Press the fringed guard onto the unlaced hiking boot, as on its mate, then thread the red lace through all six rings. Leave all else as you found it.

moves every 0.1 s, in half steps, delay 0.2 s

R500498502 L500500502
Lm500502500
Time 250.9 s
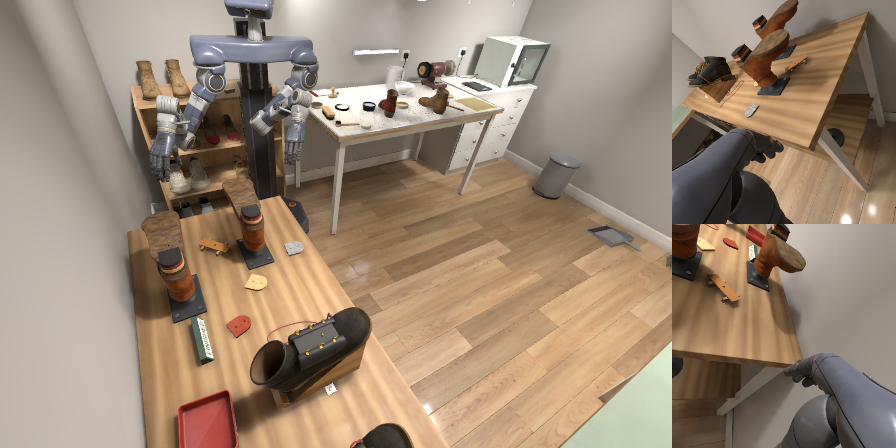C541 R358671511501600499494499400096t515488623i521606624m504606625r487607622l472604602e338676588 L466670555498600498514502599096t515512623i521394624m504394625r487393622l472396602e425663618

Li498500500m500519499r500511501l500502501
Li496500500m500544485r500542494l502524507
Li495500500m501555462r502563467l506554496
Lm502541456r503551448l507561468
Li498500500m502517469r502523457l505538455
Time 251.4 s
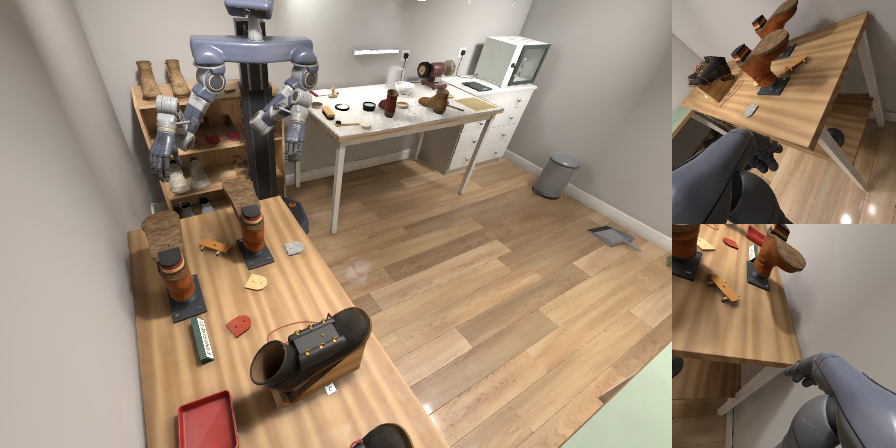C541 R358671511501600499494499400096t515488623i521606624m504606625r487607622l472604602e338676587 L466670555498600499514502599086t515512623i518395624m504428617r487423620l473411608e425664618

Ll501511465
Lm500501494l500500486
Lm500500496r500500498l501500497
Rm500498500 Lr500500498l501500498
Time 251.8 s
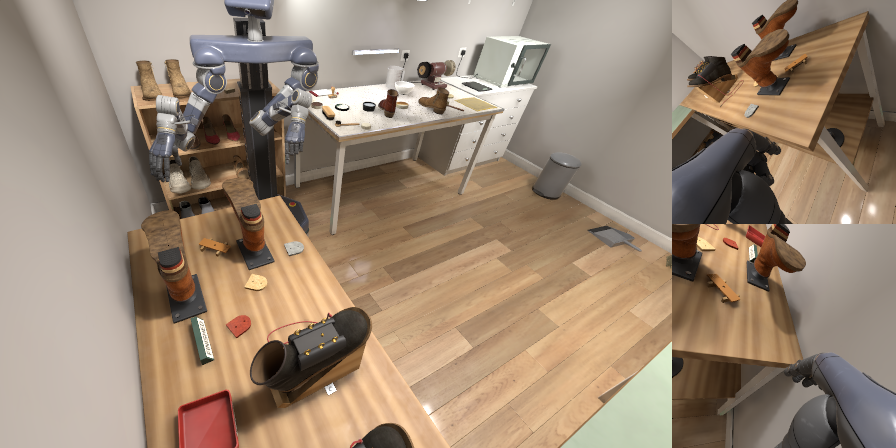C541 R358671511501600499494499400096t515488623i521606624m504606625r487607622l472604602e338676587 L466670555498600499514502599072t515512623i516395624m506456578r490460571l478462564e425664618

Ri498500500m500481499r500489501l500498501 Lr500500498
Ri496500500m500456485r500458494l502476507 Lr500500498l500500498
Ri495500500m502445462r502437467l506446496 Lr500500498
Rm502459456r503450447l507439468 Ll500500499
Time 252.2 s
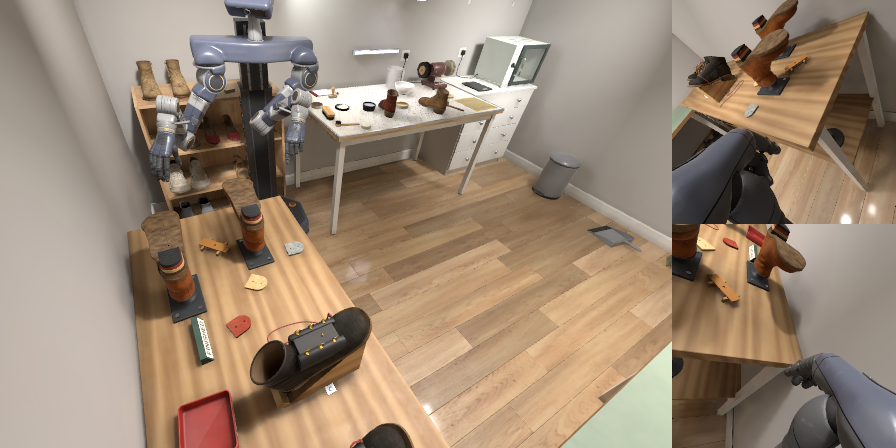C541 R358671511501600499494499400096t515488623i521606624m504601625r487604622l472604603e338676587 L466670555498600499514502599072t515512623i515395624m506456575r490461569l479462562e425664618

Ri498500500m502483469r502477457l505462455 Ll500499499
Rl501489465 Lr500499499
Rm500499494l500500486
Rm500500496r500500498l501500497
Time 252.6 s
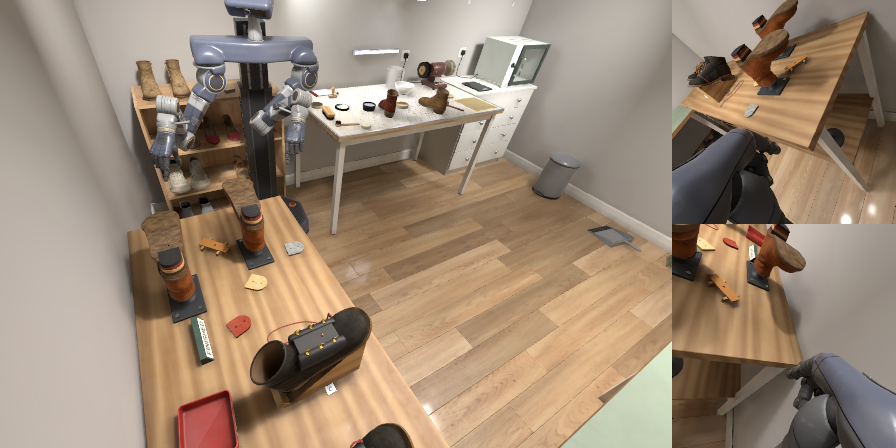C541 R358671511501600499494499400072t515488623i516604624m506544581r490540574l479538577e338676587 L466670555498600499514502599072t515512623i515395624m506456575r490461567l479461560e425664618

Rm500500497r500500498l501500498 L502498502
Rr500500498 L504494499498498500500
Rr500500498l500500498 L509486494494496501500e507502493
Rr500500498 L514478487492494500500e514504487
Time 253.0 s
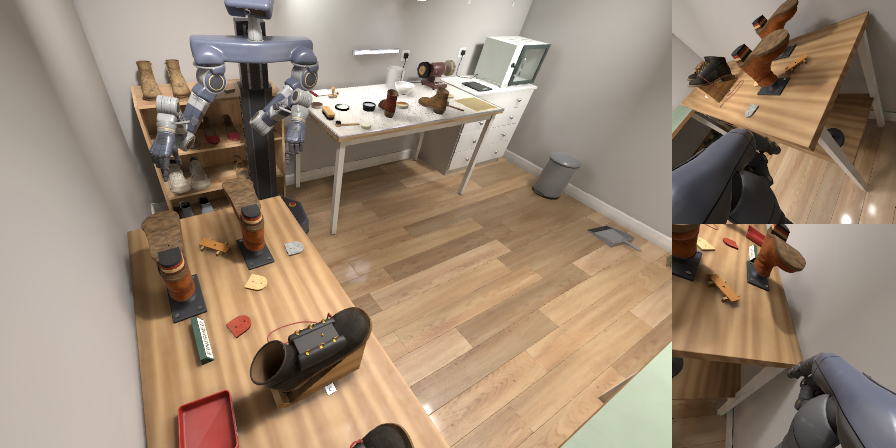C541 R358671511501600499494499400072t515488623i515605624m506544575r490539569l479538562e338676587 L466670555498600498514502599072t515512623i515395624m506456575r490460566l479461560e425663618

Rl500500499 L516472480490494500500e519506482
Rr500501499l500501499 L519464476486492501500e524506477
Rr500501499 L525456472482490502500e529508474
L529448472480488500500e535508472
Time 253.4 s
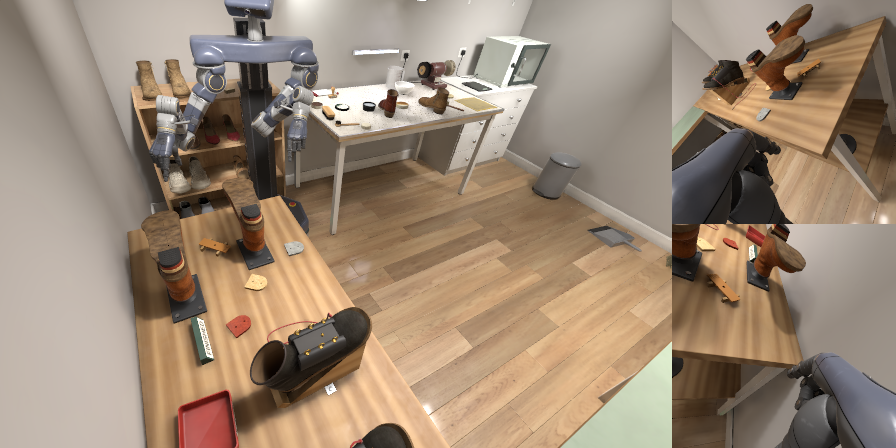C541 R358671511501600499494499400072t515488623i515605624m506544575r490539567l479538560e338676588 L469665551498600492509509599072t515512623i515395624m506456575r490460566l479461560e427664615

L530442469480486500500e541508471
L530438469478486501500e549510469
L531436471476488501500e555512468
L531434473476490501500e561512469
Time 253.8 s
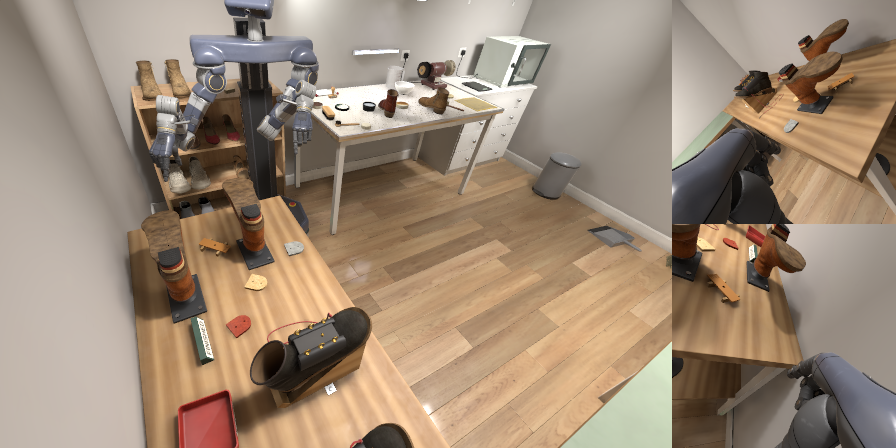C541 R358671511501600499494499400072t515488623i515605624m506544575r490540566l479539560e338676588 L474655544499598479501521598072t515512623i515394624m506456575r490460566l479461560e435665609

L530434475478490501500e568512472
L527438480478490501500e571512479
L523444483480492500500e576514484
L519452484482494500500e581512487
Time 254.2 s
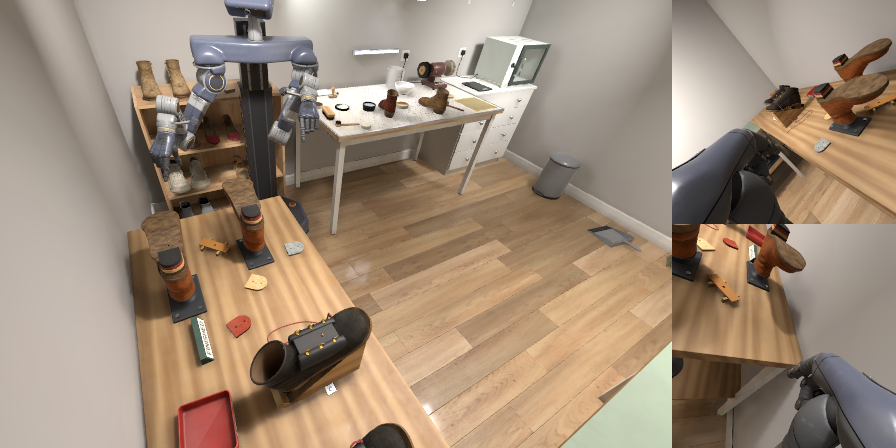C541 R358671511501600499494499400072t515488623i515605624m506544575r490540566l479539560e338676587 L482639536502592461492539592072t515512623i515394624m506456575r490460566l479461560e448668602

L516462487485494499500e582512493
L510472490488496500500e584512501
L506484491492498502500e586510509
L503498493496500503500e585508515
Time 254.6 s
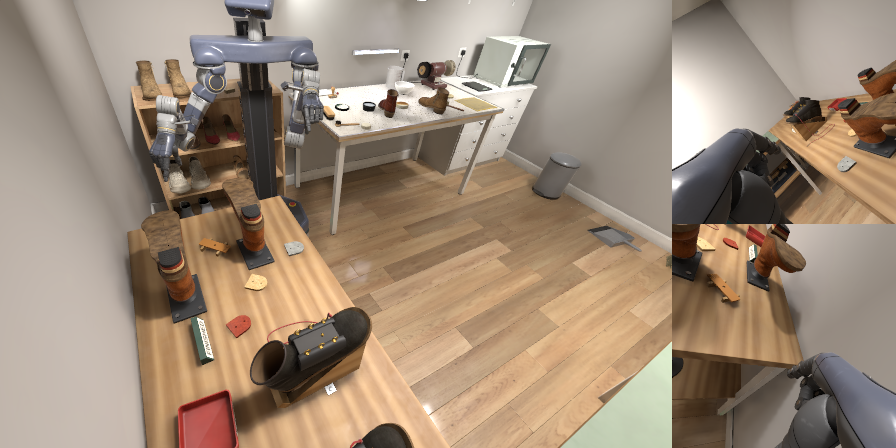C541 R358671511501600499494499400072t515488623i515605624m506544575r490540566l479539560e338676588 L485629532504587450488550586072t515512623i515394624m506456575r490460566l479461560e465670599

L499512494501502506500e582508520
L499524496504502507500e579508527
L500536500508502509500e576506533
L501548504512500510500e571504538
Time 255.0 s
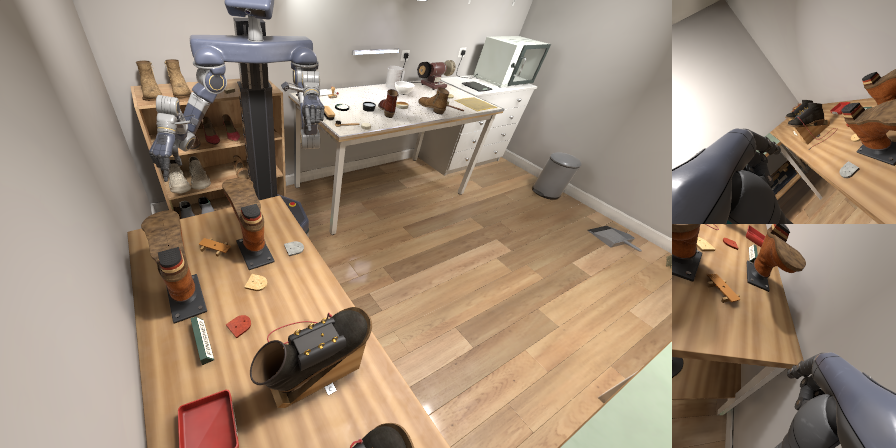C541 R358671511501600499494499400072t515488623i515605624m506544575r490540566l479539560e338676588 L485630530502586449486551585072t515512623i515394624m506456575r490460566l479461560e484672601

L504556507515498511500e566504542
L504564511517498513500e558504543
L505568515519498514500e552502544
L504570518519496514500e546502546
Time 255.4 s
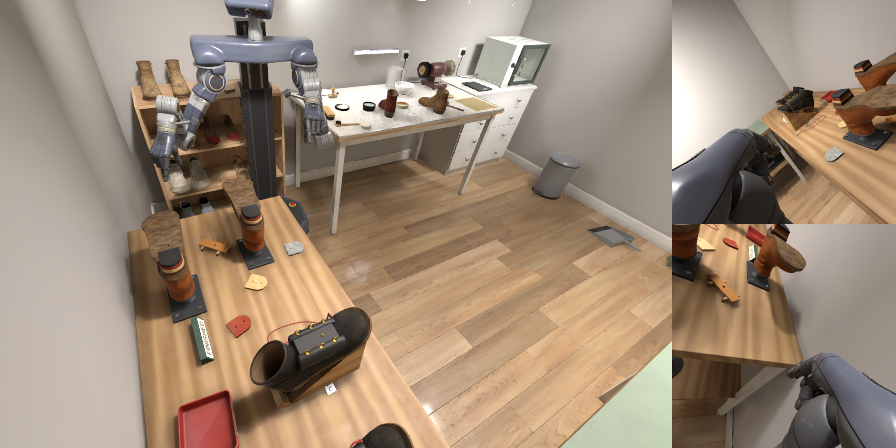C541 R358671511501600499494499400072t515488623i515605624m506544575r490540566l479539560e338676588 L485641531496590458482541589072t515512623i515394624m506456575r490460566l479461560e500673609

L504570522520494516500e542500544
L505566525520494516500e536500544
L506562527519494514500e529500541
L506558527517494515500e524500538
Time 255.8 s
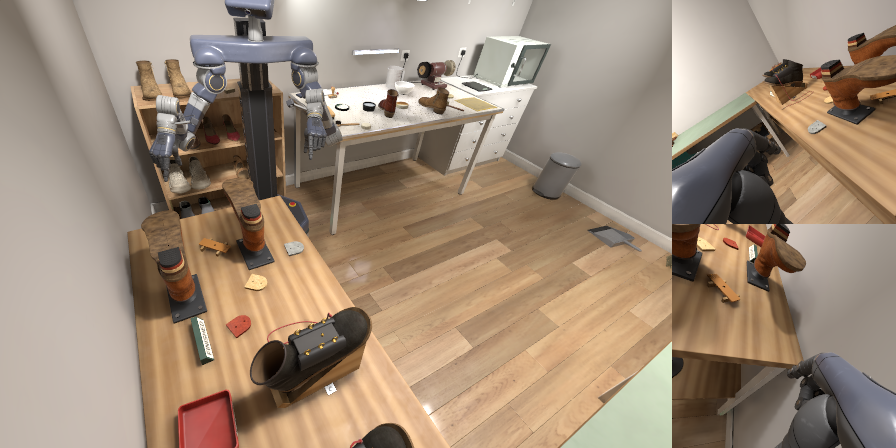C541 R358671511501600499494499400072t515488623i515605624m506544575r490540566l479539560e338676588 L486657535486595471475525594072t515512623i515394624m506456575r490460566l479461560e510673619

L503552526517492515500e521500534
L503546524515492513500e516498527
L501538522512494510500e513498524
L500528518510496508500e510498518
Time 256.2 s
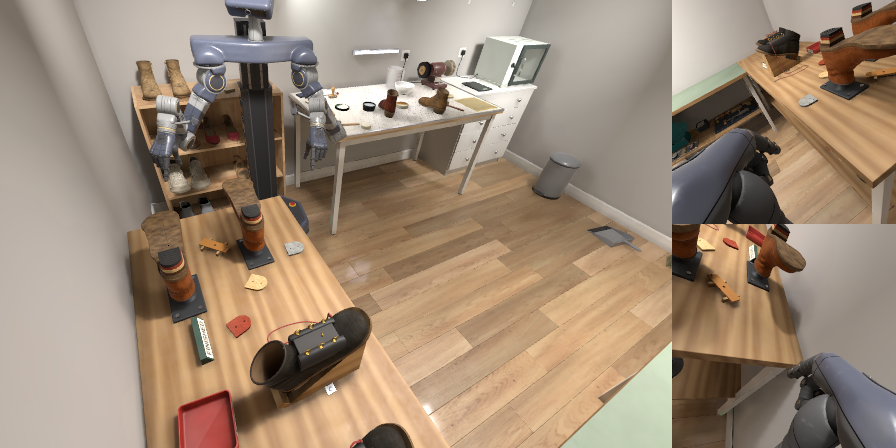C541 R358671511501600499494499400072t515488623i515605624m506544575r490540566l479539560e338676588 L486670541477596483468509594072t515512623i515394624m506456575r490460566l479461560e515674628

L501520514507498507500e507498513
L502512510505498503500e504498507
L501504506502498502500e502498502
L498500502
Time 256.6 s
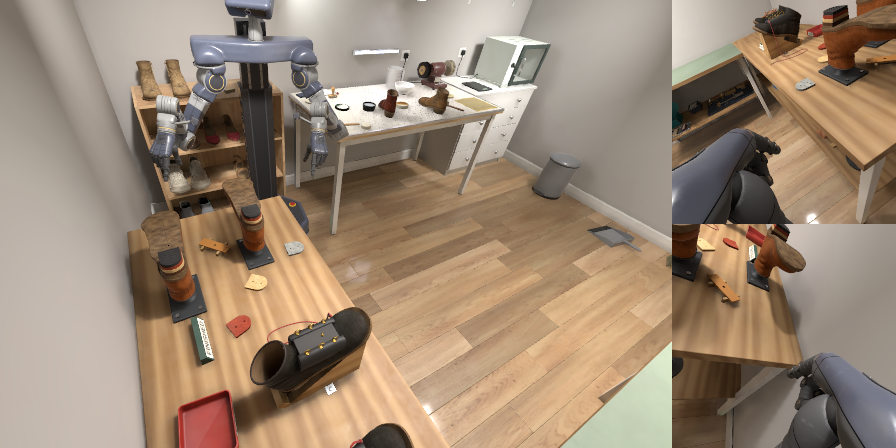C541 R358671511501600499494499400072t515488623i515605624m506544575r490540566l479539560e338676588 L486676544472595489465501594072t515512623i515394624m506456575r490460566l479461560e517674633

hold
hold
hold
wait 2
L501498504
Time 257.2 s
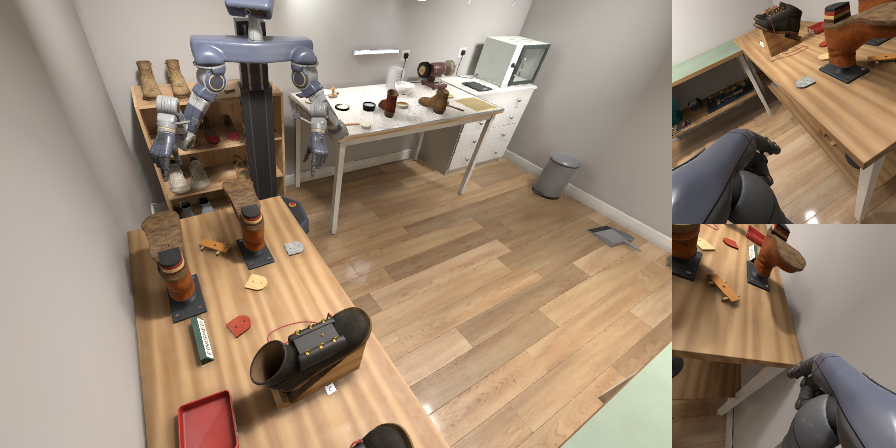C541 R358671511501600499494499400072t515488623i515605624m506544575r490540566l479539560e338676588 L486676544471595489464500593072t515512623i515394624m506456575r490460566l479461560e517674633

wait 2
R504498499t500501500i500499500 Lt500499500i500501500
R517498482500502498500t500509502i500491502 Lt500491502i500509502
R531498461499504494500t500512501i500488501 Lt500488501i500512501
R547500439498506490500t500514499i500485496 Lt500486499i500515496
R558500425498508488500t500511495i500488492 Lt500489495i500512492
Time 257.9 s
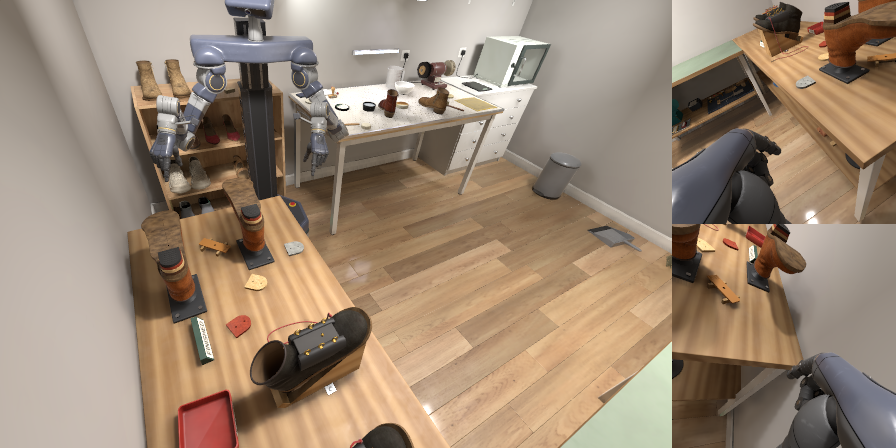C541 R360671509502600499493499400068t515490624i516602625m506544575r490540566l479539560e338675586 L486676545471595489464500593068t515510624i515398625m506456575r490460566l479461560e517674633

R563498420498510488500t500511489i501486483 Lt500489489i501514483
R565498417497510486500t500512484e522470438 Lt500488484
R565502417497510484500t500505491i500497493e525470444 Lt500495491i500503493
R565508417497510484500t500505493i499499498e532474448 Lt500495493i499501498
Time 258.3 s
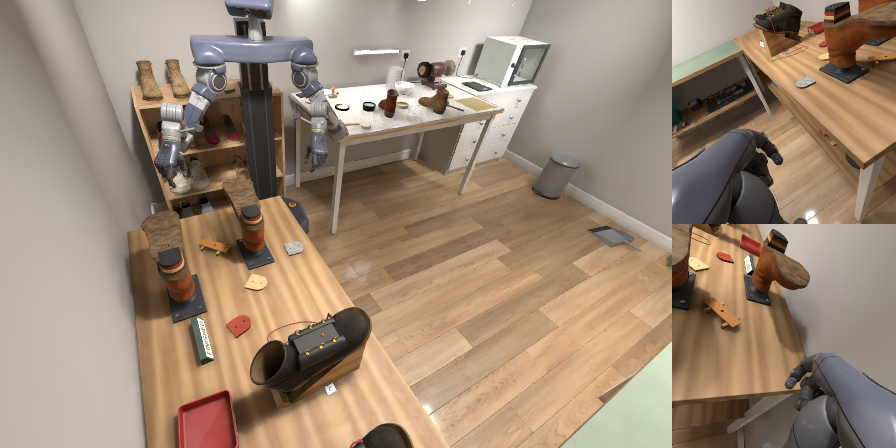C541 R372671494510600498488499401041t515508619i516582616m506544575r490540566l479539560e342671574 L486676544471595489464500593040t515492619i516418616m506456575r490460566l479461560e517674633

R563516420495512485500t500504499i500496499m500500499r500500499l500500499e540480455 Lt500496499i500504499m500500499r500500499l500500499
R563524420494514483500t500502497i500499499l501500500e541484463 Lt500498497i500501499r500500499l501500500
R560532422494516479500t500506498i501495498m500500499r500500499l500500499 Lt500495498i501505498m500500498r500500499l500500499
R554540427491516477500t500499499i500502500m500499500r500500501l501500500 Lt500501499i500498500m500501500r500500501l501500500
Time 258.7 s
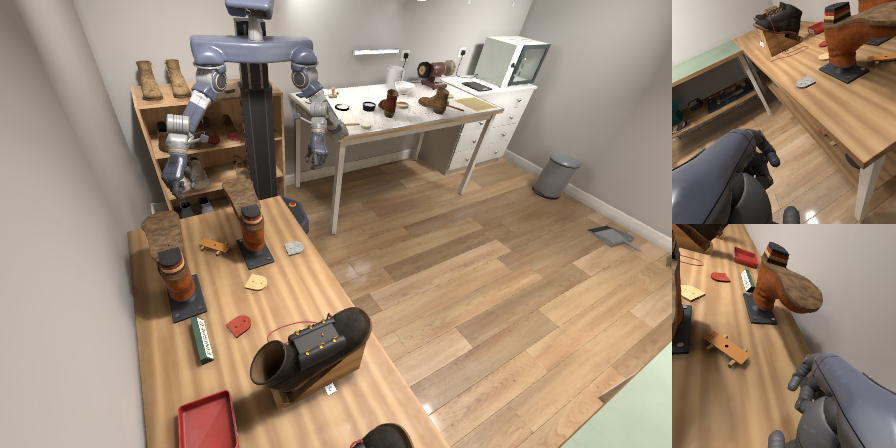C541 R386674475521598496480500402029t516516608i516577608m506544574r490540566l479539560e348665562 L486676545471595489464500593029t516484608i516423608m506456575r490460566l478461560e518674633

R543548442491516477500m500500501
R532552459492516479500l500500501 Lm500500501l500500501
R516548480493514485500
R503538495496510489500
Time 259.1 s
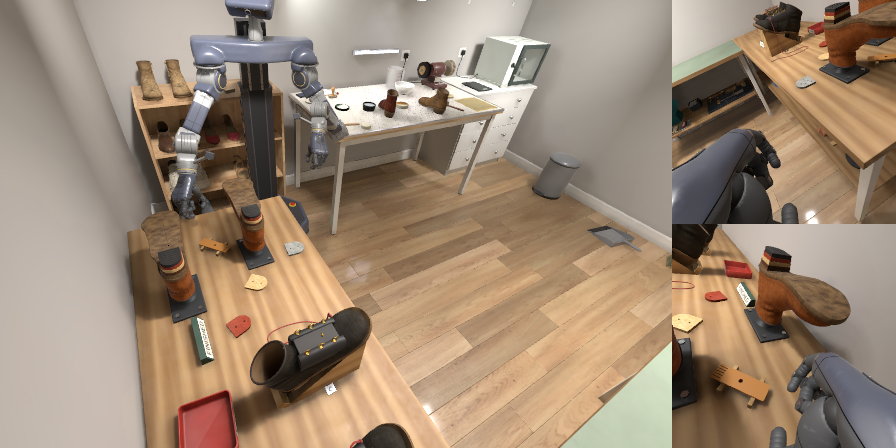C541 R398682459535593488469500405028t516517607i516576607m506543574r490540566l479539559e357663557 L486676544471595489464500593027t516483607i516424607m506457574r490460566l479461559e518674633

R498522502r500500499
hold
R498500502498500500500
hold
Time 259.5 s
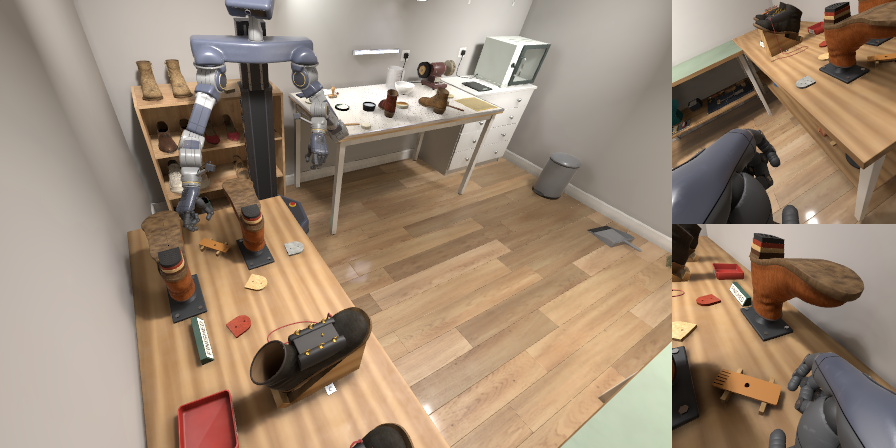C541 R401690456542589483462500407030t516516607i516577608m506544575r490540567l478539560e360667560 L486676545471595489464500593029t516484607i516423608m506456574r490460567l478461560e518674633

hold
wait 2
R500496502
R501496504
hold
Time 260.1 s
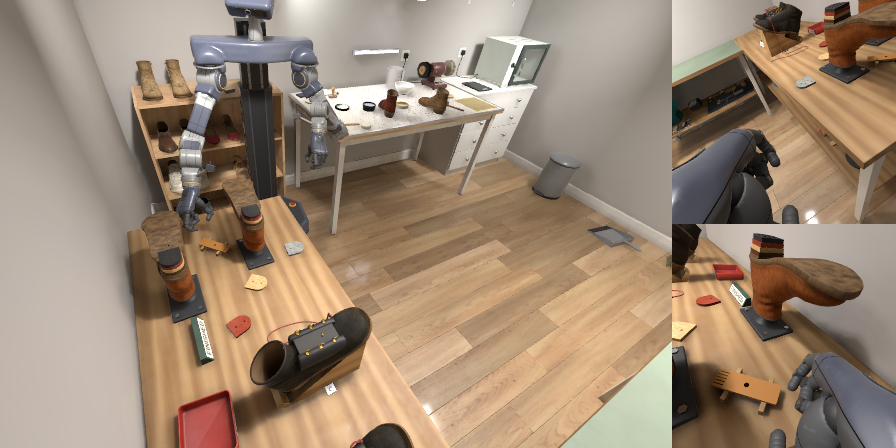C541 R401691456542589483462500407030t516516607i516577608m506544575r490540566l478539560e360667560 L486676545471595489464500593029t516484607i516423608m506456574r490460567l478461560e518674633

R498498502
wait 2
R502504489
R503514475
R505524464
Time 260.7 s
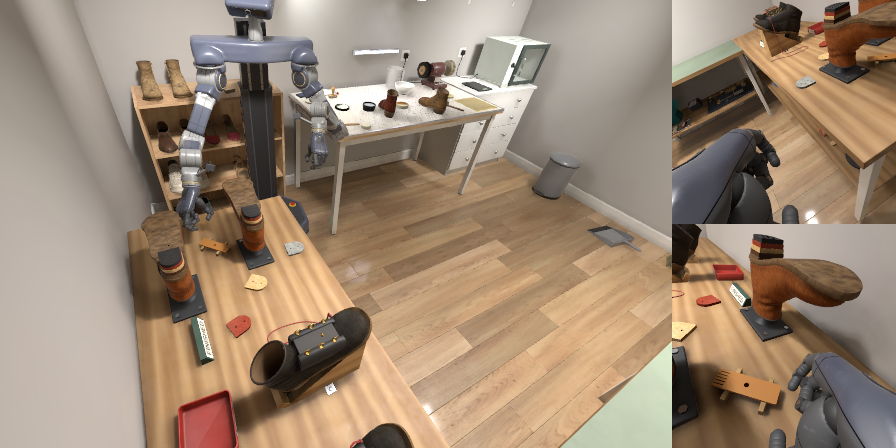C541 R401690456542589483462500407030t516516607i516577608m506544575r490540566l478539560e360667560 L486676545471595489464500593029t516484607i516423608m506456574r490460567l478461560e518674633

R506528458
R505532466500500498500
R502534481t500502499i500496500
R501530494t501504499i501495500
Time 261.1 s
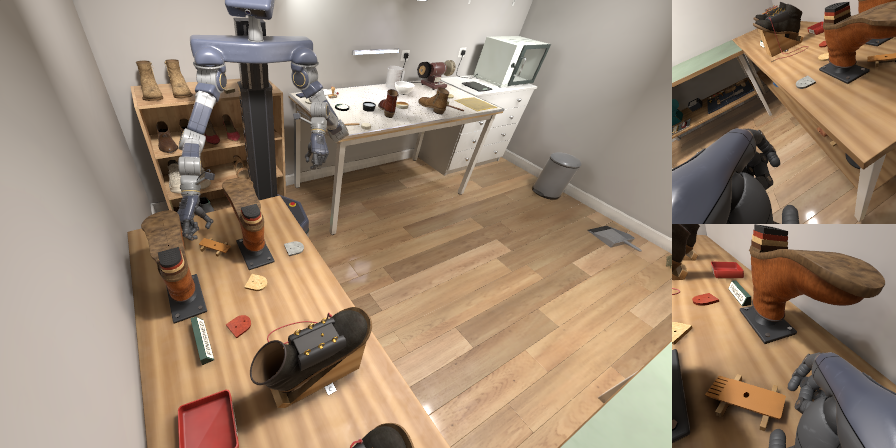C541 R402695448542589483462500407030t516516607i516577608m506544575r490540566l478539560e363663555 L486676545471595489464500593029t516484607i516423608m506456574r490460567l478461560e518674633

R500522500t501506499i500495500
Ri501495500
R500502502i500495500
R500498502i500495500
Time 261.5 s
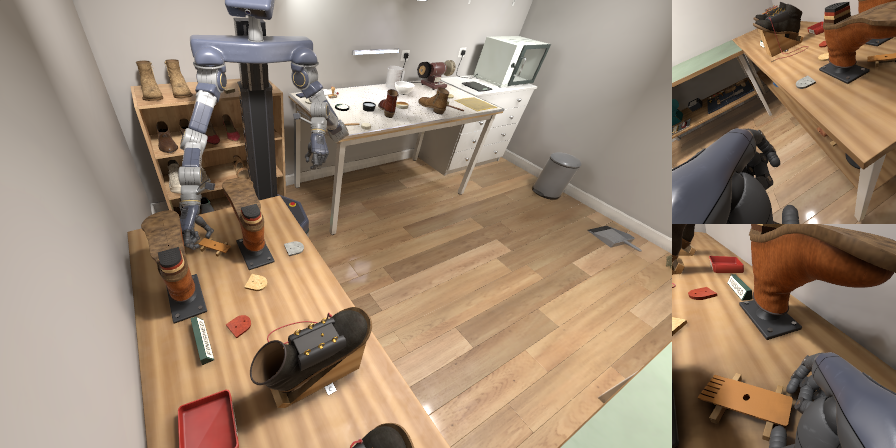C541 R402702445543589483462500407024t516520606i517573608m506544575r490540566l478539560e365662554 L486676545471595489464500593029t516484607i516423608m506456574r490460567l478461560e518674633

Rt500501500i500495500
Ri500498499m500500499
Rt500507498i501493497m500500497r500501498l500500498
Rt501513496i502488494r500500497l501500497
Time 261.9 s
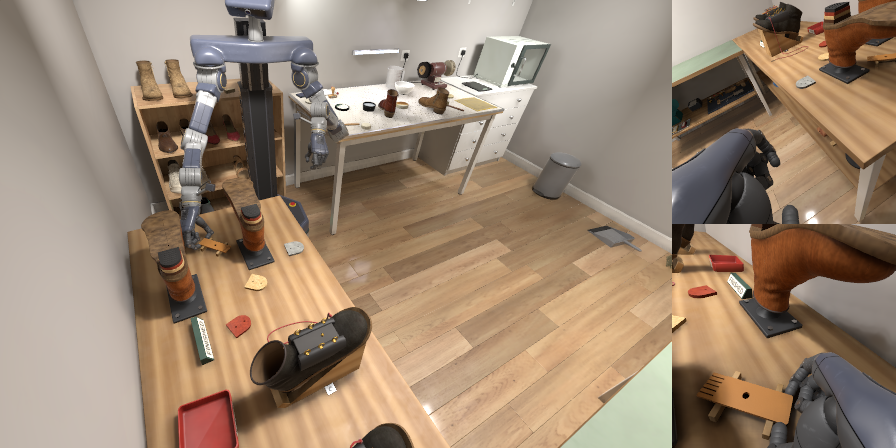C541 R402702445542589483462500407019t517522606i517568608m506544575r490540566l478539560e366662554 L486676545471595489464500593029t516484607i516423608m506456574r490460567l478461560e518674633

Rt501514495i502486493m500500497r500500497
R500496502t502515495i503485493m500500497r500500497l501501497
R500484502t502515495m500500497r500500497e494490493
R499470504i503485494m500500497r500500497l500500498
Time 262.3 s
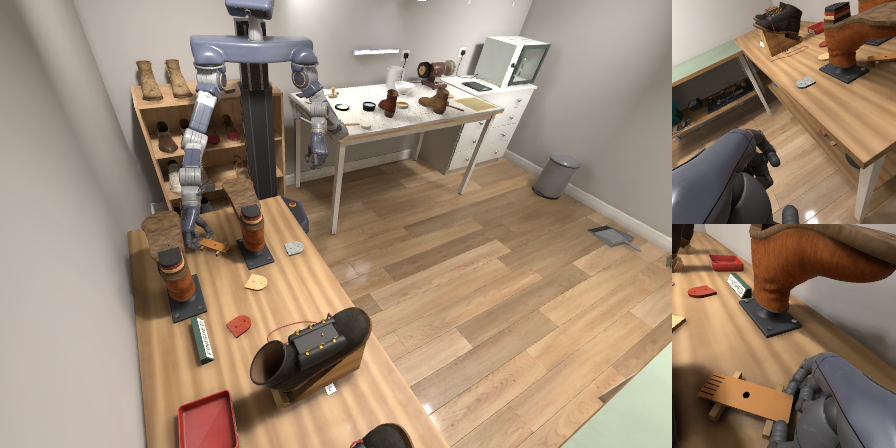C541 R402702445542589483462500407016t517525606i517567607m506544572r490540563l479539557e366662554 L486676545471595489464500593029t516484607i516423608m506456574r490460567l478461560e518674633

R492462520500498500500m500500497r500500497l500500498
R483462538500494500500
R474466561500492500500t501514495i502484493m500500497r500501497l500501498
R468472580500490498500
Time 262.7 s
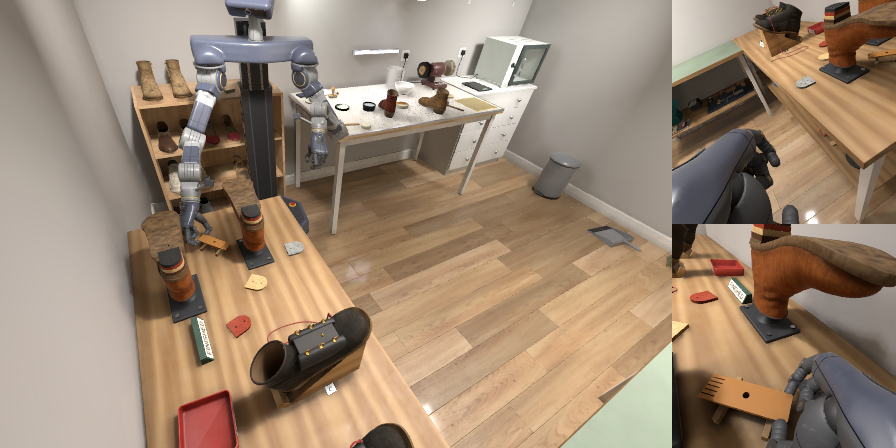C541 R402697447543589483463500407015t517526606i518567608m506544568r490540560l479540555e363662555 L486676544471595489464500593029t516484607i516423608m506456574r490460567l478461560e517674633

R462480592500488498500m500500497l500501498
R459482598502488500500e466546570
R464484601502486498500m500501498r500501499e472542571
R470486602502484498500e482540573
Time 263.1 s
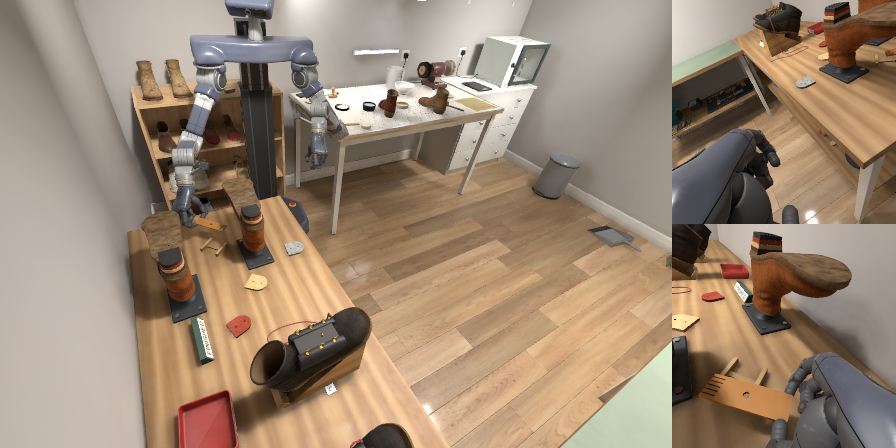C541 R396692460544589485468499405015t517526606i518567608m506544565r490541557l478541553e355672567 L486676545471595489464500593029t516484607i516423608m506456574r490460567l478461560e517674633

R483488604500480498500e495536573
R497490605502476498500r499502499
R519492602502470498500
R540496596502466498500 L498500502
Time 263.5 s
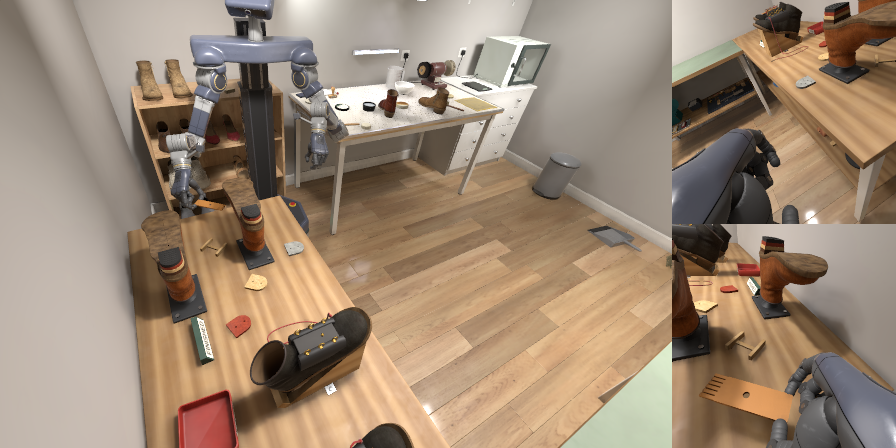C541 R389688482546588489478500402016t517526606i518567608m506545563r490542556l478541552e352681583 L486676545471595489464500593029t516484607i516423608m506456574r490460567l478461560e518674633

R562498583501466496500 L491500498
R578500572501466496500 L480500494
R589502563502470498500 L472502492
R591502557502474498500 L467504488
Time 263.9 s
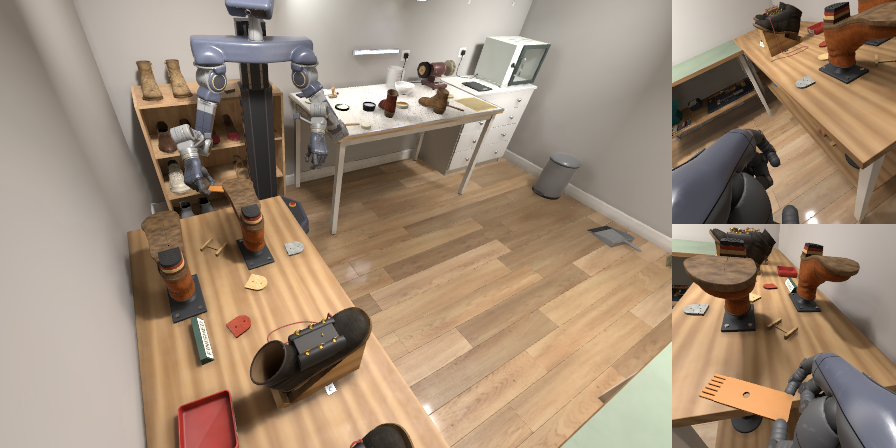C541 R396687506549587501503500400016t517526606i518567608m506545563r490543556l478541551e356686595 L485676544471595489464500593029t516484607i516423608m506456574r490460567l478461560e517674633

R594500550502480498500e511502502 L463504487
R595500546502486498500e507500496 L460502486
R594500540500490498500 L463502487
R591500534500494498500 L465502489
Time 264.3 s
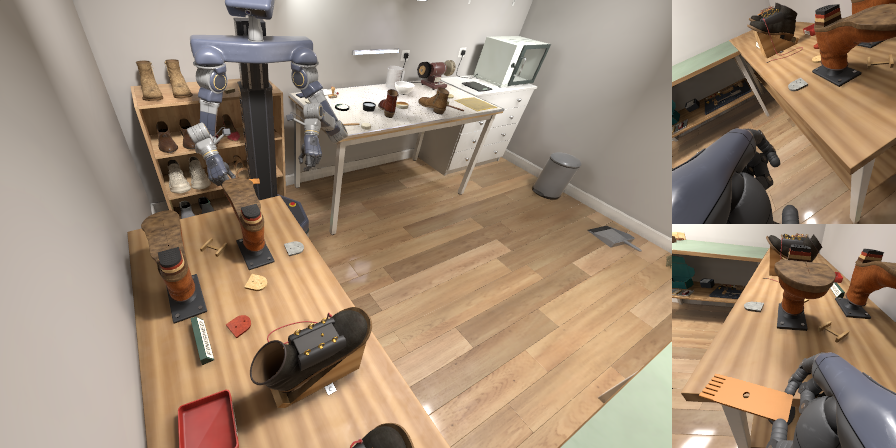C541 R414687517549586510521500402016t517526606i518567608m506545563r490543556l478541551e360688598 L480677542471595489464500593029t516484607i516423608m506456574r490460567l478461560e516673628

R577498529500496498500 L470502492
R564498524500496500500 L476502493
R546500517 L480500494
R533500514500498498500 L485500495
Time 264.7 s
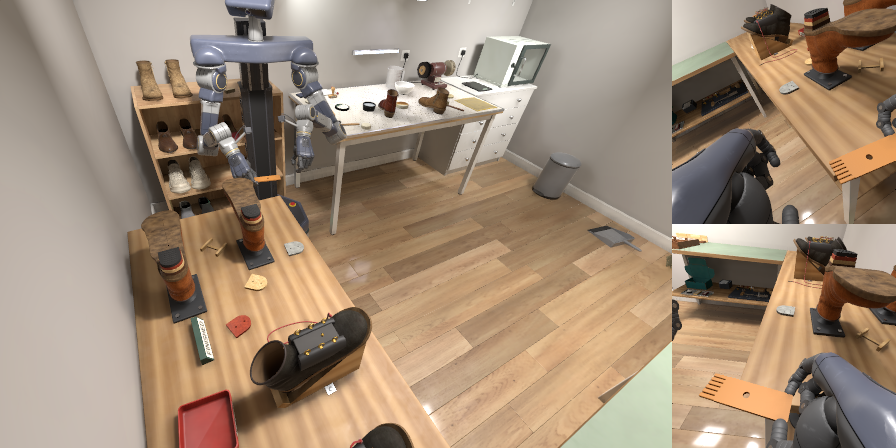C541 R434688525549586514527500404016t517526606i518567608m506545563r490543556l478541551e363687595 L472677539471595489464500593029t516484607i516423608m506456574r490460567l478461560e514672623

R518500509
hold
hold
hold
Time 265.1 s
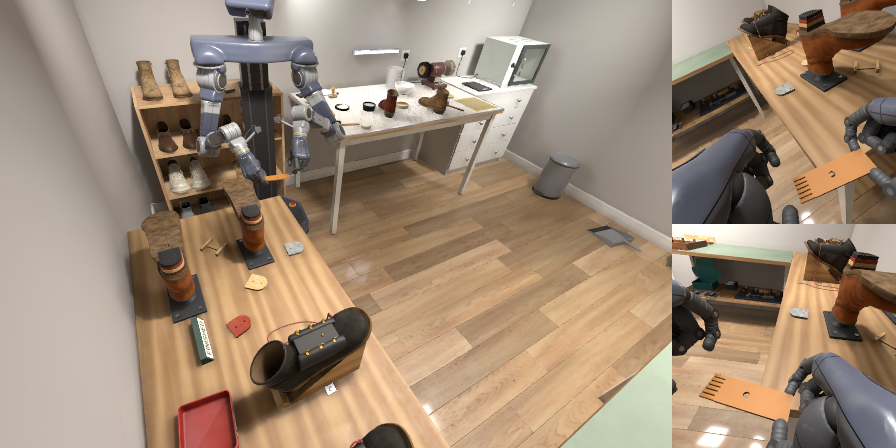C541 R444688528549586515529500404016t517526606i518567608m506545563r490543556l478541551e364687593 L468678537471595489464500593029t516484607i516423608m506456574r490460567l478461560e513672621

R498498500
hold
R498496502 L498496502
R498488502e494486493 L498488502e506486501
R500476502e495474495 L498476502e506472501
R500464500500500500500e500464498 L500466502e502464502
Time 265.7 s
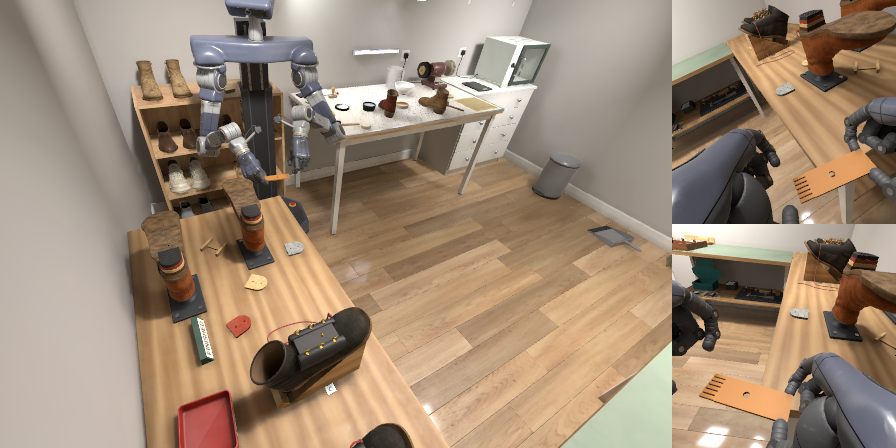C541 R444687528550586515529500404016t517526606i518567608m506545563r490543556l478541551e364687593 L468678537471595489464500593029t516484607i516423608m506456574r490460567l478461560e513672621

R498456502e501458496 L498456502e500460500
R498448502e498454490 L498448502e501454494
R500450502e498456490 L498448502e503454495
R500456502e501458496 L500456502e502458498
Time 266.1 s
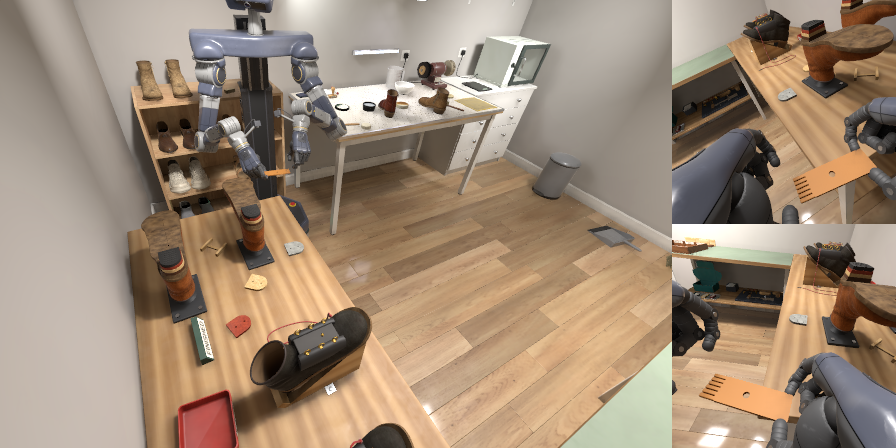C541 R444680528549586515529500404016t517526606i518567608m506545563r490543556l478541551e363680592 L468670537471595489464500593029t516484607i516423608m506456574r490460567l478461560e514665621

R498458502e502460498 L500458502e500460500
R498458502e500460498 L500458502e500460500
R498460502e500460498 L498460502e500460500
R498460502e500460498 L498460500e500460500
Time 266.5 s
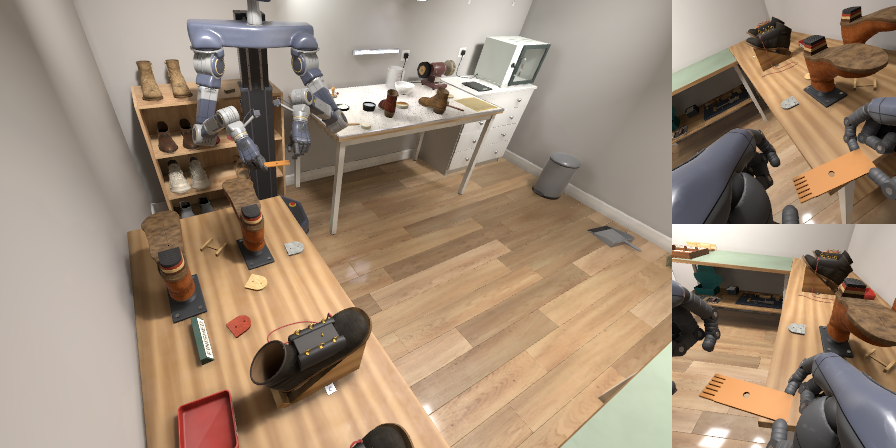C541 R444671528549586515529500404016t517526606i518567608m506545563r490543556l478541551e363671591 L468661538471595489464500593029t516484607i516423608m506456574r490460567l478461560e514655620

R500458502e499458496 L500458500e500460500
R500460500e500458500 L500460502e500460502
R500458502e502458500 L498458502e500458502
R498458502e500458500 L498458502e500458502
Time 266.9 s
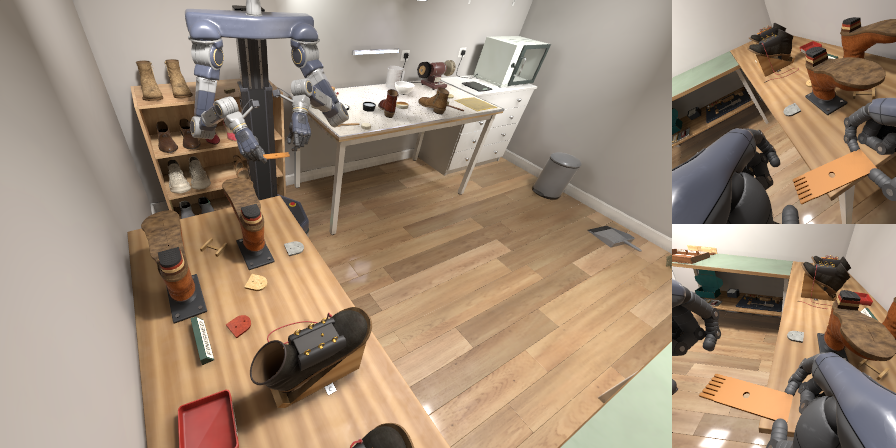C541 R444662528549586515529500404016t517526606i518567608m506545563r490543556l478541551e363662591 L468652537471595489464500593029t516484607i516423608m506456574r490460567l478461560e514646620

R498458502e500458498 L500458502e500458502
R498458502e500458498 L500458502e500458500
R500458502e500458498 L498458502e500458500
R500458502e500458498 L498458502e500460502
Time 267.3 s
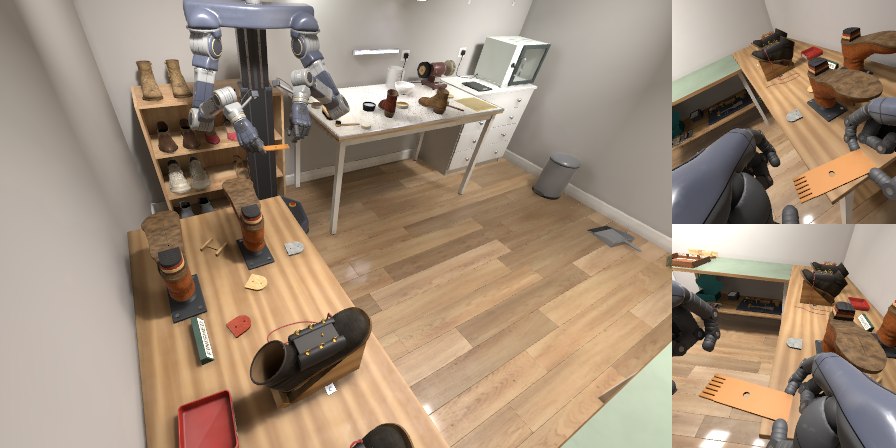C541 R444653528549586515529500404016t517526606i518567608m506545563r490543556l478541551e363652591 L468644537471595489464500593029t516484607i516423608m506456574r490460567l478461560e514637620

R498464502e501460504 L498464502e499462504
R498474502e502466508 L500474502e498470509
Re501482504 L500488502e499484506
R500496502 L498496502
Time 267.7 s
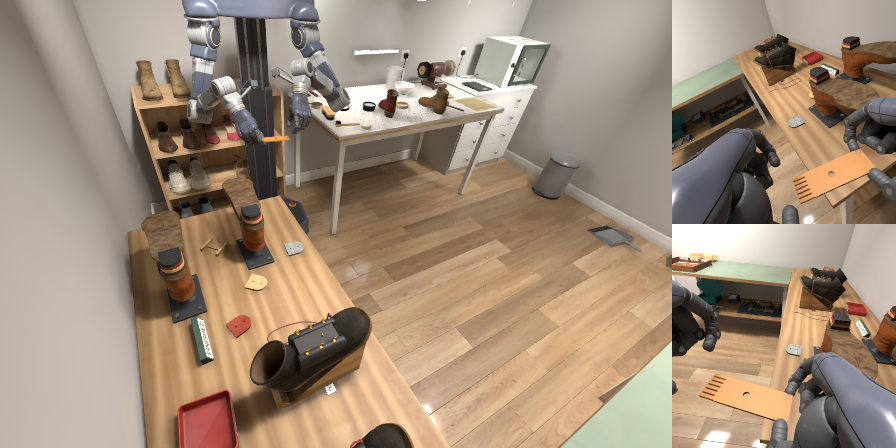C541 R444644528549586515529500404016t517526606i518567608m506545563r490543556l478541551e363643591 L468635537471595489464500593029t516484607i516423608m506456574r490460567l478461560e514628620

hold
hold
hold
hold
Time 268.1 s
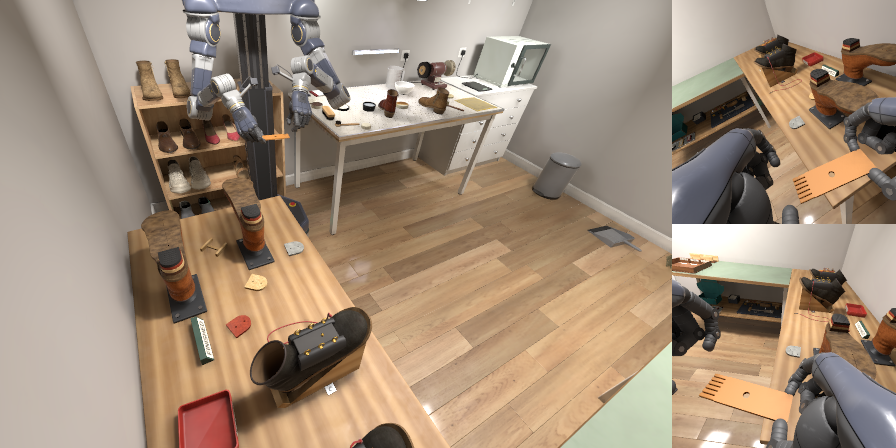C541 R444642528549586515529500404016t517526606i518567608m506545563r490543556l478541551e363641592 L468632537471595489464500593029t516484607i516423608m506456574r490460567l478461560e514626621

B502505497
B509516489
B517529479
B522540472
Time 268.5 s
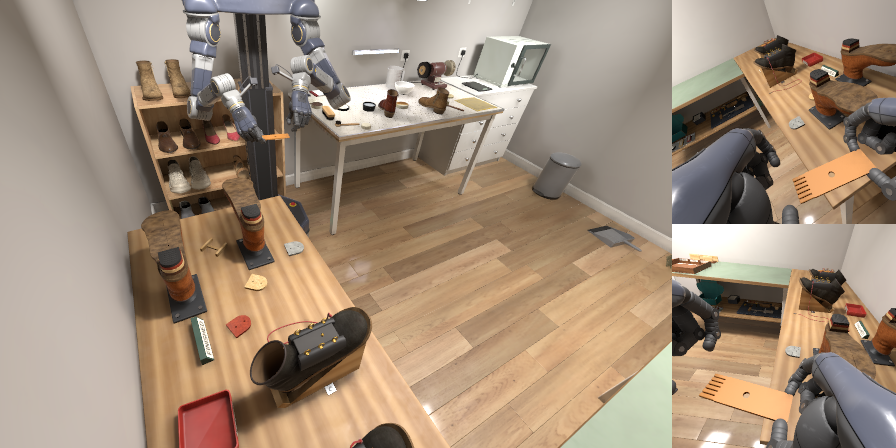C541 R444642528550585515528500404016t517526606i518567608m506545563r490543556l478541551e364641592 L468632537472595489465500594029t516484607i516423608m506456574r490460567l478461560e514626621

B524544469
B523541471
B518531478
B510517488
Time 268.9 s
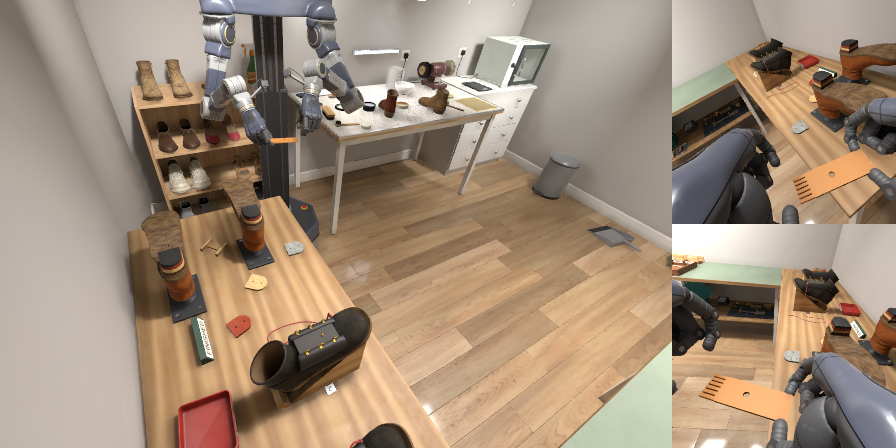C541 R454642523550586511520500402016t517526606i518567608m506545563r490543556l478541551e377641593 L479633529470595492473500596029t516484607i516423608m506456574r490460567l478461560e529626611

Lr500500499
B500499499
B500500499
B501503498
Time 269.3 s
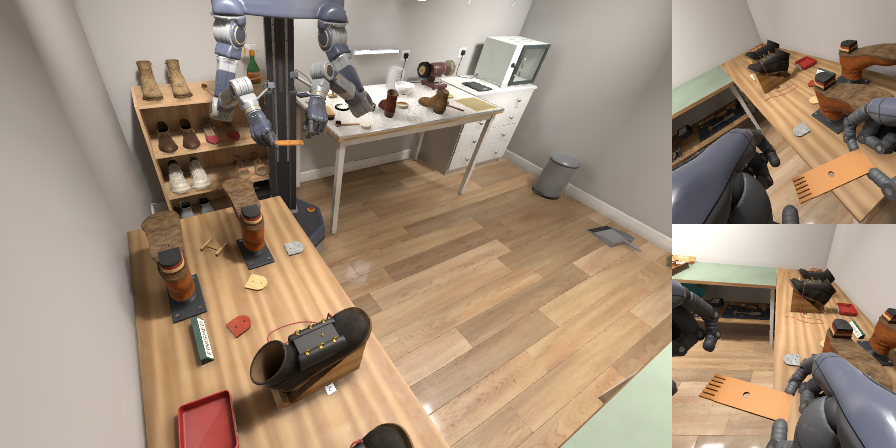C541 R457642520551586509517500401016t517526606i518567608m506545563r490543556l478541551e385641594 L482632526470595493476500597029t516484607i516423608m506456574r490460566l478461560e538626603

B502504498
B502505498
B503505497
B503506496
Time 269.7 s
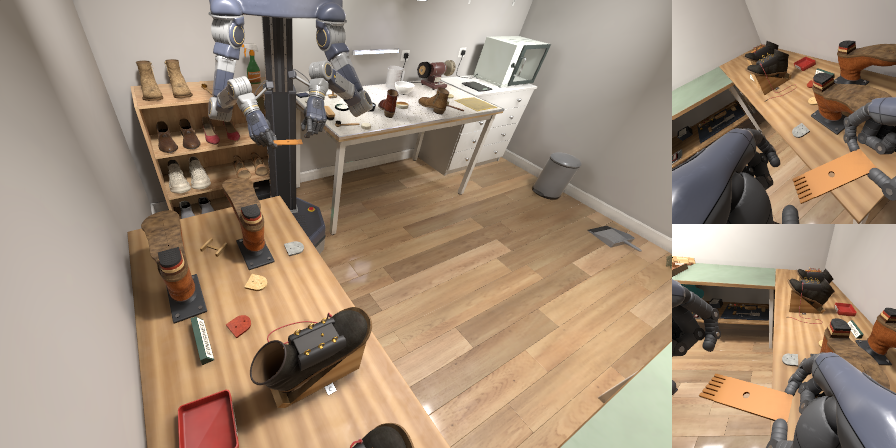C541 R457642520551586509516500401016t517526606i518567608m506545563r490543556l478541551e385641594 L482632526470595493477500597029t516484607i516423608m506456574r490460566l478461560e538626603

B503506495
B503507495
B504507495
B504508495
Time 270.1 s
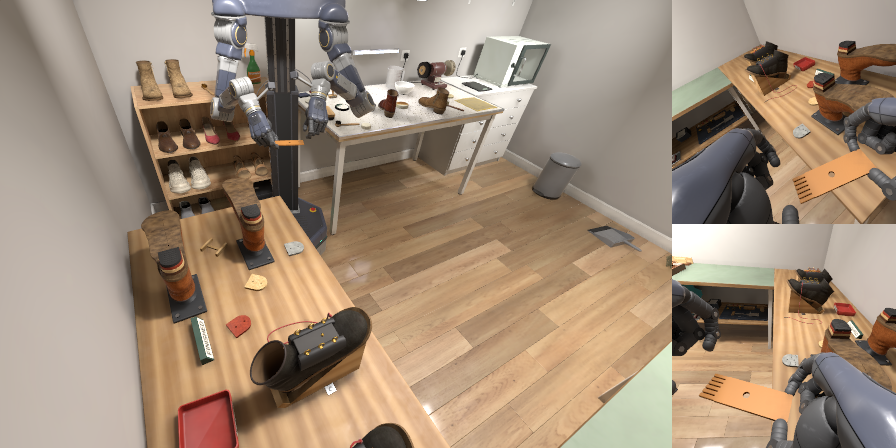C541 R458642519551586508515500401016t517526606i518567608m506545563r490543556l478541551e387641594 L483632525470595493478500598029t516484607i516423608m506456574r490460566l478461560e540626601

B505508494
B505509494
B505509494
B505509494
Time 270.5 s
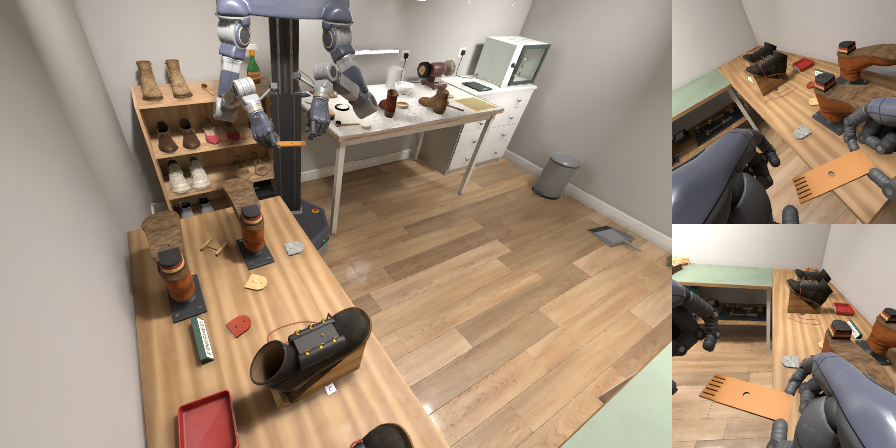C541 R460642518551586507514500401016t517526606i518567608m506545563r490543556l478541551e390641594 L485632523470595494480500598029t516484607i516423608m506456574r490460566l478461560e543626599

B505509493
B505509493
B505509493
B505509494
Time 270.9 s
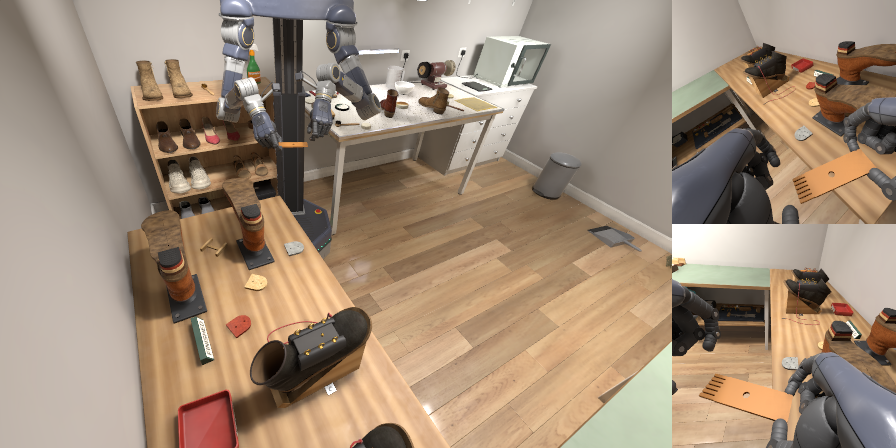C541 R462642517551586506512500401016t517526606i518567608m506545563r490543556l478541551e394641594 L487632521470595494481500598029t516484607i516423608m506456574r490460566l478461560e547626596

B505510494
B505509494
B504509494
B504508494
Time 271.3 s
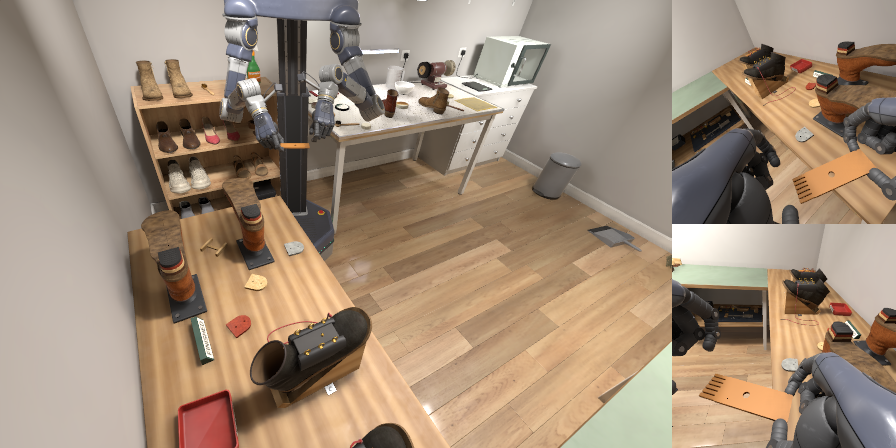C541 R464642515551586505510500400016t517526606i518567608m506545563r490543556l478541551e397641593 L489632519470595495483500599029t516484607i516423608m506456574r490460566l478461560e550626592

B504508494
B504508494
B504508495
B504507496
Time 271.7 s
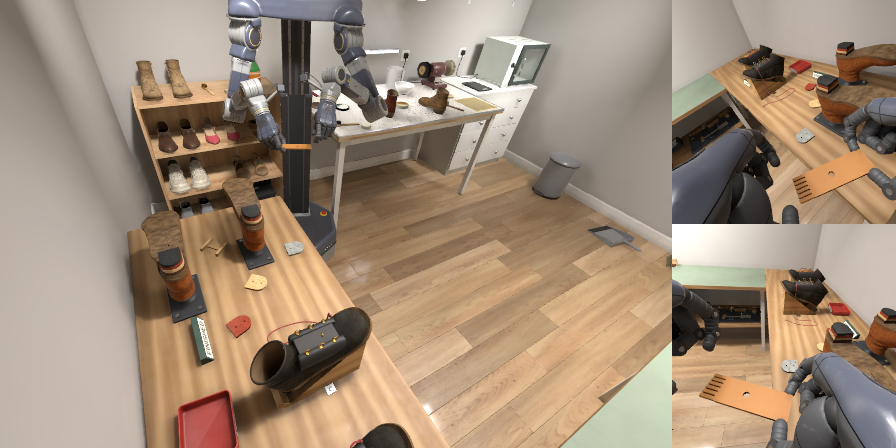C541 R465642514552586504508500400016t517526606i518567608m506545563r490543556l478541551e400641593 L491632518470595495485500599029t516484607i516423608m506456574r490460566l478461560e553626590

B503506496
B503505496
B503504497
B502503497
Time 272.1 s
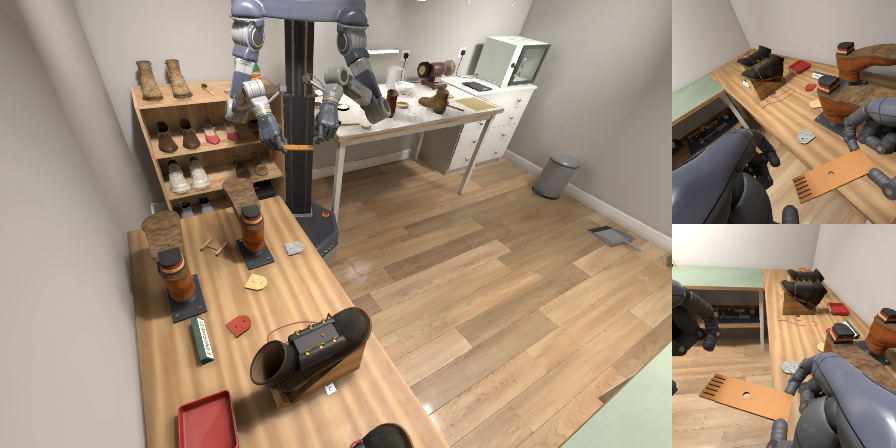C541 R467642513552586504507500400016t517526606i518567608m506545563r490543556l478541551e403641593 L493632516469595496486500599029t516484607i516423608m506456574r490460566l478461560e556626587

B501503498
B501503498
hold
hold
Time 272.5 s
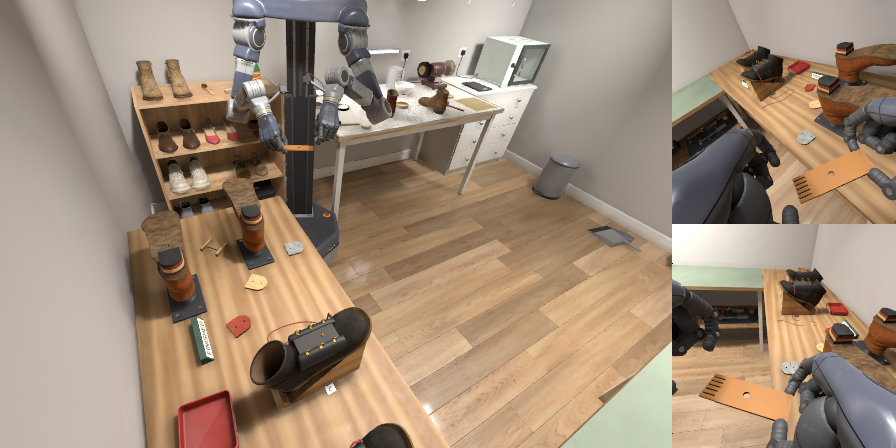C541 R467642512552586503506500400016t517526606i518567608m506545563r490543556l478541551e404641593 L493632515470595496487500599029t516484607i516423608m506456574r490460566l478461560e557626586

hold
hold
hold
hold
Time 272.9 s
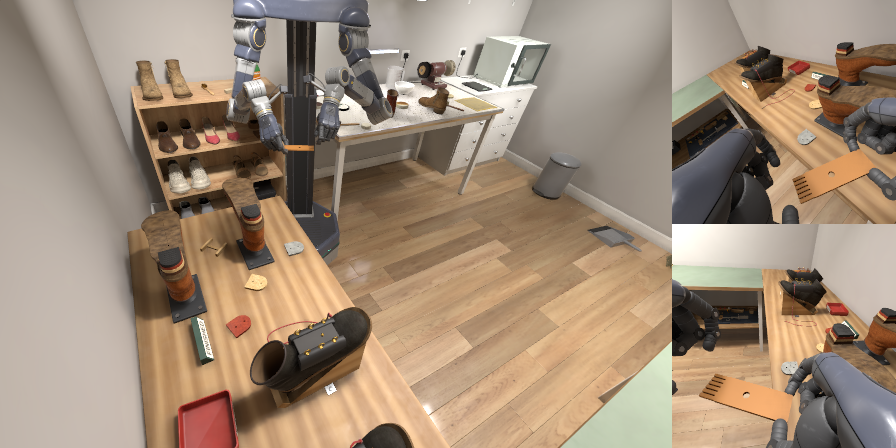C541 R468642512552586503506500400016t517526606i518567608m506545563r490543556l478541551e404641593 L493632515469595496487500599029t516484607i516423608m506456574r490460566l478461560e558626585

hold
hold
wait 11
L518508509507500494500
L536516515516498489500
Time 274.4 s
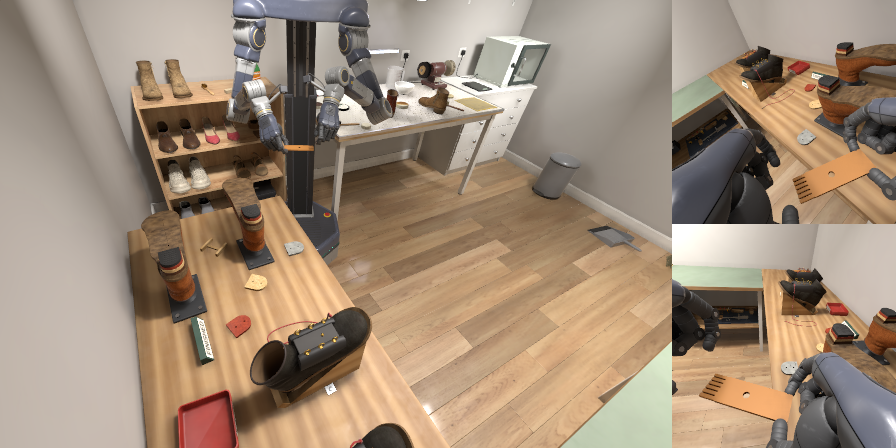C541 R468642512552586503506500400016t517526606i518567608m506545563r490543556l478541551e404641593 L493632515469595496487500599029t516484607i516423608m506456574r490460566l478461560e557626585

L549524520523498483500
L558528523526498478500
L562530524526498478500
L560530524526498478500e520484496
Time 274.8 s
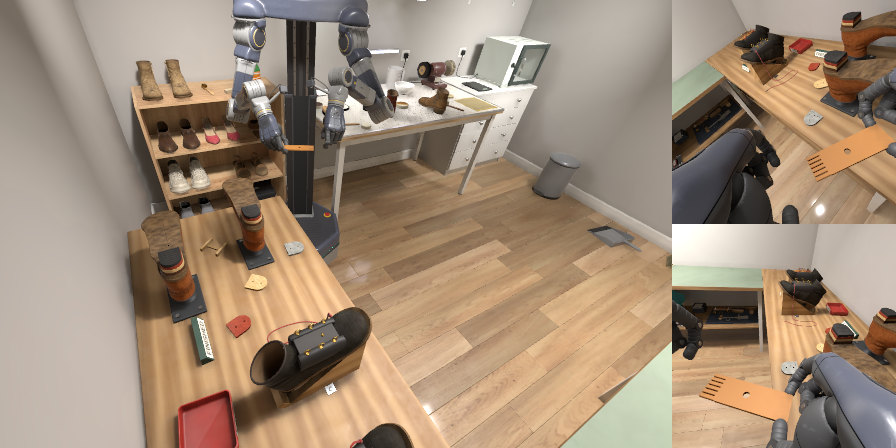C541 R468642512552586503506500400016t517526606i518567608m506545563r490543556l478541551e404641593 L502637519479597508486488598029t516484607i516423608m506456574r490460566l478461560e559625585

L560530524528496478500e519482494
L560530524528496478500e517484494
L560532524528498478500
L560532524528498478500
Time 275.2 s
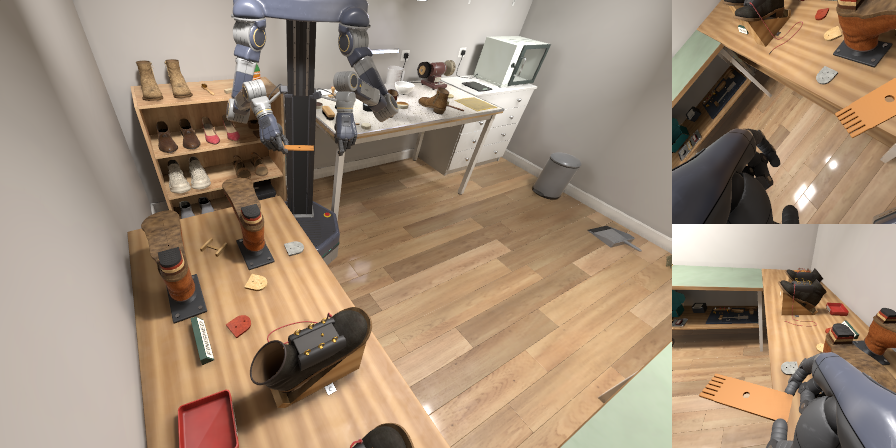C541 R468642512552586503506500400016t517526606i518567608m506545563r490543556l478541551e404641593 L516643524494596528480471594029t516484607i516423608m506456574r490460566l478461560e563622585

L560532524527498480500
L558530523525498481500
Rt501515494l500500499 L549526519521498481500
L536520515518498486500
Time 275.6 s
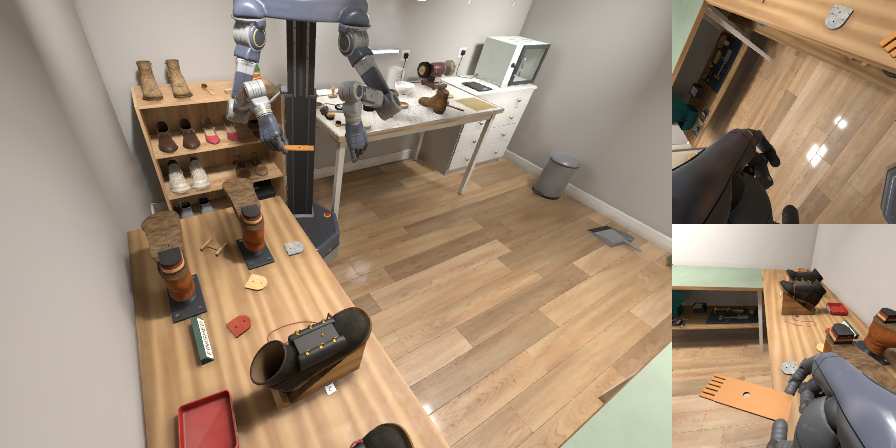C541 R468642512552586503506500400016t517526606i518567608m506545563r490543556l478541551e404641593 L530651530508588547473456586029t516484607i516423608m506456574r490460566l478461560e566620585

L520510510
L505502505502500498500
L498498502500500498500
hold
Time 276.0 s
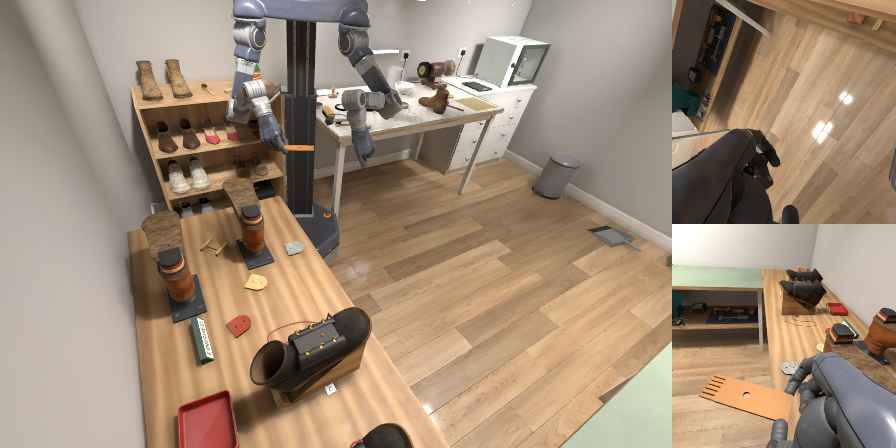C541 R468642512552586503506500400016t517526606i518567608m506545563r490543556l478541551e404641593 L537654533514581556468450580029t516484607i516423608m506456574r490460566l478461560e567619585

L496496501498500500500
L480484494491502506500e501494496
L463468487484502513500
L450454484477502517500
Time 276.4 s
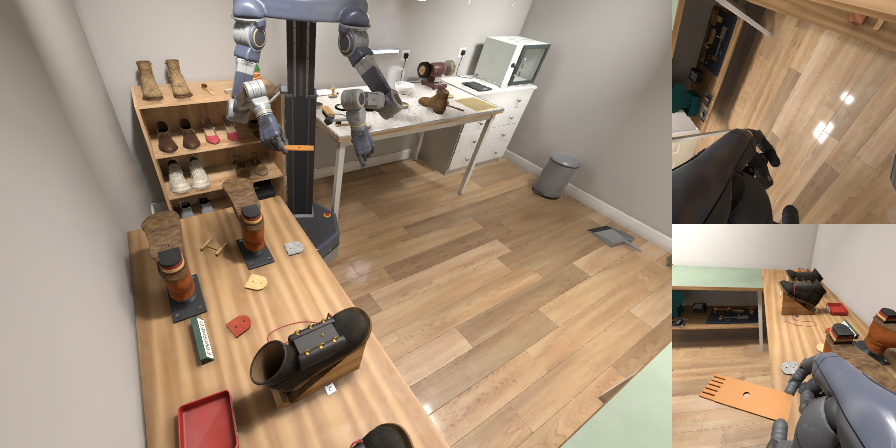C541 R468642512552586503506500400016t517526606i518567608m506545563r490543556l478541551e404641593 L537654533514582556468450581029t516484607i516423608m506456574r490460566l478461560e567619585

L441446480473504520500
L436446478472504522500
L436450478472504522500
L439458480472504522500e488504492
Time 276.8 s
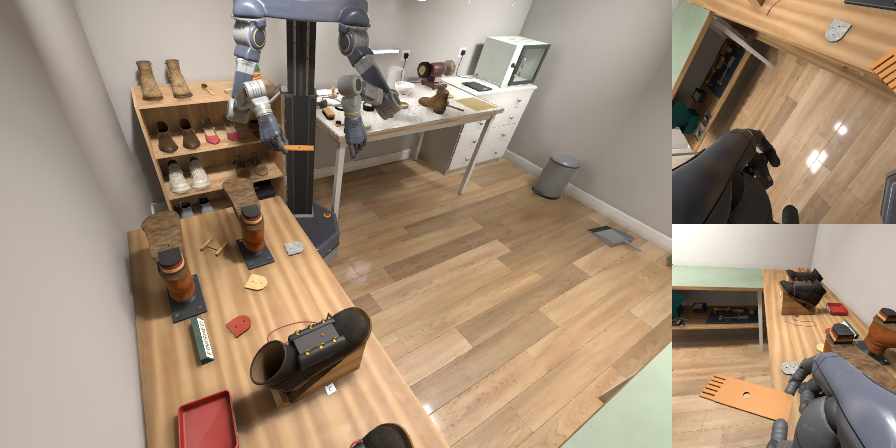C541 R468642512552586503506500400016t517526606i518567608m506545563r490543556l478541551e404641593 L526645528505591542475460588029t516484607i516423608m506456574r490460566l478461560e566618583

L438464478472504522500e489506496
L438472478472504522500e486512501
L439480480474504522500
L441486480474502522500
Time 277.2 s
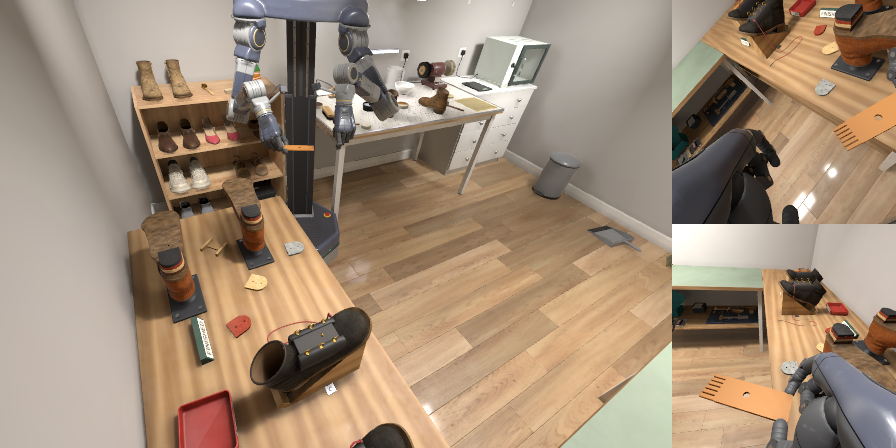C541 R468642512552586503506500400016t517526606i518567608m506545563r490543556l478541551e404641593 L510635521489597520484479596029t516484607i516423608m506456574r490460566l478461560e563619581

L445490481474502522500
L454494485479504517500
L467496490484502511500
L483498495491500508500
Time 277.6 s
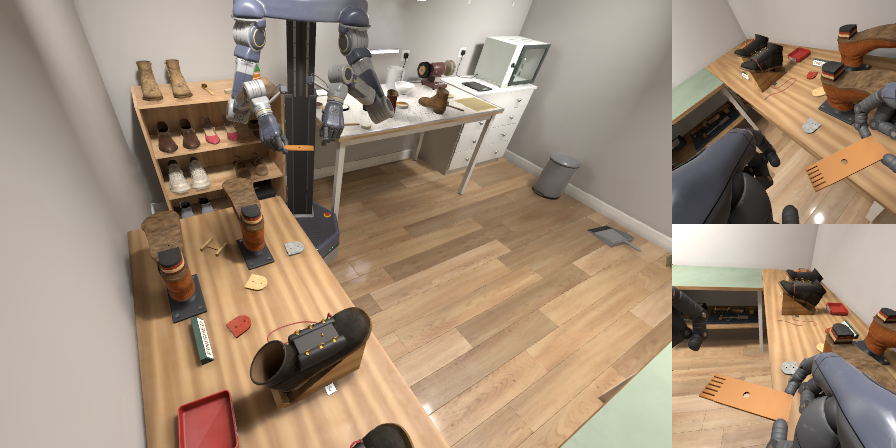C541 R468642512552586503506500400016t517526606i518567608m506545563r490543556l478541551e404641593 L497632516474596502489495599029t516484607i516423608m506456574r490460566l478461560e559624584

hold
L500500502500500500500
hold
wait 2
B503501500
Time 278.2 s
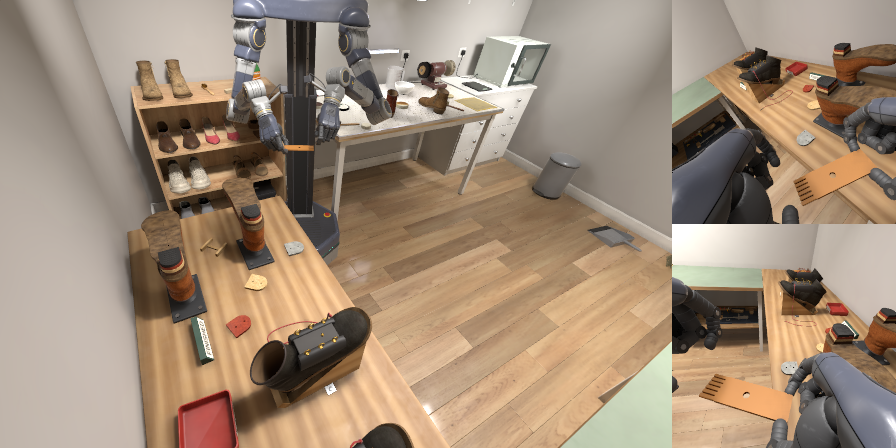C541 R468642512552586503506500400016t517526606i518567608m506545563r490543556l478541551e404641593 L494632514470595497490500599029t516484607i516423608m506456574r490460566l478461560e557626585

B512506500
B525512500
B536517500
B544521500
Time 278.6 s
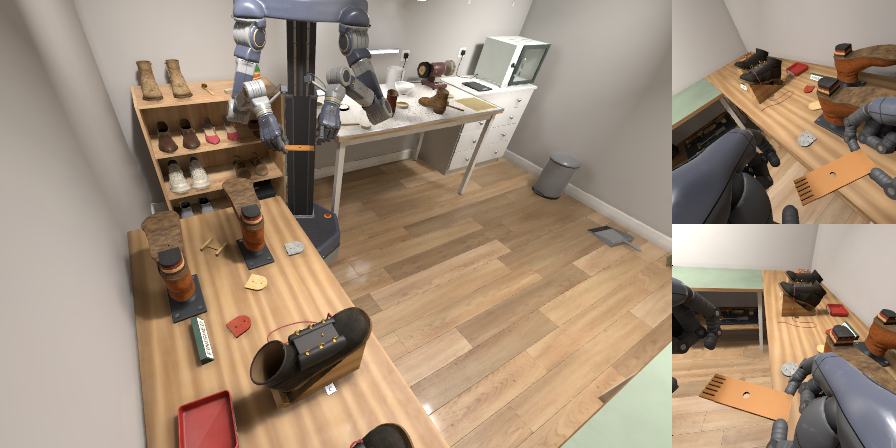C541 R469641510552585503505500400016t517526606i518567608m506545563r490543556l478541551e406641591 L495632513470595496490501599029t516484607i516423608m506456574r490460566l478461560e558626584

B548523500
B547522500
B541519501
B532515501
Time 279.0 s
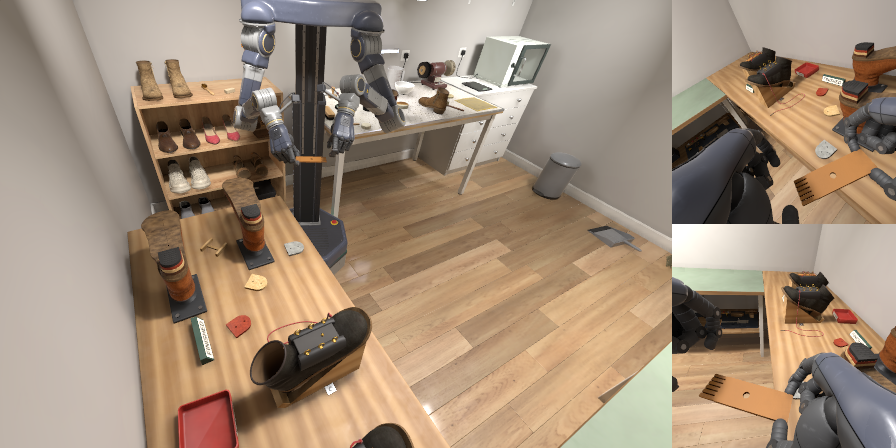C541 R481642490552586503506500400016t517526606i518567608m506545563r490543556l478541551e416641574 L507633492470595497489500599029t516484607i516423608m506456574r490460566l478461560e569626567

L494494511 B521510500
hold
B502502498
B502505495
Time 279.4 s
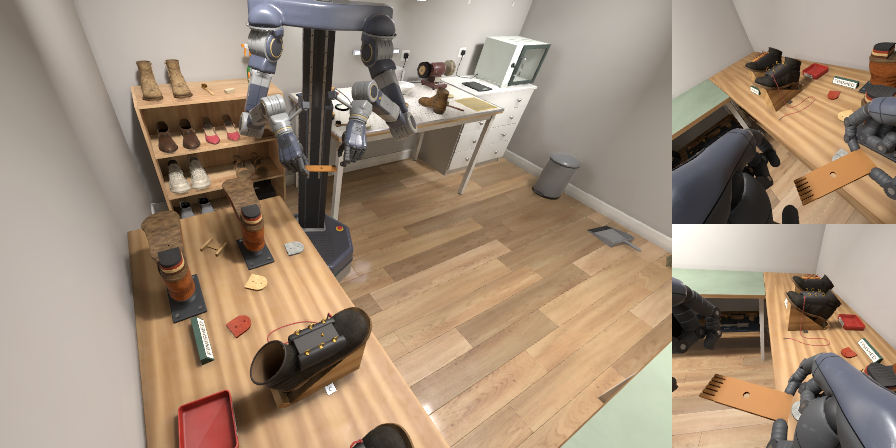C541 R489642478551586503506500400016t517526606i518567608m506545563r490543556l478541551e425641561 L515632481469595497489500599029t516484607i516423608m506456574r490460566l478461560e578627553

B505511492
B508516489
B511520485
B513524482
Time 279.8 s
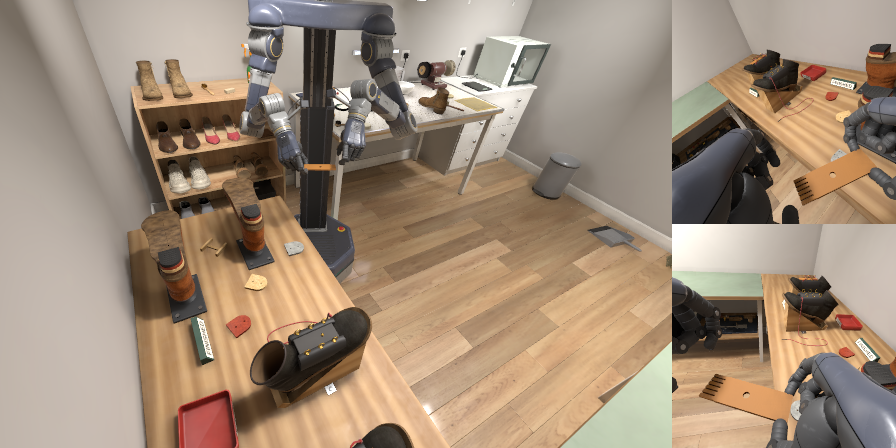C541 R488641480552585502504500400016t517526606i518567608m506545563r490543556l478541551e427641561 L514632482470595497491500600029t516484607i516423608m506456574r490460566l478461560e579626551

B515527479
B517531476
B519535473
B521539470
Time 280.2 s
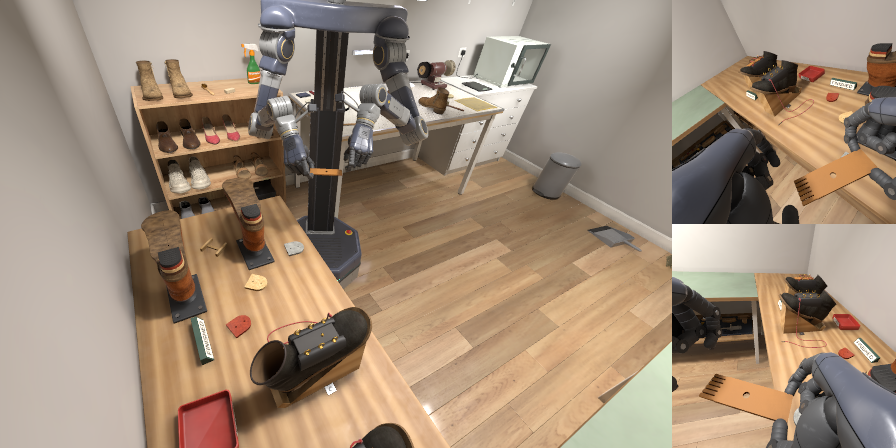C541 R493642474552586500499500400016t517526606i518567608m506545563r490543556l478541551e435641559 L519632475470595499496500600029t516484607i516423608m506456574r490460566l478461560e587626542

B523542467
B525545465
B527548463
B529551461
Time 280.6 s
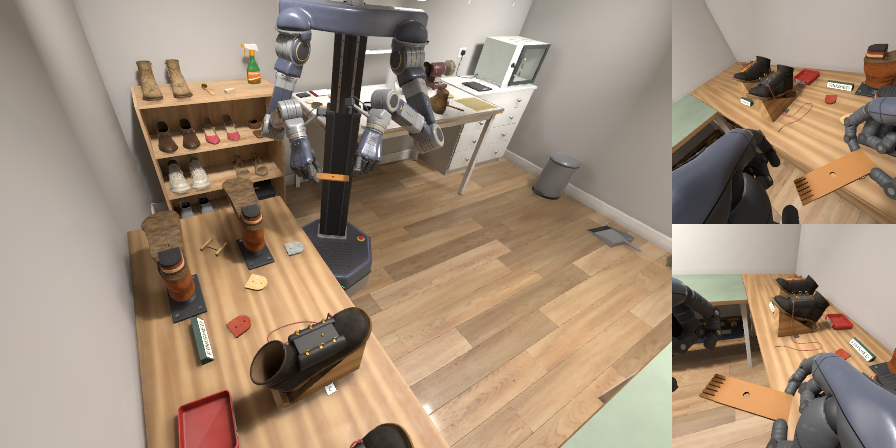C541 R499642468552586495490500401016t517526606i518567608m506545563r490543556l478541551e449641557 L525632466470595501505500600029t516484607i516423608m506456574r490460566l478461560e599626526

B530553458
B531555456
B532557455
B534560454
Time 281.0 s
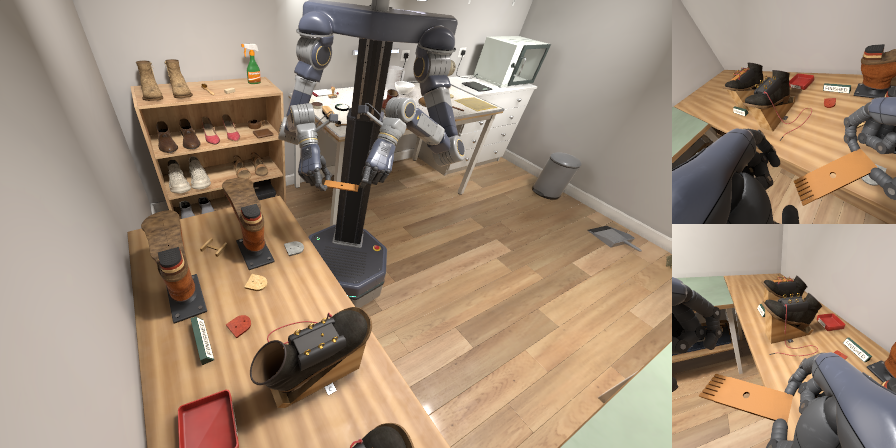C541 R506642456550586488476500403016t517526606i518567608m506545563r490543556l478541551e467641552 L532632451470595506519500598029t516484607i516423608m506456574r490460566l478461560e612626503

B535561452
B536562451
B536563451
B537564450
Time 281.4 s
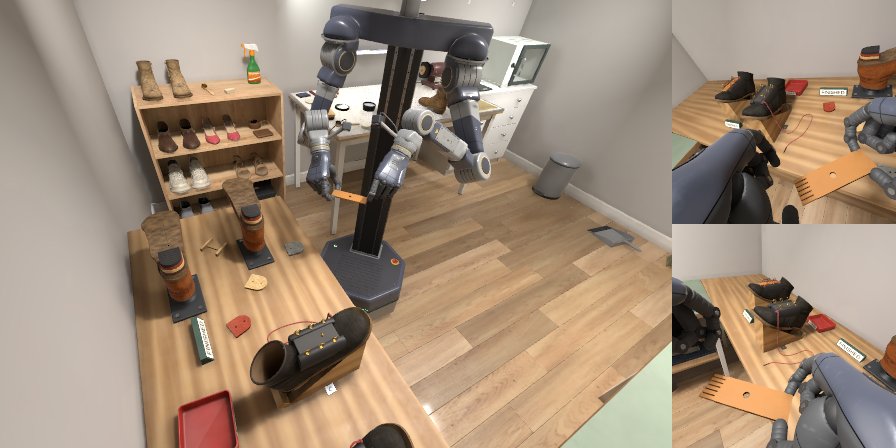C541 R513642443548586481463500407016t517526606i518567608m506545563r490543556l478541551e487641544 L537632434471595510533500595029t516484607i516423608m506456574r490460566l478461560e624626475

B537565449
B537565449
B536564450
B536563450
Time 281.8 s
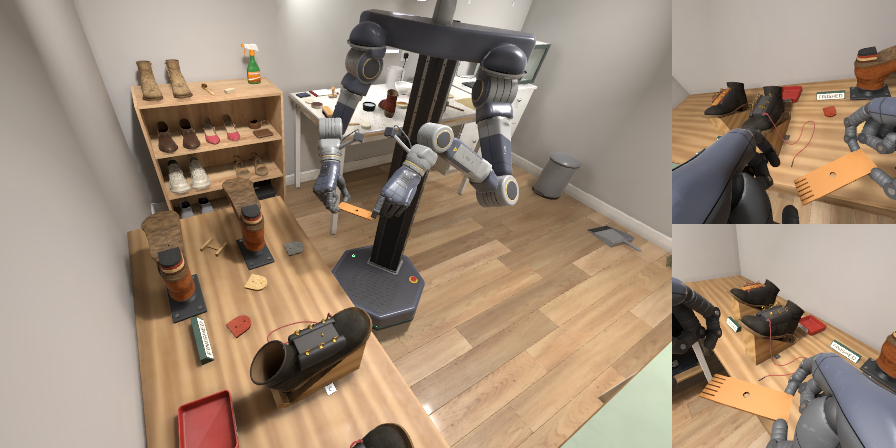C541 R517642428545586474449500414016t517526606i518567608m506545563r490543556l478541551e507641532 L540632415473595514547500588029t516484607i516423608m506456574r490460566l478461560e632626443

Ri502485494 B536563450
B536562451
B535561453
B534560454
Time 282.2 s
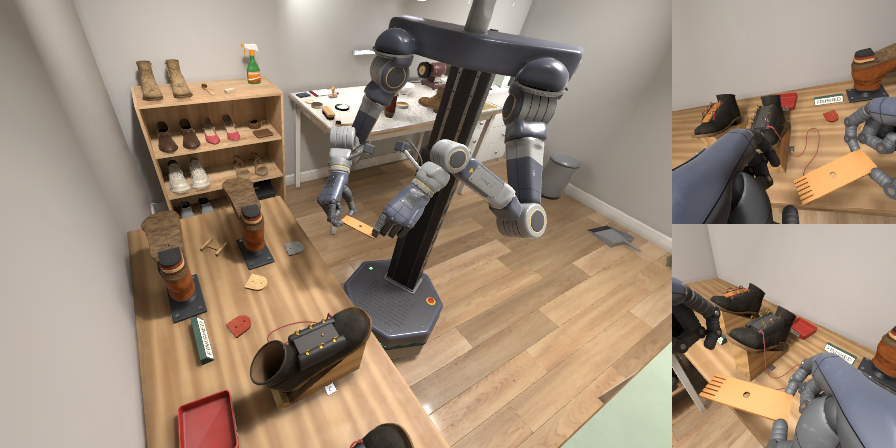C541 R519642414541586468438500422016t517526606i517567608m506545563r490543556l478541551e526641517 L540632399475595518558500581029t516484607i516423608m506456574r490460566l478461560e635626410

B533558455
B531555456
B530553458
B528551460
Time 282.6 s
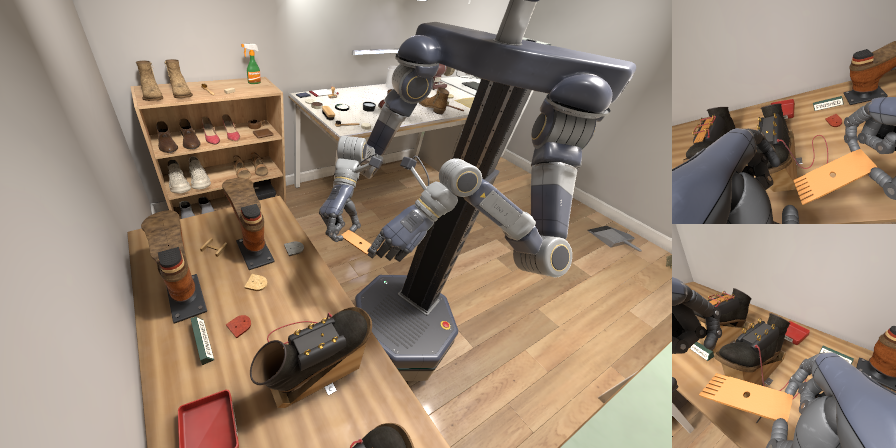C541 R519642398535586462426500433015t517526606i517567608m506545563r490543556l478541551e540641500 L538632379478595522570500571029t516484607i516423608m506456574r490460566l478461560e633626379

B527548463
B525545465
B523542468
B521538470
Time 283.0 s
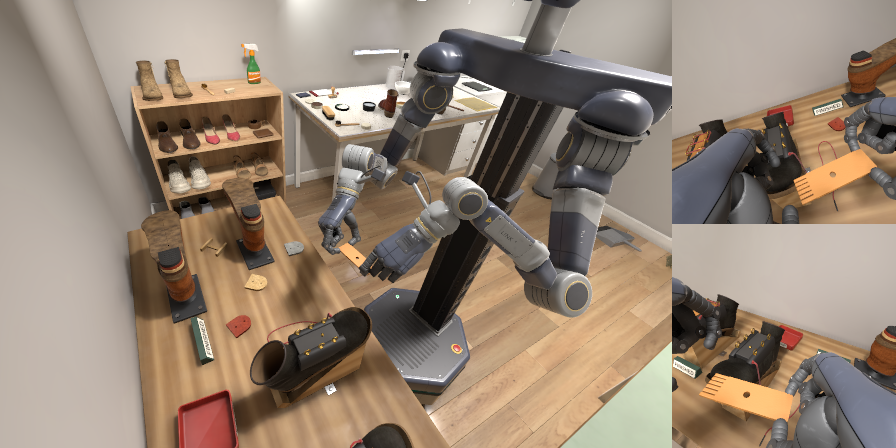C541 R518642386530586458419500442015t517526606i517567608m506545563r490543556l478541551e551641485 L534632365481595524578500562029t516484607i516423608m506456574r490460566l478461560e628626353

B519535473
B517531476
B514527479
B512523482
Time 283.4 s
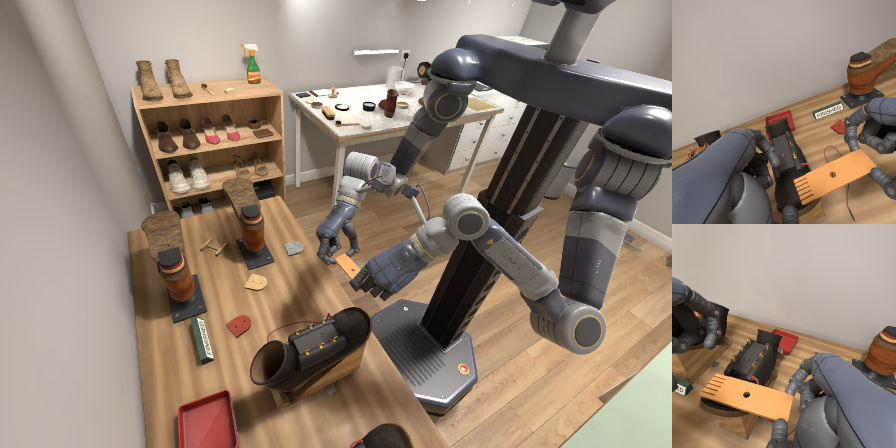C541 R515642377526586456414500449015t517526606i517567608m506545563r490543556l478541551e558641472 L529632355483595526584500555029t516484607i516423608m506456574r490460566l478461560e622626333

B510519485
B508515489
B505511492
B503506495
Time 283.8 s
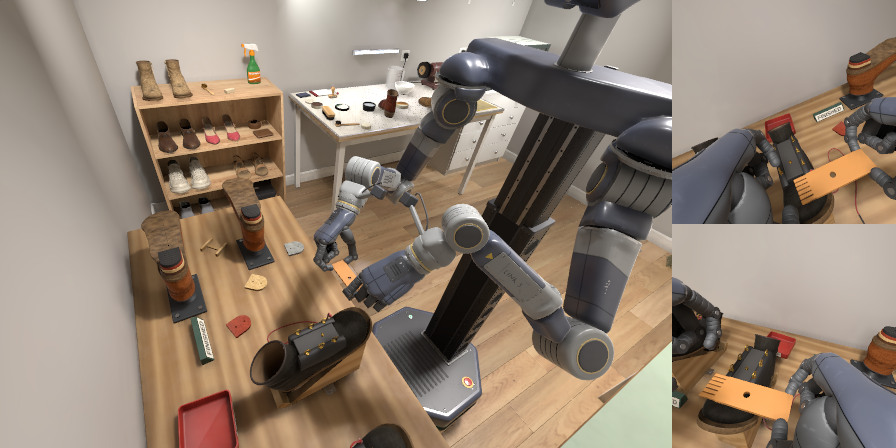C541 R514642372524586454411500454015t517526606i517567608m506545563r490543556l478541551e561641464 L527632350485595526586500550029t516484607i516423608m506456574r490460566l478461560e618626322

hold
hold
hold
hold
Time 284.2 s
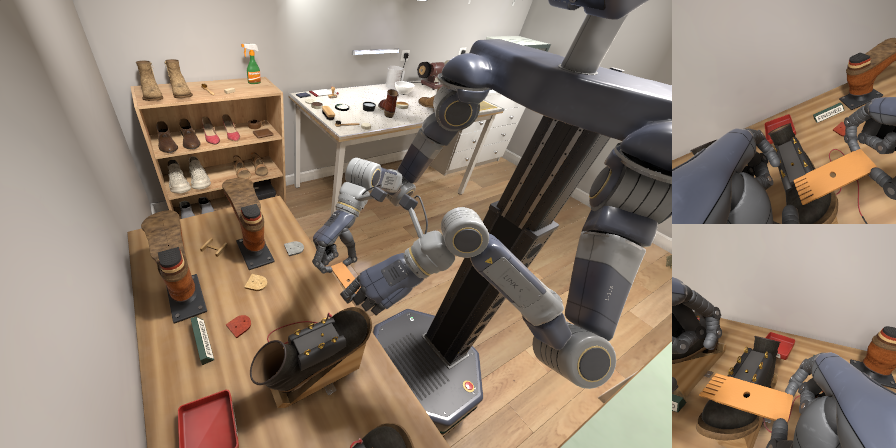C541 R513642371523586454411500455015t517526606i517567608m506545563r490543556l478541551e562641462 L526632348485595527587500549029t516484607i516423608m506456574r490460566l478461560e616626319

hold
L497510507502500498500
L495522515503500495500
L493532518503500495500
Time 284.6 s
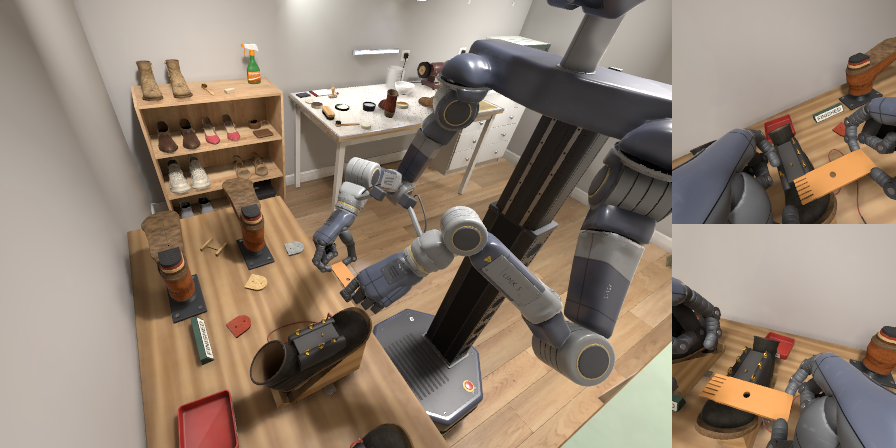C541 R513642372523586454411500455015t517526606i517567608m506545563r490543556l478541551e562641462 L526632349485595527587500549029t516484607i516423608m506456574r490460566l478461560e616626319

L495536515t500498499i500504500
L498530509502500500500t501496499i501505500
Rt501514494i503484493 L503522504t501494499i501505500
L502512500i501505500
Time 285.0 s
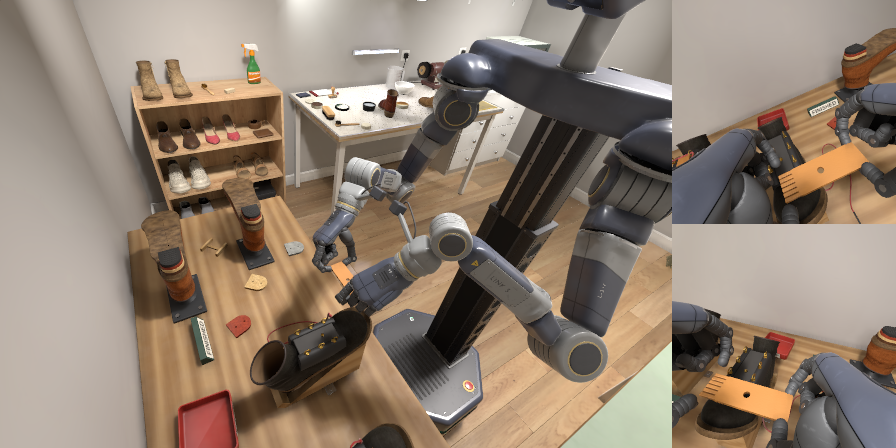C541 R513642372523586454411500455015t517526606i517567608m506545563r490543556l478541551e562641462 L524640352488595528587496549027t516483607i516425608m506456574r490460566l478461560e616628321

Li500505500
Li500505500
Lt500499500i500505500
L502498502i500502499
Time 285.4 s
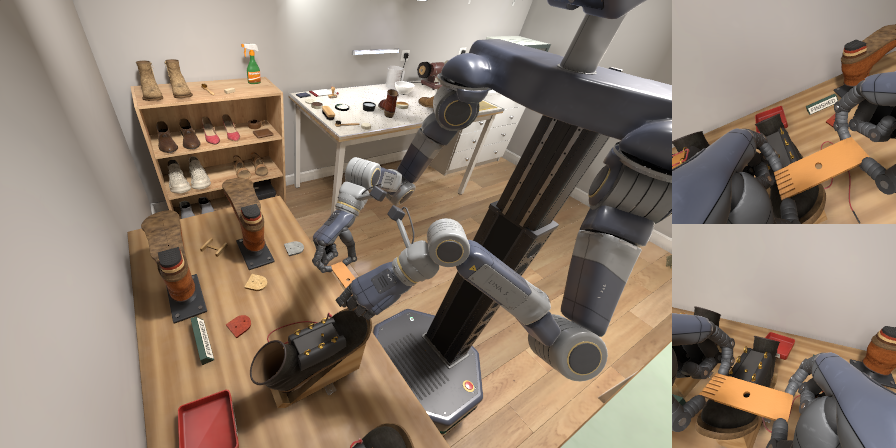C541 R513642371523586454411500455015t517526606i517567608m506545563r490543556l478541551e562641462 L524642352488595529587496549019t517478606i517430608m506456574r490460566l478461560e618630323

Lt500492498i501507497m500500497r500499498l501500498
Lt501487496i502512494r500500497
Lt501486495i502514493m500500497r500500497l501500497
Rt501511496i502487495 Lt502484495i503515493m500500497r500500497
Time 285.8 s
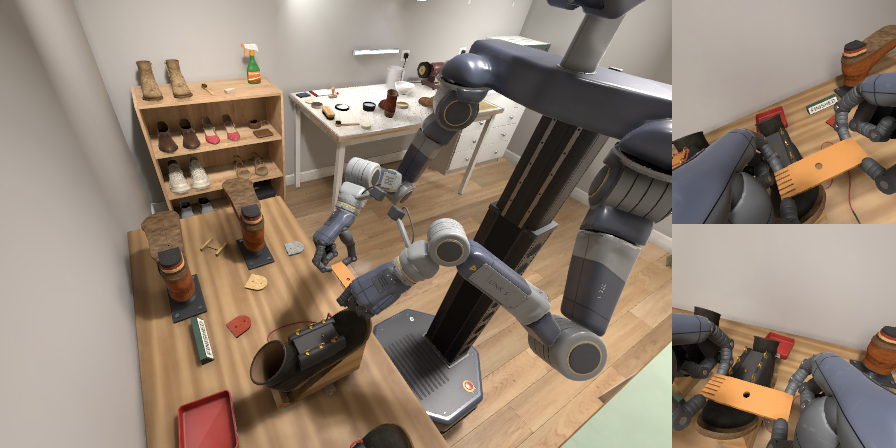C541 R513642371523586454411500455015t517526606i517567608m506545563r490543556l478541551e562641462 L524642352488595529587496549017t517477606i517433607m506456574r490460565l479461560e618630323

Rt500504499i501495499 Lm500500497r500500497l501500497
Rt500499500i500501500 Lm500500497r500500497
Rt500498500i500502500 Lm500500497r500500497l500500498
Rt500496499i500502499 Lm500500497r500499497l500500498
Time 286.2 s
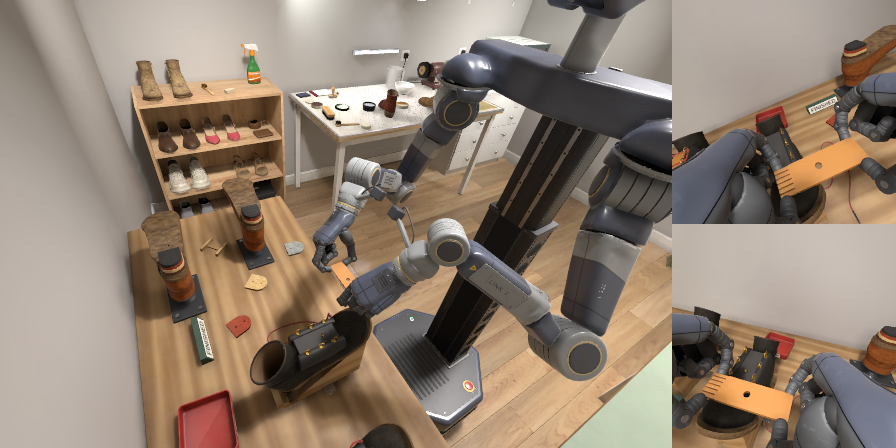C541 R513642372523586454411500455016t517526606i517568609m506545563r490543556l478541551e562641462 L524642352488595529587496549015t517475606i518433607m506456569r490460561l479461556e618630323

Rt500496499i500503499
Rt498491501i499509499m500499505r500498504l501499503 Lm500500497r500499498l500499498
Rt499494501i499507499m500499506r500499503
Rm500500506r500498507l501498506
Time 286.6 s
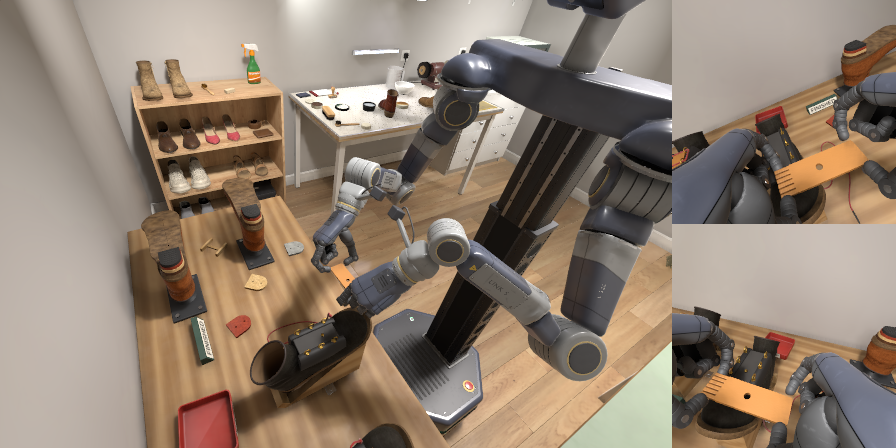C541 R513642371523586454411500455022t517521605i517572608m506545563r490543556l478541551e562641462 L524642352488595529587496549015t517475606i518433607m506456566r490459558l479460553e618630323

Rm500500506r500499504l500499503 Lm500499499r499499499l500499499
R501496504m500500505r500500504
R495480513i500499500m500499504r500500502l500500502
R485462526500498502500r500500502 Lr500498499l500499499
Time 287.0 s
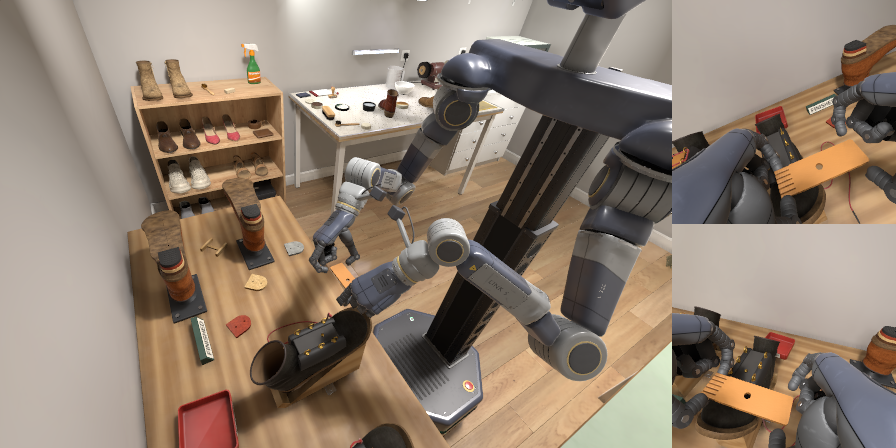C541 R513642371523586454411500455030t516516607i516578607m506544570r490541562l478539556e562641462 L524642352488595529587496549015t517475606i518433607m506456563r490459557l478459552e618630323

R464458542500492508500m500500501r500500502
R442466555499486515500t500504499i500496500r500499502l501500502
R429476562500480518500t501512500i501488501
R423484563500476520500t501512500
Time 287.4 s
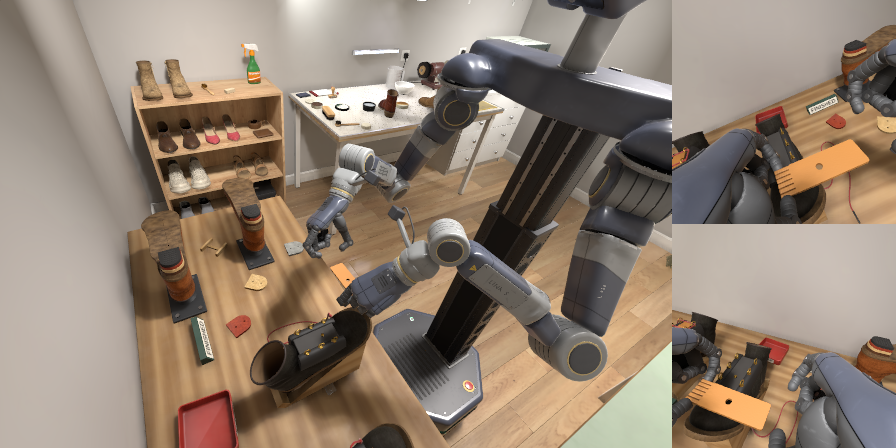C541 R507635378522586455413496451029t516516607i516577607m506543574r490541565l478539558e558640464 L524642352488595529587496549015t517475606i518433607m506455563r490457556l478458551e618630323

R423490561499476523500t501509500i501489500 L502498500500496500500
R424492557499476523500e468476533 L500500498500490500500
R432494549500478520500t501502500e465474530 L500500498500486500500
R445496542499482516500t500499500e471478520 L500500498500480502500
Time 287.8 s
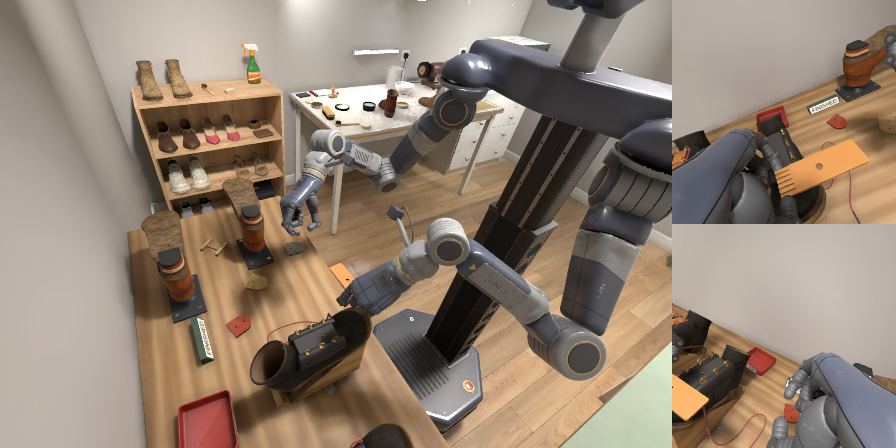C541 R492632390516589457422485439012t517528607i517565608m506544574r490540566l479539559e552636470 L524642352488595529586496550015t517475606i518433607m506455563r490457556l478458551e618630323

R460496533499486515500t500501498i501493497m500500499r500500498l500500499 L499500496500474502500
R472496524500490510500t500503500i500499500m500500501r501500500l500500501 L499502494500472502500
R486498511t501505498i501495498m500500499r500500499l500500499 L496504493500468502500
Rt500502501i499503501m500500501r500500501l500500501 L497504495500464502500e479496508
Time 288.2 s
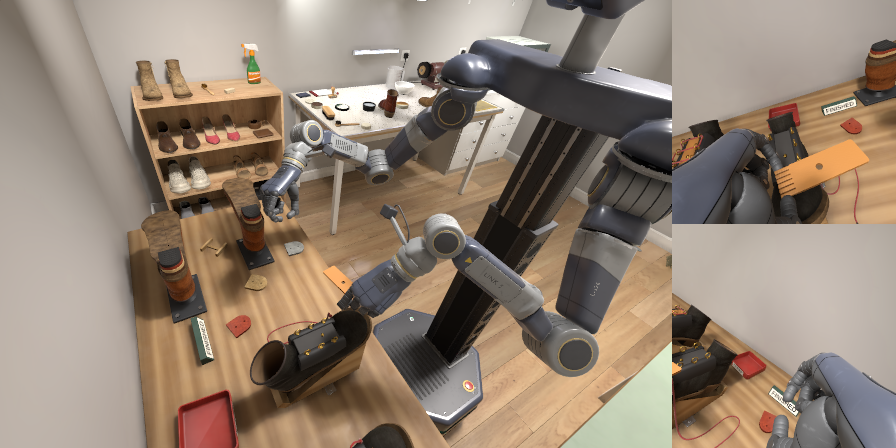C541 R478631400510591459435475428006t517530606i518559607m506543573r490540565l478539559e546631475 L523642351482595526576497565015t517475606i518433607m506455563r490457556l478458551e616631325

L495504495498464502500
L494504493498466502500
L497504495500464502500
Rl501500500 L497504496500464502500
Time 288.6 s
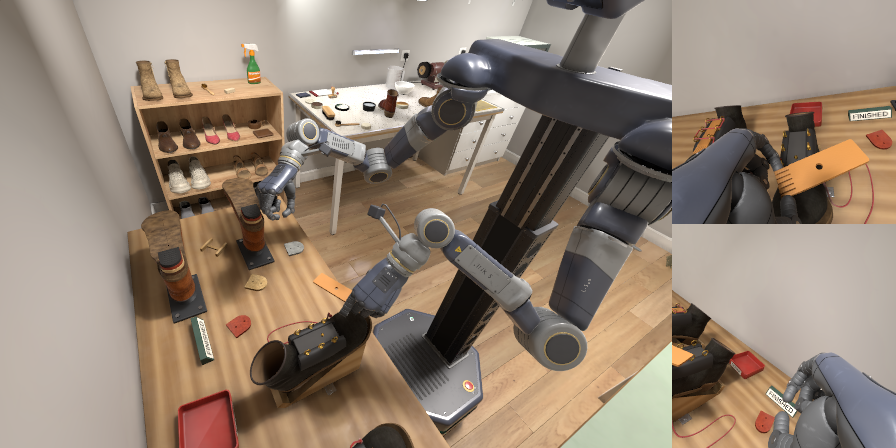C541 R477631401510591459436474427004t518533606i518560607m506543574r490540566l478539560e545630475 L521643350475594521559498580015t517475606i518433607m506455563r490457556l478458551e612630327

L497506495498464502500
L497508495498464500500
L497508495500466502500
L495508495500466502500
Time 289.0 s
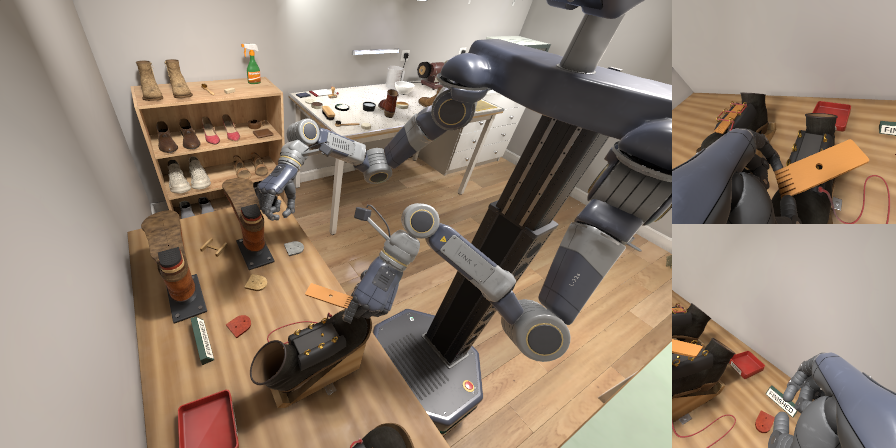C541 R477631401510591459436474427005t518533607i518561608m506543574r490540566l479539560e545630475 L520645348468594512532499595015t517475606i518433607m506455563r490457556l478458551e607630331

L497508496498464502500e468488515
L497510496498464502500e466486515
L497510496498464502500
L497510496500464500500
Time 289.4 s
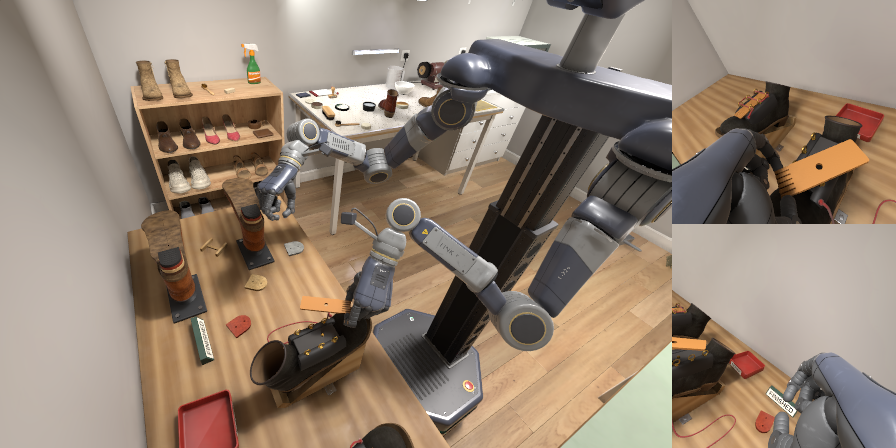C541 R477631401510591459436474427005t518533607i518561608m506543574r490540566l479539560e545630475 L518647347465594504509499600015t517475606i518433607m506455563r490457556l478458551e601629335

L495512497500466500500t501485493i502515494
L495512495498466502500
L497514496498466502500
L500514498500470502500
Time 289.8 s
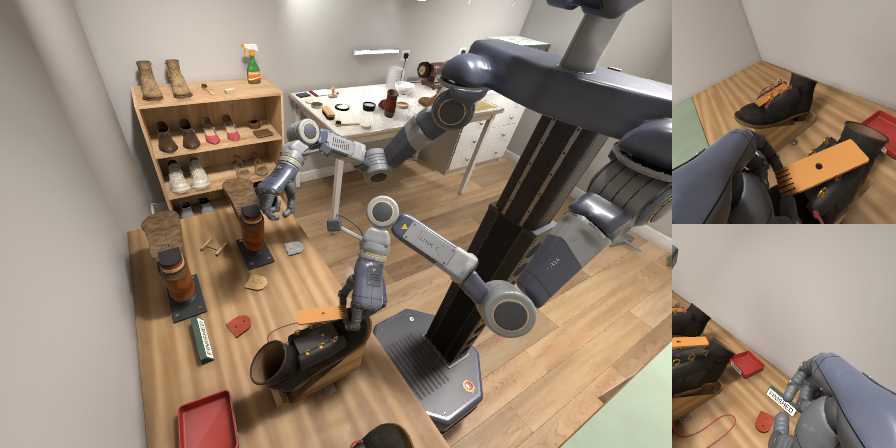C541 R477631401510591459436474427005t518533607i518561608m506543574r490540566l479539560e545630475 L517650346465593493479500598015t517474606i517433608m506455563r490457556l478458551e594626340

L502516498500474502500
L502518498498478500500
L502514500498484500500
R504498499 L502510502500490500500t501487495
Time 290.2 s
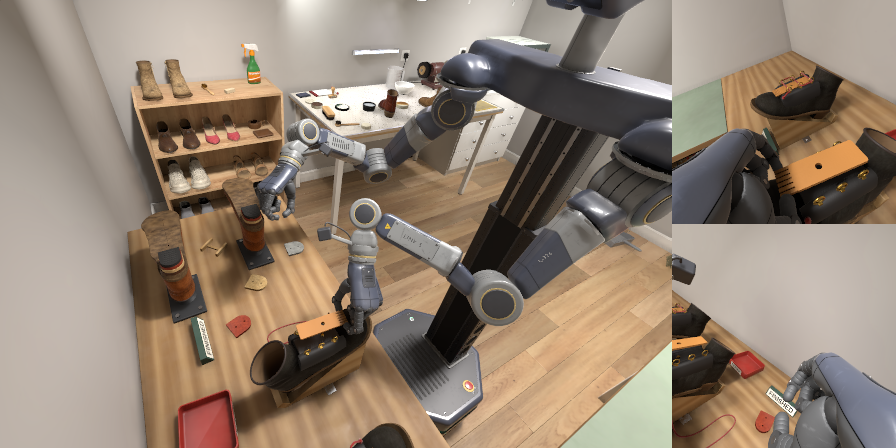C541 R477631401510591459436474427005t518533607i518561608m506543574r490540566l479539560e545630475 L516653345466593485458500591015t517474605i517432608m506455563r490457556l478458551e590625345

L504506499500494500500
hold
hold
hold
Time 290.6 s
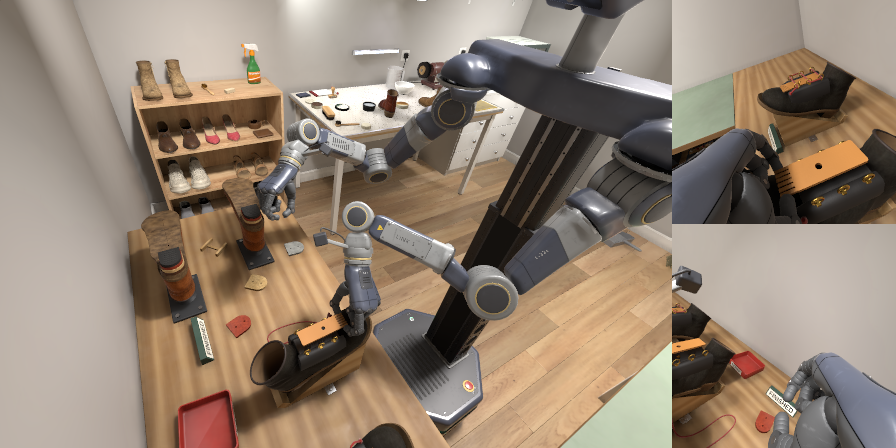C541 R477631401510591459436474427005t518533607i518561608m506543574r490540566l479539560e545630475 L516655345468593481451501587015t517474605i517432608m506455563r490457556l478458551e588624347

hold
L502504500
L502510502498500498500
L502514502495500497500
L502516500
L502516500
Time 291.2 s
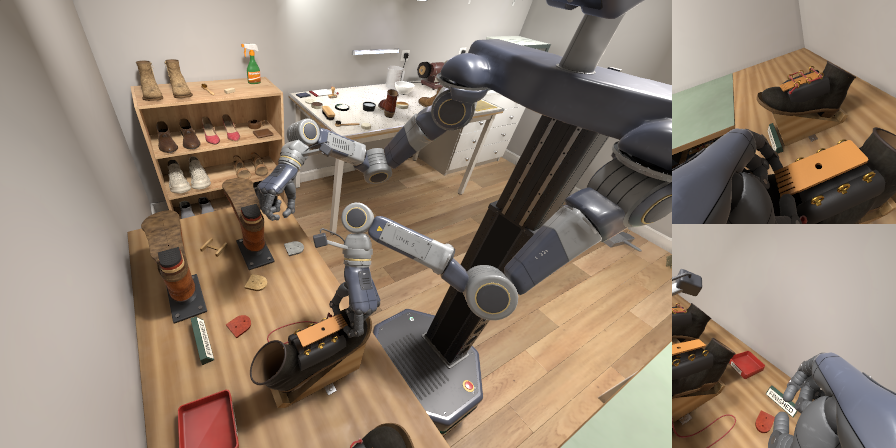C541 R477631401510591459436474427005t518533607i518561608m506543574r490540566l479539560e545630475 L516657345468593481452501588015t517474605i517432608m506455563r490457556l478458551e588624348

L502514502500502500500
L502510500
L504508499
Li503517492
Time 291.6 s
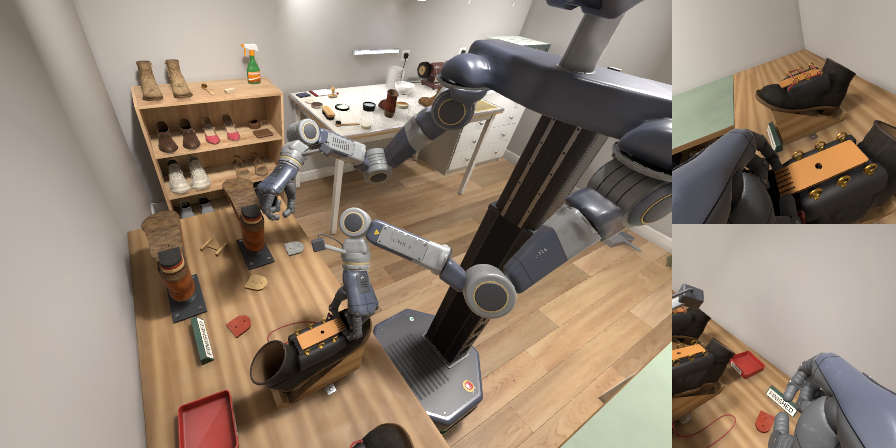C541 R477631401510591459436474427005t518533607i518561608m506543574r490540566l479539560e545630475 L516660345469593480452503588015t517474605i517432608m506455563r490457556l478458551e588624349

hold
hold
Lt500493498i501509497
Lt499500500i500501500
Lt500502500i500499500
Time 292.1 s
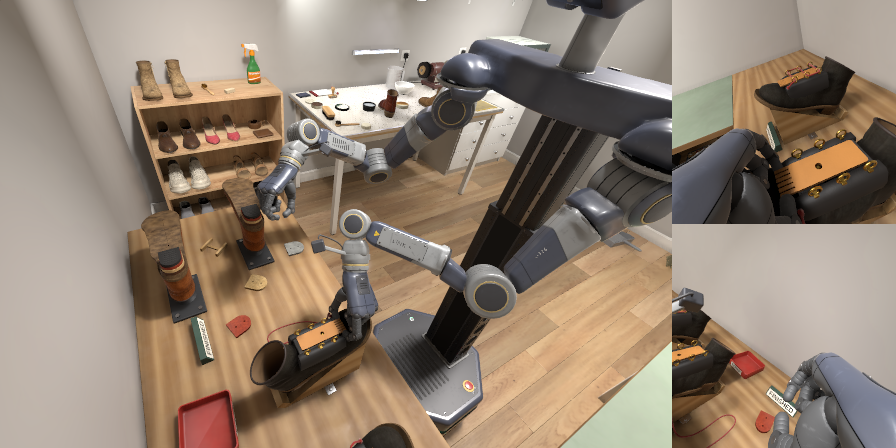C541 R477631401510591459436474427005t518533607i518561608m506543574r490540566l479539560e545630475 L516661345469593480453504588015t517474605i517432608m506455563r490457556l478458551e589625349

Lt500503500i500498499
Lt500504500i500497499
Lt499506501i499495499m500501503r500501502l500501501
Lt499504500m500500506r500504504l501502505
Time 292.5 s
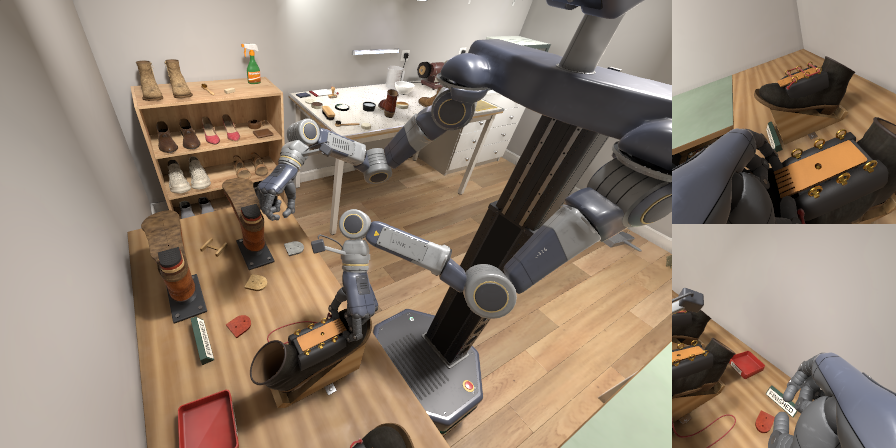C541 R477631401510591459436474427005t518533607i518561608m506543574r490540566l479539560e545630475 L516661345469593480453504588019t517476606i517430608m506455563r490457556l478458551e589625349

Li500498500m500500506r500501507l500501503
R507502496500496502500 L504488499m500500506r500501507l501502505
R513508493502490502500 L504464499500502500500m500501505r500499509l500500503e492490489
R522516487504484501500 L501450496500512500500m500501504r500500504e496488478
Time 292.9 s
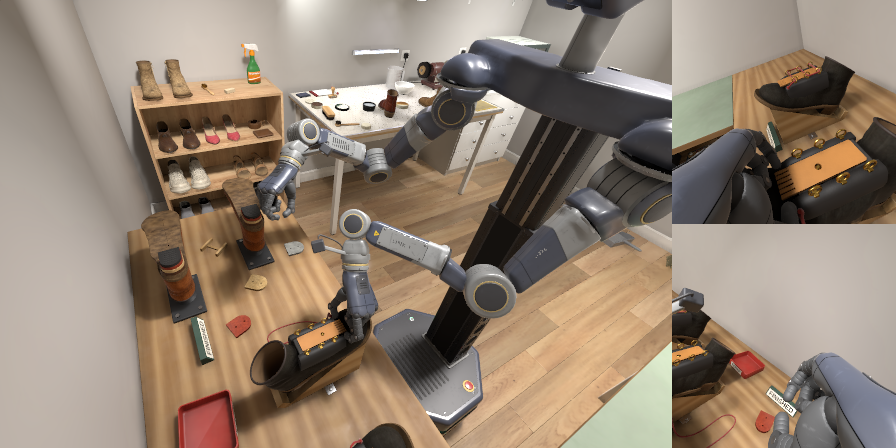C541 R477631401510591459436474427005t518533607i518561608m506543574r490540566l479539560e545630475 L516661345470593480453504588026t516481606i516425608m506456569r490459561l478459554e589625349

R529520482506478501500 L499454494500526500500r500500502l500500502
R534526479506474501500 L498464492502534498500t501493501i501509500l501501503
R536528478507472503500 L498476492502536498500t501489501i501512500m500500501l501501502
R536530478509470502500 L496486491502538498500t501490500i501511500
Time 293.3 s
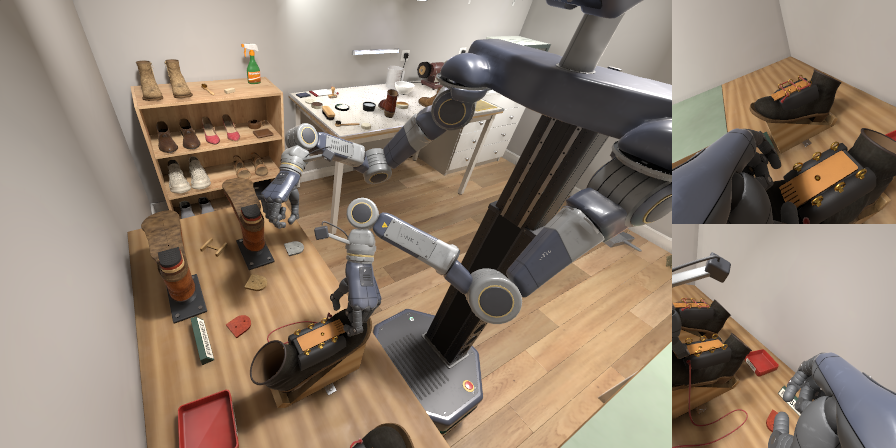C541 R481635398515592464447477418005t518533607i518561608m506543574r490540566l479539560e545630475 L515652345467593484465504593025t516481606i517426608m506457574r490459566l478460558e589623345

R536530478508470500500 L496492491500538498500
R536530476509472502500 L496494493500538498500i500501500
R536532476507472503500 L496494493502538498500t500503499i501504498m500500499r500500499l500500499
R536536476507470503500 L496494491502538498500t500502500i500501500m500499500l501500500e524502468
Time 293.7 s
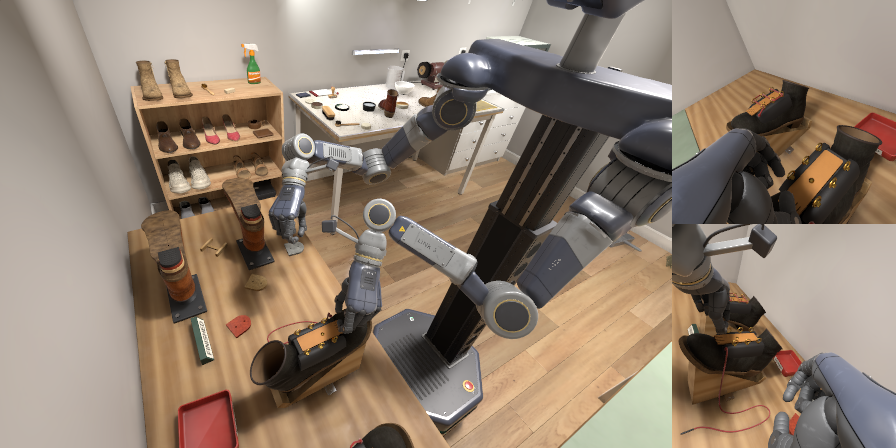C541 R489642394521594474467481408005t518533607i518561608m506543574r490540566l479539560e543630473 L514649343467594494492504600008t517470606i518438608m506457574r490459567l479461559e594625339

R536538476509470502500 L496496491502538498500t500498500l500500501
R534540477509472502500 L494496491502538498500t501494498i501505498m500500499r500500499l500500499
R534544477507472503500 L494498491500538498500t500498500i500499500m500500501r500501500l500500501
R534548477507470503500e487494484 L494498491500538498500t500497499i500503499m500501500l500500499
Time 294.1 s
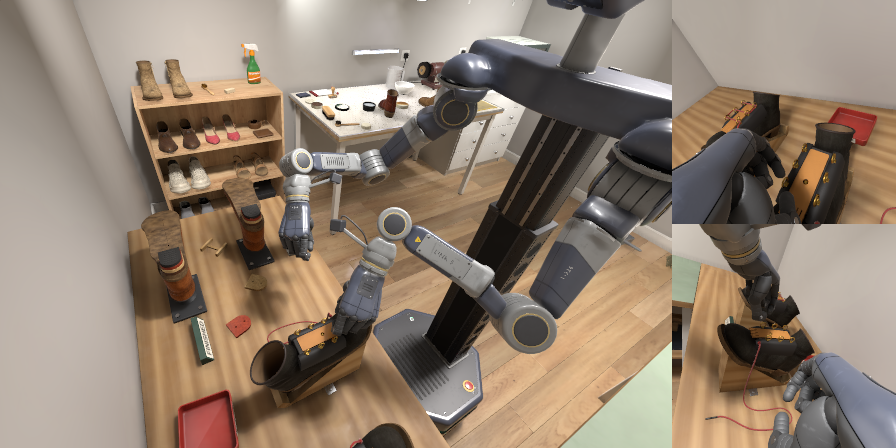C541 R496651389524596484489487402005t518533607i518561608m506543574r490540566l479539560e541629470 L512648342469595505522502598007t517470606i518439608m506456574r490459566l479461560e600626332

R532552477507470505500e484492483 L496498491500536498500t500500501i499497501m500500501l500500501
R530556475505472505500e487494478 L494498491500536498500t500500501
R532562475505472505500 L494500491500538498500
R530566475505472505500 L492502491500538498500
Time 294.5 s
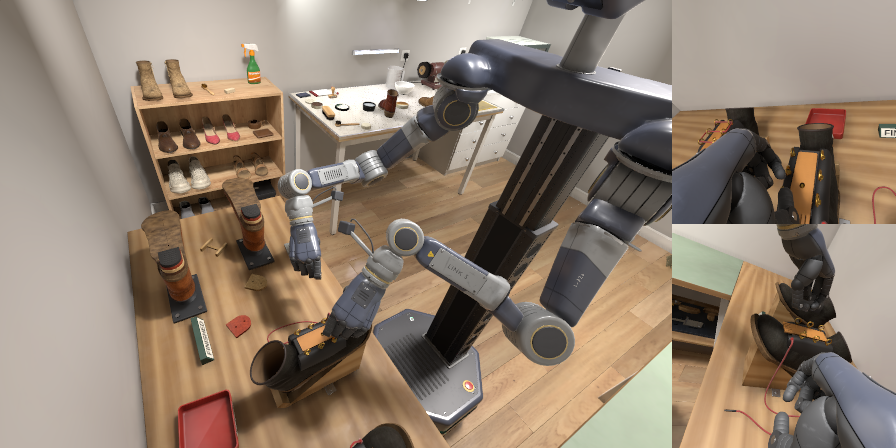C541 R502661385524597493509491401005t518533607i518561608m506543574r490540566l479539560e539628467 L511648341472595512545502589003t517467605i518441607m506457574r490460566l479461559e605627328

R530570475505470505500 L492504491499538496500
R528570478505472505500 L492504491499538496500e509488476
R523570481505476505500 L494506491500536498500e510488478
R515564485503482505500 L495510495500530500500e509492484
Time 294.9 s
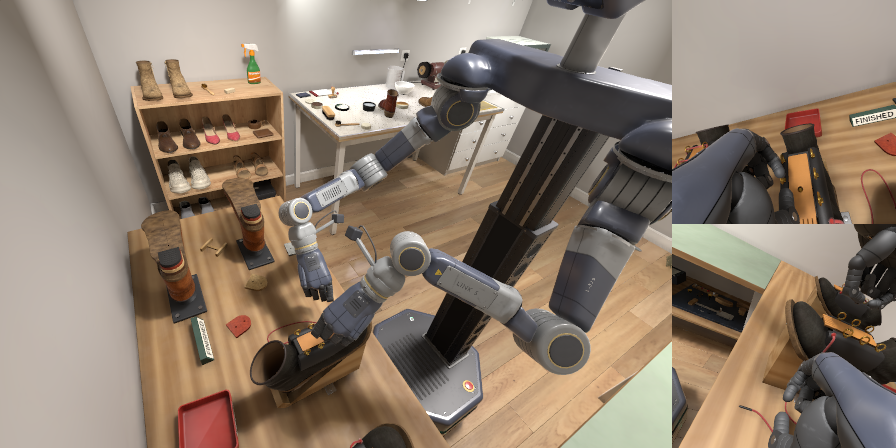C541 R509677379521598504533496406005t518533607i518561608m506543574r490540566l479539560e537628460 L509649339480596519571501570005t517467606i518439608m506457574r490460566l478461560e609626324

R510554490503488504500 L497514496500526500500
R507542496500492502500 L500520498500520498500
R504532499500496502500 L500526500498514498500
R504522499500498502500 L502524500
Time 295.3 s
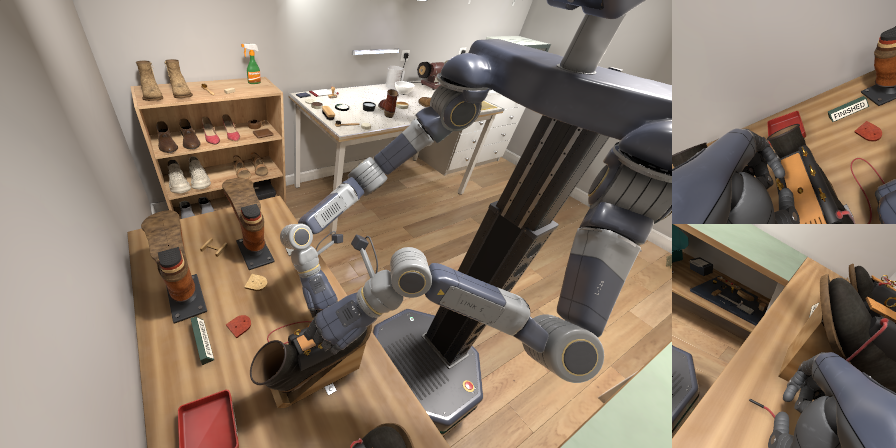C541 R512691376517598509545500411005t518533607i518561608m506543574r490540566l479539560e536627453 L508652337486596523585500552005t517467606i518439608m506457574r490460566l478461560e611625320

L502512502500502500500
hold
hold
hold
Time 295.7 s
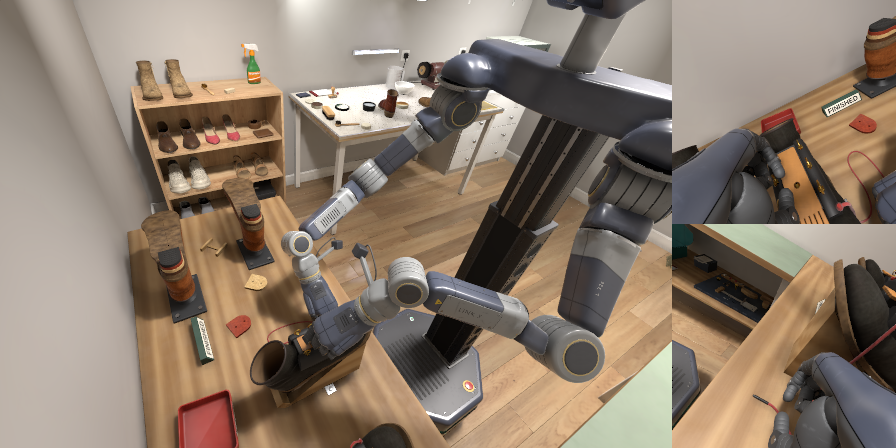C541 R512695376516598509546501411005t518533607i518561608m506543574r490540566l479539560e536627450 L508656337488597522588500548005t517467606i518439608m506457574r490460566l478461560e612625320

hold
R506504499 L498504509
R510512498 L495512515
R515518495500500498500 L496516511
R517522494 L501518504
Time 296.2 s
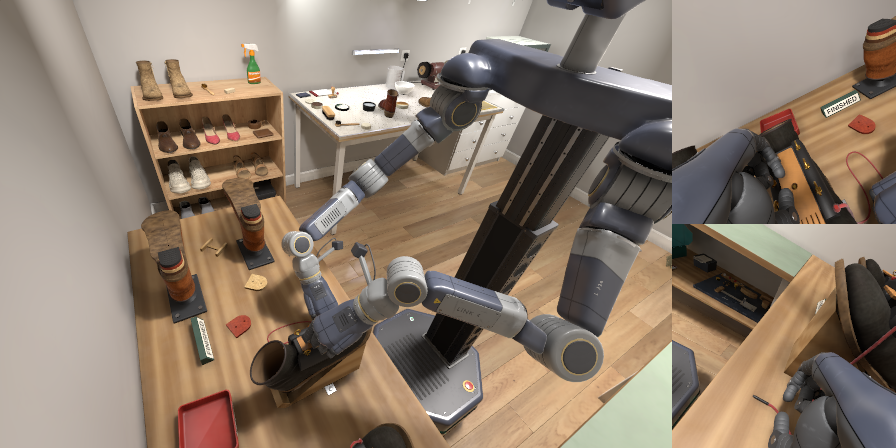C541 R513696376516598509546501411005t518533607i518561608m506543574r490540566l479539560e536627450 L507657339488597523588500548005t517467606i518439608m506457574r490460566l478461560e612625320

R517524494 L502516502
R513522495 L502512502500500502500
R510520498 L504514499
R506518499 L504518499
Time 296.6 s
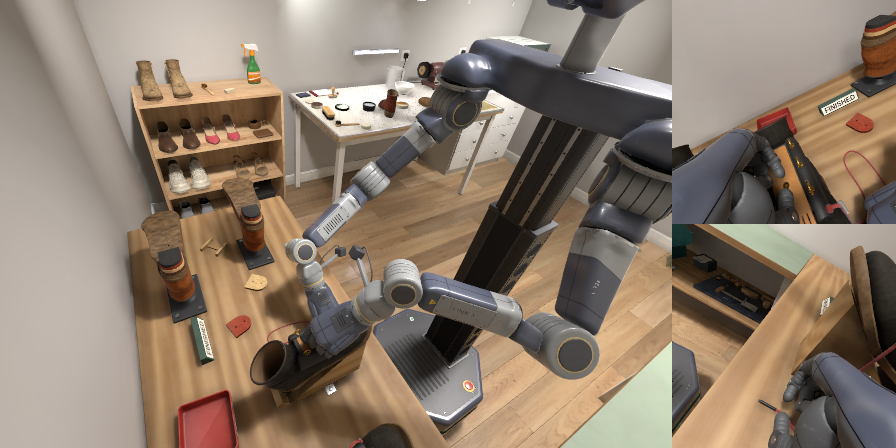C541 R516701374517598509546500411005t518533607i518561608m506543574r490540566l479539560e537628448 L506660340487597522588501548005t517467606i518439608m506457574r490460566l478461560e611626322

R502514500 L504522499
R500510498 L504526499
L504530497
L504534497t500501502
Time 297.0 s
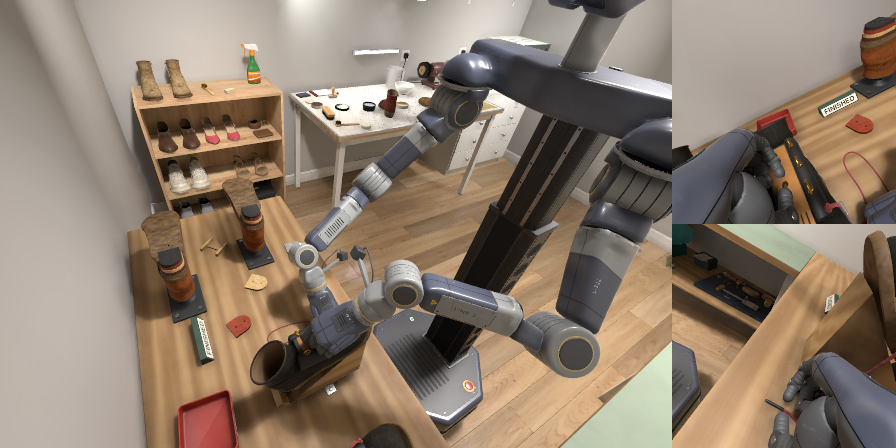C541 R517704374517598509546500411005t518533607i518561608m506543574r490540566l479539560e538628446 L506660340486597522588502548004t517467605i518438607m506456574r490460566l478461560e612627322

hold
Lt500502503
Rt500499500 Lt500502504i500500502
Lm499500502
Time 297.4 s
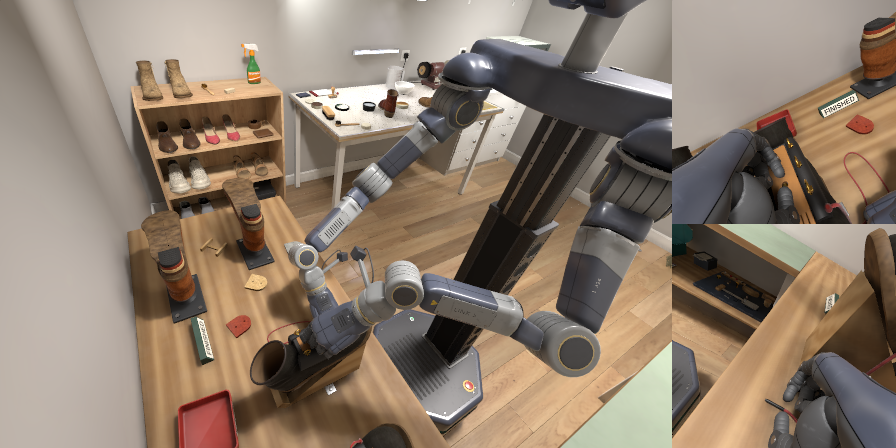C541 R517705374517598509546500411005t518533606i518561608m506543574r490540566l479539560e538628445 L506660340485597522588503548004t518466604i518439607m506457573r490460566l478461560e612627322

Lt500503504
Lt499503504
R498502498 L504532499i499499502
R498504498 Lt499503505
Li499499502
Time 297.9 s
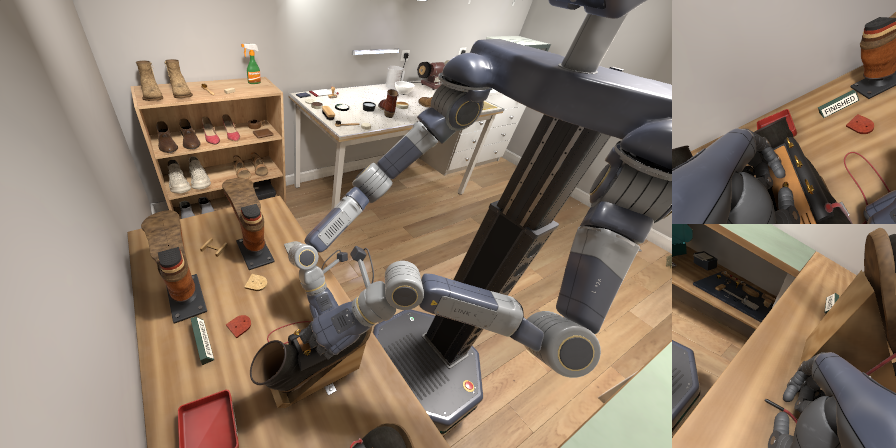C541 R517705374517598509546500411005t518532606i518561608m506543574r490540566l479539560e538628445 L506660340485597522588502548003t518467605i518439607m505457574r490460566l478461560e612627322

Lm501499501
Lt499504505
Rt499500501 Li499498502
Rt499505501i500496501 L504526499t499504505
L504516499t499504506m500499501
R498504498i501495500 L505502497m500499501e501496494
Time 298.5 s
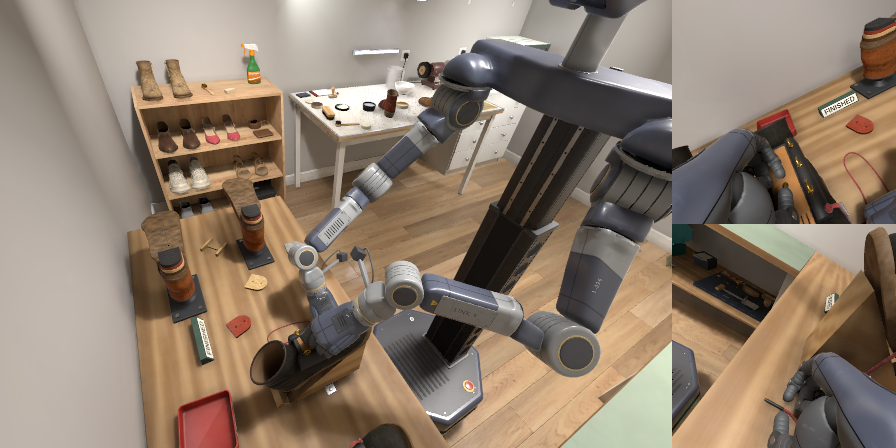C541 R516705374517598509546500411005t518532606i518561607m506543574r490540566l479539560e538628445 L506660340485596522588502548003t517467605i518439608m506457574r490460566l478461560e612627322

Rt500502500i501495500 L505488495t499505505
Ri501495500 L509480492t499506503
Rt499496500i500495500 L511476492i500501499
Rt499498500i499499500 L509482492t500498497i500501498m500501499
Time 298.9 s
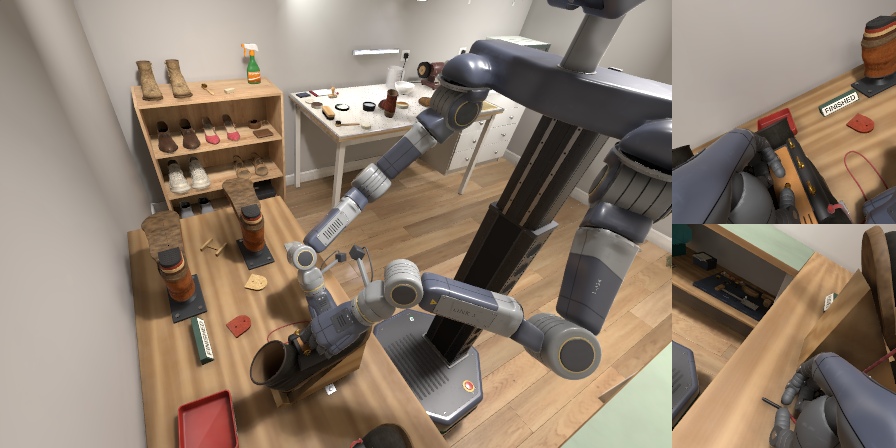C541 R516705373517598509546500411000t518538606i519556608m506543574r490540566l479539560e538628445 L506659339487597522588500548006t517468610i517437610m506456575r490460566l478461560e611626321

Rt500500499i500499499m500500498r500500498l500500498 Lt501496496
Ri500499499m500500497r500500497 Li500501499
R503502504m500500497l500500497 L500498502
R503498504t500501500m500500497r500500497
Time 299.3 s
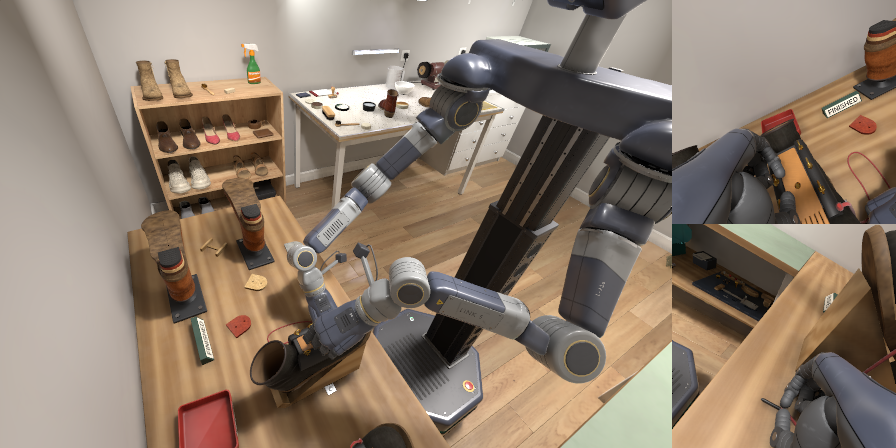C541 R516705373517598509546500411000t518536606i519553607m506543574r490540566l479539560e538628445 L508656337487597523587500548008t517470609i518438608m506456575r490460566l478461560e612626320

R505494503m500500497r500501498l500501498
R502486502r500501498l500501498
R502482502t500501500i500499500
R502478502m500500499
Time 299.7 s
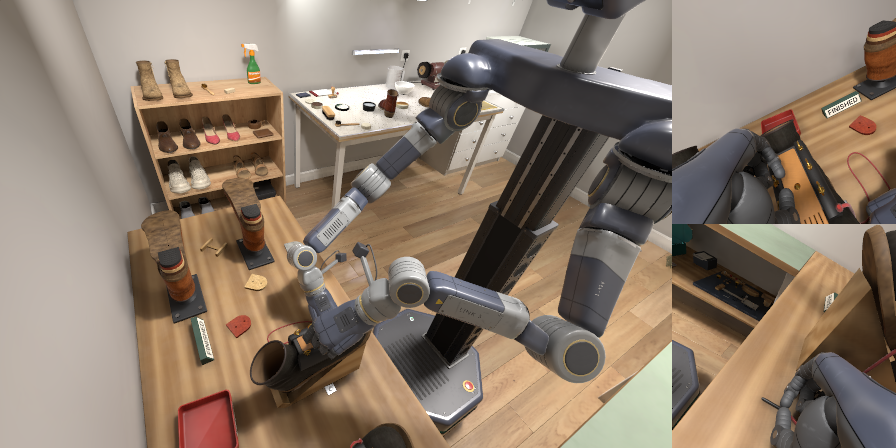C541 R516705374517598509546500411000t518538605i519552607m506544570r490540562l479540556e538628446 L507655337487597523587500548005t517467607i518439608m506457574r490460566l478461560e612625320

R502478502
R500480502t500501500i500499500e491494508
R502482500
R502486500
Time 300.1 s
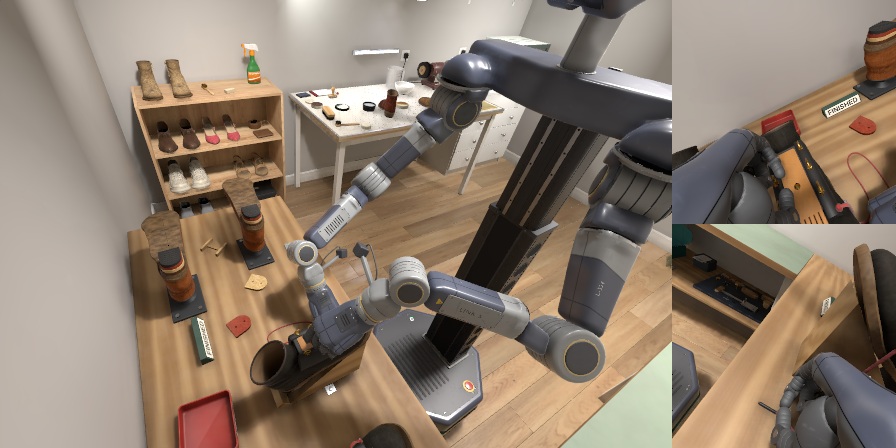C541 R516701374517598509546500411000t518538605i519552607m506544568r490541561l478540555e538629448 L508655337487597523587500548005t517467607i518439608m506457574r490460566l478461560e612625320

Rt500502500i500499500
hold
hold
Ri500498499
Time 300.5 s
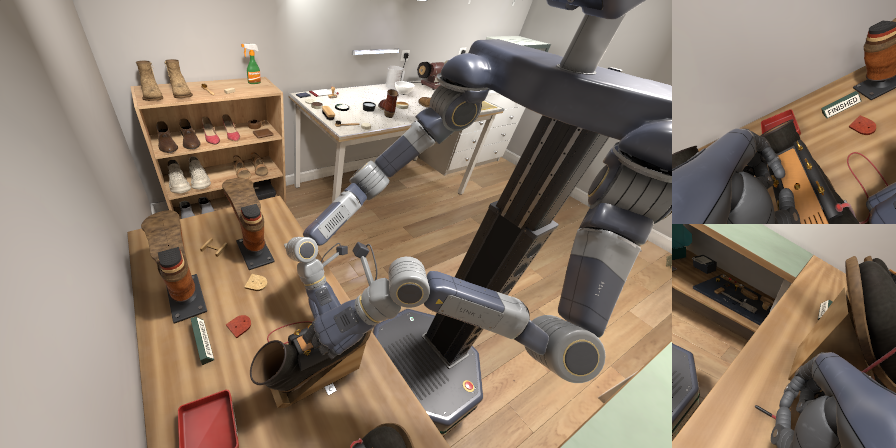C541 R516698374517598509546500411000t518538605i519551607m506544568r490541561l478540555e537628449 L508655337487597523587500548005t517467607i518439608m506457574r490460566l478461560e612626320

R502498502
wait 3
R502498502502500498500i500499500
R502500502501500496500t500498500i500504500m500500502r500500502l500500502
R502506502502502498500t500495501i499509500r500499504
R502512502500504502500t500494501i499510500m500500502r500499505
R505518503499504504500m500500502r500499503l500500502
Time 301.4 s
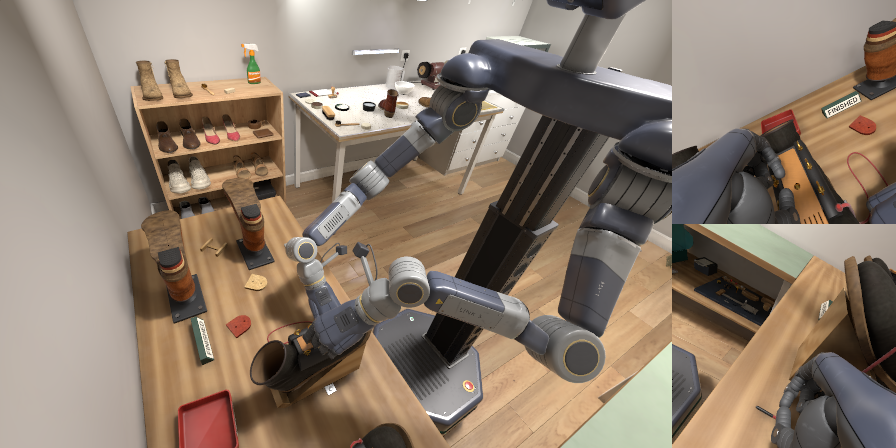C541 R516698374519598510546500411000t518539606i519552608m506543569r490541561l478540555e537628449 L508655337487597523587500548005t517467607i518439608m506457574r490460566l478461560e612626320

R505522505m500500502r500500502
R503520504498502502500t500499500m500500502l501499502
R502516502m500500502
R502512500m500500502
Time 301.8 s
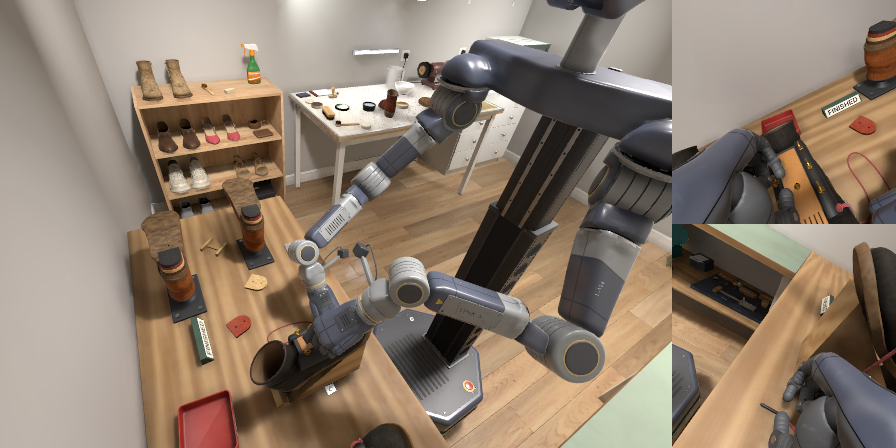C541 R517702374518598509544500410005t518533607i518562608m506543571r490540566l478540558e538629449 L508655337487597523587500548005t517467607i518439608m506457574r490460566l478461560e612626320

R502508500
R502504502
R502502502
hold
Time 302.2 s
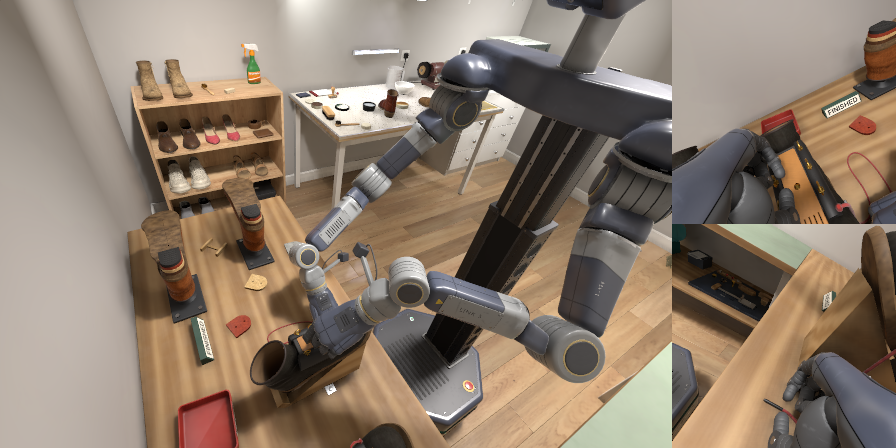C541 R516705374517598509544500410005t518533606i518562608m506543574r490540566l479539559e539629448 L508655337487597523587500548005t517467607i518439608m506457574r490460566l478461560e612626320

hold
Rt499505500i500495500
hold
hold
R505500503i500495500
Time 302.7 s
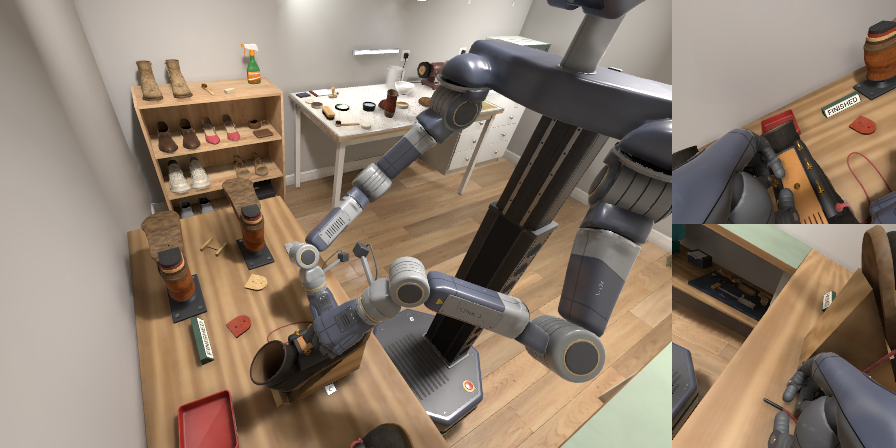C541 R516705374517598508543500410002t518535606i518560608m507543574r490540566l479539559e539629448 L508655338487597523587500548005t517467607i518439608m506457574r490460566l478461560e612626320

hold
Ri500495500
Rt500502500i500496500
hold
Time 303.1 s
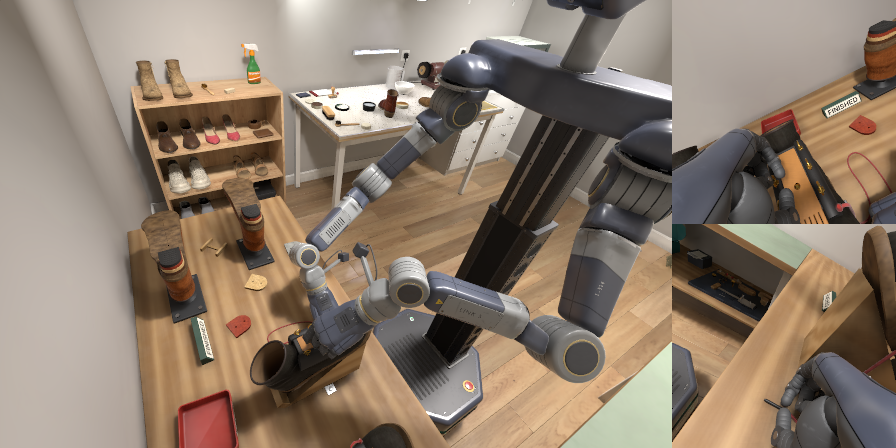C541 R517705374517598508543500410000t517538606i519555608m507543574r490540566l479539559e539629448 L508655337487597523587500548005t517467607i518439608m506457574r490460566l478461560e612626320

Rt500503500i500498500
Rt501501499r500500499
R502502502t501502499i501497499m500500498r500500497l500500498
Rm500500497
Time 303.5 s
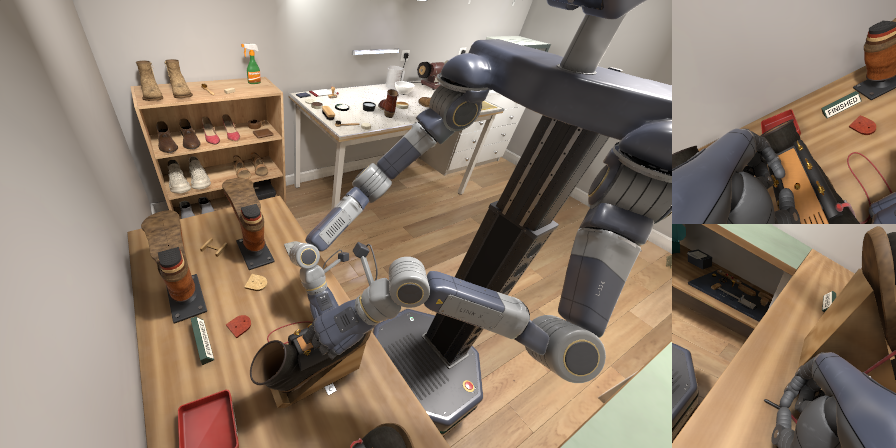C541 R517705374517598508543500410000t517539606i519553608m507543574r490540566l479539559e539629448 L508655337487597523587500548005t517467607i518439608m506457574r490460566l478461560e612626320

Rm500500497r500500497l500500497
Rm500500497r500501498
hold
Rm500500498r500501498l500501499
hold
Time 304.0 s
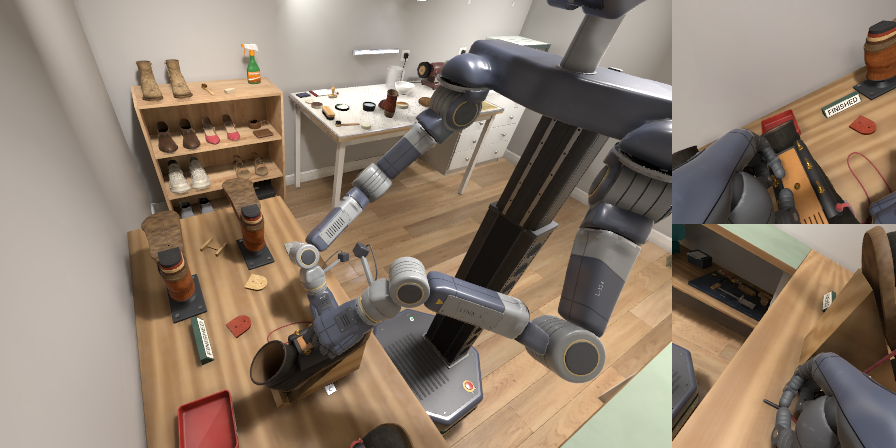C541 R517705374517598508543500410000t518538606i520552608m507543570r490540562l479539556e539629448 L508655337487597523587500548005t517467607i518439608m506457574r490460566l478461560e612626320

hold
R502498502
R502496502
R502492502
R502486502
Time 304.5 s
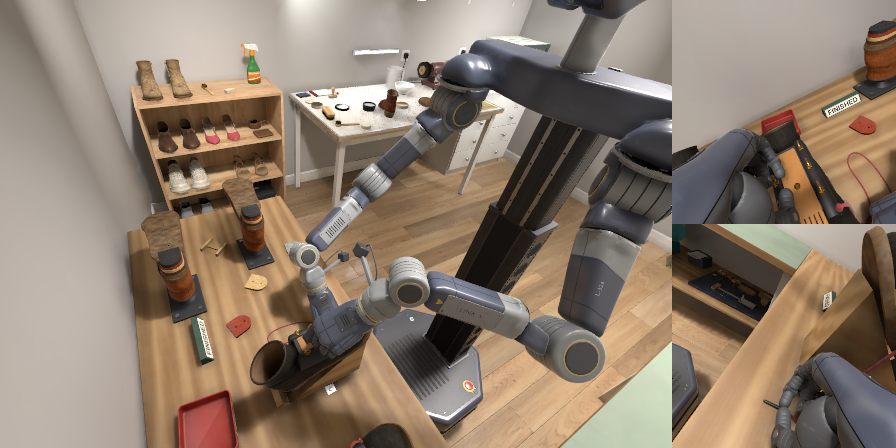C541 R517705374517598508543500410000t518538606i520552608m507543568r490541561l479540555e539629448 L508656337487597523587500548005t517467607i518439608m506457574r490460566l478461560e612626320

R502482502
R502480502
R502480502
R502482502
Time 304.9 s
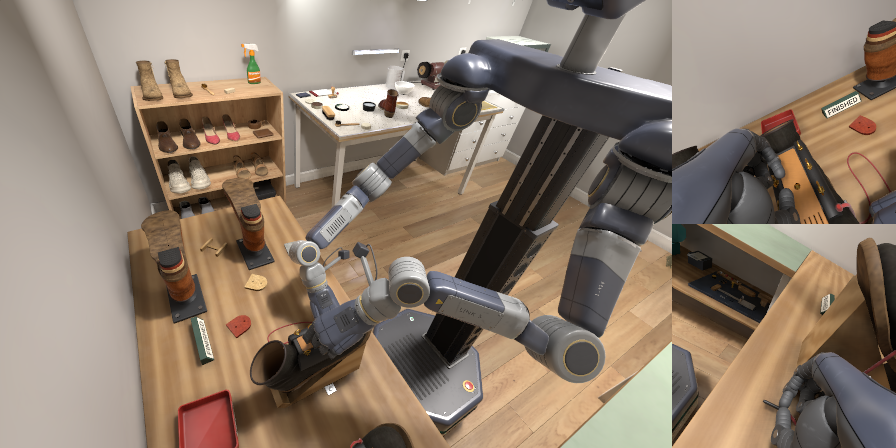C541 R517702374517598508543500410000t518538606i520552608m507543568r490541561l479540555e539630449 L508655337487597523587500548005t517467607i518439608m506457574r490460566l478461560e612626320

R502484502
R500486502
hold
R502496500
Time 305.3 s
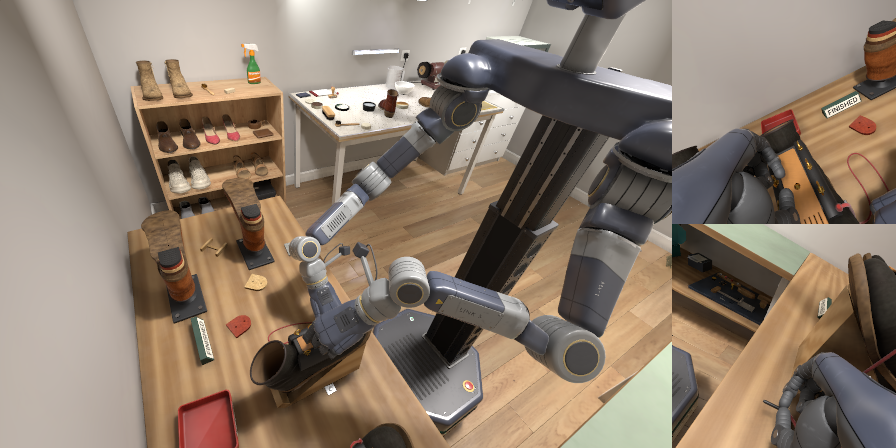C541 R517698374517598508543500410000t518538606i520552608m507543568r490541561l479540555e539630451 L508655337487597523587500548005t517467607i518439608m506457574r490460566l478461560e612626320

hold
R502498502
R501496504 L502498502
R496486511 L502496510505498497500
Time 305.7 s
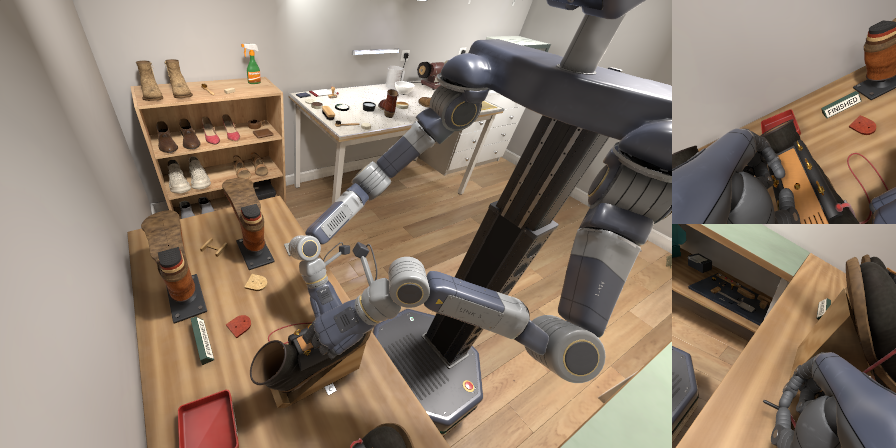C541 R517698374517598508543500410000t518538606i520552608m507543568r490541561l479540555e539630451 L508655337487597523587500548005t517467607i518439608m506457574r490460566l478461560e612626320

R491470518 L502492518512496491500
R486450521498508498500 L503492524518494486500
R480434521497516496500e495496534 L501492526518494486500
R476422513497524496500 L502498522516494489500
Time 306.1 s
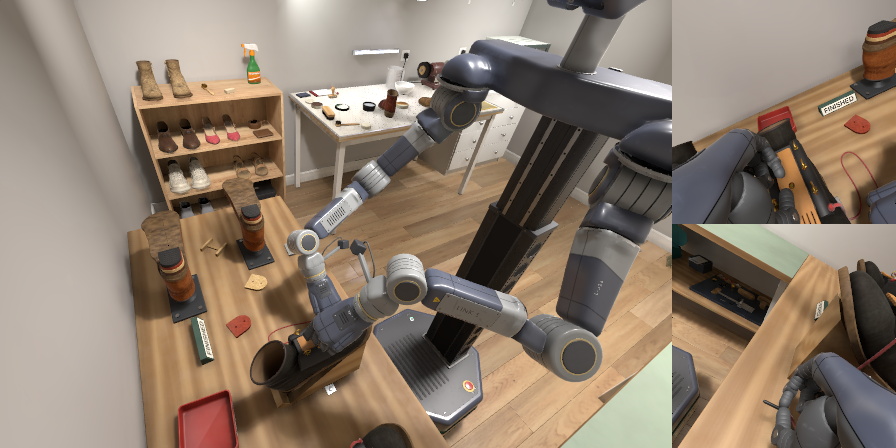C541 R515693377517598508543500410000t518538606i520552608m507543568r490541561l479540555e539630453 L508655340491595528586493550005t518467607i518439608m506457574r490460566l478461560e611625320

R476418505495530495500 L501504516512496491500
R479432496493534495500 L504510509
R480448492493534495500 L503510504502500500500
R481460490491534496500 L502506500
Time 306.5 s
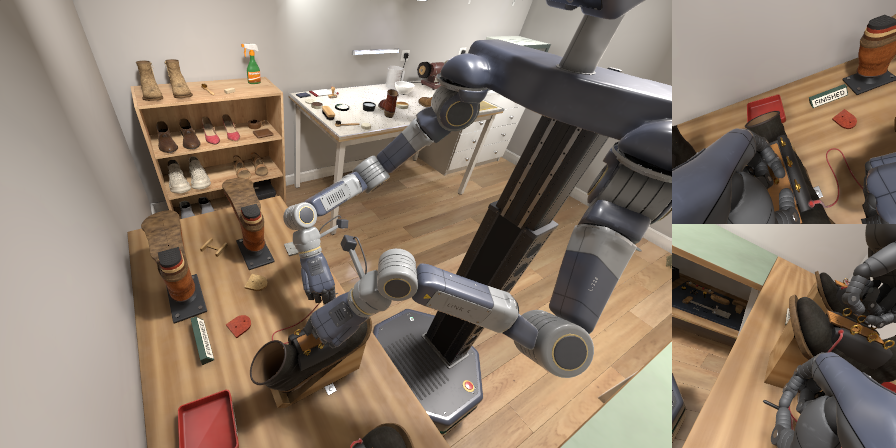C541 R510677379521598501524495403000t518538606i520552608m507543568r490541561l479540555e539630460 L508655345497592538583481552005t518467607i518439608m506457574r490460566l478461560e606623321

R481466490491536498500
R483472487491536498500
R483474487491534498500
R485476487491534498500e515508505
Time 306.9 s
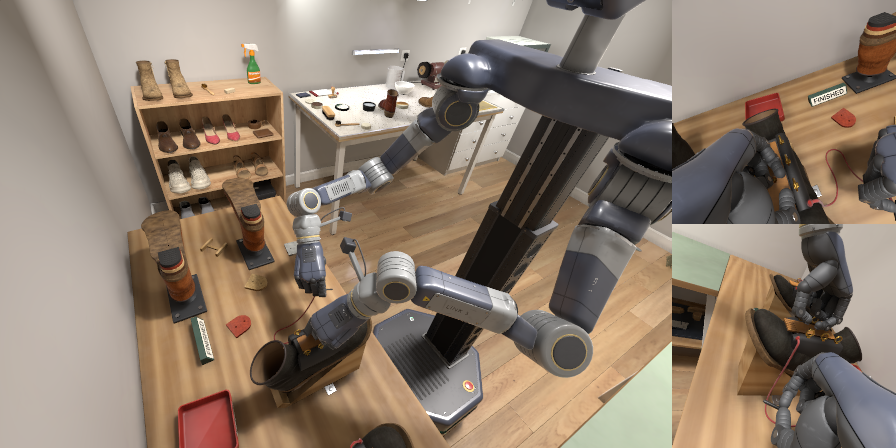C541 R505668376522597489497489401000t518538606i520552608m507543568r490541561l479540555e543632463 L508656345497592539583481552005t518467607i518439608m506457574r490460566l478461560e607624321

R485478485491536498500
R487480484491536498500
R487480486492534500500
R489482486494534499500
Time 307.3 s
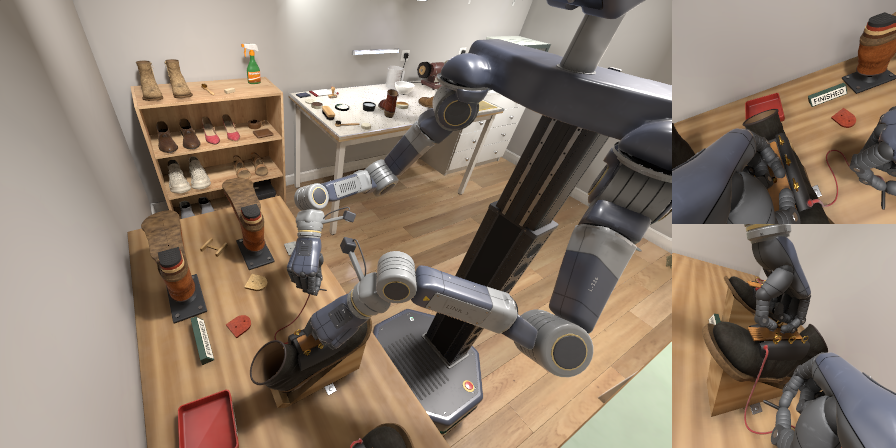C541 R501663372520595477471483406000t518538606i520552608m507543568r490541561l479540555e548635464 L508656345497592539583481552005t518467607i518439608m506457574r490460566l478461560e607624321

R490484484493536497500
R492486483491536498500
R494488483492534500500
R498490482492534502500
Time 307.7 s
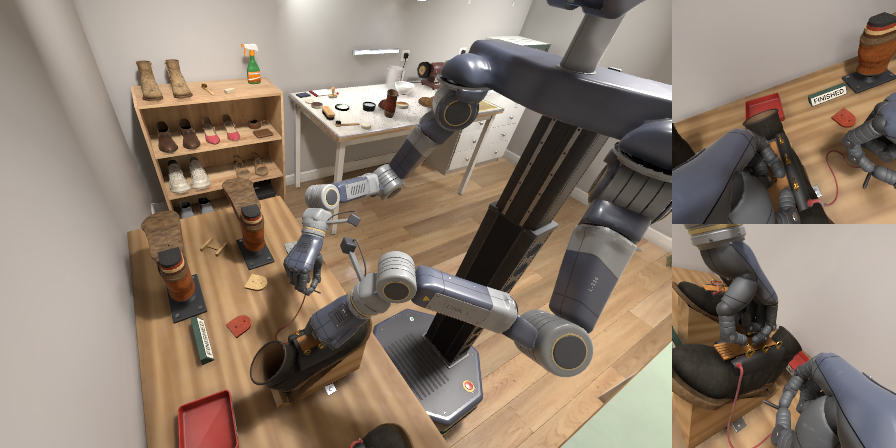C541 R498660368514593467447479418000t518538606i520552608m507543568r490541561l479540555e553638463 L508656345497592539583481552005t518467607i518439608m506457574r490460566l478461560e607624321

R500492482492536502500
R506496480492536502500
R512500479492534502500
R514504481492530502500
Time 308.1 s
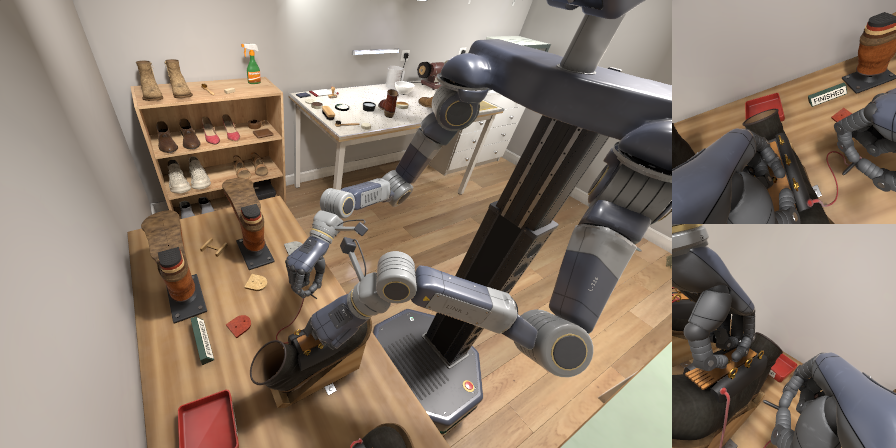C541 R497658364504591459427474436000t518538606i520552608m507543568r490541561l479540555e560641460 L508656345497592539583481552005t518467607i518439608m506457574r490460566l478461560e607624321

R514506481493526504500
R516502480495522503500 L502500502
R518502478496518503500
R516500476
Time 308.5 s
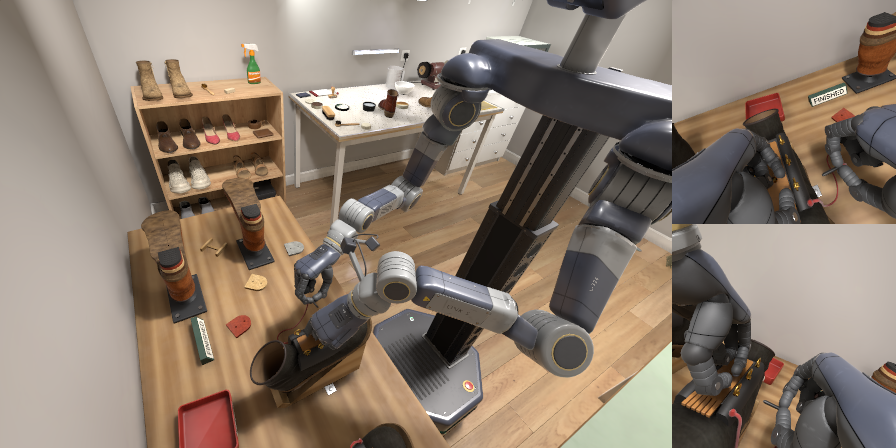C541 R499659359493589454416470455000t518538606i520552608m507543568r490541561l479540555e568643457 L508656345497592539583481552005t518467607i518439608m506457574r490460566l478461560e607624321

R512500479
R508500490
R504500499
hold
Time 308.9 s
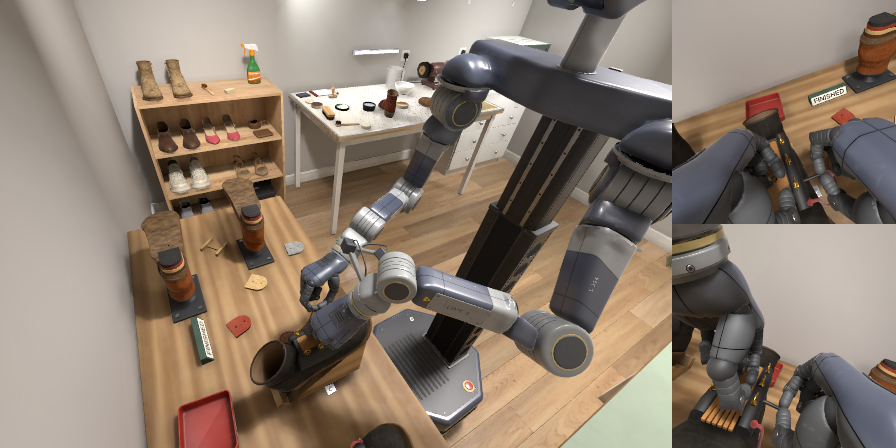C541 R502659354489588454414469460000t518538606i520552608m507543568r490541561l479540555e568643455 L508656345497592539583481552005t518467607i518439608m506457574r490460566l478461560e607624321

hold
R502498498500502498500 L502502502491500508500
R503500495500504498500 L501506504485500517500
R506498491 L501508506480500522500
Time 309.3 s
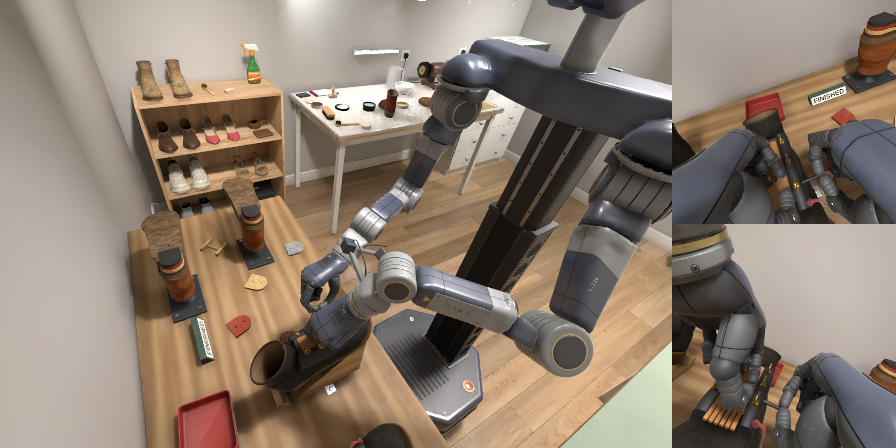C541 R502659354489588454414469460000t518538606i520552608m507543568r490541561l479540555e568643455 L508656345497592539583481552005t518467607i518439608m506457574r490460566l478461560e607624321

R509496486 L501508506478500523500
R513494483 L501506506481500518500
R513496485 L501504504488500513500e515510505
R510496488 L502502502495500507500
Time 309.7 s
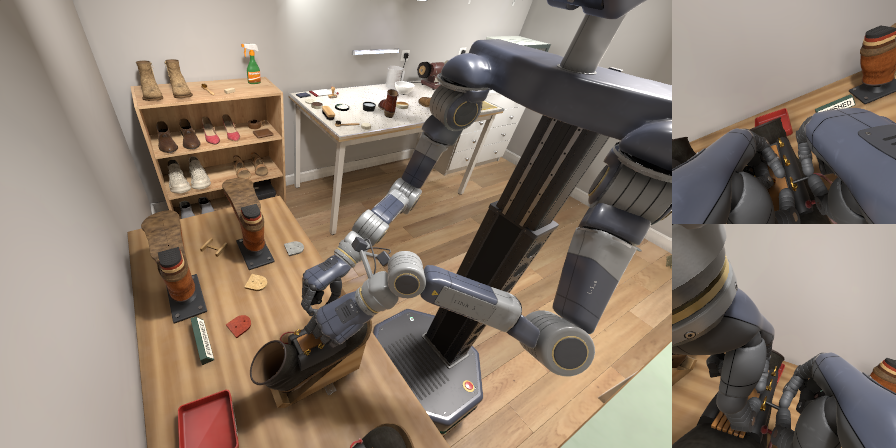C541 R503659351489588454413470462000t518538606i520552608m507543568r490541561l479540555e567643453 L507658345482595524585503553005t518467607i518439608m506457574r490460566l478461560e612629324

R507498493 L502500502498500502500
R504498497
R502498500
hold
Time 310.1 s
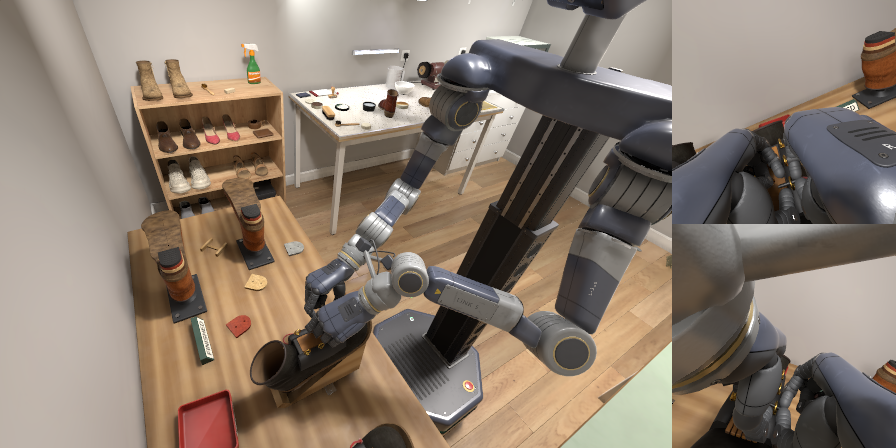C541 R505658349490588454413470462000t518538606i520552608m507543568r490541561l479540555e565643452 L507659345478595520585509553005t517467607i518439608m506457574r490460566l478461560e615630325

Lt500498499i500504500
Lt500497499i501505500
Lt500497500i501505500
Lt500497500i501505500
Li500505500
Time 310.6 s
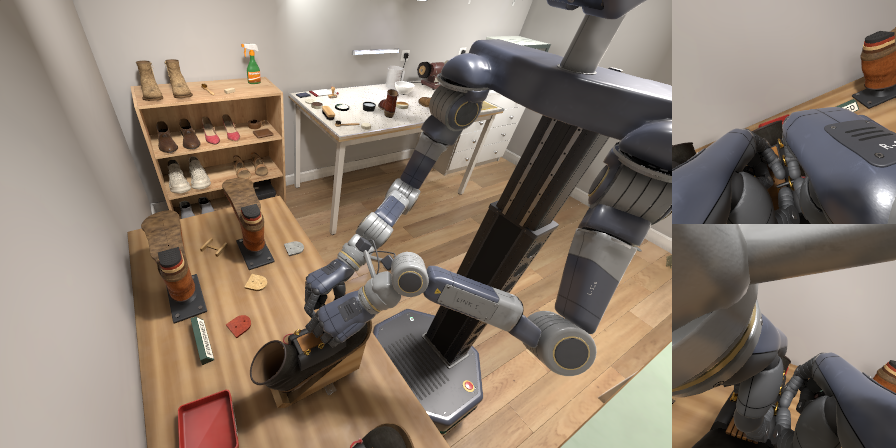C541 R505658349489588454413470462000t518538606i520552608m507543568r490541561l479540555e565643452 L507659345478595520585509553002t518466606i518441608m506457574r490460566l478461560e615630325

Lt500498500i500505500
Lt500502500i500501500
Lt500500498i500502498m500500499r500499499l501500499
Lm500500497r500500497l501500497
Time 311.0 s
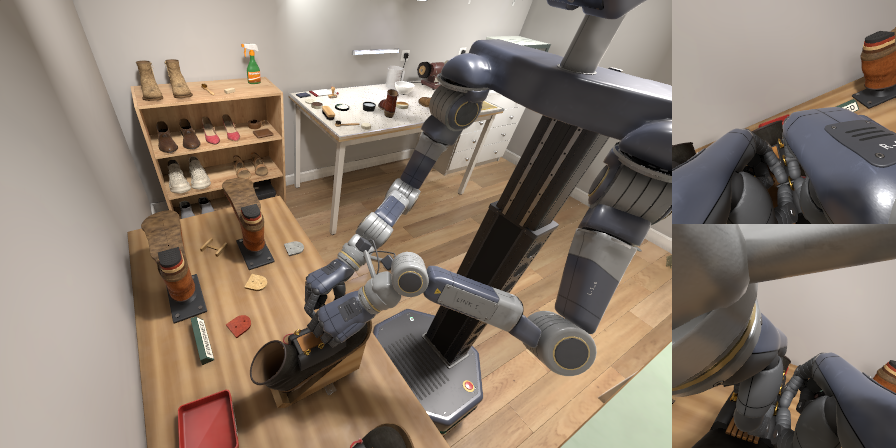C541 R505658349489588454413470462000t518538606i520552608m507543568r490541561l479540555e565643452 L507659345478595520585509553000t517463606i519446608m506457574r490460566l478461560e615630325

Lt500497499i500503499
Lm500500497r500500497l500500497
Lm500500497
Lr500499498l500499498
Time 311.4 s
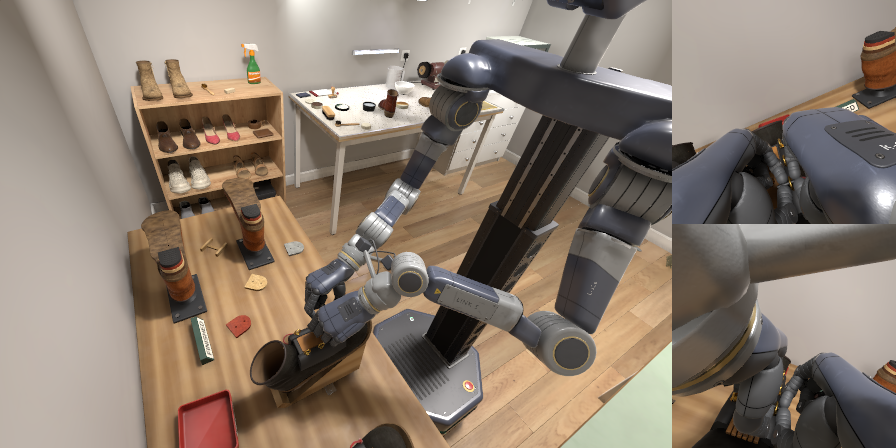C541 R505658349489588454413470462000t518538606i520552608m507543568r490541561l479540555e565643452 L507659345478595520585508553000t517464605i519448607m507457572r490460564l479461557e615630325

hold
R502498502498500500500t500501499i499500499m500500501r499500501l500499501 Lr500499499
R502498502494498499500t500497500i499505499m500500504r500500502l500499503
R500492502493496504500t500495501i499509500m500500503r500499505l500499504 L505496495502500500500
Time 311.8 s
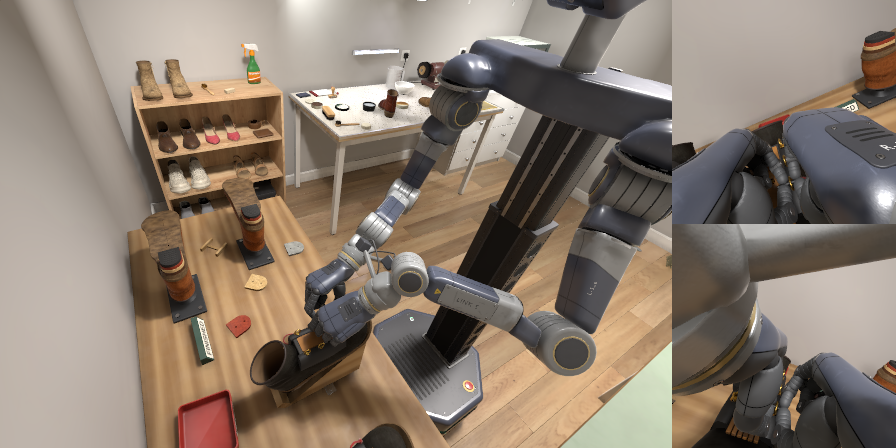C541 R505658349489588454413470462000t518538606i520552608m507543568r490541561l479540555e565643452 L507659345478595520585509553000t517463606i519448608m507457569r490459561l479460555e615630325

R502484500494496509500t500495500r500499503 L508494490506500499500
R507478493494496511500t500497500i499505500m500500502r500500502 L510490481507500496500
R511478483494494511500m500500503r500500501 L514488477509500494500
R514486477496496509500 L512490479509500496500
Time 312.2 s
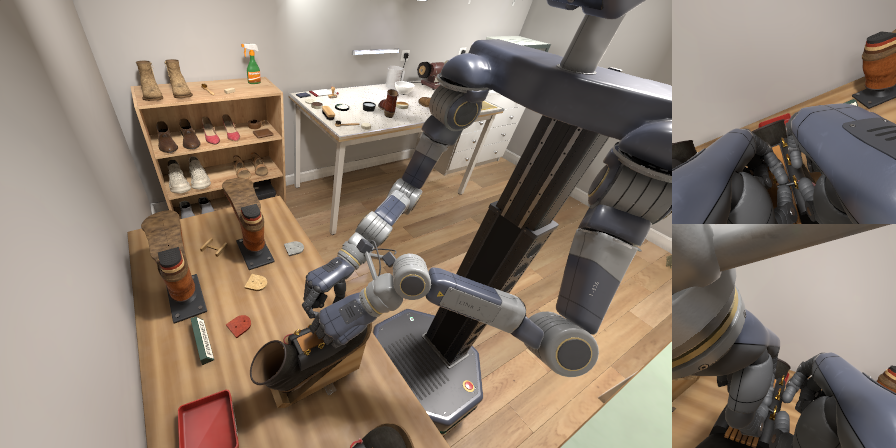C541 R505656348487585449415464461004t517533606i518560608m507543571r490540565l478539559e567643453 L508658344479595523585506553000t517463606i519448608m507457569r490459561l479460555e616630325

R516498476 L509492486507500496500i501503498
R513506483 L507494493
R507512493
hold
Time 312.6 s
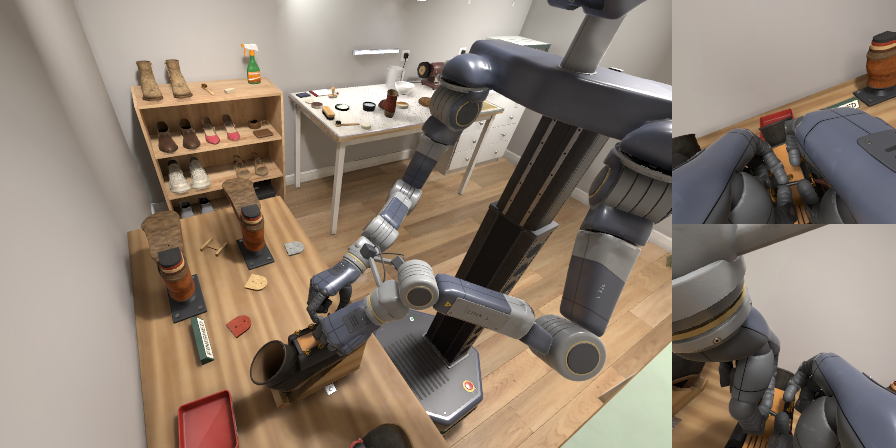C541 R507654343484583447418459460005t517533606i518561608m507543574r490540566l478539559e566643452 L510656340482594529585500553000t517463606i519448608m507457569r490459561l479460555e617630323

hold
hold
hold
R504502501
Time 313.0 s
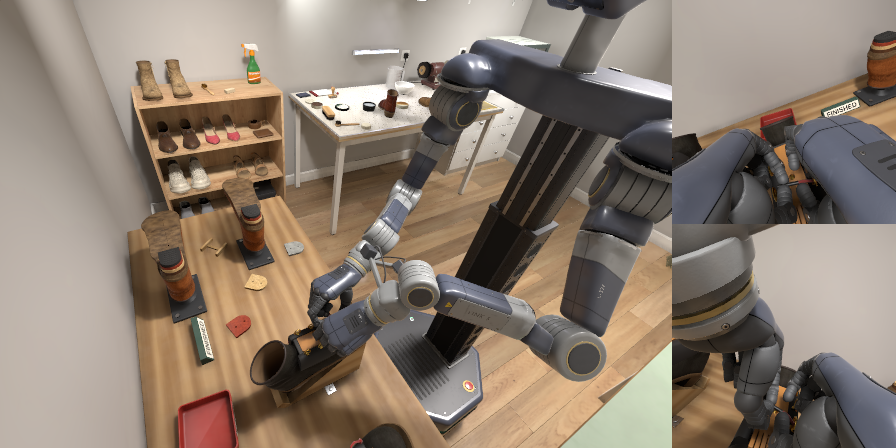C541 R508656343484583447418459460005t517533606i518561608m507543574r490540566l478539559e566643451 L510656339482594529585500553000t517463606i520448608m507457569r490459561l479460555e617629323

R506506501t500504500i500496500
Rt500505500i501495500
hold
Ri501495500
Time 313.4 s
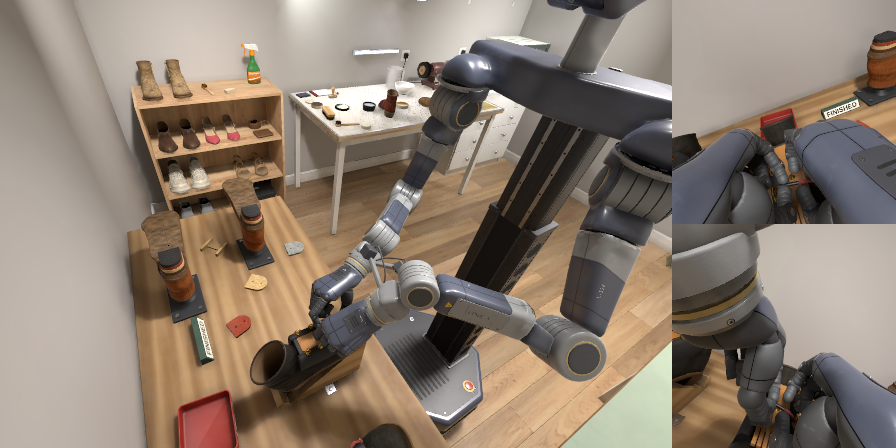C541 R508656342484583447418459460002t517535606i518560608m507543574r490540566l478539559e567643452 L510656339482594529585500553000t517463606i520448608m507457569r490459561l479460555e617629323

Ri500495500
Rt500501500i500495500
Rt500498500i500499500
Rt501502498i501497498m500500498r500500498l501500499
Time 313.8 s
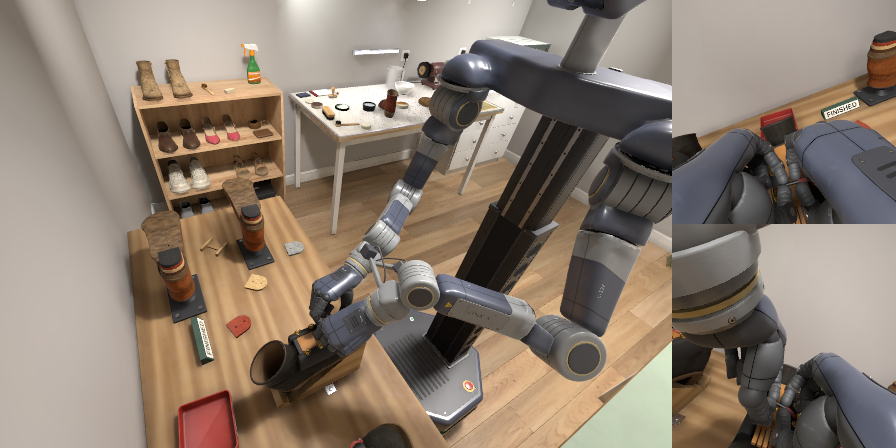C541 R508656342484583447418459460000t517537607i519554608m507543574r490540566l478539559e567643452 L510656339482594529585500553000t517463606i520448608m507457569r490459561l479460555e617629323

Rm500500497r500500497l501500498
Rt500503499m500500497l501500497
Rm500500497r500500497 Lt501497499i500502499
Rm500500497r500501498l500501498
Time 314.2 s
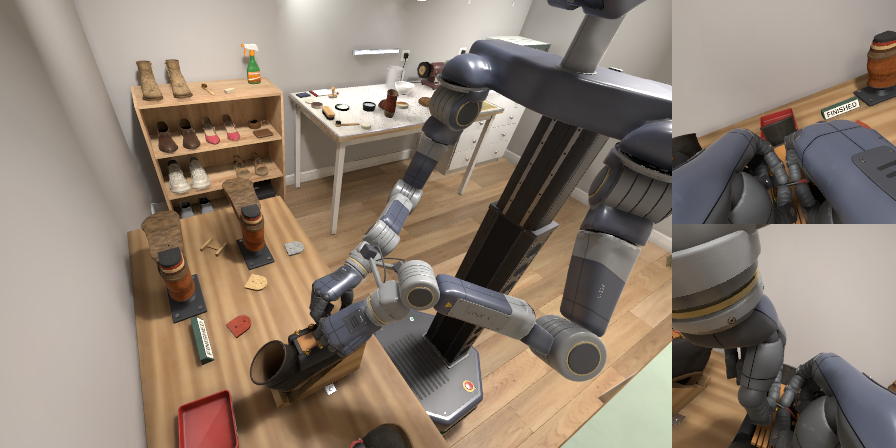C541 R508656342484583447418459460000t518537606i519553608m507543572r490540564l479539558e567643452 L510656339482594529585500553000t517463606i520448608m507457569r490459561l479460555e617629323

Ri500497499
Rr499501499 Lt501498499
L502500502502500502500t500499500i500501500
L502498502505500503500t500501500i500499500
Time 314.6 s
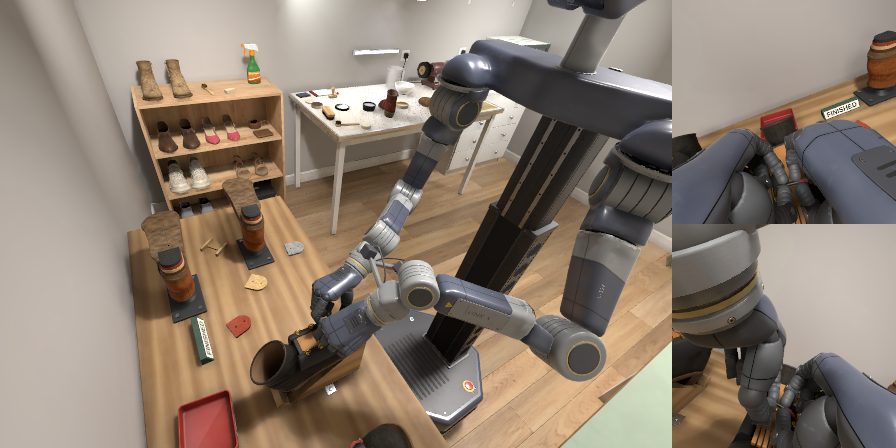C541 R508656342484583447418459460000t518537606i519553608m507543569r490541561l479540555e567643452 L510656339482594529585500553000t517463606i519448608m507457569r490459561l479460555e617629323

L500492502508500500500t500502500i500498500
R502498502500500498500 L502486500509500496500t500504500i500497499
R500500502507500494500e479494496 L506486491514500491500t500505500i500496500
R498502502515502493500 L510490481520500488500i499492500m500500503r500500502l500500502
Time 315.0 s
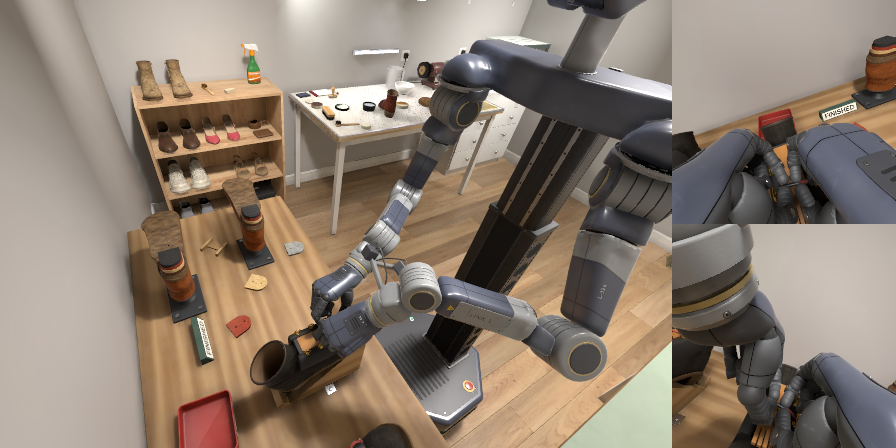C541 R508656342484583447418459460000t518537606i519553608m507543569r490541561l479540555e567643452 L510655340481593533585498553000t517465606i519447608m507457569r490459561l479460555e618630323

R496504503519504492500 L514498477520500488500t500501500m500500504r500501503
R500506500520506490500 L516506478516500490500t500499500m500500504
R500504502519504492500 L511510485509500494500r500500502l500500502
R500500502513502493500 L507512493m500500502r500500502
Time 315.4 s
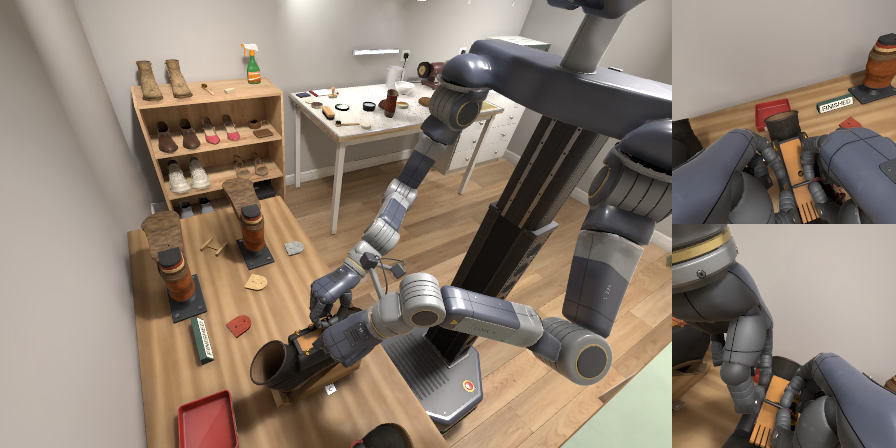C541 R508658343488589457415469458000t518537606i519553608m507543569r490541561l479540555e562642450 L513654336489589545584484552006t517469606i518439608m507457572r490460563l478460557e616627320

R501498504507502496500
L502502502l500501501
Lr500500501
hold
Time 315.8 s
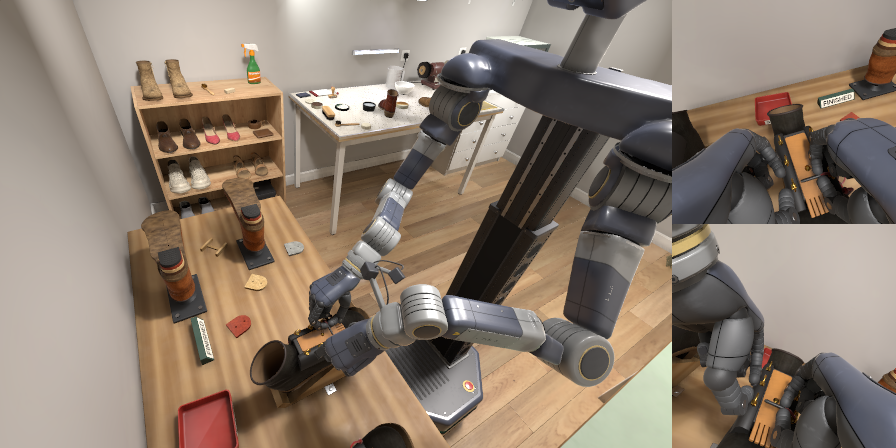C541 R508658343491593465413476457000t518537606i519553608m507543569r490541561l479540555e557639446 L514656334491588547584481552005t517468606i518438608m507457574r490460565l478460558e617627320

Ll501500501
hold
R500500502
L501498504
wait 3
R504500497 L502504502499498506500e510504500
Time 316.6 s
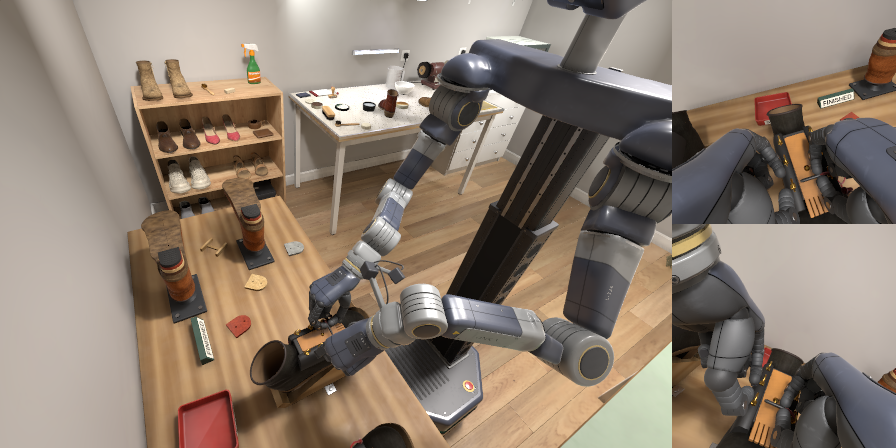C541 R508658343491593465413476457000t518537606i519553608m507543569r490541561l479540555e557639446 L514656334491588547584481552005t517468606i518438608m507457574r490460566l479461560e617627320

R507502494500498500500 L500508502497498513500
R510502490 L501510504493500518500
R511500483 L501508504491500518500
R510500481 L502508502493500516500
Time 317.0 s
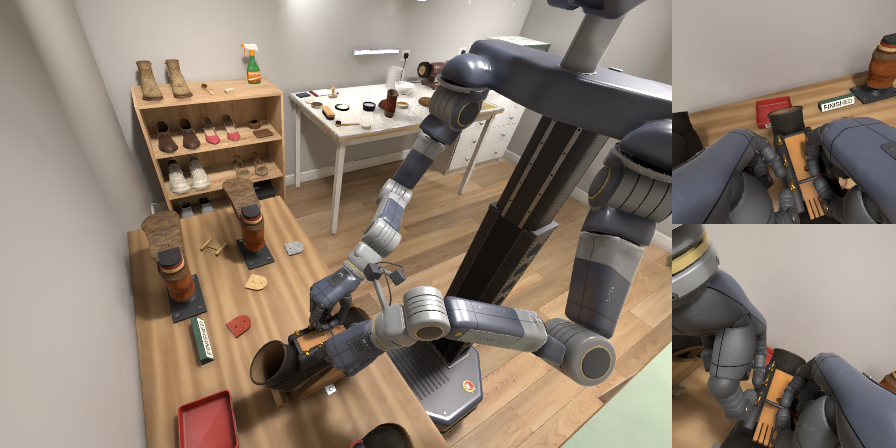C541 R508659342492593465413476457000t518537606i519553608m507543569r490541561l479540555e557639446 L513658334485588546584487553005t517468606i518438608m507457574r490460566l479461560e619629320

R511500483 L502506502496500511500
R510500488 L500504502
R507500493
R504500497
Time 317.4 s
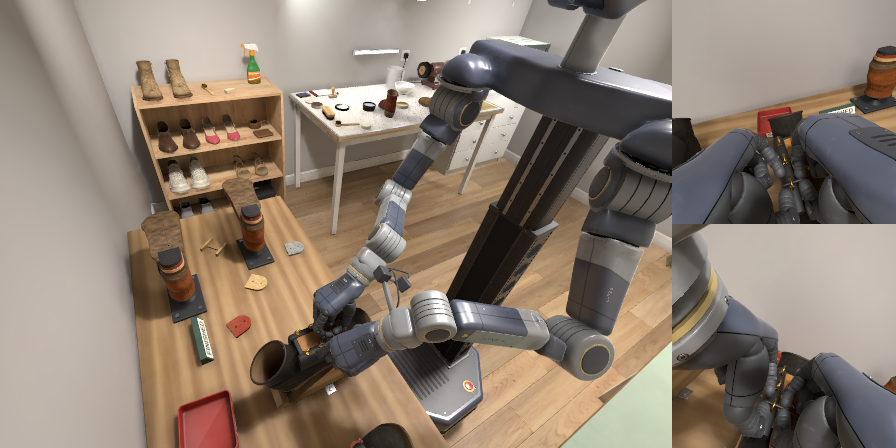C541 R511659338492593465413476457000t517537606i519553608m507543569r490541561l479540555e555638443 L513659335476587542585498553005t517468606i518438608m507457574r490460566l479461560e625633325

hold
Lt500496500i500504500
Lt500495500i500505500
Li500505500
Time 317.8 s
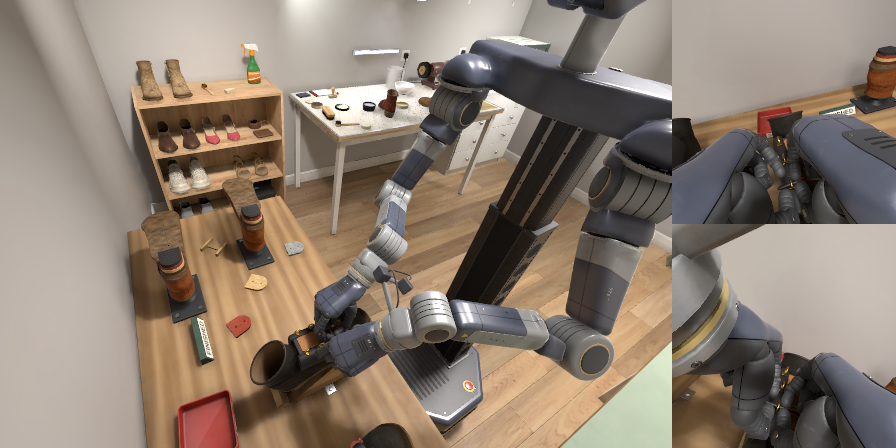C541 R511659338492593465413476457000t517537606i519553608m507543569r490541561l479540555e555638442 L513659335476587542585498553005t517468606i518438608m507457574r490460566l479461560e625633325

Li501505500
Li501505500
Lt501499500i500501500
Lt501498500i500500499
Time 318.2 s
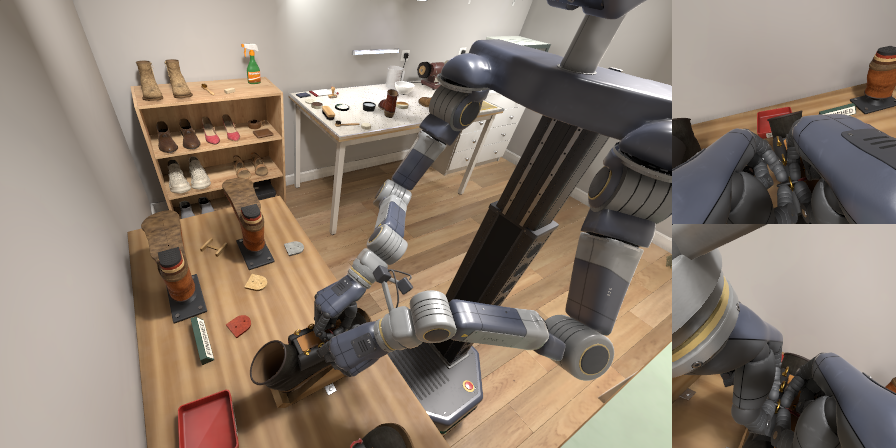C541 R511659338492593465413476457000t517537606i519553608m507543569r490541561l479540555e555638442 L513659335476587542585498553000t517463606i519444609m507457574r490460566l479461560e625633325

Lt500501500i500502499
Lt500500499i500504499m500500498r500500498l500500498
Lm500500497r500500497
Lt501498499m500500497l500500497
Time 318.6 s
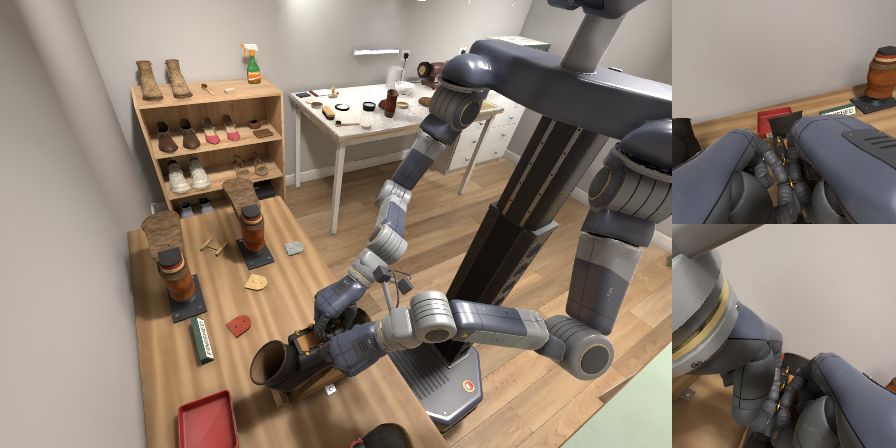C541 R511659338492593465413476457000t517537606i519553608m507543569r490541561l479540555e555638442 L513659335476587542585498553000t517463606i519446608m507457574r490460566l479461560e625633325

Lm500500497r500500497
Li500502499l500500498
Lm500499498r500499498l500499498
R502500500498500500500t500501499i500500499m500500501r500500501l500500501
R502498500496500499500t500498500i499505500m500500502r500500502l500499502 L504498499
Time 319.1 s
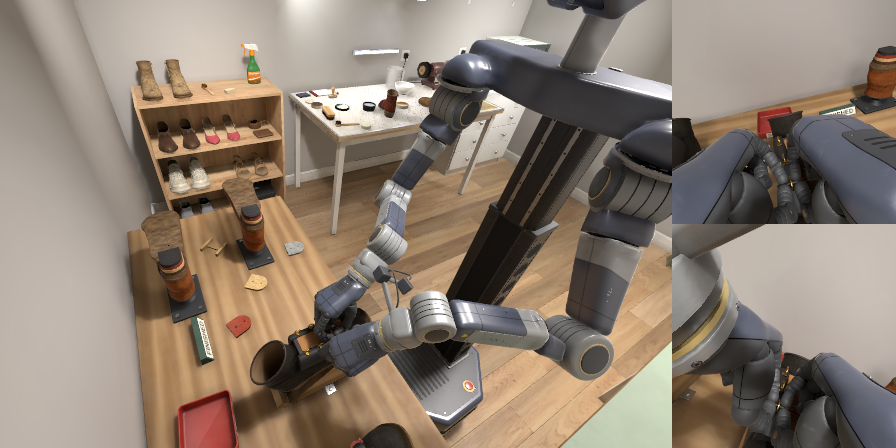C541 R511659338492593465413476457000t517537606i519553608m507543569r490541561l479540555e555638442 L513659335476587542585498553000t517463606i519448608m507457570r491460562l479461556e625633325

R502494502493498497500t501496501i499508500r500499505l501498503 L510498488
R500486500492498500500t501495501i499508500m499500502r500499503l501499503 L517496474498500500500
R502478498490500500500t501496500m499500502r500500502 L524486460497500496500
R507476494488500500500t501497500i500502500m500500502 L529476453496500491500
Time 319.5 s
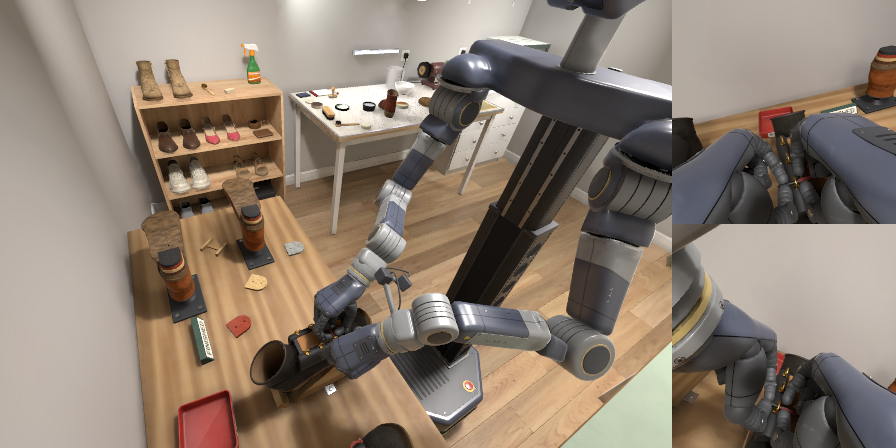C541 R511658337493592462413476457001t517535607i518559608m507543570r490540565l479539558e556639443 L514659333476588542585498553000t518463606i519448608m507456569r491459561l479460555e625633325

R513480485m500500502r500500501 L530466449493500487500e498474462
R514490479496500501500t501500500i500499500m500500502 L530462449493502485500e493466457
R512504479t500501500 L528460449492502483500e489464457
R509516486 L525462454490502484500e488464460
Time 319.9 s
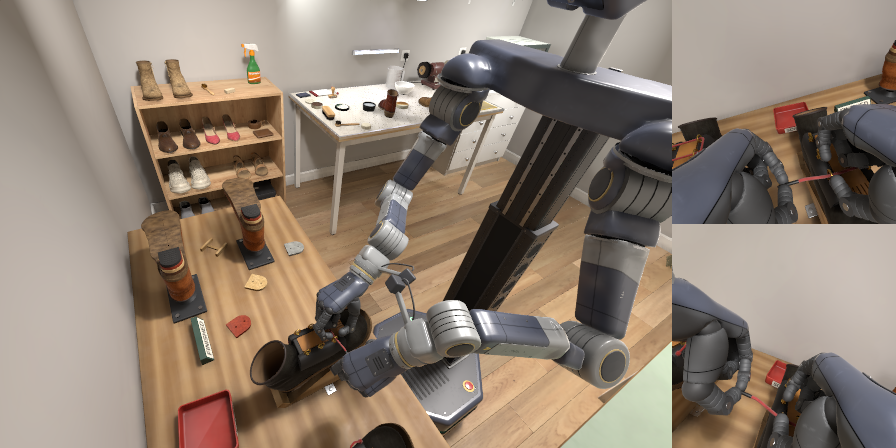C541 R512654335493590456413473458007t518531607i518562608m506543573r490540566l479539559e556639443 L519655324481590539585495553000t518463606i519448608m507456569r491459561l479460555e627631320

R505518495 L519468463493500485500
R502514502 L515476474496500489500
L510486488
R501502504
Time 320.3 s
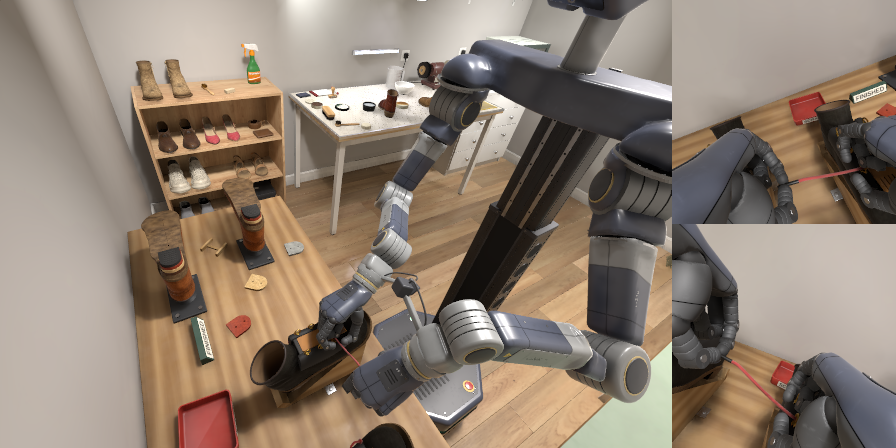C541 R514657332493589455413472458005t518532607i518561608m506543574r490540566l479539559e556638441 L525647312493594534584487553000t518463606i519448608m507456569r491459561l479460555e625623312

hold
hold
hold
hold
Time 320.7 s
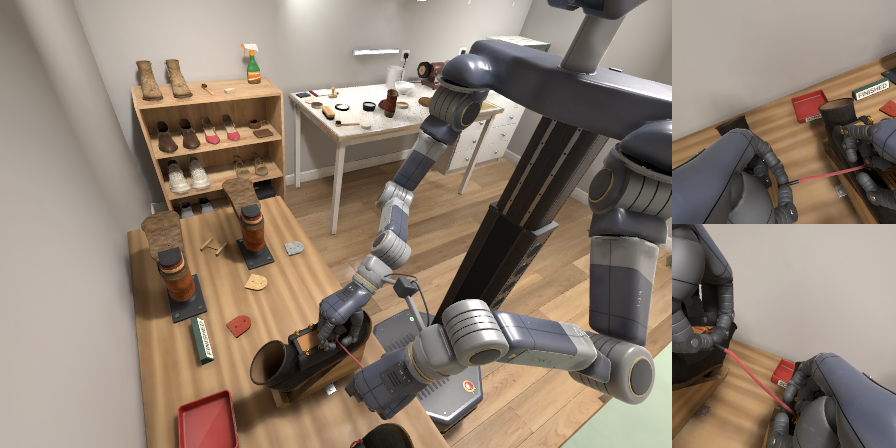C541 R514658332493589455413472458005t518532607i518561608m506543574r490540566l479539559e556639442 L526646311495594533584486553000t518463606i519448608m507456569r491459561l479460555e625622311

hold
R501498504
hold
hold
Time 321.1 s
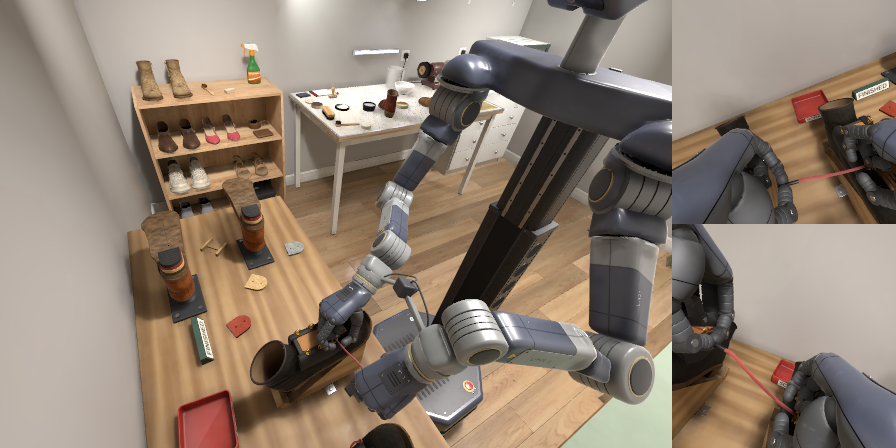C541 R514658332493589455413472458005t518532607i518561608m506543574r490540566l479539559e556639442 L526646311495594533584486553000t518463606i519448608m507456569r491459561l479460555e625622311

R500498502
hold
hold
R503496504
R503494504
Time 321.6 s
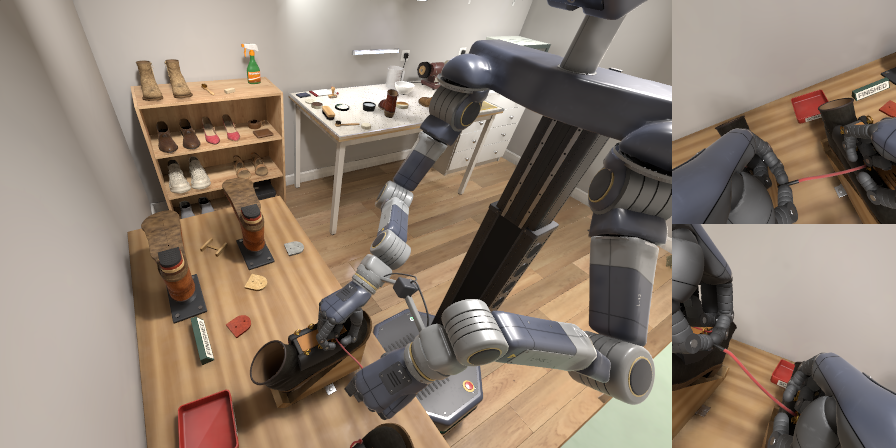C541 R514658332493589455413473458005t518532607i518561608m506543574r490540566l479539559e556639442 L526646311495594533584486553000t518463606i519448608m507456569r491459561l479460555e625622311

R501494504
R501494504
R501494504
hold
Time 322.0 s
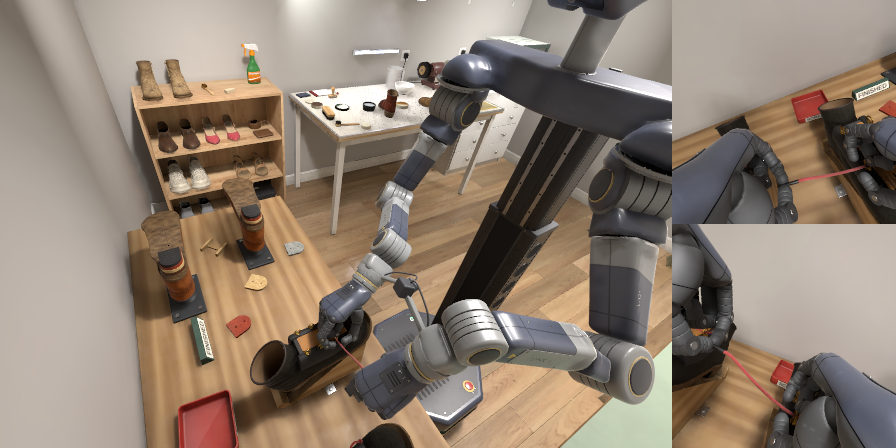C541 R514657332493589455413472458005t518532607i518561608m506543574r490540566l479539559e556639442 L526646311495594533584486553000t518463606i519448608m507456569r491459561l479460555e625622311

hold
Rt500504500i501496500
Ri501495500
Rt500504500i500495500
Ri500495500
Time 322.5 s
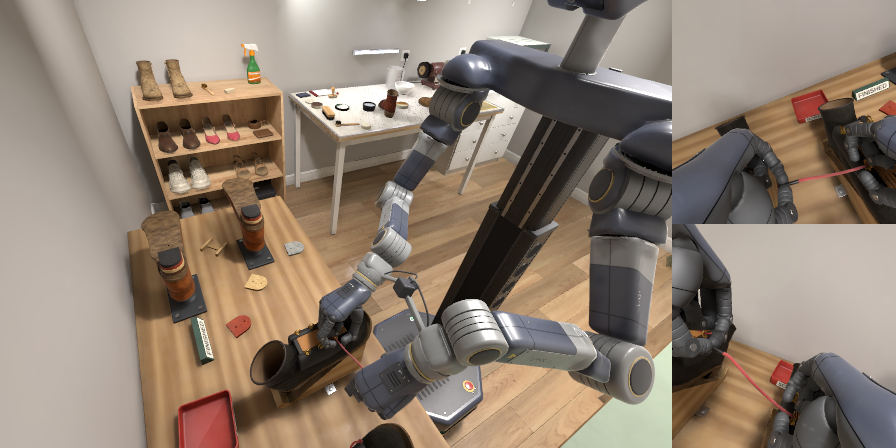C541 R514657332493589455413473458003t518534607i519559608m506543574r490540566l479539559e556639442 L526646311495594533584486553000t518463606i519448608m507456569r491459561l479460555e625622311

Rt500502500i500495500
Ri501495500
Rt500502500i501495499
Rt500504499i501495498
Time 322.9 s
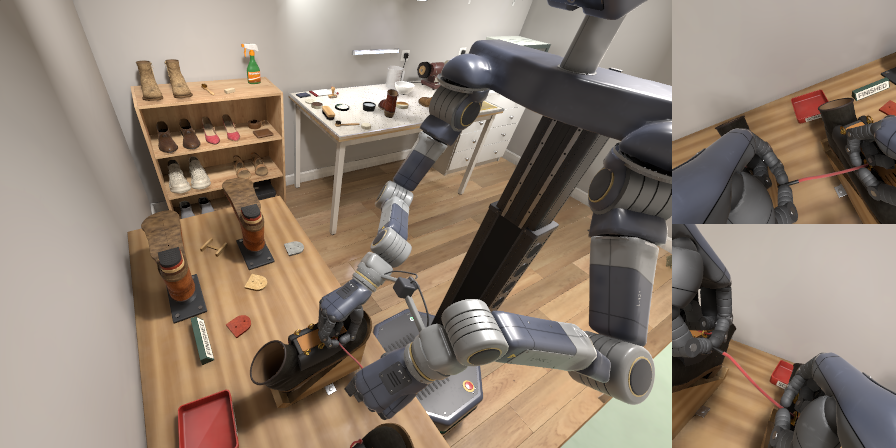C541 R514657332493589455413472458000t518537607i519554608m506543574r490540566l479539559e556639442 L526646311495594533584486553000t518463606i519448608m507456569r491459561l479460555e625622311

Rt500505499i501495498
Rt500505499 Lt499498499i500503498m500500499
Rt500502498i500497498
Rt500504497i500496497m500500498r500501498l500501498
Rm500500497r500500497l500500498
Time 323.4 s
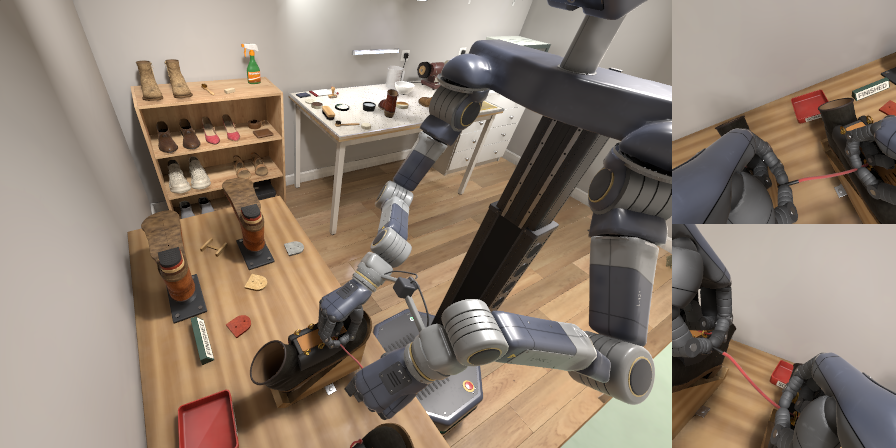C541 R514657332493589455413472458000t518538608i520552609m506543574r490540566l479539559e556639442 L526646311495594533584486553000t518463606i519448608m507456569r491459561l479460555e625622311

Rm500500497r500500497l500500497
Rm500500497r500500497l500500498
hold
Rm500500498r500501498l501501499
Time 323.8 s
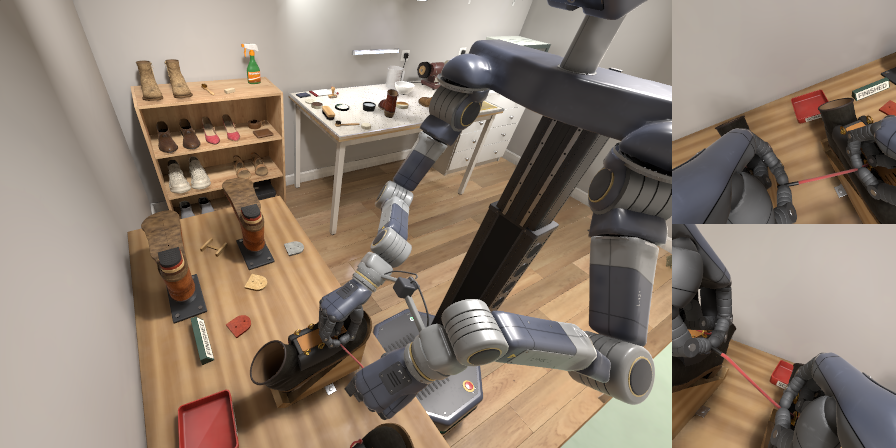C541 R514657332493589455413472458000t518538607i519551609m506543571r490540563l479539557e556639442 L526646311495594533584486553000t517463606i519448607m507456568r491459561l479460555e625622311

Li500501499
L501498504502500502500t500499500i500501500
L502498502503500504500t500501500i500499500
L505498495496502503500t500503500i500498500
R502498502 L510496488491506504500t500504500i500497499
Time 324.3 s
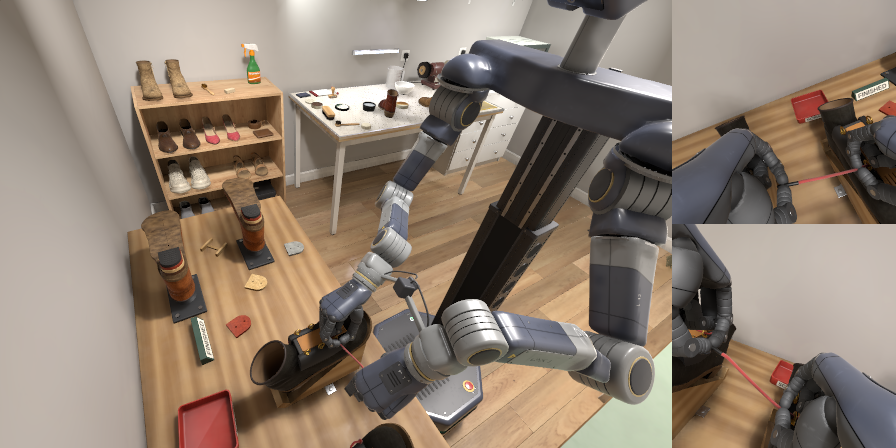C541 R514657332493589455413472458000t518538607i519551609m506543569r490541561l479540555e556639442 L526646311494594534584486552000t517463606i519448608m507456568r491459561l479460555e625622311

R505490495e487492495 L514494481484512503500t500506501i499492500m500500501r500500501l500500501
R510478488 L517492476480516504500t501502500m500501503r500500502l500501502
R514466479500498500500 L520490469475518505500m500501504l500502503
R523454471500496500500 L526490466473520508500m499500504r499500502
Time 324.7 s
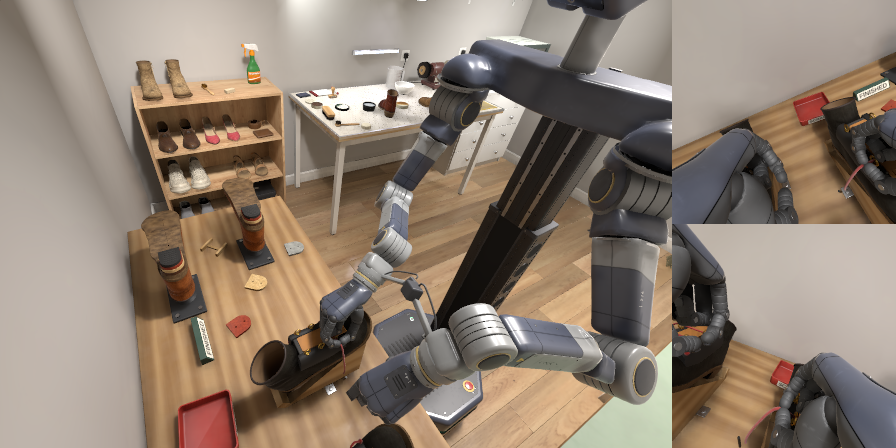C541 R515656332493589455413472458000t518538607i519551609m506543569r490541561l479540555e555638441 L528645308493596528587491549002t517468606i519444607m507456568r491459561l479460555e628623311

R528440466502492500500 L527490464471522508500i500499500m499500503r499500502l500500502
R533430463504488497500 L527490464471522506500
R535422462504486497500 L526488468471520506500r500500502l501500501e534496495
R539420459502484498500 L526488470471520506500m500500501
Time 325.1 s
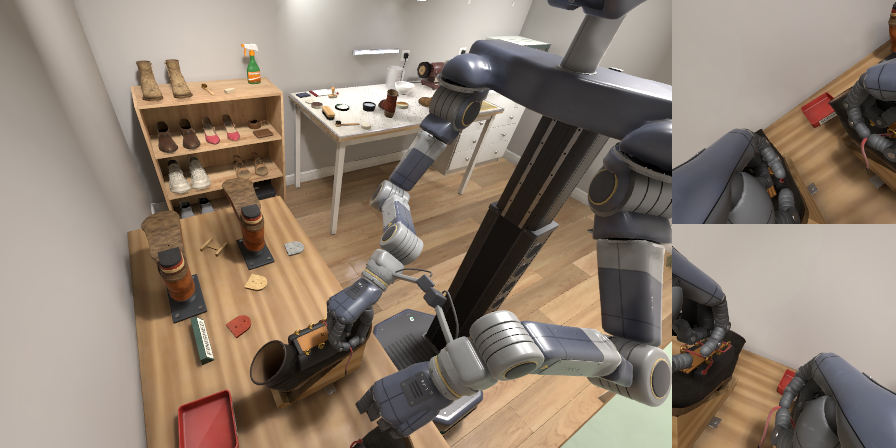C541 R519647325495590456415473455000t518538607i519551609m506543569r490541561l479540555e551634435 L533644299491599510593505536005t518468606i518439608m506457573r490459564l478461558e634623310

R539418459502484498500 L527482474471522506500
R539418459504484497500 L529478480473522508500
R539420461504482497500e474442444 L529474484473522508500
R539422463504482497500 L530470488471522506500
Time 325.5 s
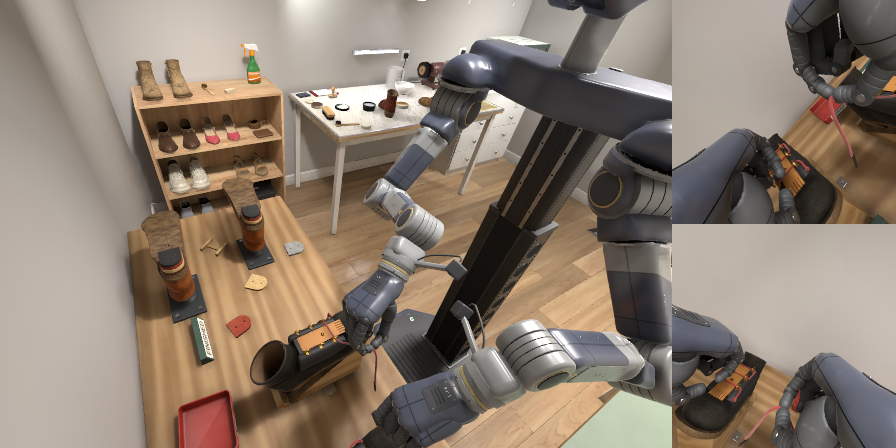C541 R527630316501590457420476445000t518538607i519551608m506543569r490541561l479540555e544626423 L538641291487599490597515518005t518468606i518438608m506457574r490459566l479461559e642623310

R535424464504484497500 L531466492471520506500
R534428466504484497500 L532464495471520506500
R530434469502486498500 L533460499471522506500
R529440472502488498500 L533456501473522508500
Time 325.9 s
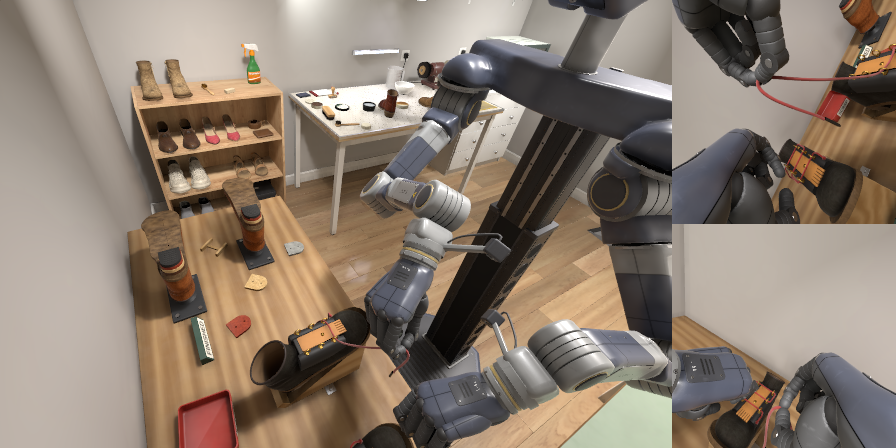C541 R535613307509592461427479435000t518538607i519551608m506543569r490541561l479540555e540613411 L544634287478593471597522498005t518468606i518438608m506457574r490459566l479461559e650623312

R527444474502488500500 L534454505473520508500
R524448477502488500500 L535450509471520506500e541486502
R523454481502490498500 L535448513471522506500
R519458484500492498500 L535448513473522506500
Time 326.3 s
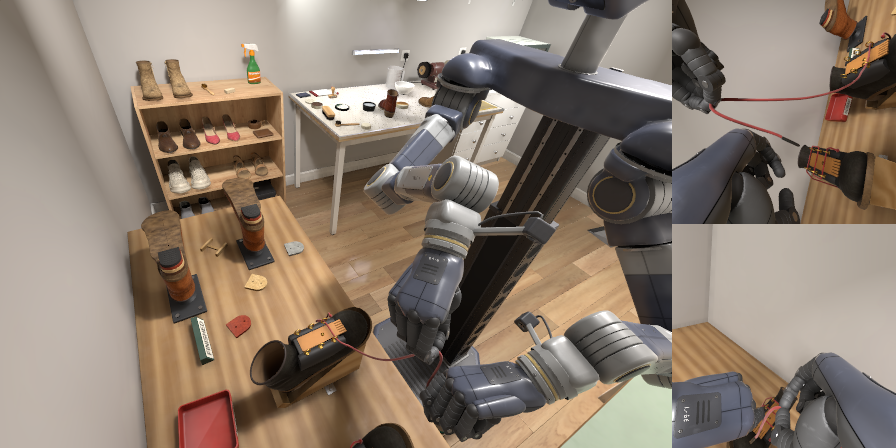C541 R542600300514592464434482427000t518538607i519551608m506543569r490541561l479540555e541602402 L551625286467584457594525478005t518468606i518438608m506457574r490459566l479461559e659622314

R517464484500492500500 L533448514473522506500
R516468487500494500500 L532448516471520506500
R512474491500496498500 L530452516471520508500
R511478494500496498500 L526454517471522508500
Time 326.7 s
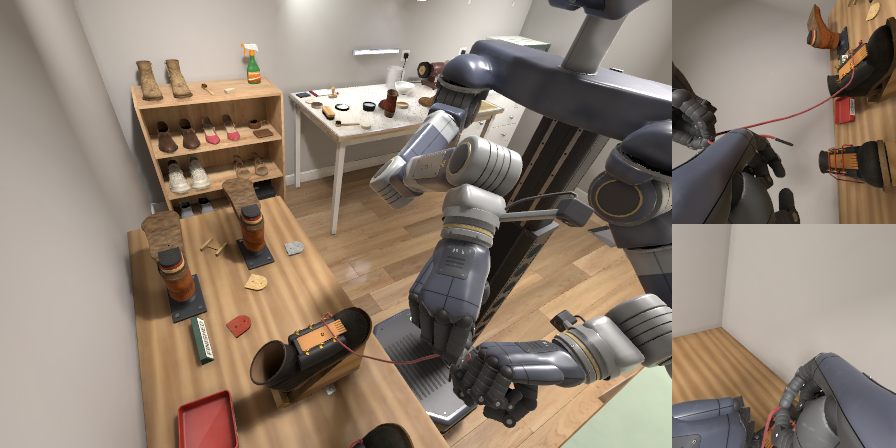C541 R546591295517593467439483422000t518538607i519551608m506543569r490541561l479540555e543594396 L558613288456571446588522457005t518468606i518438608m506457574r490459566l479461559e668619315

R507482496500496500500 L522458518471522506500
R505488497 L516464519473522506500
R502494500 L506476521473520506500e514496509
R500496502500500500500 L499486523473520506500
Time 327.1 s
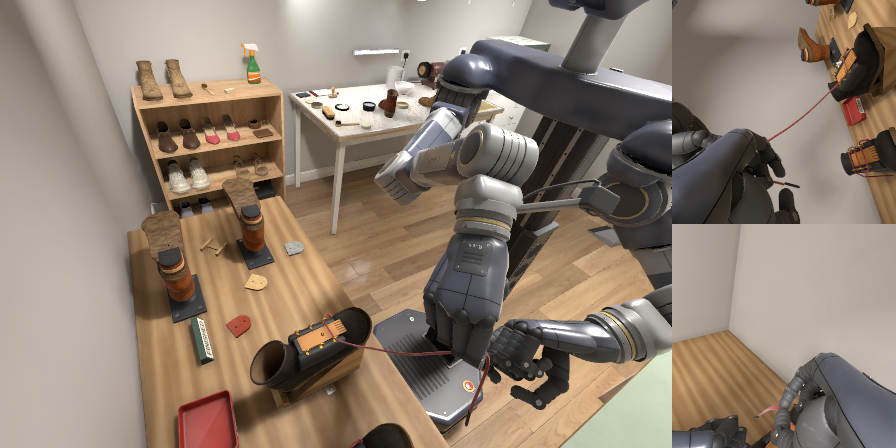C541 R549586293519593468442484420000t518538607i519551608m506543569r490541561l479540555e544590394 L563603291443556440578515440005t518468606i518438608m506457574r490459566l479461559e675617318

R501498504 L491494524475518505500
L486500523479516506500
L488502519485512505500
L491502514490508502500
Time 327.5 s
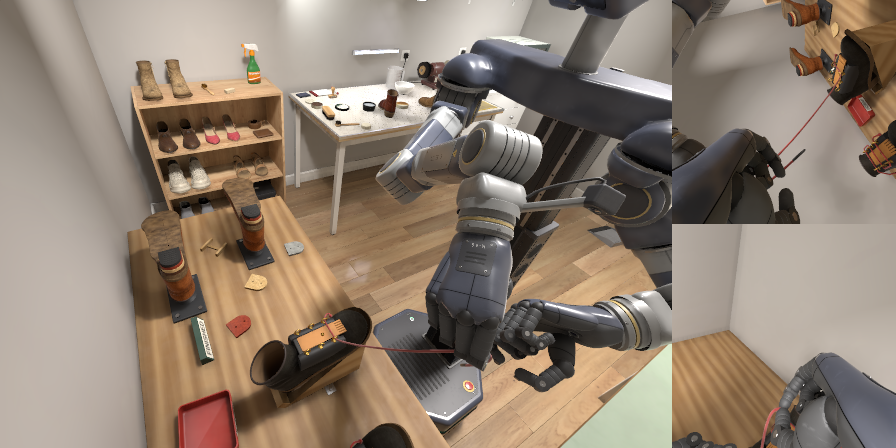C541 R549585292519593468442484420000t518538607i519551608m506543569r490541561l479540555e545589393 L563599295432541439568505427005t518468606i518438608m506457574r490459566l479461559e677618320

hold
L499500504498502500500
hold
hold
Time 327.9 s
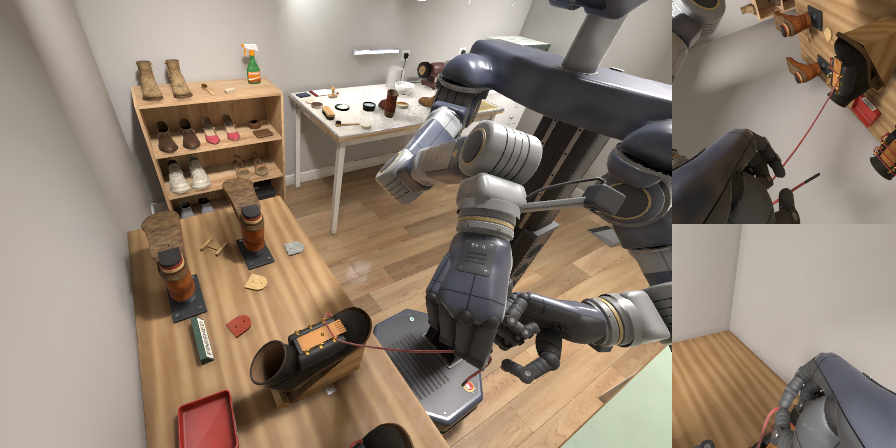C541 R549585292519593468442484420000t518538607i519551608m506543569r490541561l479540555e545589393 L560599298427534441563500422005t518468606i518438608m506457574r490459566l479461559e676620322

hold
hold
R501498506
hold
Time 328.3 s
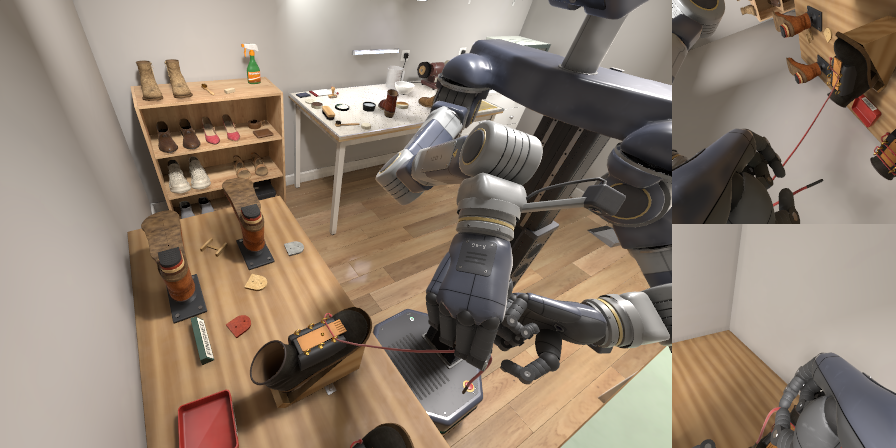C541 R549585292519593468442484420000t518538607i519551608m506543569r490541561l479540555e545589393 L560599298427534441563500422005t518468606i518438608m506457574r490459566l479461559e676620322

hold
hold
hold
hold
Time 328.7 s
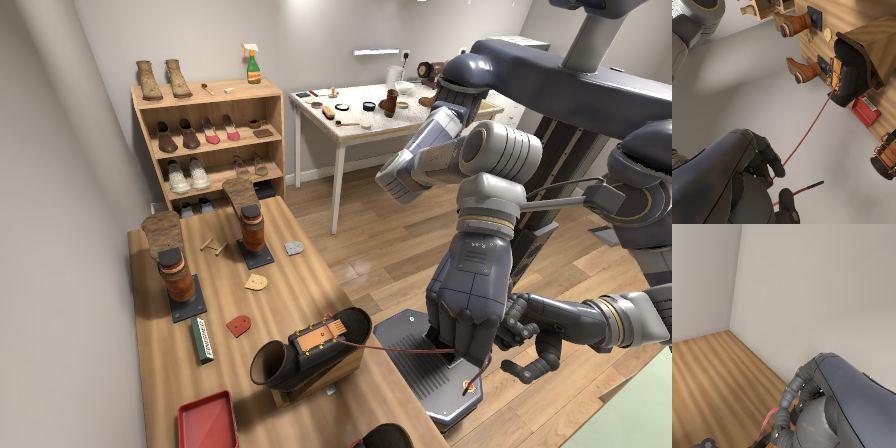C541 R549585293519593468442484420000t518538607i519551608m506543569r490541561l479540555e544589393 L560599298427534441563500422005t518468606i518438608m506457574r490459566l479461559e676620322

hold
hold
L492504500498500498500
L480512494495500497500
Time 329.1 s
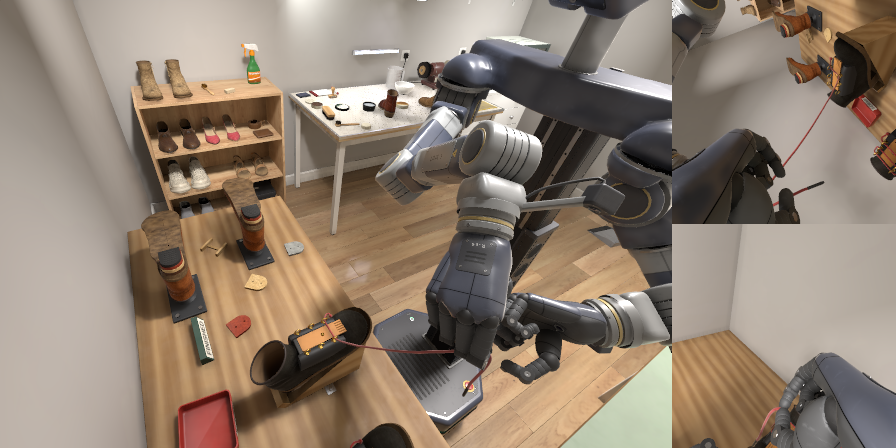C541 R549585293519593468442484420000t518538607i519551608m506543569r490541561l479540555e544589393 L560599298427534441563500422005t518468606i518438608m506457574r490459566l479461559e676620322

L469518488493500497500
L466520483494498499500
L470516482
R501498504 L476510484498500500500
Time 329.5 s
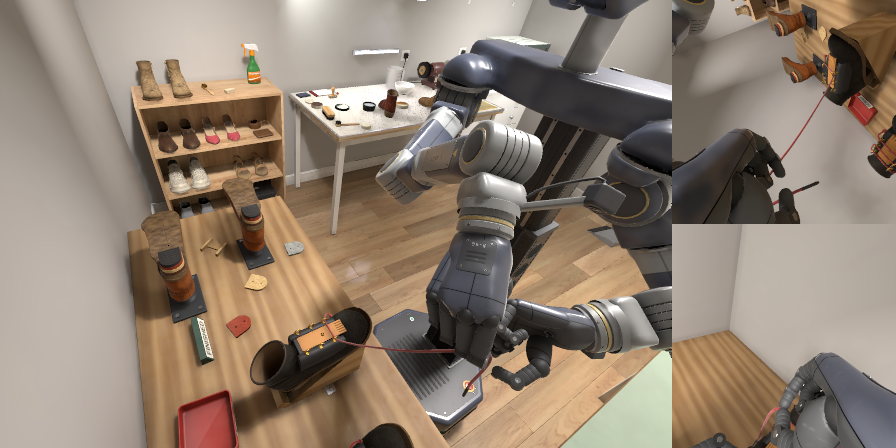C541 R549585293519593468442484420000t518538607i519551608m506543569r490541561l479540555e544589393 L556602296427533440563497422005t518468606i518438608m506457574r490459566l479461559e673620319

L483506487
L488504492e493492485
L493500497e498492488
Le497496496
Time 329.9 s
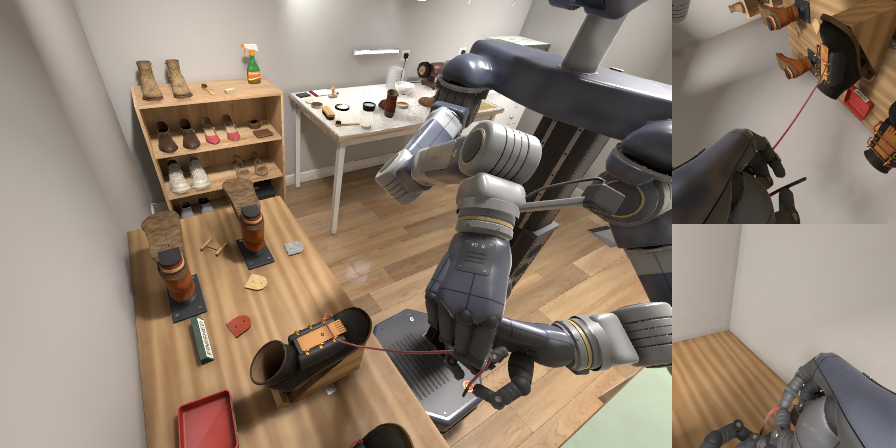C541 R549585293519593468442484420000t518538607i519551608m506543569r490541561l479540555e544589393 L550605291428532439563495422005t518468606i518438608m506457574r490459566l479461559e669620316

L501498504
Lt500496500i500504500
Lt500495500i500505500
hold
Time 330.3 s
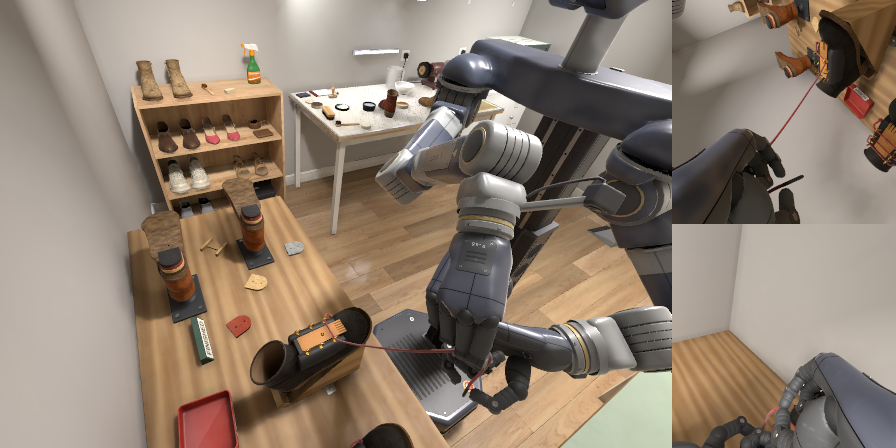C541 R549585293519593468442484420000t518538607i519551608m506543569r490541561l479540555e544589393 L549605291428532439563495423005t518468606i518438608m506457574r490459566l479461559e669619315

Li501505500
Li501505500
Lt500499500i501505500
Lt500498500i500505499
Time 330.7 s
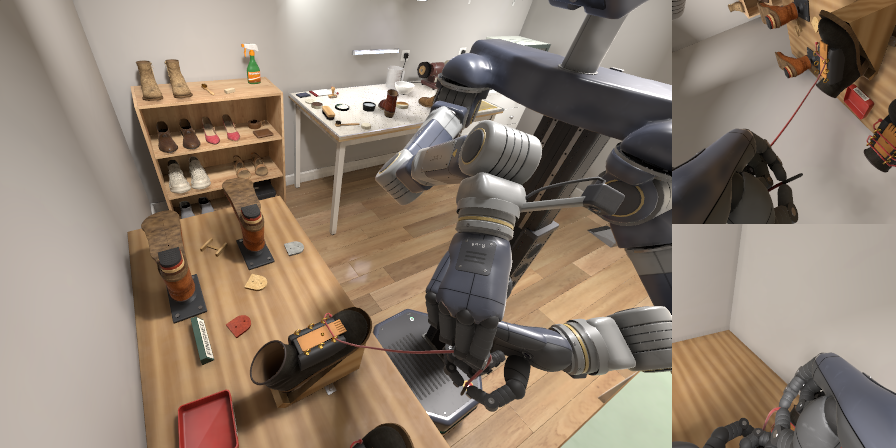C541 R549585293519593468442484420000t518538607i519551608m506543569r490541561l479540555e544589393 L549605291428532439563495423000t518463606i518443608m506457574r490459566l479461559e669619315

Lt500499499i500503498
Lt500498499i500503498m500500498r500500498l500499498
Lm500500497r500500497l500500498
Lm500500497l500500497
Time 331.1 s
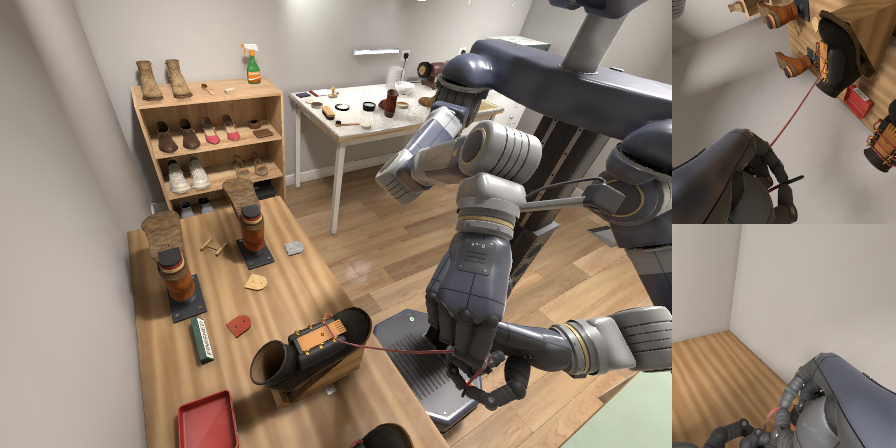C541 R549585293519593468442484420000t518538607i519551608m506543569r490541561l479540555e544589393 L549605291428532439563495423000t518463607i519447608m506457574r490459566l479461559e669619315

Lm500500497r500500497l500500498
hold
hold
R501498504500498498500t500502498i500500498m500500501r500500501l500500501 Lm500499498l500499499
R499500506497498496500t500498499i499505499m500500502r500500502l500499502
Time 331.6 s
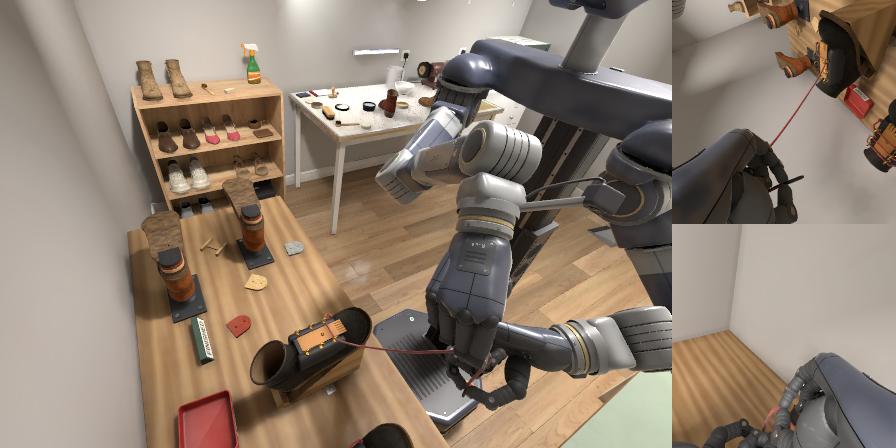C541 R549585293519593468442484420000t518538607i519551608m506543569r490541561l479540555e544589393 L549605291428532439563495423000t517463606i519447608m506457570r490459561l478461556e669619315

R490506512499502494500t500495500i499509500m500501504r500499505l500498503
R482512520501506496500t500494500i499509500r500499503l500499503 L499500504
R472520530503510495500t500496500m500500502r500500502e481516518 L493508507508496498500
R465526538505512495500i500502500m500500502r500500501e478520523 L486520509516492499500
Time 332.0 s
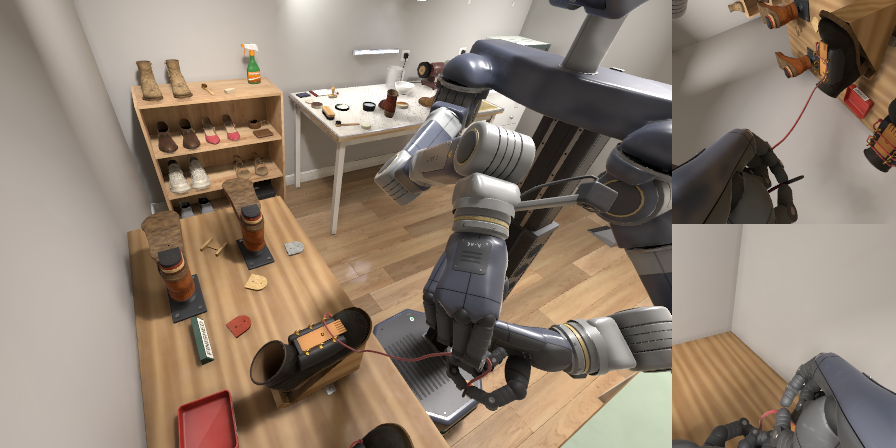C541 R548586293521592467442485420000t518536606i519556608m506544571r490540563l479539557e544590394 L550605291428532439563495423000t517463606i519447608m506456568r490459561l478460555e669619315

R455534548507514493500e477526529 L478532511525488501500
R450540553509514492500m500500501 L472540514531486500500
R446542556511516492500 L469544517533484499500
R444542556511516492500 L470546514533482501500
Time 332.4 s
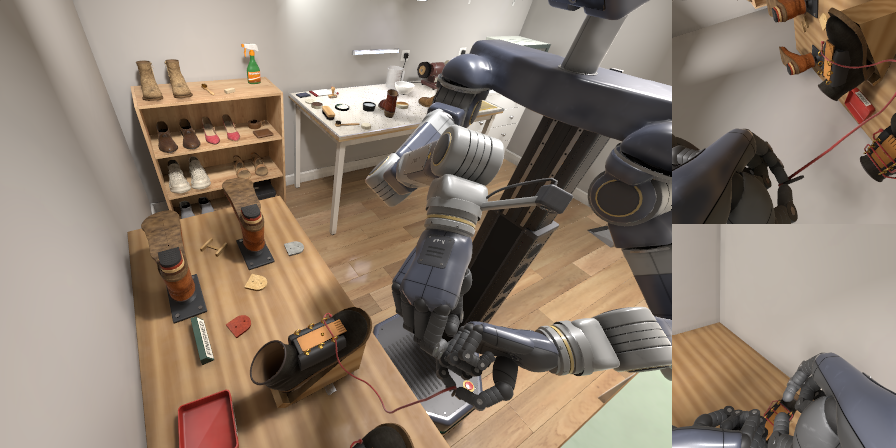C541 R541592301522592468434490425006t518532606i518562608m506544574r490540566l478539559e539595400 L547610292431539439567504426000t517463606i519447608m506456568r490459561l478460555e666621316

R444540556508516490500 L470546512533482501500
R446540556508516490500 L470546512533484499500
R446544554509518492500 L470544514533484499500
R448546554509516492500 L470544514533484501500
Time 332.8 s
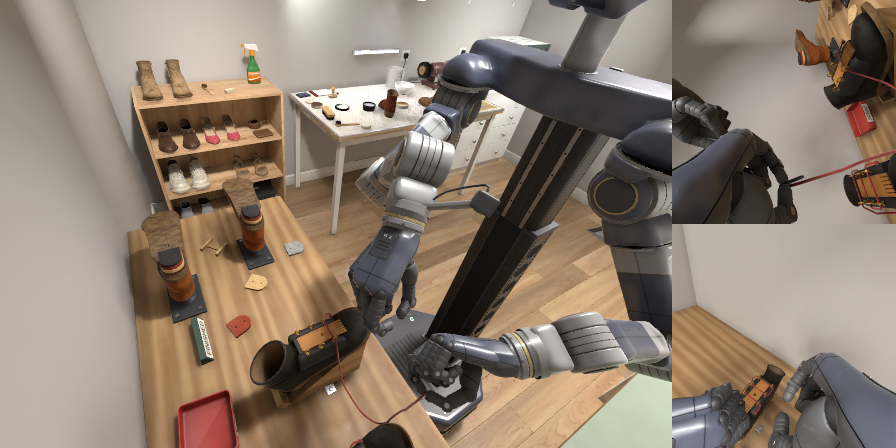C541 R528601313525593472425500434006t518532606i518562608m506544574r490540566l478539559e535602407 L540621294438554443576521438000t517463606i519447608m506456568r490459561l478460555e659628321

R450548553509516492500 L470544512535484501500
R449552551509516492500 L472542512535482499500
R450558547509514492500e491524537 L472542514533482499500
R456562544507514493500 L473540516533484501500
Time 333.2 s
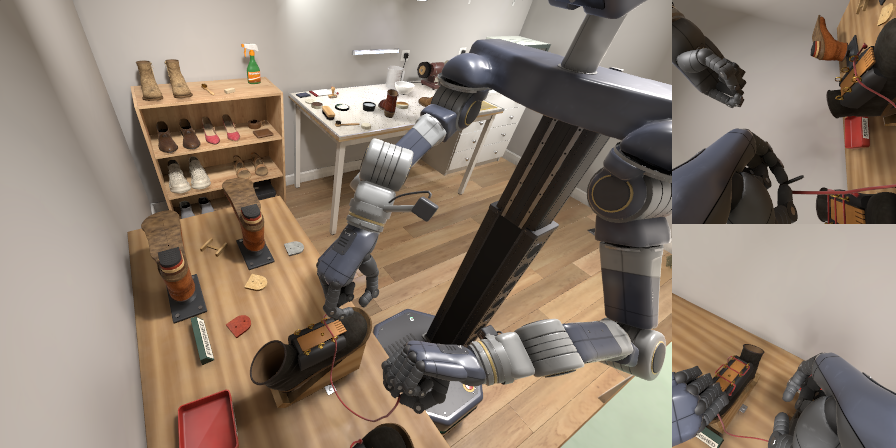C541 R517612324528593474418509444006t518532606i518562608m506544574r490540566l478539559e534609415 L533632297445568452582535455000t517463606i519447608m506456568r490459561l478460555e651634326

R463566538507512494500 L473538516533484501500
R470572533505510497500 L475536515533484499500
R480574522504506497500 L475536515533484499500
R490572510502504498500 L475534517533482501500
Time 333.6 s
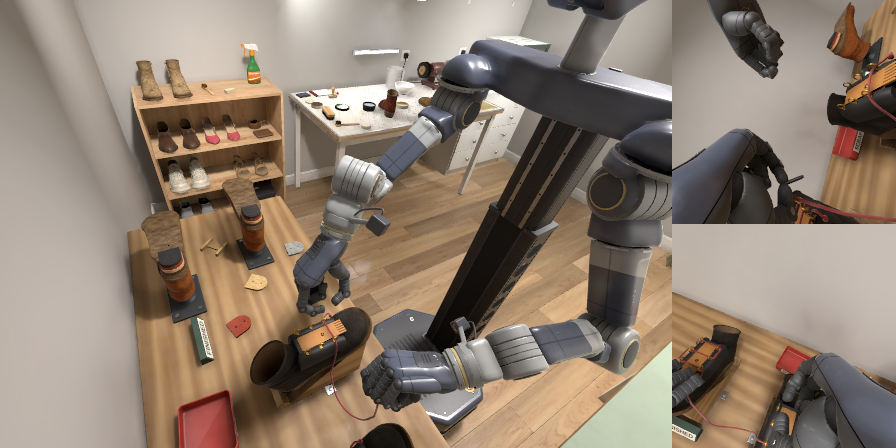C541 R507625333530592477413517453006t518532606i518562608m506544574r490540566l478539559e533615423 L527641300450579464587544477000t517463606i519447608m506456568r490459561l478460555e645637331

R498566502 L477530519533482501500
R504560499 L478528521533484501500
R504552499 L480526522533484499500
R504546499 L482522522533484499500
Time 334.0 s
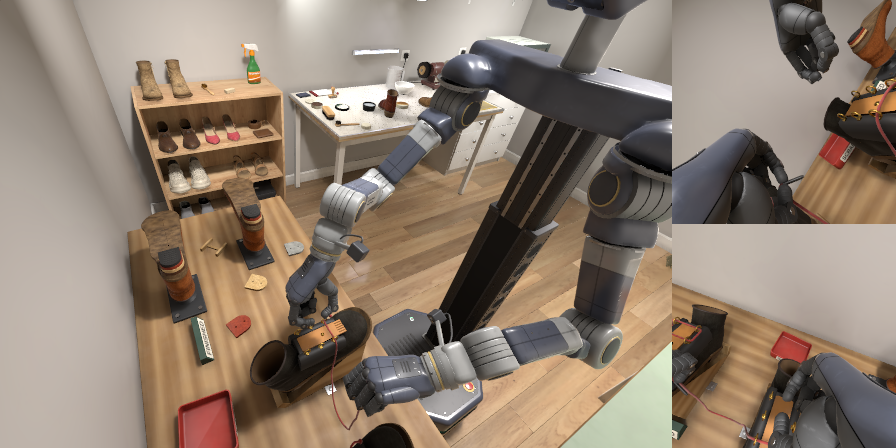C541 R504641336532592477412519457006t518532606i518562608m506544574r490540566l478539559e537621427 L521650304454586480588547500000t517463606i519447608m506456568r490459561l478460555e639639334

R504538499 L483518526535484501500
R502530500 L483514528533482501500
R502522502 L484514530533482499500
R502516502 L484514532533484499500
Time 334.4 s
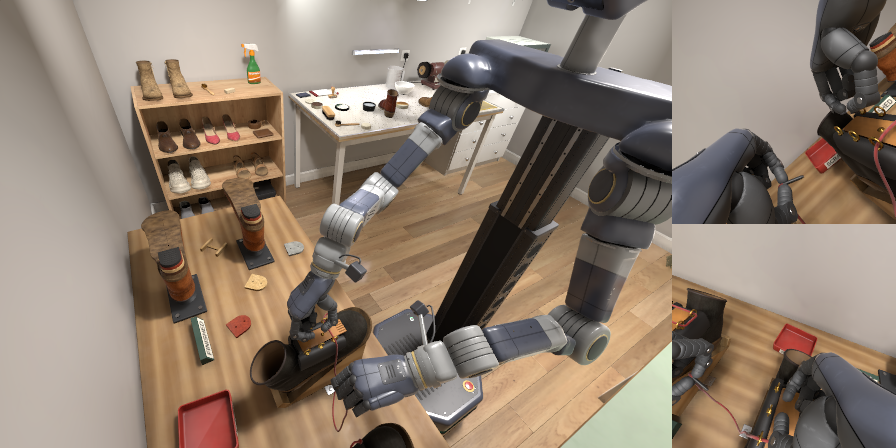C541 R504652335531592477412519457006t518532606i518562608m506544574r490540566l478539559e540625428 L517655309455589497587544522000t517463606i519447608m506456568r490459561l478460555e635640336

R502508502 L484512532529486500500
L484510530525488501500
L482508532521490502500
R500498502 L483506534515492501500
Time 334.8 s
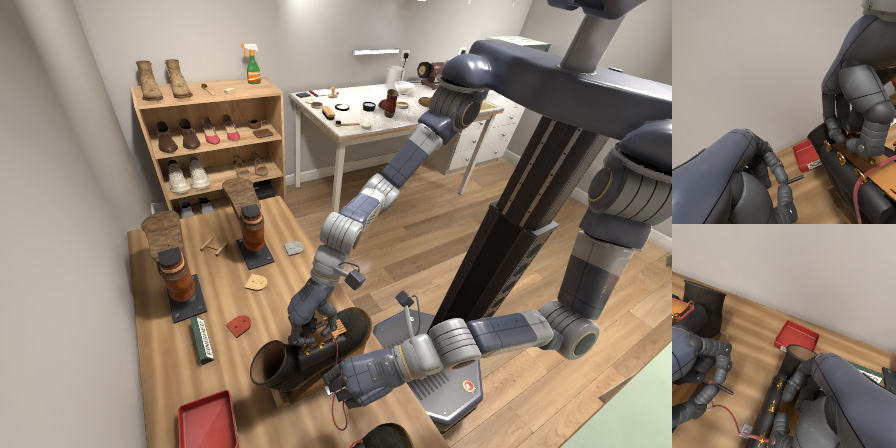C541 R504656335531592477412519457006t518532606i518562608m506544574r490540566l478539559e541626429 L513658316455588513583536543000t517463606i519447608m506456568r490459561l478460555e632641339

L486504531
L489500527
L493500518500500500500
hold
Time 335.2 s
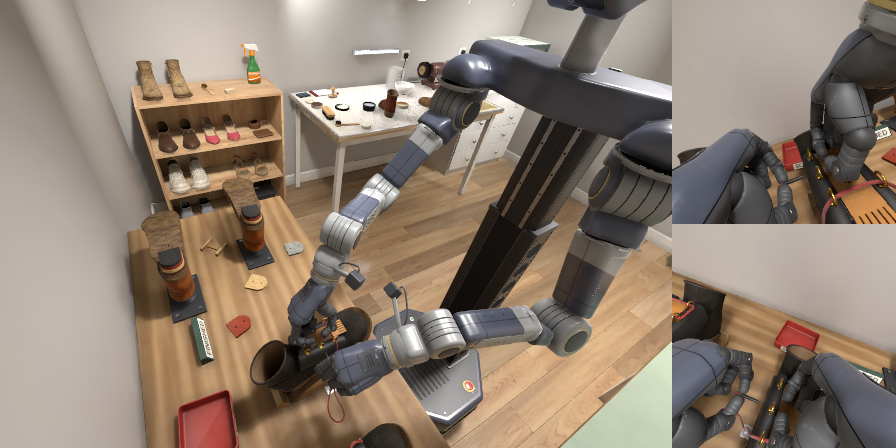C541 R504656335531592477412519457006t518532606i518562608m506544574r490540566l478539559e541626429 L509660323454586520580531551000t517463606i519447608m506456568r490459561l478460555e629641340

L502498500
hold
hold
hold
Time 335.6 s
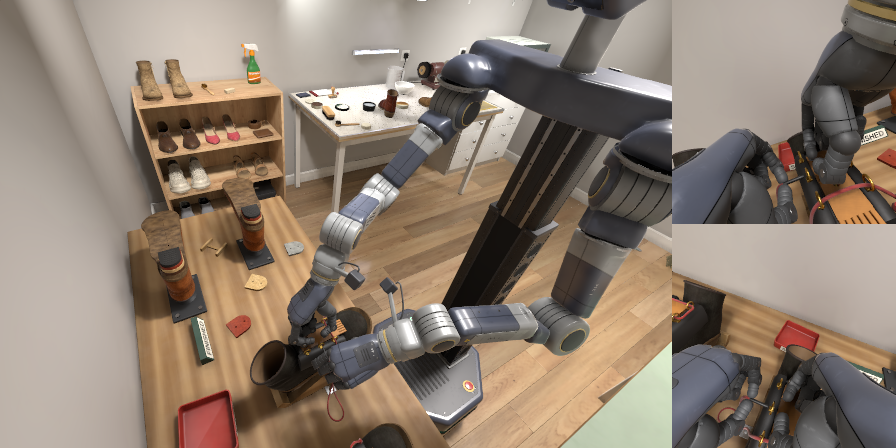C541 R504656335531592477412519457006t518532606i518562608m506544574r490540566l478539559e541626429 L508660325454586520580531551000t517463606i519447608m506456568r490459561l478460555e629641341

hold
R502500500
hold
R502498502
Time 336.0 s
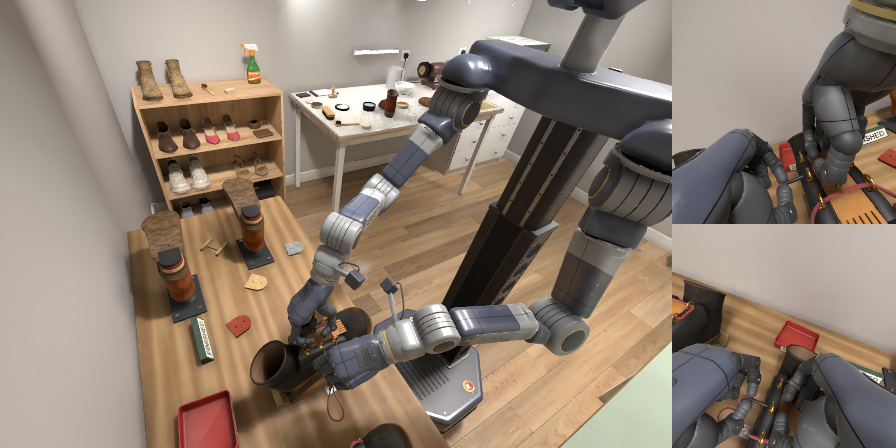C541 R504656335531592477412519457006t518532606i518562608m506544574r490540566l478539559e541626429 L508660325454586520580531551000t517463606i519447608m506456568r490459561l478460555e629641341

hold
hold
R502502502498500511500e502504510 L501498504
R504506501494500522500 L499498506500498500500
R504510501492500528500 L497498513
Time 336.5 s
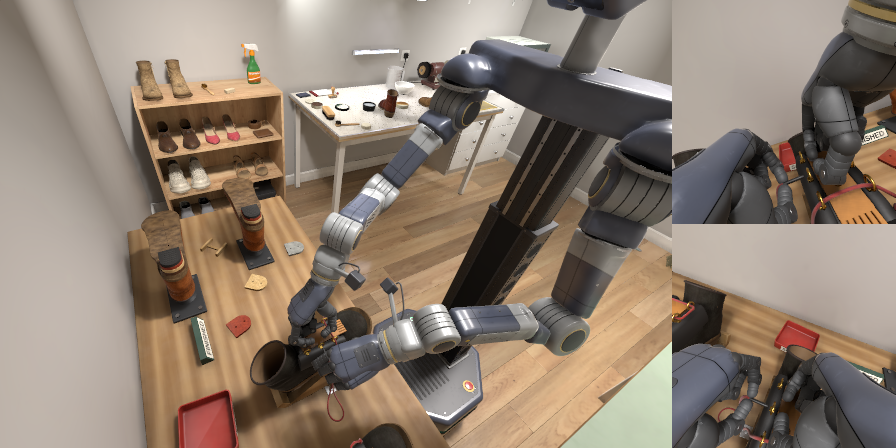C541 R504656335530592477412518457006t518532606i518562608m506544574r490540566l478539559e541626429 L508660325454586520580531551000t517463606i519447608m506456568r490459561l478460555e629641341

R504510499492500530500 L493496518
R504508499493500526500 L492496520
R504506501495500517500 L492498520
R502502502498500509500 L493498516
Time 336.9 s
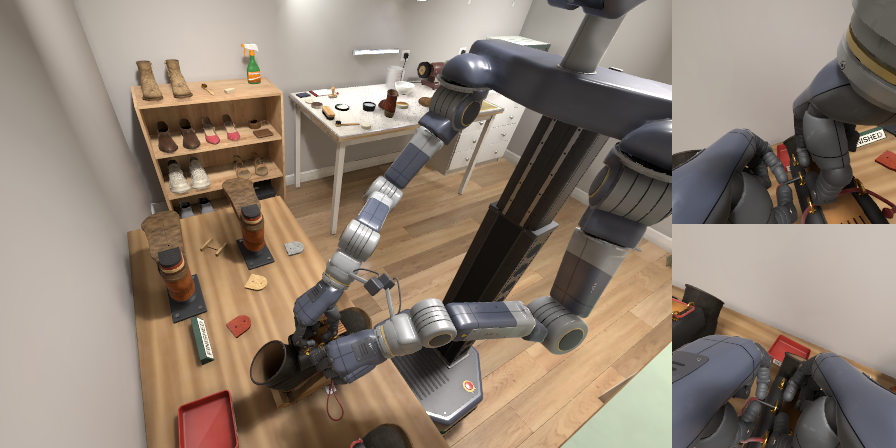C541 R504658334511595472410497456006t518532606i518562608m506544574r490540566l478539559e545630433 L507660328454586520580531552000t517463606i519447608m506456568r490459561l478460555e628641341

L496498511
hold
hold
Rt500504500i500496500
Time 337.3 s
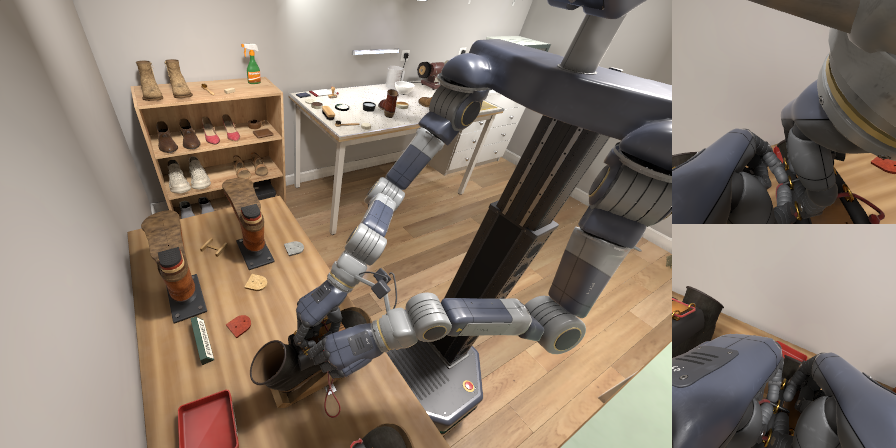C541 R504659334505595471410491456006t517532606i518562608m506544574r490540566l478539559e547632435 L505659330454586520580531552000t517463606i519447608m506456568r490459561l478460555e627641341

Rt500505500i500495500
Ri500495500
Ri501495500
Ri501495500
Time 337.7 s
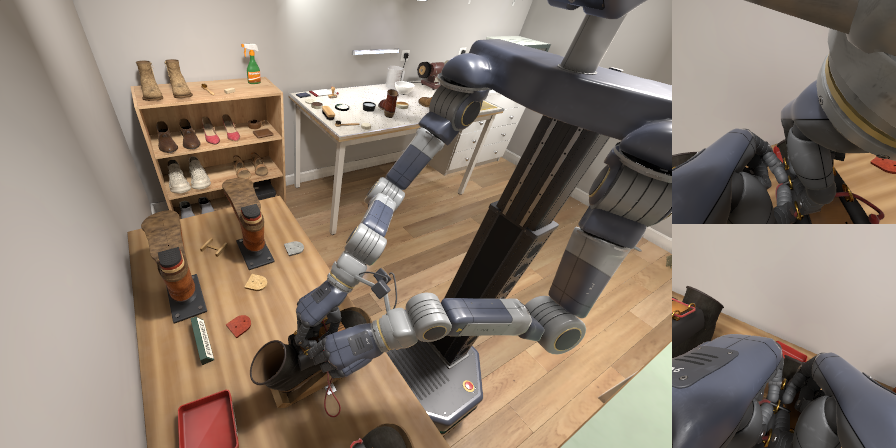C541 R504659334505595471410492456000t517536606i518558608m506544574r490540566l478539559e547632435 L505659330454586520580531552000t517463606i519447608m506456568r490459561l478460555e627641341

Rt500501500i501495500
Rt500498500i500495499
Rt500501499i500498498
Rt500503499i500497498m500500498r500501498l500500498
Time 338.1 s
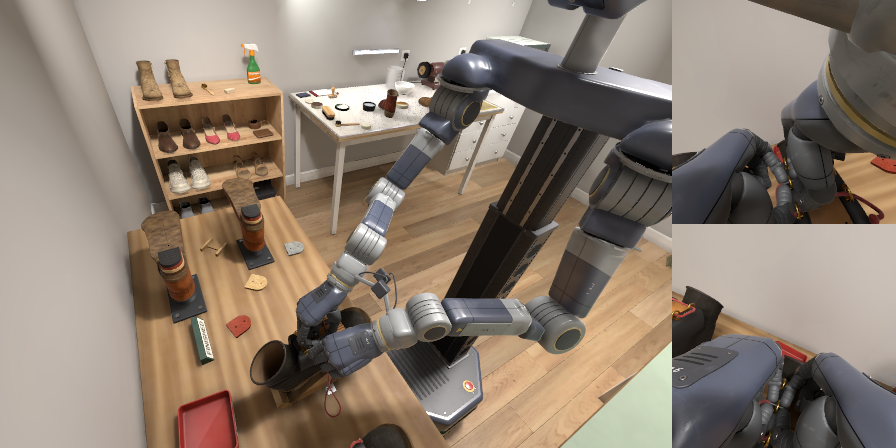C541 R504659334505595471410492456000t517537607i519553609m506544574r490540566l478539559e547632435 L505659330454586520580531552000t517463606i519447608m506456568r490459561l478460555e627641341

Rm500500497r500500497
Rm500500497r500500497l501500497
Rm500500497r500500497l501501498
Rm500500497
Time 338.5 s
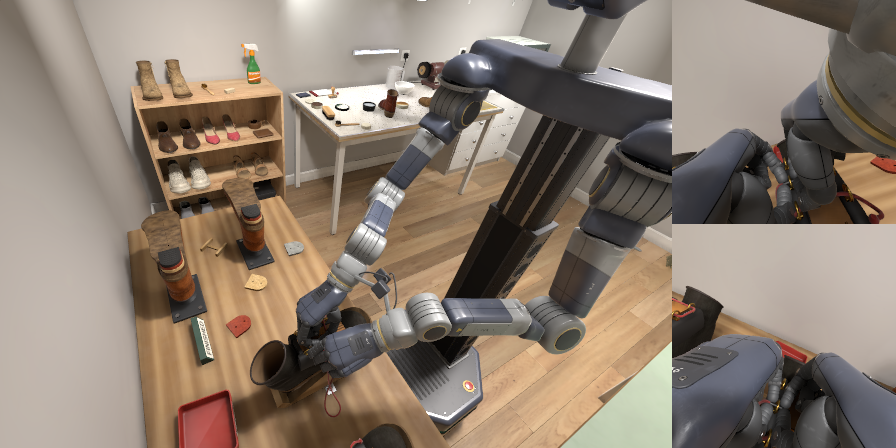C541 R504659334505595471410492456000t517537606i519552608m507544572r490540564l478539557e547632435 L505659330454586520580531552000t517463606i519447608m506456568r490459561l478460555e627641341

Rr500501498l500501499 Lt501498499
L501500506502500502500t501499499i500500499m500500502r500500501l501500501
L501498506505500503500t501502500i499495500m500501504r500500502l500500502
R498496509500500498500 L499494506501500504500t501504501i499492500m500501505l500500503
R495494515499500494500 L499488506495500505500t501505501i499492500r500500502l500500502
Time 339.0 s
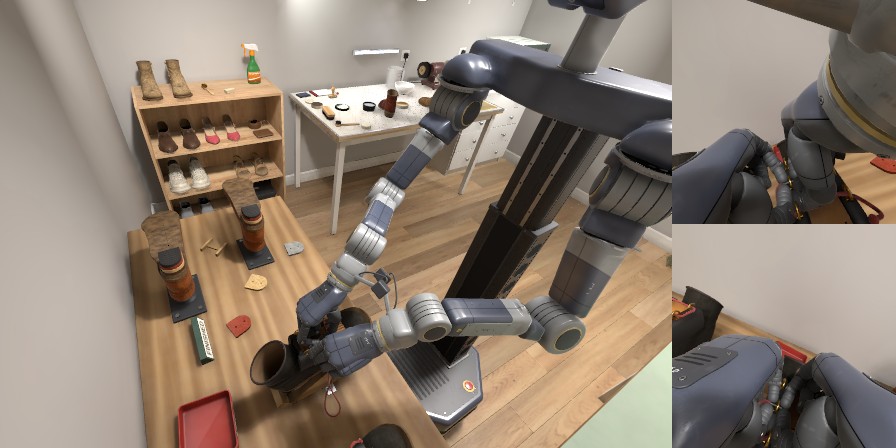C541 R504659334505595471410492456000t517537607i519552608m507544569r490541561l479540555e547632435 L505659330454586521580531552000t517463606i519447608m506456568r490459561l478460555e627641341

R490490520498500490500 L501480506491500508500t501505500i499496500m500500502r500500502l500500502
R489488525498500490500 L500474510489502508500t502503500r500500502
R490488522498500490500 L495476517489502508500m500500501r500500502
R493492518498500492500 L491482524493500506500t502501500l501501501
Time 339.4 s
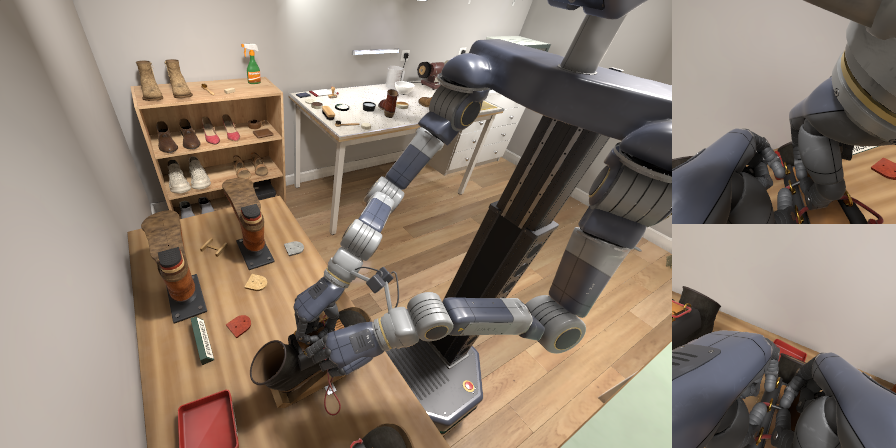C541 R503658336508595470410494456000t517537607i519552608m507544569r490541561l479540555e547632436 L505658330451585520579534551003t516467607i518439608m506457573r490459563l478460558e628641343

R496494511 L488490529t503501500
L486502531t505501501
L490514520
L497512507t500499500
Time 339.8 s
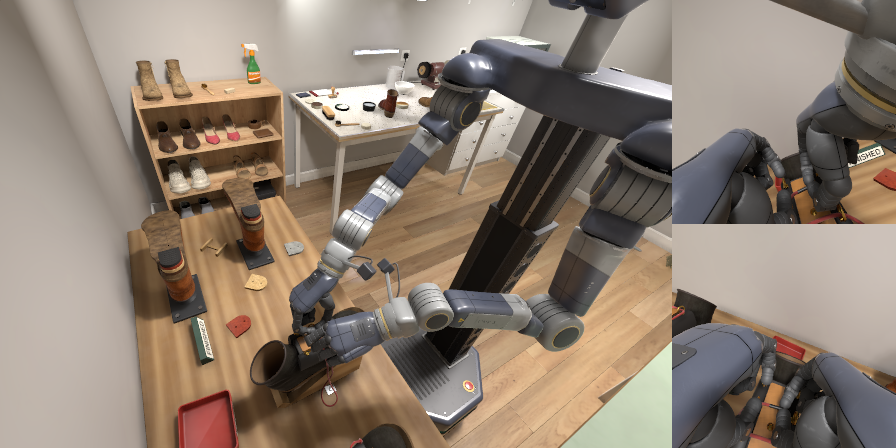C541 R502656339514594469410499456000t517537607i519552608m507544569r490541561l479540555e546632438 L504653332447583515577540549005t515468606i518439608m506457574r490459566l478460559e627641343

hold
L504500499t498499500
Lt499499500
hold
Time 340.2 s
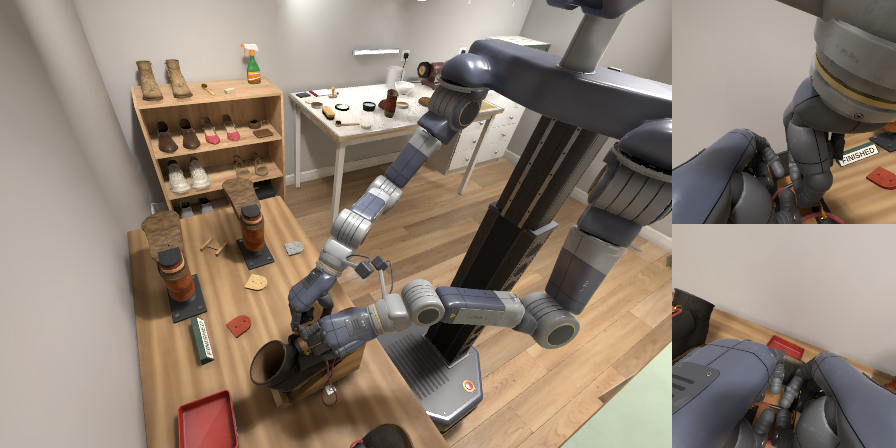C541 R501656340514594469410499457000t517537607i519552608m507544568r490541561l479540555e546632438 L502655336447584515578540549005t519468606i518439608m506457574r490459566l479461560e626642344

hold
hold
hold
L504502501
L504506501t500496500i501504500
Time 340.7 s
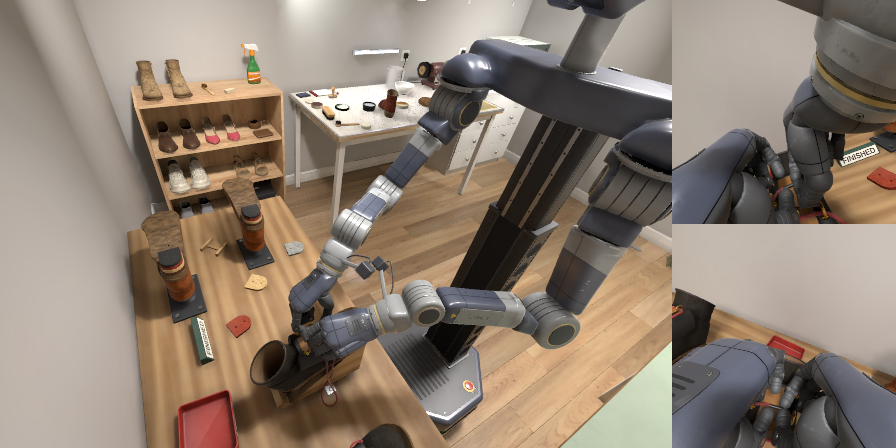C541 R501656340514594469410499456000t517537607i519552608m507544569r490541561l479540555e546632438 L502655336447584515578540549005t518467607i518439608m506457574r490459566l479461560e626642344

L504504501i501505500
Lt500496500i501505500
Li501505500
Li500505500
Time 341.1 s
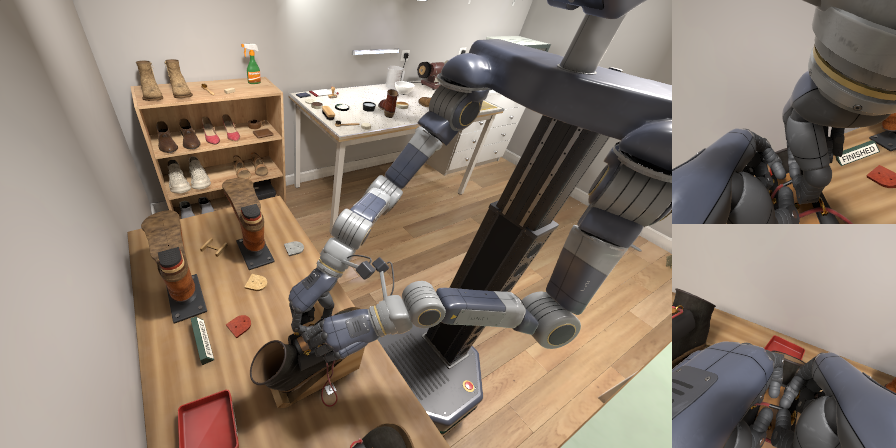C541 R501656340514594469410499456000t517537607i519552608m507544569r490541561l479540555e546632438 L502656336447584515578540549001t518465607i519442608m506457574r490459566l479461560e627642345

Lt500498500i500505500
Lt500502499i500501499
Lt500498498i501504498m500500499r500500499l500500499
Lm500500497r500500497l500500497
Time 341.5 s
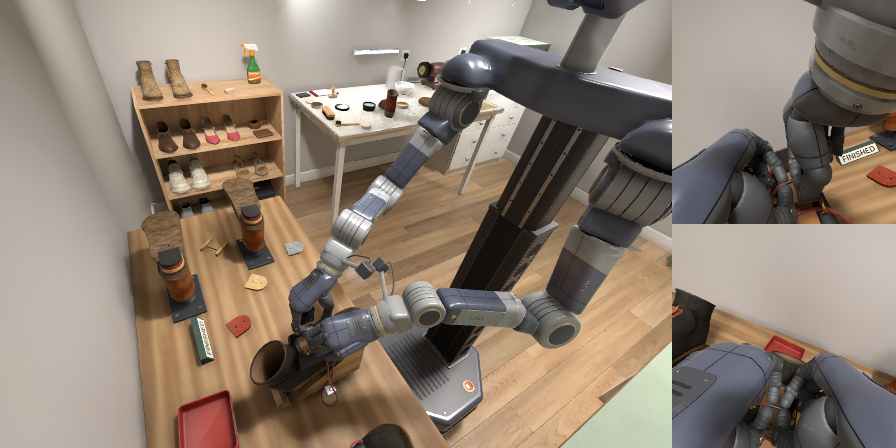C541 R501656340514594469410499456000t517537607i519552608m507544569r490541561l479540555e546632438 L502656336447584515578540549000t518463607i519446608m506457574r490459566l479461560e627642345

hold
Lm500500497r500500497l500500497
Lm500500497r500499498l500499498
Lr500499498
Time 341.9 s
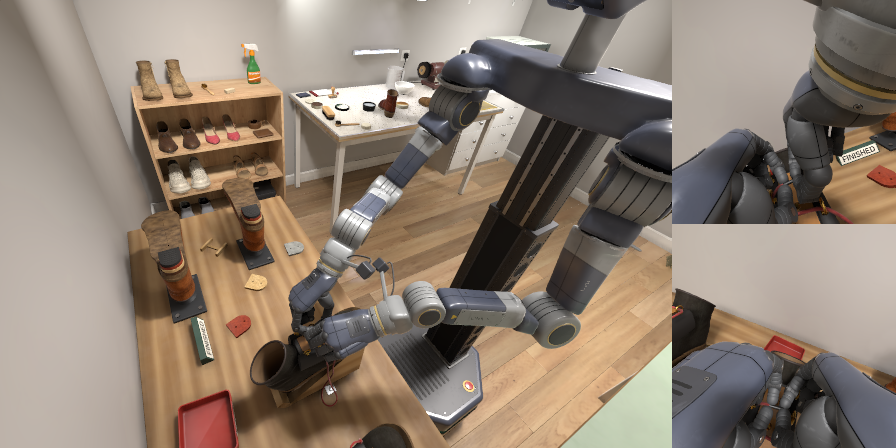C541 R501656340514594469410499456000t517537607i519552608m507544568r490541561l479540555e546632438 L502656336447584515577540549000t518464606i519448608m506457572r490460563l479461557e627642345

Lm500499498
R502500502498500498500t500501500i500499500
R500498502495500497500t500499500i500501500
R500492502496500493500t500498500i500502500
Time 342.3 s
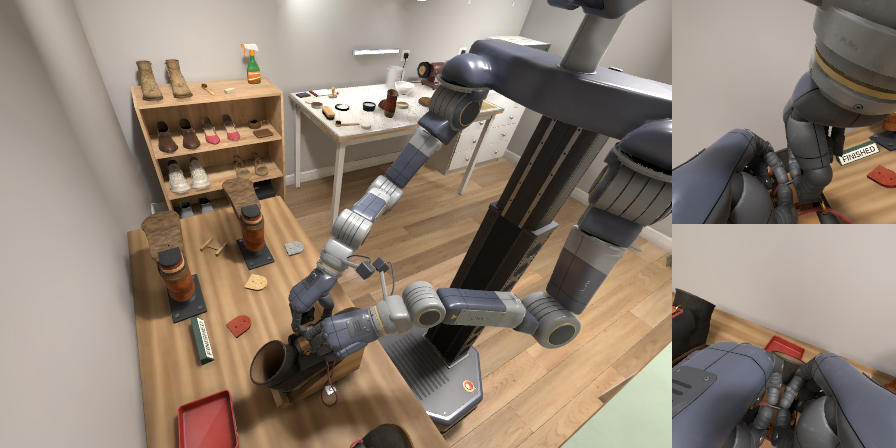C541 R501656340514594469410499456000t517537607i519552608m507544568r490541561l479540555e546632438 L502656336447584515578540549000t518464606i519448608m506457569r490459561l478460555e627642345

R500486502498500490500t500496500i499504500
R494486511501500484500t500495500i499505500 L500502500499500494500e490494484
R490488520501502475500t500497500i499507500m500500502r500500502l500500502 L500502498499498486500
R487498525499502476500 L502502498500496480500
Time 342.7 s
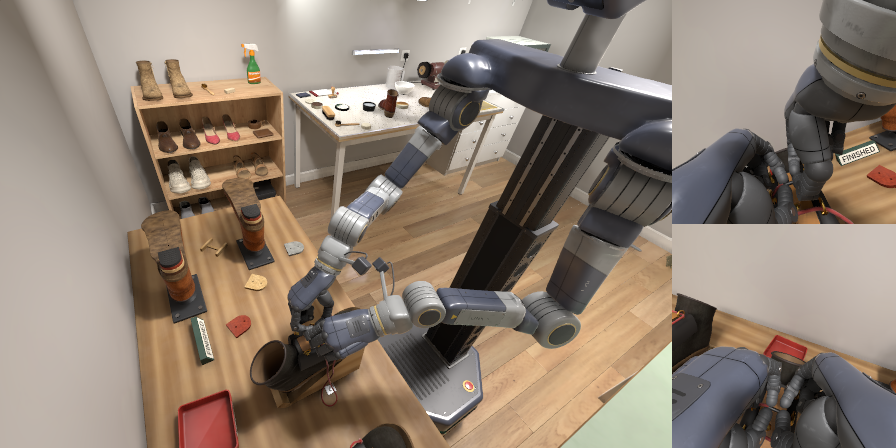C541 R501655340519592467410503456000t517535607i519554608m507544568r490541561l479540555e546632438 L502656336447584515578540549000t518464606i519448608m506456568r490459561l478460555e627642345

R487506525500500480500t501501500m500500502 L500504500500496480500
R493512518m500500502r500500502l500500502 L500502500500498482500
R498510509499500496500m500500502 L502500500499500486500
R501508504m500500502r500500502 L502500502501500494500
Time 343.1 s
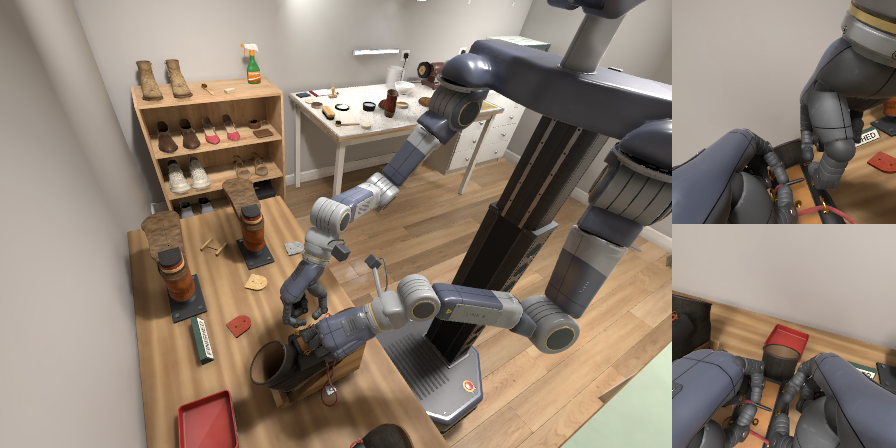C541 R499655344534588467411518457005t517532607i518561608m507544570r490541563l478540557e543630438 L502657336458590514581530550000t518464606i519448608m506456568r490459561l478460555e622640341

Rm499500502l500499501 L502498502
Rr500499501
Rm500500502r500499501
Rm500500501l501500501
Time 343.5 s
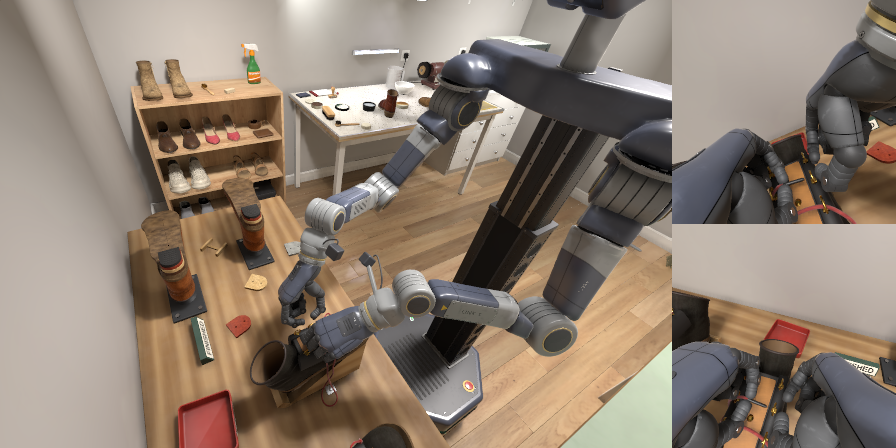C541 R498656345536587466412520457005t518533607i518561608m507544572r490541565l478540558e543631439 L503658335464592514583525551000t518464606i519448608m506456568r490459561l478460555e619638339

R502500502500500502500 L502500502
R502502502497500507500 L501502504500498498500
R504506499495500513500 L497504507500496498500
R504510499493500516500 L495502513
R504512499491500518500 L492502520
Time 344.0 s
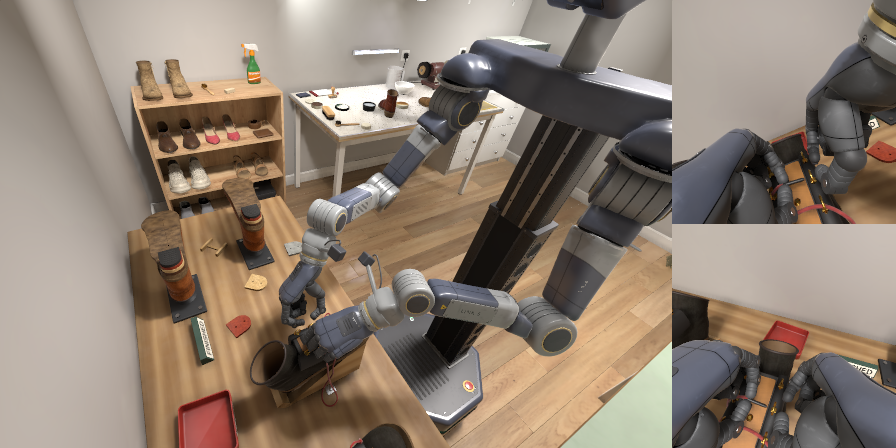C541 R498657346534588466411517457005t518533607i518561608m506543574r490540566l479539560e544631439 L503658336464592514582524551000t518464606i519448608m506456568r490459561l478460555e619638339

R504508499493500516500e516512517 L490502520
R504504501494500511500 L492502520
R502502502 L493502516
L496502511
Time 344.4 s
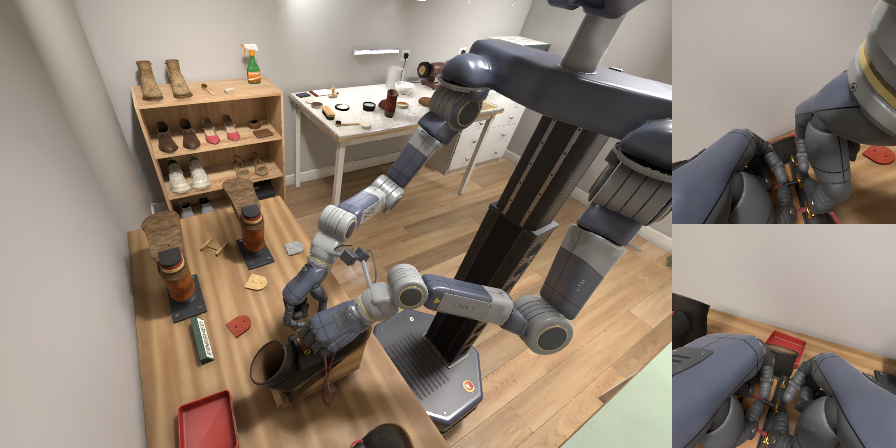C541 R499659345522589461410503456005t517533607i518561608m506543574r490540566l479539560e548635442 L500659339464592513582524552000t517463606i519448608m506456568r490459561l478460555e617638339

hold
L501502504
Rt500504500i501495500
Rt500505500
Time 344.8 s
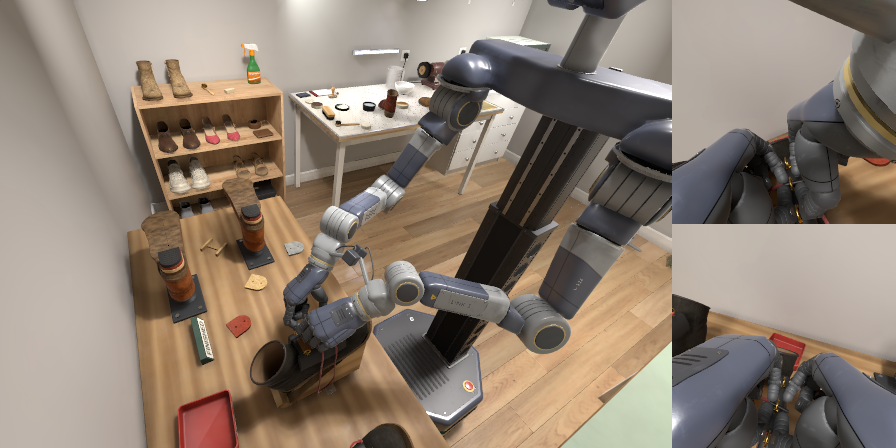C541 R499660345521589460410502456005t518533607i518561608m506543574r490540566l479539560e549635443 L500659341464592513582524552000t517463606i519448608m506456568r490459561l478460555e616638339

Rt500500499i501495500
Rt500499499i500495500
Ri500495500
Ri500495499
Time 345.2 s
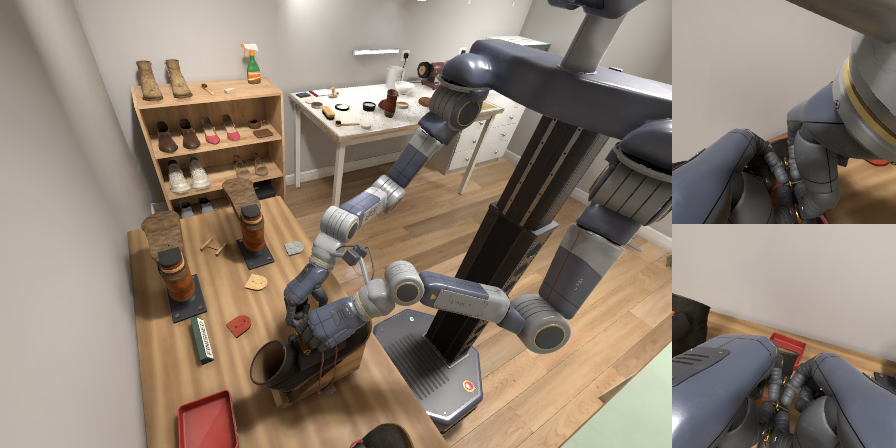C541 R499660345521589460410502456001t517534607i519556608m506543574r490540566l479539560e549636443 L500659341464592513582524552000t517463606i519448608m506456568r490459561l478460555e616638339

Ri501495498
Ri501495498
Rt500502499i500498499m500500499l500500499
Rt500504499m500500497r500500498l500500497
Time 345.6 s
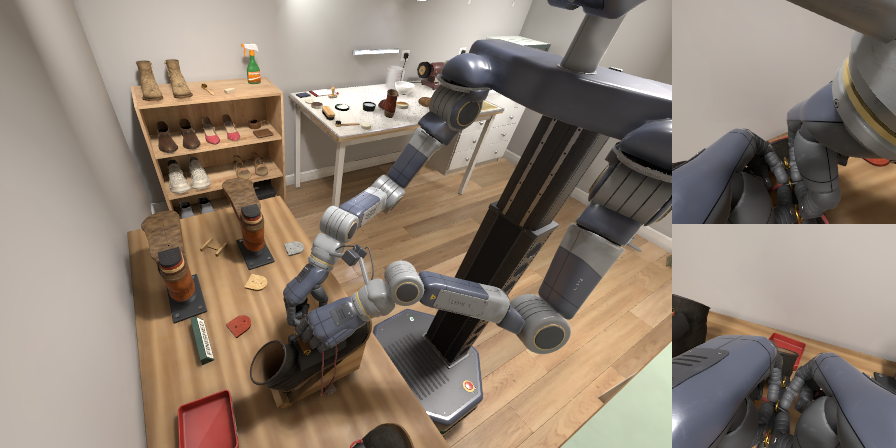C541 R499659345521589460410502456000t517533606i519551608m506543574r490540566l479539560e549635443 L500659341464592513582524552000t517463606i519448608m506456568r490459561l478460555e616638339

Ri500498499r500500497
Rm500500497
Rm500500497r500501498l500501498
Rt501503499r500501498
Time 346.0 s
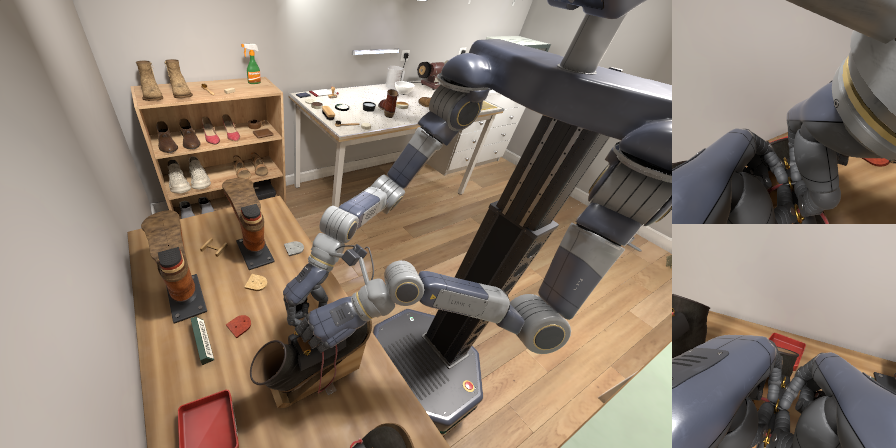C541 R499659345521589460410502456000t517535606i519551608m506544572r490540564l479539558e549635443 L500659341464592513582524552000t517463606i519448608m506456568r490459561l478460555e616638339

hold
hold
hold
hold
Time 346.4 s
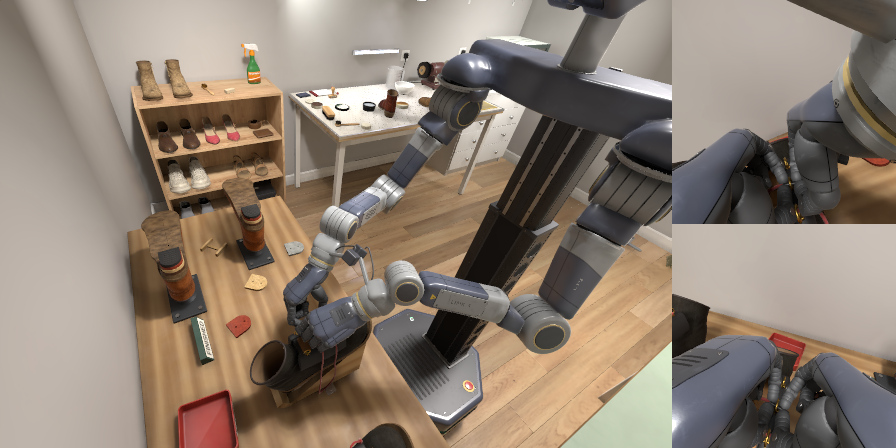C541 R499659345521589460410502456000t518535606i519551608m506544569r491541561l479540556e549635443 L500659341464592513582524552000t517463606i519448608m506456568r490459561l478460555e616638339

hold
L500502502502500502500
R500498502 L500500502505500503500t501500500i500499499m500500502r500500501l501501501
R493498514 L500494502503502505500t501502500i499493500r500501503l501501503
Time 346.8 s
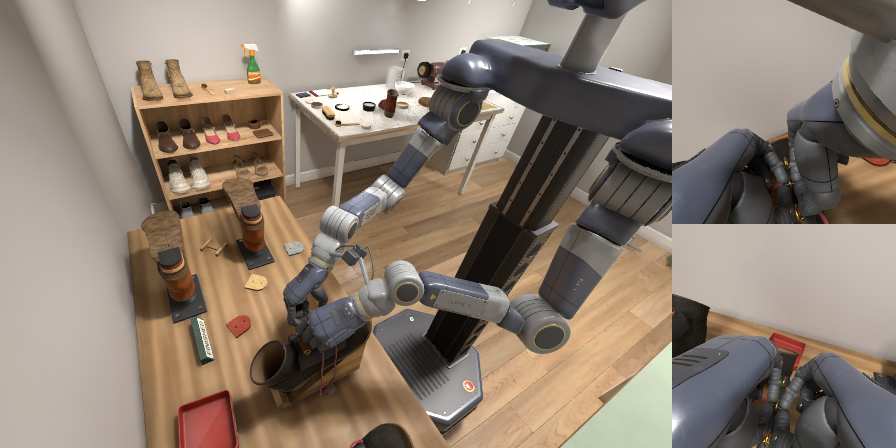C541 R499659345521589460410502456000t518535606i519551608m506544569r491541561l479540556e549635443 L500659341464592514582524552000t517463606i519448608m506456568r490459561l478460555e616638340

R485496528 L500488502501502506500t500504501i498491500m500499504r500501505l500501504
R478486543504500499500 L499482506502502508500t500504501m500500502r500501503l500501502
R474474552508500498500 L498476511502504508500t500504501m500500502r500500502l500500502
R471466555512500498500 L494480520501504506500i500499500m500500502
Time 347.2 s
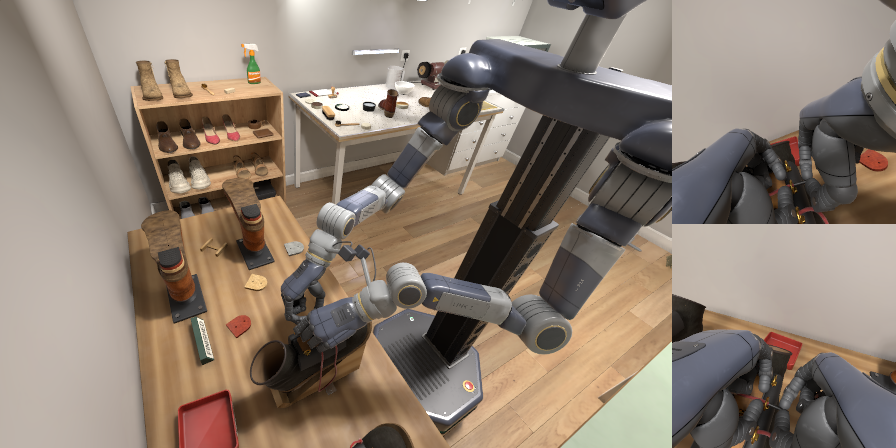C541 R496659349521589461410502456000t518535606i519550608m506544569r491541561l479540556e550636445 L499657341461591516582525552003t517466606i518441608m507455571r490460565l479461559e617638340

R471462555516498497500 L489490527t502501500
R472460551518498496500 L489506527m500500501
R473462546516498497500 L491518516m500501501
R479470537514498497500 L497518507t500499500
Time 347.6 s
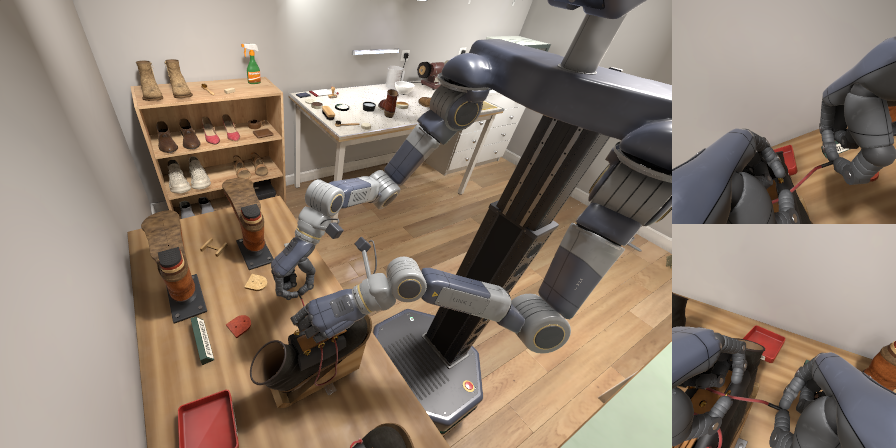C541 R490652361523592469410508456000t518535606i519550608m506544569r491541561l479540556e546634447 L497654346459589518582528550006t517469607i518439608m507456573r490460566l479461560e616638340

R485476528510500498500 L502514502
R495486515506500499500
hold
hold
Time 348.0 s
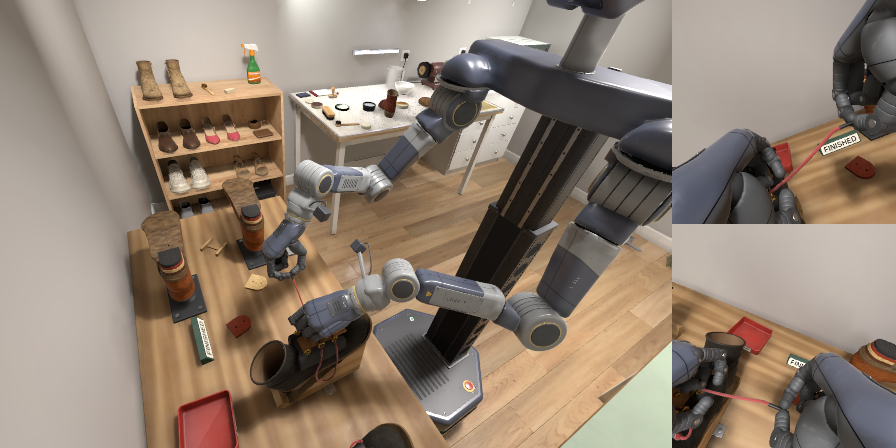C541 R485646368525594478411514457000t518535606i519550608m506544569r491541561l479540556e540630447 L496658347459589518582528551005t518468607i518439608m507456574r490460566l479461560e616638341

hold
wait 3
R502498498 L504498499
hold
L502500500
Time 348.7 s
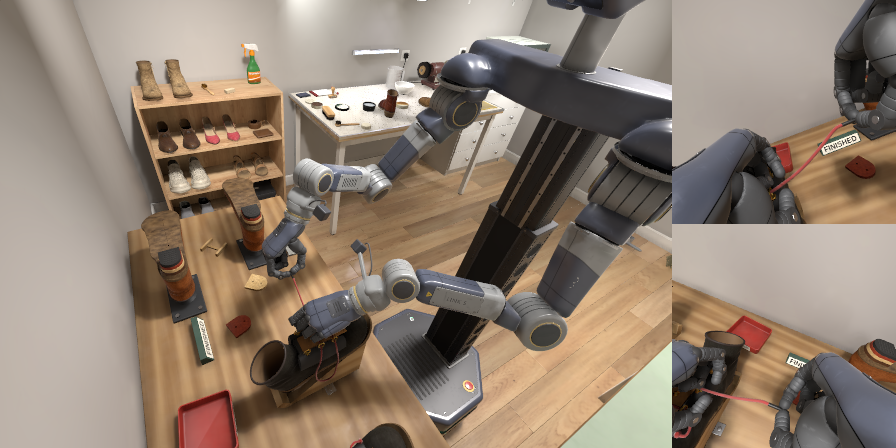C541 R485646368525594478411514457000t518535606i519550608m506544569r491541561l479540556e539629447 L496658347459589518582528551005t518468607i518439608m507457574r490460566l479461560e616638341

R504500501
L502498500
L504496499
L504494499t500499499
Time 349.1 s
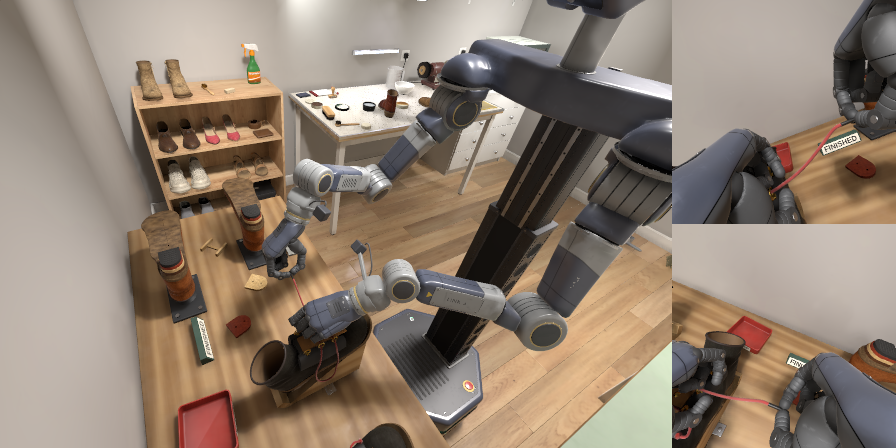C541 R486646368525594478411514457000t518535606i519550608m506544569r491541561l479540556e539629447 L496658347459589518582528551005t518468607i518439608m507457574r490460566l479461560e616638341

L504494501
L504494501
hold
L504498499
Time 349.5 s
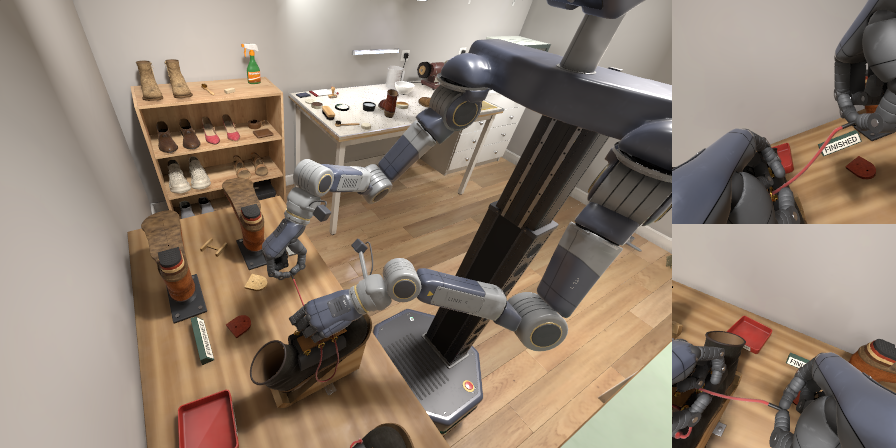C541 R486646368525594478411514457000t518535606i519550608m506544569r491541561l479540556e539629447 L497657347459589518582528551004t518467606i518439608m507457574r490460566l479461560e616638341

Lt500497501i501504500
L502498502t500496501i501505500
Li500505500
Li500505500
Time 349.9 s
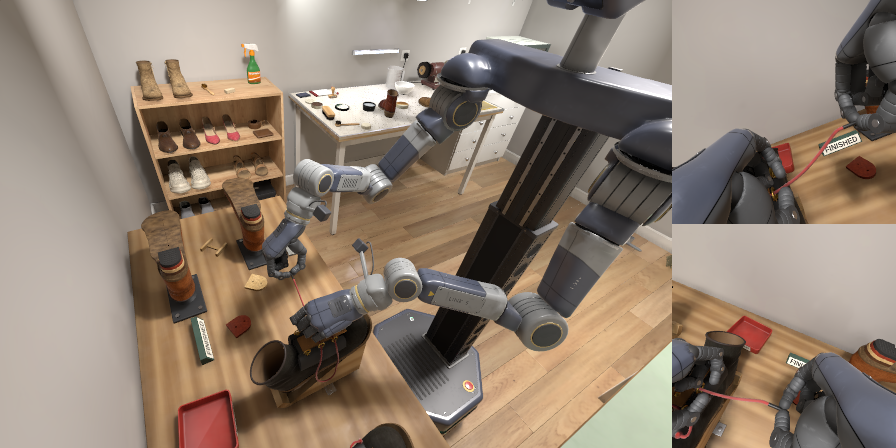C541 R486646368525594478411514457000t518535606i519550608m506544569r491541561l479540556e539629447 L497657346459589518582528551002t518466606i519441608m507457574r490460566l479461560e616638341

Lt499498500i500505500
Li501505500
Lt500498500i501505499
Lt500495499i501505498
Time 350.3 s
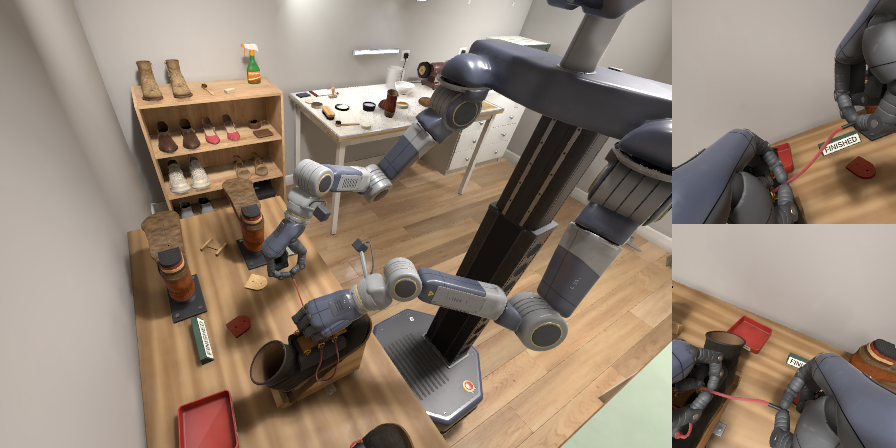C541 R486646368525594478411514457000t518535606i519550608m506544569r491541561l479540556e539629447 L497657347459589518582528551000t518463607i519446608m507457574r490460566l479461560e616638341

Li501505498
Lt500494499
Lt500497498i500503498l500500499
Lt500497497i500504497m500500497r500500497l500500497
Lt500497497
Lm500500497r500500497l501500497
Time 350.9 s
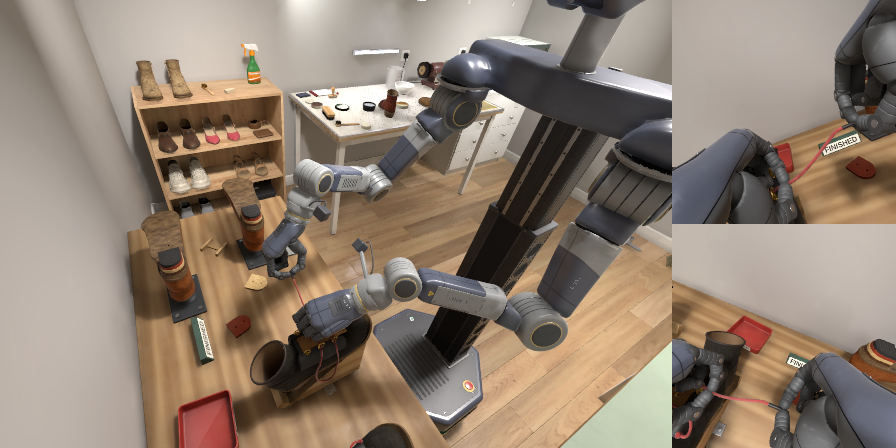C541 R486646368525594478411514457000t518535606i519550608m506544569r491541561l479540556e539629447 L497657347459589518582528551000t518461608i519448609m507457574r490460566l479461560e616638341

Lt500496498m500500497r500499498l501499498
Lr500499498
Ll500499499
Rt500502499
R502498500498500498500t500501500i500499500
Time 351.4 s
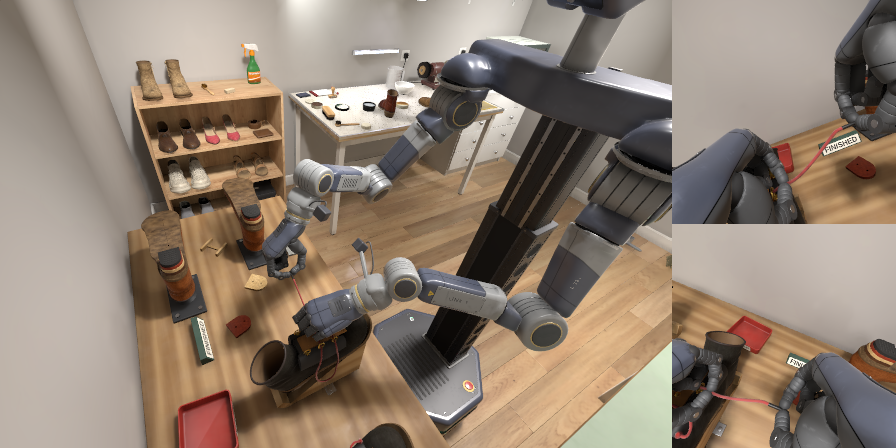C541 R486646368525594478411514457000t518535606i519550608m506544569r491541561l479540556e539629447 L497657347459589518582528551000t518461607i519449608m507456569r490459561l479460556e616638341

R500498502496500499500t500499500i500501500
R498498509496498503500t500498500i499502500 Lm500500499
R495496515502494510500t500496500i499504500 L502498502
R493494524505488515500t500495500i499504500 L499490506
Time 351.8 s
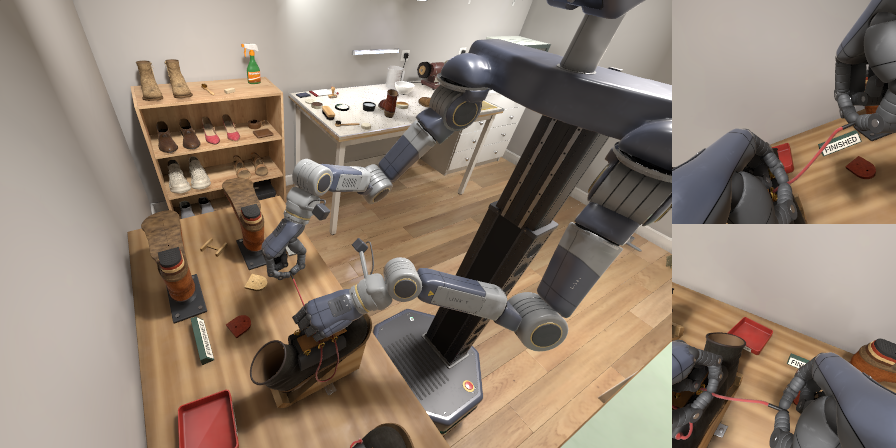C541 R485646368526594477411514456000t517535607i519551608m506544569r491541561l479540556e539630447 L497657347459589518582528551000t518461607i519449608m507456569r490459561l479460555e616638341

R488492531506484519500t500497500i499509500m500500502r500500502l500500501e499502523 L495480513
R485492536507482525500t500501500l500500502e499502527 L490468522
R484490540510480527500m500500502 L488460529500502500500
R484490542510478529500t500502500m500500502r499500502l500500502 L487450535500508500500e464478483
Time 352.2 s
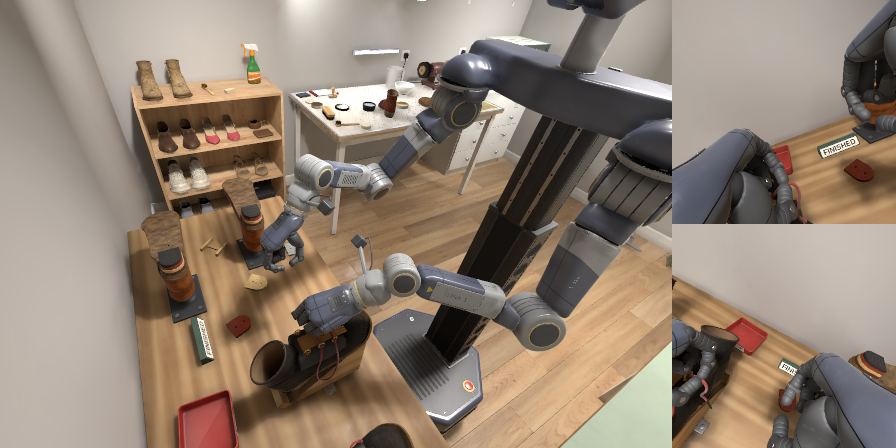C541 R482645374516597482415504448006t517530607i518558608m506543570r491541562l479540556e540631450 L496654348459589518582528551000t518461607i519449608m507456568r490459561l479460555e615638341

R484490540510478529500m500500502 L486440542502512498500
R486490540510480527500m500500502r500500502l500499501 L487432546501516496500
R487488537508480527500m500500502 L488426550501520496500
R493486534510478529500m500500502 L489426547501520496500
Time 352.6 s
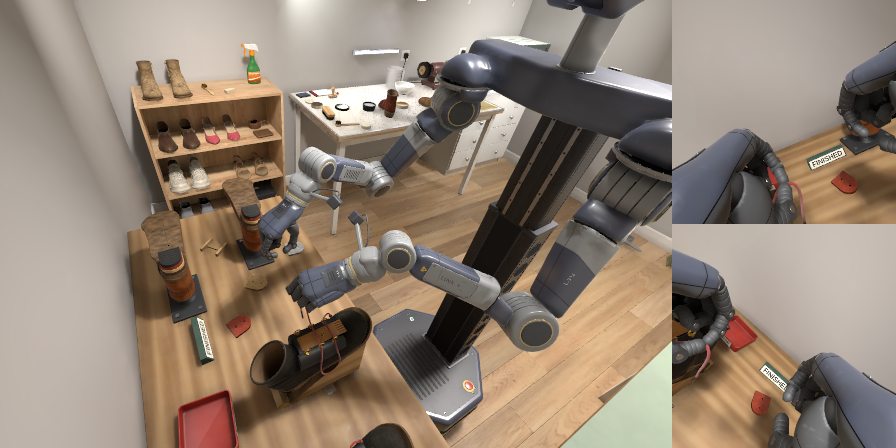C541 R478644382499599490423493436006t517532607i518562608m506543572r490541564l478540558e542632456 L493645355460590520584527547000t518461607i519449608m507456568r490459561l479460555e608634338

R498486531510478529500l501499501 L489430545501520494500
R502482530510480529500 L490436543501518494500
R508482527510480529500 L492438540501518496500
R511478524508478529500 L493442536502516498500
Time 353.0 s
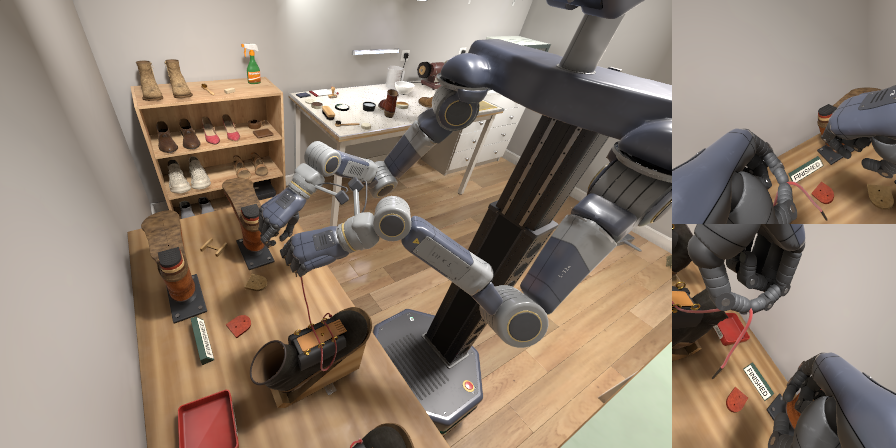C541 R475640391477597495439482423006t517532607i518562608m506543574r490541566l479539559e547634461 L490628367469591526592522532000t518461607i519449608m507456568r490459561l479460555e596626335

R517476521510478527500 L494448532500516498500
R520474516510480527500 L494452532499514496500e465460497
R524474516510480527500 L494456528501512496500e467460499
R527472513510478527500 L495460526502512498500
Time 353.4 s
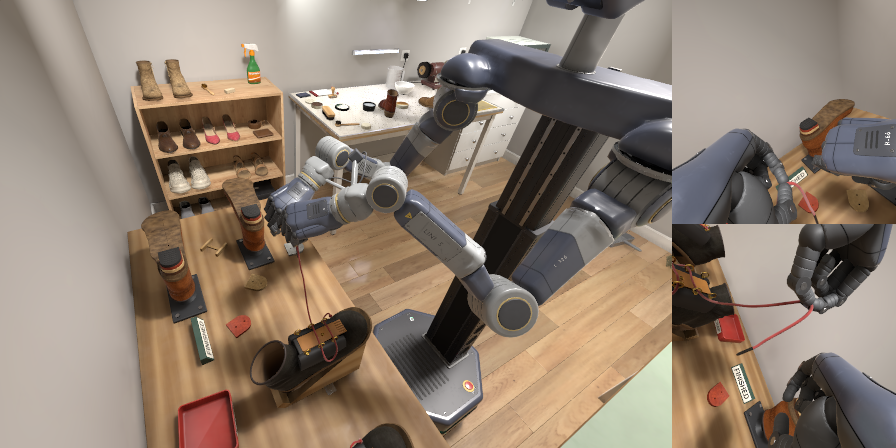C541 R476636396460591497454477414006t517532607i518562608m506543574r490541566l479539560e553637465 L488617375474592530595520522000t518461607i519449608m507456568r490459561l479460555e587617335

R529470512510478529500 L496464521500510498500
R533470510510478529500 L498468519500510498500
R536468507510480527500 L499472516502508500500
R536468505510480527500 L499476515502506500500
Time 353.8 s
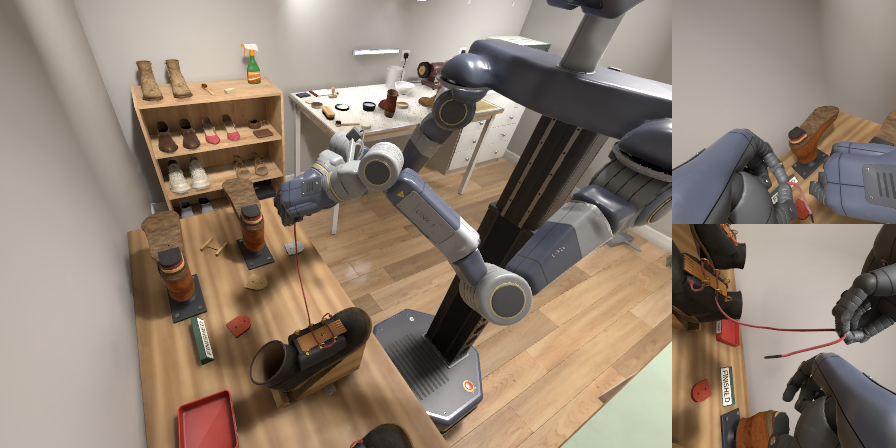C541 R480630399442581495474476407006t517532607i518562608m506543574r490541566l479539560e560640467 L487609380479592532598517514000t518461607i519449608m507456568r490459561l479460555e581610336

R534470505510478529500 L500480512500506498500
R533472503508478529500 L502486508
R533474501508480527500 L501490506500502500500
R530476498510480527500
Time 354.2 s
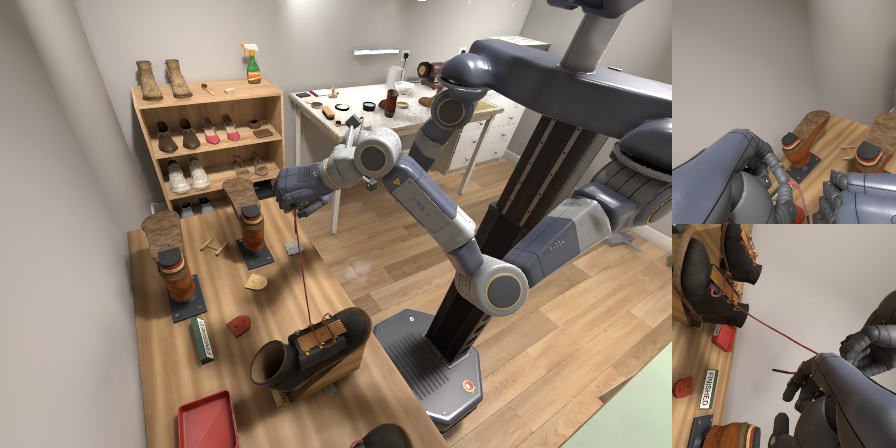C541 R488622400426566489497480402006t517532607i518562608m506543574r490541566l479539560e568642467 L486603384482593533598516508000t518461607i519449608m507456568r490459561l479460555e577605337

R527480494510478529500 L502496500
R526488486510478529500
R522494479510480527500
R516498476509482523500
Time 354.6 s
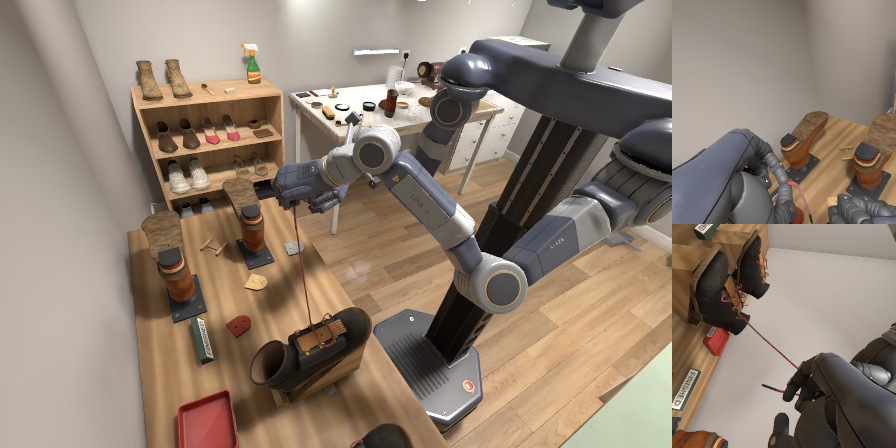C541 R493617399416550480516488402006t517532607i518562608m506543574r490541566l479539560e576644465 L486602385483593533598516507000t518461607i519449608m507456568r490459561l479460555e577604337

R512502477506484519500
R509504482505488515500
R507502486504492511500
R505500493
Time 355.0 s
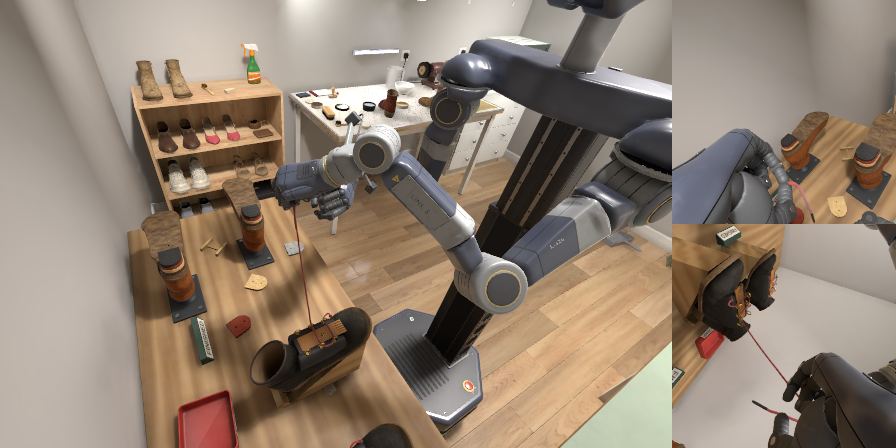C541 R496616394412537471530497405006t517532607i518562608m506543574r490541566l479539560e581645462 L486602385482593533598516507000t518461607i519449608m507456568r490459561l479460555e577604337

hold
hold
hold
hold
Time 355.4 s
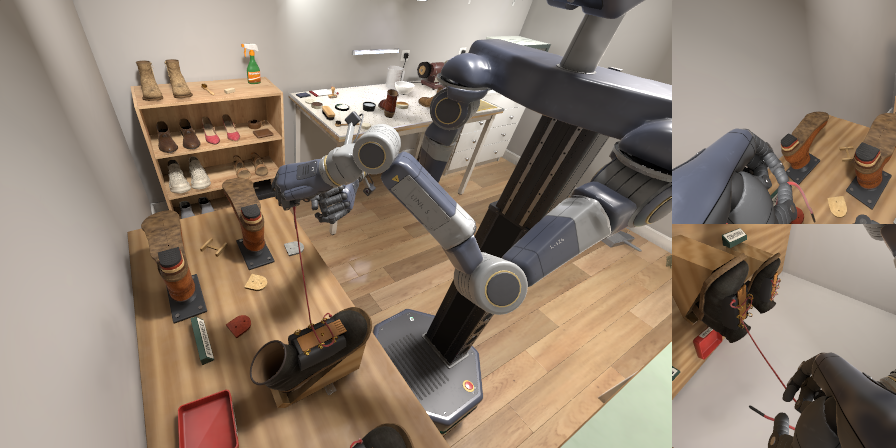C541 R496616392411534470532500405006t517532607i518562608m506543574r490541566l479539560e582645461 L486602385482593533598516507000t518461607i519449608m507456568r490459561l479460555e577604337

R491500496497500495500e470496523
R480502490496500489500e447492538
R469508486495500487500e440488535
R464512483494500489500e446486525
R469512486
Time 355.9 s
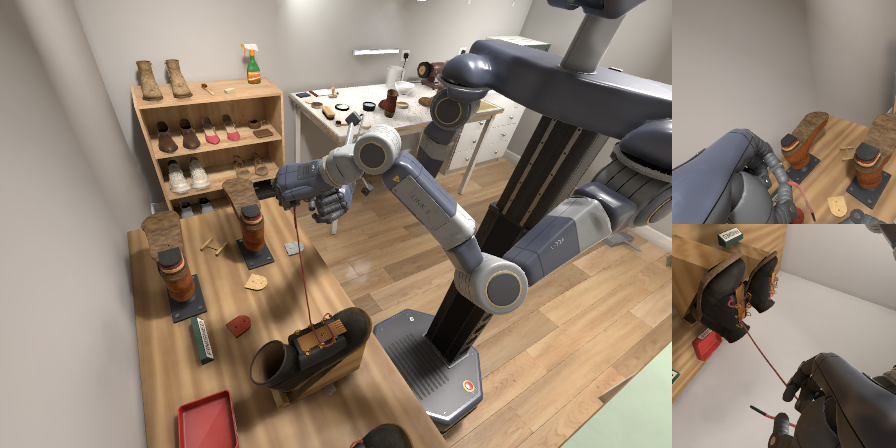C541 R494617391413538469532497405006t517532607i518562608m506543574r490541566l479539560e576644465 L486602385482593533598516507000t518461607i519449608m507456568r490459561l479460555e577604337

R475510489
R484508491500500500500
R489504494
R495502497
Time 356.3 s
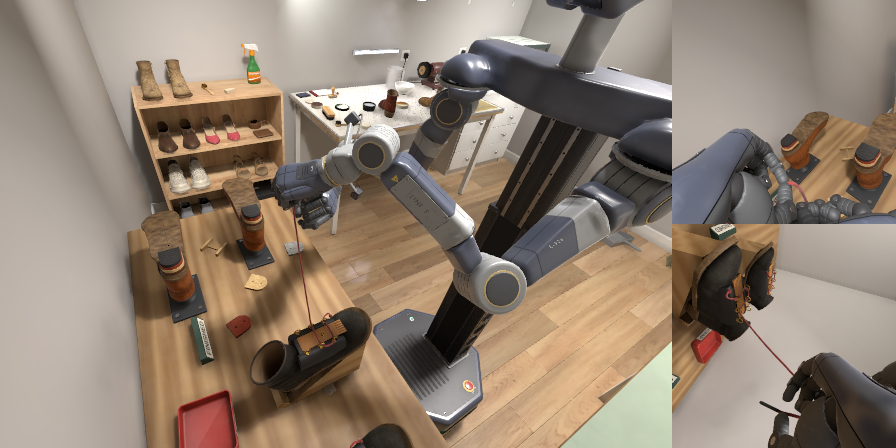C541 R486620388415541468532493405006t517532607i518562608m506543574r490541566l479539560e568642469 L485602385482593533598516507000t518461607i519449608m507456568r490459561l479460555e577604337

hold
hold
Rt500504500i500495500
Rt500505500
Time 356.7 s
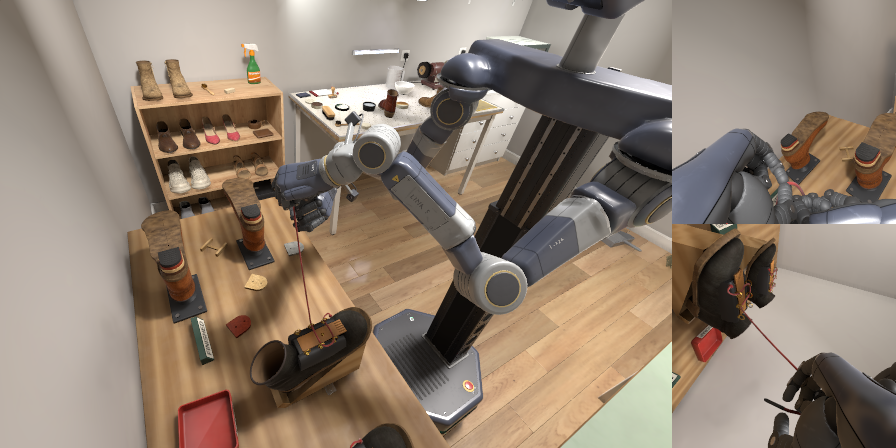C541 R484621387415542468532493405006t517532607i518562608m506543574r490541566l479539560e566641470 L486602385482593533598516507000t518461607i519449608m507456568r490459561l479460555e577604337

Ri501494500
Ri501494500
Ri501494500
Rt500501500i501495499
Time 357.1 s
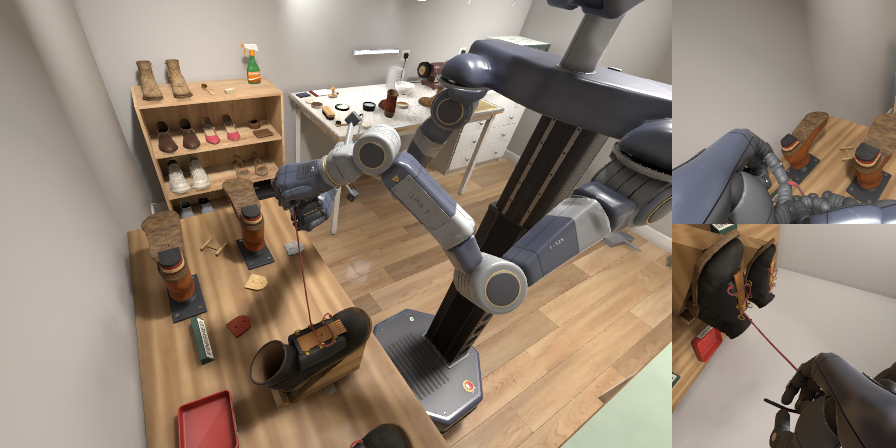C541 R484621387415542468532493405000t518536607i518557608m506543574r490541566l479539560e566641470 L486602385482593533598516507000t518461607i519449608m507456568r490459561l479460555e577604337

Rt500499499i500498498
Rt500502498i500496497m500500498r500500498l500501498
Rm500500497r500500497l500500498
Rm500500497l500500497
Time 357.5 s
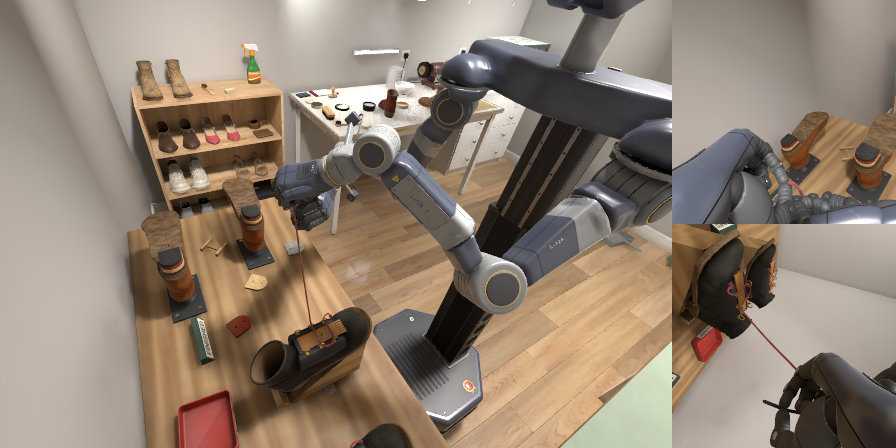C541 R484621387415542468532493405000t517536607i519553609m506543574r490541566l479539560e566641470 L486602385482593533598516507000t518461607i519449608m507456568r490459561l479460555e577604337

Rm500500497r500500497l500500498
Rm500500497l500501498
hold
hold
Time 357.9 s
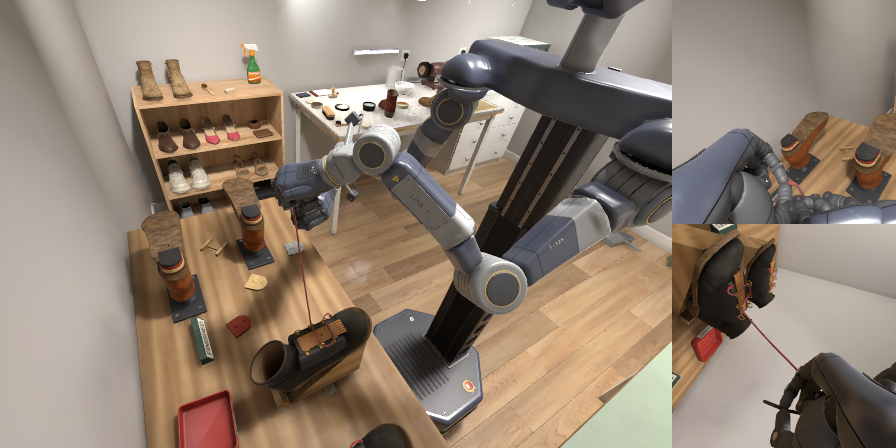C541 R484621387415542468532493405000t517536606i519552608m507543570r490541562l479539556e566641470 L486602385482593533598516507000t518461607i519449608m507456568r490459561l479460555e577604337

L504498499502500500500t500498498i500501498m500500502r499500501l500501501
L504498497506500501500t500503499i500495499r499500502l500501503
L506504489506498499500t500506499i499491499l500502503
R504500499500500498500 L507508476503494495500t500506500i499491500m499500502r500500502l501501503
R501506494496504493500 L511512463500490492500m499500502r500500502l500500502
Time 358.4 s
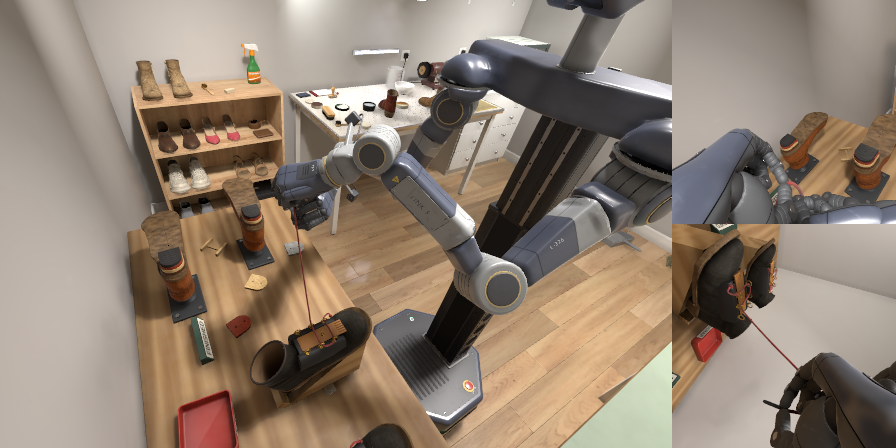C541 R484621387415542468532492405000t517536606i519552608m507543569r491541561l479540555e566641470 L486602385482592535598516507000t518462606i519447608m507456570r490459562l479460556e577605337

R498514488491508488500 L513516452502488491500m500500502r500500502
R494522483488512480500 L514522440504484489500m500500502
R492528481486516474500 L514524430503482487500m500500502r500501501
R492530479484518473500 L516526427503480485500m500500502e515502474
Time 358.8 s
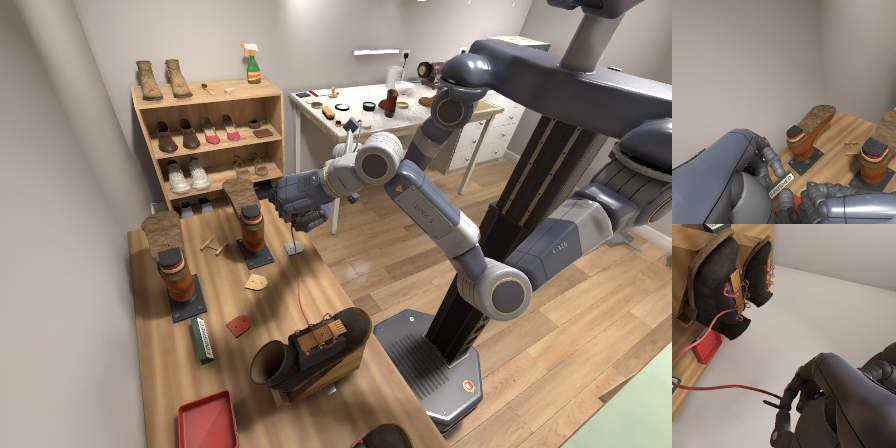C541 R484622386416545469528488405000t517536606i519552608m507543569r491541561l479540555e566641469 L487605378485592536598511514005t518468606i518438608m506456572r490459565l478461559e579607335

R492530479482518471500 L517528425503480485500i500501500
R490530480484516471500 L517528425503480485500
R490530480484516471500 L518532427503480485500
R490530480484518473500 L516536429503480485500
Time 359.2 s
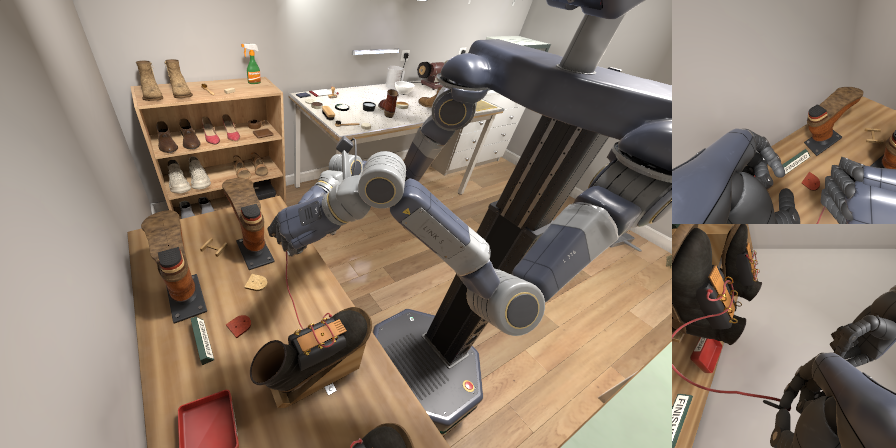C541 R482629382422557473514474404000t517536606i519552608m507543569r491541561l479540555e566642466 L490610364489592536596501527005t518468606i518438608m506457574r490460566l478461560e583608330

R492530479482518473500 L515542434503480485500
R492530479482518471500 L514550438501482487500
R492530479484518471500 L511556447502484489500
R494528479484516473500 L508562460502488491500
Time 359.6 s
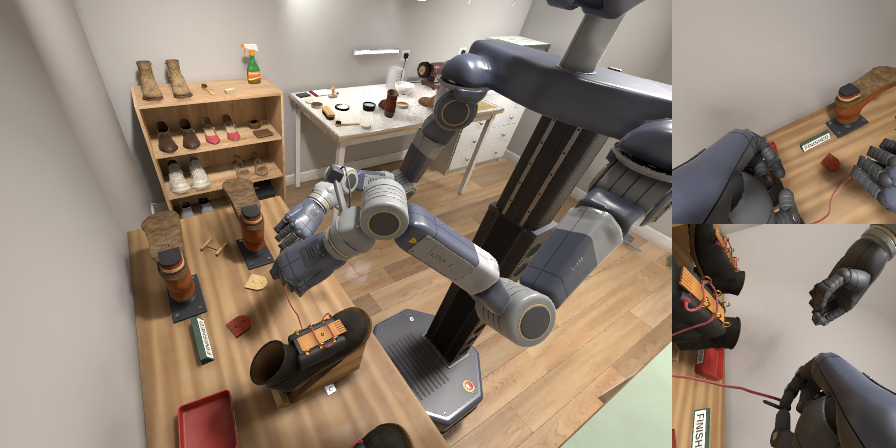C541 R479637377434571474492460409000t517536606i519552608m507543569r491541561l479540555e564642463 L493619346494592538590488543005t518468606i518439608m506457574r490460566l478461560e586610326

R494528479484516471500 L506568472501492494500
R496526478482518471500 L503568485499494496500e516518501
R498526478482518473500 L502564498
R501526475484518473500 L501558504
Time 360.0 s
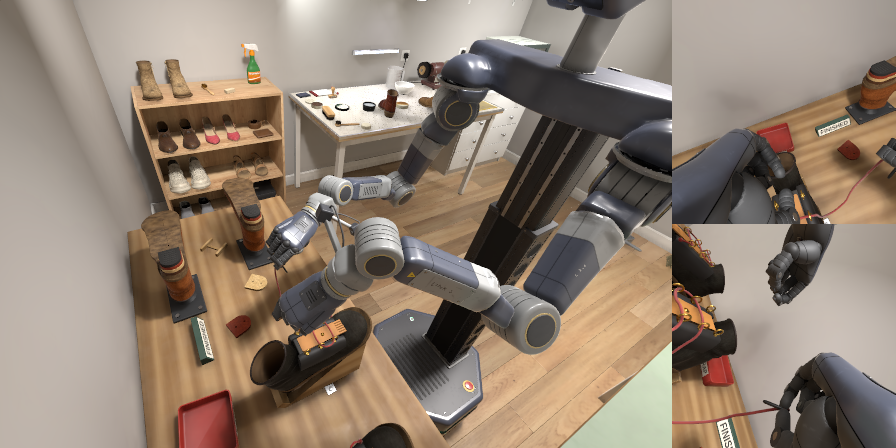C541 R477645372448581472471453417000t517536606i519552608m507543569r491541561l479540555e562641460 L495633337497592539584481551005t518468606i518439608m506457574r490460566l478461560e590614326

R501522475484518471500 L501552504
R505520474484516471500 L501544504
R509520474484516471500 L501538504
R511518473482518471500 L503532504
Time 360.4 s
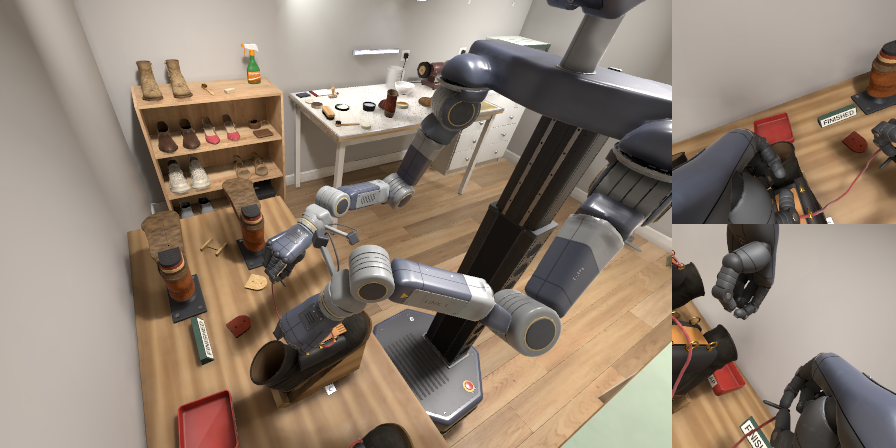C541 R477650367461586468452452427000t517536606i519552608m507543569r491541561l479540555e560641456 L494645336497592539583481552005t518468606i518439608m506457574r490460566l478461560e593619328

R514516470482518473500 L502526502
R518514470484518473500 L502520502
R518512468484516473500 L500514502
R518512468485516475500 L502506502
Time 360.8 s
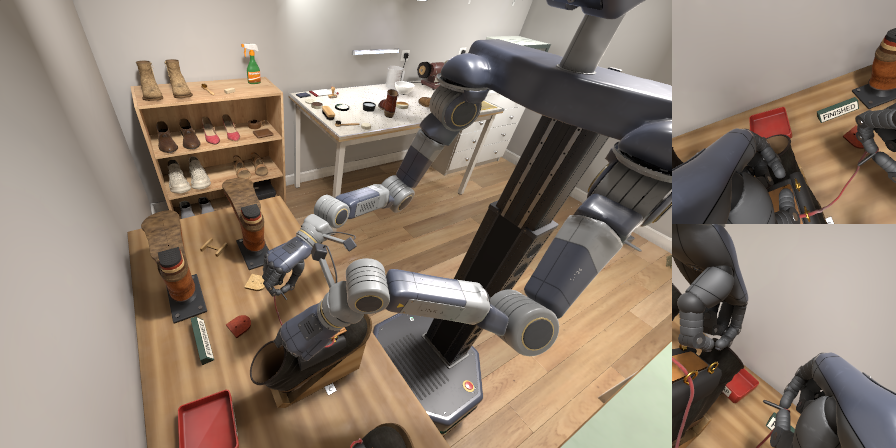C541 R480655360477589460431456442000t517536606i519552608m507543569r491541561l479540555e560641452 L494654337497592539583481552005t518468606i518439608m506457574r490460566l478461560e595621329

R518512470487514478500 L502502502
R520510467490510482500 Li500499500
R521506465493506487500
R520504469497504495500
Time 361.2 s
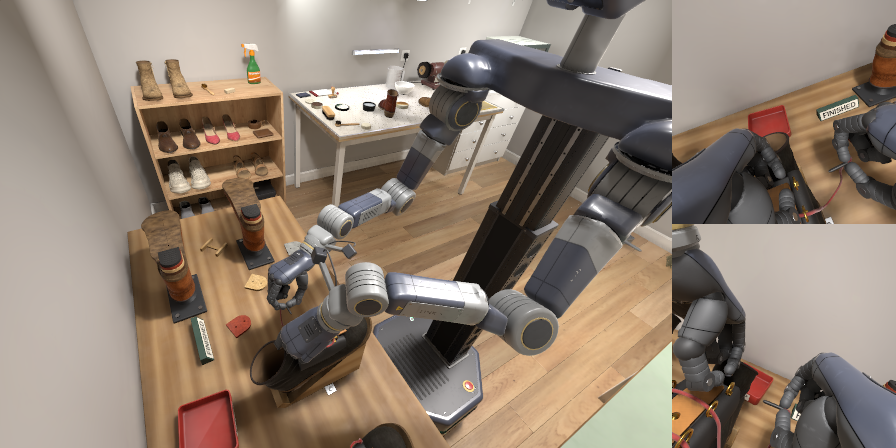C541 R483658354488587453419464454000t517536606i519552608m507543569r491541561l479540555e560641448 L494656337497592539583481552005t518468606i518439608m506457574r490460566l478461560e595622330

R516502476
R510500488 Li499498501
hold
hold
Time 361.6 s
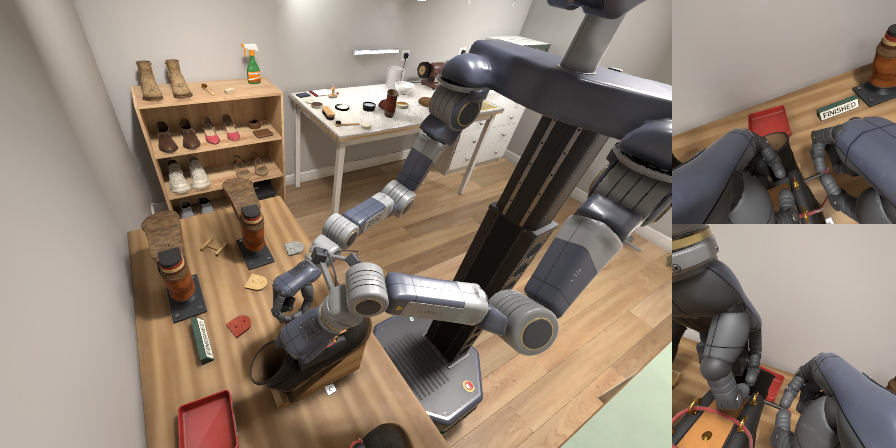C541 R488659346493586450414469459000t517536606i519552608m507543569r491541561l479540555e559640445 L494656337497592538583481552005t518468606i518439607m506457574r490460566l478461560e595622330

hold
hold
Li499498501
hold
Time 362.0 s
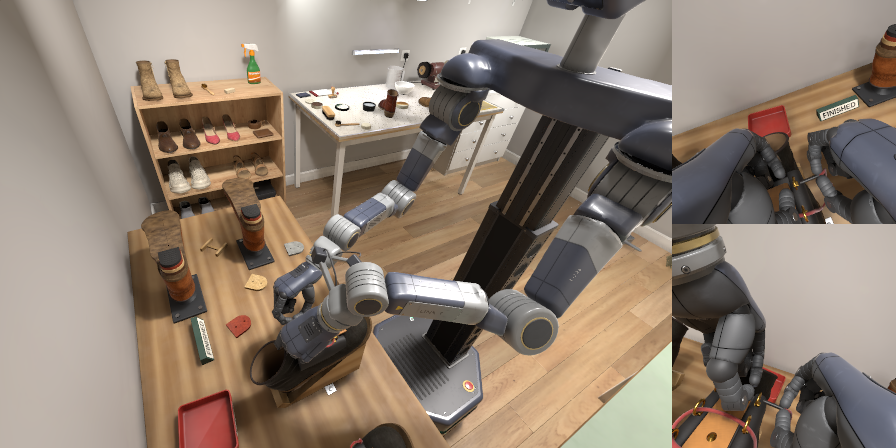C541 R488659346493586450414469459000t517536606i519552608m507543569r491541561l479540555e559640445 L494656337497592538583481552005t518468606i518439608m506457574r490460566l478461560e595622330

hold
hold
hold
hold
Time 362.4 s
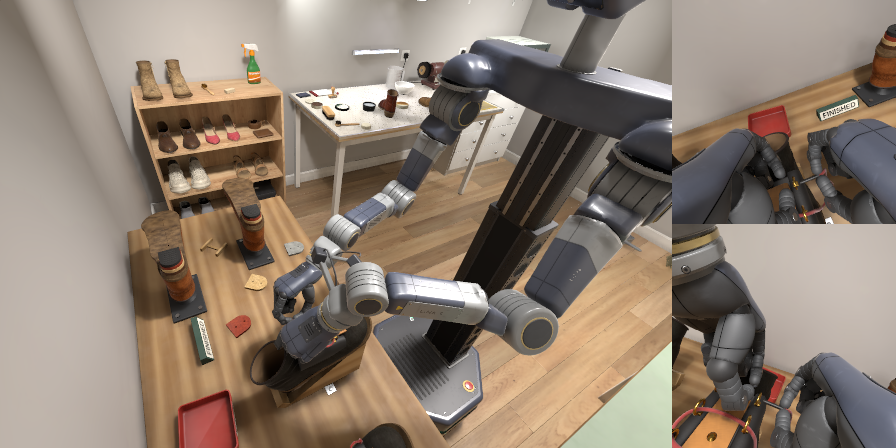C541 R488659346493586450414469459000t517536606i519552608m507543569r491541561l479540555e559640445 L494656337497592538583481552005t518468606i518439608m506457574r490460566l478461560e595622330

hold
hold
hold
hold
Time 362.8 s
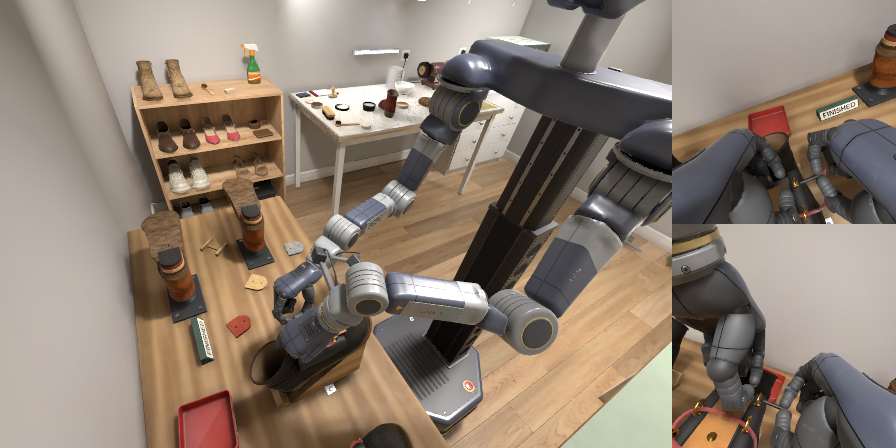C541 R488659346493586450414469459000t517536606i519552608m507543569r491541561l479540555e559640445 L494656337497592538583481552005t518468606i518439608m506457574r490460566l478461560e595622330

hold
hold
R500500498
R498502498500502498500 L502500500500500500500
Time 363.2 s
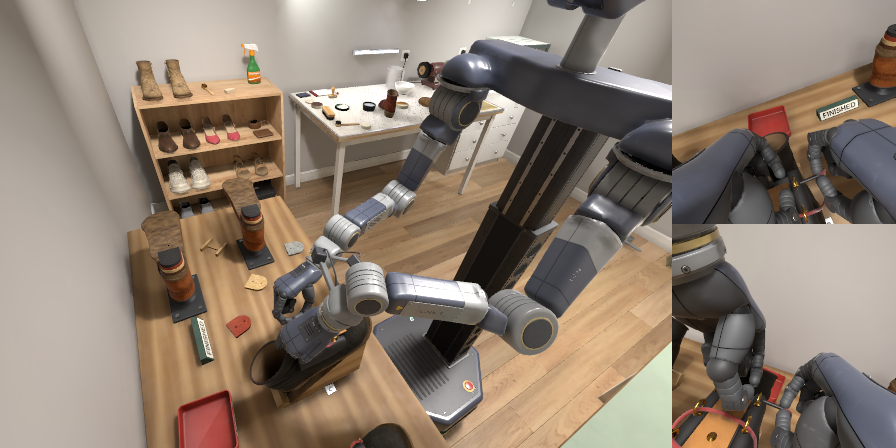C541 R488659346493586450414469459000t517536606i519552608m507543569r491541561l479540555e559640445 L494656337497592538583481552005t518468606i518439608m506457574r490460566l478461560e595622330

R500502498 L500504500493500507500
R503500495 L500508500485500515500
R506498491 L502512502482500520500i499497501
R510496488 L500512502480500522500
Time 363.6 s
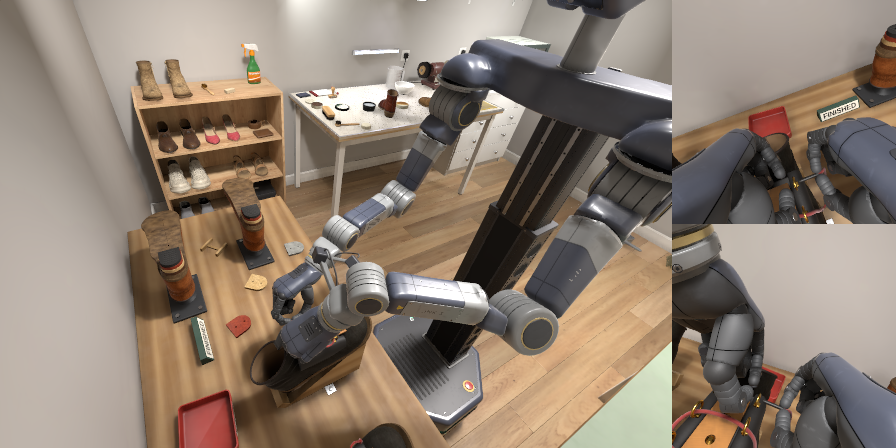C541 R488660345493586450414470460000t517536606i519552608m507543569r491541561l479540555e559640444 L494656337496593538584482552005t518468606i518439608m506457574r490460566l478461560e596623330

R511498483 L500512502483500518500
R512498481 L501508504488500513500
R509498486
R506498491 L500502500498500502500
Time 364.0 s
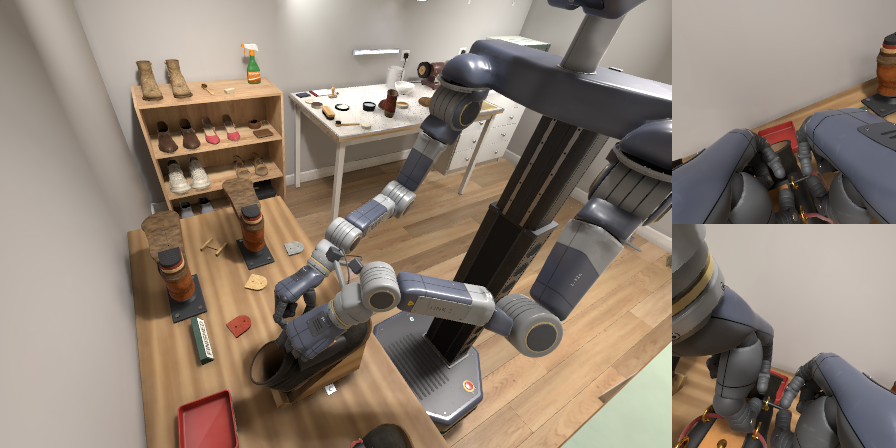C541 R489659343493586450414469460000t517536606i519552608m507543569r491541561l479540555e559640443 L494658337482595524585503553005t518468606i518439608m506457574r490460566l478461560e603629332

L500502500
hold
hold
Lt500496500i500503500
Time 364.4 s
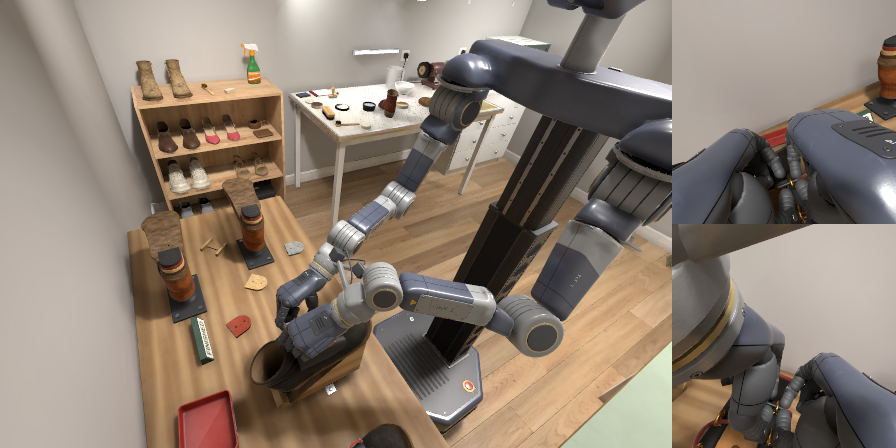C541 R490659340493586450414470460000t517536606i519552608m507543569r491541561l479540555e558639442 L493659337477595520585509553005t518468606i518439608m506457574r490460566l478461560e604630333

Lt500495500i501505500
hold
Li501505500
Li500505500
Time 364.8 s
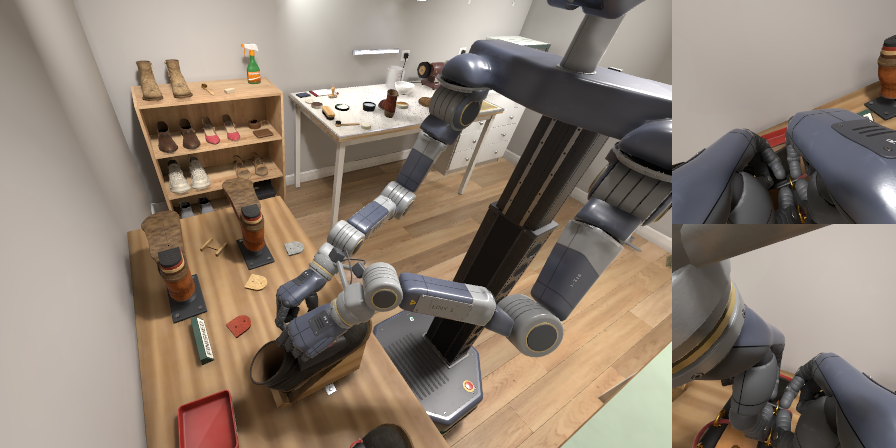C541 R490659340493586450414470460000t517536606i519551607m507543569r491541561l479540555e558639442 L493659337477595520585509553001t518465606i518441608m506457574r490460566l478461560e604630333

Lt499498500i500505500
Lt499500500i501505499
Lt500499499i500503499
Lt501498498i501503498m500500497r500500498l501500498
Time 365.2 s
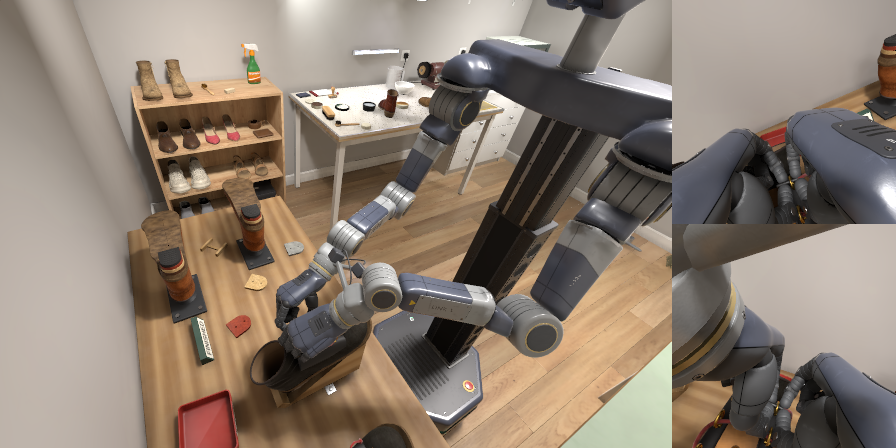C541 R490659340493586450414470460000t517536606i519551607m507543569r491541561l479540555e558639442 L493659337478595520585508553000t518463607i519447609m506457574r490460566l478461560e604630333

Lt501497498r500500497
Lm500500497l501500497
Lm500500497r500500497
hold
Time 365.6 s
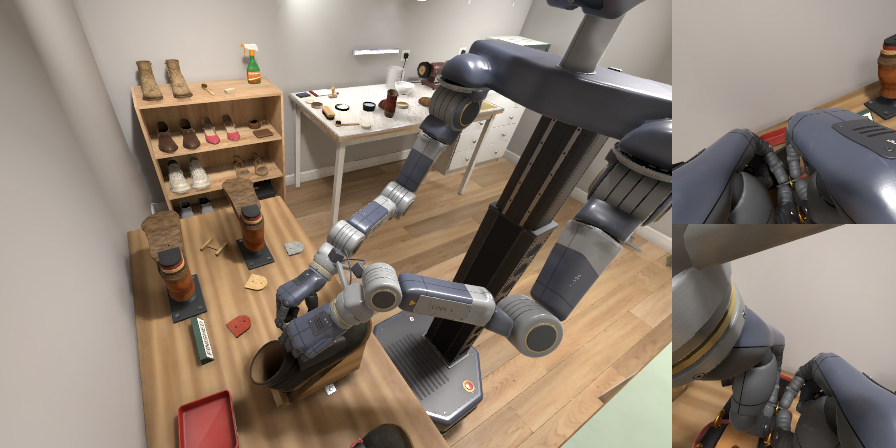C541 R490659340493586450414470460000t517536606i519551607m507543569r491541561l479540555e558639442 L493659337478595520585508553000t518463606i519448608m506457572r490460565l479461559e604630333

Rl500500499 Lr500499498l500499499
R504500499498500500500i500499499l501500500
R504500499496500499500t501500500i500504500m500500502r500500502l500500502
R504496499496500501500t501497500i499508500m500500505r499501503l500499504 L504496497502500500500
R504490499497500505500i499509501r499501503l500499504 L507494493504500497500
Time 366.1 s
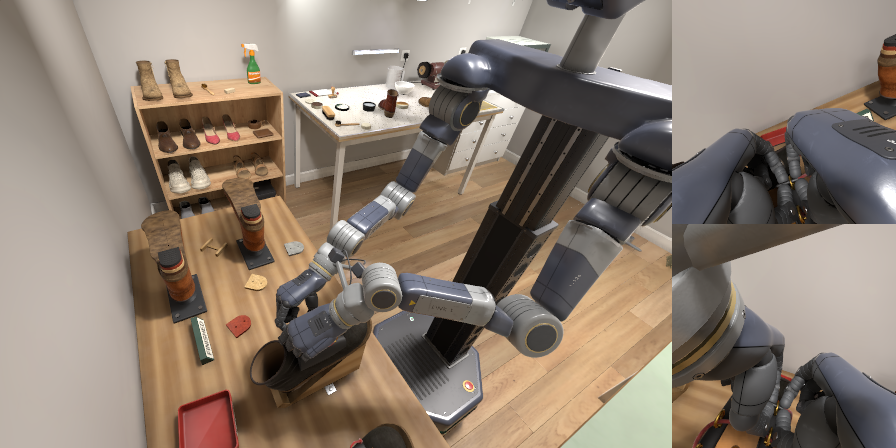C541 R490659340493586449414469460000t517536606i519552607m507543569r491541561l479540555e558639442 L493659337478595520585508553000t518463606i520448608m506456569r490459561l479460556e604630333

R506482499498500511500t501496501r500500502 L511492483507500496500
R508476498499500515500t501497501 L514488479509500496500
R511476492501500514500i500501500r500499501 L514488481509500496500
R514480481500500510500r500499501 L513490483507500496500e501490484
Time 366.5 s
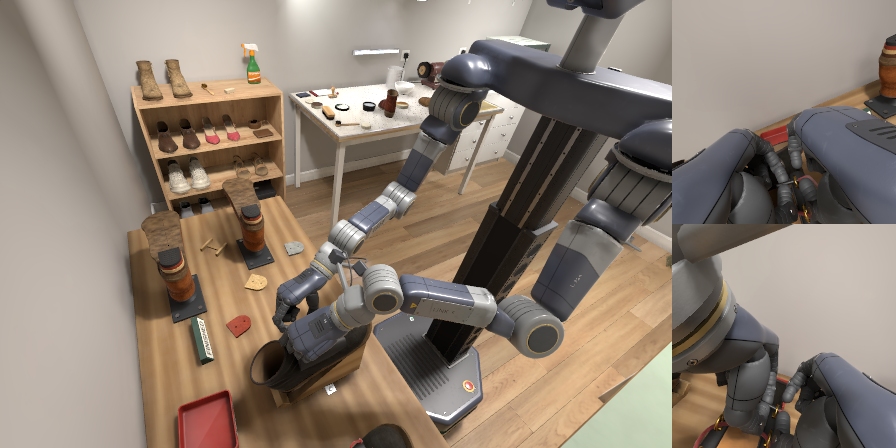C541 R490657340490584447415466460004t517533606i518561608m507543574r490541565l479539559e560640443 L494659335479595523585505553000t518463606i520448608m506457569r490459561l479460555e604630332

R516488476 L508494490505500497500
R519498472498500502500 L505496495
R516512478t504499501
R506514491
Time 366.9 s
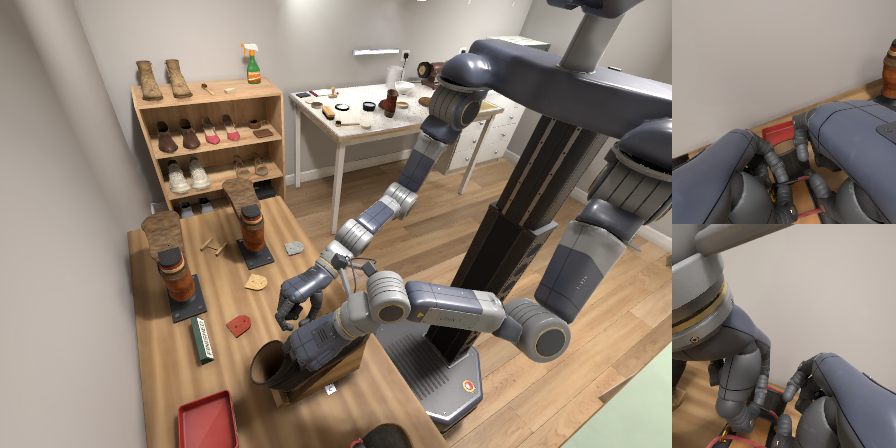C541 R491653338484584447418460460005t514532606i518562608m507543574r490540566l479539560e560640442 L496657332482594528585501553000t518463606i520448608m506457569r490459561l479460555e605628330

R502508500t500501500
R501504504500500500500
hold
hold
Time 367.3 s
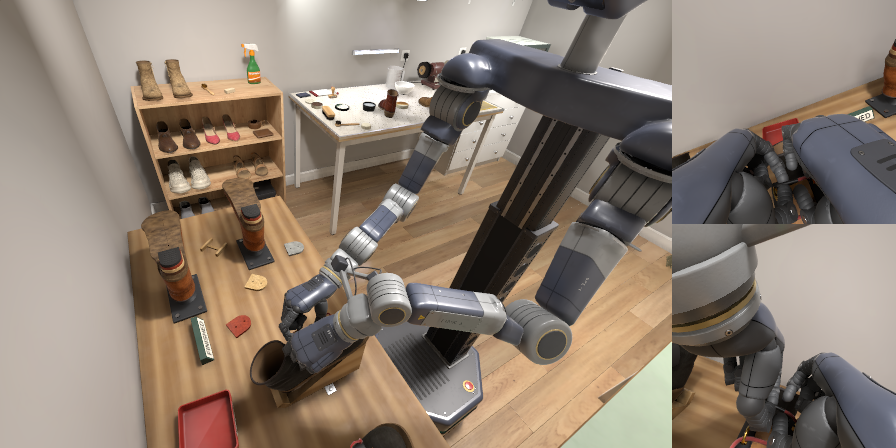C541 R494655334484583447418459460006t519532607i518562608m507543574r490540566l479539560e561640440 L496657331482594529585499553000t518463606i520448608m506457569r490459561l479460555e605628329

hold
hold
hold
R501498504
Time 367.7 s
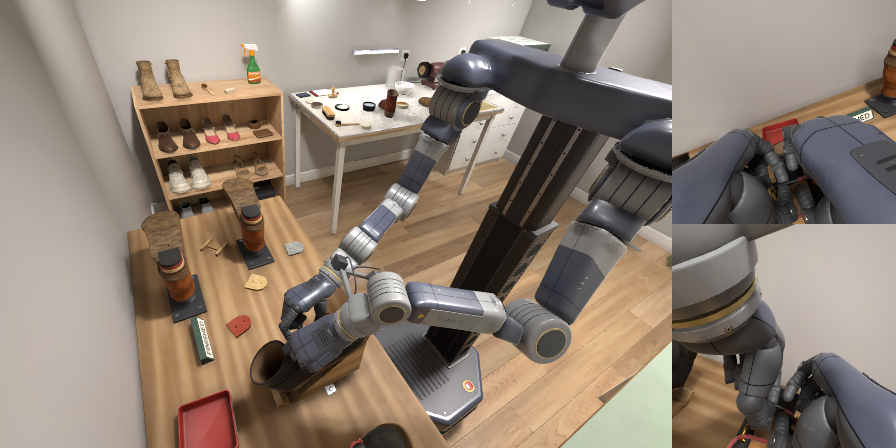C541 R494656335484583447418459460005t518533607i518562608m507543574r490540566l479539560e561640440 L496657332482594529585500553000t518463606i520448608m506457569r490459561l479460555e605628330

hold
hold
hold
hold
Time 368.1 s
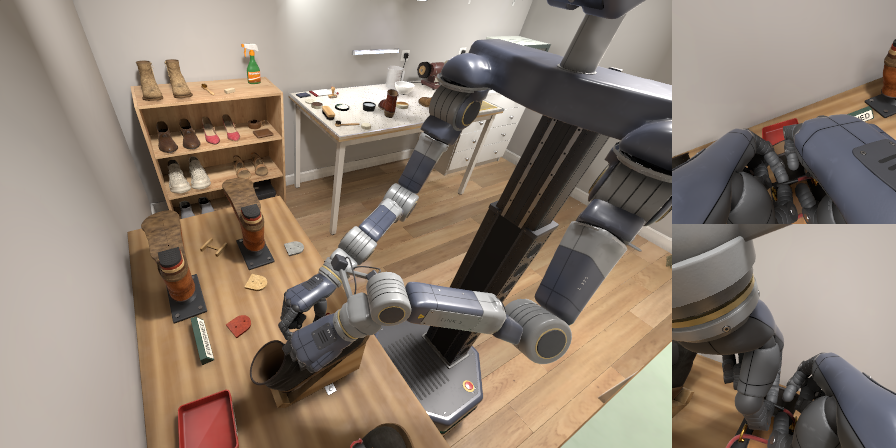C541 R494656335484583447418459460005t518533607i518562608m507543574r490540566l479539560e561640440 L496657332482594529585500553000t518463606i520448608m506457569r490459561l479460555e605628330

hold
hold
Rt499504500i500495500
hold
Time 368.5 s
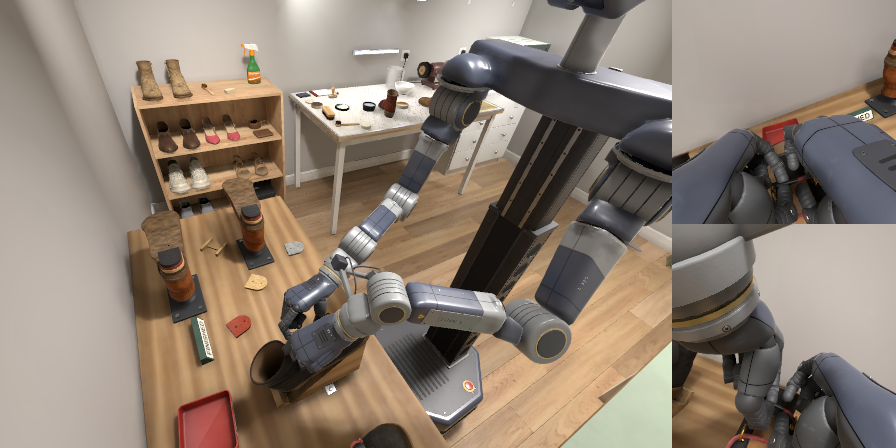C541 R494656335484583447418459460005t518533607i518562608m507543574r490540566l479539560e561640440 L496657332482594529585500553000t518463606i520448608m506457569r490459561l479460555e605628330

R502500502t500504500i501495500
Ri501494500
hold
Rt500502499i500495499
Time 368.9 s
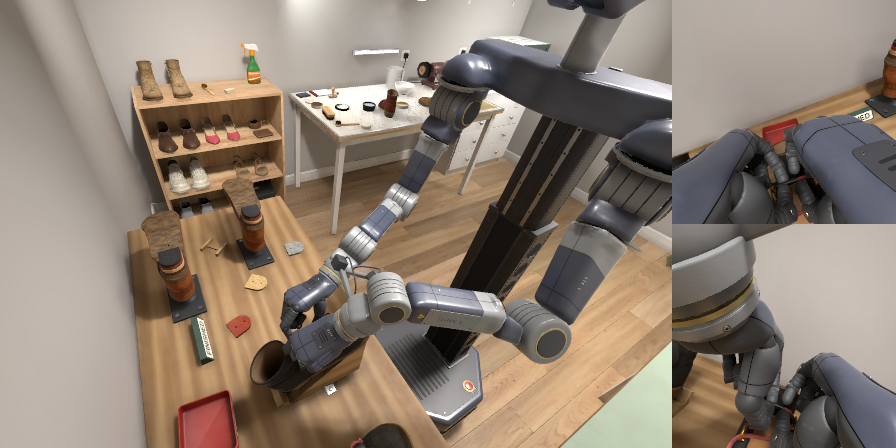C541 R494656335484583447418459460000t517536607i518557608m507543574r490540566l479539560e561640440 L496657332482594529585500553000t518463606i520448608m506457569r490459561l479460555e605628330

Rt500499499i500498499
Rt500501498i500497498m500500499r500500498l500500498
Rt500502499i501496498m500500497r500500497
Rr500500497l501500497
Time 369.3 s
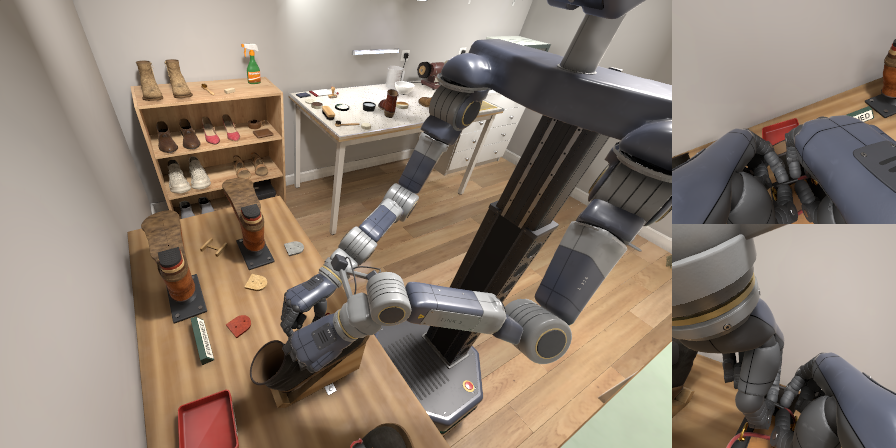C541 R494656335484583447418459460000t518536607i519553609m507543574r490540566l479539560e561640440 L496657332482594529585500553000t518463606i520448608m506457569r490459561l479460555e605628330

Rm500500497r500501498l501501498
Rm500500497r500501498
Rt500503499l500501498
Li500502499
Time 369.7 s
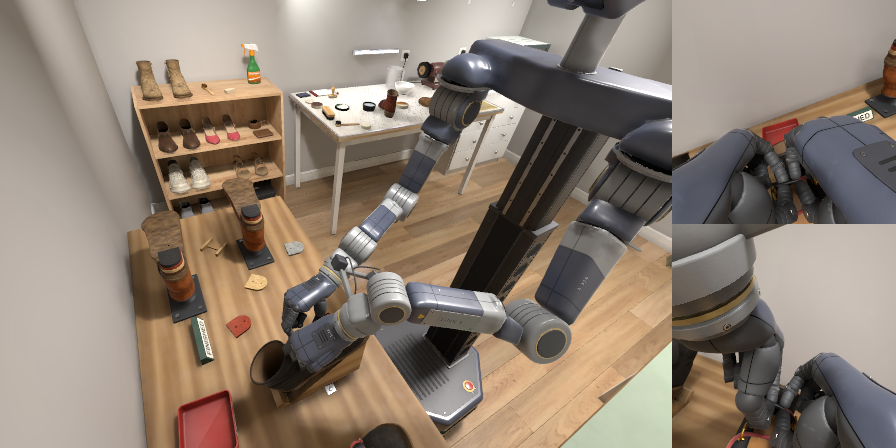C541 R494656335484583447418459460000t518536606i519552608m507543571r490540563l479539557e561640440 L496657332482594529585500553000t518463606i520448608m506457569r490459561l479460555e605628330

L502500502502500502500t500499500i500501500
L502498502505500503500t500501500i500499500
L502492500506500501500t500502500i500498500
L502486500509500496500t500504500i500496499
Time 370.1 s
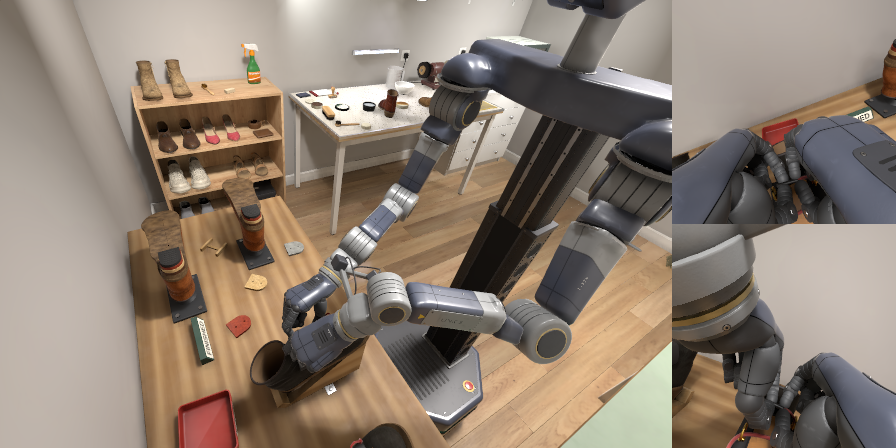C541 R494656335484583447418459460000t518536606i519552608m507543568r490541561l479540555e561640440 L496657332482594530585500553000t518463606i519448608m506457569r490459561l479460555e605628330

R500500502505500497500 L506486491514500491500t500505500i500496500
R500502502512502491500 L510488481520500488500i499493500m500500502r500500502l500500502
R500504502518502488500 L516496476520500488500t500501500m500500504l500501502
R500504502518502488500 L516502478516500490500t500499500m500500504r500500502l500501503
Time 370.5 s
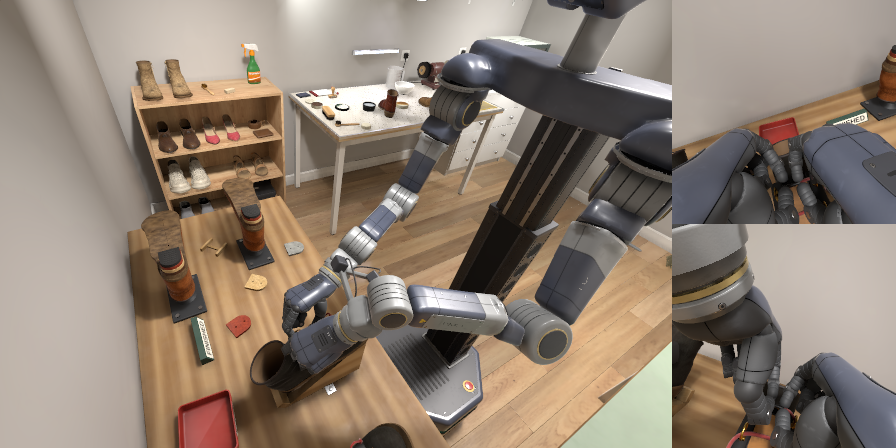C541 R494656335485584449417461460000t518536606i519552608m507543568r490541561l479540555e560640440 L497655331484592537585493553002t518467606i520444608m506457569r490459561l479460555e604627328

R500504502514502489500 L511510485i499499500m500500503r500500502
R501502504511502492500e477488488 L507510493r500500502
L504508499500500500500r500500502l501500501
hold
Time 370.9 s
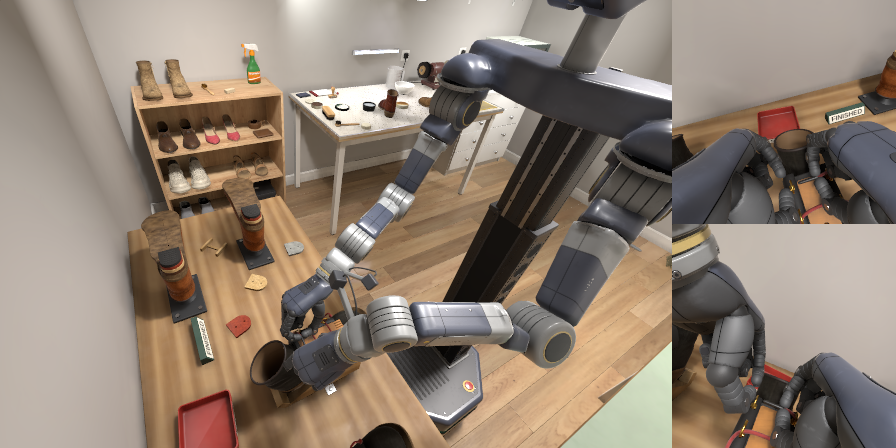C541 R494658335492591460414473457000t518536606i519552608m507543568r490541561l479540555e556637436 L500655327490588547584481552005t518468606i518439608m506457573r490459564l478461558e603625326

hold
hold
hold
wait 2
L501498504
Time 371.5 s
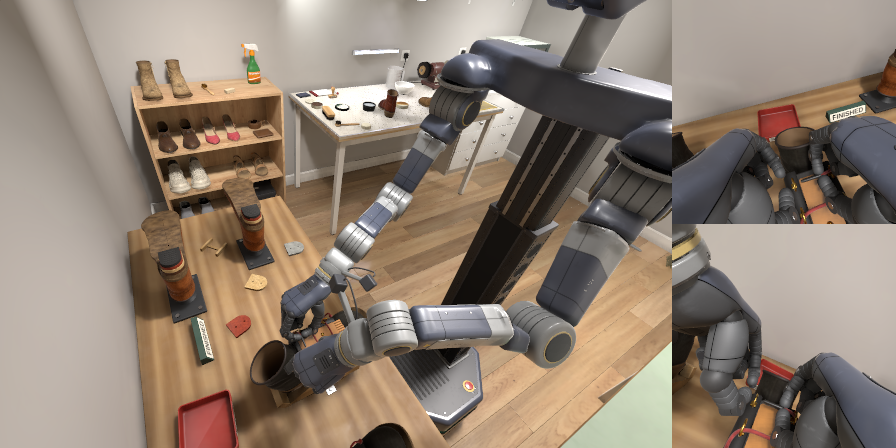C541 R494658336493592462413476457000t518536606i519552608m507543568r490541561l479540555e554636436 L500656326491588547584481552005t518467606i518439608m507457574r490459565l479461559e603625326

hold
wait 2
R504504497 L502502502497500505500
R505506493502498500500 L502508502492500512500
R508504488 L503510504491498516500
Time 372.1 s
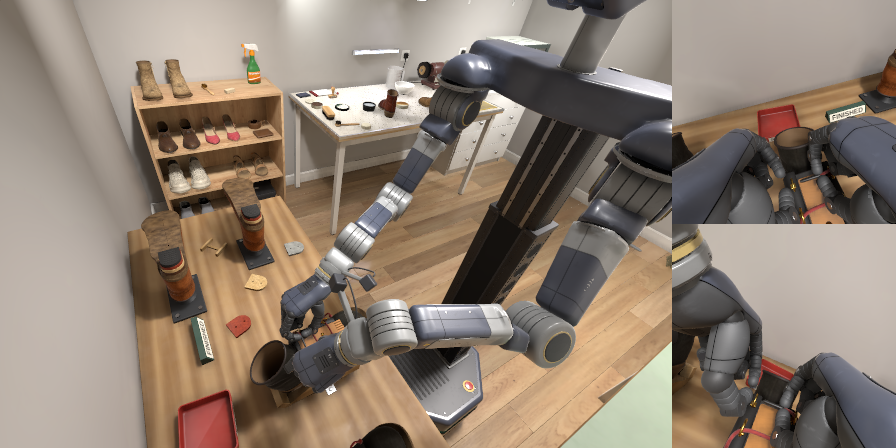C541 R494658336493592462413476457000t518536606i519552608m507543568r490541561l479540555e554636436 L500656327491588547584481552005t518467606i518439608m507457574r490459565l479461559e603625326

R511502483500500500500 L501510504491498516500
R512502481 L500508502493500514500
R512502481 L500506502494500509500
R511502485
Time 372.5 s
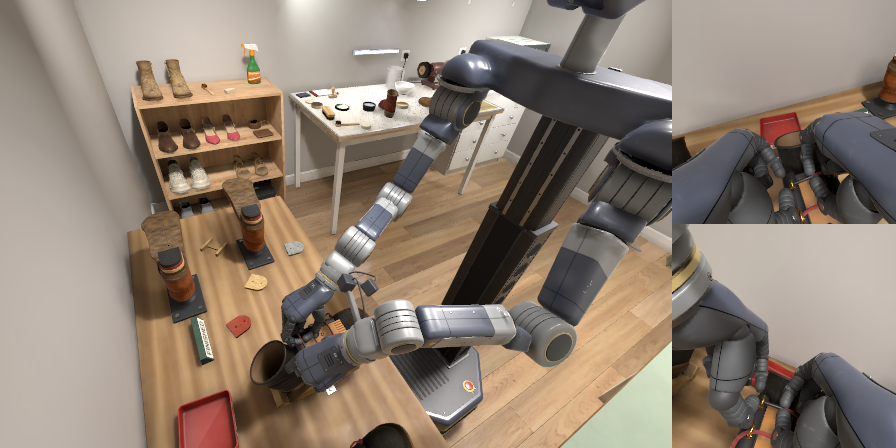C541 R495659333494592462413476456000t517537606i519552608m507543568r490541561l479540555e554636434 L499658327481589542585493553005t518467606i518439608m507457574r490459565l479461559e608630329

R508502490
L502500502
hold
Lt500496500i501504500
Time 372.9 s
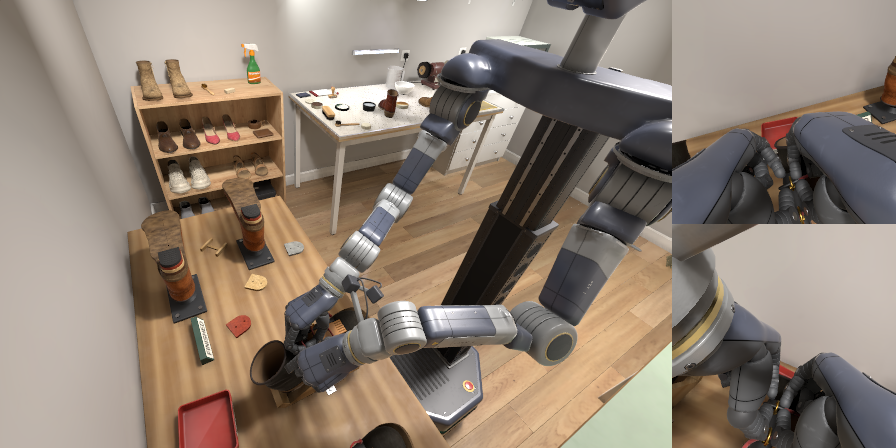C541 R497659330494592462413476456000t517537606i519552608m507543568r490541561l479540555e553635432 L499659327477589539585498553004t518467606i518439608m507457574r490459565l479461559e610631330

Li501505500
Lt500496500i501505500
Li500505500
Li500505500
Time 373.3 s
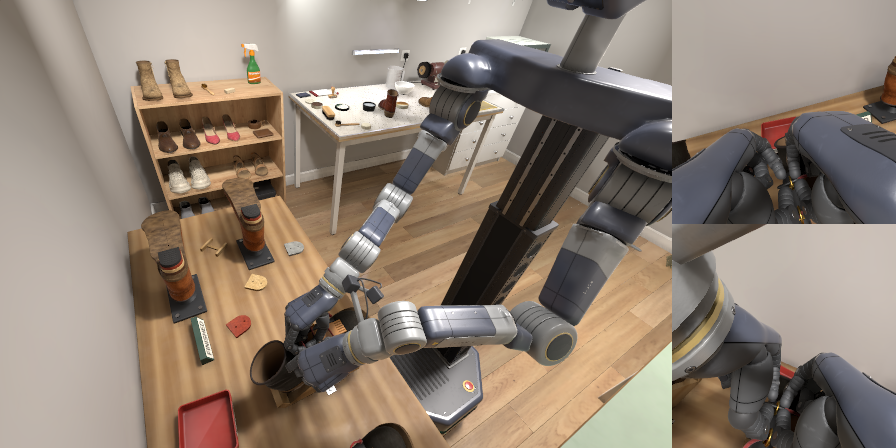C541 R497659330494592462413476456000t517537606i519552608m507543568r490541561l479540555e553635432 L499659327477589540585498553000t518465606i519442608m507457574r490459565l479461559e610631330

Lt500498500i500505499
Lt500502500i500501499
Lt500499499i500503498m500500499r500500499l500500499
Lm500500497r500500498l500500498
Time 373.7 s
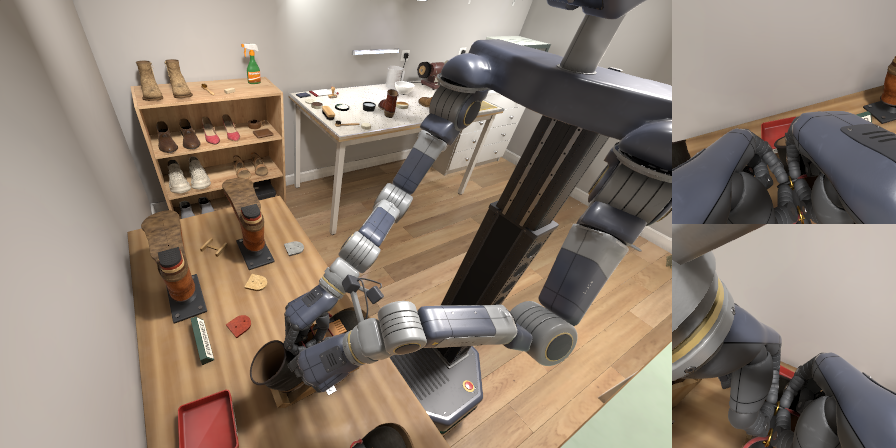C541 R497659330494592462413476456000t517537606i519552608m507543568r490541561l479540555e553635432 L499659327477589539585498553000t517463606i519447608m507457574r490459565l479461559e610631330

Lr500500497l500500497
Lt500498499i500502499m500500497r500500497
Lm500500497l500499498
Lr500499498
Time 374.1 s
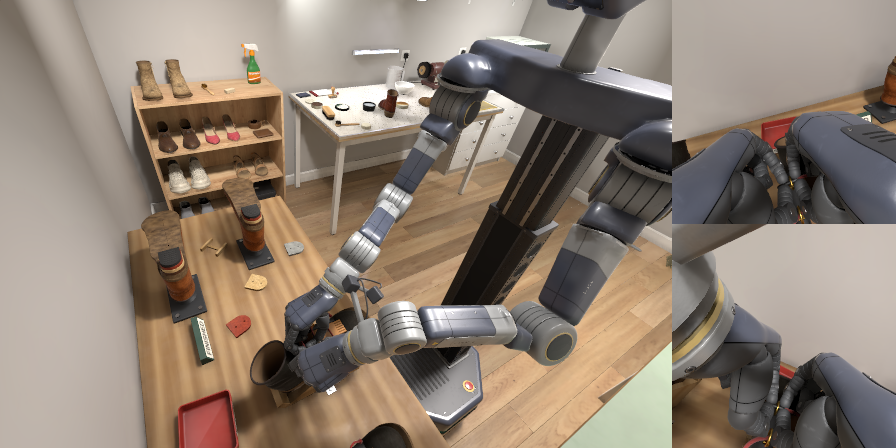C541 R497659330494592462413476457000t517537606i519552608m507543568r490541561l479540555e553635432 L499659327477589539585498553000t517464606i519448608m507457571r490459563l479461558e610631330

hold
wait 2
L502500500
hold
hold
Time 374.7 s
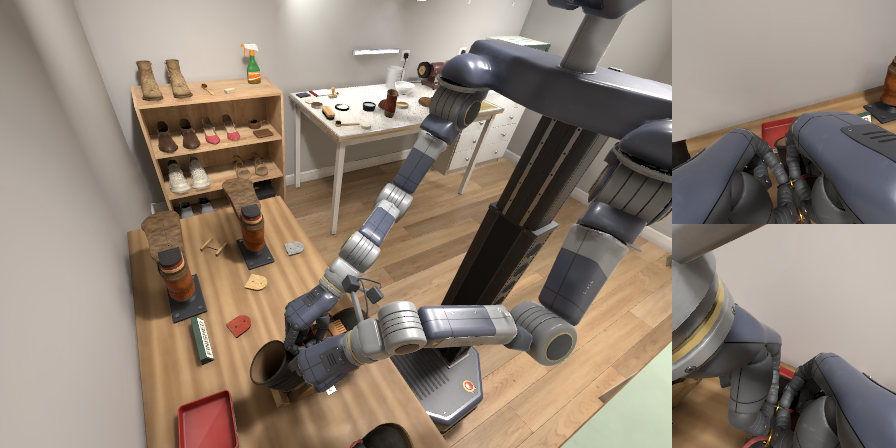C541 R497659330494592462413476457000t517537606i519552608m507543568r490541561l479540555e553635432 L499659327477589539585498553000t517464606i519448608m507457568r490458561l478460556e610631330

hold
R502502500498498500500t500502499i500498499
R502500500496498499500t500500499i499503499m500500503r500500502l500500502 L504498497
R502490502t500497500i499508500m500499504r500499503l500499504 L509496486
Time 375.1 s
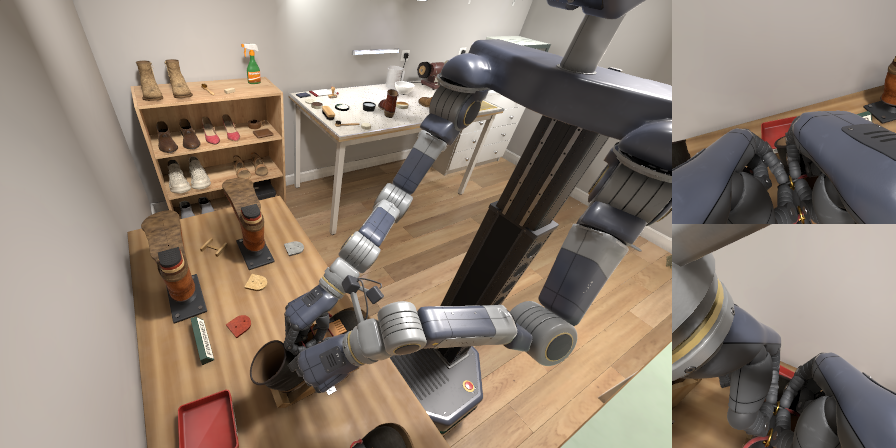C541 R497659330494592462413476456000t517537606i519552608m507543568r490541561l479540555e553635432 L499660327478589540585498553000t517464606i519448608m507457568r490458561l478460556e610631330

R502478502t500496501i499509500r500499503l500499504 L519492472
R503462504498500500500t500495501m499500502r500500502 L528478459498500502500
R504452511i499504500m499501502r500500502 L535462452499502504500
R509450533t500490500i499510500 L542446446499502506500
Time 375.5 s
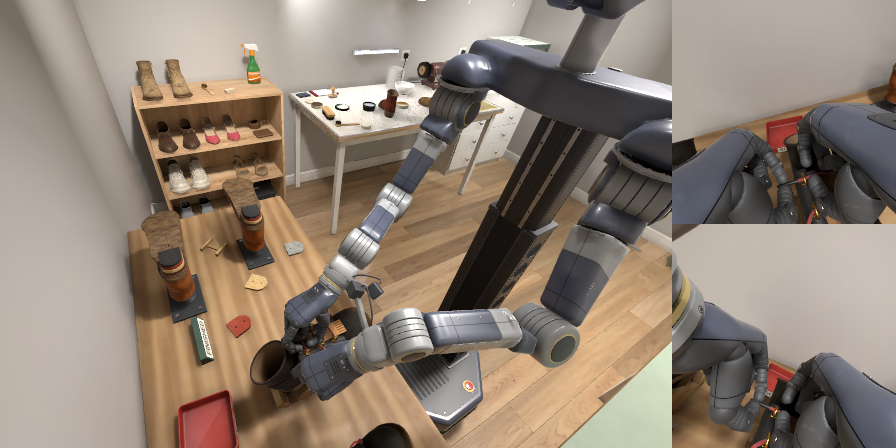C541 R497656330495592460413476456003t517534607i518560608m507543572r490540564l479539559e553635432 L502659322478589539585498553000t517463606i519448608m507457568r490458561l478460556e611631329

R513452554500500502500t499488500i498513500 L546434446497502507500e523492473
R515456574499498504500t499489500m500500501 L546430446497502507500
R518458588499498504500 L546428446498504509500
R520460596499498504500 L544428448498504509500
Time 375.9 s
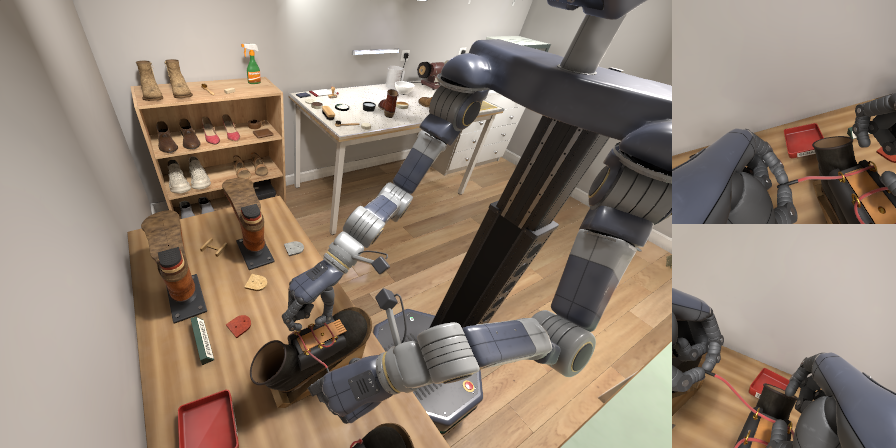C541 R498647336494591460413475456017t517525607i517569608m506544574r490540566l479539559e554636435 L509648312474589539585502552000t517463606i519448608m507457568r490458561l478460556e616631326

R520462598499498504500 L544428448497502507500
R521466600499498506500 L542428448497502507500
R521468600 L541430451500502508500
R520468598499498504500 L538436455499502506500
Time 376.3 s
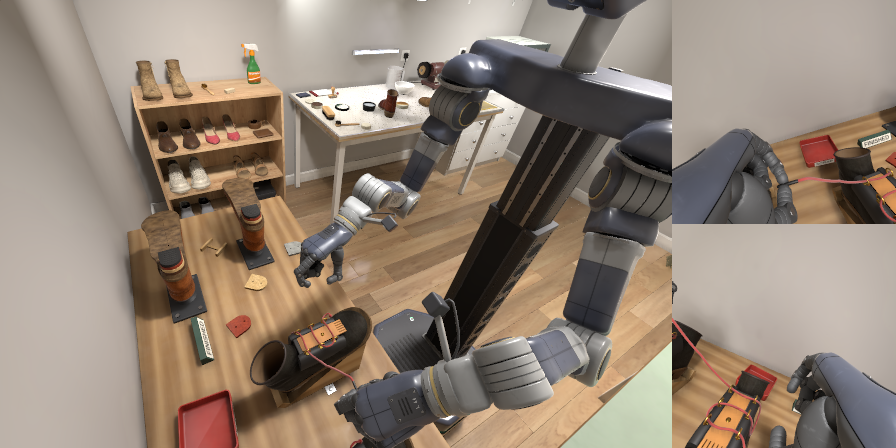C541 R503637358491590458415471456025t516519607i516575608m506543574r490540566l479539559e563642446 L520631298469588537586509550000t517463606i519448608m507457568r490458561l478460556e620629320

R520470596499498504500 L535442460497502507500
R518474586501498504500 L532450465
R515476572501498504500 L526456468499502504500
R512482557 L521464475499502504500e508480478
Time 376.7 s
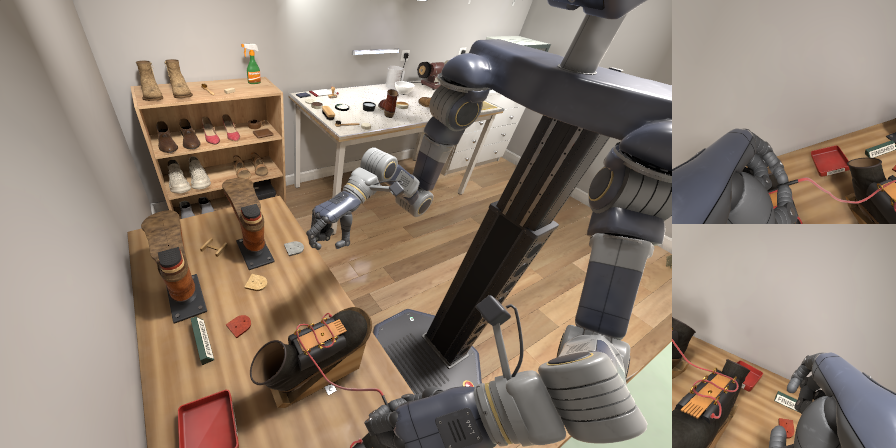C541 R507630379488590457417467455025t516519607i516575608m506543574r490540566l479539559e576645453 L528617288465586536586514549000t517463606i519448608m507457568r490458561l478460556e621624314

R507488542500500500500 L518470480
R502494522 L515478485500502502500
R502498508500500500500 L510484490
L505490497498500502500
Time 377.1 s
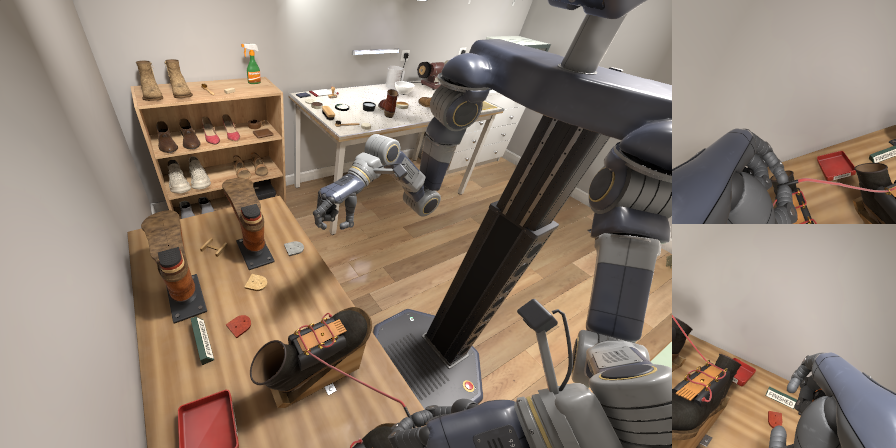C541 R509627390486589457418466454025t516519607i516575608m506543574r490540566l479539559e582645455 L532610282463586536586517548000t517463606i519448608m507457568r490458561l478460556e623620310

hold
hold
hold
hold
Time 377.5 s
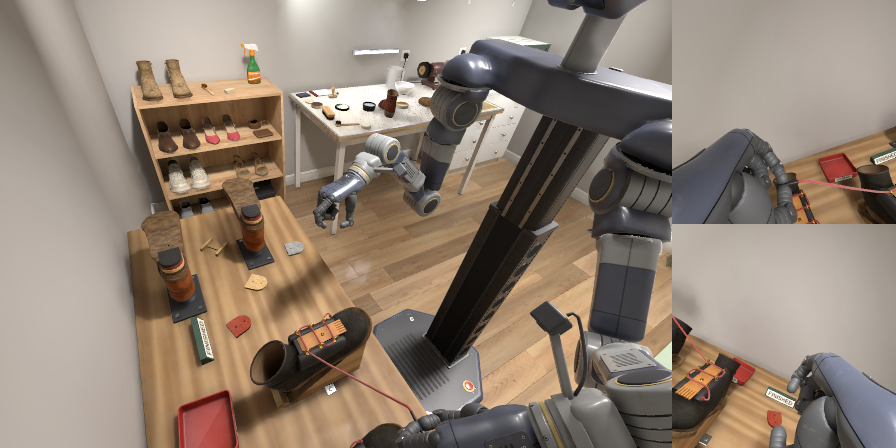C541 R509627390487589457418466454025t516519607i516575608m506543574r490540566l479539559e582645455 L533609281462585536586518547000t517463606i519448608m507457568r490458561l478460556e623620309

hold
L501498504
hold
L501498504
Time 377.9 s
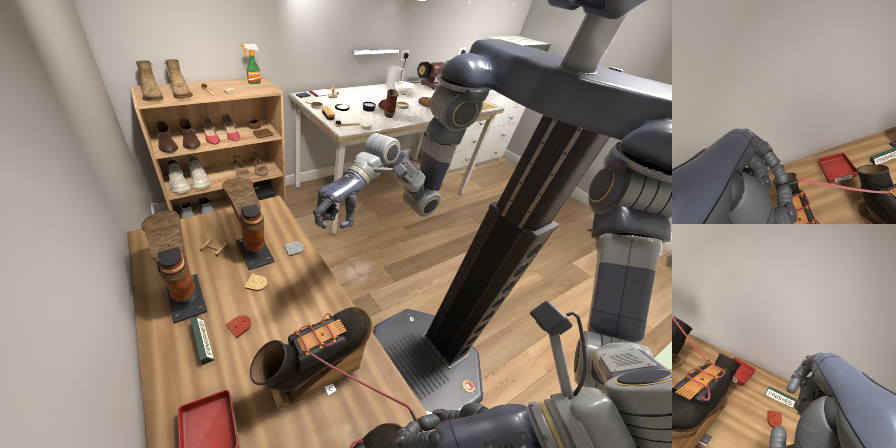C541 R509627390487589457418466454025t516519607i516575608m506543574r490540566l479539559e582645455 L533609281462585536586518548000t517463606i519448608m507457568r490458561l478460556e623620309

hold
hold
L507512523494498499500
L513526544486496501500
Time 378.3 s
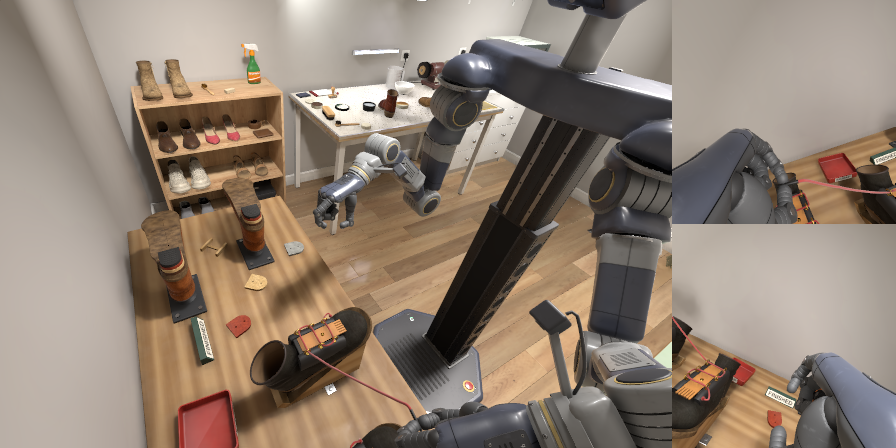C541 R509627390487589457418466454025t516519607i516575608m506543574r490540566l479539559e582645455 L533609281462585536586518547000t517463606i519448608m507457568r490458561l478460556e623620309

L520538565480494502500
L523546581476492503500
L524552589474492503500
L525554591472492504500
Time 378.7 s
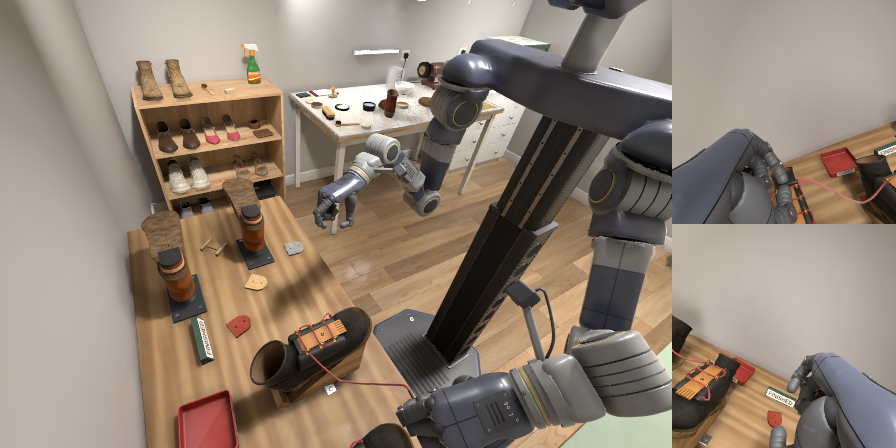C541 R509627390487590457418466454025t516519607i516575608m506543574r490540566l479539559e582645455 L535614289461588527585523548000t517463606i519448608m507457568r490458561l478460556e627627316

L524556589472492504500
L524558587472492504500
L521562583474492503500
L521568579476494503500
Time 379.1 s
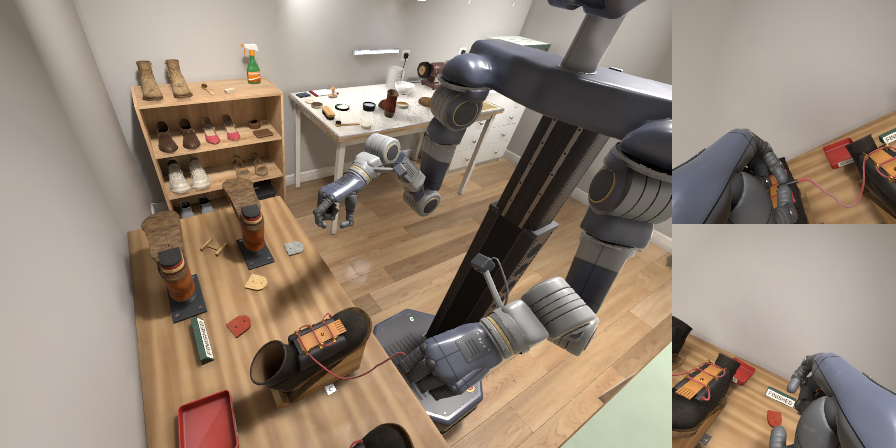C541 R509627390487589457418466454025t516519607i516575608m506543574r490540566l479539559e582645455 L541628310457590503580537547000t517463606i519448608m507457568r490458561l478460556e635642341

L517578572478494501500
L513586563480494500500
L509592551484494501500
L506596540488496502500
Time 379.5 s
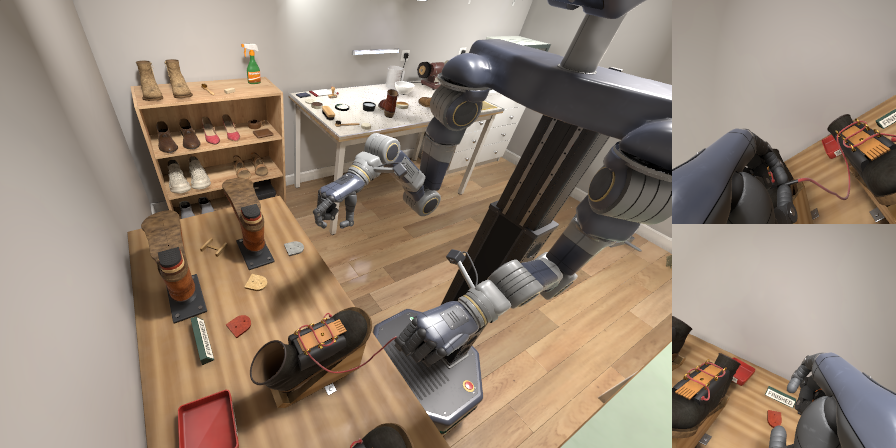C541 R509627390487589457418466454025t516519607i516575608m506543574r490540566l479539559e582645455 L544643325455588485577546544000t517463606i519448608m507457568r490458561l478460556e646643377

L501600526490498502500e527482533
L499602513492498502500e514494507
L495600503
L491598496
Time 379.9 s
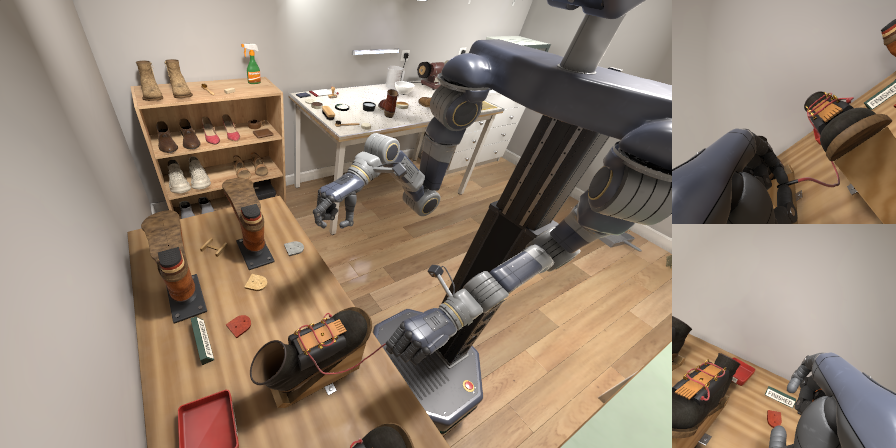C541 R509627390487589457418466454025t516519607i516575608m506543574r490540566l479539559e582645455 L545665333455586476575551541000t517463606i519448608m507457568r490458561l478460556e654637394

L491594494
L493588493
L493574495
L493560497
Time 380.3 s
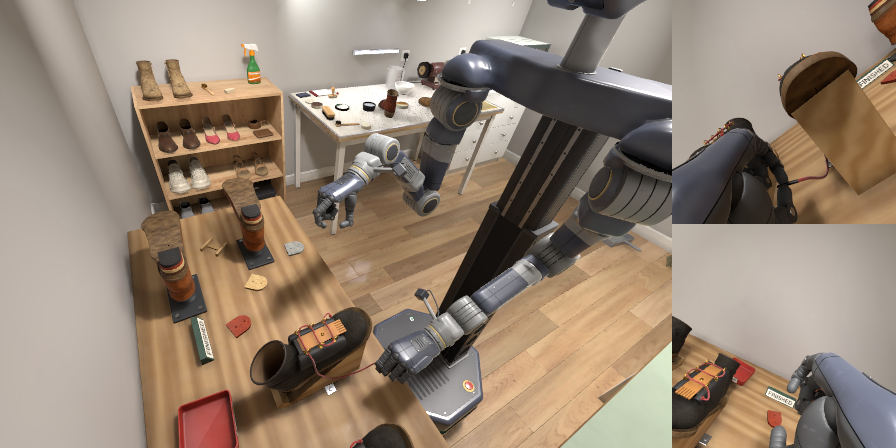C541 R509627390487589457418466454025t516519607i516575608m506543574r490540566l479539559e582645455 L542686332455586475575552541000t517463606i519448608m507457568r490458561l478460556e653639391

L497546496
L500532498
L500516498
hold
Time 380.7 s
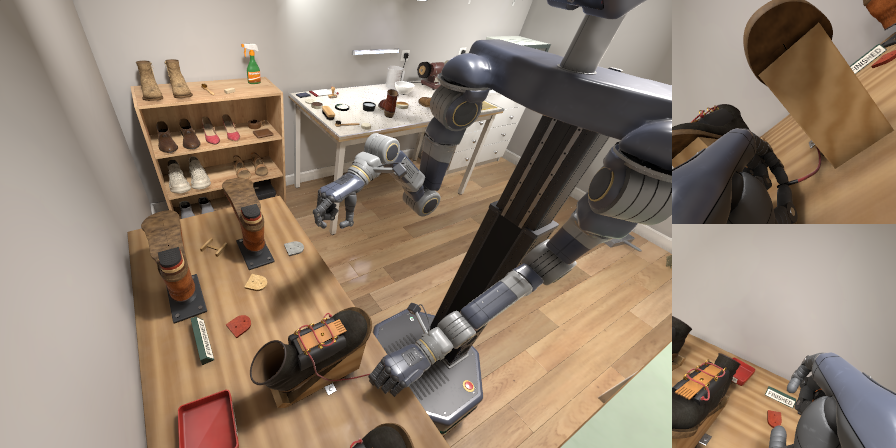C541 R509627390487589457418466454025t516519607i516575608m506543574r490540566l479539559e582645455 L541698331455586475575552541000t517463606i519448608m507457568r490458561l478460556e649641387

hold
L502498502
hold
hold
L502498500
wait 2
L502500500502502502500
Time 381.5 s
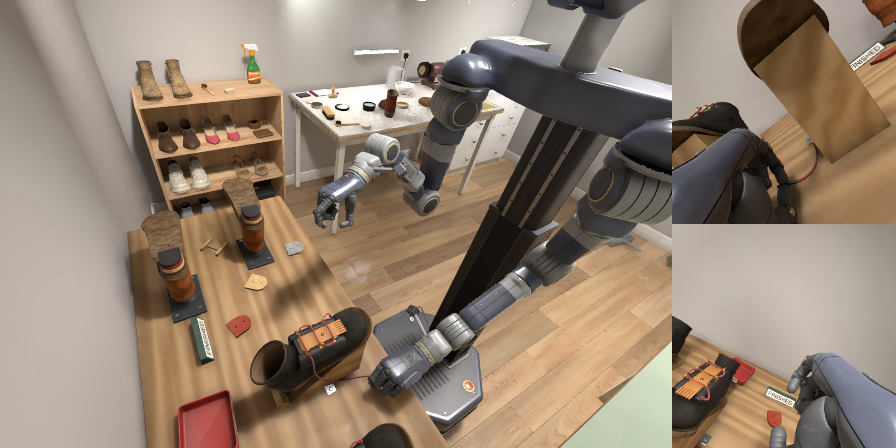C541 R509627390487589457418466454025t516519607i516575608m506543574r490540566l479539559e582645455 L541700331455586475575552541000t517463606i519448608m507457568r490458561l478460556e648641386

L502496500504502501500t500499500i500501500
L506484501t500501500i500499500
L511468504t500502500i500498500
L514448509t500504500i500496500
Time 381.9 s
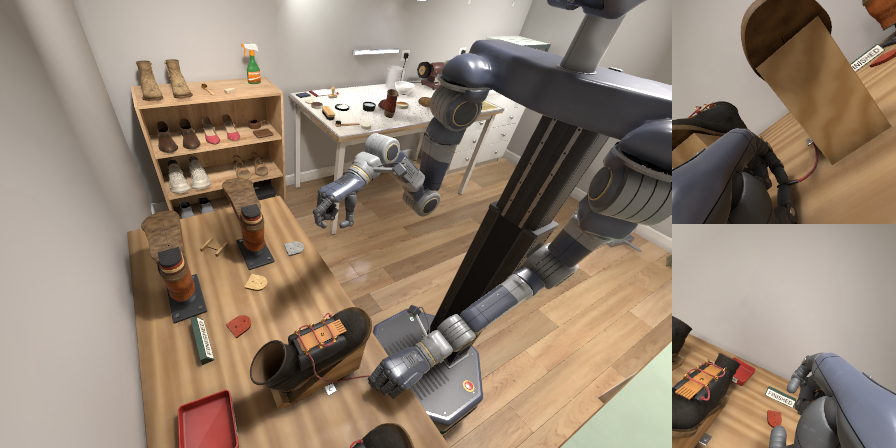C541 R509627390487589457418466454025t516519607i516575608m506543574r490540566l479539559e582645455 L541699331454586477575551542000t517464606i519448608m507457568r490458561l478460556e649642384

L519432510498500500500t500505501i499495500
L522418510t500503500i499493500m500500502r500500502l500500502
L525410511i499494500m500501503r500502503
L528406506502500500500t500507501i499489500m500501503r500502503
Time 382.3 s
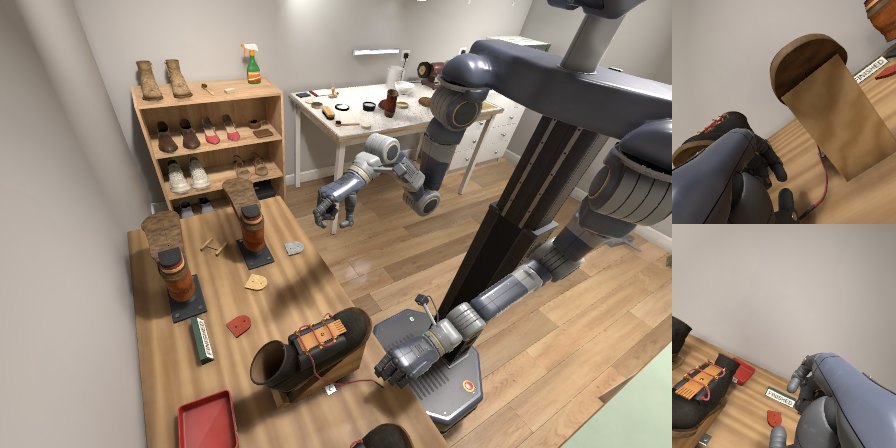C541 R509627390487589457418466454025t516519607i516575608m506543574r490540566l479539559e582645455 L544689332454586477575552541002t517467606i519444608m507457568r490458561l478460556e654639388

L531406500506502499500i499491500m500500502r500501503l500500502
L533408491512504498500m499499503
L538410484516504497500t500502499
L540412475520506498500t500501499r500500501l501501501
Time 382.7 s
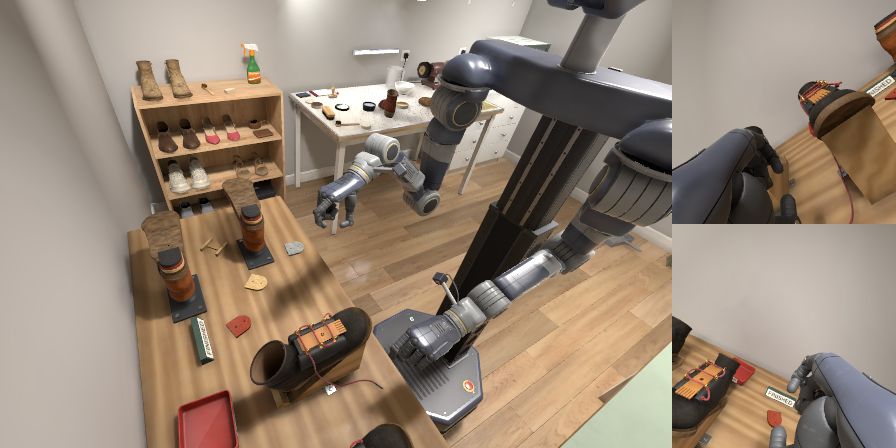C541 R509627390487589457418466454025t516519607i516575608m506543574r490540566l479539559e582645455 L550667333454587480576550542015t517474607i517432608m507457572r490460565l478460558e661636392

L541416471524510499500m500500501
L541418469524512499500
L541424471524510497500
L534440477522508498500
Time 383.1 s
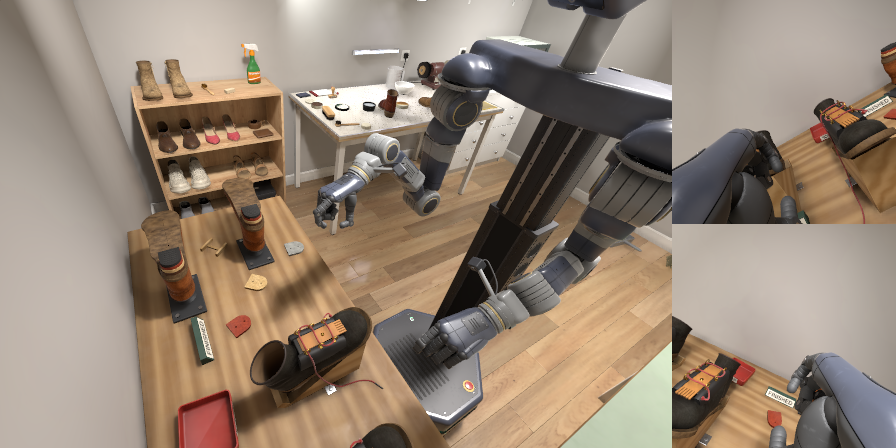C541 R509627390487589457418466454025t516519607i516575608m506543574r490540566l479539559e582645455 L559648328455589496579542545017t517476606i517430608m506457574r490460566l479461560e662638386

L525458483516506499500
L514478491508504498500
hold
hold
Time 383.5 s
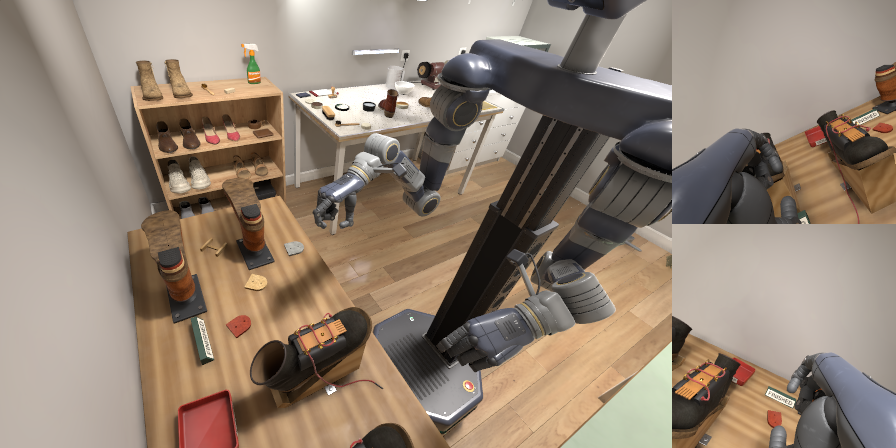C541 R509627390487589457418466454025t516519607i516575608m506543574r490540566l479539559e582645455 L565636324456589510582535545017t517476606i517430608m506457574r490460566l479461560e651643379

hold
hold
hold
hold
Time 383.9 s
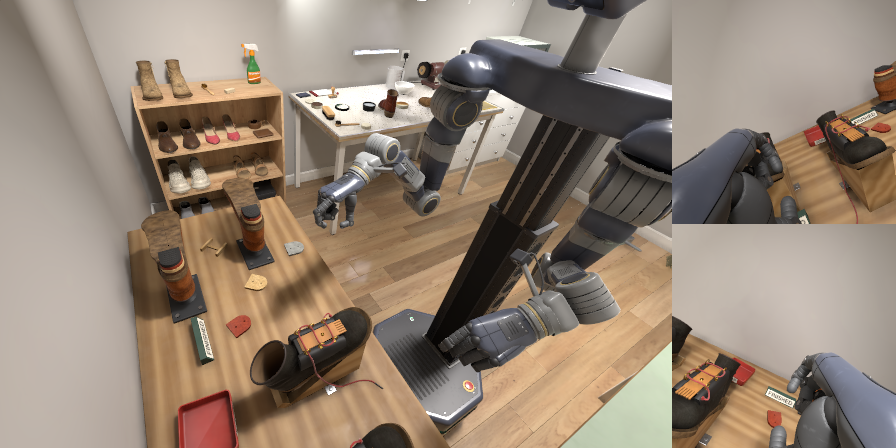C541 R509627390487589457418466454025t516519607i516575608m506543574r490540566l479539559e582645455 L565636324457589511582534545017t517476606i517430608m506457574r490460566l479461560e650643378

hold
hold
hold
hold
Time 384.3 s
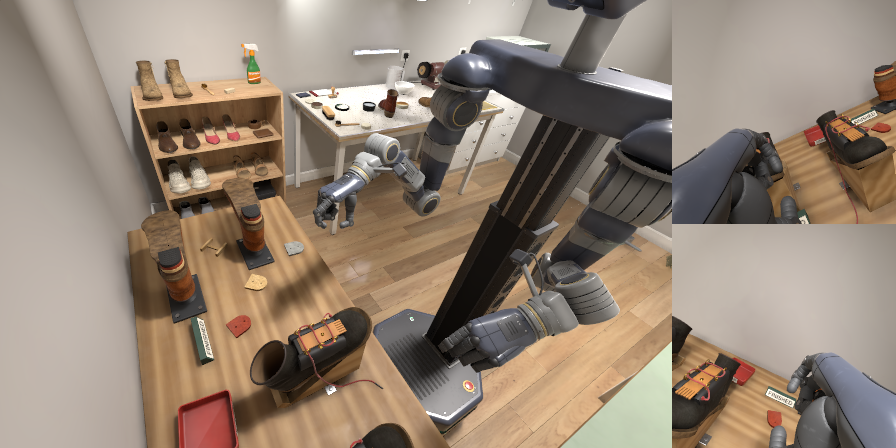C541 R509627390487589457418466454025t516519607i516575608m506543574r490540566l479539559e582645455 L565636324457589511582534545017t517476606i517430608m506457574r490460566l479461560e650643378

done
